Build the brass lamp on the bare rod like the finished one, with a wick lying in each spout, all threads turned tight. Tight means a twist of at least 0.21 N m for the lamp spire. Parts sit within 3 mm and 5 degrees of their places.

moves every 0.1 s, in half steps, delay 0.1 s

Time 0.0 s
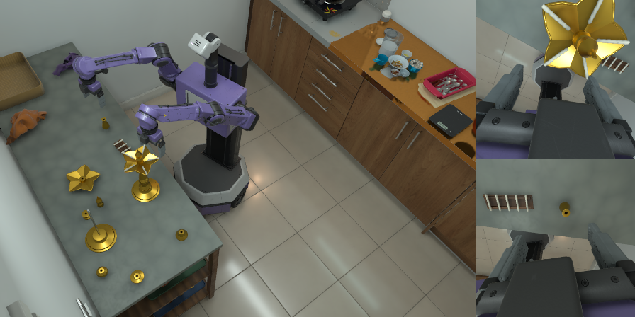C555 R358864575500600500417500555094e434817610 L436850499500600500417500555094e497835541

hold
R500496500 L500496500e500496500
R500488500e500488500 L500488500e500488500
R500474500e500474500 L500474500e500474500
R500460500e500460500 L500460500e500460500
R501446502e500450500 L500444500e495458498
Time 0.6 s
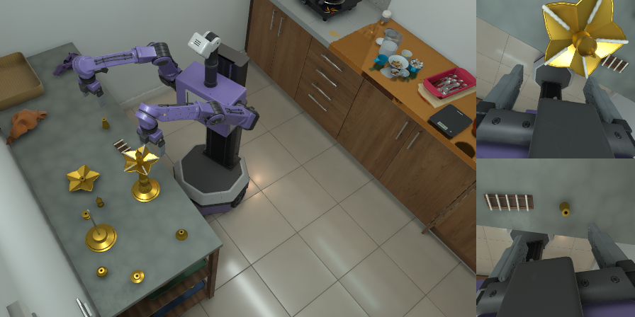C555 R358861575500600500417500555094e434813610 L436847499500600500417500555094e497832541

R501434502e497442504 L500434500e486460496
R500430500e497440504 L500430500e486458496
R500432500e497440504 L500432500e490452499
R500438500e500440500 L500436500e498444501
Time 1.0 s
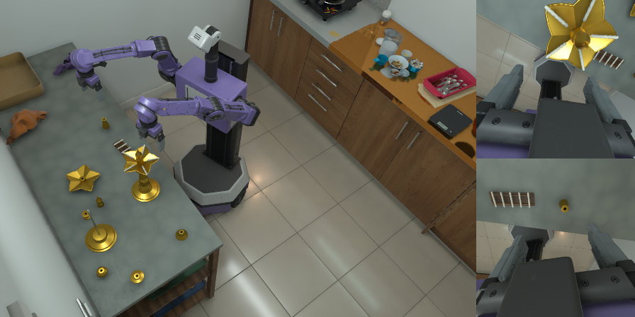C555 R358850575500600500417500555094e433803611 L437836499500600500417500555094e495824541

R500442500e500442500 L500440500e501440502
R502440499e500442500 L499440498e501440502
R502440499e500442500 L499440498e503438501
R500440500e500440500 L497440499e501440502
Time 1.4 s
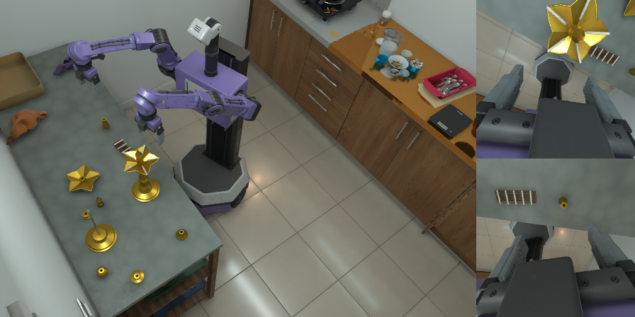C555 R358840575500600500417500555094e433793611 L437826499500600500417500555094e495815541

R500440500e500440500 L500438500e501440502
R500440500e500442500 L500440500e501440502
R500440500e500442500 L500440500e503440501
R500438500e500440500 L500438500e500440500
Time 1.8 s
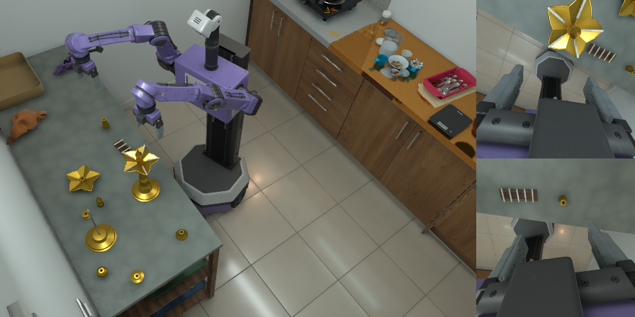C555 R358830575500600500417500555094e433783611 L437816499500600500417500555094e495805541

R500442500e500440500 L500440500e503438501
R501450502e502442499 L499448498e510430501
R501462502e504452498 L499462498e515432503
L500478500e513454502
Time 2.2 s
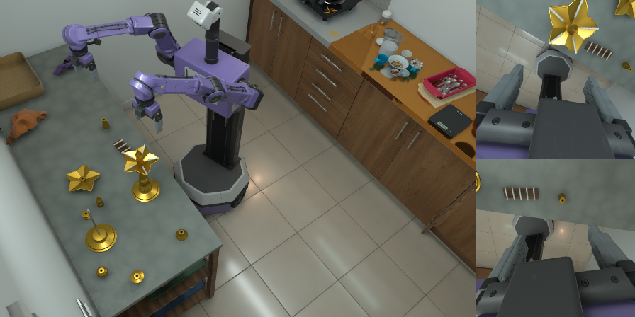C555 R358821575500600500417500555094e433774611 L436807499500600500417500555094e496794541

L500490500e506478503
Le503496501
R499498498
hold
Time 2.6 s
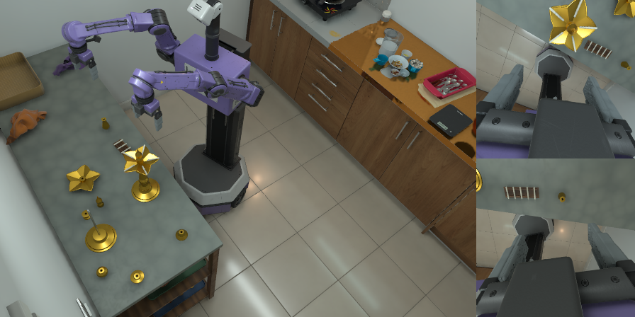C555 R358820575500600500417500555094e434772610 L436805499500600500417500555094e497791541

hold
hold
B500500501
B501500506
B502500515
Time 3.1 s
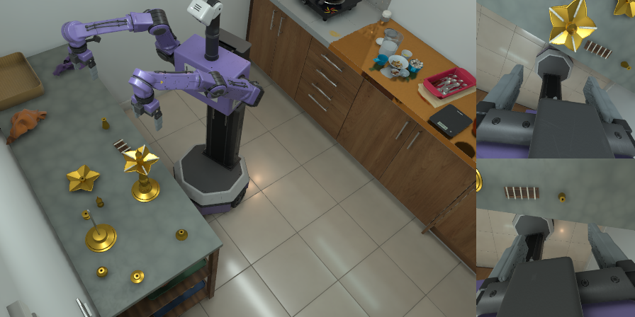C555 R358819575500600500417500555094e434772610 L436805499500600500417500555094e497791541

B502500526
L503500496 B503500536
R504498495 L505500497 B504500545
B506500553
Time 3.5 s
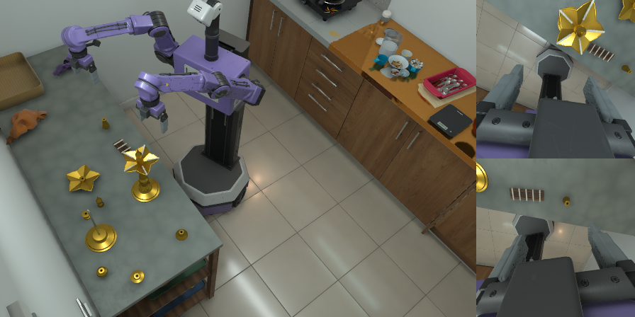C555 R361819564500600500413500549094e435772603 L446805494500600500413500549094e504791540

L504500498 B506500561
B507500568
B507501574
R504498498 L504498500 B508501579
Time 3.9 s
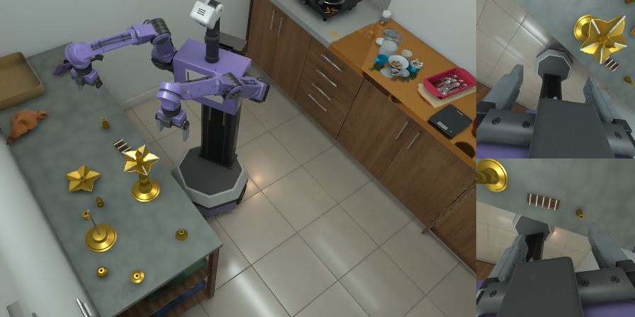C555 R373819538500600500405500533094e438772589 L468805484500600500406500533094e519790540

B508501583
B509501585
B509501587
B509501588
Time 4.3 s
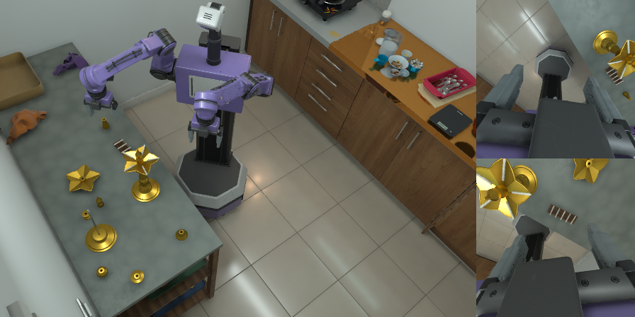C555 R396819507500600500400500510094e447772572 L501805477500600500401500510094e537790544

B508501588
B508501586
B508501583
B508501578
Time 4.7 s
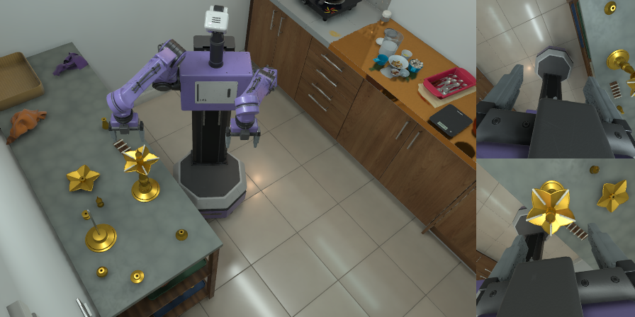C555 R426819482500600500401500485094e460772558 L535805479500600500401500485094e554790552

B508501573
R498500501 B507501567
B506501560
B505501552
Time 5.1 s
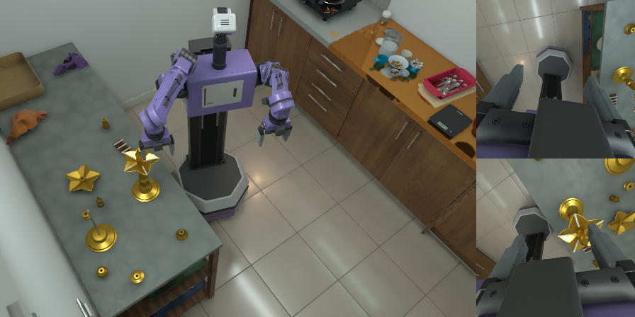C555 R455819468500600500406500466094e472772549 L562805486500600500406500466094e565790561

R497498504 L496498502 B504500544
B503500535
R496500500 L496500500 B502500526
R496500500 B502500516
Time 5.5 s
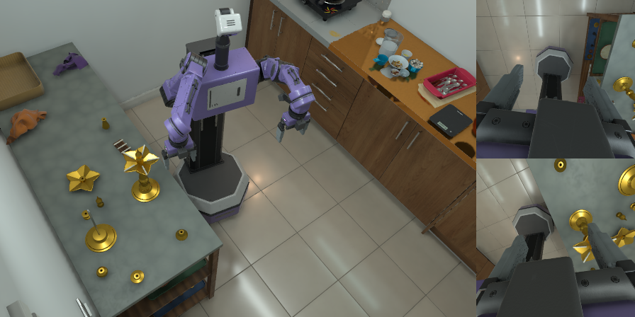C555 R472819462500600500411500455094e479772545 L577805493500600500411500455094e571791567

R494500501 L497500499 B502500507
B508500504
B520500507
B535501513
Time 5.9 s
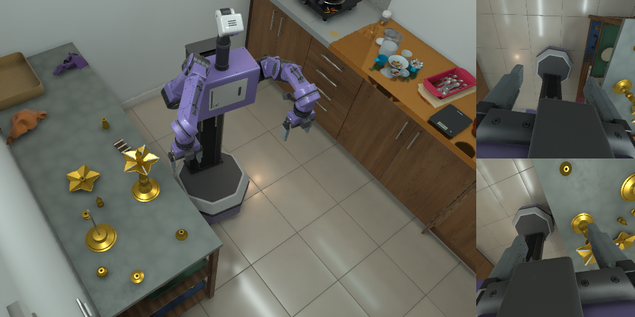C555 R476819461500600500412500452094e482772542 L580805494500600500412500453094e573791566

L508506489 B547501518
B557501521
R510504492 L508506493 B564501523
B568502526
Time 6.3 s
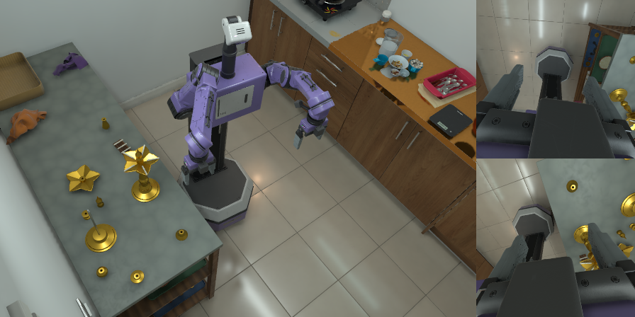C555 R494819442500600500415500448094e497772522 L597805481500600500415500448094e586791551

B568502528
B566502526
B561501523
B553501521
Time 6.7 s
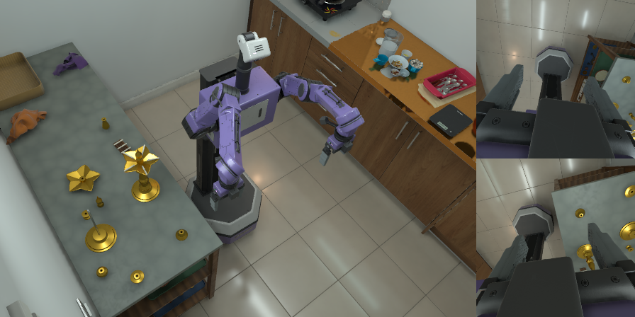C555 R521819418500600500419500441094e517772499 L620805465500600500419500442094e604791535

B542501517
L493496504 B530501513
L493494508 B516500506
R492496507
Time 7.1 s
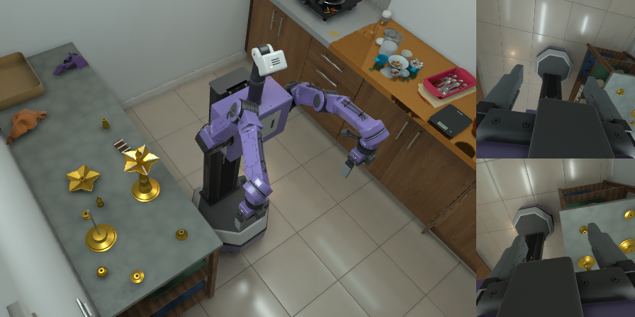C555 R538820405500600500422500438094e528772488 L635806456500600500421500438094e613791527

hold
hold
hold
hold
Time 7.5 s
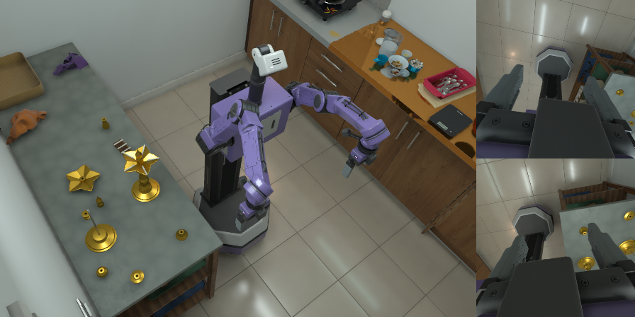C555 R536819406500600500422500438094e527772488 L633805457500600500421500438094e613791527

hold
hold
L496498502
hold
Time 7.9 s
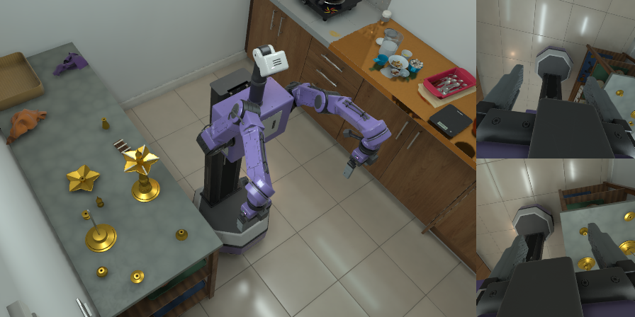C555 R538819405500600500422500438094e528772488 L634805457500600500422500438094e613791527

hold
hold
R486498478496514505489
R465494457494530510500
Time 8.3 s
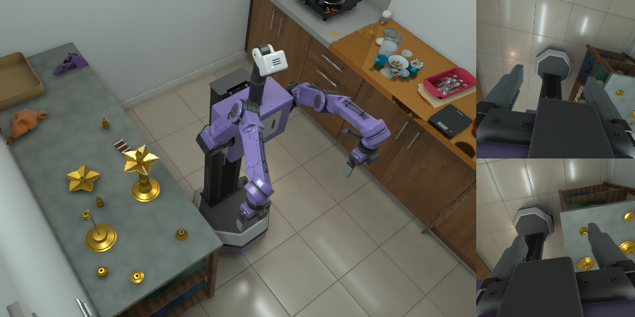C555 R538819405500600500422500438094e528772488 L634805457500600500422500438094e613791527

R440492432491548516500
R425492418488558520500
R413494413486564524500
R406496417484566525500e502534428
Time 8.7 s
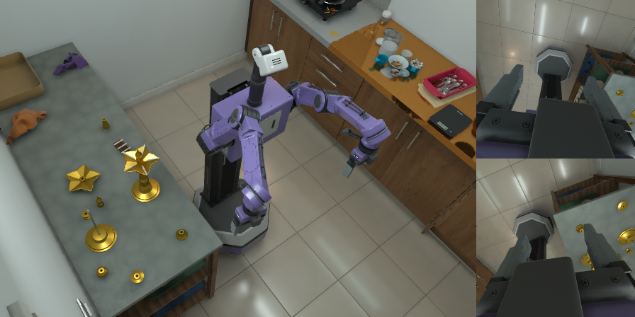C555 R528818395490599496409490460083e527776478 L634805457500600500422500438094e613791527

R398500426484566525500e499534432
R393506438483566523500e498534437
R387518452483566523500
R386530467484566525500
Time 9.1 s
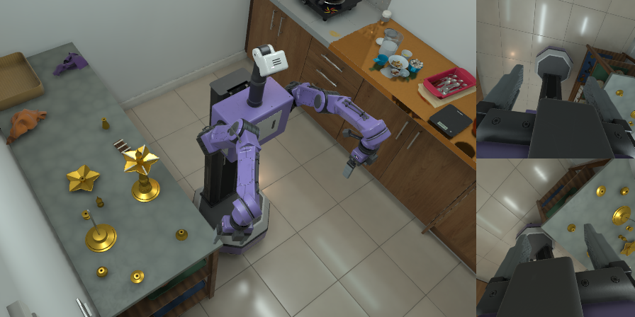C555 R512818383475597494403475498083e527781467 L634805457500600500422500438094e613791527

R388544486484566525500
R393556504484566525500
R404570521484566525500
R416578535484566525500
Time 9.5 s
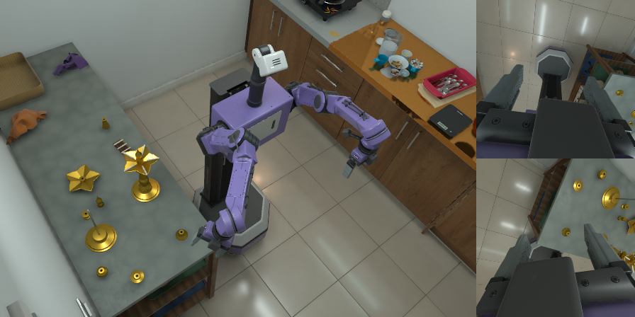C555 R494826380461592498414464536083e529785463 L634805457500600500422500438094e613791527

R428586544484566525500e552542494
R437590551486566524500e552548492
R447592557486566524500
R455594559486566524500
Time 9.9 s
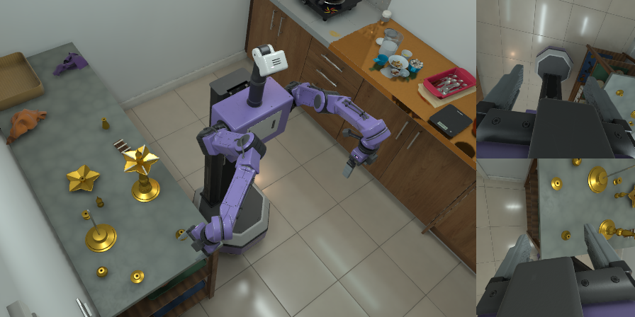C555 R482840387450586508439458568083e537793462 L634805457500600500422500438094e613791527

R463596561486566524500
R468598563486566524500
R475600562486566524500
R477602563486566524500
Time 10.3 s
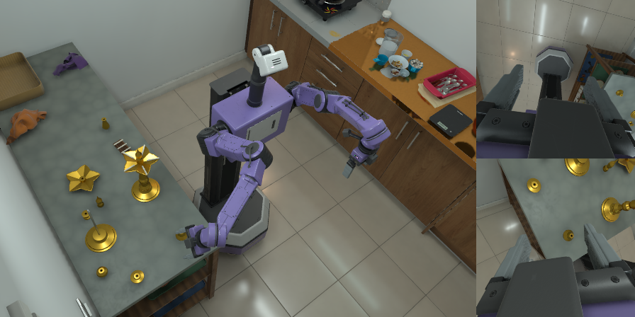C555 R475856397444580521475459588083e543802460 L634805457500600500422500438094e613791527

R482602562486566524500e522568479
R485602565485566522500e518568479
R490602565485566522500
R492602564485566522500
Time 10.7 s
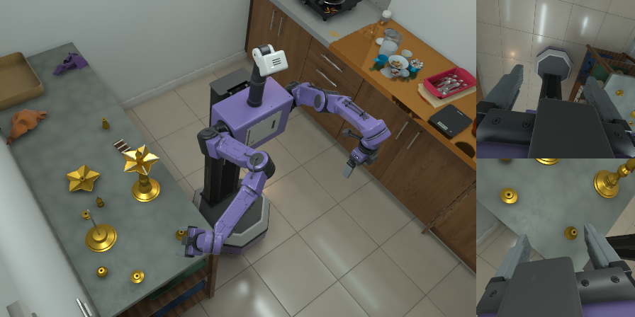C555 R472873407444575536515466593083e547813456 L634805457500600500422500438094e613791527

R496604564486568524500
R498604563486568524500
R500606562486568524500
R501606561485566522500e489558476
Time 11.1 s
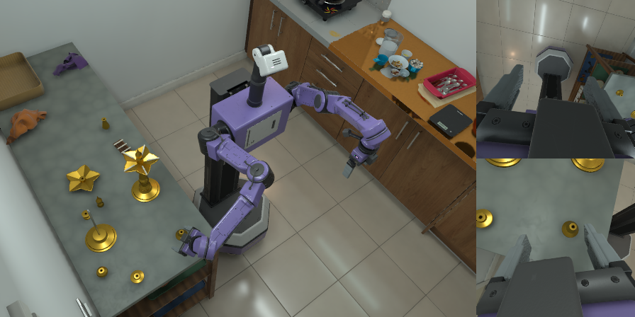C555 R471890418451571550553478582083e546822452 L634805457500600500422500438094e613791527

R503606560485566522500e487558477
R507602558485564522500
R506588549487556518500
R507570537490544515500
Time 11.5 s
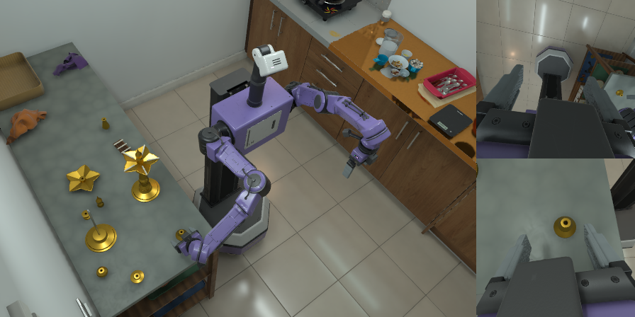C555 R472908427463570561581493558083e543831448 L634805457500600500422500438094e613791527

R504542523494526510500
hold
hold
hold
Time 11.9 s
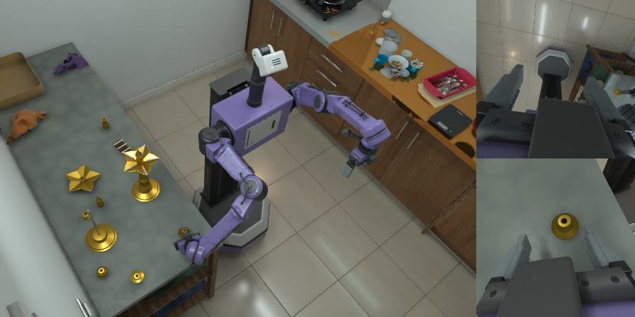C555 R473915431468570564589500545083e542834447 L634805457500600500422500438094e613791527

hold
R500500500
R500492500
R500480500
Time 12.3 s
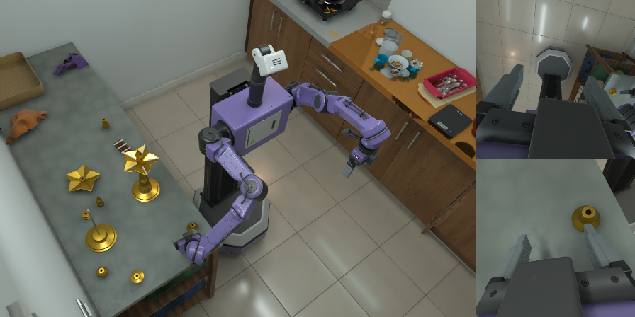C555 R473915431468570563589500545083e542833447 L634805457500600500422500438094e613791527

R500462500
R500446500e510472510
R500444500e508468511
R500450500e508476510
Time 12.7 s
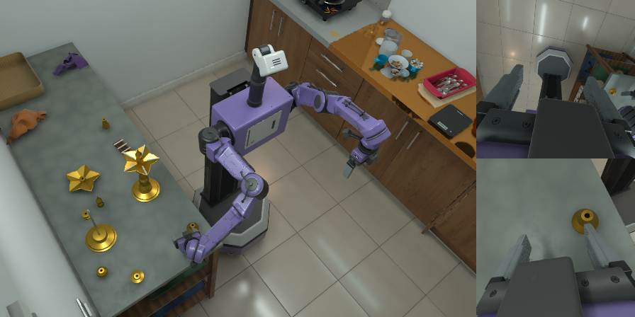C555 R473909431468571563589500545083e543829448 L634805457500600500422500438094e613791527

R501466502
hold
hold
R500498500
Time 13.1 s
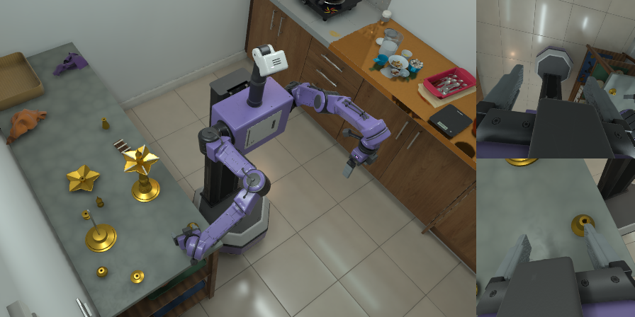C555 R473903431468571563589500545083e544827449 L634805457500600500422500438094e613791527

hold
hold
B504500500
B515500500
B531500500
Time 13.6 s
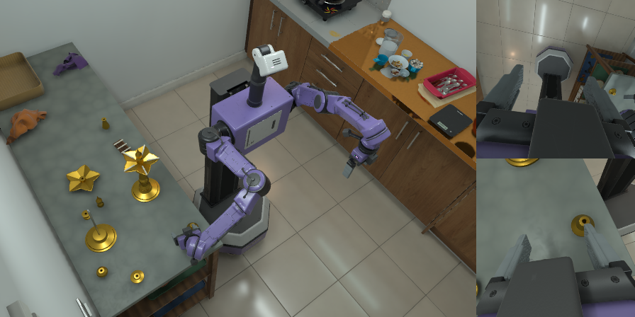C555 R473903430468571563589500545083e545827447 L635805456500600500421500438094e614791525

B546500501
B556500501
B560500501
B559500500
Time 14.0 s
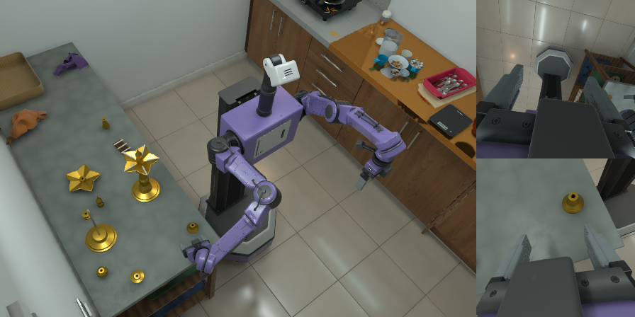C555 R487903413468570564589500545083e558827431 L649806438500600500422500438094e627791509

B551500500
R496498505 B538500500
B522500500
hold
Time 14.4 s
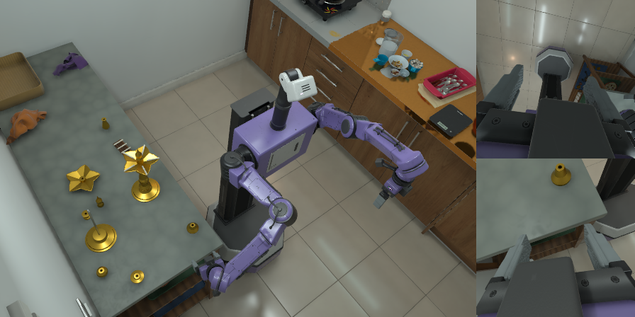C555 R498903400468570564589500545083e568827418 L659806425500600500422500438094e637791496

hold
hold
hold
hold
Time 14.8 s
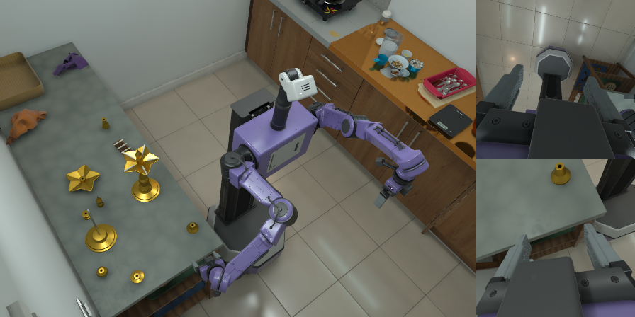C555 R497903401468571563589500545083e568827418 L658805427500600500422500438094e637791496

hold
hold
hold
R487504523498516501500
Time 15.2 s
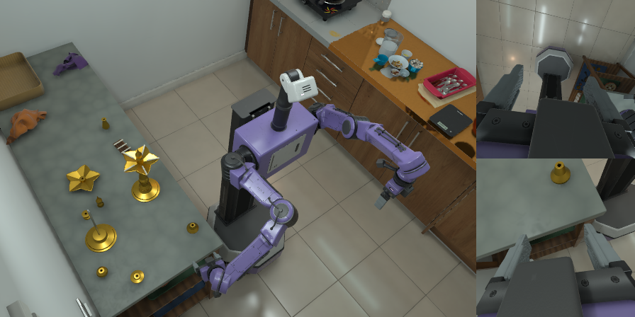C555 R497903400468570563589500545083e568827418 L659805426500600500422500438094e637791496

R478508544496532502500
R466514571495552503500
R460518586495562503500e451494465
R455522597496568500500e436498458
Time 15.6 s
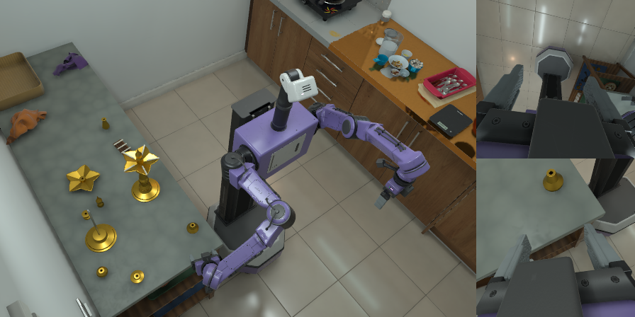C555 R493905410483572568597502523083e563826414 L659805426500600500422500438094e637791496

R457522601496570500500e426500456
R457524601497572499500e410502453
R458526598499572498500e399506453
R456530595501572497500e384514454
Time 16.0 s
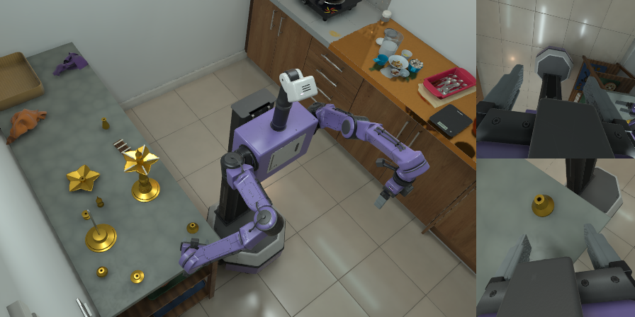C555 R486909426511573568598502482083e549826407 L659805426500600500422500438094e637792496

R458530589503568496500e374520462
R463528575503558496500
R473522558503544496500
R483514535502526499500
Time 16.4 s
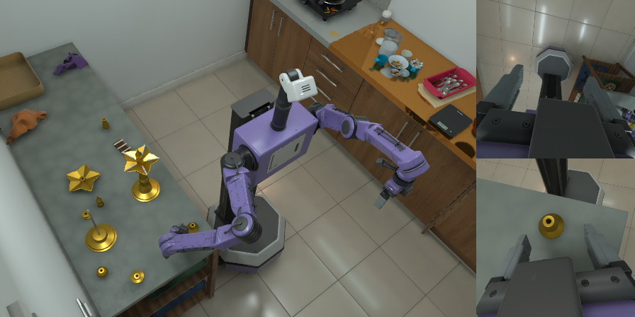C555 R479914439536571560586500449083e530829401 L658805426500600500422500438094e637792496

R493506517502512499500
hold
hold
R500500500
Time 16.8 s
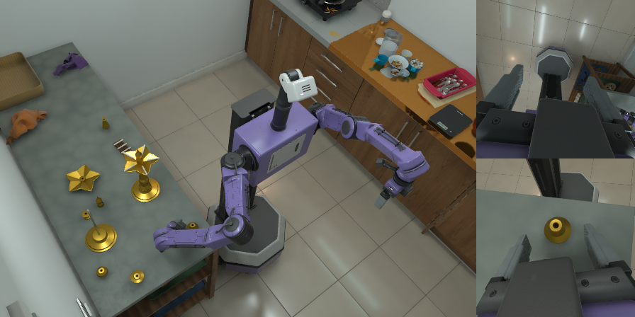C555 R478915441539571559583500444083e526830401 L659805426500600500422500438094e637792496

hold
R503508505
R510524515
R518540524
R522550531e504530498
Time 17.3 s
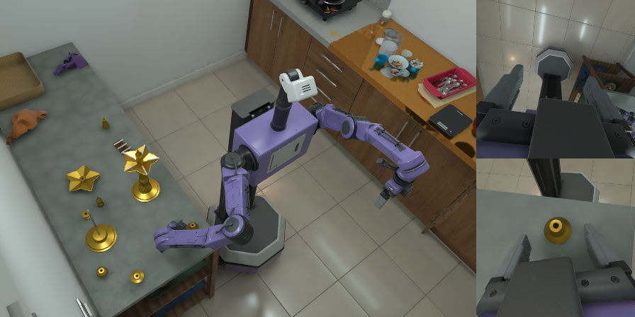C555 R479917443539571559583500445083e526831401 L659805426500600500422500438094e637792496

R520548532
R517540527
R512526518
hold
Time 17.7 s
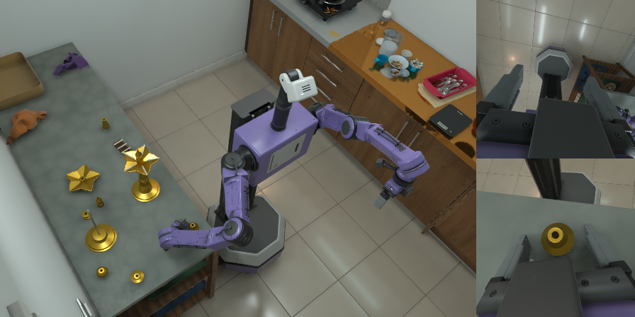C555 R482924447539571559583500445083e526835400 L659805426500600500422500438094e637792496

hold
hold
R500500500500500500460
R500500500500500500460
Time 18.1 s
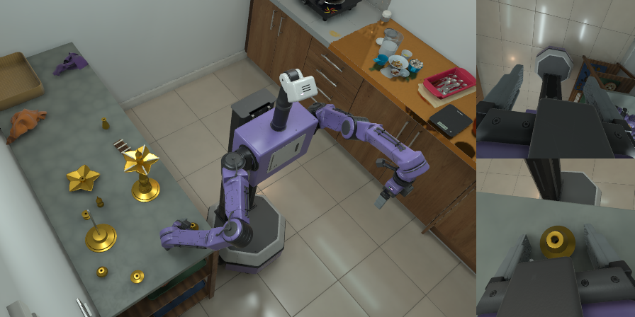C555 R483925448539571559583500445083e526836400 L659805426500600500422500438094e637792496

R500500500500500500460
hold
R500496500
R500478500
R495452498500498500500
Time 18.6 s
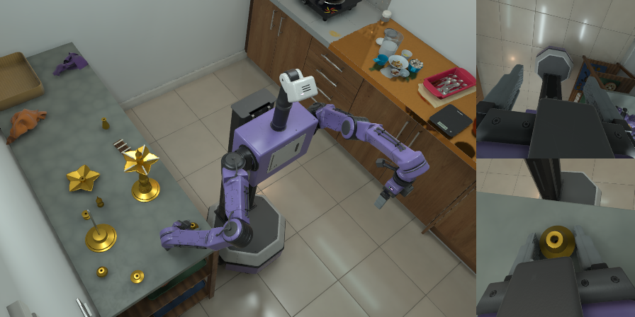C555 R483925448539571559583500445055e527835401 L659805426500600500422500438094e637792496

R478420494500490500500e527466503
R458396489500482500500e530466504
R439382484501474502500e529470507
R426380481501470502500e521474505
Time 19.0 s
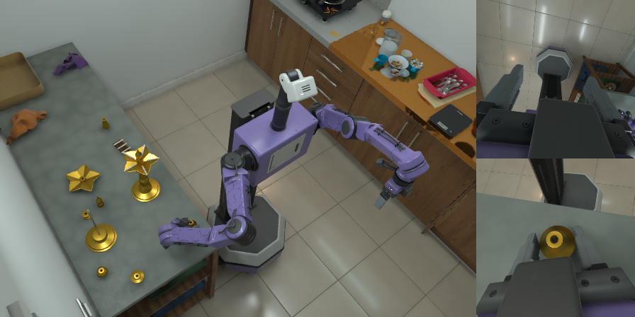C555 R479913447535571561587500450055e531830401 L659805426500600500422500438094e637791496

R419384481501468502500e514480504
R416386480501466502500
R414388481501466502500
R412390482501466502500
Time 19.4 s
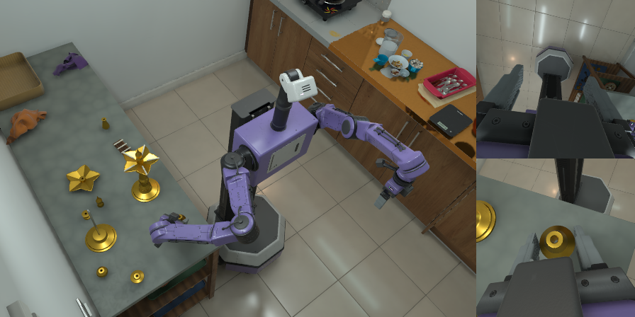C555 R465894443523572566594501467055e532826402 L659805426500600500422500438094e637792496

R409392484500468500500e474492498
R405396484502468499500
R398398485503468501500
R393404484503466501500
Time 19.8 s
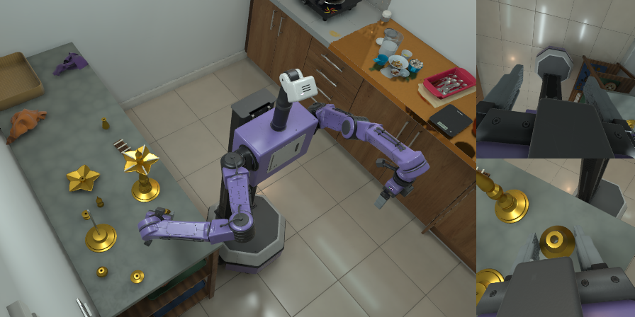C555 R450876440510572569599501485055e527824402 L659805426500600500422500438094e637792496

R389410485501466502500
R385416486500466500500
R379424487501466502500e423494506
R371434486501466502500
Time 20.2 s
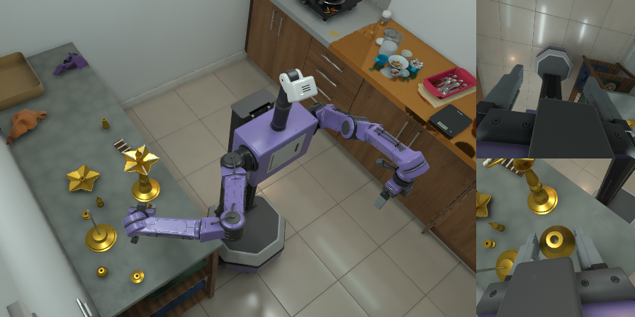C555 R432861438497571570600501503055e516822402 L659805426500600500422500438094e637792496

R365448487501466502500
R361462487500466500500
R358476487500466500500
R358488487500466500500
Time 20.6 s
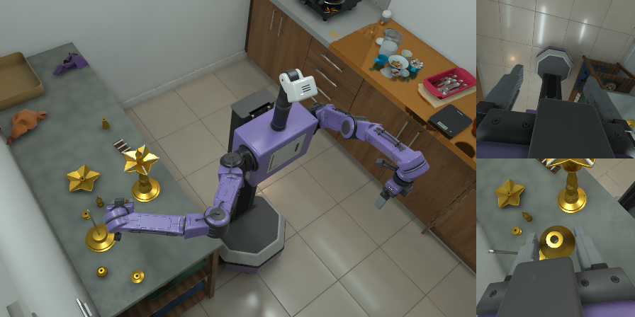C555 R410853435484571569598501522055e500821405 L658805426500600500422500438094e637792496

R364502485500468500500
R373512485500470500500e401524545
R397516486500476500500
R423514488500480500500
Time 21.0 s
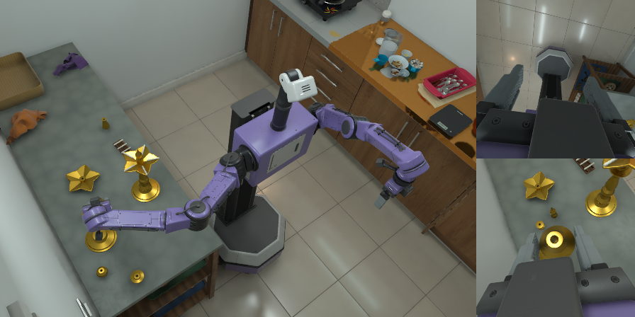C555 R388853433473571565592500539055e483823413 L658805426500600500422500438094e637792496

R457508492
hold
R496500497
hold
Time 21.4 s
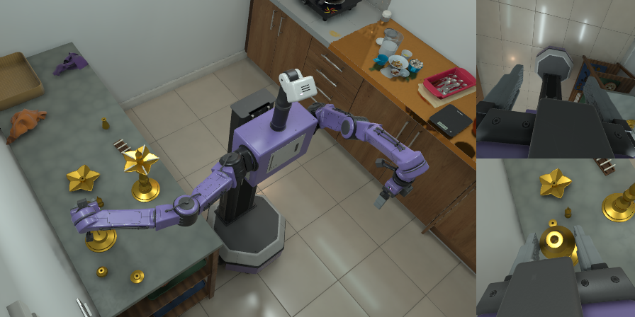C555 R380854432469571563589499545055e479825416 L658805426500600500422500438094e637792496

hold
hold
R504512503
R505522502501500502500
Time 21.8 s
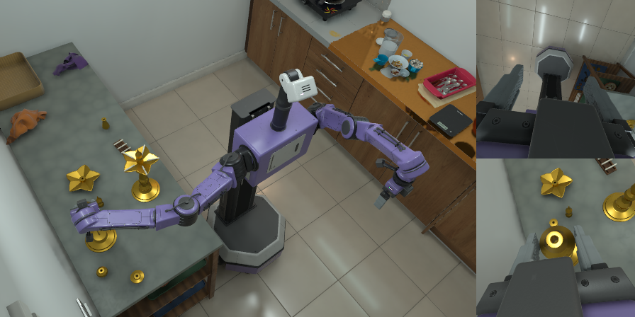C555 R380855432469571563589500545055e479825416 L658805426500600500422500438094e637792496

R507530501
R504530500
R504544500
R503560501
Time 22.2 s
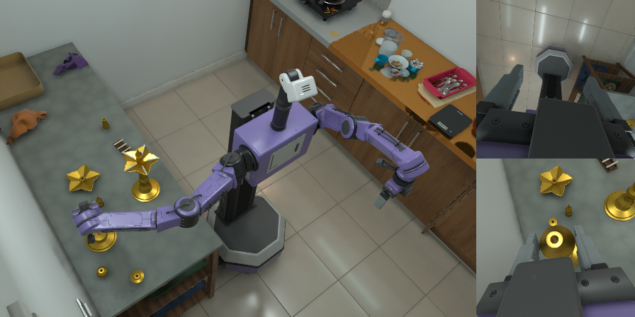C555 R380860432468570564589500545055e480827414 L658805426500600500422500438094e637792496

R503584501
R500602500
R500614500
R502618499
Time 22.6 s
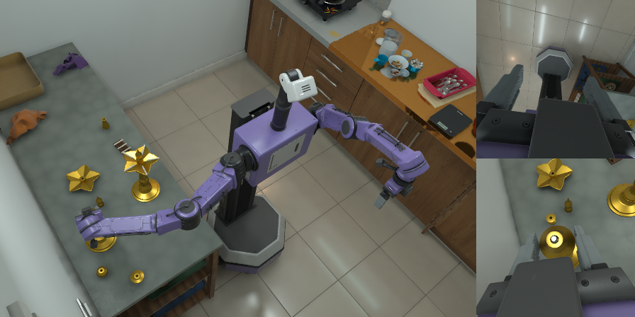C555 R380874432468570564589500545055e480831414 L659805426500600500422500438094e637792496

R503618501
R501618502
R502618499
R502614499
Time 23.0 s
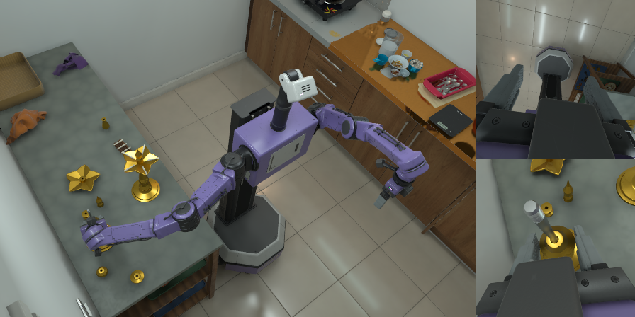C555 R380894432468570564589500545055e477836415 L658805426500600500422500438094e637792496

R502602499
R500586500
R500564500
R502542499
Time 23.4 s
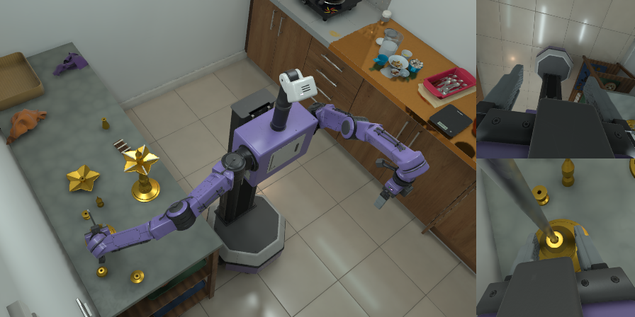C555 R380911432468570564589500545055e472841420 L658805426500600500422500438094e637792496

R502520499
R502508499498500501526
hold
hold
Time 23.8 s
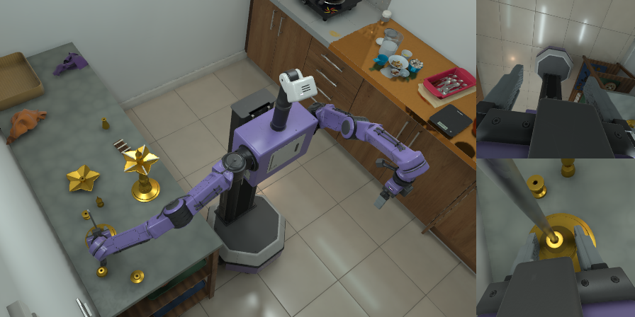C555 R380915432468570563589500545075e471842421 L658805426500600500422500438094e637792496

hold
R502498499
R507484484
R517464468500500500495
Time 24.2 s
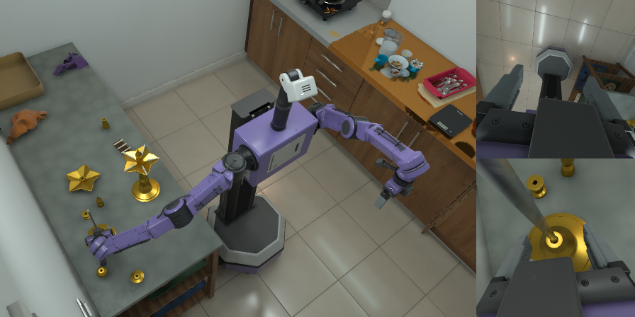C555 R381915432468571563589501545081e472842420 L659805426500600500422500438094e637792496

R529442441500496500500
R536432421500488500500
R543444399498470501500
R546468388498452501500
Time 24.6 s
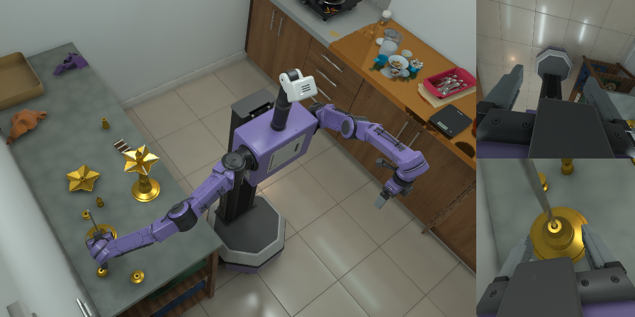C555 R385907422466571562588501548076e480838413 L659805426500600500422500438094e637792496

R546498381499438503500
R546520381501432502500
R540538387501434502500
R535546397502438499500
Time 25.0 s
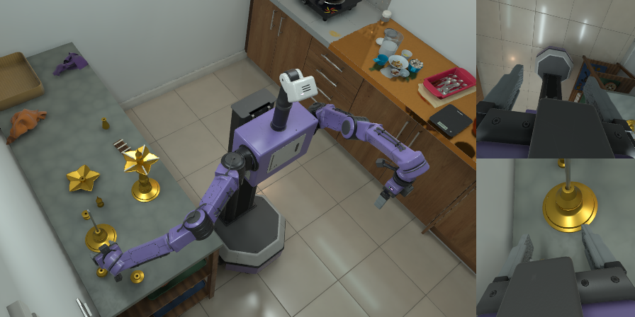C555 R393906403446571546567502575076e496836405 L659805426500600500422500438094e637792496

R525546416502448499500
R515538437502460499500
R508524464502476499500
R504510482
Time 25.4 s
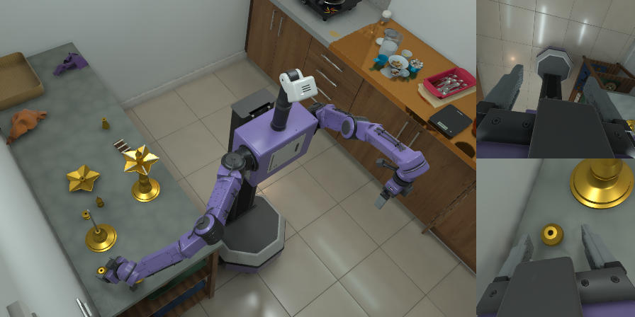C555 R397913389436570530543500590076e501838403 L659805426500600500422500438094e637792496

hold
hold
hold
R488514507
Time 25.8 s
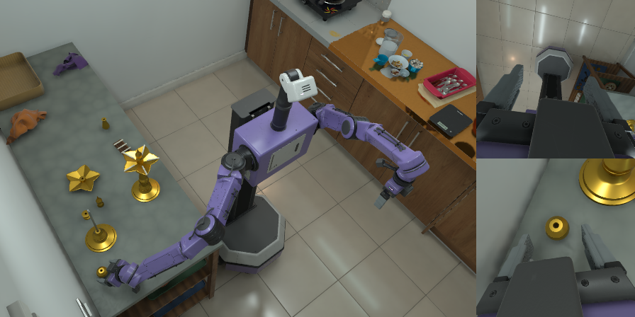C555 R397914388435570528540500592076e501838403 L659805426500600500422500438094e637792496

R477532513
R466546517
R462550518
R467542516
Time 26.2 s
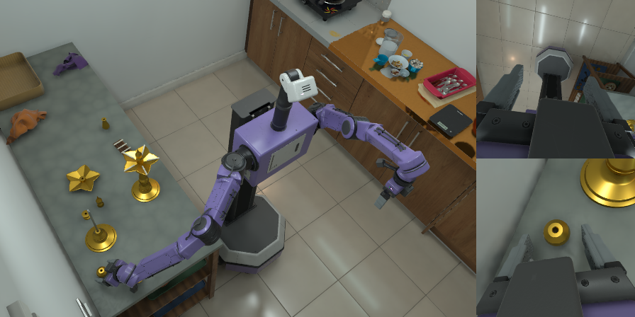C555 R392920390435570529540500592076e496843405 L659805426500600500422500438094e637792496

R475530513
R488516507
hold
hold
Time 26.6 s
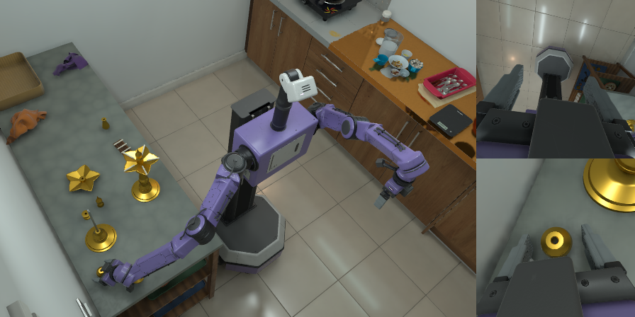C555 R389924391435570529540500592076e492846407 L659805426500600500422500438094e637792496

R500500500
R500500500499500498460
R500500500499500498460
R500500500500500500461
R500500500500500500500
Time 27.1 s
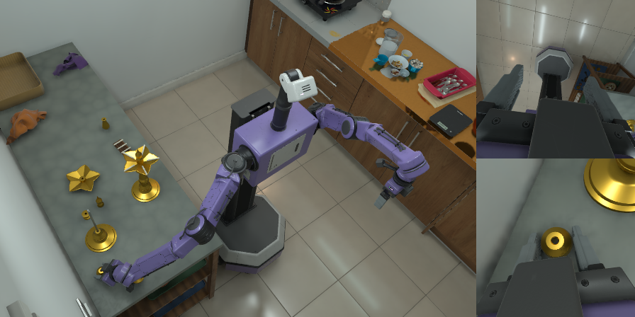C555 R389924391435571528540500592047e492846407 L659805426500600500422500438094e637792496

R500496500
R500474500
R499446503
R499406510
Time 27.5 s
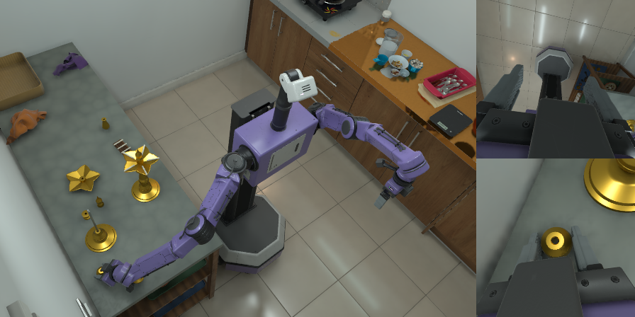C555 R389923391436571528540500592047e493843407 L658805426500600500422500438094e637792496

R500376516
R497358524e533414489
R496352530
R491352534
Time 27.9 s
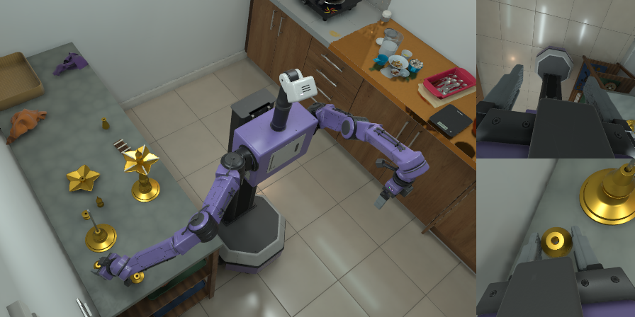C555 R389904393436571528540500592047e497830405 L659805426500600500422500438094e637791496

R491354537
R489356542
R490358549
R488362557
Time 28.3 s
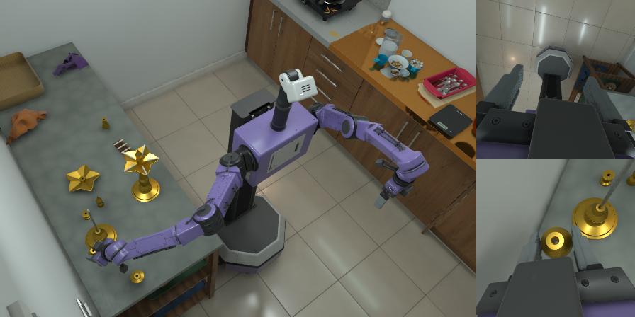C555 R387880399436571528540500592047e500816407 L658805426500600500422500438094e637791496

R485366565
R482378579
R478392592
R476422607
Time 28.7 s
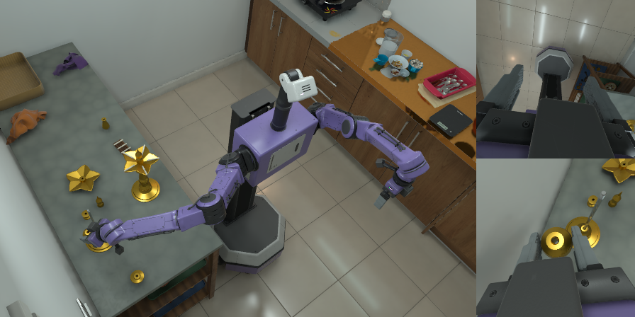C555 R384859410436571528540500592047e501804412 L658805426500600500422500438094e637791496

R475452612
R479484598
R483504573
R491510542
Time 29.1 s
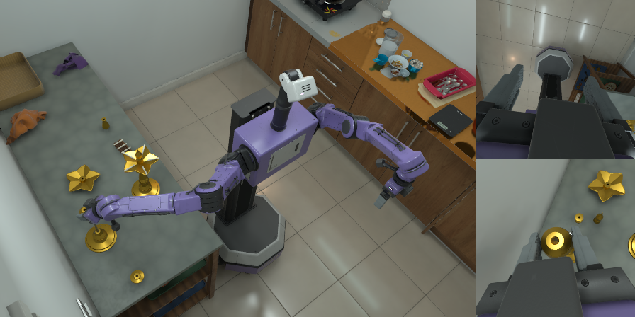C555 R380852427436571528540500592047e498798416 L658805426500600500422500438094e637791496

hold
hold
hold
hold
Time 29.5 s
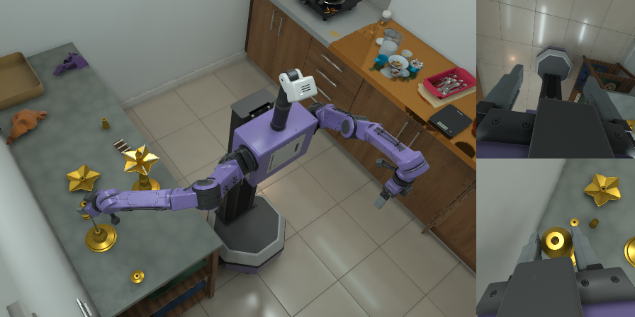C555 R379853431436571528540500592047e497797417 L658805426500600500422500438094e637791496

hold
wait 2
R503496501
hold
hold
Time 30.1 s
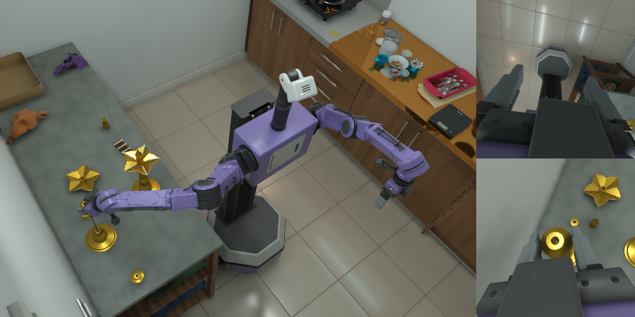C555 R379853431436571528540500592047e497797417 L658805426500600500422500438094e637791496

R503508501501500502500
R503522501
R503530501
R503534501
R503546501
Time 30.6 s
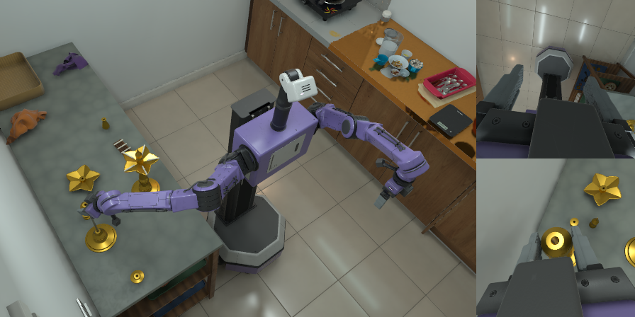C555 R380857431435571529540500592047e497799416 L658805426500600500422500438094e637791496

R503566501
R503588501
R501606502
R501616502
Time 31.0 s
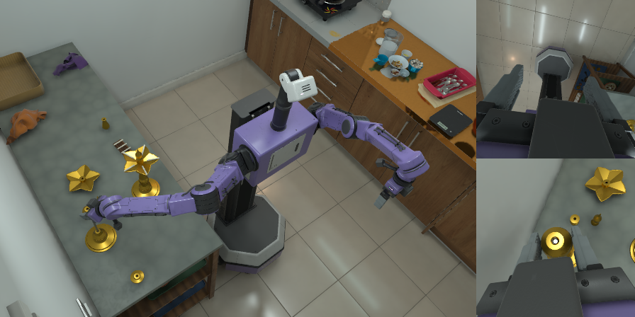C555 R380868431435570529540500592047e495804414 L659805426500600500422500438094e637791496

R503620501
R503620501
R503616501
R503604501
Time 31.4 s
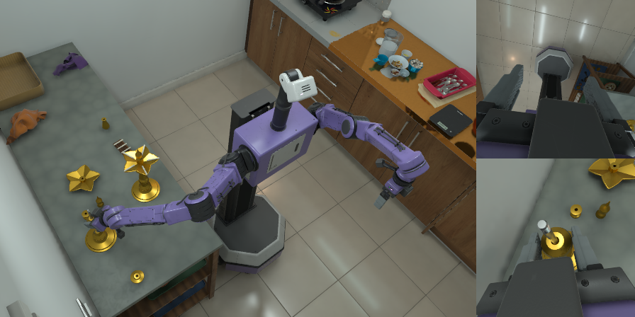C555 R380888431435570529540500592047e490814412 L658805426500600500422500438094e637791496

R503588501
R503564501
R503542501
R503520501
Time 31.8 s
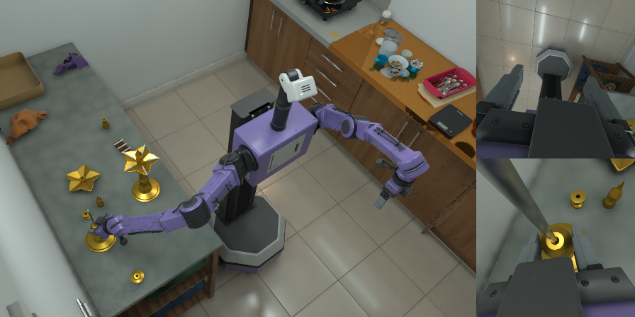C555 R379903431435570529540500592047e487821411 L658805426500600500422500438094e637791496

R503510501500500500525
hold
hold
R501500502
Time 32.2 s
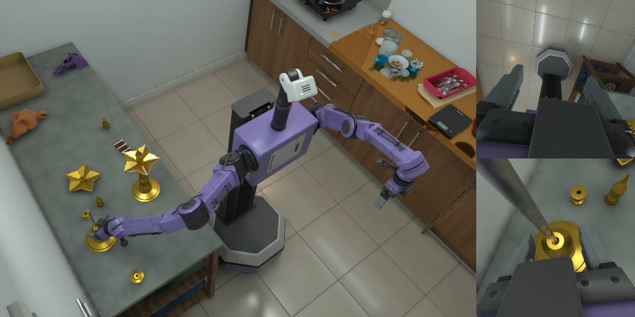C555 R380905431435570529540500592072e487822411 L659805426500600500422500438094e637791496

R502496499
R517480493
R537458484
R554426477
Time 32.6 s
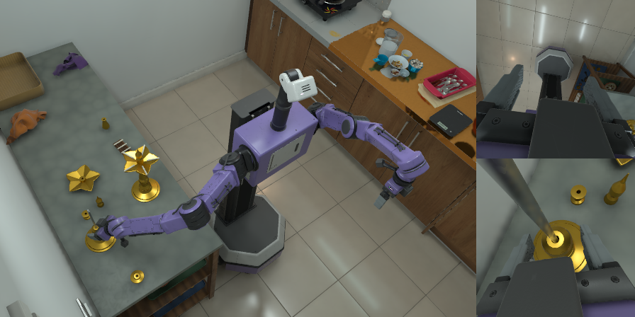C555 R382903430435571529540500592072e489820410 L658805426500600500422500438094e637791496

R557398475
R543376483
R523362492
R506354499
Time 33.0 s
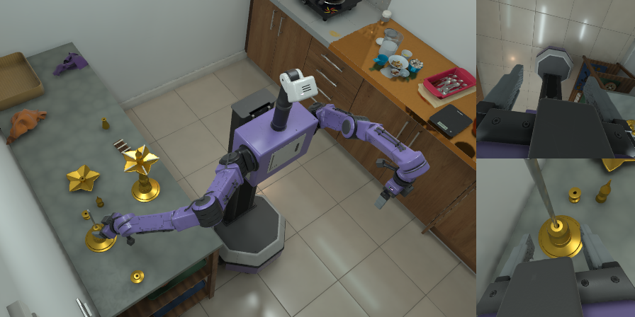C555 R390884427435570528540500592072e500808409 L659805426500600500422500438094e637791496

R498352501
R496350502500500500500
R498352501
R498356501
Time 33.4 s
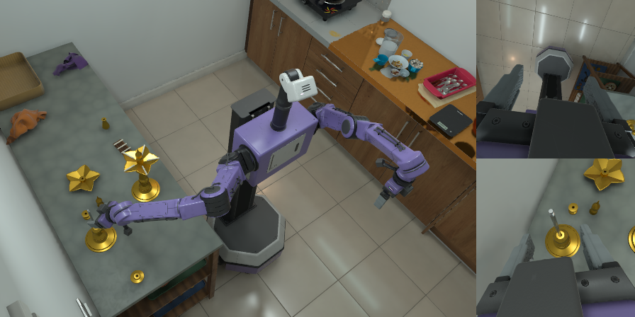C555 R389860427435571528540500592072e506798414 L659805426500600500422500438094e637791496

R501366502
R499390503
R499418503
R498452501
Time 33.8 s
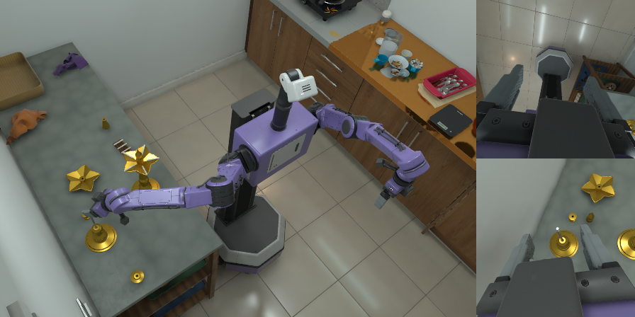C555 R389840427435571528540500592072e508791418 L659805426500600500422500438094e637791496

hold
hold
hold
hold
hold
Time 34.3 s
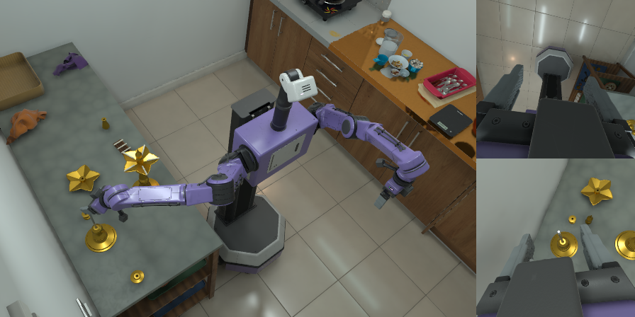C555 R389838427435570528540500592072e508791418 L659805426500600500422500438094e637791496

hold
B498500500
B491500500
B481500500
B470500500
B460500499
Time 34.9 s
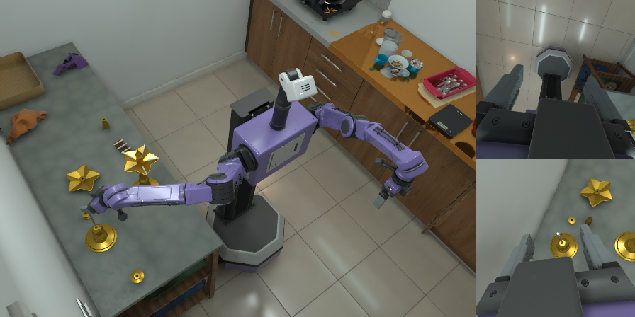C555 R387838429435570529540500592072e504791423 L656806429500600500422500438094e633791501

B452500499
B444500499
B438500499
B432500498
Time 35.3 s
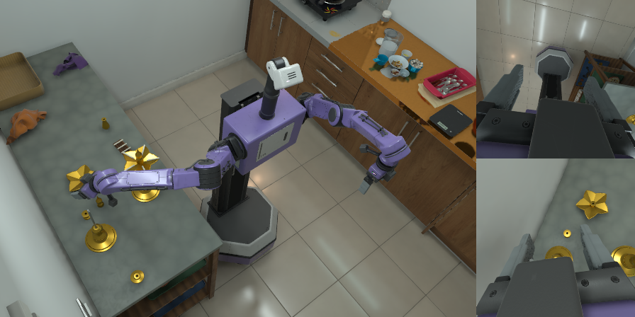C555 R374838446435570528540500592072e490791440 L643805445500600500421500438094e620791518

B429500498
B426500498
B426500499
B427500499
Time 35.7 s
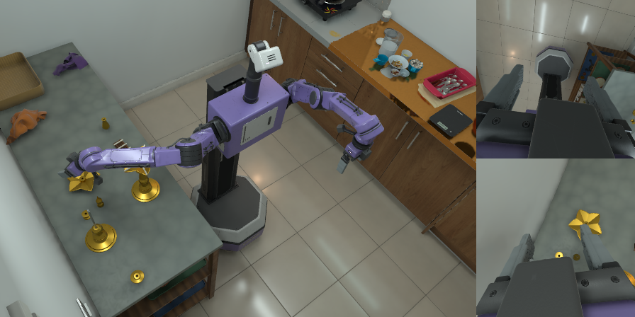C555 R355838470435570529540500591072e472791464 L625805468500600500421500438094e602791541

B430500499
B434500499
B439500499
B446500499
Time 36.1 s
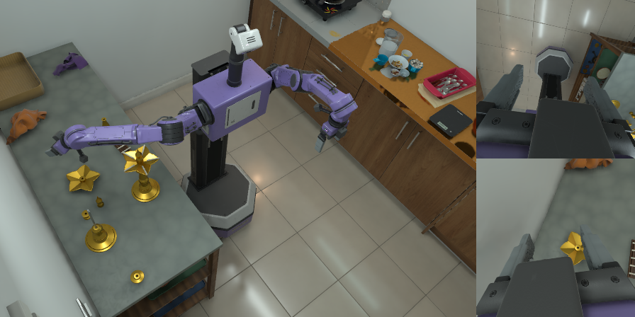C555 R338838493435570529541500591072e455791485 L607805489500600500421500439094e585791562

B454500499
B464500499
B474500499
B484500500
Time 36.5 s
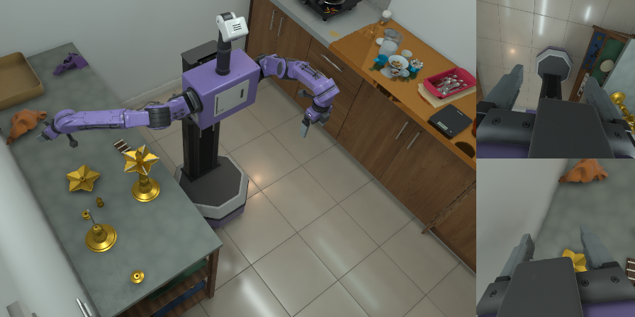C555 R326838507435571529541500591072e445791498 L596805503500600500421500439094e575791574

hold
hold
hold
hold
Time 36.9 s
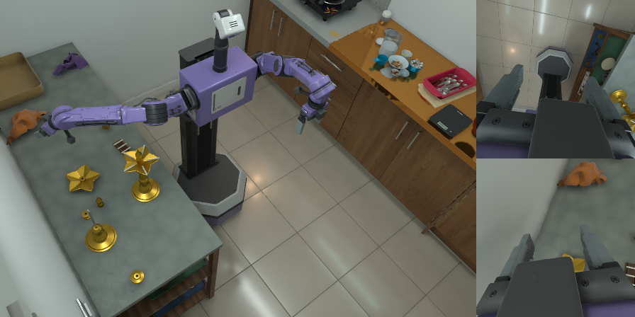C555 R325838509435570529541500591072e444791499 L594805505500600500421500439094e574791575

hold
hold
hold
hold
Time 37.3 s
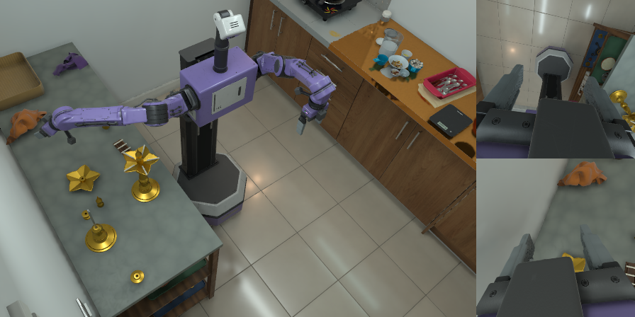C555 R325838509435570529541500591072e444791499 L594805505500600500421500439094e574791575

R510516518494510494495
R519534540489524488500
R530558568485540481500
R539570588484550475500
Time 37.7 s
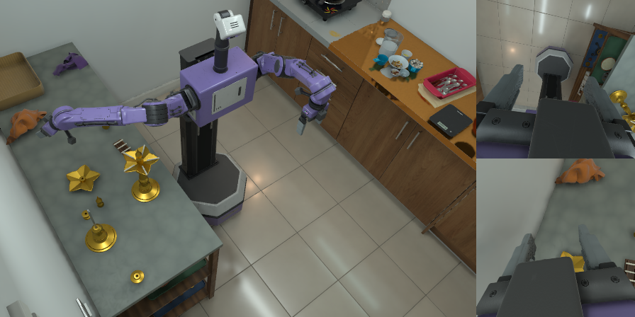C555 R327841512440574531547502588067e443791499 L595805505500600500421500439094e574791575

R545580603486558474500
R551582609489560472500
R553582613493562474500
R553582613498562476500
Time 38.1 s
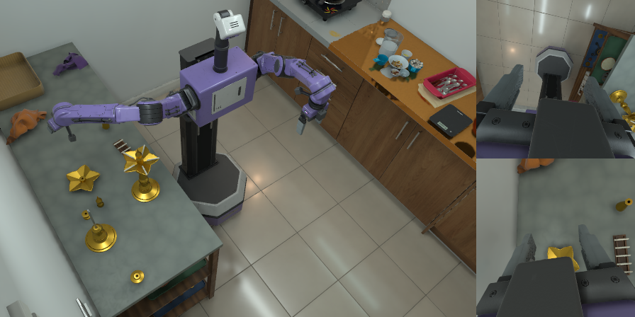C555 R334854529463584540573499569067e436792500 L595805505500600500421500439094e574791575

R550584612502562478500
R548586608507560483500
R544590606510560485500
R542594602515560490500
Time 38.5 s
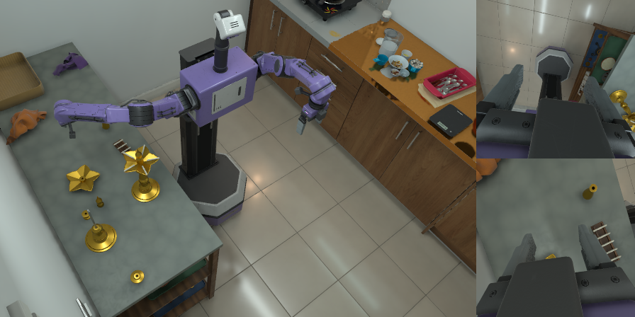C555 R342868547489586549591489539067e426799501 L595805505500600500421500439094e574791575

R540598599519560494500
R537600596522560499500
R535602593523560505500
R531602590525560509500
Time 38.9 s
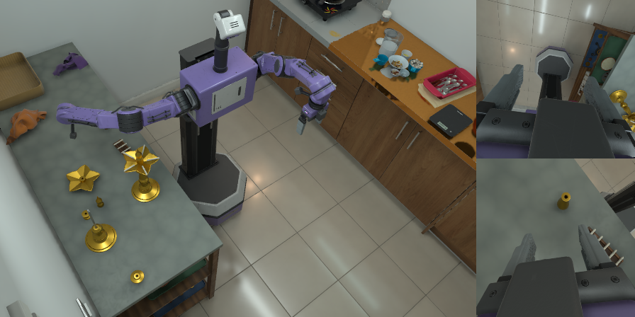C555 R349884563511581558599483504067e414812502 L595805505500600500421500439094e574791575

R530598584526556513500
R525592575526552518500
R522576561521542518500
R516556546518532515500
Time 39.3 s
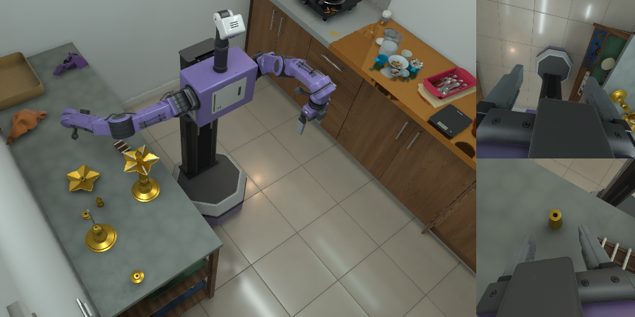C555 R353900577525573564595493471067e405825505 L595805505500600500421500439094e574791575

R510534526510518510500
hold
R502504504501502502500
R500500500
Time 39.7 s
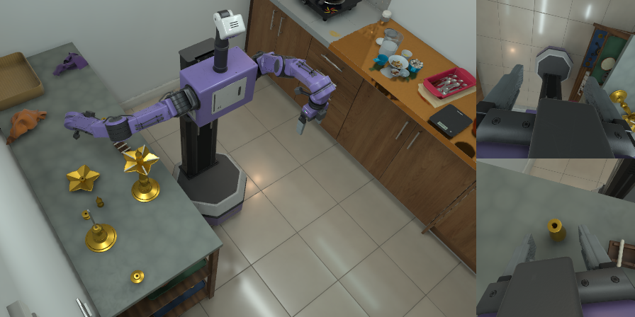C555 R355906581528571565592500460067e403828507 L595805505500600500421500439094e574791575

hold
hold
R502518508
R506538515
R510562526
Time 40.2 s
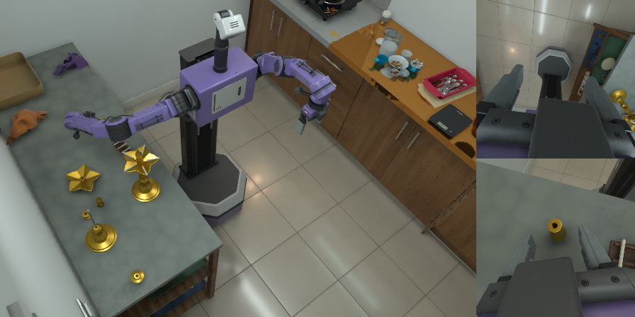C555 R355908582528571565592500460067e402829507 L595805505500600500421500439094e574791575

R510574531
R511574533
R511566528
R509550520
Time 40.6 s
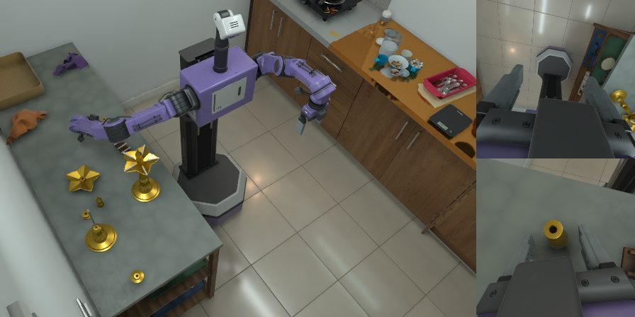C555 R357920587529570565592500460067e399836511 L594805505500600500421500439094e574791575

R508536514
R505522509
R502510504500500500460
R501502502500500500460
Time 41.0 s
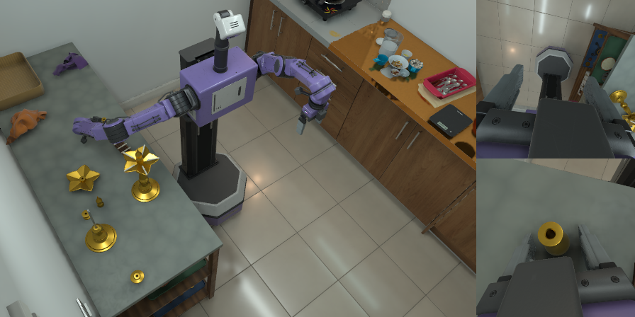C555 R358925589528571565592500460065e398839512 L595805505500600500421500439094e574791575

R500500500500500500460
R500498500500500500479
R500494500
R499474498
R500450491
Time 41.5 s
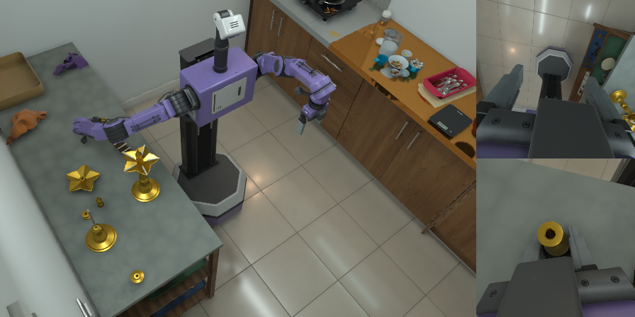C555 R358924589529571565592499460039e398838512 L594805505500600500421500439094e574791575

R498426462505490502500
R496416427513480502500
R497414395517470502500e561406444
R497418378518466499500
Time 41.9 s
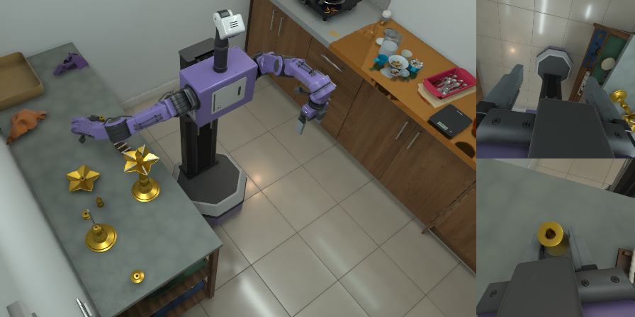C555 R357912580522568570595502469039e405827505 L594805505500600500421500439094e574791575

R501424374515466499500
R504428375515464499500
R507428375512464498500
R510428373512464498500
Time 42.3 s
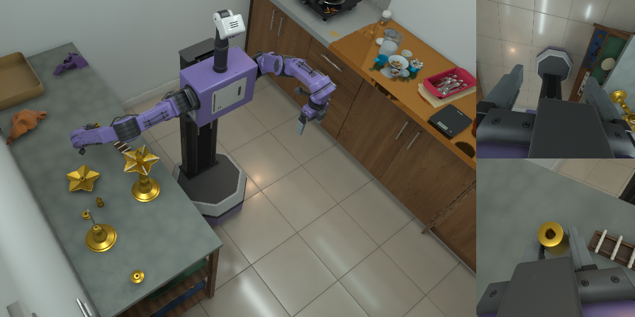C555 R358900559506561579599504489039e418815497 L594805505500600500421500439094e574791576

R512428372511464496500e587450471
R516430371511462494500e583454477
R518432371509462495500e582458483
R518434371508462493500e582460487
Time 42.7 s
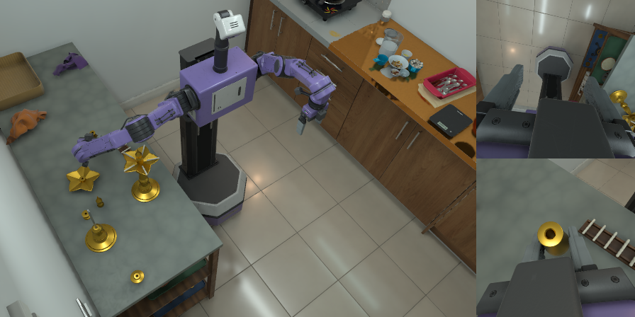C555 R360889537490556582599501511039e432807492 L594805505500600500421500439094e574791575

R521434372505460493500e578464492
R522436369505460493500e572464499
R525436367502458492500
R528438368502458492500
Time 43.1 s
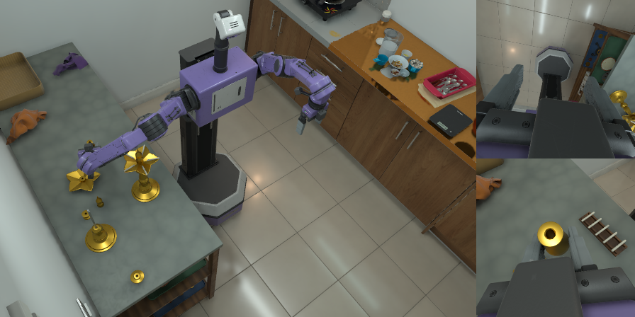C555 R363878516474555579594497533039e445801492 L595805505500600500421500439094e574791575

R528440368500458491500
R530440367500458491500e547472511
R532442366497458490500e540472515
R532444364495456491500e534474516
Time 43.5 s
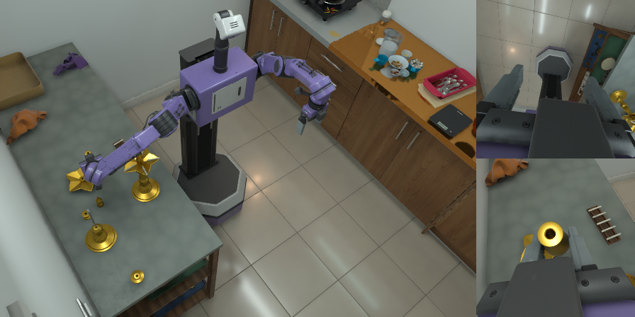C555 R368869494458557571583492555039e454796493 L595805505500600500421500439094e574791576

R532446364495454491500e528478514
R532448364492454490500
R533452361491454491500
R532454359489452492500
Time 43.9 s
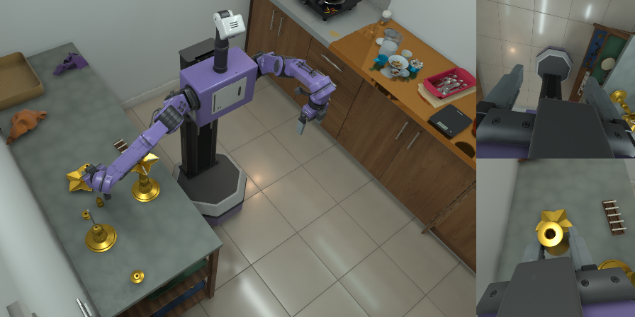C555 R373860471445562556566490575039e458793495 L595805505500600500421500439094e574791575

R531458357489452492500
R529462354487450493500e496498500
R526470356485452494500e485504497
R518480362484454495500e480510493
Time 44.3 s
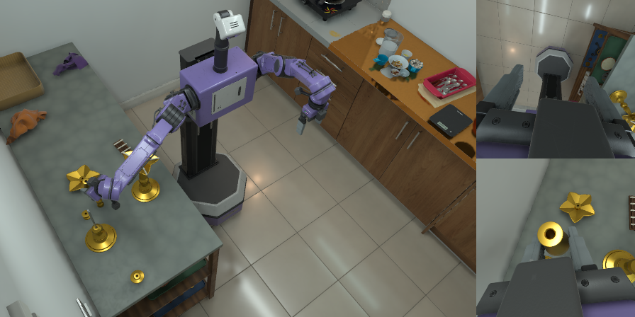C555 R378854447435567535542494590039e458793495 L595805505500600500421500439094e574791576

R506492387486462496500
R499500414489470497500
R494504451
hold
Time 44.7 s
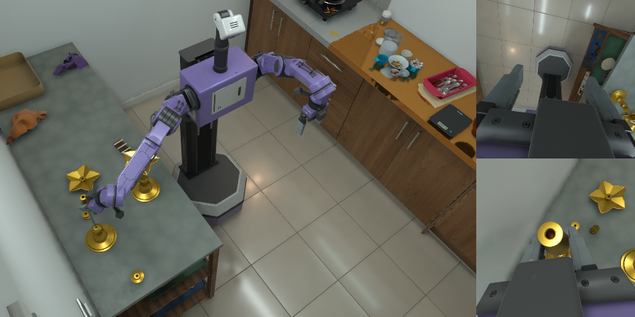C555 R379853431431570518524499597039e455796494 L595805505500600500421500439094e574791575

R498500496
hold
hold
hold
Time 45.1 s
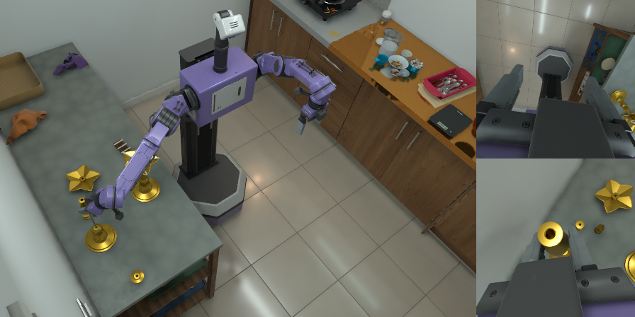C555 R379854430431571517524499597039e454796493 L595805505500600500421500439094e574791575

hold
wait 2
R503510505498500501500
R504524507
R504532507
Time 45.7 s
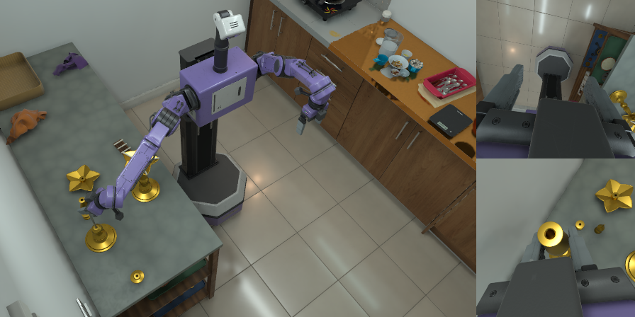C555 R379855430431571517524500597039e455796493 L595805505500600500421500439094e574791575

R503534505
R502548504
R501566502
R501592502
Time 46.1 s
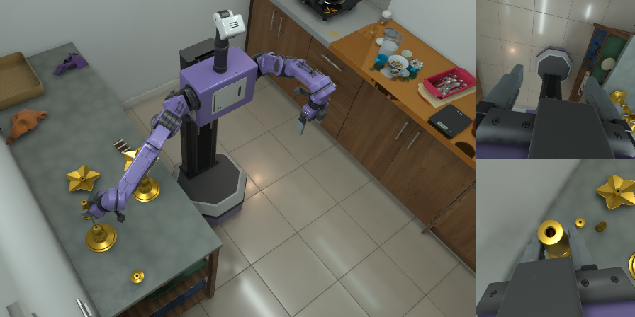C555 R379863431431571517524500597039e456799492 L595805505500600500421500439094e574791575

R501610502
R501620502500498500500
R501622502
R501608502e492556477
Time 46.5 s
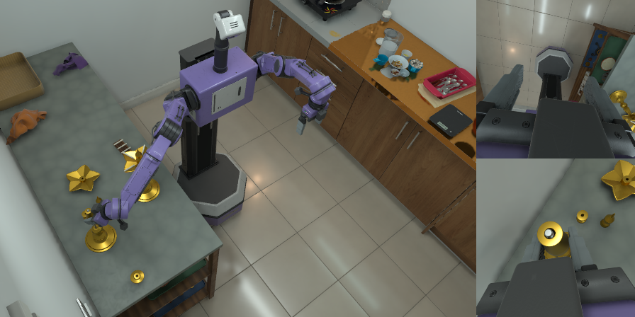C555 R379882431431570517523500597039e457808487 L595805505500600500421500439094e574791575

R501592502
R501566502
R501544502
R501522502
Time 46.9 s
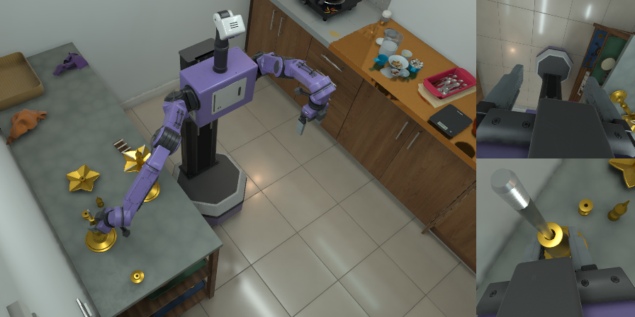C555 R379896431431570516523500597038e455815484 L595805505500600500421500439094e574792575

R502510504499500498526
hold
hold
hold
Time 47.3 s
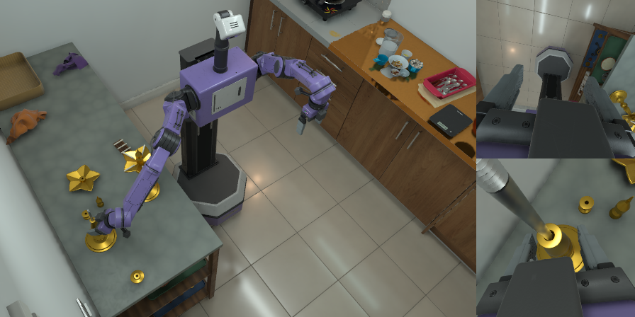C555 R379897431431571516523500597064e455816484 L595805505500600500421500439094e574792575

R504498498
R518482495
R538460490500500500521
R561430487500494500500
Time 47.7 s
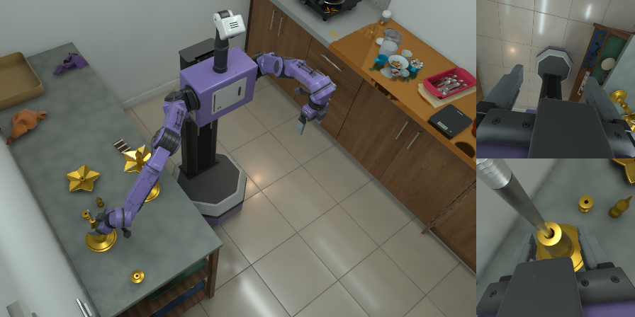C555 R381895430432571516523500597082e456814485 L594805505500600500421500439094e574792575

R576408485501484502500
R579394486501464502500
R574390489501448502500
R574394489500436500500e550386580
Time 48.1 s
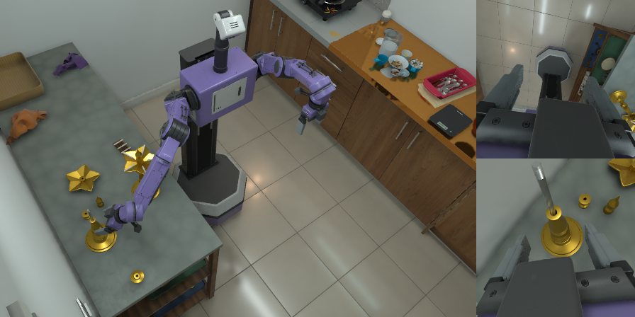C555 R394879428429571505507500600085e467801491 L595805505500600500421500439094e574792575

R579402486500434500500
R593428479500432500500
R603462467500432500500
R599512455500432500500
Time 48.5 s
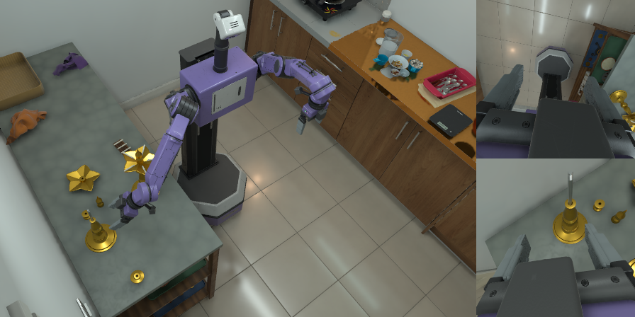C555 R408866425433571477468501595085e473786504 L595805505500600500421500439094e574792575

R586556444500432500500
R568592440502430499500
R552610437502430499500
R539618438500430500500
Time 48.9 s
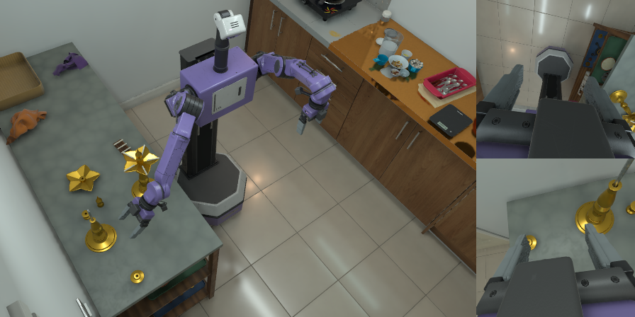C555 R421877415447571454434500575085e476788503 L595805505500600500421500439094e574792575

R532618437499430498500
R526620435499428498500
R523618435499428498500e480598434
R517616436499430498500e467604436
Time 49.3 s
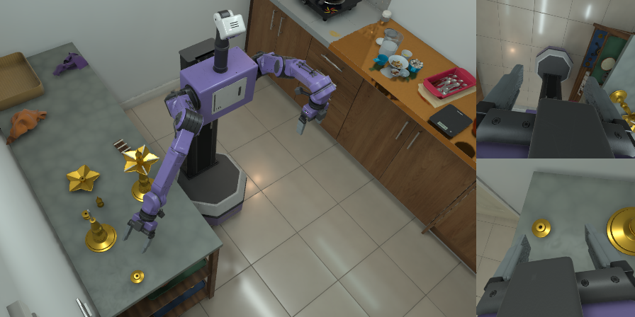C555 R426897404469571436410500543085e475801492 L595805505500600500421500439094e574792575

R512608439500434500500
R508590448499446498500
R503566460500458500500
R500538475499474498500
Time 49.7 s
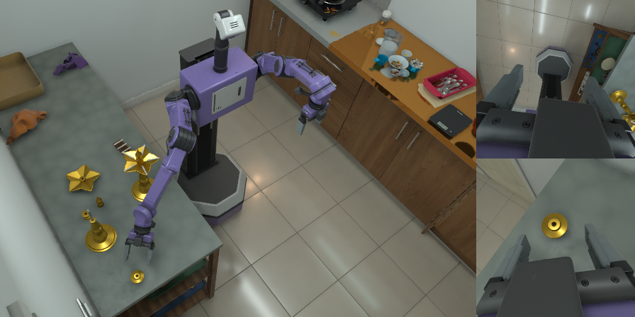C555 R429913395492571430401500512085e467816485 L595805505500600500421500439094e574791575

hold
R498504496
hold
hold
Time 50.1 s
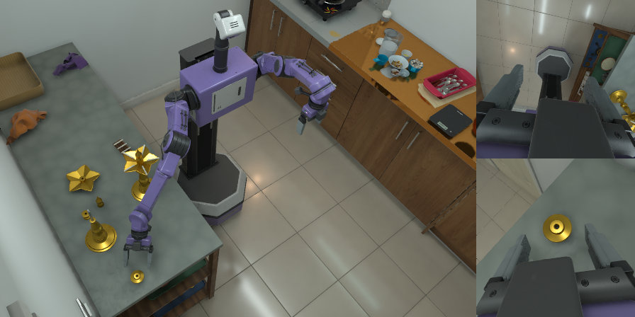C555 R428915394496571430400501506085e464818483 L595805505500600500421500439094e574791575

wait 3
R497500499
hold
hold
R500500500
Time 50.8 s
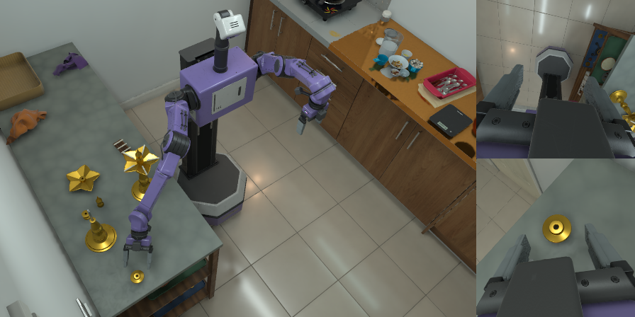C555 R428915393496571430400501506085e464819483 L595805505500600500421500439094e574791575

hold
hold
R500514488
R499532473498500501500
R499546462
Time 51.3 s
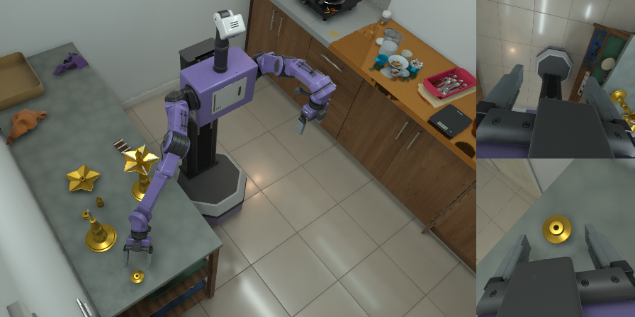C555 R428917392496571430400500506085e463821483 L595805505500600500421500439094e574791575

R499550457
R499542464
R499530473
R499516485
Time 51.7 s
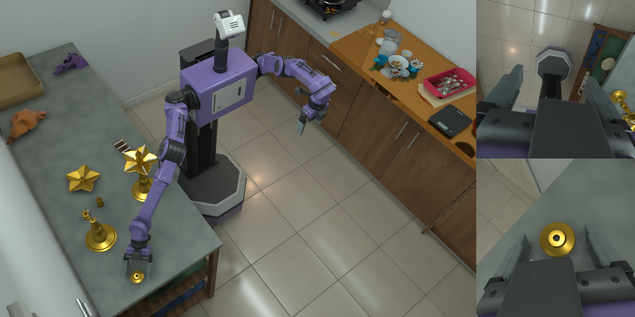C555 R428924386496571429400500506085e459830481 L595805505500600500421500439094e574791575

hold
hold
R500500500501500502500
R500498500501500502460
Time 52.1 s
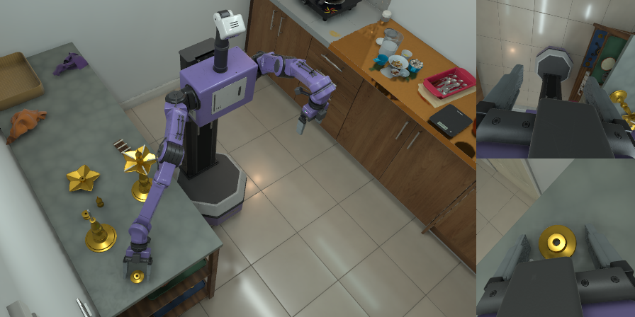C555 R428925385496570429400500506085e459832481 L595805505500600500421500439094e574791575

R500498500501500502460
R500498500500500500460
R500500500500500500479
R500496500
R501474502
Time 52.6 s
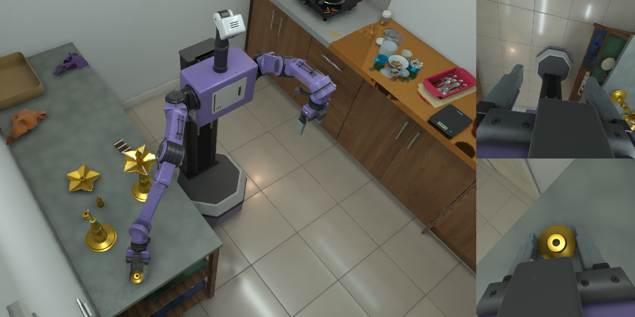C555 R428925385495571429400499506057e459832481 L595805505500600500421500439094e574791575

R497446504
R492408511498494501500
R482380521498486501500
R472364532498478501500
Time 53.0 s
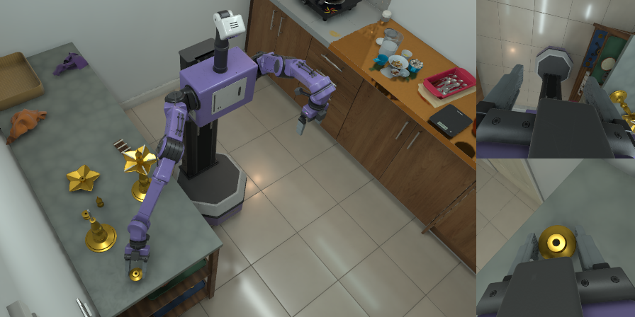C555 R427914386497570429400499503057e458821482 L595805505500600500421500439094e574791575

R464360538498476501500
R459364541498476501500
R458366544499476503500
R454368548501476502500
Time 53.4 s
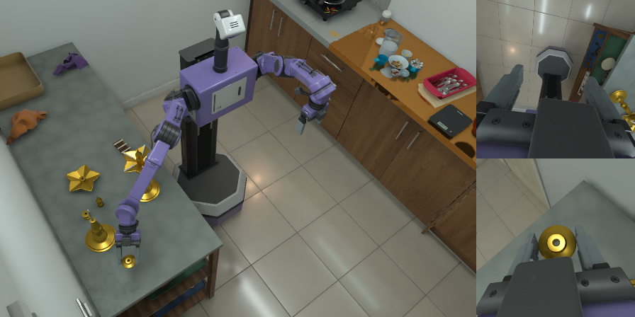C555 R421891392506570429401498490057e455804489 L594805505500600500421500439094e574791575

R450370555501476502500
R446374559500478500500
R440382565500478500500
R432390572500478500500
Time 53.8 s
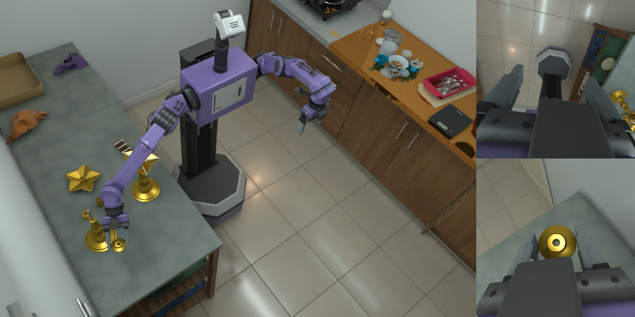C555 R412871401515570430403498477057e452793496 L595805505500600500421500439094e574791575

R424400578500478500500e451454548
R416414585502478499500e439462547
R408432589502478499500e440478535
R403456590502480499500e443496520
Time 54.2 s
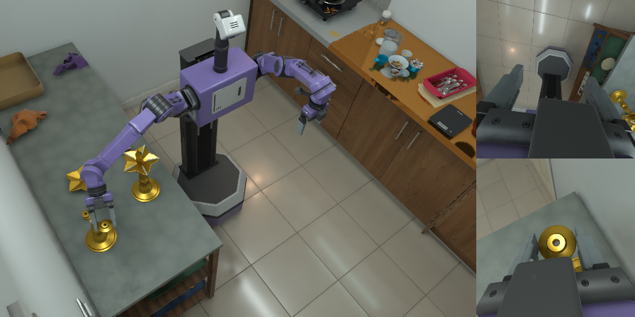C555 R399856414524570433406498465057e444786504 L595805505500600500421500439094e574791575

R404478582501482497500e449516503
R419494565501486497500e452524496
R437504548501490497500e463526491
R463504527500494500500
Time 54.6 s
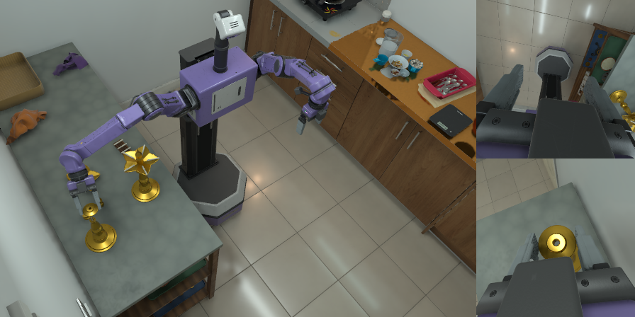C555 R385854426531570436410500457057e436789504 L594805505500600500421500439094e574792575

hold
hold
hold
hold
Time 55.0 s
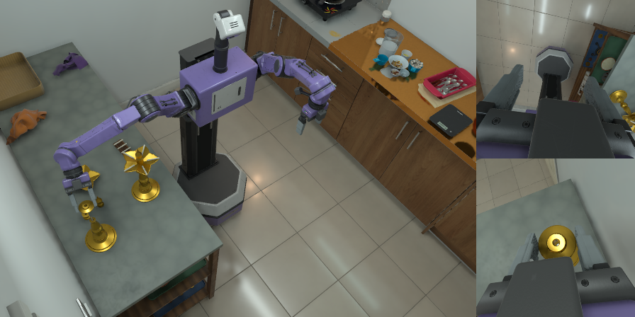C555 R383854428531570436410500456057e435790503 L595805505500600500421500439094e574791575

hold
R502498499
R505498497 B498500500
R508498493 B495500500
R510498490 B492500500
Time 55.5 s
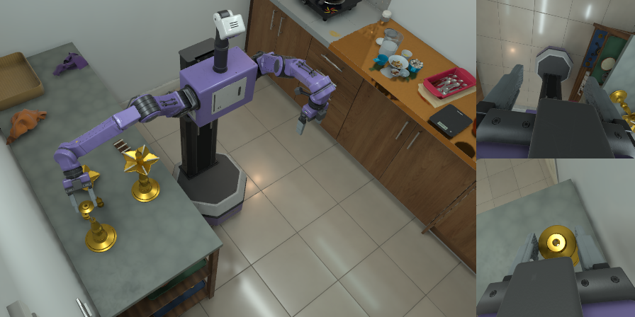C555 R383854427531571436410500456057e435790504 L594805505500600500421500439094e574791576

R513498486 B490500500
R516496480 B488500500
R521496475 B486500500
R523496471 B485500500
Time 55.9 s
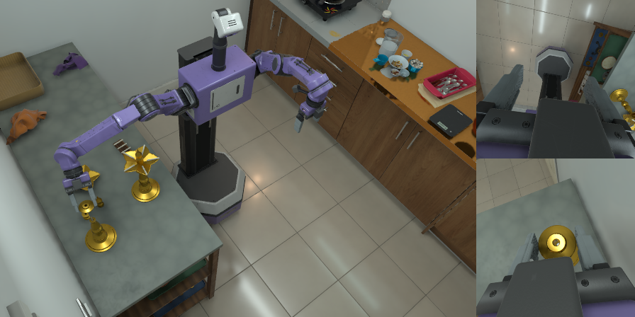C555 R382854428531570436410500456057e433790506 L592805509500600500421500439094e571791580

R525498470 B484500500
R525498470 B483500500
R525498470 B483500500
R525498470 B484500500
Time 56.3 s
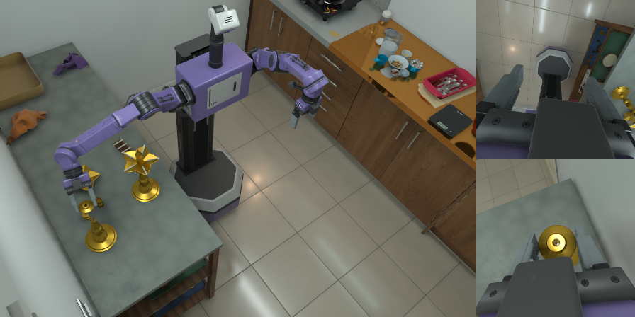C555 R382854428531571436410500456057e431792509 L588805514500600500421500439094e567791585

R523498471 B486500500
R522498474 B487500500
R520498478 B488500500
R515498482 B490500501
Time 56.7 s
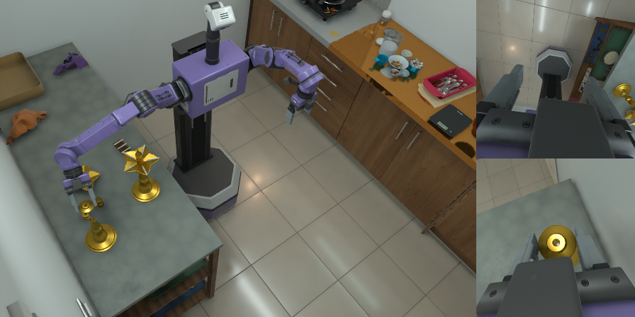C555 R383854428531570436410500456057e430793512 L584805518500600500421500439094e563791589

R511498487 B493500501
R509498491 B495500500
hold
hold
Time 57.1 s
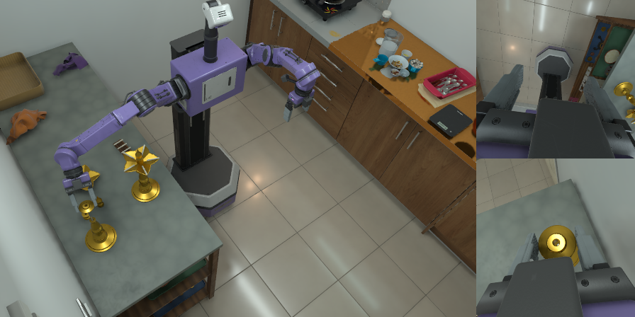C555 R383854428531570436410500456057e429794513 L582805521500600500421500439094e562791591

hold
hold
hold
R499510503
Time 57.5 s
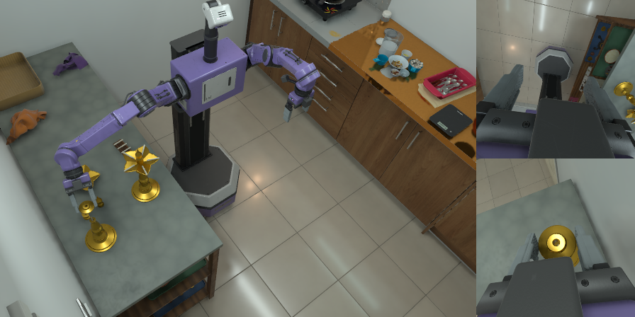C555 R383854427531570436410500456057e430794513 L583805520500600500421500439094e562791591

R497522504
R497530504502500499500
R499530503
R499536503
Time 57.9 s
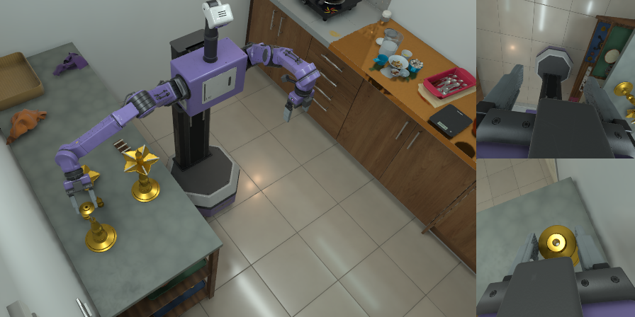C555 R382858428531571437410500456057e429795512 L583805520500600500421500439094e562791591

R501546502
R501566502
R501582502
R501584502
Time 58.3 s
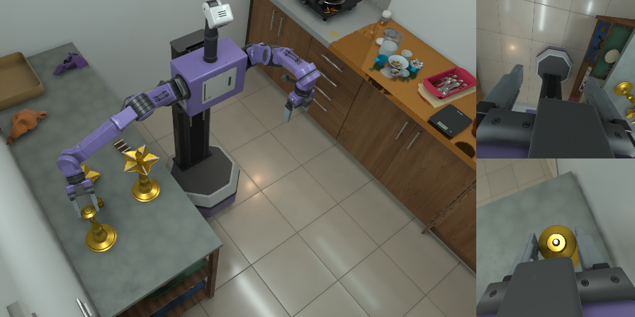C555 R383868428532571437410500456057e427798510 L583805521500600500421500439094e562791591

R499572503e480524493
R499552503
R499534503
R501516502
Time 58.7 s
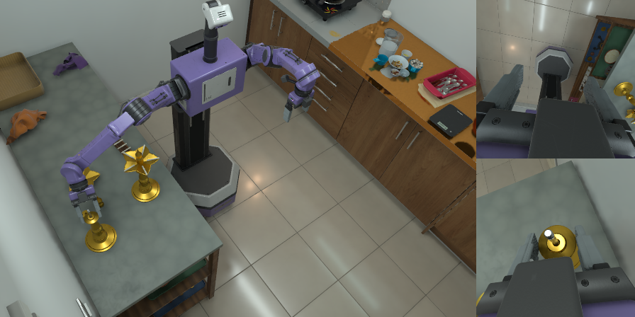C555 R382879428532571437410500456057e424802509 L582805520500600500421500439094e562792591

R501508502500500500525
hold
hold
hold
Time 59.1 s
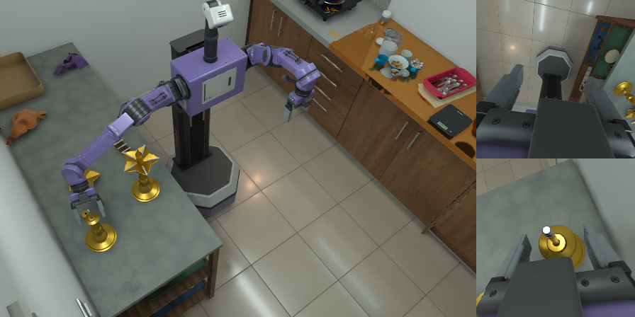C555 R383880428532571437410500456082e424803509 L583805521500600500421500439094e562792591

R499496503
R492480518
R481462536500500500482
R463454557498498501500
R444464569498496501500
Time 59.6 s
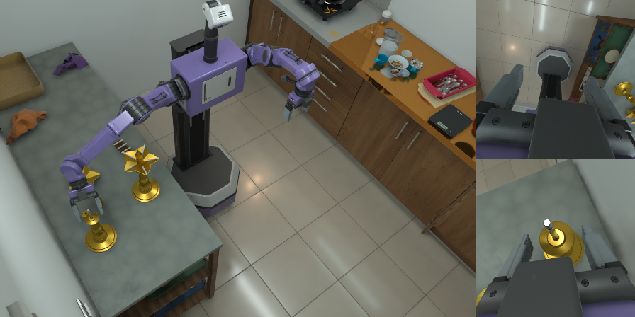C555 R380875432531571437410500456064e424799511 L583805520500600500421500439094e562792591

R424504569498490501500
R412550564500486500500e416540517
R414590559500482500500e400566514
R423610558500480500500e401580515
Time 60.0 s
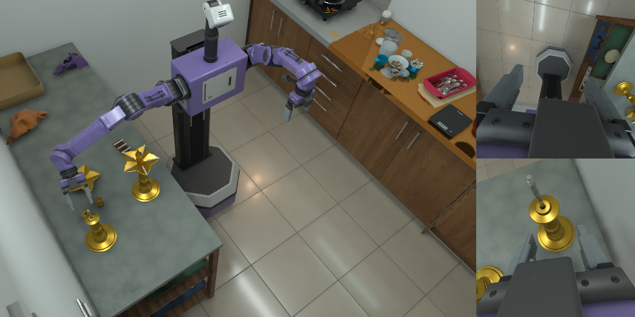C555 R367880443535570439414499450064e413803514 L583805521500600500421500439094e562791591

R438620561500476500500e409592518
R452622563500474500500
R467622561500472500500
R478618555500472500500
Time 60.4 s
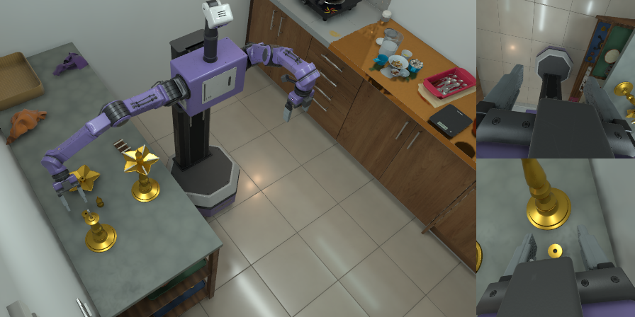C555 R358899453544570444422500437064e399819517 L583805521500600500421500439094e562791591

R487600546500474500500
R493576533500480500500
R498544522501488502500
hold
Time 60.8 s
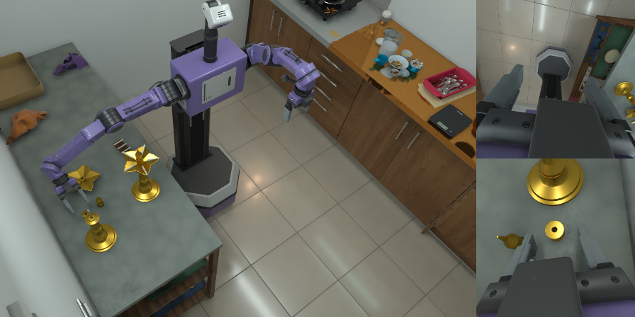C555 R356914460551570451431500428064e392832521 L582805521500600500421500439094e562791591

hold
hold
hold
hold
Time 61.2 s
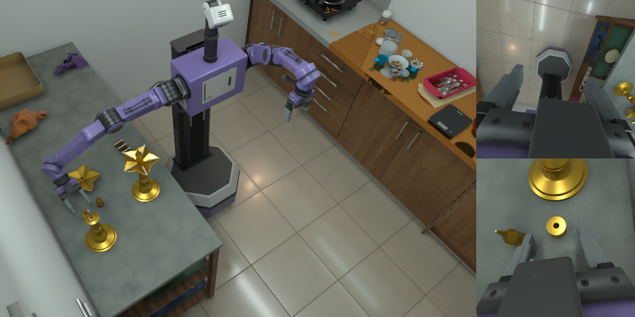C555 R356915460551571451431500428064e392833521 L583805521500600500421500439094e562791591

R509514491
R519530480
R528546471499500498500
R529550470
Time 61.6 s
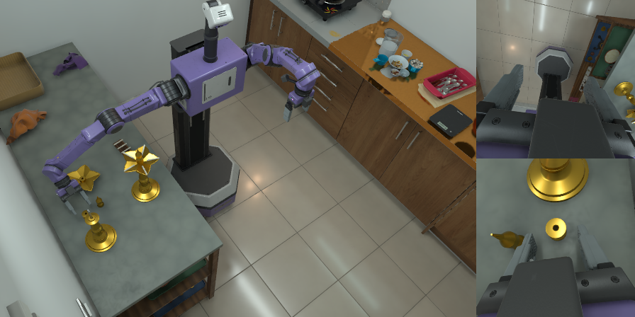C555 R359918458551571451431500428064e391835521 L583805521500600500421500439094e562791591

R524542473
R519530480500500500500
R512516489
hold
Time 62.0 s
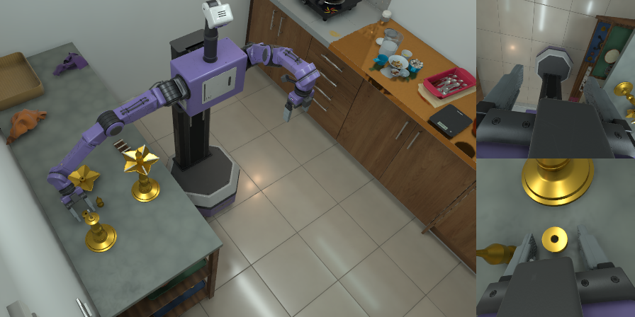C555 R362925454552570451431500428064e390840523 L582805521500600500421500439094e562791591

hold
hold
R498500501500500500460
R498500501500500500460
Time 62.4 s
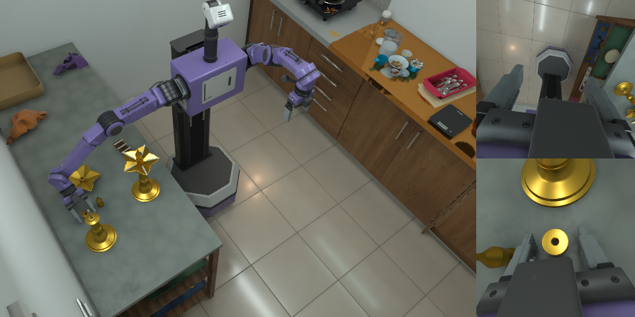C555 R362925454552570451431500428050e390840523 L583805521500600500421500439094e562791591

R500500500500500500465
hold
R500496500
R500478500
R502452499
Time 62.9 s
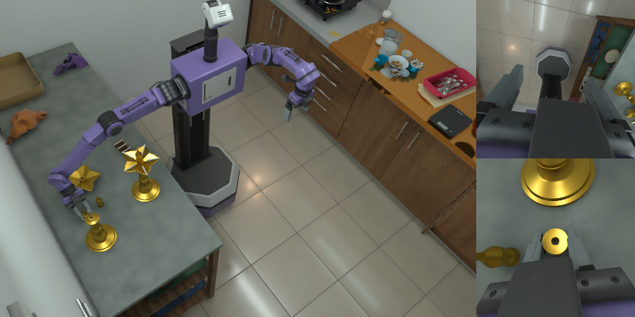C555 R362924454552570451431500428035e390839523 L582805521500600500421500439094e562791591

R506416494502504499500
R513388491504508498500
R517370486504514498500
R520364482504516498500
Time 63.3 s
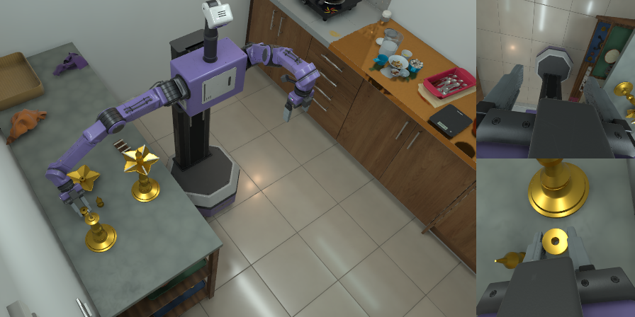C555 R364909452550571450428502430035e397825517 L582805521500600500421500439094e562791591

R520362478503516496500
R519364476503516496500e558412489
R517364473501516497500e555420497
R518366470500516500500e556424501
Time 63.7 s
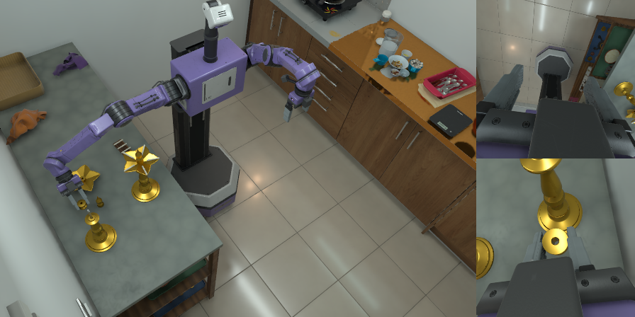C555 R367887448546571446422504438035e407809514 L583805521500600500421500439094e562791591

R520368466500516500500
R524370460500516500500
R529374450498518501500
R535386440496518502500
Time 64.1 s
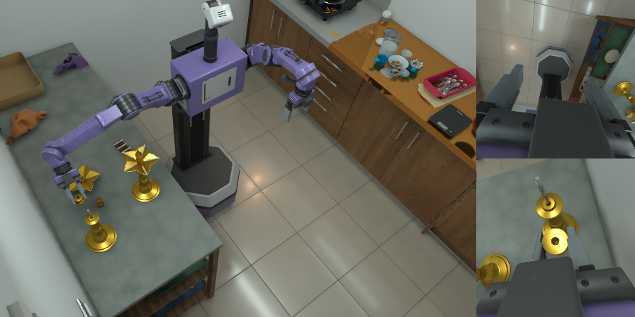C555 R370865442540571442416503446035e417799514 L583805521500600500421500439094e562791591

R549412432496516502500
R559442429496514502500e560482488
R559474438496512502500e552490487
R549492452496510502500
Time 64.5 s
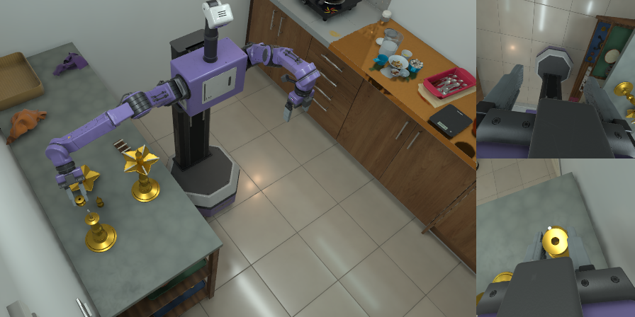C555 R379853431534571438412501453035e427796512 L583805521500600500421500439094e562791591

R531500474498506501500
hold
hold
hold
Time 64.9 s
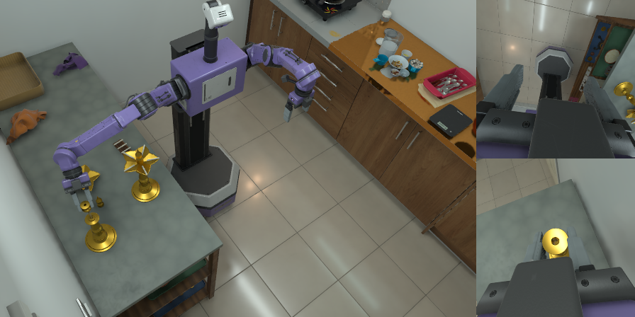C555 R383854427532570437410501455035e431796511 L583805521500600500421500439094e562791591

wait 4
R501498502
hold
hold
R502512504
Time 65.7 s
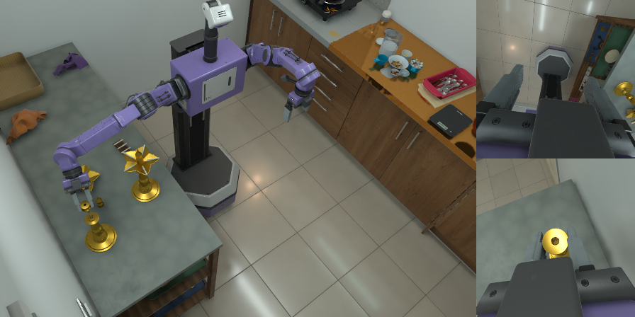C555 R383854427532570437410501455035e431796511 L583805521500600500421500439094e562791591

R502524504501500502500
R500534504
R499534503
R501546502
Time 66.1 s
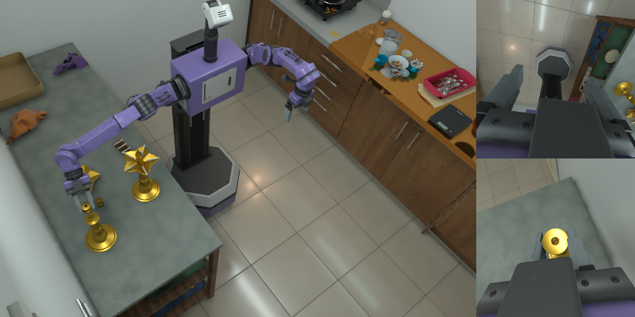C555 R383858428532571437410500455035e431797510 L583805521500600500421500439094e562791591

R501558502
R501570502
R499572503
R501560502
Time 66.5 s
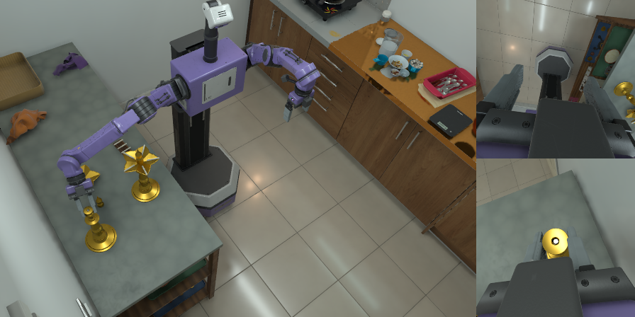C555 R383869428532571437410500455035e429800509 L583805521500600500421500439094e562791591

R501542502
R501522502
R501510502500500500526
hold
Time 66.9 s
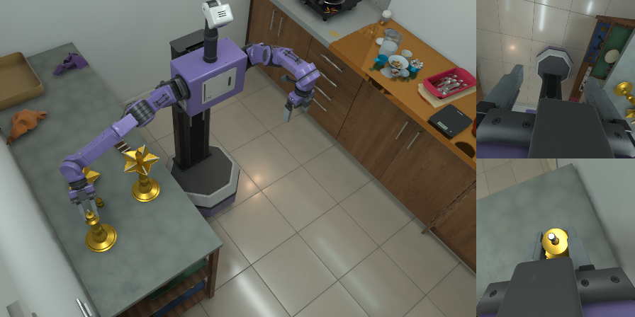C555 R383874428532571437410500455053e428802508 L583805521500600500421500439094e562791591

hold
hold
R497496504
R492480518e497482511
R482462537498500501460e500468521
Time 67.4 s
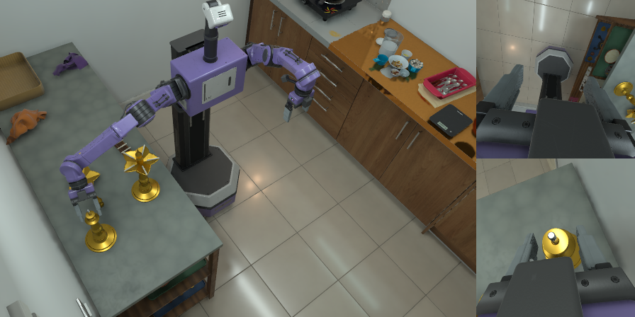C555 R382874428532571437410500455061e428802508 L583805520500600500421500439094e562791591

R470448566498500505460e505452529
R460448590498500513463e512444534
R460478613497498527500e522442536
R464512625494496540500e531446536
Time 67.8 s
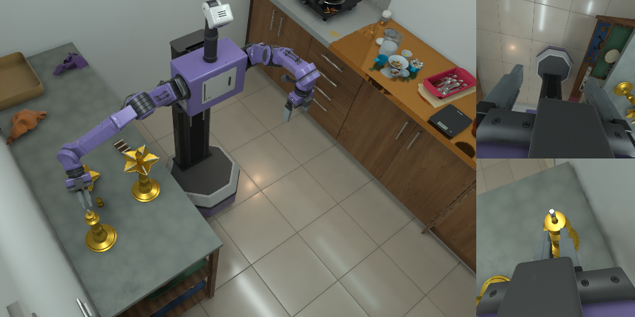C555 R377866441527572436411494456015e430793513 L583805521500600500421500439094e562791591

R470540633494496547500e532452533
R474552635496496550500e528458530
R475558637496496550500
R477560636496496550500
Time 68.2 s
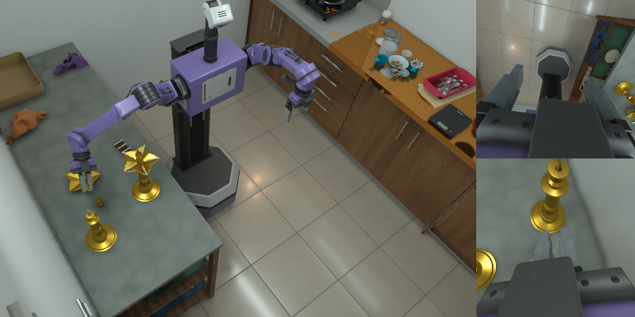C555 R372874463508574433417468454015e434786518 L583805521500600500421500439094e562791591

R477562633496496550500
R478566631496498550500
R479570628496498550500e478518489
R476574627496498550500e461536478
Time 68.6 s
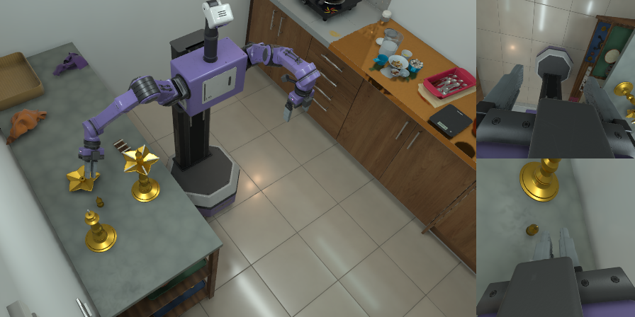C555 R368884484489571431430445455015e432784521 L583805521500600500421500439094e562791591

R474578624496496550500
R471582618496496550500
R470588612496496548500
R468594604496498548500e388608479
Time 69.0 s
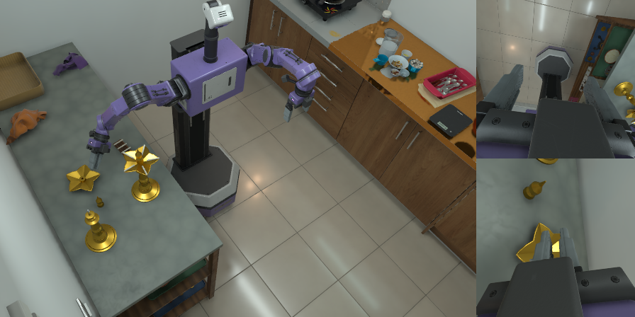C555 R364897504472563428448427456015e419793517 L583805521500600500421500439094e562792591

R466598592497498545500e387626489
R467598577496498543500
R471584555497498536500
R477566538498498526500
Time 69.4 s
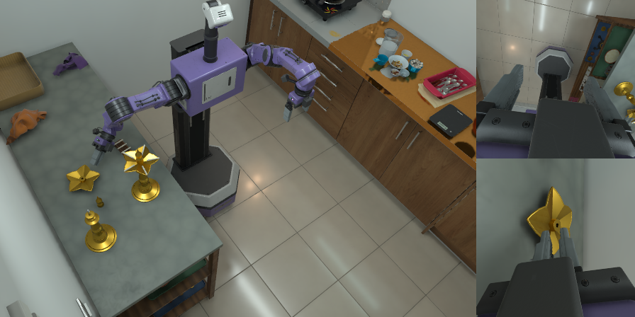C555 R358913517459553426468416457015e401814517 L583805521500600500421500439094e562791591

R486538521500500516500
hold
hold
hold
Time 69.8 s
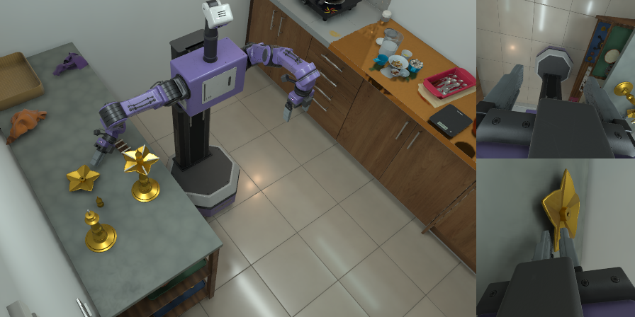C555 R356918520455550426474413457015e397820518 L583805521500600500421500439094e562791591

hold
hold
R500500500
hold
R499500498
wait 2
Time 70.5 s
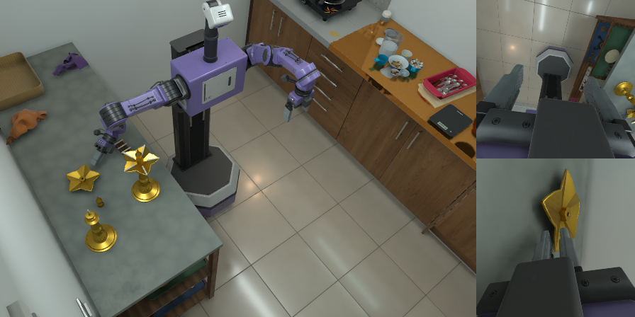C555 R356918520455550426474414457015e397820518 L583805521500600500421500439094e562791591

R500500500
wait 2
R494508489500498500500
R487516477
R481522469
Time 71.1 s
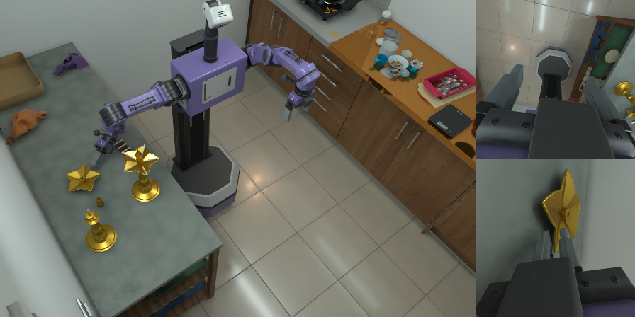C555 R356919519455550426474413457015e397820518 L583805521500600500421500439094e562791591

R480522468499498498500
R483518473
R487514477
R489512481
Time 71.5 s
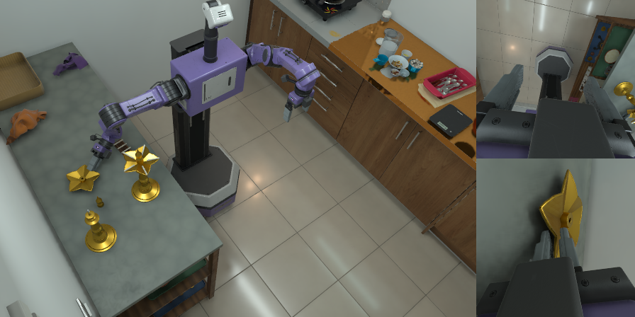C555 R353923514456550425474413457015e396822519 L583805521500600500421500439094e562791591

R490510482
R494508489
R497504495
hold
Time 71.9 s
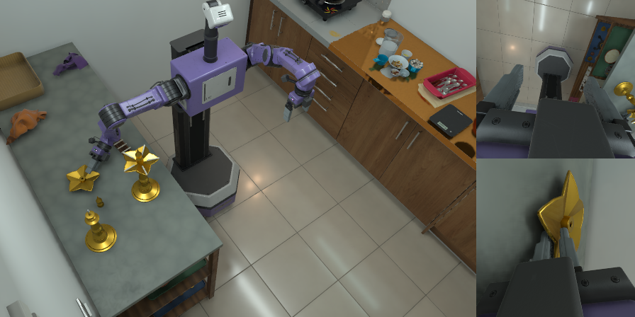C555 R351924511456550425474413457015e396822519 L583805521500600500421500439094e562791591

hold
R500500500500500500485
hold
hold
hold
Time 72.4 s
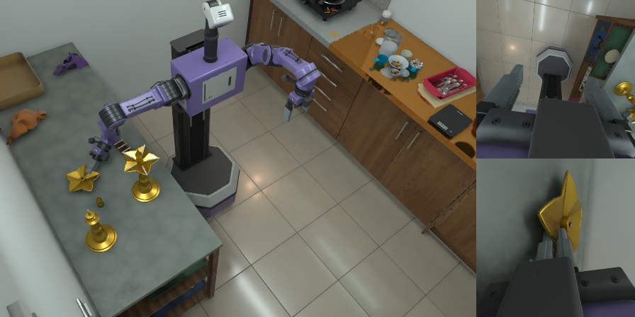C555 R351923511456549425475413458009e396822519 L583805521500600500421500439094e562791591

R501502502
R501494502504500498500
R501484502
R502476504
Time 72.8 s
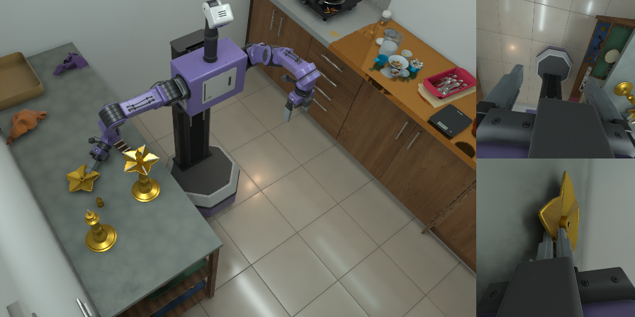C555 R351922511456548424475412459007e396822518 L583805521500600500421500439094e562791591

R503464505
R505448504e529452491
R503420494500496500500e540438490
R511398487496488502500e547432490
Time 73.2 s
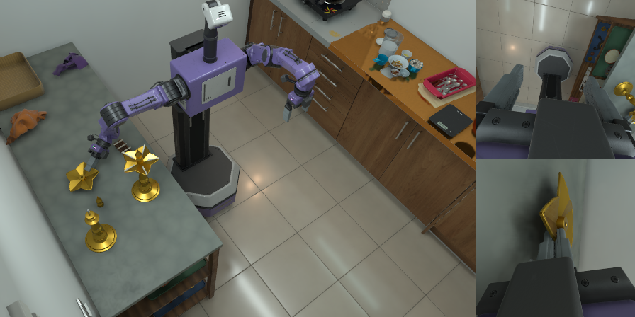C555 R351915511457551426474414456006e400815517 L582805520500600500421500439094e562792591

R518386479494480501500
R523382471492476502500
R525384466490474503500
R524386461490472503500
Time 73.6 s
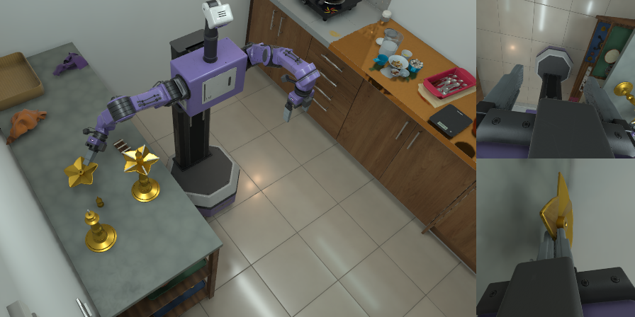C555 R355897507467550420479413455006e410804515 L582805521500600500421500439094e562791591

R525388459489472501500e556446501
R526388456489472501500e554448507
R529390452489470501500e553450510
R528392448489470501500e552454512
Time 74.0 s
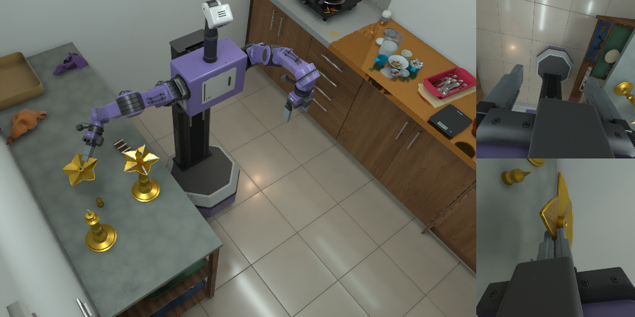C555 R359880500480547414487412455006e420795515 L582805520500600500421500439094e562791591

R529394441489468501500
R529398436489470501500
R530402431489468501500
R529408425489468501500
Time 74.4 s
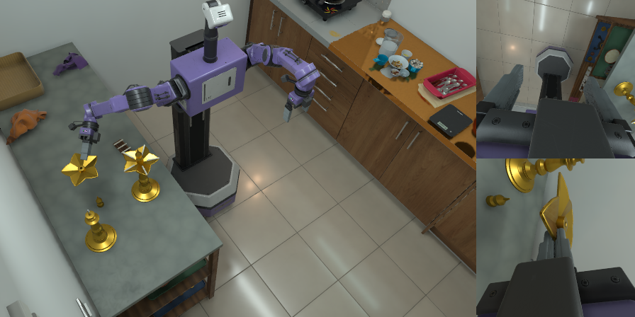C555 R364864490496544410495410456006e429789517 L582805520500600500421500439094e562791591

R530416417488466500500
R531426410488466500500
R530438406488466500500
R529450400488466500500
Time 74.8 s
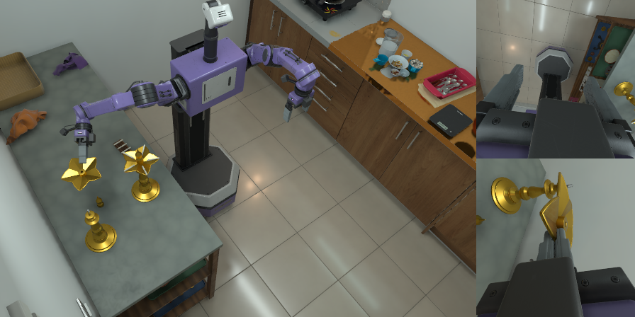C555 R369852475514540410503408460006e433787518 L582805520500600500421500439094e562791591

R528464398488466500500
R526480394488466500500
R524494393488466500500
R520504395488466500500
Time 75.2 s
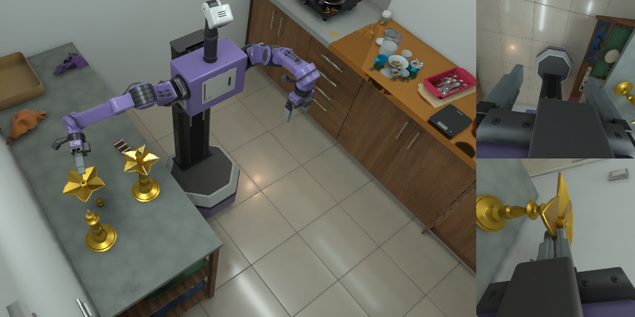C555 R373848458532536413510407465006e429789517 L582805520500600500421500439094e562791591

R516512405490466499500
R514516417490470499500
R510516435492476498500
R507512451492482498500
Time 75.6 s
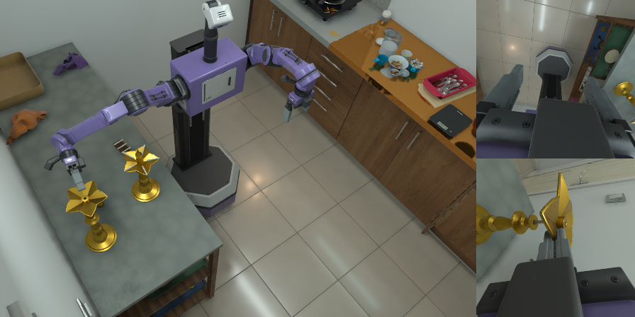C555 R376851443548533419516406470006e421797514 L582805520500600500421500439094e562791591

R503506469493488499500
hold
hold
hold
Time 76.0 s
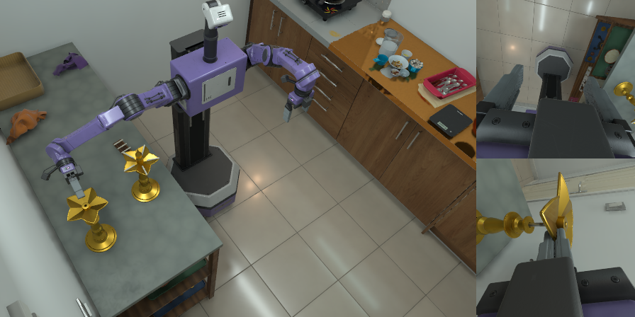C555 R376853438552532421518405473006e417800513 L582805520500600500421500439094e562791591

R501494502496500497500
hold
hold
R502496504496500497500
L502496504e500498500
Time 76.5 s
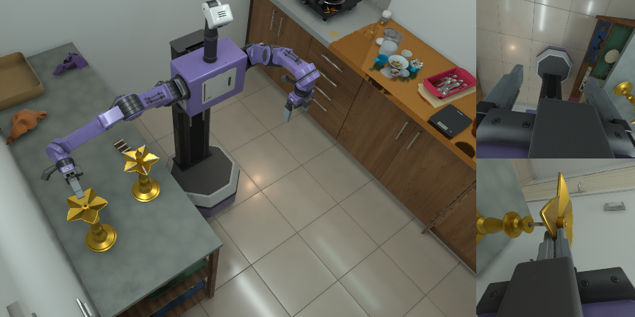C555 R376853438552532421517405473006e417800513 L582805520500600500421500439094e562791591

Re496494497 L502488504e500490500
Re494488497 L502478504e500480500
R501496502496500497500e489482497 L502468504e500468500
Re485476497 L502460504e500462500
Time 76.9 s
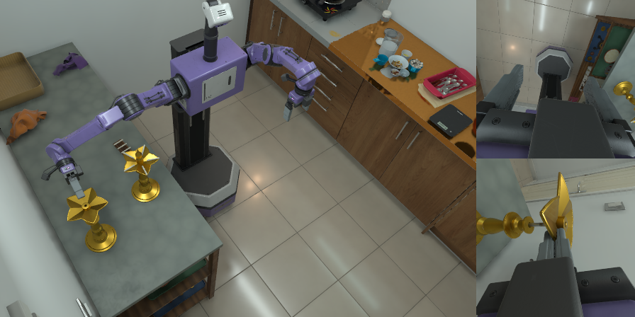C555 R376853438552531421517405474006e416799513 L582803520500600500421500439094e562788591

Re483472498 L502454504e500454500
Re483470498 L502450504e500450500
Re483470498 L502448504e500448500
R500494504e483470498 L502448504e499450498
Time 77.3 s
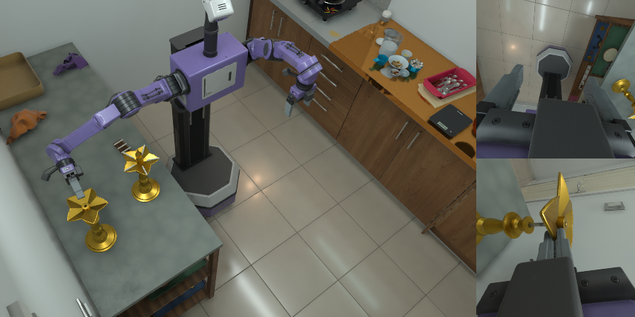C555 R376853438552531421517405474006e414794512 L582795520500600500421500439094e562780591

Re483472498 L501452502e499452498
R500494504e484476500 L501458502e500458500
R502494504e487480501 L501466502e500464500
R502492504e489486501 L502474504e500474500
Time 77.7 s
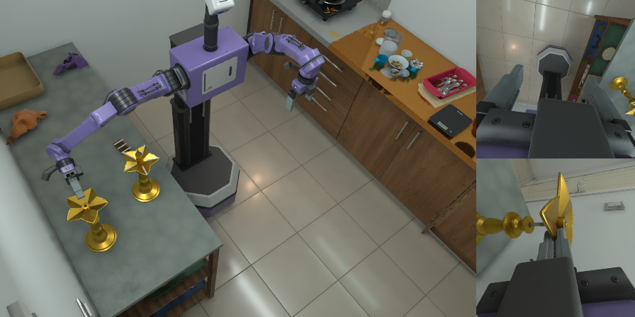C555 R376853438552531421517405474006e411791512 L582787520500600500421500439094e562773591

Re494490501 L505484504e500484500
hold
hold
R501494502
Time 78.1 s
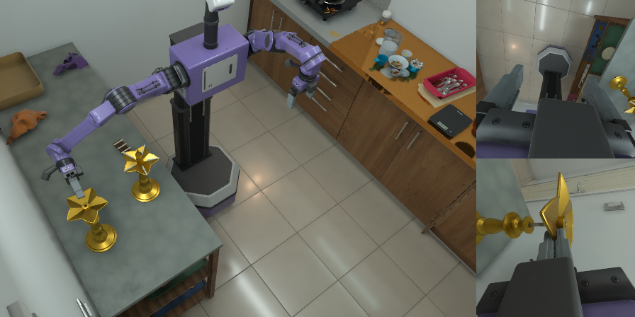C555 R376853438552531421517405474006e411789512 L583785520500600500421500439094e562771591

hold
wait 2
R502506504 L502498504
R503518505496500500500
R503526505
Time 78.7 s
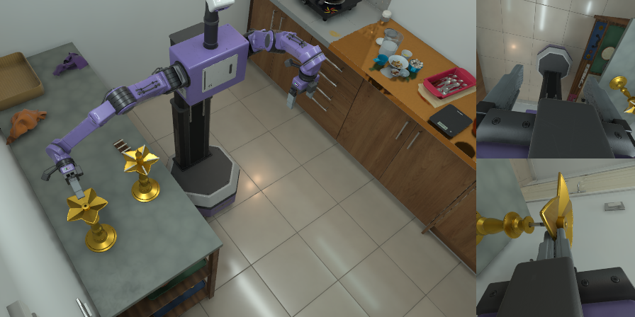C555 R376854438552531421517405474006e410790512 L583785520500600500421500439094e562771591

R502528504
R502534504
R502540504
R502538504
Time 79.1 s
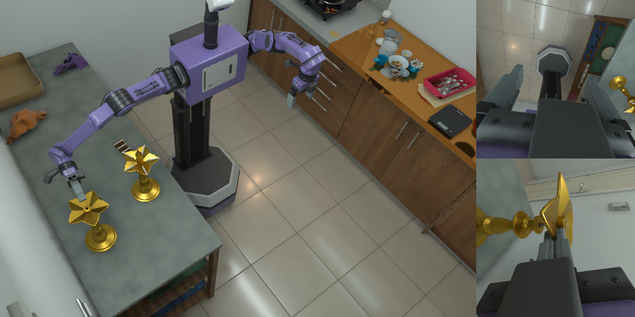C555 R376861439552531421517405474006e408793512 L582785520500600500421500439094e562771591

R501528502
R501516502
hold
R502498504
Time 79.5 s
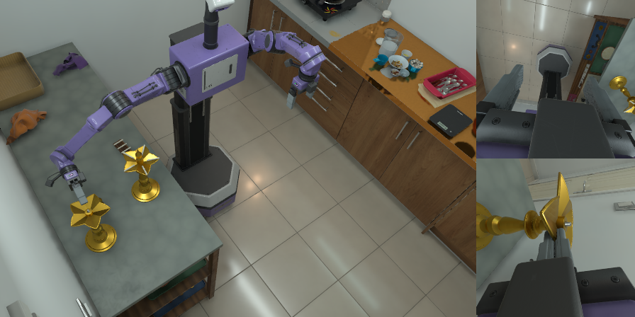C555 R376866438552531421517405474006e406796512 L582785520500600500421500439094e562771591

hold
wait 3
R503490505
hold
hold
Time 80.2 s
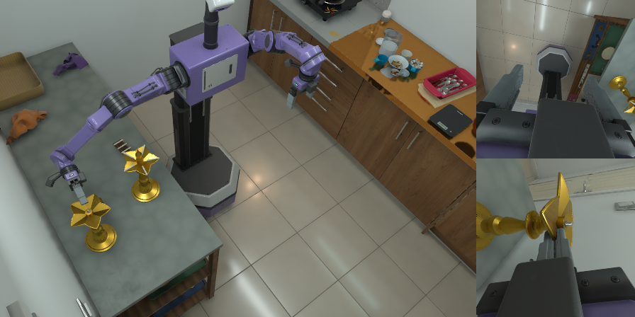C555 R376865439552531420517405474006e407796512 L582785520500600500421500439094e562771591

hold
R504496503500498500510
hold
hold
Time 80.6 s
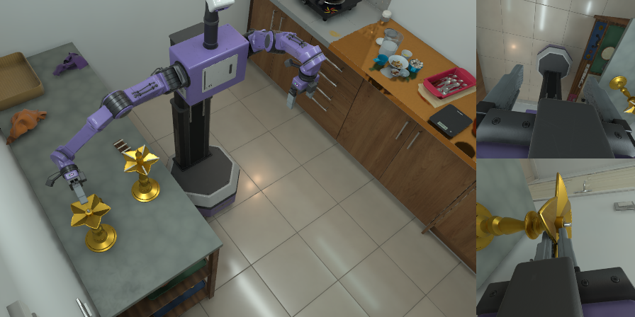C555 R376865439552531421518405474016e407795512 L582785520500600500421500439094e562771591

hold
R498500501
R488494516
R476486536500500500534
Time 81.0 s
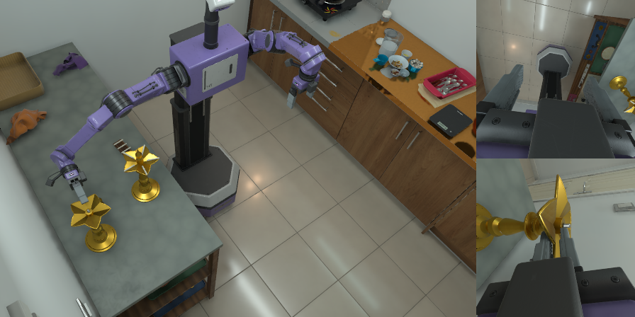C555 R376865439553531421518405474016e407796512 L583785520500600500421500439094e562771591

R463480561505502497500
R453478576512504498500
R453494581528508494500
R458520578545512491500
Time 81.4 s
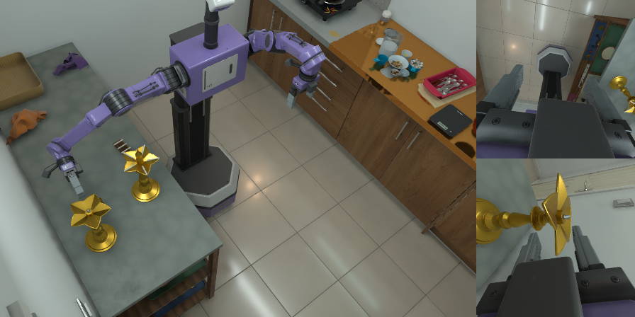C555 R369862450551535422516407468050e407794513 L583785521500600500421500439094e562771591

R471548568558516489500
R482568558564518488500
R491580550564518488500e515518485
R499584544564518488500
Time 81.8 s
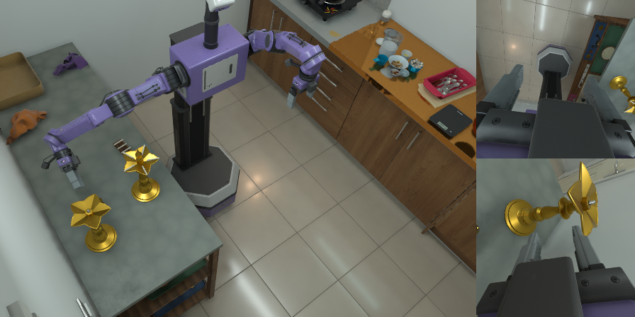C555 R365871460548557433505422438050e409796510 L583785521500600500421500439094e562772591

R503586539564518488500
R509586536565518489500
R509586534565518489500
R513584532565518489500
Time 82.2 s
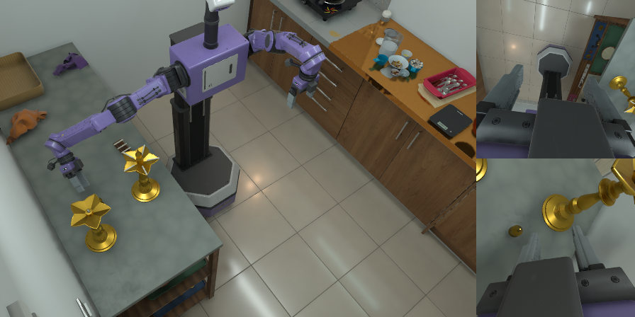C555 R366886467546575452493450414050e411801507 L583785521500600500421500439094e562772591

R514582529565518489500
R517580527565518489500
R515570524559518491500
R513558520551516493500
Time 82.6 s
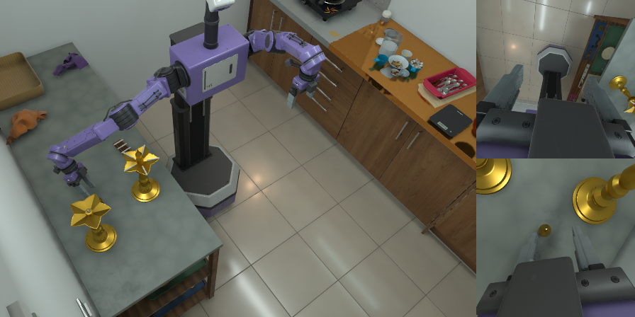C555 R369899471548585477481484403050e411809506 L583785521500600500421500439094e562772591

R509538513534510495500
hold
R502504504506502499500
hold
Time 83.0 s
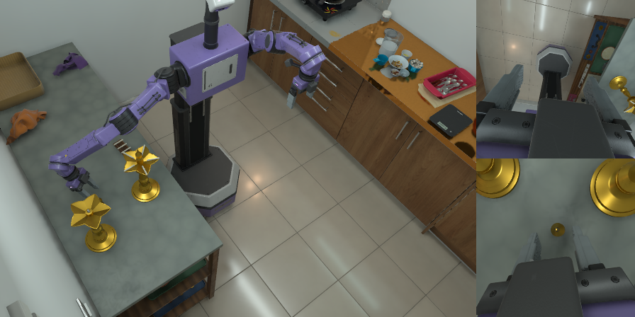C555 R370904473549586488477499403050e410814506 L583785520500600500421500439094e562772591

hold
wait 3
R499502498
hold
R499502498
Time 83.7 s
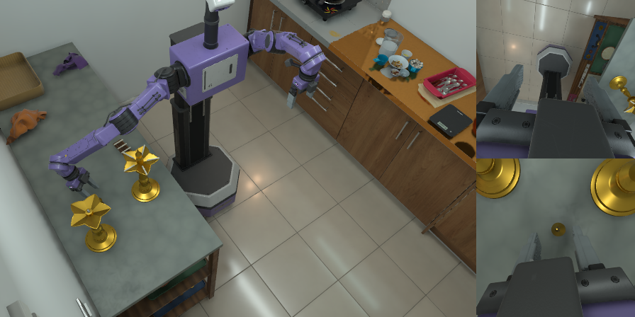C555 R370904473549586488477500403050e410814506 L583785521500600500421500439094e562772591

hold
hold
hold
R504516500
R510536497
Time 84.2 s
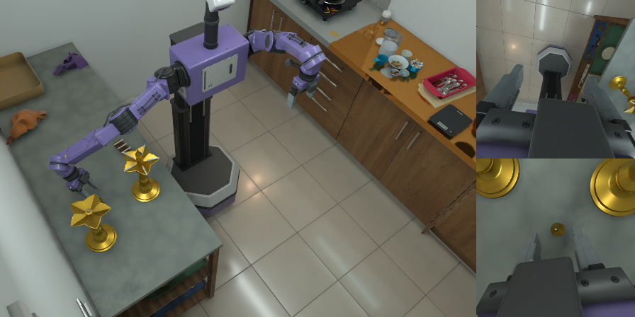C555 R370905472549586488477499403050e410814506 L583785521500600500421500439094e562772591

R516560496501500502500
R518574495
R518572495
R514562497e479532512
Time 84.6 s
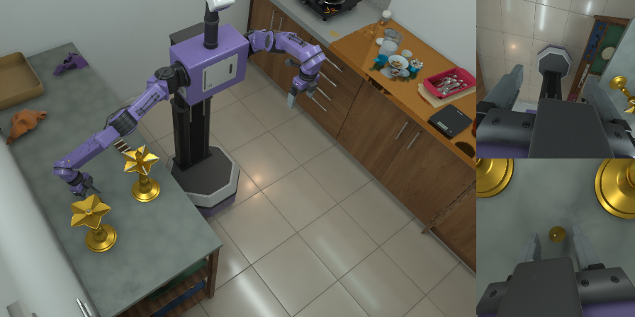C555 R373915472549587488477500403050e408820507 L583785521500600500421500439094e562772591

R511546496
R508534498
hold
R502508499
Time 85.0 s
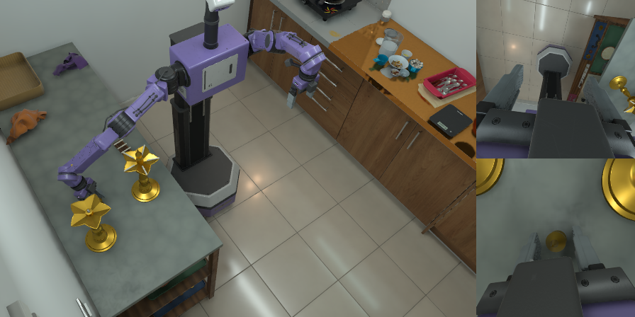C555 R374922471548587488477500403050e406823509 L583785521500600500421500439094e562772591

R500502500
hold
hold
R500500500500500500460
R500500500500500500460
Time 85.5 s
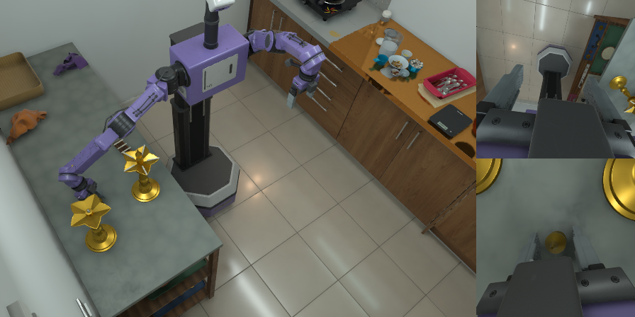C555 R374922471548587488477500403049e406823509 L583785521500600500421500439094e562772591

R500500500500500500465
hold
R500486500
R503464501
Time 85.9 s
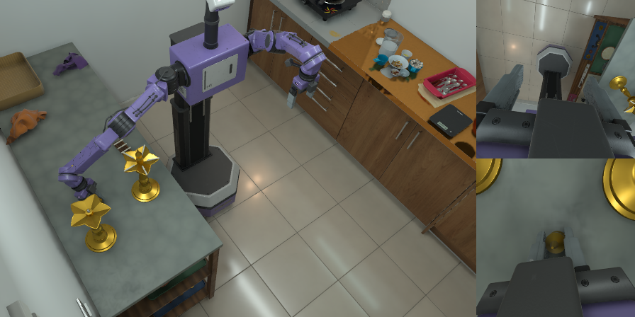C555 R374922471548587488477500403027e406823509 L583785521500600500421500439094e562772591

R511430499502502499500
R523396501504508498500
R533368498503512496500
R541354496503516496500
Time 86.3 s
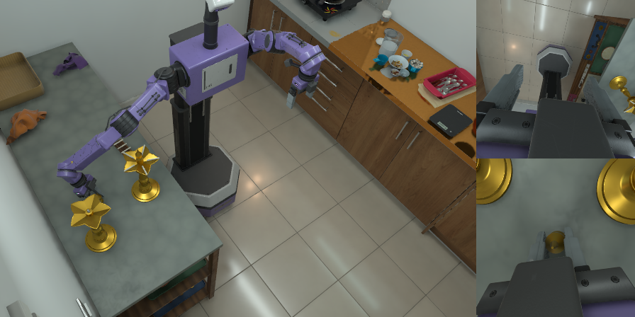C555 R377909471548587488473501404027e415813504 L582785520500600500421500439094e562772591

R542352493503518496500e579406482
R544354492503518496500e578408492
R543358490503516496500e573412501
R542358486501516497500e572420506
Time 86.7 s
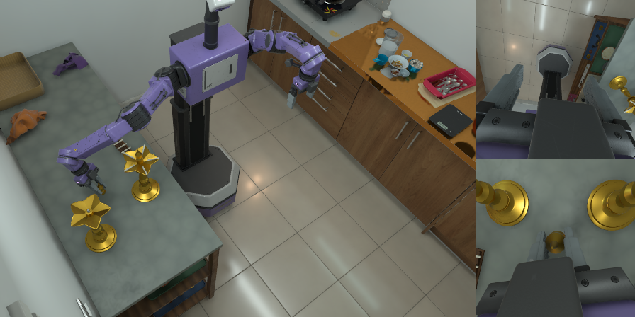C555 R384885470548586483464502407027e428797501 L583785520500600500421500439094e562771591

R540358478502514499500e566428512
R536358469502514499500
R528366451502514499500
R516378430500514500500
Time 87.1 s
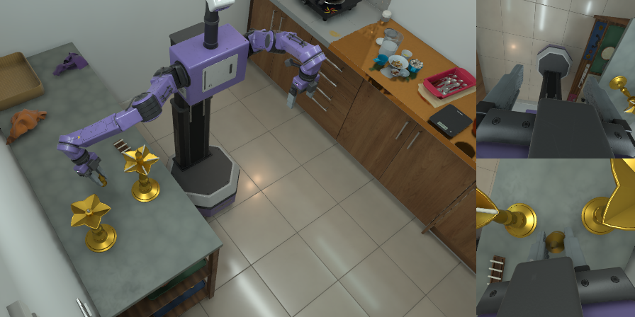C555 R389862465546586480456503410027e438786504 L583785521500600500421500439094e562772591

R500408404500514500500
R483444382498512501500
R470478370498512501500
R465500366496510502500
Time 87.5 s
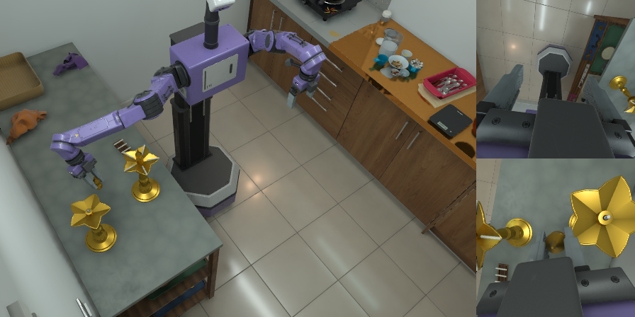C555 R388849447544587477450503414027e435789503 L583785521500600500421500439094e562772591

R467510381496510502500
R476510406495508503500
R485506440
R494502469
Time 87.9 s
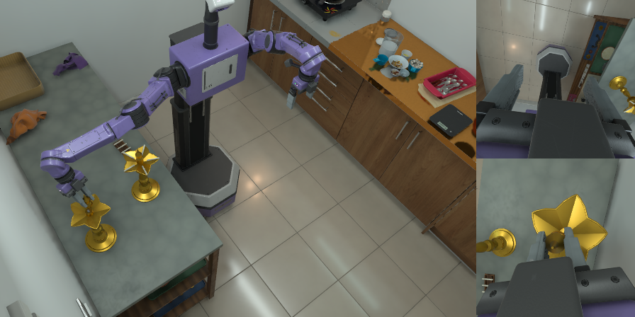C555 R383851430542587474446501416027e421801503 L582785520500600500421500439094e562772591

hold
hold
hold
hold
hold
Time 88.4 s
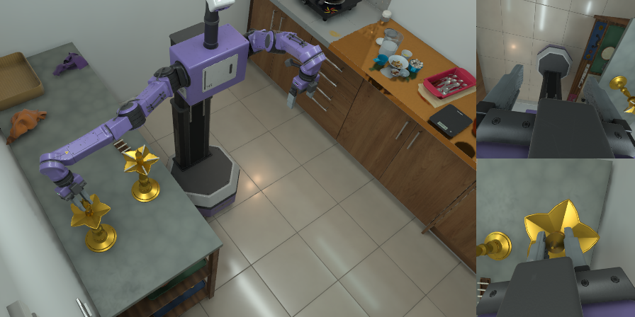C555 R383851429542587473445500416027e420802503 L583785520500600500421500439094e562772591

hold
R500496504
hold
hold
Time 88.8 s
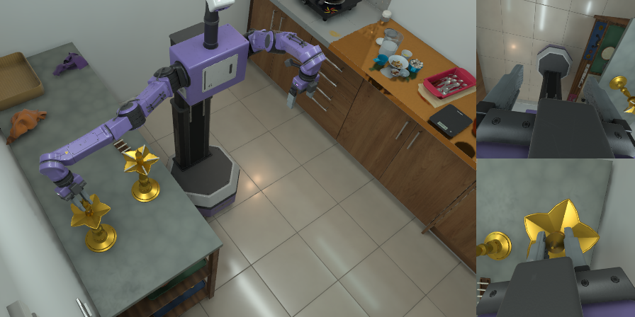C555 R383851429542587473445500416027e420802503 L583785520500600500421500439094e562772591

hold
R501510502499502498500
R501520502
R501528502
R501526502
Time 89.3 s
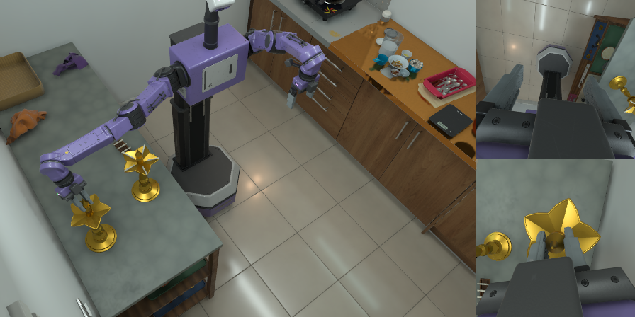C555 R383853429542586472445500417027e420803503 L583785521500600500421500439094e562772591

R500522500
R499516503
R501510502
R501504502500500500515
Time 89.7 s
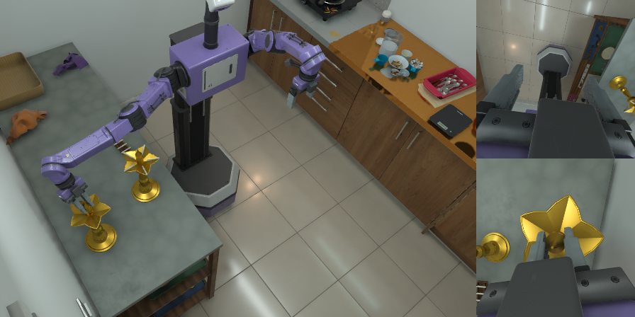C555 R383857429542586472444500417027e421804502 L583785521500600500421500439094e562772591

hold
hold
hold
R498502501501500502500
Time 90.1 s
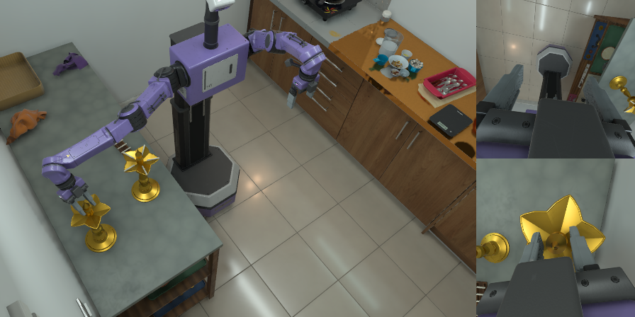C555 R383858429542586472445500417042e421804502 L583785521500600500421500439094e562772591

R498502501508500511500
R496502502515500524500
R497502504524500535500
R497500504526500538500
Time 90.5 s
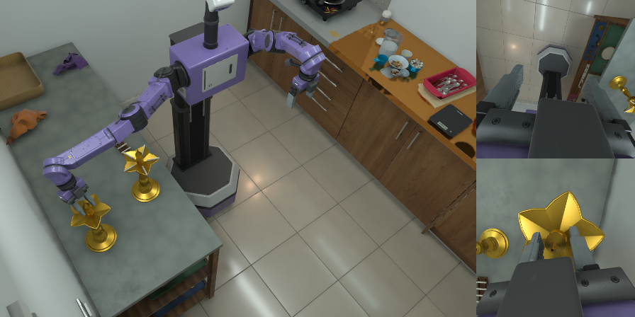C555 R382858429533592478444500417042e423805501 L582785521500600500421500439094e562772591

R497500504527500540500
R496500502527500540500
R495500503526500538500
R495500503522492536500
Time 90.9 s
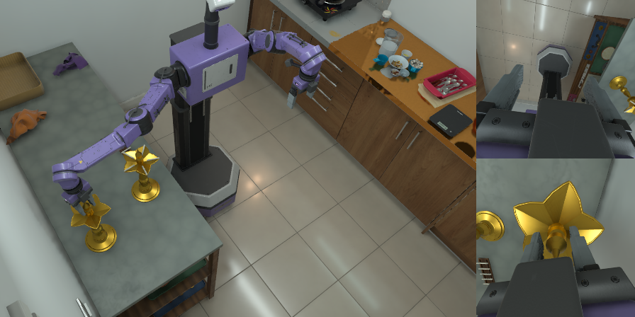C555 R382858430511599493444500417042e428807499 L583785521500600500421500439094e562772591

R497500504513454527500
R499498503506408515500
R501498502501372506500
R498498501500358500500
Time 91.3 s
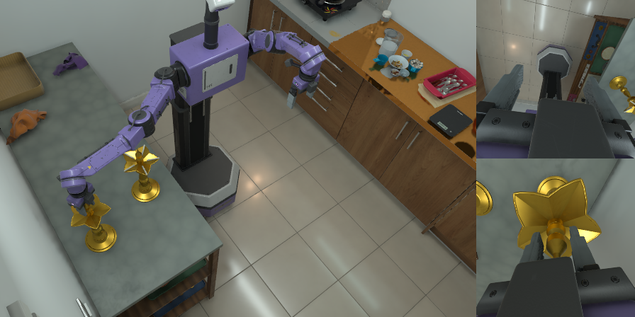C555 R382858430500600500481500402042e429807499 L583785521500600500421500439094e562772591

R498500501500354500500
R500500500500354500500
R502500499500352500500e500502500
R502498499500352500500
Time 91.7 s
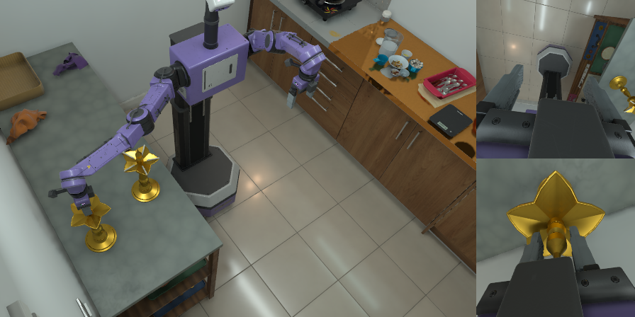C555 R381858430500600500560500420042e429806499 L583785521500600500421500439094e562772591

R501500502500352500500
R500498500500354500500e500500500
R498500501500354500500
R501500502500354500500e503504496
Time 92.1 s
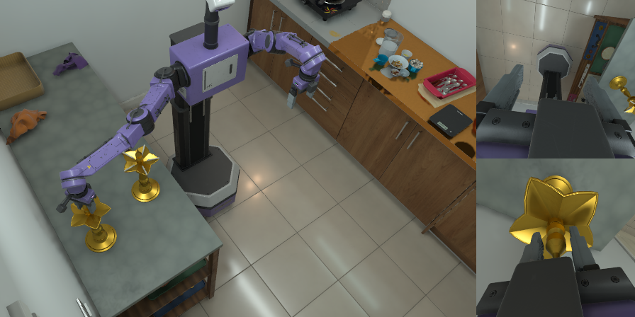C555 R382858430500600500600500490042e429806499 L583785521500600500421500439094e562772591

R501500502500352500500
R501498502500352500500e503504496
R500498500500352500500 Le501496502
R500498500500354500500
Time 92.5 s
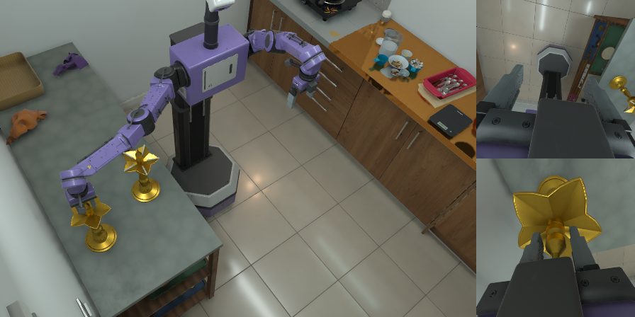C555 R382858430500600500574500568042e429806499 L583785521500600500421500439094e562772590

R500500500500354500500
R500500500500360500500
R501500502500398500500
hold
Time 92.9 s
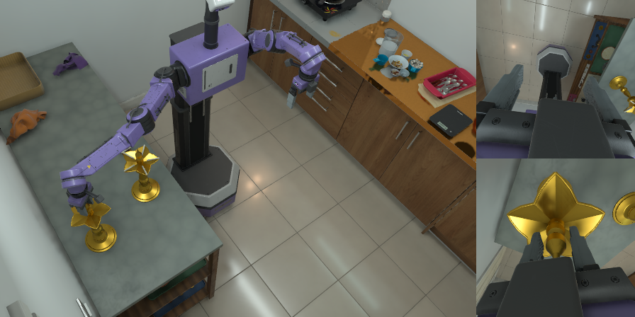C555 R381858430500600500505500600042e429804500 L583785521500600500421500439094e562771591

hold
hold
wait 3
R500500500500500500460
R500500500500500500460
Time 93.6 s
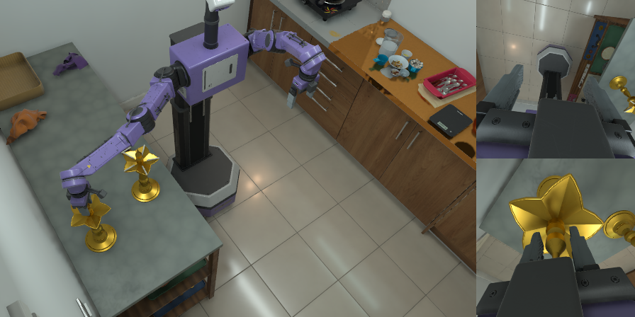C555 R382858430500600500496500600042e429804500 L583785521500600500421500439094e562771591

R500500500500500500467
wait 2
R501502502
R501502502500524500500
R501502502500568500500
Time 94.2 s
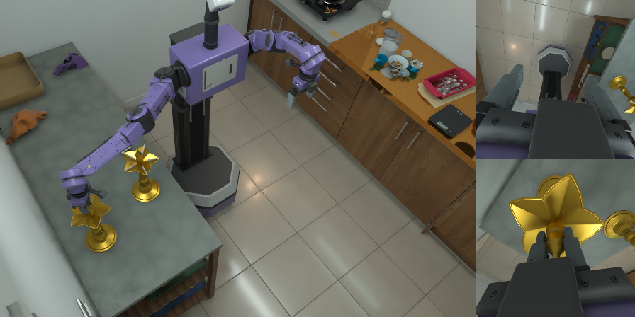C555 R382858430500600500498500600027e429804500 L583785521500600500421500439094e562771591

R501502502500612500500
R501502502500638500500
R501502502500646500500
R501502502500648500500
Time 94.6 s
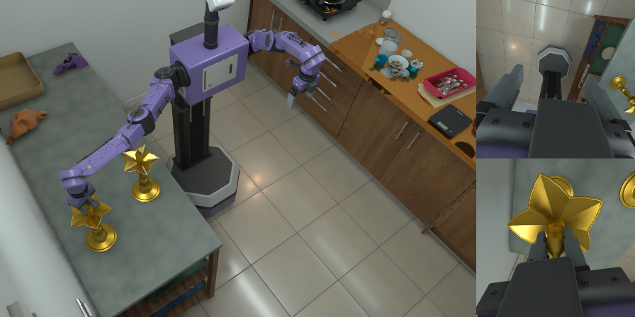C555 R382858430500600500561500579027e429806499 L583785520500600500421500439094e562771591

R501502502500648500500
R501502502500648500500
R501502502500648500500
R501502502500648500500
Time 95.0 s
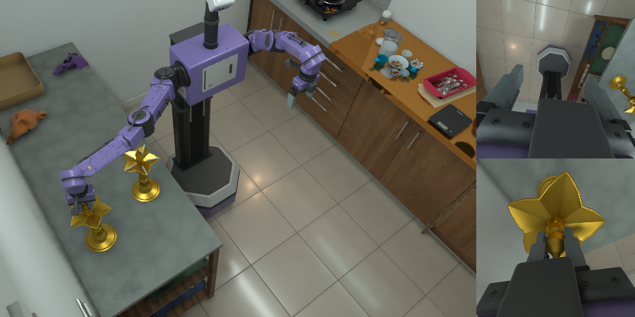C555 R381858430500600500600500508027e429808499 L583785520500600500421500439094e562771591

R501502502500648500500
R501502502500648500500
R501502502500648500500
R501502502500648500500
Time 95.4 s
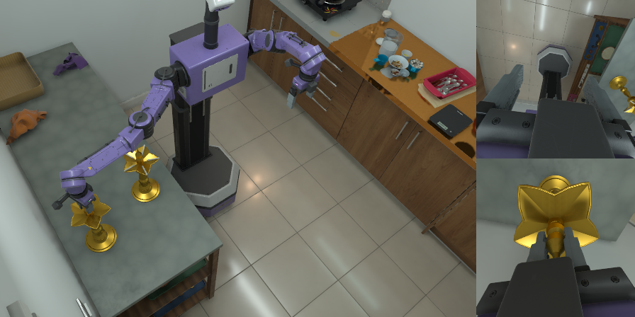C555 R381858430500600500573500432027e429810499 L583785521500600500421500439094e562771591

R501502502500648500500
R501502502500648500500
R501502502500648500500
R501502502500648500500
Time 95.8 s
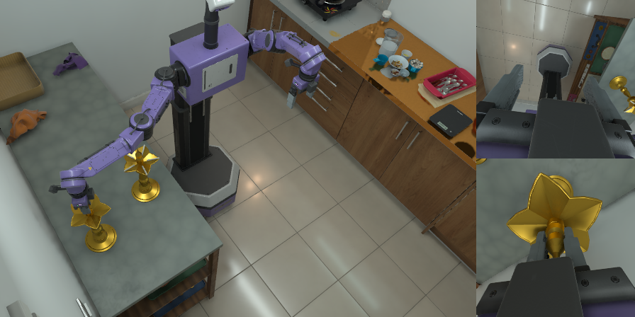C555 R381858430500600500499500400027e429812499 L583785521500600500421500439094e562771591

R501502502500648500500
R501502502500648500500
R501502502500648500500
R501502502500648500500
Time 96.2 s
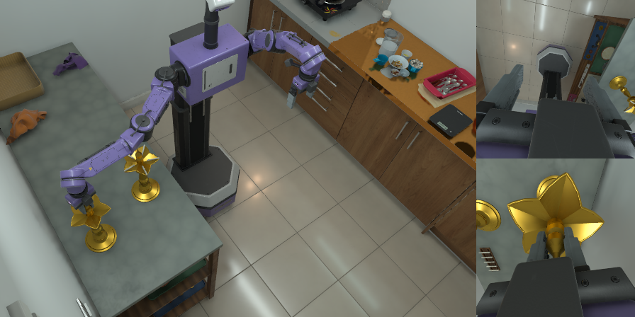C555 R381858430500600500425500434027e429814499 L583785521500600500421500439094e562771591

R500502500500648500500
R500502500500648500500
R500502500500648500500
R500502500500648500500
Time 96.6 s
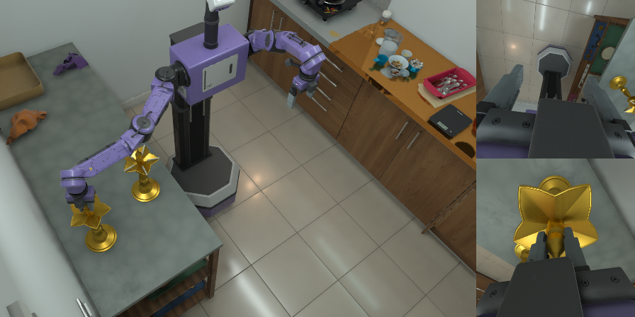C555 R381858430500600500401500511027e428815499 L583785521500600500421500439094e562771591

R500502500500648500500
R500502500500648500500
R500502500500622500500
R500502500500578500500
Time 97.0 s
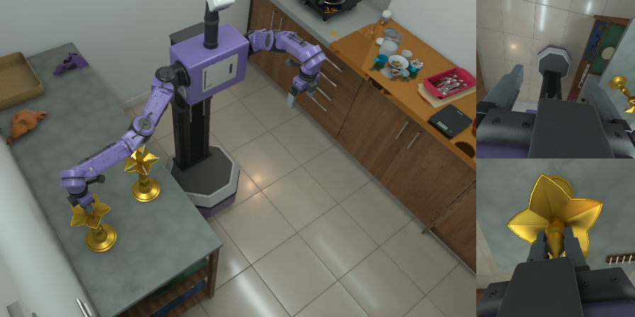C555 R382858430500600500440500580027e428817499 L583785521500600500421500439094e562771591

hold
hold
hold
hold
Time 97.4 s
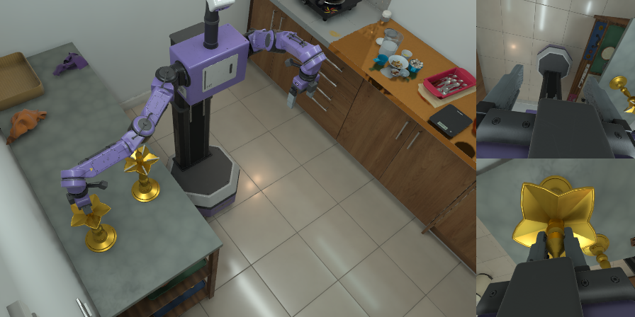C555 R382858430500600500453500588027e428817499 L583785521500600500421500439094e562771591

R500502500500500500510
R500502500500500500509
hold
hold
R501500502500492500500
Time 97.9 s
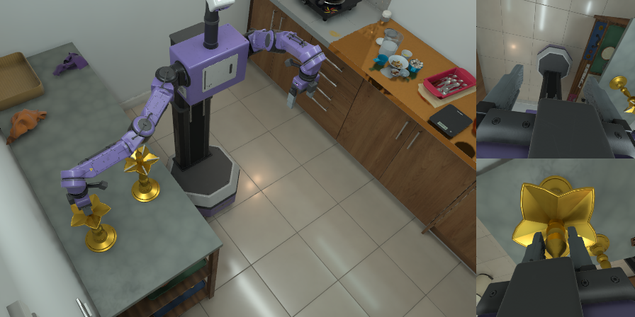C555 R381859430500600500453500588037e428817499 L583785521500600500421500439094e562771591

R501500502500454500500
R501500502500408500500
R500498500500372500500
R500498500500358500500
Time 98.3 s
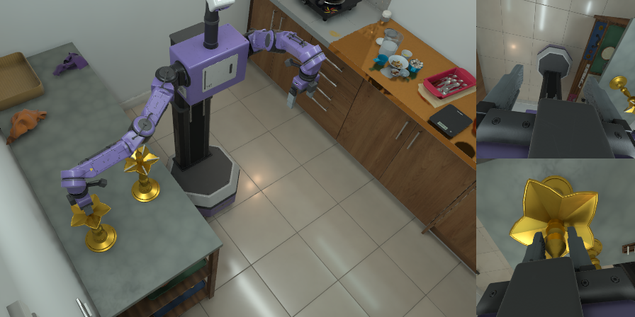C555 R382859430500600500429500571036e429816499 L583785521500600500421500439094e562771591

R500498500500354500500
R500500500500354500500
R501500502500354500500
R501500502500354500500
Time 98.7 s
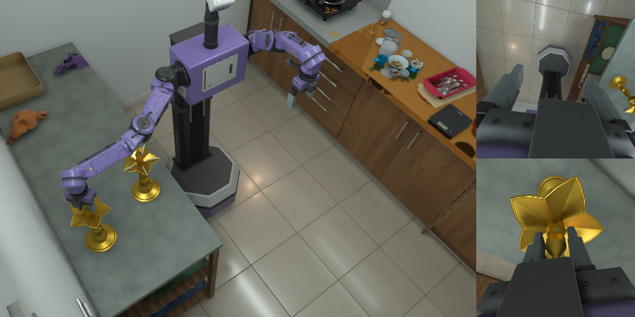C555 R382859430500600500400500496036e428815499 L583785521500600500421500439094e562771591

R501498502500352500500
R500498500500352500500
R500498500498354501500
R500498500498354501500
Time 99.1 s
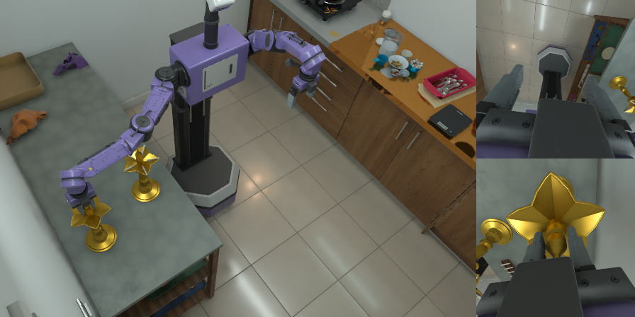C555 R382859430501600500436501423036e429813499 L583785521500600500421500439094e562771591

R501500502498354501500
R501500502500354500500
R500500500500352500500
R500498500500352500500
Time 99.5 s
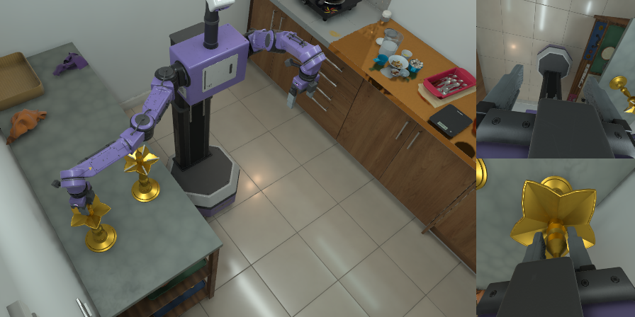C555 R382859430501600500514500401036e429812499 L583785521500600500421500439094e562771591

R498498501500354500500
R500498500500354500500
R501500502500354500500
R500498500498352501500
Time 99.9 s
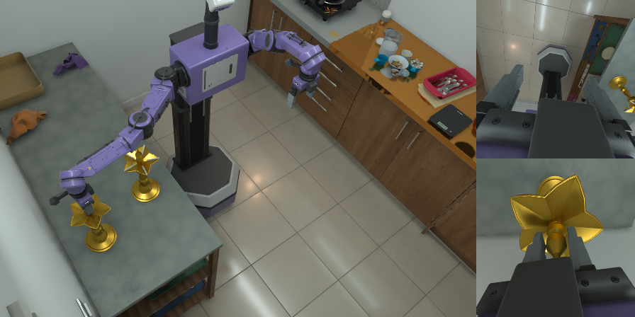C555 R382859430501600501583500444036e428810499 L583785521500600500421500439094e562771591

R500500500498354501500
R500498500500354500500
R501500502500354500500
R501498502500354500500
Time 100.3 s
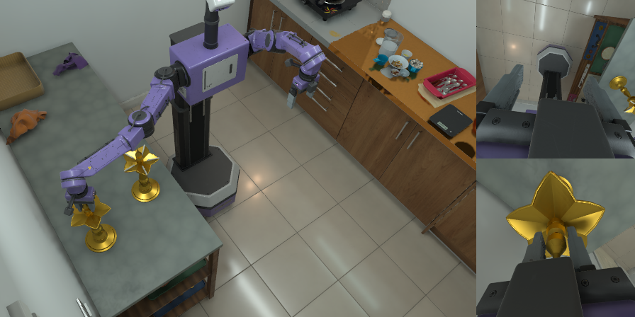C555 R382859430500600500597500524036e429808499 L583785521500600500421500439094e562771591

R500500500500352500500
R500498500500352500500
R500498500500352500500
R501498502500362500500
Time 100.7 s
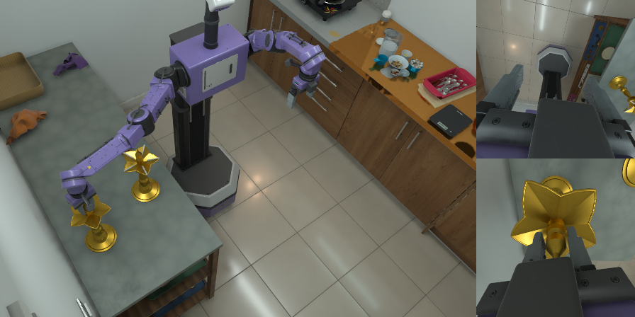C555 R381859430500600500547500588036e429806499 L583785521500600500421500439094e562771591

R501500502500400500500
hold
hold
R500500500500496500464
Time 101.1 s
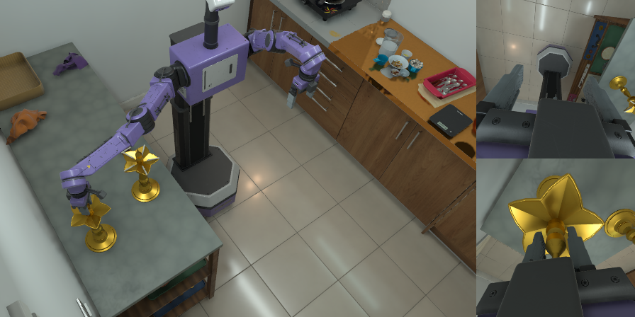C555 R382859430500600500495500600036e429804500 L583785521500600500421500439094e562771591

hold
hold
hold
hold
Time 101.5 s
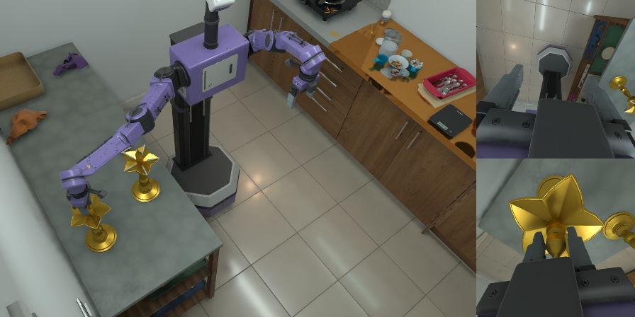C555 R381859430500600500494500600027e429804500 L583785521500600500421500439094e562771591

hold
R501498502500508500500
R501498502500546500500
R501498502500592500500
R501498502500628500500
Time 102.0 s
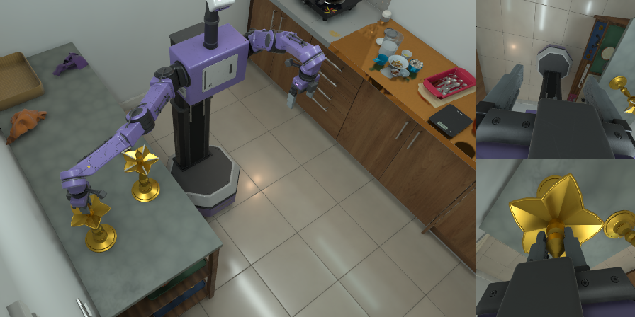C555 R381859430500600500507500600027e429805499 L583785520500600500421500439094e562771591

R501498502500642500500
R501498502500646500500
R501498502500646500500
R501498502500648500500
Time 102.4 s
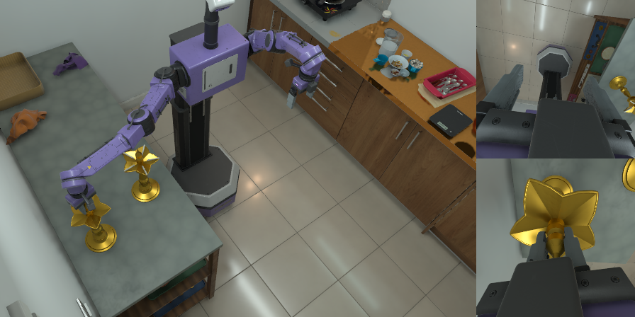C555 R381859430500600500576500565027e430807499 L583785520500600500421500439094e562771591

R501498502500648500500
R501498502500648500500
R501498502500646500500
R501498502500646500500
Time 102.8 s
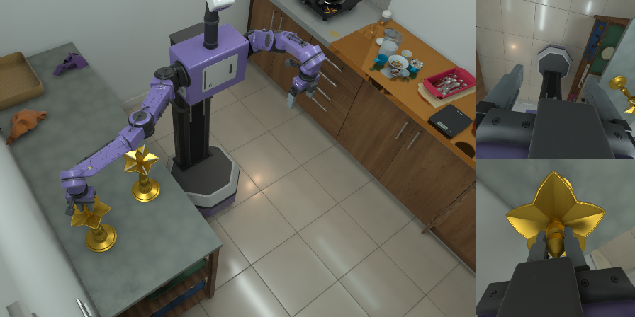C555 R381859430500600500599500487027e430809499 L583785520500600500421500439094e562771591

R501498502500648500500
R501498502500648500500
R501498502500648500500
R501498502500648500500
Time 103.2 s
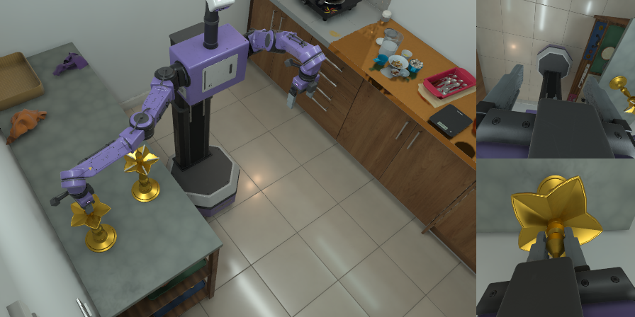C555 R381859430500600500557500418027e430811499 L583785520500600500421500439094e562771591

R501498502500648500500
R501498502500646500500
R501498502500646500500
R501498502500646500500
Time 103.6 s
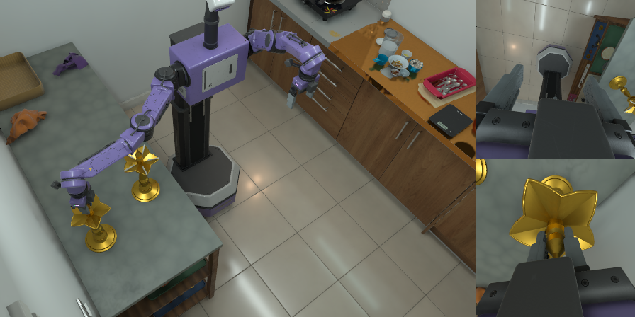C555 R381859430500600500477500403027e429813498 L582785520500600500421500439094e562771591

R501498502500648500500
R501498502500648500500
R501498502500648500500
R501498502500648500500
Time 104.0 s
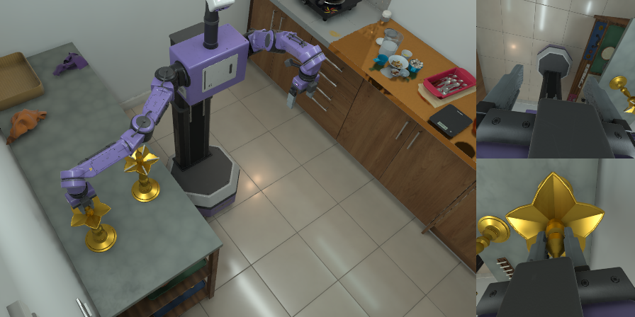C555 R381859430500600500412500452027e429815499 L582785520500600500421500439094e562771591

R501498502500648500500
R501498502500648500500
R501498502500648500500
R501498502500646500500
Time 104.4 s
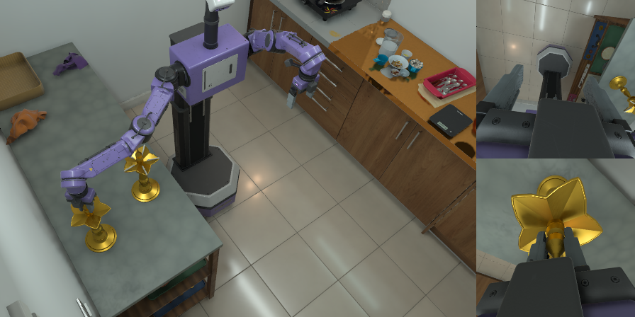C555 R381859430500600500406500533027e429816499 L583785520500600500421500439094e562771591

R501498502500640500500
R501498502500600500500
R501498502500556500500
hold
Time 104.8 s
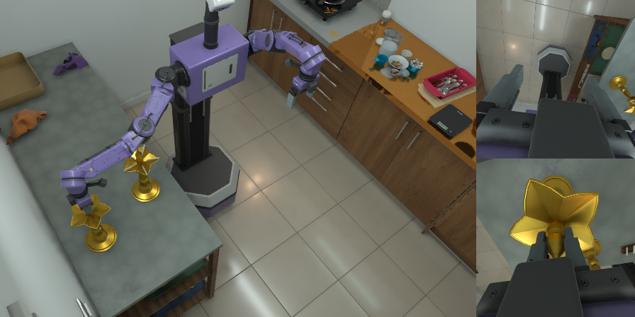C555 R381859430500600500451500587027e428817499 L583785520500600500421500439094e562771591

hold
hold
hold
R501498502500500500510
R501498502500500500509
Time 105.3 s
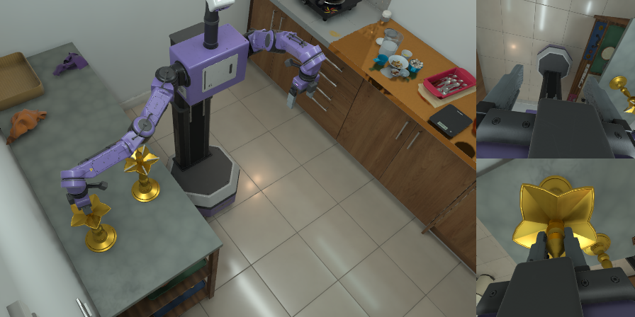C555 R381859430500600500454500589027e428817499 L583785520500600500421500439094e562771591

hold
hold
R500500500500474500500
R500500500500430500500
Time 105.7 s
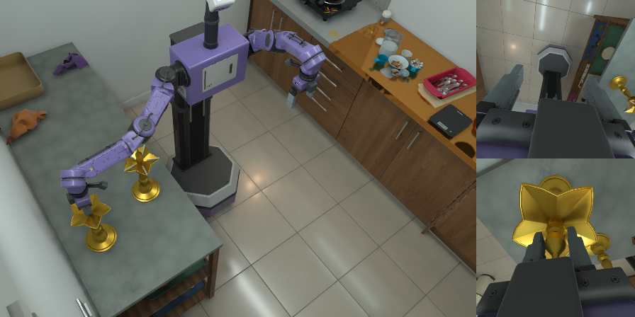C555 R382859430500600500454500589036e428817499 L583785521500600500421500439094e562771591

R500500500500388500500
R500500500500364500500
R500500500500356500500
R500500500500354500500
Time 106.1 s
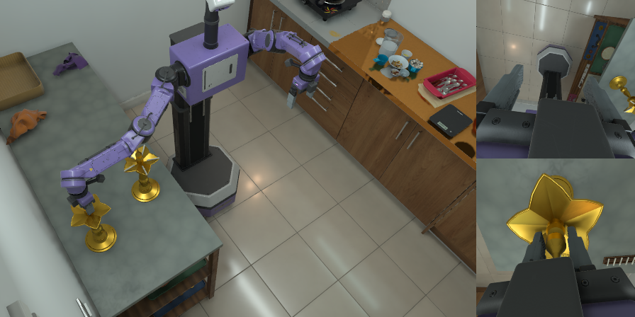C555 R381859430500600500412500548036e428816499 L583785521500600500421500439094e562771591

R500498500500352500500
R501498502500352500500
R501498502500352500500
R501500502498354501500
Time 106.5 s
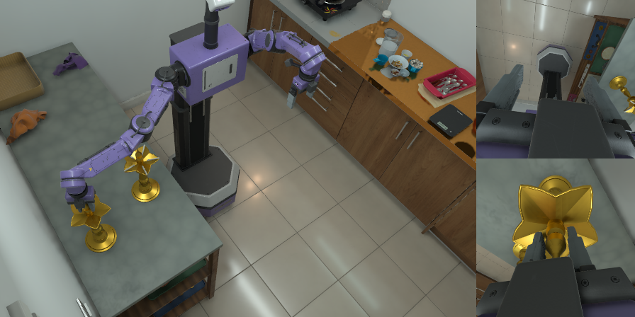C555 R381859430500600500406500466036e429814499 L583785521500600500421500439094e562771591

R500500500498354501500
R500500500500354500500
R500498500500352500500
R501498502500352500500
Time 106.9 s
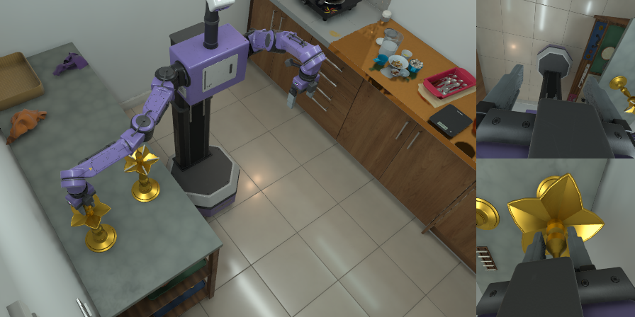C555 R382859430500600500461500408036e429813499 L583785521500600500421500439094e562771591

R501500502500352500500
R500500500500354500500
R500500500500354500500
R500498500498354501500
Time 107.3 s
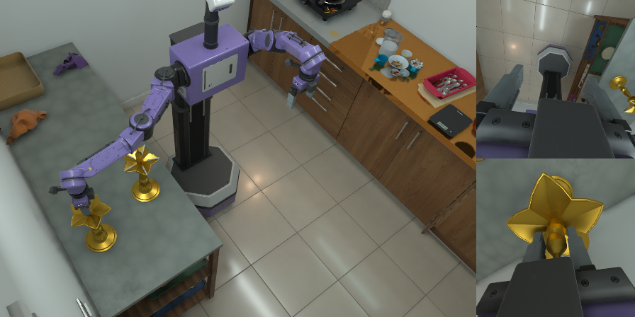C555 R382859430501600501543500410036e428811499 L583785521500600500421500439094e562771591

R498498501498352501500
R501498502500352500500
R501500502500352500500
R501500502500354500500
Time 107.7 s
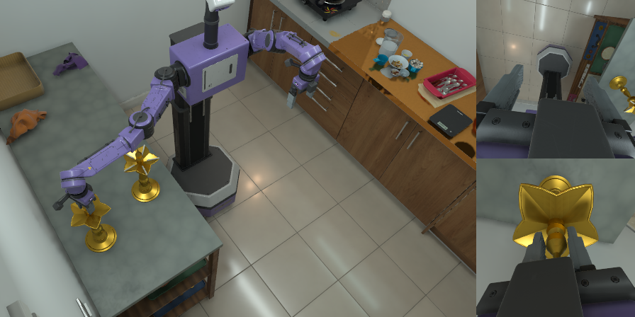C555 R381859430500600500596500471036e429809499 L583785521500600500421500439094e562771591

R500500500500354500500
R500498500500354500500
R500498500500354500500
R500498500500352500500
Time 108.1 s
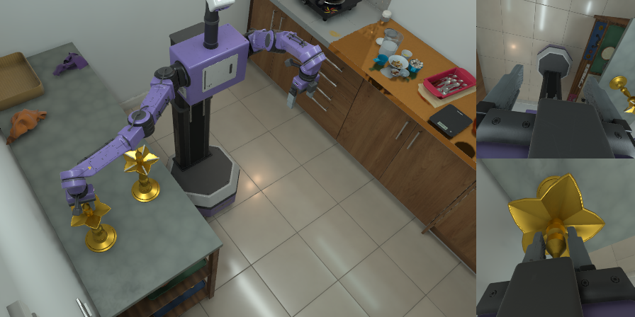C555 R381859430500600500586500552036e429807499 L583785521500600500421500439094e562771591

R500500500500352500500
R500500500500352500500
R501500502500378500500
R501500502500424500500
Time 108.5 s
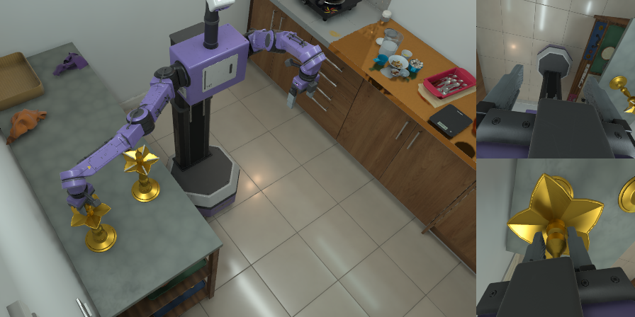C555 R381859430500600500519500598036e429805499 L583785521500600500421500439094e562771591

R501498502500466500500
hold
R500498500500498500464
R500500500
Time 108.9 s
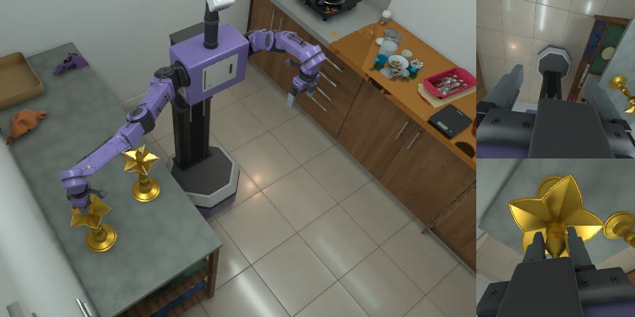C555 R381859430500600500495500600036e429805500 L583785521500600500421500439094e562771591

hold
hold
R501500502500526500500
R501500502500570500500
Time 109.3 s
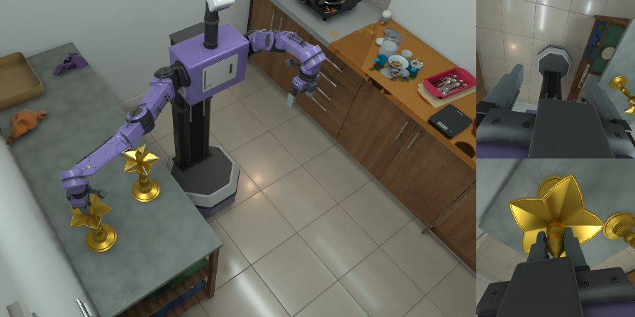C555 R381859430500600500495500600027e429805500 L583785521500600500421500439094e562771591

R501500502500612500500
R501500502500638500500
R501500502500646500500
R501500502500648500500
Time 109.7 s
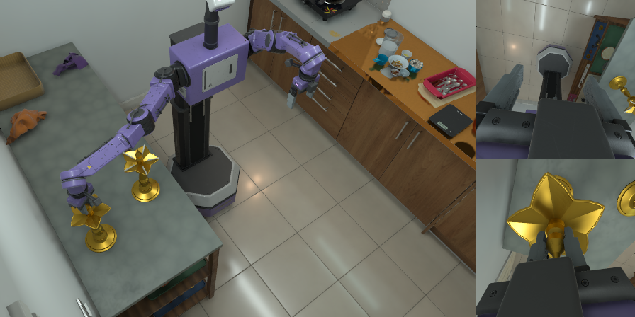C555 R381859430500600500552500585027e429806499 L583785520500600500421500439094e562771591

R501500502500648500500
R501500502500648500500
R501500502500648500500
R501500502500646500500
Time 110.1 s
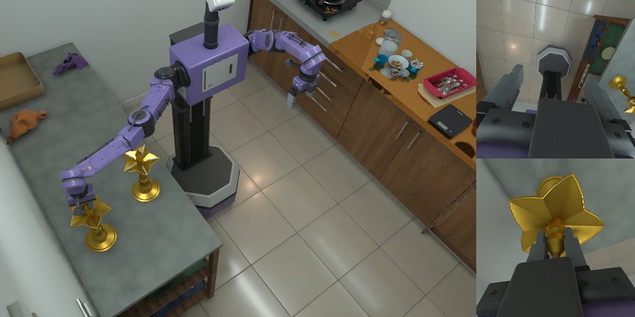C555 R381859430500600500598500518027e429809499 L583785520500600500421500439094e562771591

R501500502500646500500
R501500502500646500500
R501500502500648500500
R501500502500648500500
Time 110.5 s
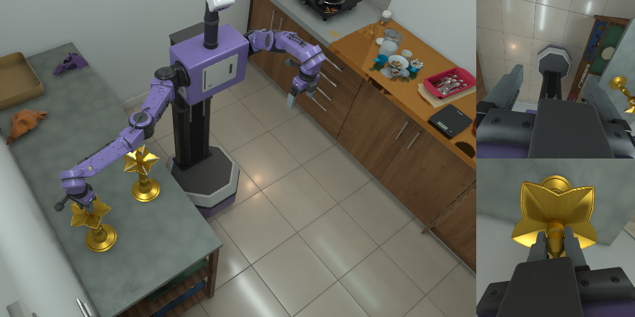C555 R381859430500600500579500439027e429811499 L583785520500600500421500439094e562771591

R501500502500648500500
R501500502500648500500
R501500502500648500500
R501500502500648500500
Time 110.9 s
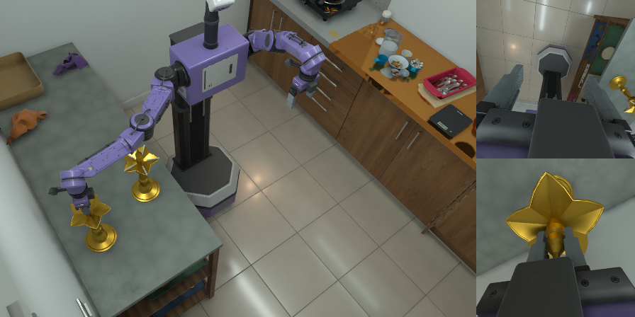C555 R381859430500600500508500400027e429813499 L583785520500600500421500439094e562771591

R501500502500648500500
R501500502500646500500
R501500502500646500500
R501500502500646500500
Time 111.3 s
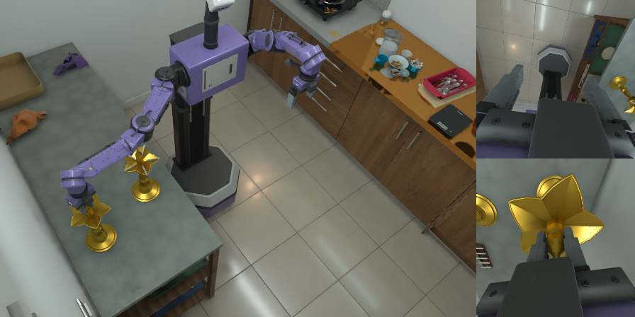C555 R381859430500600500431500428027e429814498 L583785520500600500421500439094e562771591

R501500502500648500500
R501500502500648500500
R501500502500648500500
R501500502500648500500
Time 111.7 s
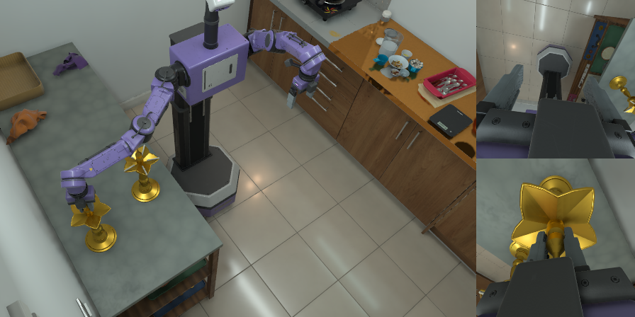C555 R381859430500600500400500503027e429816499 L583785520500600500421500439094e562771591

R501500502500648500500
R501500502500648500500
R501500502500622500500
R501500502500578500500
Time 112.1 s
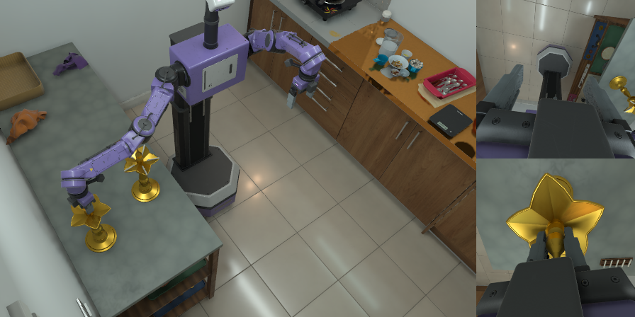C555 R381859430500600500435500576027e428817499 L583785520500600500421500439094e562771591

hold
hold
hold
hold
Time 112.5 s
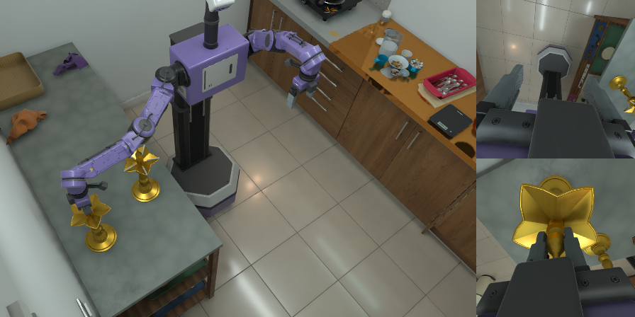C555 R381859430500600500455500590027e428817499 L583785520500600500421500439094e562771591

R501500502500498500510
R501500502500498500509
hold
R500500500
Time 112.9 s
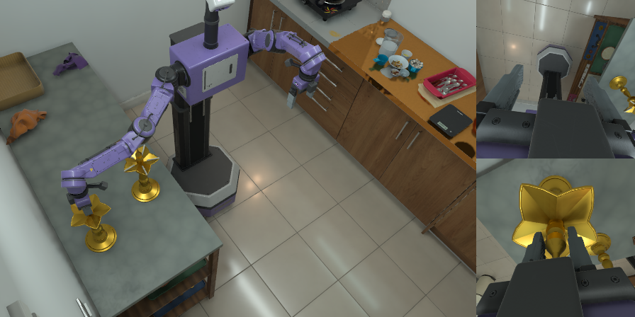C555 R382859430500600500455500589036e428817499 L583785521500600500421500439094e562771591

R500500500500492500500
R500500500500454500500
R500500500500408500500
R500498500500372500500
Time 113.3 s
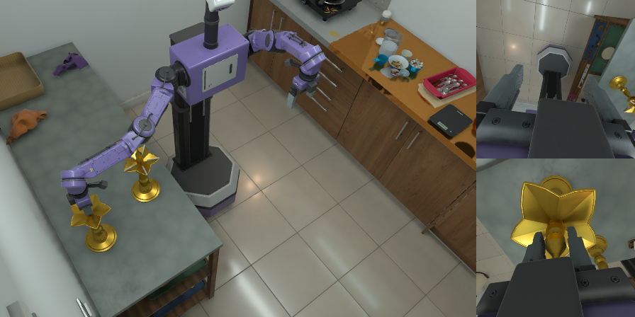C555 R381859430500600500438500578036e429817499 L583785521500600500421500439094e562771591

R500498500500358500500
R500498500500354500500
R500500500500354500500
R501500502500354500500
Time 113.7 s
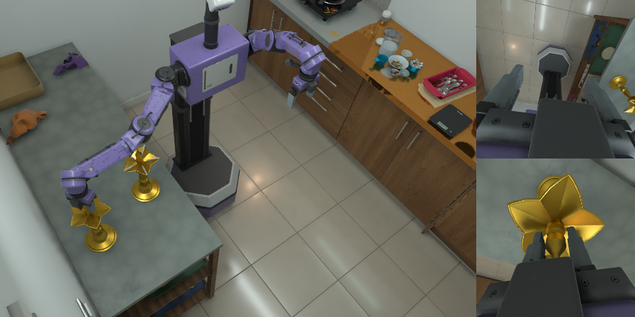C555 R381859430500600500400500508036e428816499 L583785521500600500421500439094e562771591

R501500502500354500500
R501500502500352500500
R500498500500352500500
R500498500500352500500
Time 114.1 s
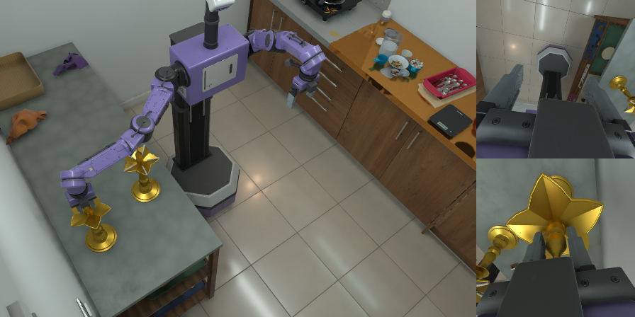C555 R382859430501600500427500432036e429814499 L583785521500600500421500439094e562771591

R498498501498352501500
R500500500500352500500
R501500502500354500500
R501500502500354500500
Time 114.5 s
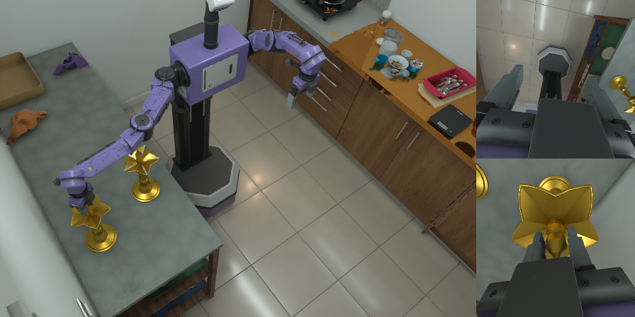C555 R381859430500600500502500400036e429812499 L583785521500600500421500439094e562771591

R501500502500354500500
R500500500500352500500
R500498500500352500500
R500498500500352500500
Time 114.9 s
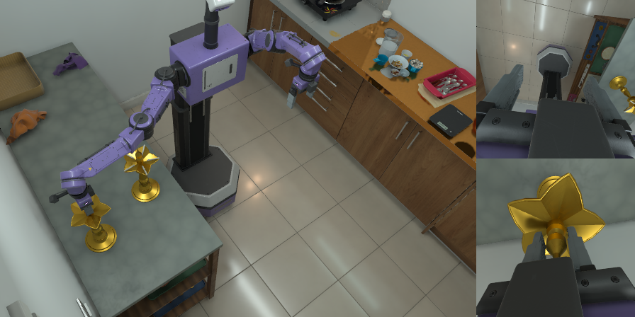C555 R381859430500600501576500435036e429811499 L583785521500600500421500439094e562771591

R500498500500354500500
R500500500500354500500
R501500502499354498500
R501500502499352498500
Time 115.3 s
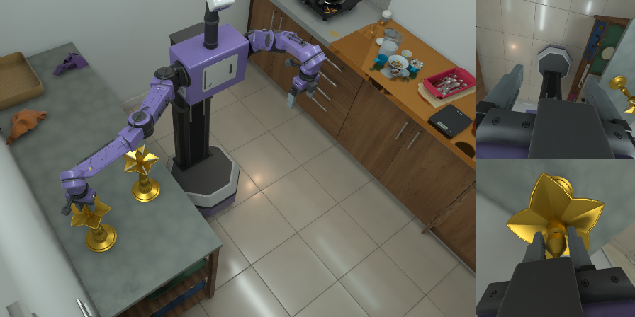C555 R381859430500600501599500512036e429809499 L583785521500600500421500439094e562771591

R501500502500352500500
R500498500500352500500
R500498500500352500500
R500498500500354500500
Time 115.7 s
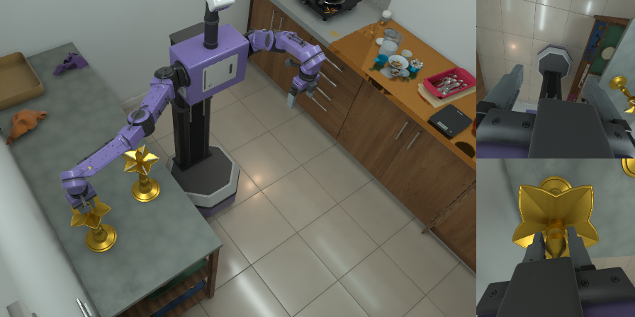C555 R381859430500600500557500582036e429807499 L583785521500600500421500439094e562771591

R500500500500360500500
R502500499500400500500
R501500502500444500500
hold
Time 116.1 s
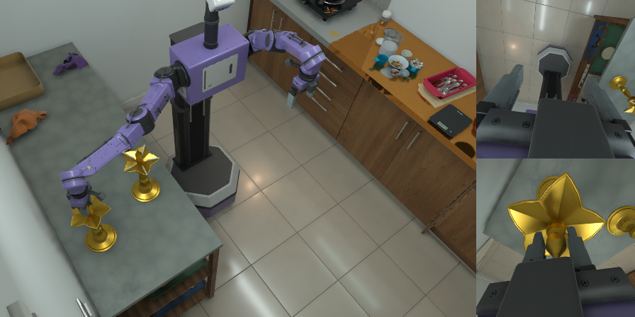C555 R381859430500600500497500600036e429805499 L583785521500600500421500439094e562771591

R501498502500496500464
hold
hold
hold
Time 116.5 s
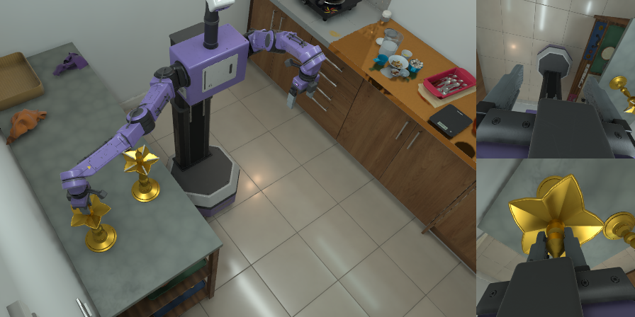C555 R381859430500600500495500600027e429805499 L583785520500600500421500439094e562771591

R501498502500508500500
R501498502500548500500
R501498502500592500500
R501498502500628500500
R501498502500642500500
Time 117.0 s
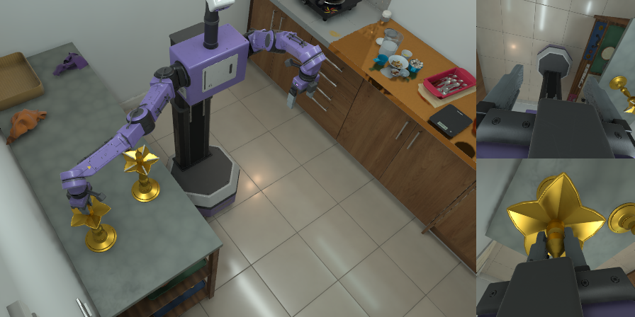C555 R382859430500600500525500597027e429806499 L583785520500600500421500439094e562771591

R501500502500646500500
R501500502500646500500
R501498502500646500500
R501498502500648500500
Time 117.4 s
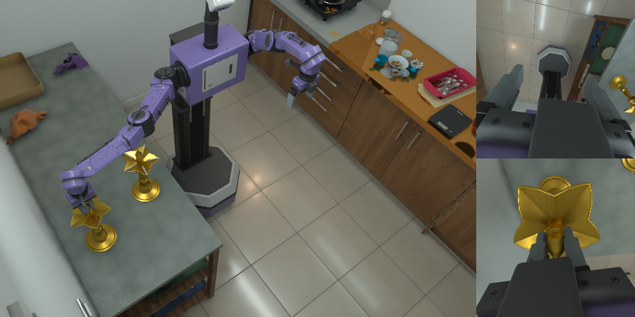C555 R381859430500600500588500548027e429808499 L583785520500600500421500439094e562771591

R501498502500648500500
R501498502500648500500
R501498502500648500500
R501498502500648500500
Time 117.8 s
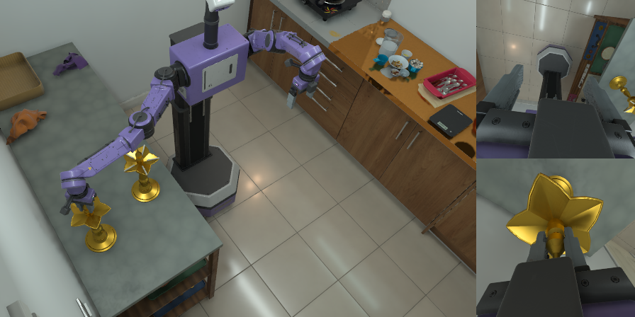C555 R381859430500600500594500466027e430810499 L582785520500600500421500439094e562771591

R501498502500648500500
R501498502500646500500
R501498502500646500500
R501498502500646500500
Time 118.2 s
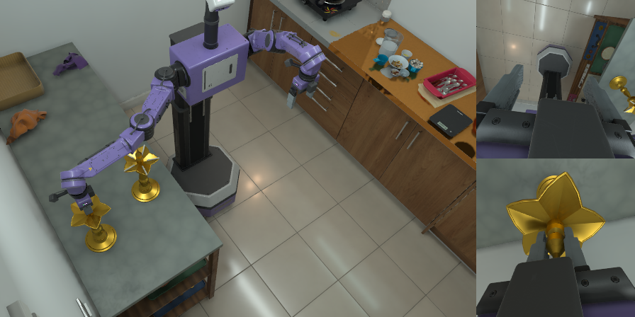C555 R381859430500600500538500407027e430812498 L583785520500600500421500439094e562771591

R501498502500648500500
R501498502500648500500
R501498502500648500500
R501498502500648500500
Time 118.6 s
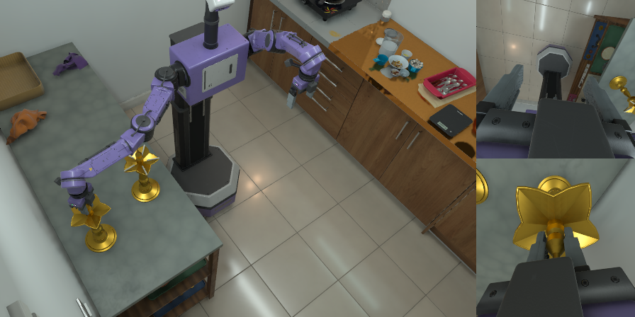C555 R381859430500600500457500410027e430814498 L583785520500600500421500439094e562771591

R501498502500648500500
R501498502500646500500
R501498502500646500500
R501498502500648500500
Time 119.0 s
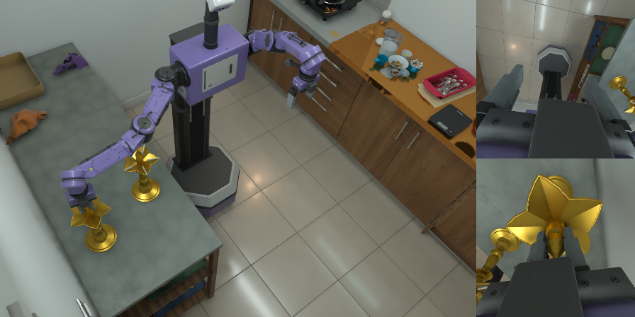C555 R381859430500600500404500472027e429816498 L583785520500600500421500439094e562771591

R501498502500648500500
R501498502500648500500
R501498502500648500500
R501498502500640500500
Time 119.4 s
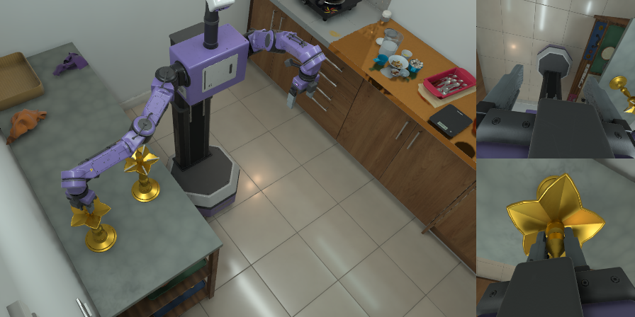C555 R381859430500600500415500553027e429817499 L582785520500600500421500439094e562771591

R501498502500600500500
R501498502500556500500
hold
hold
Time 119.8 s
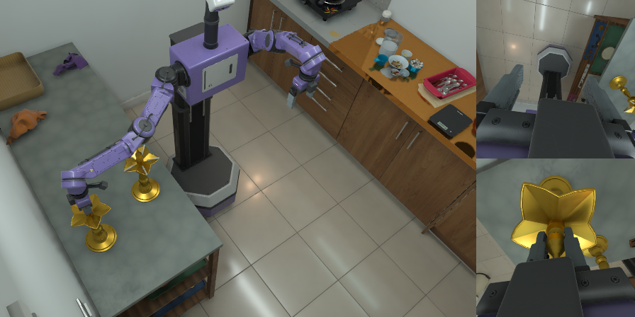C555 R381859430500600500454500589027e428818499 L583785520500600500421500439094e562771591

hold
hold
R501498502500500500510
R501498502500500500509
hold
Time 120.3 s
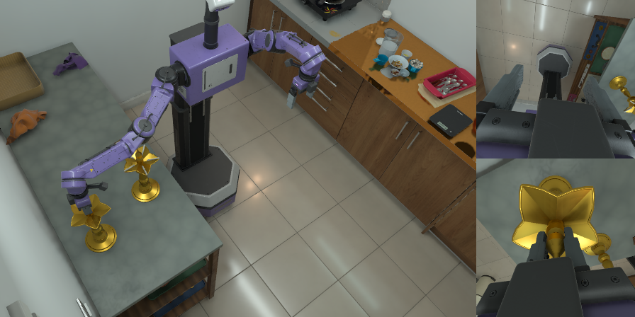C555 R382859430500600500455500590037e428818499 L583785520500600500421500439094e562771591

R500500500
R500500500500474500500
R500500500500430500500
R500500500500388500500
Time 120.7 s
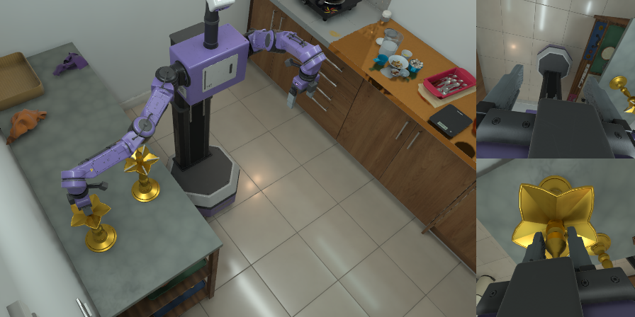C555 R381859430500600500450500587036e428817499 L583785521500600500421500439094e562771591

R500500500500362500500
R500498500500354500500
R500498500500352500500
R500498500500354500500
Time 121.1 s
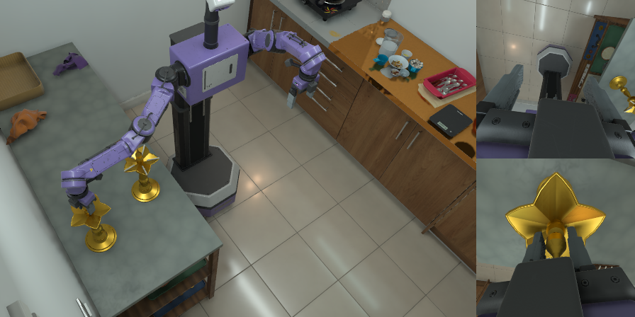C555 R381859430500600500404500529036e429816499 L583785521500600500421500439094e562771591

R501500502500354500500
R501500502500354500500
R501500502500352500500
R500498500500352500500
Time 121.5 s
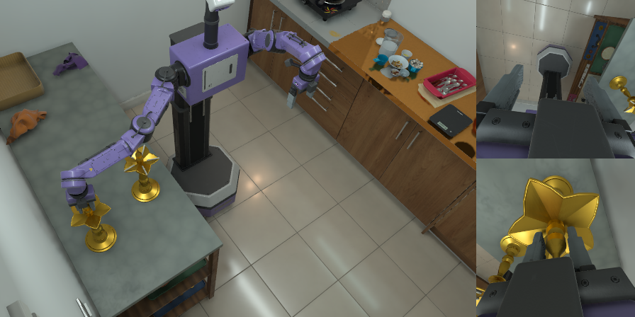C555 R381859430500600500414500449036e429815498 L583785521500600500421500439094e562771591

R500498500500352500500
R500500500500354500500
R501500502500354500500
R501500502500352500500
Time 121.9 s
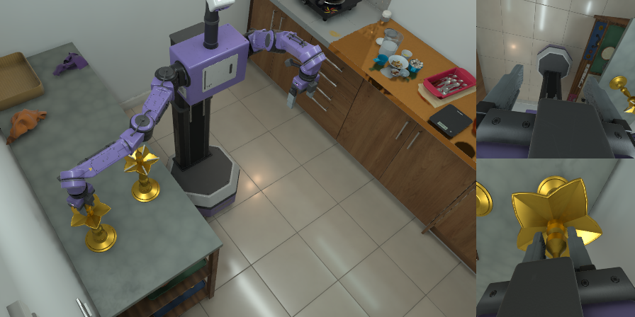C555 R382859430501600500481500402036e429813499 L583785521500600500421500439094e562771591

R500498500498352501500
R500498500500378500500
R500500500500422500500
hold
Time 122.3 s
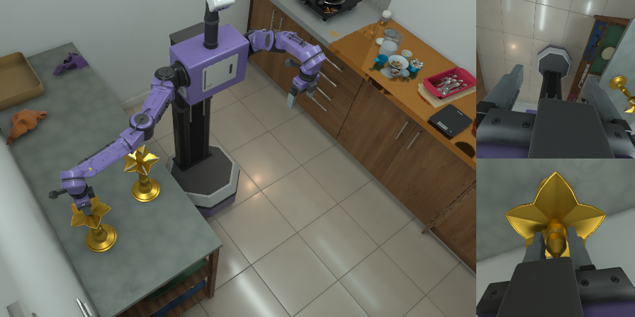C555 R382859430500600500556500417036e429811499 L583785521500600500421500439094e562771591

hold
R500500500500500500464
hold
R501498502
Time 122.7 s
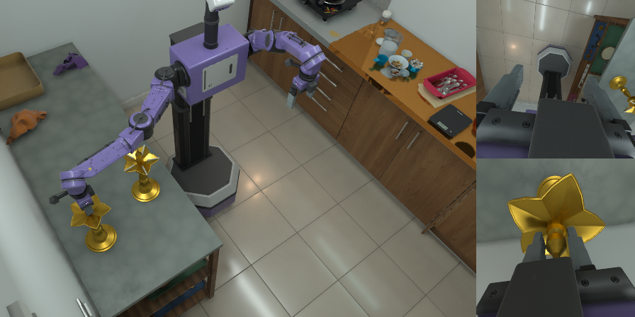C555 R381860430500600500563500422027e429811499 L583785521500600500421500439094e562771591

hold
R501498502500522500500
R501498502500562500500
R501498502500600500500
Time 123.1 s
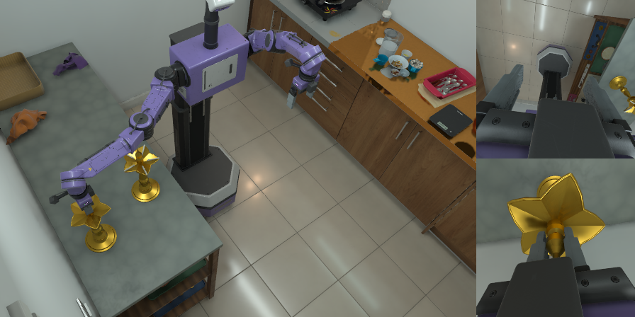C555 R381860430500600500558500419027e429811499 L583785520500600500421500439094e562771591

R501498502500624500500
R501498502500630500500
R501498502500632500500
R501498502500634500500
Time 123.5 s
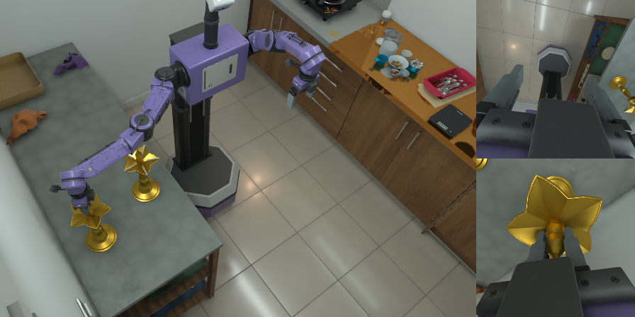C555 R381860430501600500495500400027e429813499 L583785520500600500421500439094e562771591

R501498502500634500500
R501498502500634500500
R501498502500632500500
R501498502500632500500
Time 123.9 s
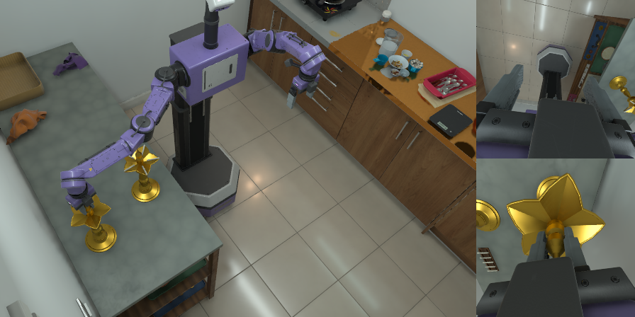C555 R381860430500600500427500431027e429815498 L583785520500600500421500439094e562771591

R501498502500632500500
R501498502500612500500
R501498502500572500500
hold
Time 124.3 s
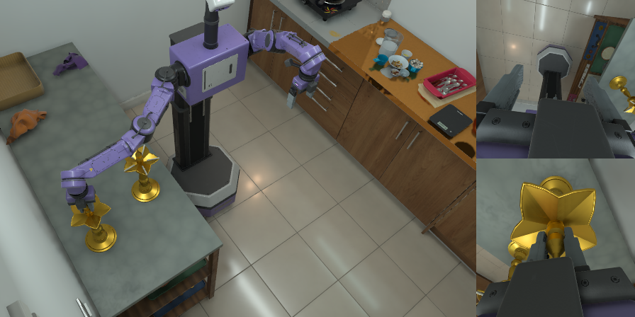C555 R381860430500600499400500493027e430816498 L582785520500600500421500439094e562771591

hold
hold
hold
R501498502500504500517
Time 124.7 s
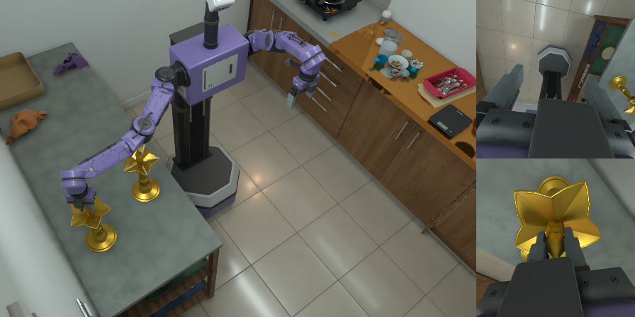C555 R381860430500600499400500501027e429816498 L583785520500600500421500439094e562771591

hold
hold
hold
R500486500
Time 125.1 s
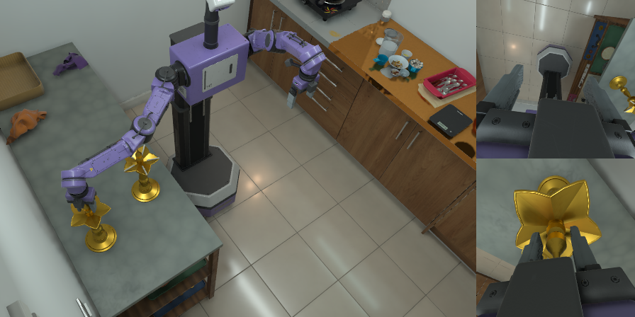C555 R382859430500600499400500502044e430816498 L583785521500600500421500439094e562771591

R500460500
R498424501500500500476
R498390505
R494388522499492498500
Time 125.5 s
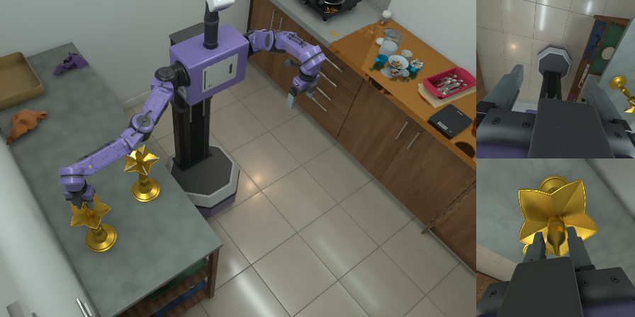C555 R381850430500600500400500502020e427810499 L583785520500600500421500439094e562771591

R487410546497476495500
R480442568497460490500
R478472589495448487500
R478498610491440484500
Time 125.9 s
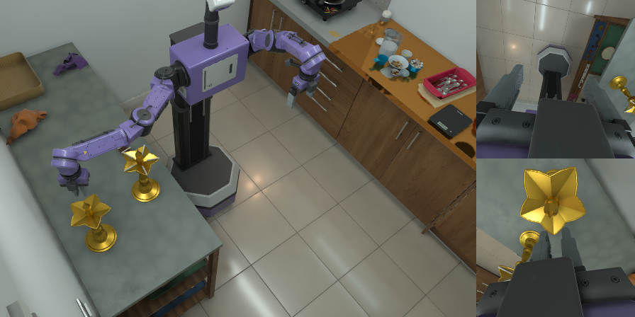C555 R379837439504600498401504485020e432805499 L583785521500600500421500439094e562771591

R481524624491434484500
R487546630490430482500
R495564628490430485500e547474502
R502578624490430485500
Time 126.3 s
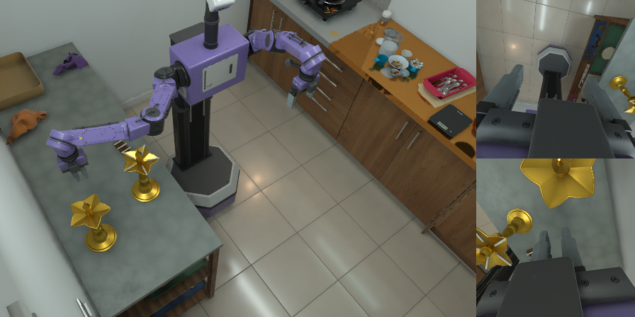C555 R376842459515599494414510449020e442801498 L583785521500600500421500439094e562771591

R508588619488430486500
R512594614486430487500
R519598610484430488500
R521600609485432490500
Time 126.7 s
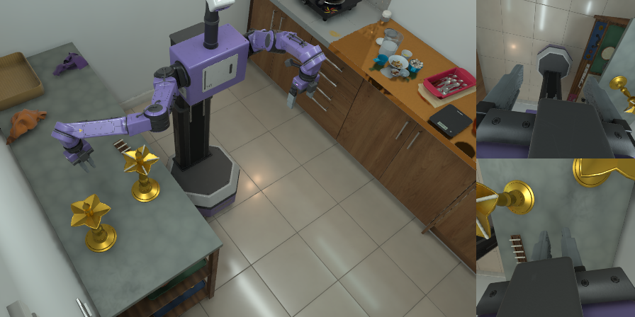C555 R377857477525597494441510420020e445796499 L583785520500600500421500439094e562771591

R525602605484432491500
R527604604484432491500
R531604602483434493500
R532602601483434493500
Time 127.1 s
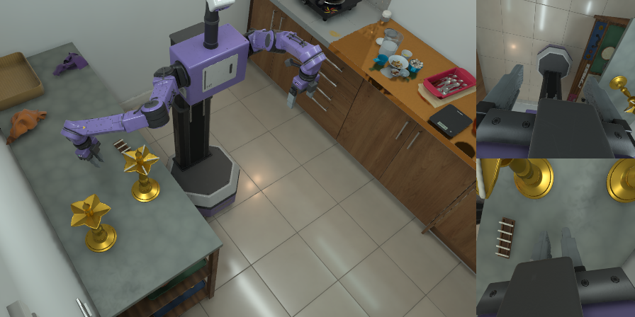C555 R381874495532595495476503403020e443793500 L583785521500600500421500439094e562771591

R536600599482434496500
R539600600482434496500
R541598600483436498500
R544596601484436500500
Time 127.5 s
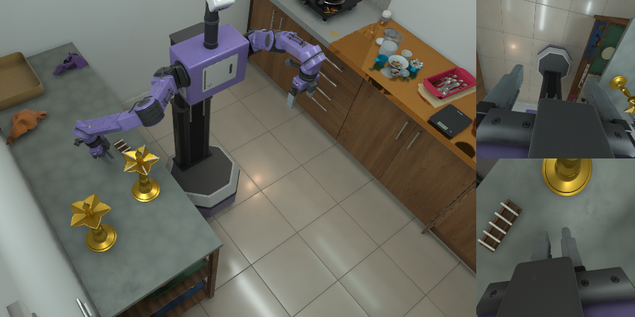C555 R387891511536593498513492401020e437793501 L583785521500600500421500439094e562771591

R547594602482438501500
R549590601483436502500
R549586601484440504500
R548578597485442506500
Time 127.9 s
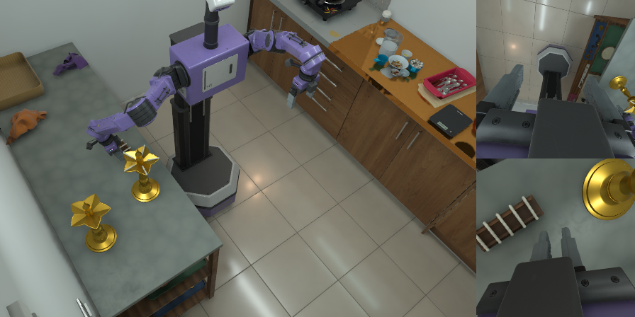C555 R395906527535594501547483413020e429795502 L583785521500600500421500439094e562771591

R543562582489452504500
R533546564491462505500
R519528540495476503500
R512514521
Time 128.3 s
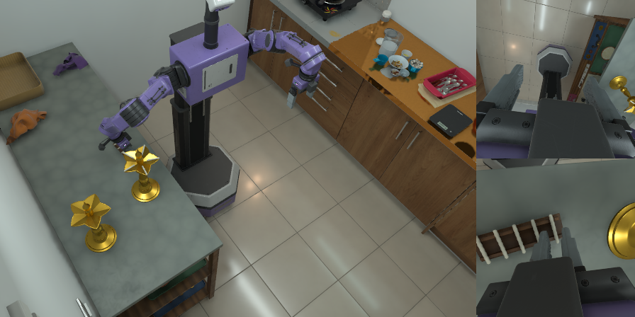C555 R401915539533594504567480428020e423797503 L583785521500600500421500439094e562771591

R504504507
hold
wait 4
R499500498
hold
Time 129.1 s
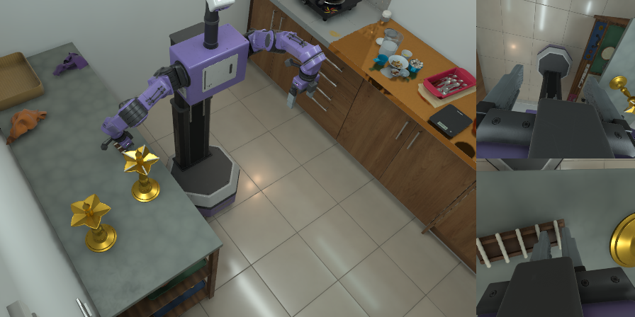C555 R402916540532595504568480429020e422798503 L583785521500600500421500439094e562771591

hold
hold
R503518496500498500500
R506536494
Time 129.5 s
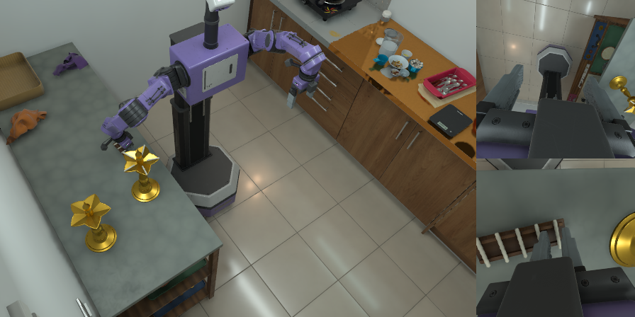C555 R402916540532595504568480430020e422798503 L583785521500600500421500439094e562771591

R507544492499496498500
R505540493
R504524495
R502512499500500500487
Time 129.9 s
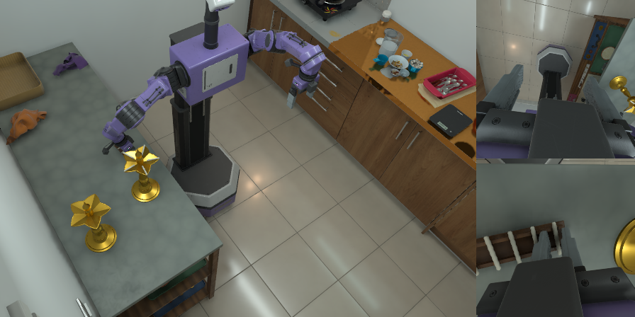C555 R403923539533594504569479431020e418802504 L583785521500600500421500439094e562771591

hold
hold
hold
R500496500
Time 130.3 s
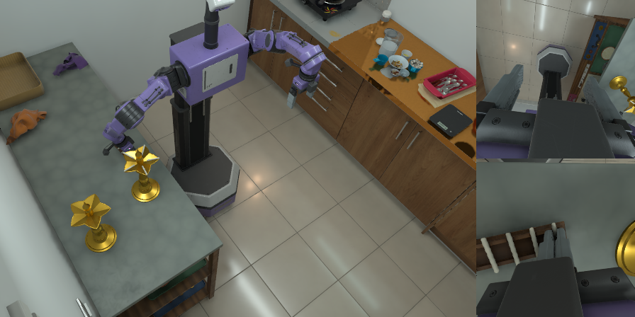C555 R403923539533594504569479431006e418802504 L583785521500600500421500439094e562771591

R496478502500500500497
R492456502500502500500
R484430491501516502500
R475414475504532503508
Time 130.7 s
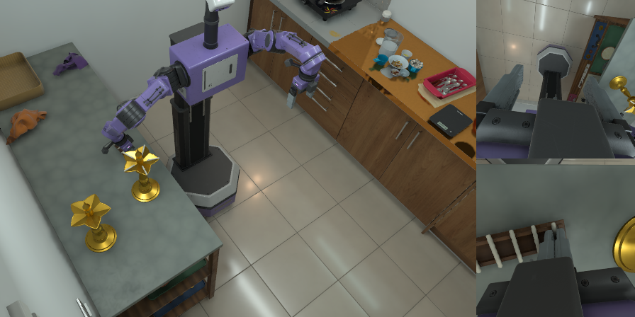C555 R401918539533594504568479429005e422799503 L582785521500600500421500439094e562771591

R467404457507550501500
R459402442509560500500
R457400435509566500500
R456400428510568501500
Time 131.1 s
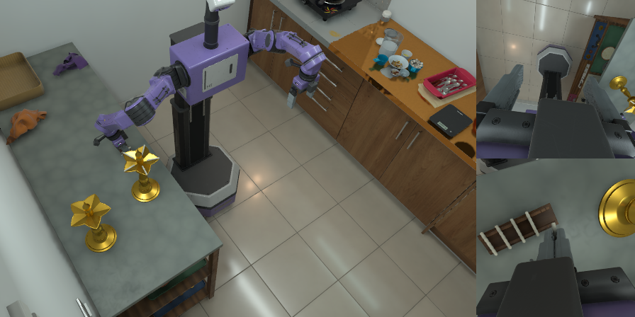C555 R395902530532595498543483411006e432793502 L583785521500600500421500439094e562771591

R456402424508568502500
R457404421508568502500
R457408417508568502500
R456410415510570501500
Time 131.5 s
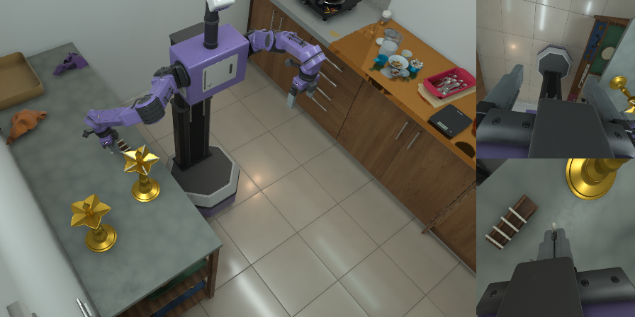C555 R388886518528596491507489401006e441790502 L583785521500600500421500439094e562771591

R455414410509570500500
R458418407509570500500
R459422404508568502500
R461426400508568502500
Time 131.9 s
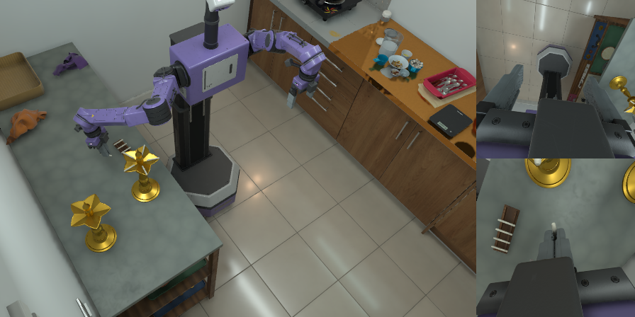C555 R381872503523596486468494405006e447792501 L583785521500600500421500439094e562771591

R464430397508568502500
R466434393508568502500
R469440389508568502500
R470446387508568502500
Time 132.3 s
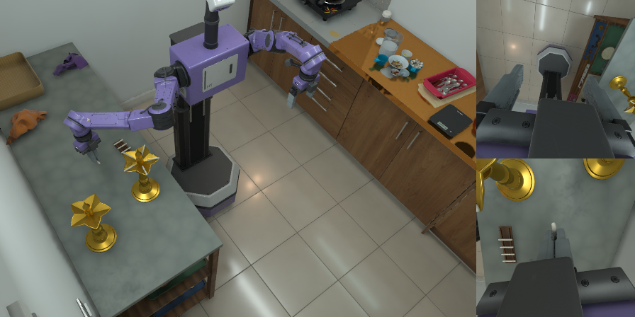C555 R375861486515598484435498424006e450797499 L583785521500600500421500439094e562771591

R477454383508568502500
R483460382507568501500
R491468380508568502500
R502474378508568502500
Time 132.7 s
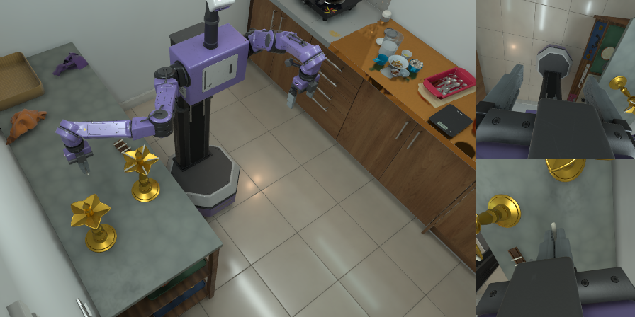C555 R372854466508599485411501454006e448806497 L583785521500600500421500439094e562771591

R516484379508568502500
R533492386506566503500
R551508406505562502500
R562520430505554502500
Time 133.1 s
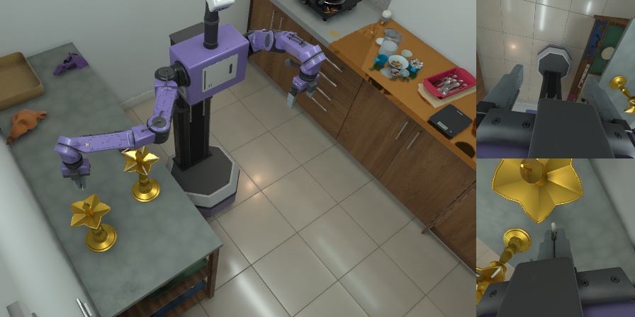C555 R376852447501599488400500490006e446814496 L582785520500600500421500439094e562771591

R549534460503536501500
R529542482
R510534497500506500500
hold
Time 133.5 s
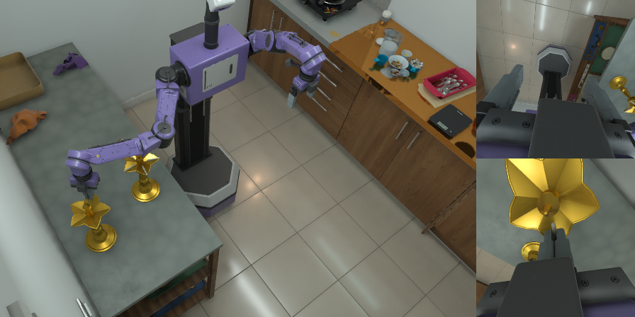C555 R383858442499599490400500506006e449820497 L583785521500600500421500439094e562771591

hold
hold
hold
R500498500
hold
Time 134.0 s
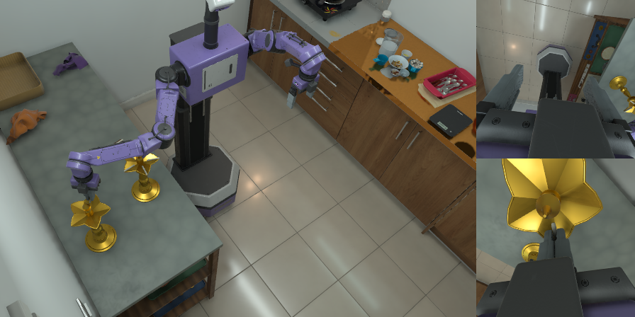C555 R382859442499599490400500506006e449821497 L583785521500600500421500439094e562771591

R498506501
R499520503e501520502
R501528502
R501530502
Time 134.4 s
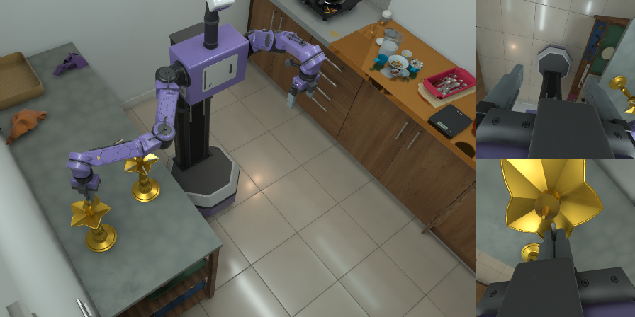C555 R382861442499599490400500506006e449823497 L583785521500600500421500439094e562771591

R500522500
R501514502
R501506502500500500510
R501500502500500500505
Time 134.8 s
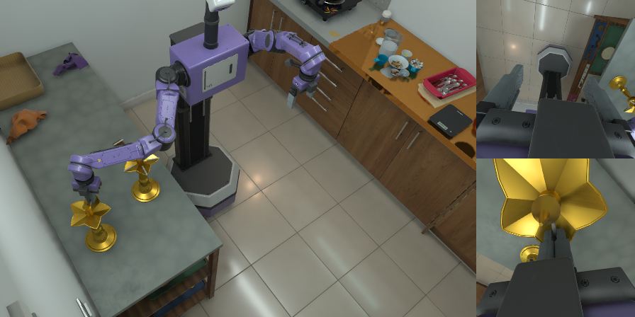C555 R382864443499599490400500506016e449825497 L583785521500600500421500439094e562771591

hold
hold
R500486500
R500462500
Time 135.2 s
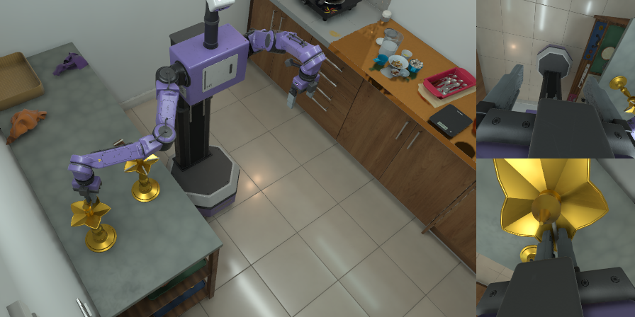C555 R382864443499599490400500506011e449825497 L583785521500600500421500439094e562771591

R502436512499494498509
R506422536499484498500
R510428568501466497500
R513450598503450496500
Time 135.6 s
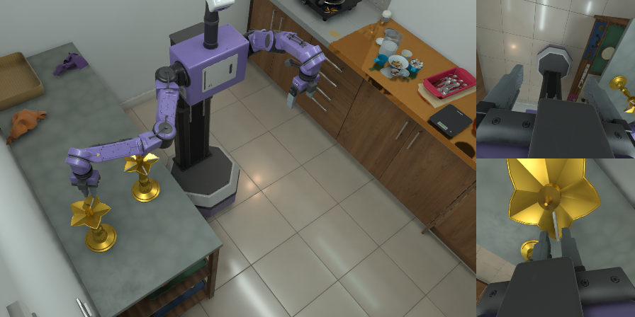C555 R383853447501599489400501499020e452817497 L583785520500600500421500439094e562771591

R518474620503438496500
R519492635503432494500
R521504639503428494500
R521512642505428493500
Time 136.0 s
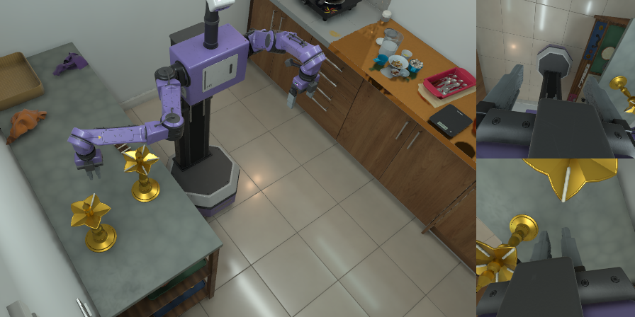C555 R386849467507599491407503463020e461805499 L583785521500600500421500439094e562771591

R522520641503426494500
R521526642502428492500
R521534639502426492500e510440522
R520542637502428492500
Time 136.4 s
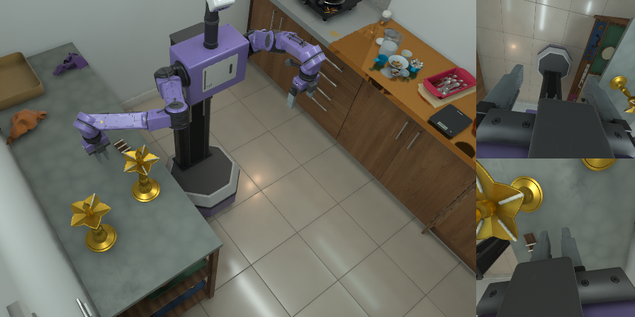C555 R389853490513599496429506429020e464793503 L583785521500600500421500439094e562771591

R520552633502428492500
R518562629502428492500
R517572623500428491500
R517580618500428491500
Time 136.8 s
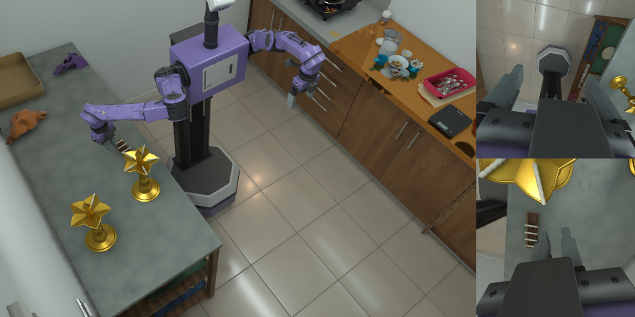C555 R392862511518598502464509407020e463786505 L583785521500600500421500439094e562771591

R517590609500428491500
R515596601498428492500
R514604593498428492500
R512610585496428493500
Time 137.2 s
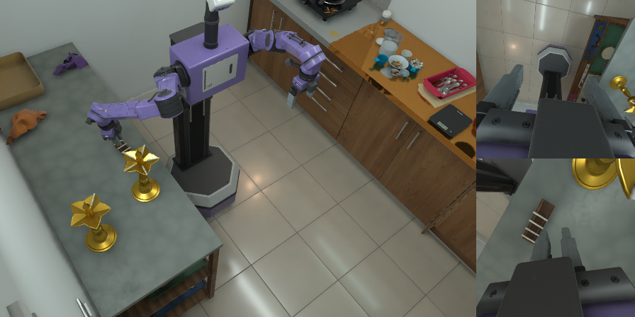C555 R394878528521597509504508400020e454784505 L583785521500600500421500439094e562771591

R511618574496428493500
R511622565495430491500
R507624555493430492500
R506622545494432494500
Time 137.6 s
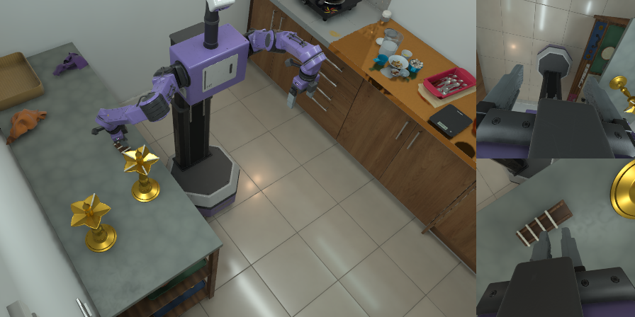C555 R396898540521596515544505410020e439789502 L583785521500600500421500439094e562771591

R505610534493440495500
R505588525495452496500
R504560516496468497500
hold
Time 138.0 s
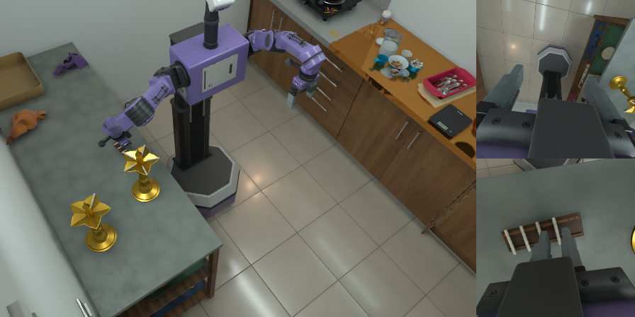C555 R397914544520596518569500427020e427795502 L582785521500600500421500439094e562771591

R500512504
hold
hold
hold
R499518498
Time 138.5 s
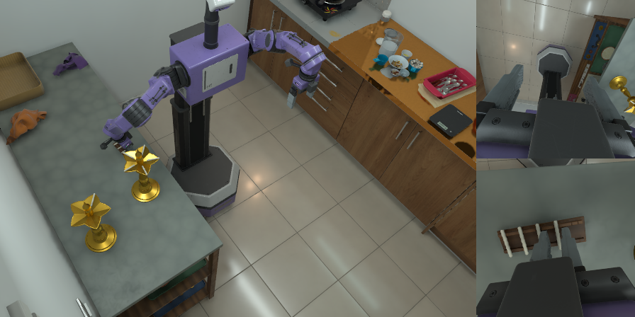C555 R397916545519596519571500429020e426796502 L583785521500600500421500439094e562771591

R498534496
R500544496
R501538497498500501500
R501526497
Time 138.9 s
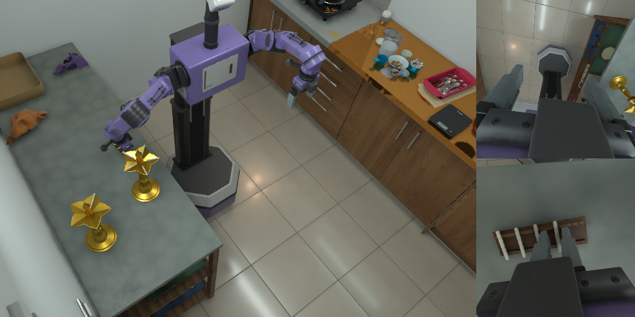C555 R397921544519596519571500429020e422800502 L583785521500600500421500439094e562771591

hold
hold
hold
hold
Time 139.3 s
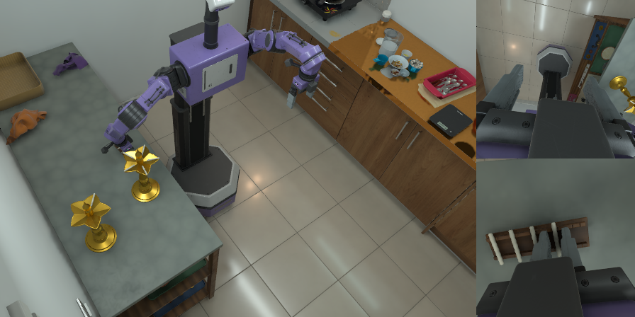C555 R397923544518597518571500429020e421801503 L583785521500600500421500439094e562771591

R500500500500500500487
hold
hold
hold
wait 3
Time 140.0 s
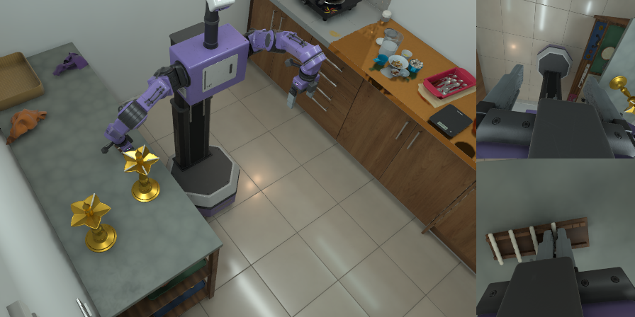C555 R397923544518597518571500429006e421801503 L583785521500600500421500439094e562771591

hold
R500486500
R499462498
R494432485500506500500
R489406458496516502500
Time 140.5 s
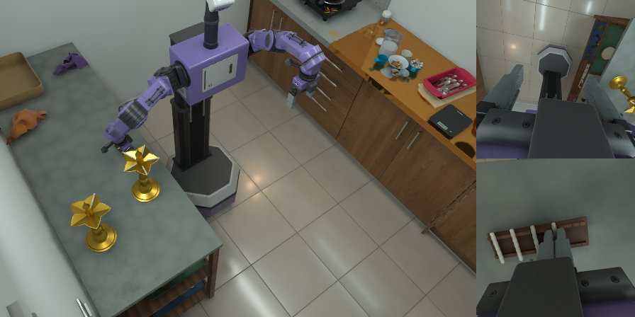C555 R397920544518597518571500429006e425798502 L582785521500600500421500439094e562771591

R480392431495526503500e582440500
R476388411493532504500e581444506
R471392402493536504500e576452509
R470396396493538504500e569460510
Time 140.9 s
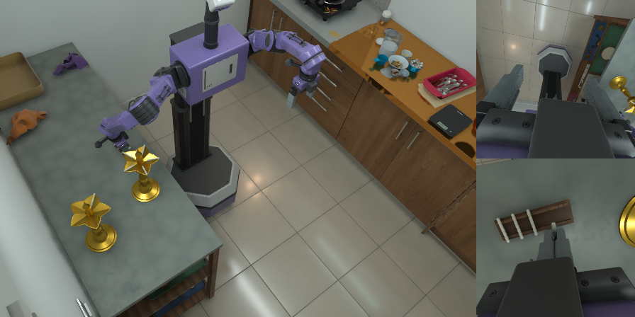C555 R393903533518598513560499420006e438788502 L583785521500600500421500439094e562771591

R468398392493538504500
R468400388493538504500
R469404385491538505500
R470408382491538505500
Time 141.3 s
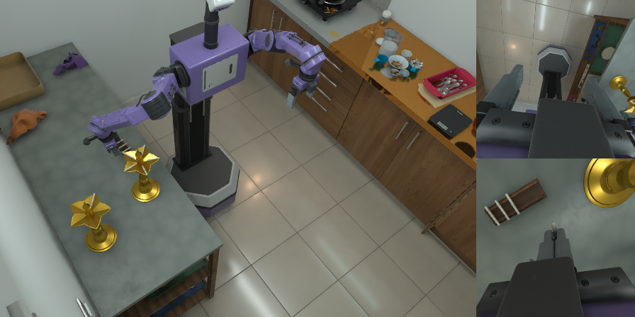C555 R388886516517598505542497409006e448784504 L583785521500600500421500439094e562771591

R469412378491538505500
R468416376490536503500
R469422373490536503500
R470426370490536503500
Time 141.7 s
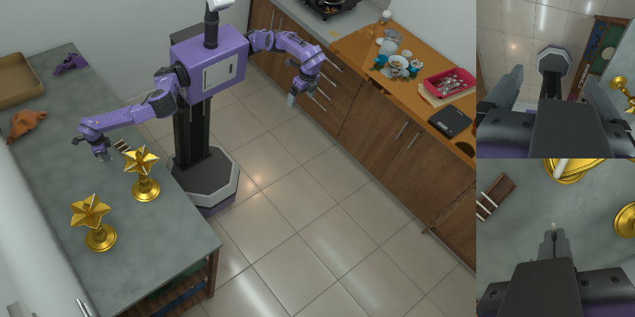C555 R383872496515599497522493403006e451784504 L583785521500600500421500439094e562771591

R469430369490538503500
R469436364490538503500
R468442362490538503500
R469448360489538504500
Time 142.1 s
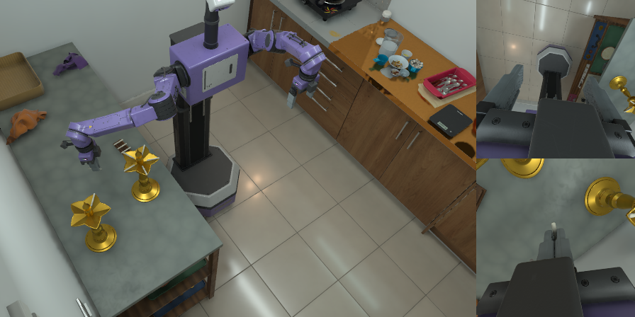C555 R378861474512599489501489401006e449788502 L583785521500600500421500439094e562771591

R469454360489538504500
R469462357489538504500
R471476361490536503500
R474492370490532503500
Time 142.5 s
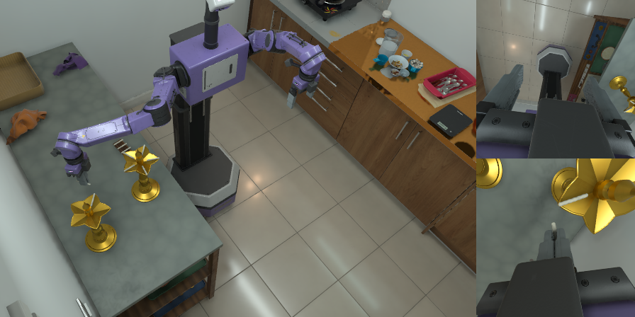C555 R373853451507598482480484403006e442795500 L583785521500600500421500439094e562771591

R481514399492526502500
R489534438
R495540473
R499528494496502502500
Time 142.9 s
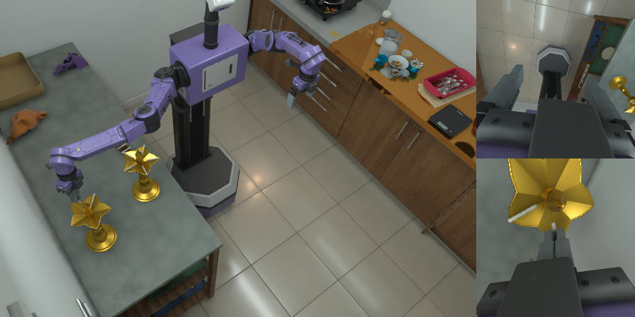C555 R370855435503598479467481408006e434803499 L582785520500600500421500439094e562771591

hold
hold
R500500500
hold
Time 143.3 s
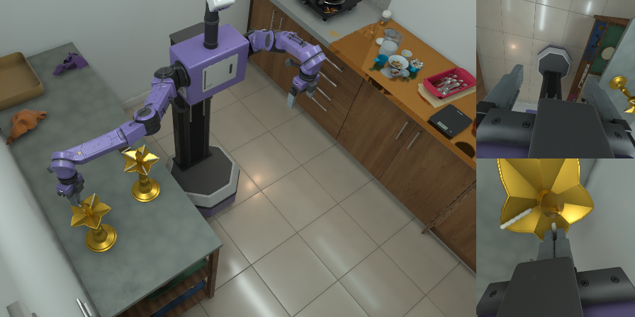C555 R370858435502597477467479408006e435803499 L583785521500600500421500439094e562771591

R498502501
R498514501
R499526503
R499532503
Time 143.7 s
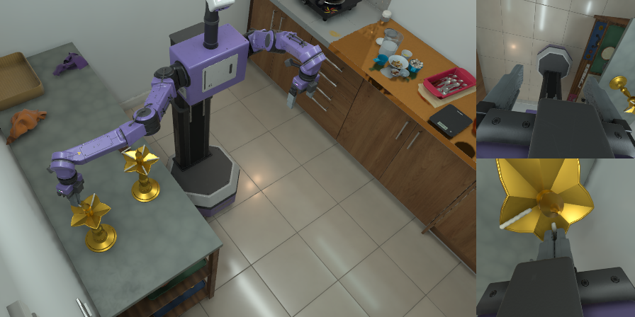C555 R370859434502597477467479408006e435804498 L583785521500600500421500439094e562771591

R499528503
R500518500
R500508500499500498510
R500502500500500500505
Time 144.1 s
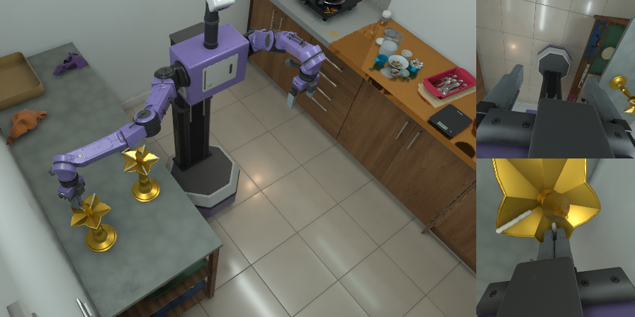C555 R370863435502597477467479408006e435806498 L583785521500600500421500439094e562771591

hold
hold
R500496500
R500476500
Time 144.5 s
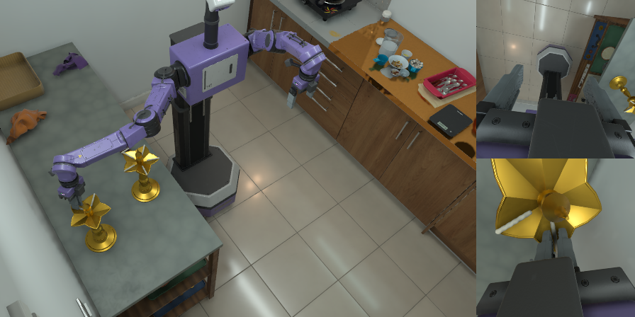C555 R370864435502597477467479408011e435806498 L583785521500600500421500439094e562771591

R500452504500498500509
R503430526498492501500
R504428553499486503500
R507454587497478506500
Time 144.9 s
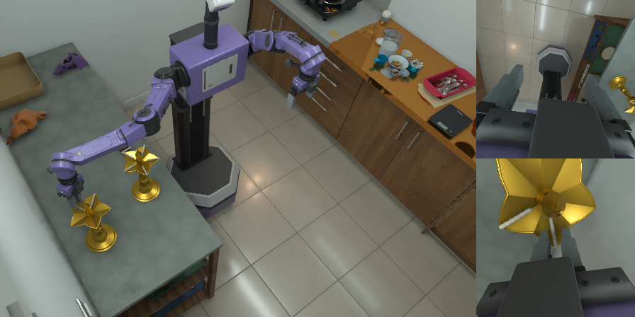C555 R370856436502597477469479407020e437800499 L582785520500600500421500439094e562771591

R509490612496470509500
R515524627496466509500
R517546630496464509500
R516558628497464511500
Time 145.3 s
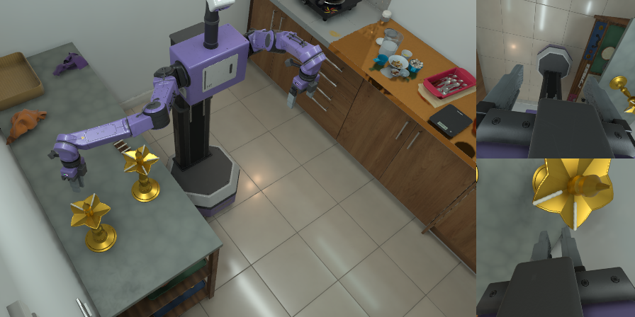C555 R371854454502597475485475404020e448792501 L583785521500600500421500439094e562771591

R515564627497466511500
R515568624497466511500
R519570622497466511500
R518574620498468513500
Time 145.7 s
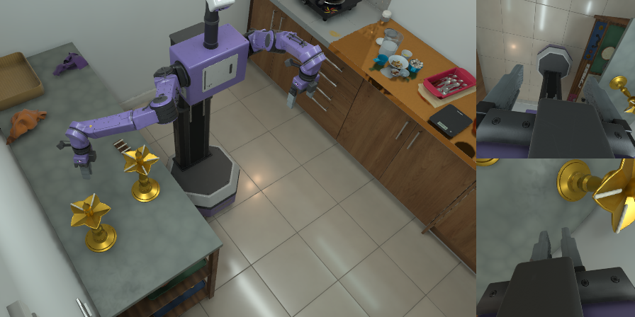C555 R374864474501596472506472404020e453787503 L583785521500600500421500439094e562771591

R519576617500468512500
R518576616500470512500
R518578616500468512500
R519578613497470511500
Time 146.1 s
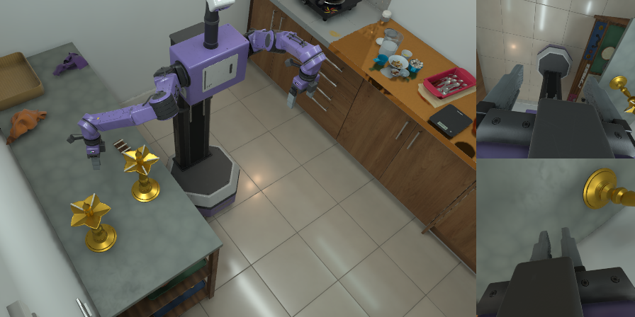C555 R377877493500596471525472407020e450785504 L583785521500600500421500439094e562771591

R519580613499470510500
R519580613499470510500
R519582613500470512500
R520582612500472512500
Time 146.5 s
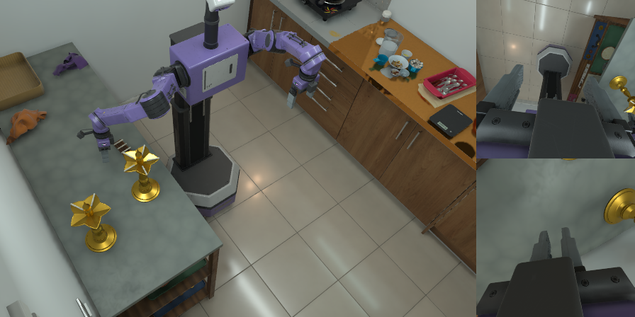C555 R380890512499595469542472413020e439785504 L583785521500600500421500439094e562771591

R519582610500472512500
R519580610500474512500
R521580609500474512500
R522576607500474512500
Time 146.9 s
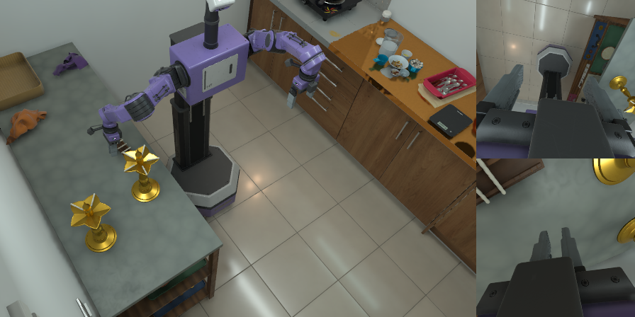C555 R383904530498595468556475421020e422793505 L583785521500600500421500439094e562771591

R523568599501476511500
R518552583501480511500
R514536563502486508500
R510518538
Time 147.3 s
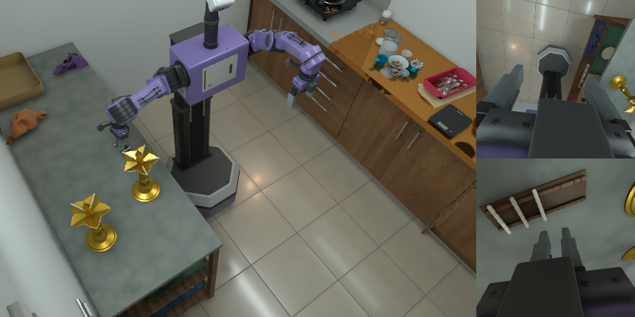C555 R386914546496595468567479429020e408803509 L582785521500600500421500439094e562771591

hold
R503502505
hold
hold
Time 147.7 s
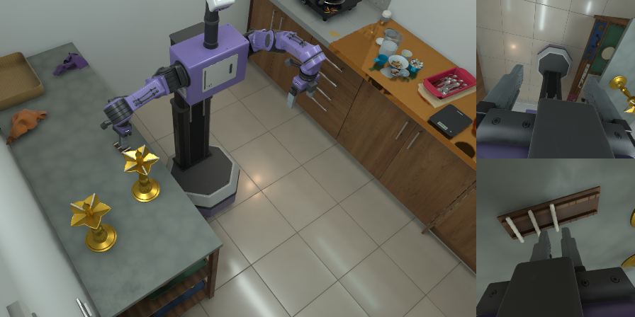C555 R387916549496595468569480431020e406804510 L583785521500600500421500439094e562771591

hold
R503516496
R506534494497498499500
R510542492
R508538493
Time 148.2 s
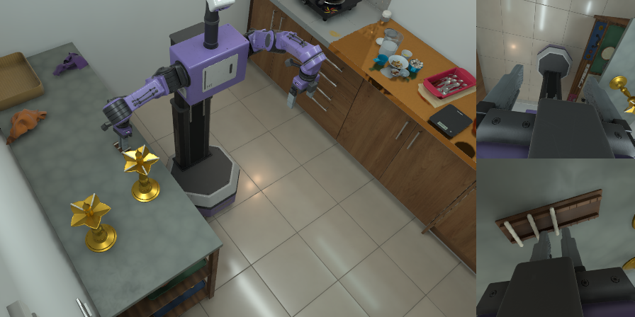C555 R388920548496594467569479431020e403806511 L583785521500600500421500439094e562771591

R504524495
hold
hold
hold
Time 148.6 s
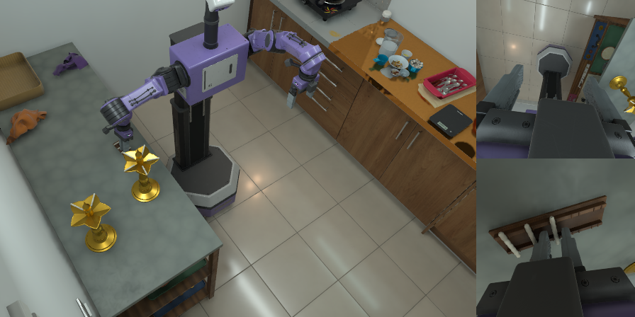C555 R388923548496594467570479431020e402808512 L583785521500600500421500439094e562771591

R500500500500500500487
hold
hold
hold
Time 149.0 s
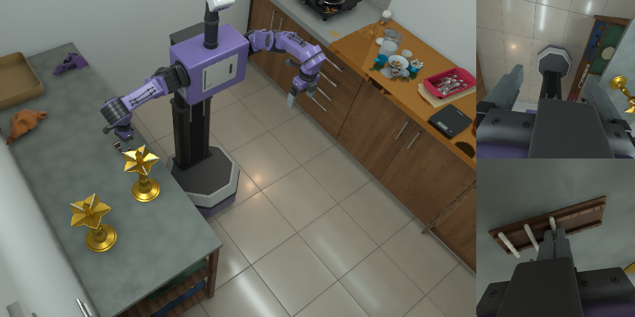C555 R388923548496594467570479431006e402808512 L583785521500600500421500439094e562771591

R500496500e500492500
R497476504e509484495
R489450501502502499500e530470484
R475424479504506498500e562450468
R462408452506512499500e596432459
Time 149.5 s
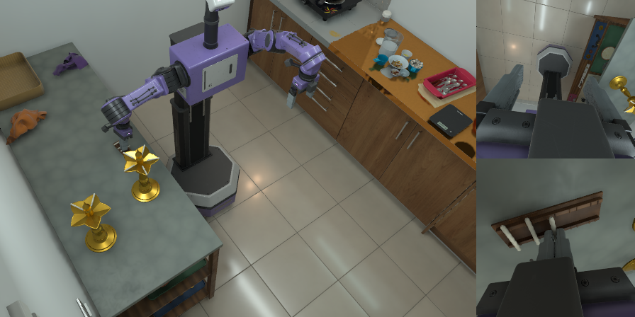C555 R387917547496595468569479431006e406804510 L582785521500600500421500439094e562771591

R459402422508516498500 Le500500500
R462404407511518499500
R472406395511520499500
R479408391511520499500
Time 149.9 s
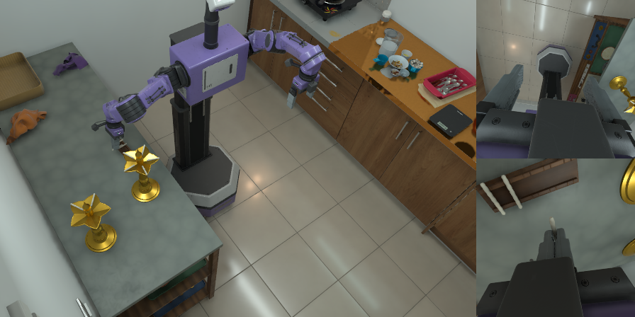C555 R381901534495596474562482423006e426791504 L583785520500600500421500439094e562771591

R488410386509518500500
R494412385508518498500
R500416384508518498500
R506418383508518498500
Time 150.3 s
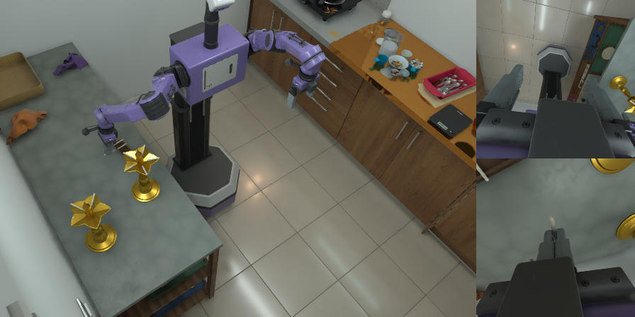C555 R379887515493598479553486417006e448785504 L583785521500600500421500439094e562771591

R510420381508518498500
R514420380509516500500
R518424378508516498500
R519426378508516498500
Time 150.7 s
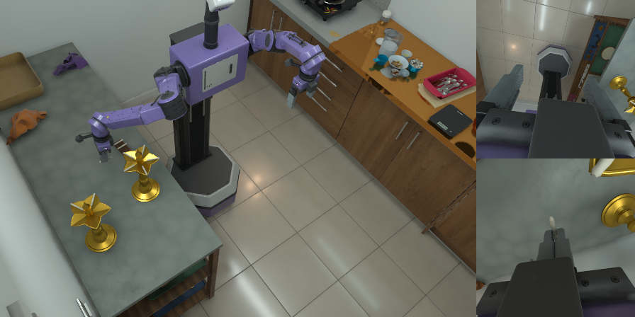C555 R381873495492599485545490411006e463786505 L583785521500600500421500439094e562771591

R521428377506516499500
R524432377506514499500
R527434375507514501500
R529438374506514499500
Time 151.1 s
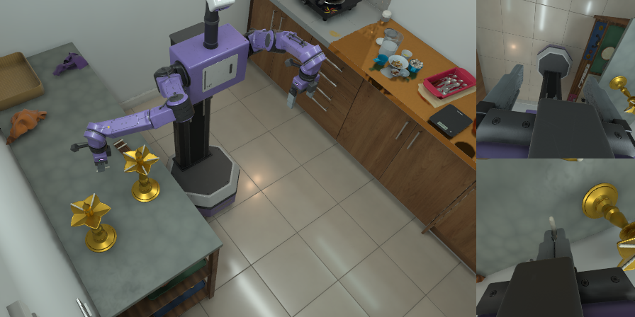C555 R385862475491599490538494408006e468789505 L583785521500600500421500439094e562771591

R530442372506514499500
R529446370504512500500
R530454367504512500500
R530466367503512501500
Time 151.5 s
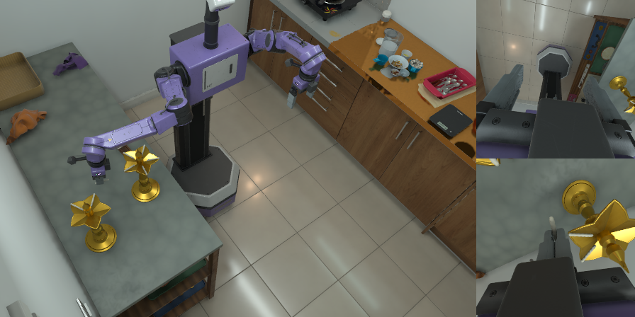C555 R390853453491599495530498405006e464793503 L583785521500600500421500439094e562771591

R525492375503510501500
R518520392503508501500
R508544427
R504552461
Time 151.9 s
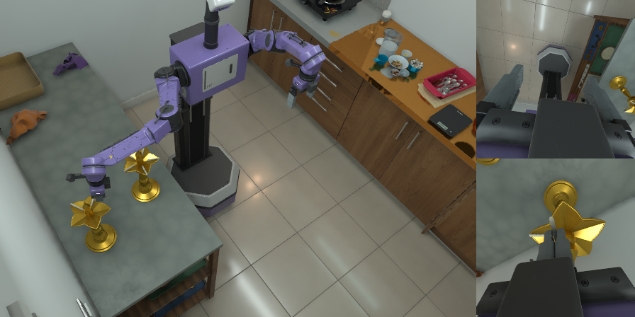C555 R393853435490599498525501403006e454800499 L583785520500600500421500439094e562771591

R500540488
R502520499497500499500
hold
hold
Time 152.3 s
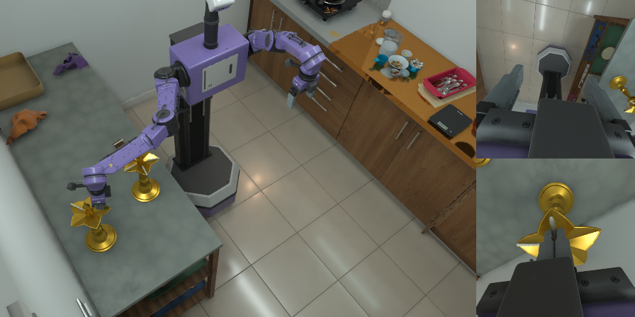C555 R394858433490599497525500403006e454803498 L583785521500600500421500439094e562771591

hold
hold
R497514499
R497526499
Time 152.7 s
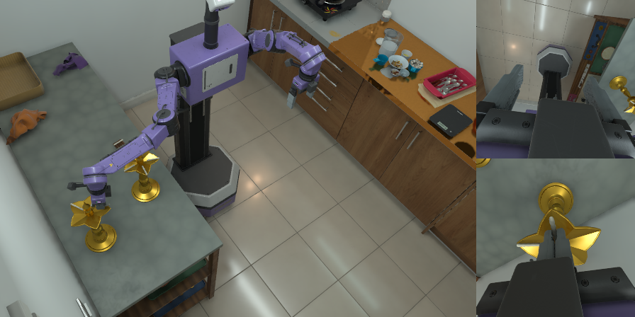C555 R394859433490599497525500403006e454803498 L583785521500600500421500439094e562771591

R497534499500502500500
R498530501
R498520501
R498510501500500500504
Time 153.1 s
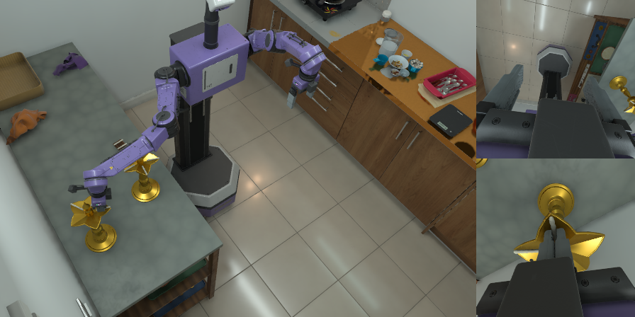C555 R393864433490599497524500403006e454806498 L583785521500600500421500439094e562771591

R500502500
hold
hold
R500494500
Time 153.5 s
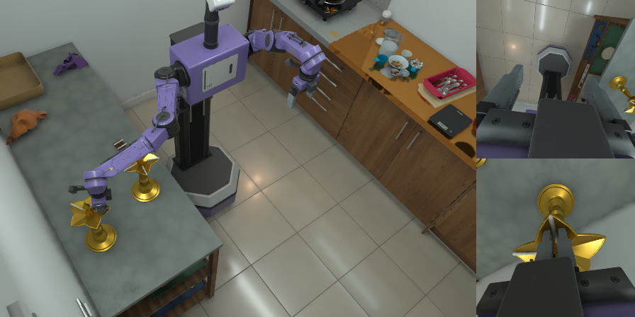C555 R393864433490599497524500403010e453806498 L583785521500600500421500439094e562771591

R500474500
R500450504500500500510
R499432528501498497500
R497428557501494497500
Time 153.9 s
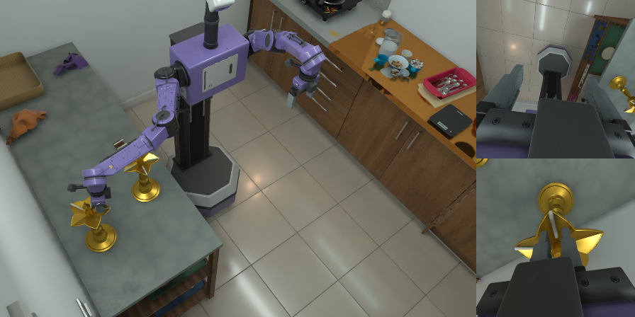C555 R393858434490600497525500403020e454803498 L583785520500600500421500439094e562771591

R494446592503490496500
R492470618503488496500
R493490636503486494500
R491502642505486493500
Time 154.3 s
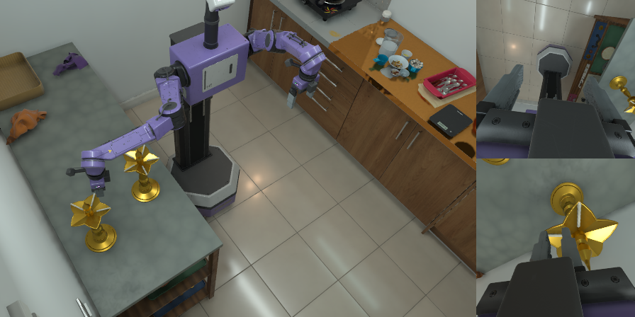C555 R392851450493600497530500405020e463793502 L583785521500600500421500439094e562771591

R490508644506486494500
R490512644506486494500
R491518642506484494500
R491524642506484494500
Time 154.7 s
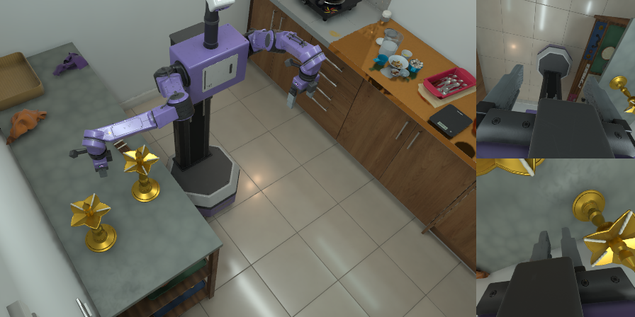C555 R390853473496600499538500408020e468785507 L583785521500600500421500439094e562771591

R492532639506484494500
R492538639504486495500e494474515
R492546635503486494500e486480508
R491554633503486494500e476482502
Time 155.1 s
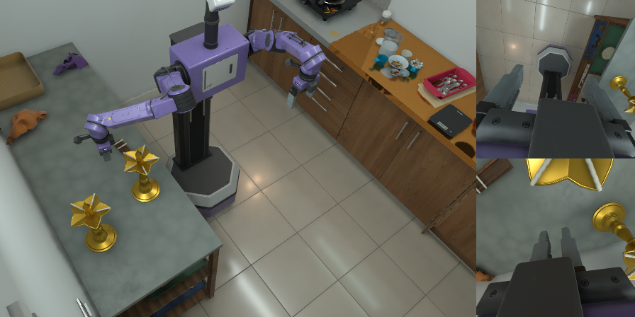C555 R389858496500600501546501411020e468780510 L583785521500600500421500439094e562771591

R491562628506486494500e462486498
R491570626506486494500e451488493
R493578620506486494500
R495584615504484495500
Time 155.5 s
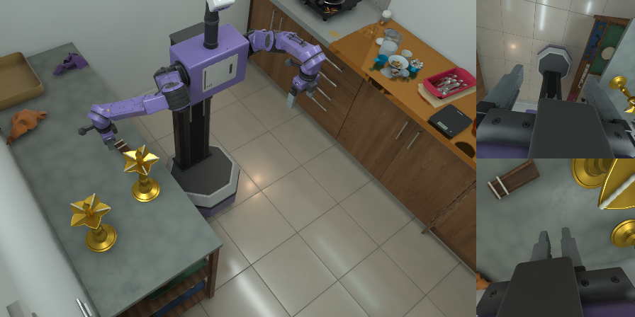C555 R387869517503600503553501415020e461778510 L583785521500600500421500439094e562771591

R493590609504484495500
R493594604504486495500
R493600600504486495500
R495604594503486494500
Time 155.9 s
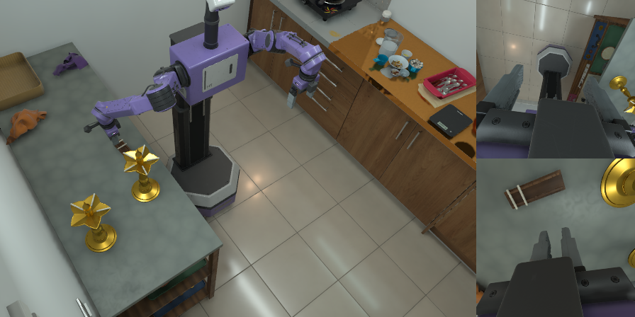C555 R386885534506600506560501420020e445779507 L583785521500600500421500439094e562771591

R495608587503486494500
R495610583504486495500
R496610575504486495500
R496604568503486496500
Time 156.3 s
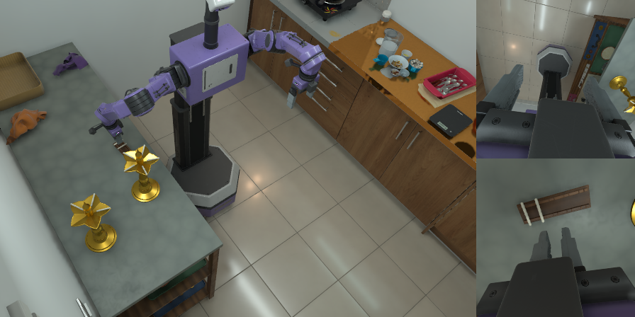C555 R385903548509599508567500425020e424787506 L583785521500600500421500439094e562771591

R498586554503490496500
R499566539502492499500
R499538523
hold
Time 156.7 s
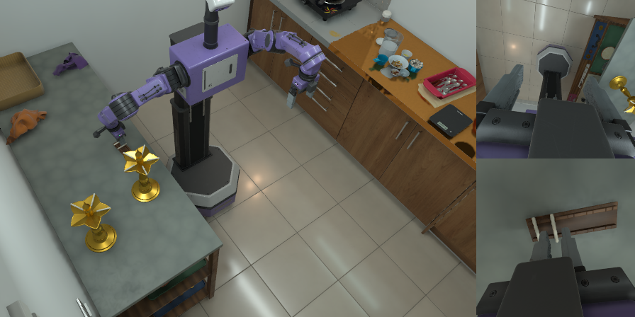C555 R385916555510599510570500429020e412796509 L582785521500600500421500439094e562771591

hold
R500500500500500500500
hold
hold
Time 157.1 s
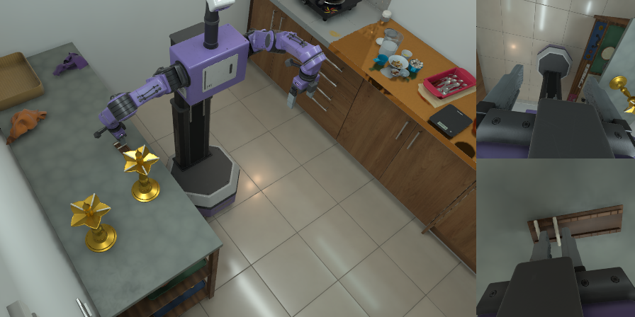C555 R385916556510599510571500429020e411796509 L583785521500600500421500439094e562771591

hold
R502516499
R502534499e474514512
R502542499
R501538502
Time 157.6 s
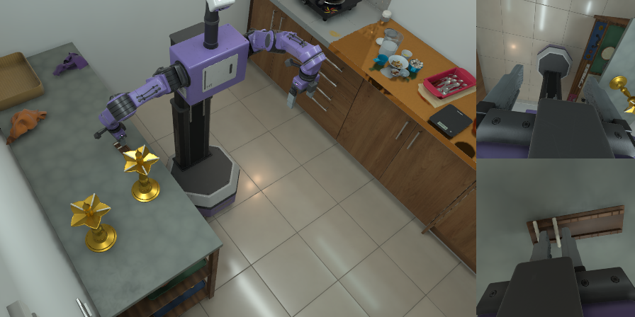C555 R385920556510599510571500429020e408798510 L583785521500600500421500439094e562772591

R500524500
R501512502500500500487
hold
hold
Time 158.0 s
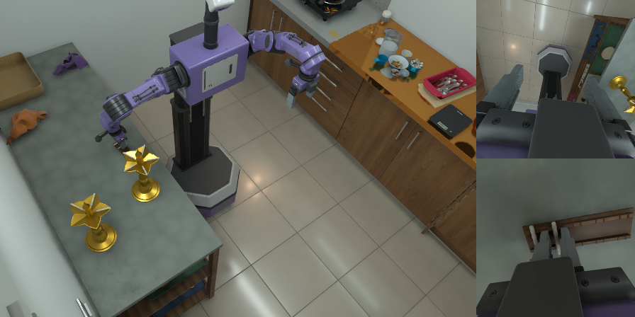C555 R385924556510599510571500429006e406800511 L582785521500600500421500439094e562772590

R500500500
R499496498
R499476498
R499452494498504501500
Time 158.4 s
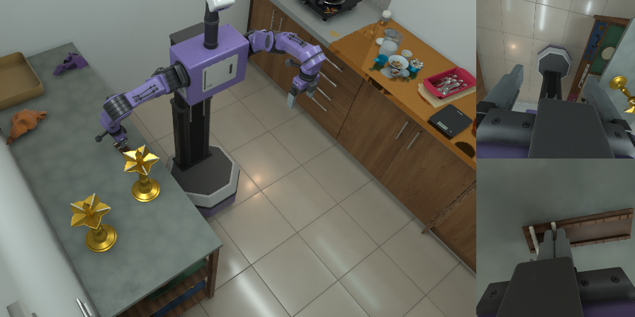C555 R385923556510599510571500429006e407800511 L582785521500600500421500439094e562772590

R497430470496518500500
R493420442493538499500
R490418414490554499500
R483420398489566497500
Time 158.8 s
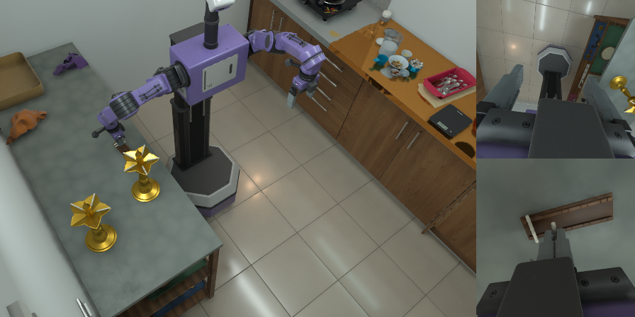C555 R384911548511599505558497419006e416792508 L583785521500600500421500439094e562772590

R479422391487570498500e568458490
R474424386488572495500e561464494
R471424386487572493500
R470424387487570493500
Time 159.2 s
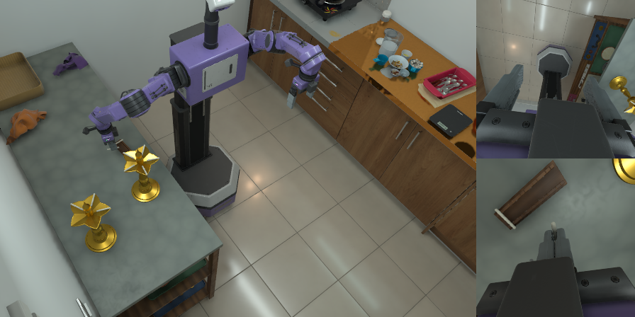C555 R380898530513599493522491403006e427786506 L583785521500600500421500439094e562771591

R468424388487570493500
R465426387489570492500
R463428386488570491500
R461430387488572491500
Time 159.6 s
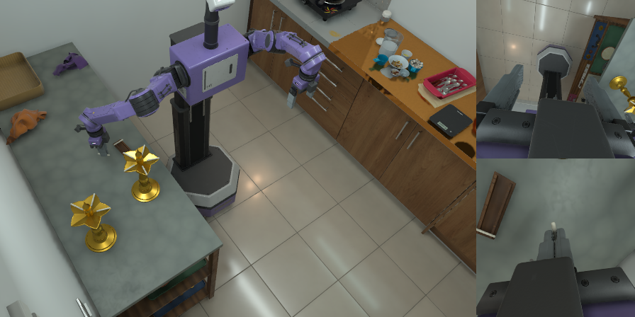C555 R374886511512598482482484403006e435785505 L583785521500600500421500439094e562772591

R459432388490572490500
R459434388490572490500
R458434386492570489500
R460436385492570489500
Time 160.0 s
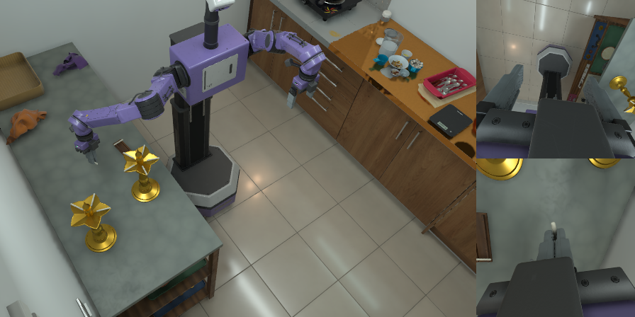C555 R368875493508596473444482419006e440787503 L583785521500600500421500439094e562772591

R460436385492570489500
R460438385492570489500
R463440386492572489500
R466442384493572488500
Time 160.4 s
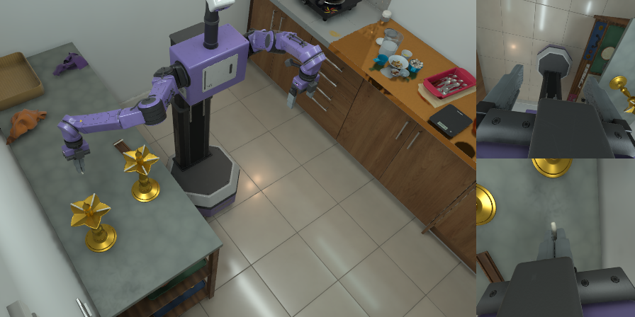C555 R361864474502594467416484448006e441793501 L583785521500600500421500439094e562772591

R470446382493572488500
R474448382496570489500
R482452380496570489500
R488454379496572489500
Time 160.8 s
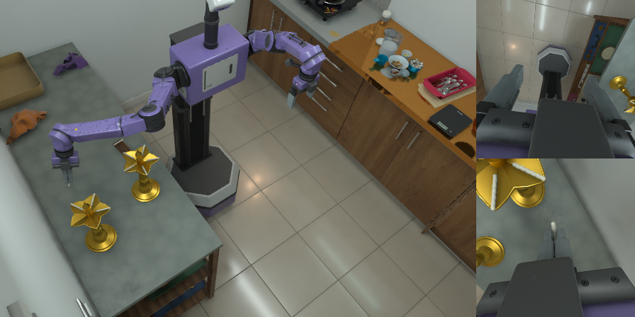C555 R356855454495594466402489486006e439800499 L583785521500600500421500439094e562772591

R502460378496572489500
R516466379499572489500
R534474383500572491500
R551482390501572490500
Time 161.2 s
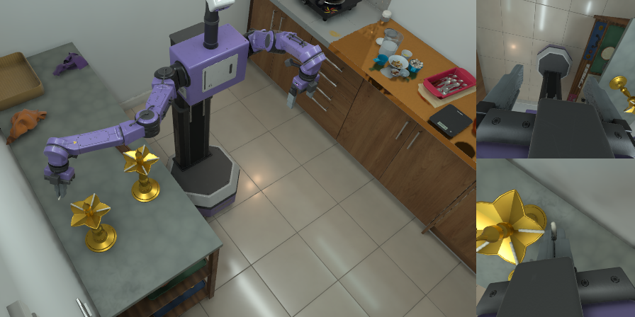C555 R358849434487594469404496526006e434807498 L583785521500600500421500439094e562772591

R567494402501570490500
R573506417501566490500
R560524442502548495500
R537536468499530498500
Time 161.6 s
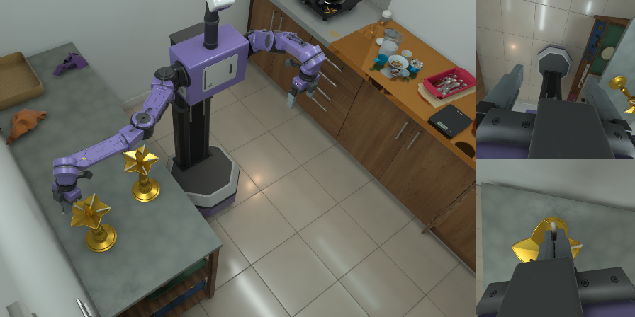C555 R369850420482596477420499560006e429810499 L583785521500600500421500439094e562772591

R516530487
R504518495497504499500
hold
hold
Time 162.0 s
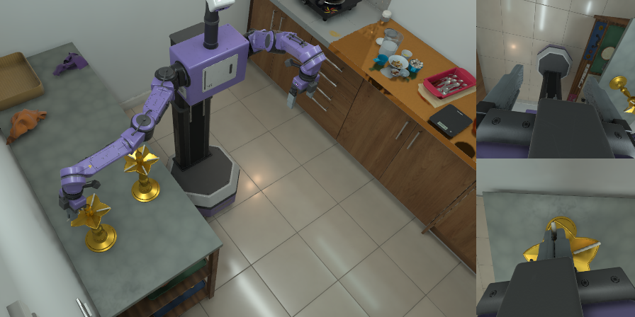C555 R371854418481596477423500564006e430812498 L583785520500600500421500439094e562772591

hold
hold
R501514502
R504528503
R504542503
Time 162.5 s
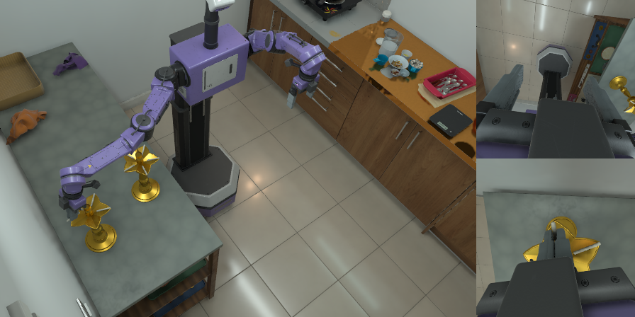C555 R371855418481595477423500564006e430813498 L583785521500600500421500439094e562772591

R504546503
R501540502500498500500
R501532502
R501518502
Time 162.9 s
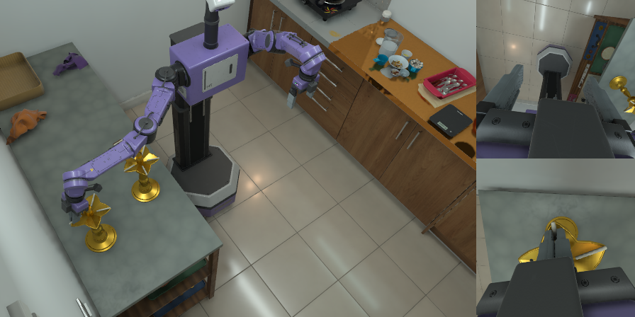C555 R372862418481596477423500564006e432817498 L583785521500600500421500439094e562772591

R503508501500500500505
hold
R501494502
R500474500
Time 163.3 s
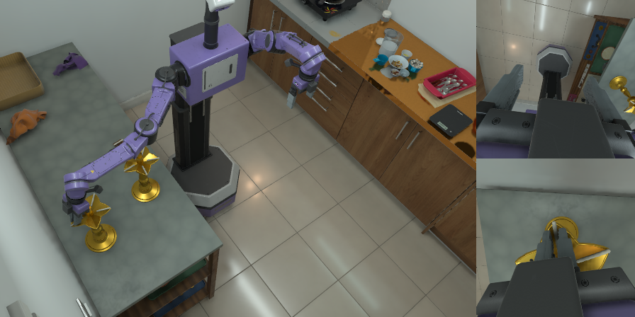C555 R372864418481595477423500564011e433817498 L583785521500600500421500439094e562772591

R496448505502500499509
R479424520500500496500
R459416541498500492500
R437428569495502487500
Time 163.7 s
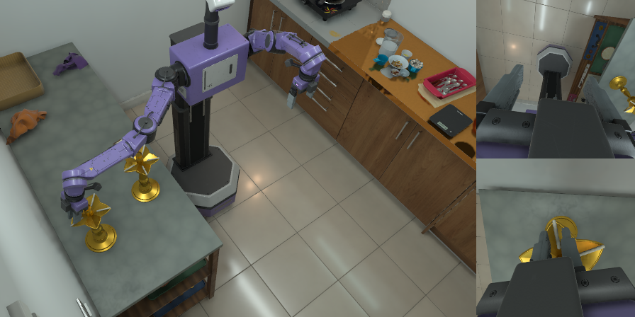C555 R371855420482596477423501564020e431812498 L583785520500600500421500439094e562772591

R424448590494502485500
R423468609495502482500e495464507
R428480619496500484500
R442490628498500483500
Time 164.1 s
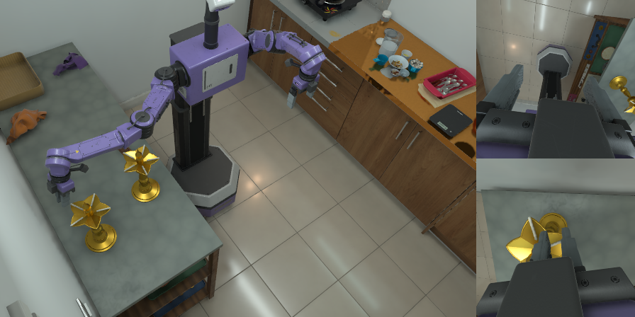C555 R358847434490596474424509564020e429806499 L583785521500600500421500439094e562772591

R452496633500500484500
R467504639501500486500
R476510643503500485500
R488520644504500486500
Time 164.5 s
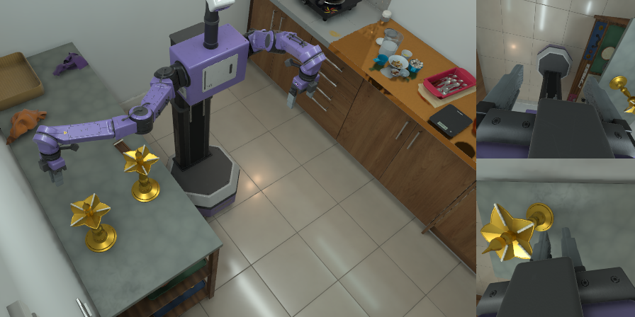C555 R351846456499596473425517564020e430801500 L583785521500600500421500439094e562772591

R497528645504500486500
R509538641507500487500
R517544639508500489500
R525552637510500490500
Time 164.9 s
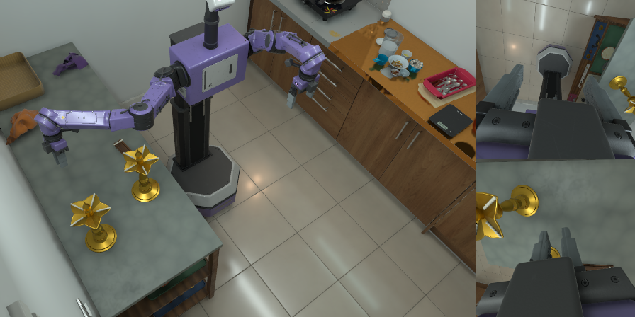C555 R350851479506597475426521564020e431797501 L583785521500600500421500439094e562772591

R528558635510500490500
R532564633513500491500
R534568629513500491500
R539574625514498492500
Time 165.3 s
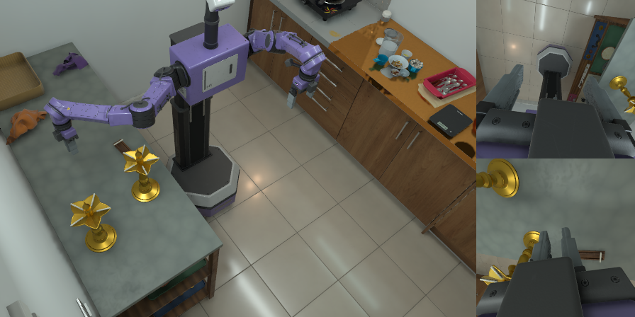C555 R355860501511597480428522565020e431796501 L583785521500600500421500439094e562772591

R541578621514498492500e489504501
R542582618517500493500
R543584616518500495500
R543588611518500495500
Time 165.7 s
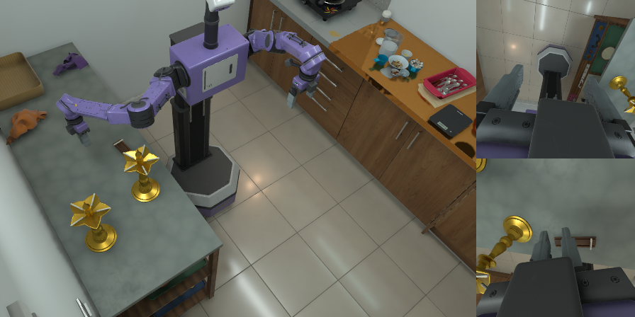C555 R361873521515598487428520567020e429798501 L583785521500600500421500439094e562772591

R545592607520500496500
R546596605520500496500
R544598601521500497500
R545602599522500499500
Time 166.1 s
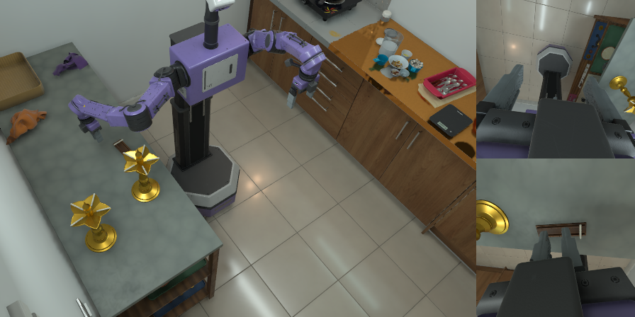C555 R369889539518598497429515569020e425803501 L583785521500600500421500439094e562772591

R543602595524502498500e468536504
R543602591525502500500
R538596582523502501500
R532580567519502501500
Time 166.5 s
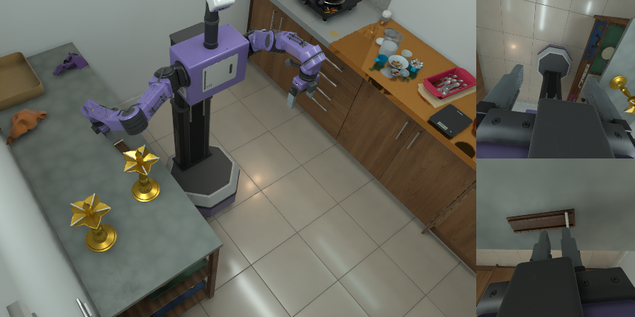C555 R376906554519598510429507570020e419810502 L583785521500600500421500439094e562771591

R524560548514502501500
R515536528510500501500
hold
hold
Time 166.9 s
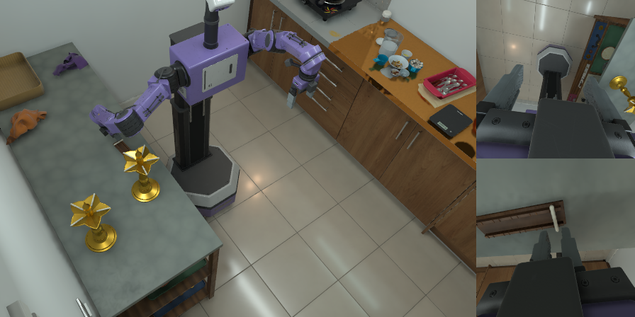C555 R379915562519597518430500571020e416813503 L583785521500600500421500439094e562771591

hold
hold
R500518500
R500536500499502498500
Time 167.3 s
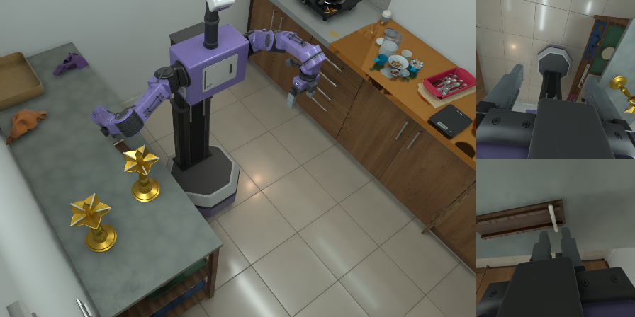C555 R380916562518597518430500571020e416813503 L583785521500600500421500439094e562771591

R500544500
R500540500
R500524500
R500512500
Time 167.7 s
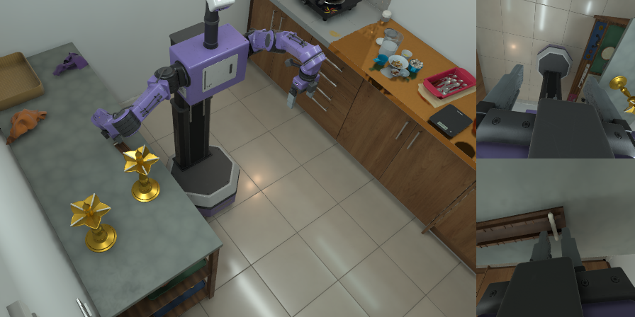C555 R380922562519597518430501572020e412816505 L582785521500600500421500439094e562771591

hold
hold
hold
R500500500500500500487
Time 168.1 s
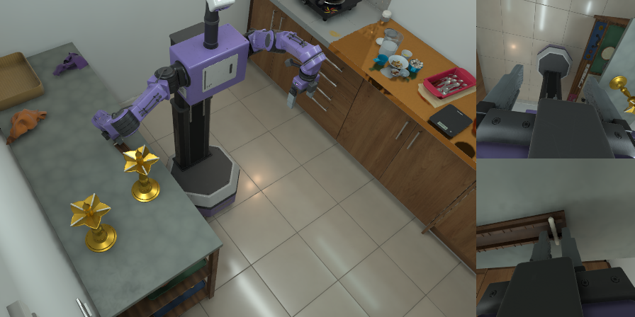C555 R380923562519597518430501572020e412816505 L583785521500600500421500439094e562771591

hold
hold
hold
R500486500
R500464500
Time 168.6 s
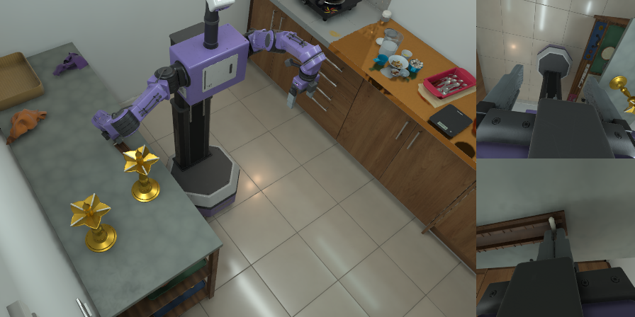C555 R380923562519597518430501572006e412816505 L583785521500600500421500439094e562771591

R501432490499492503500e544472480
R503402473494478506500
R504382450489464508500
R507372437485456510500
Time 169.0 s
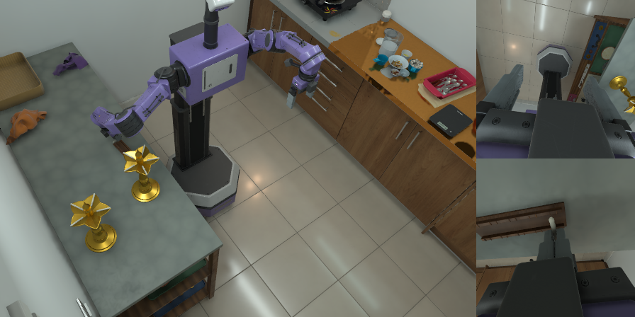C555 R380912560516597518426500567006e422810501 L582785521500600500421500439094e562771591

R510374426485454510500
R511376421485454510500
R512382414487454509500e624430505
R514384410488454511500
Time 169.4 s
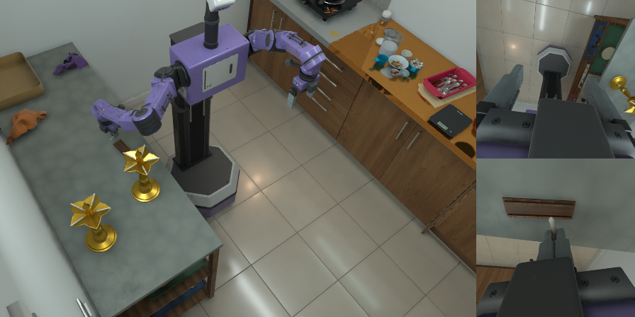C555 R381891548506599512411500546006e443799499 L583785521500600500421500439094e562771591

R518390404488456511500
R519394398491458512500
R523402392490460510500
R524408386492462511500
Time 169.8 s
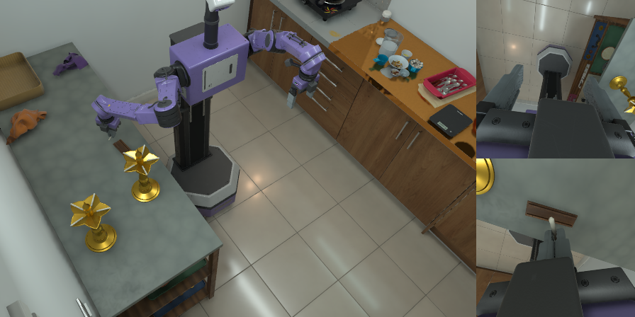C555 R384873532497600507403495523006e463791503 L583785521500600500421500439094e562771591

R527416383492464511500
R528422377494464510500
R531430374494466510500
R533438368496468509500
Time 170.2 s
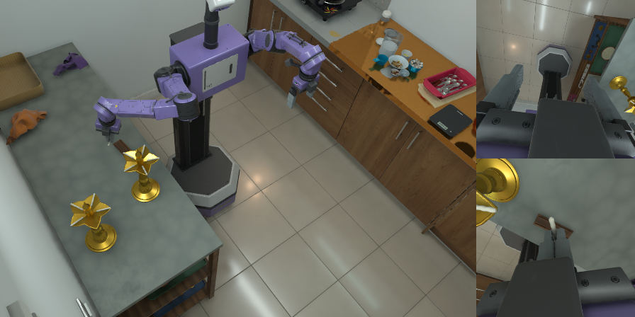C555 R388859513490599501401490502006e477788510 L583785521500600500421500439094e562771591

R533446365496470509500
R534456363498470508500
R531464362498472508500
R530472360499472507500
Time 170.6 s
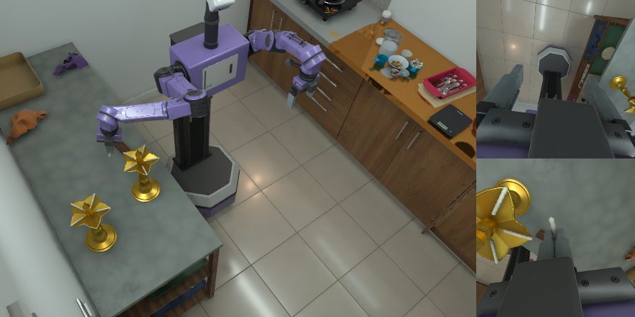C555 R394850491484599497402484485006e483790513 L583785521500600500421500439094e562771591

R529480358499474507500
R529486357501476506500
R524494357501478506500
R519500355501478506500
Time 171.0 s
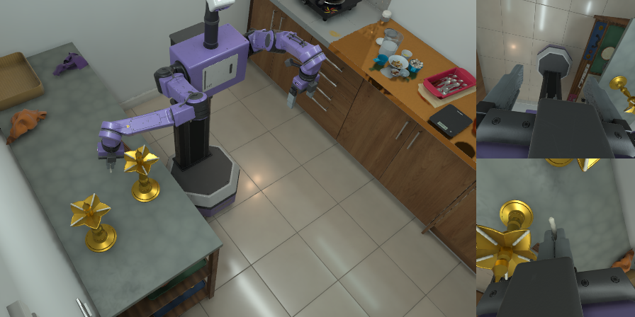C555 R399847467481598496406480471006e481793510 L583785521500600500421500439094e562771591

R511508355503480505500
R503514355505480504500
R488518358504482503500
R472520362504484503500
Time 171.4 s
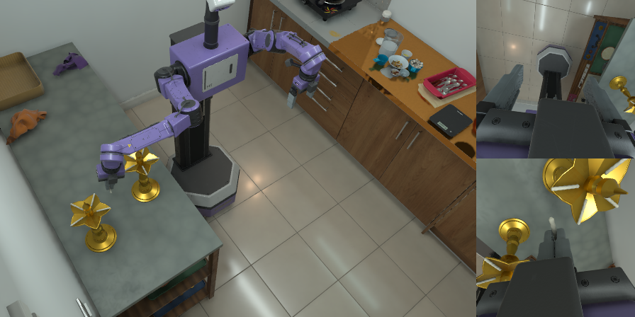C555 R401848443478598496411479460006e470799503 L583785521500600500421500439094e562771591

R458520382504486503500
R446520411505490502500
R442520436503492501500
R445522457503494501500
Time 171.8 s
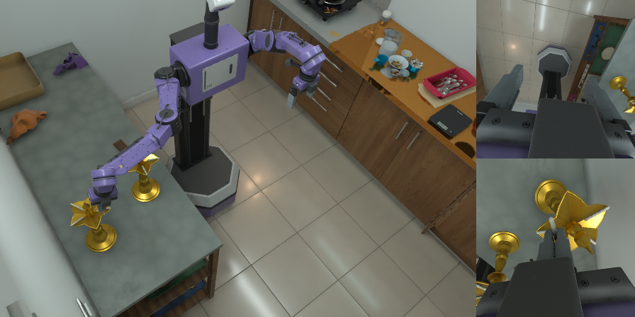C555 R395851424477597499415480452006e446805497 L583785520500600500421500439094e562771591

R461534476
R476540490
R489532497
hold
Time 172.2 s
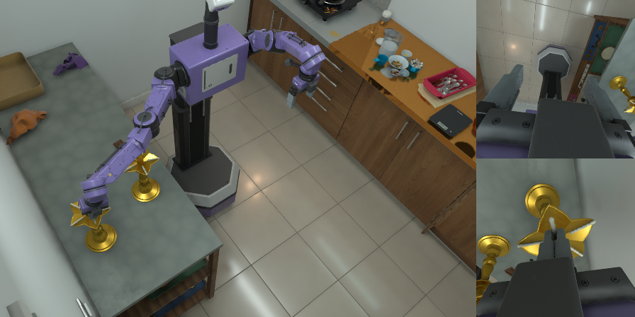C555 R389857420477597499416480450006e434809498 L582785521500600500421500439094e562771591

R499504498
hold
hold
hold
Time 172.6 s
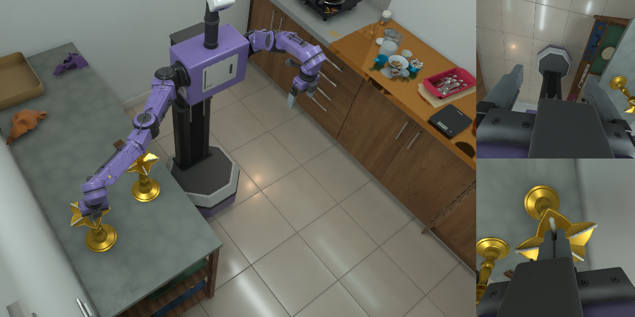C555 R389858420477597499416479450006e434810498 L583785521500600500421500439094e562771591

R498514501
R496526502499502498500
R496532502
R496528500
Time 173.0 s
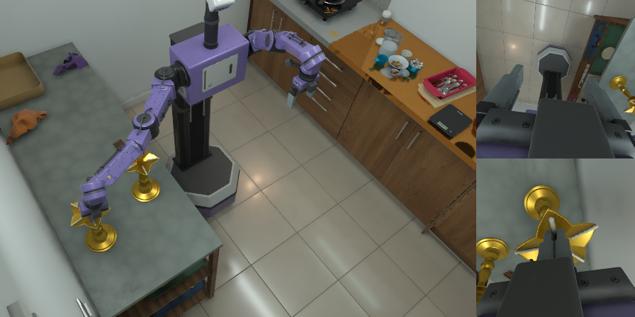C555 R388860420478597499415480451006e434811498 L583785521500600500421500439094e562771591

R498518501
R500510500500500500505
hold
hold
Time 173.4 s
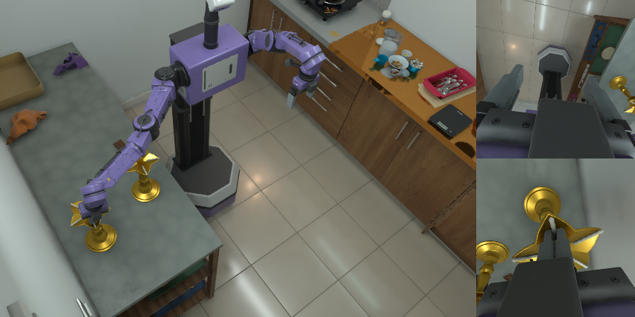C555 R388864420478598499415480451011e434812498 L583785521500600500421500439094e562771591

hold
R498496501
R498476501
R501452502
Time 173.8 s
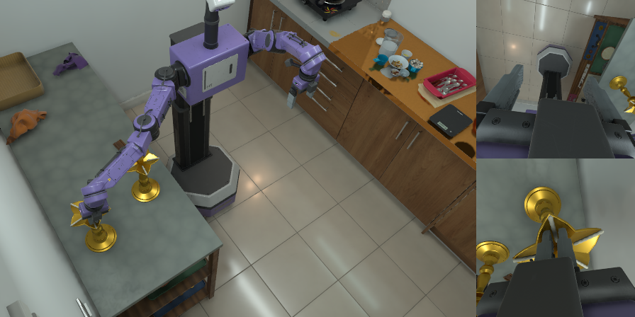C555 R388863420478597499415480451011e434812498 L583785521500600500421500439094e562771591

R505420504
R511400512500500500529
R524402528
R537416543
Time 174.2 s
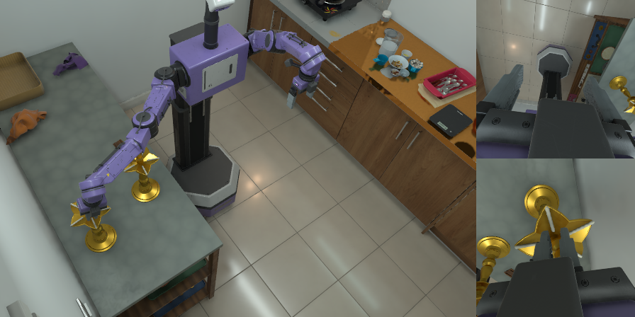C555 R389851421478598499415480451040e436805498 L582785521500600500421500439094e562771591

R553432560
R565440574
R574444585
R580446591500500500500
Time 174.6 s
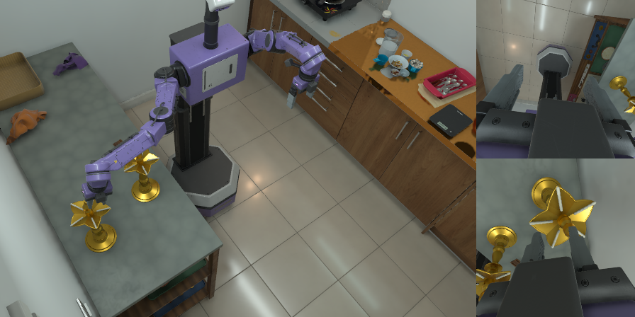C555 R397839430478597498415480451040e459797500 L583785520500600500421500439094e562771591

R578446592
R575448587
R567454577
R555464563
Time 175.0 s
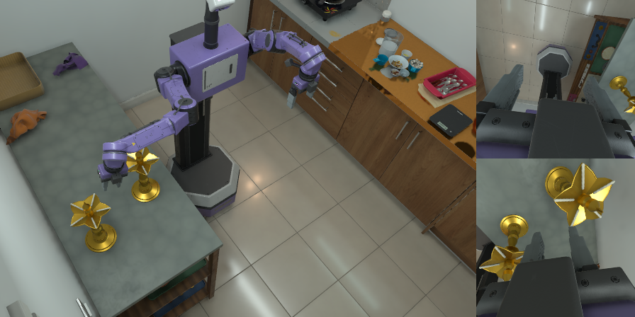C555 R410830445478597497415479451040e478792509 L583785521500600500421500439094e562771591

R539474547
hold
R508496511
hold
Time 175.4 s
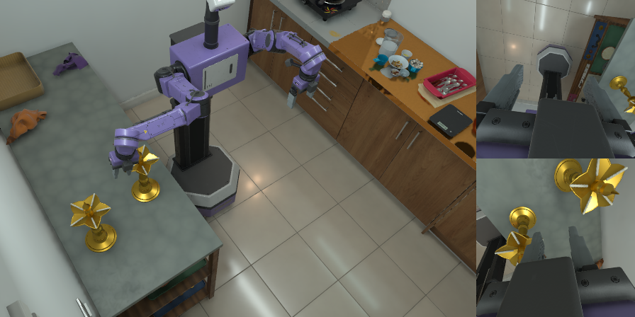C555 R416826452478597497415479451040e484790513 L583785521500600500421500439094e562771591

hold
R500500500
hold
hold
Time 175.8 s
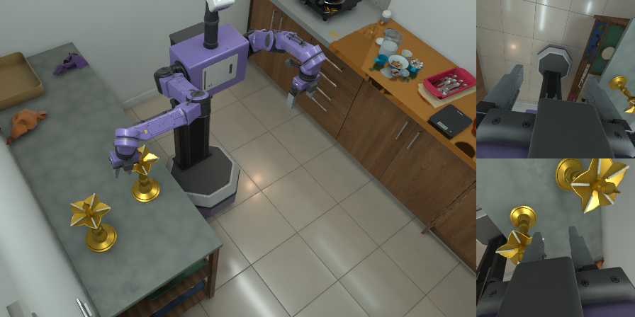C555 R416826452478597498415480451040e484790513 L583785521500600500421500439094e562771591

hold
hold
hold
hold
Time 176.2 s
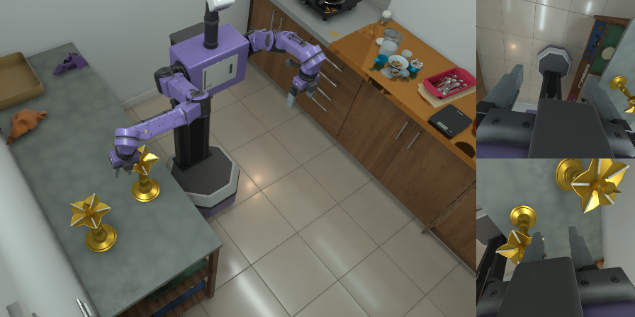C555 R416826452478597498415480451040e484790513 L583785521500600500421500439094e562771591

hold
hold
hold
hold
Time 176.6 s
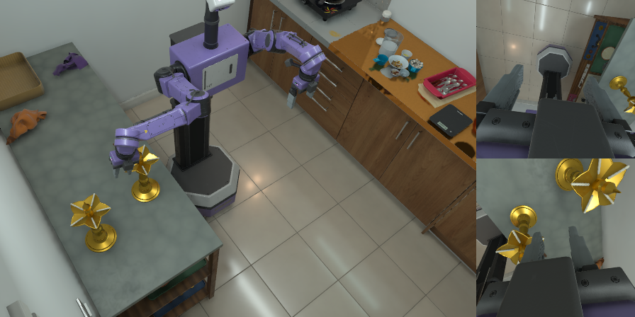C555 R416826452478597498415480451040e484790513 L583785521500600500421500439094e562771591

done
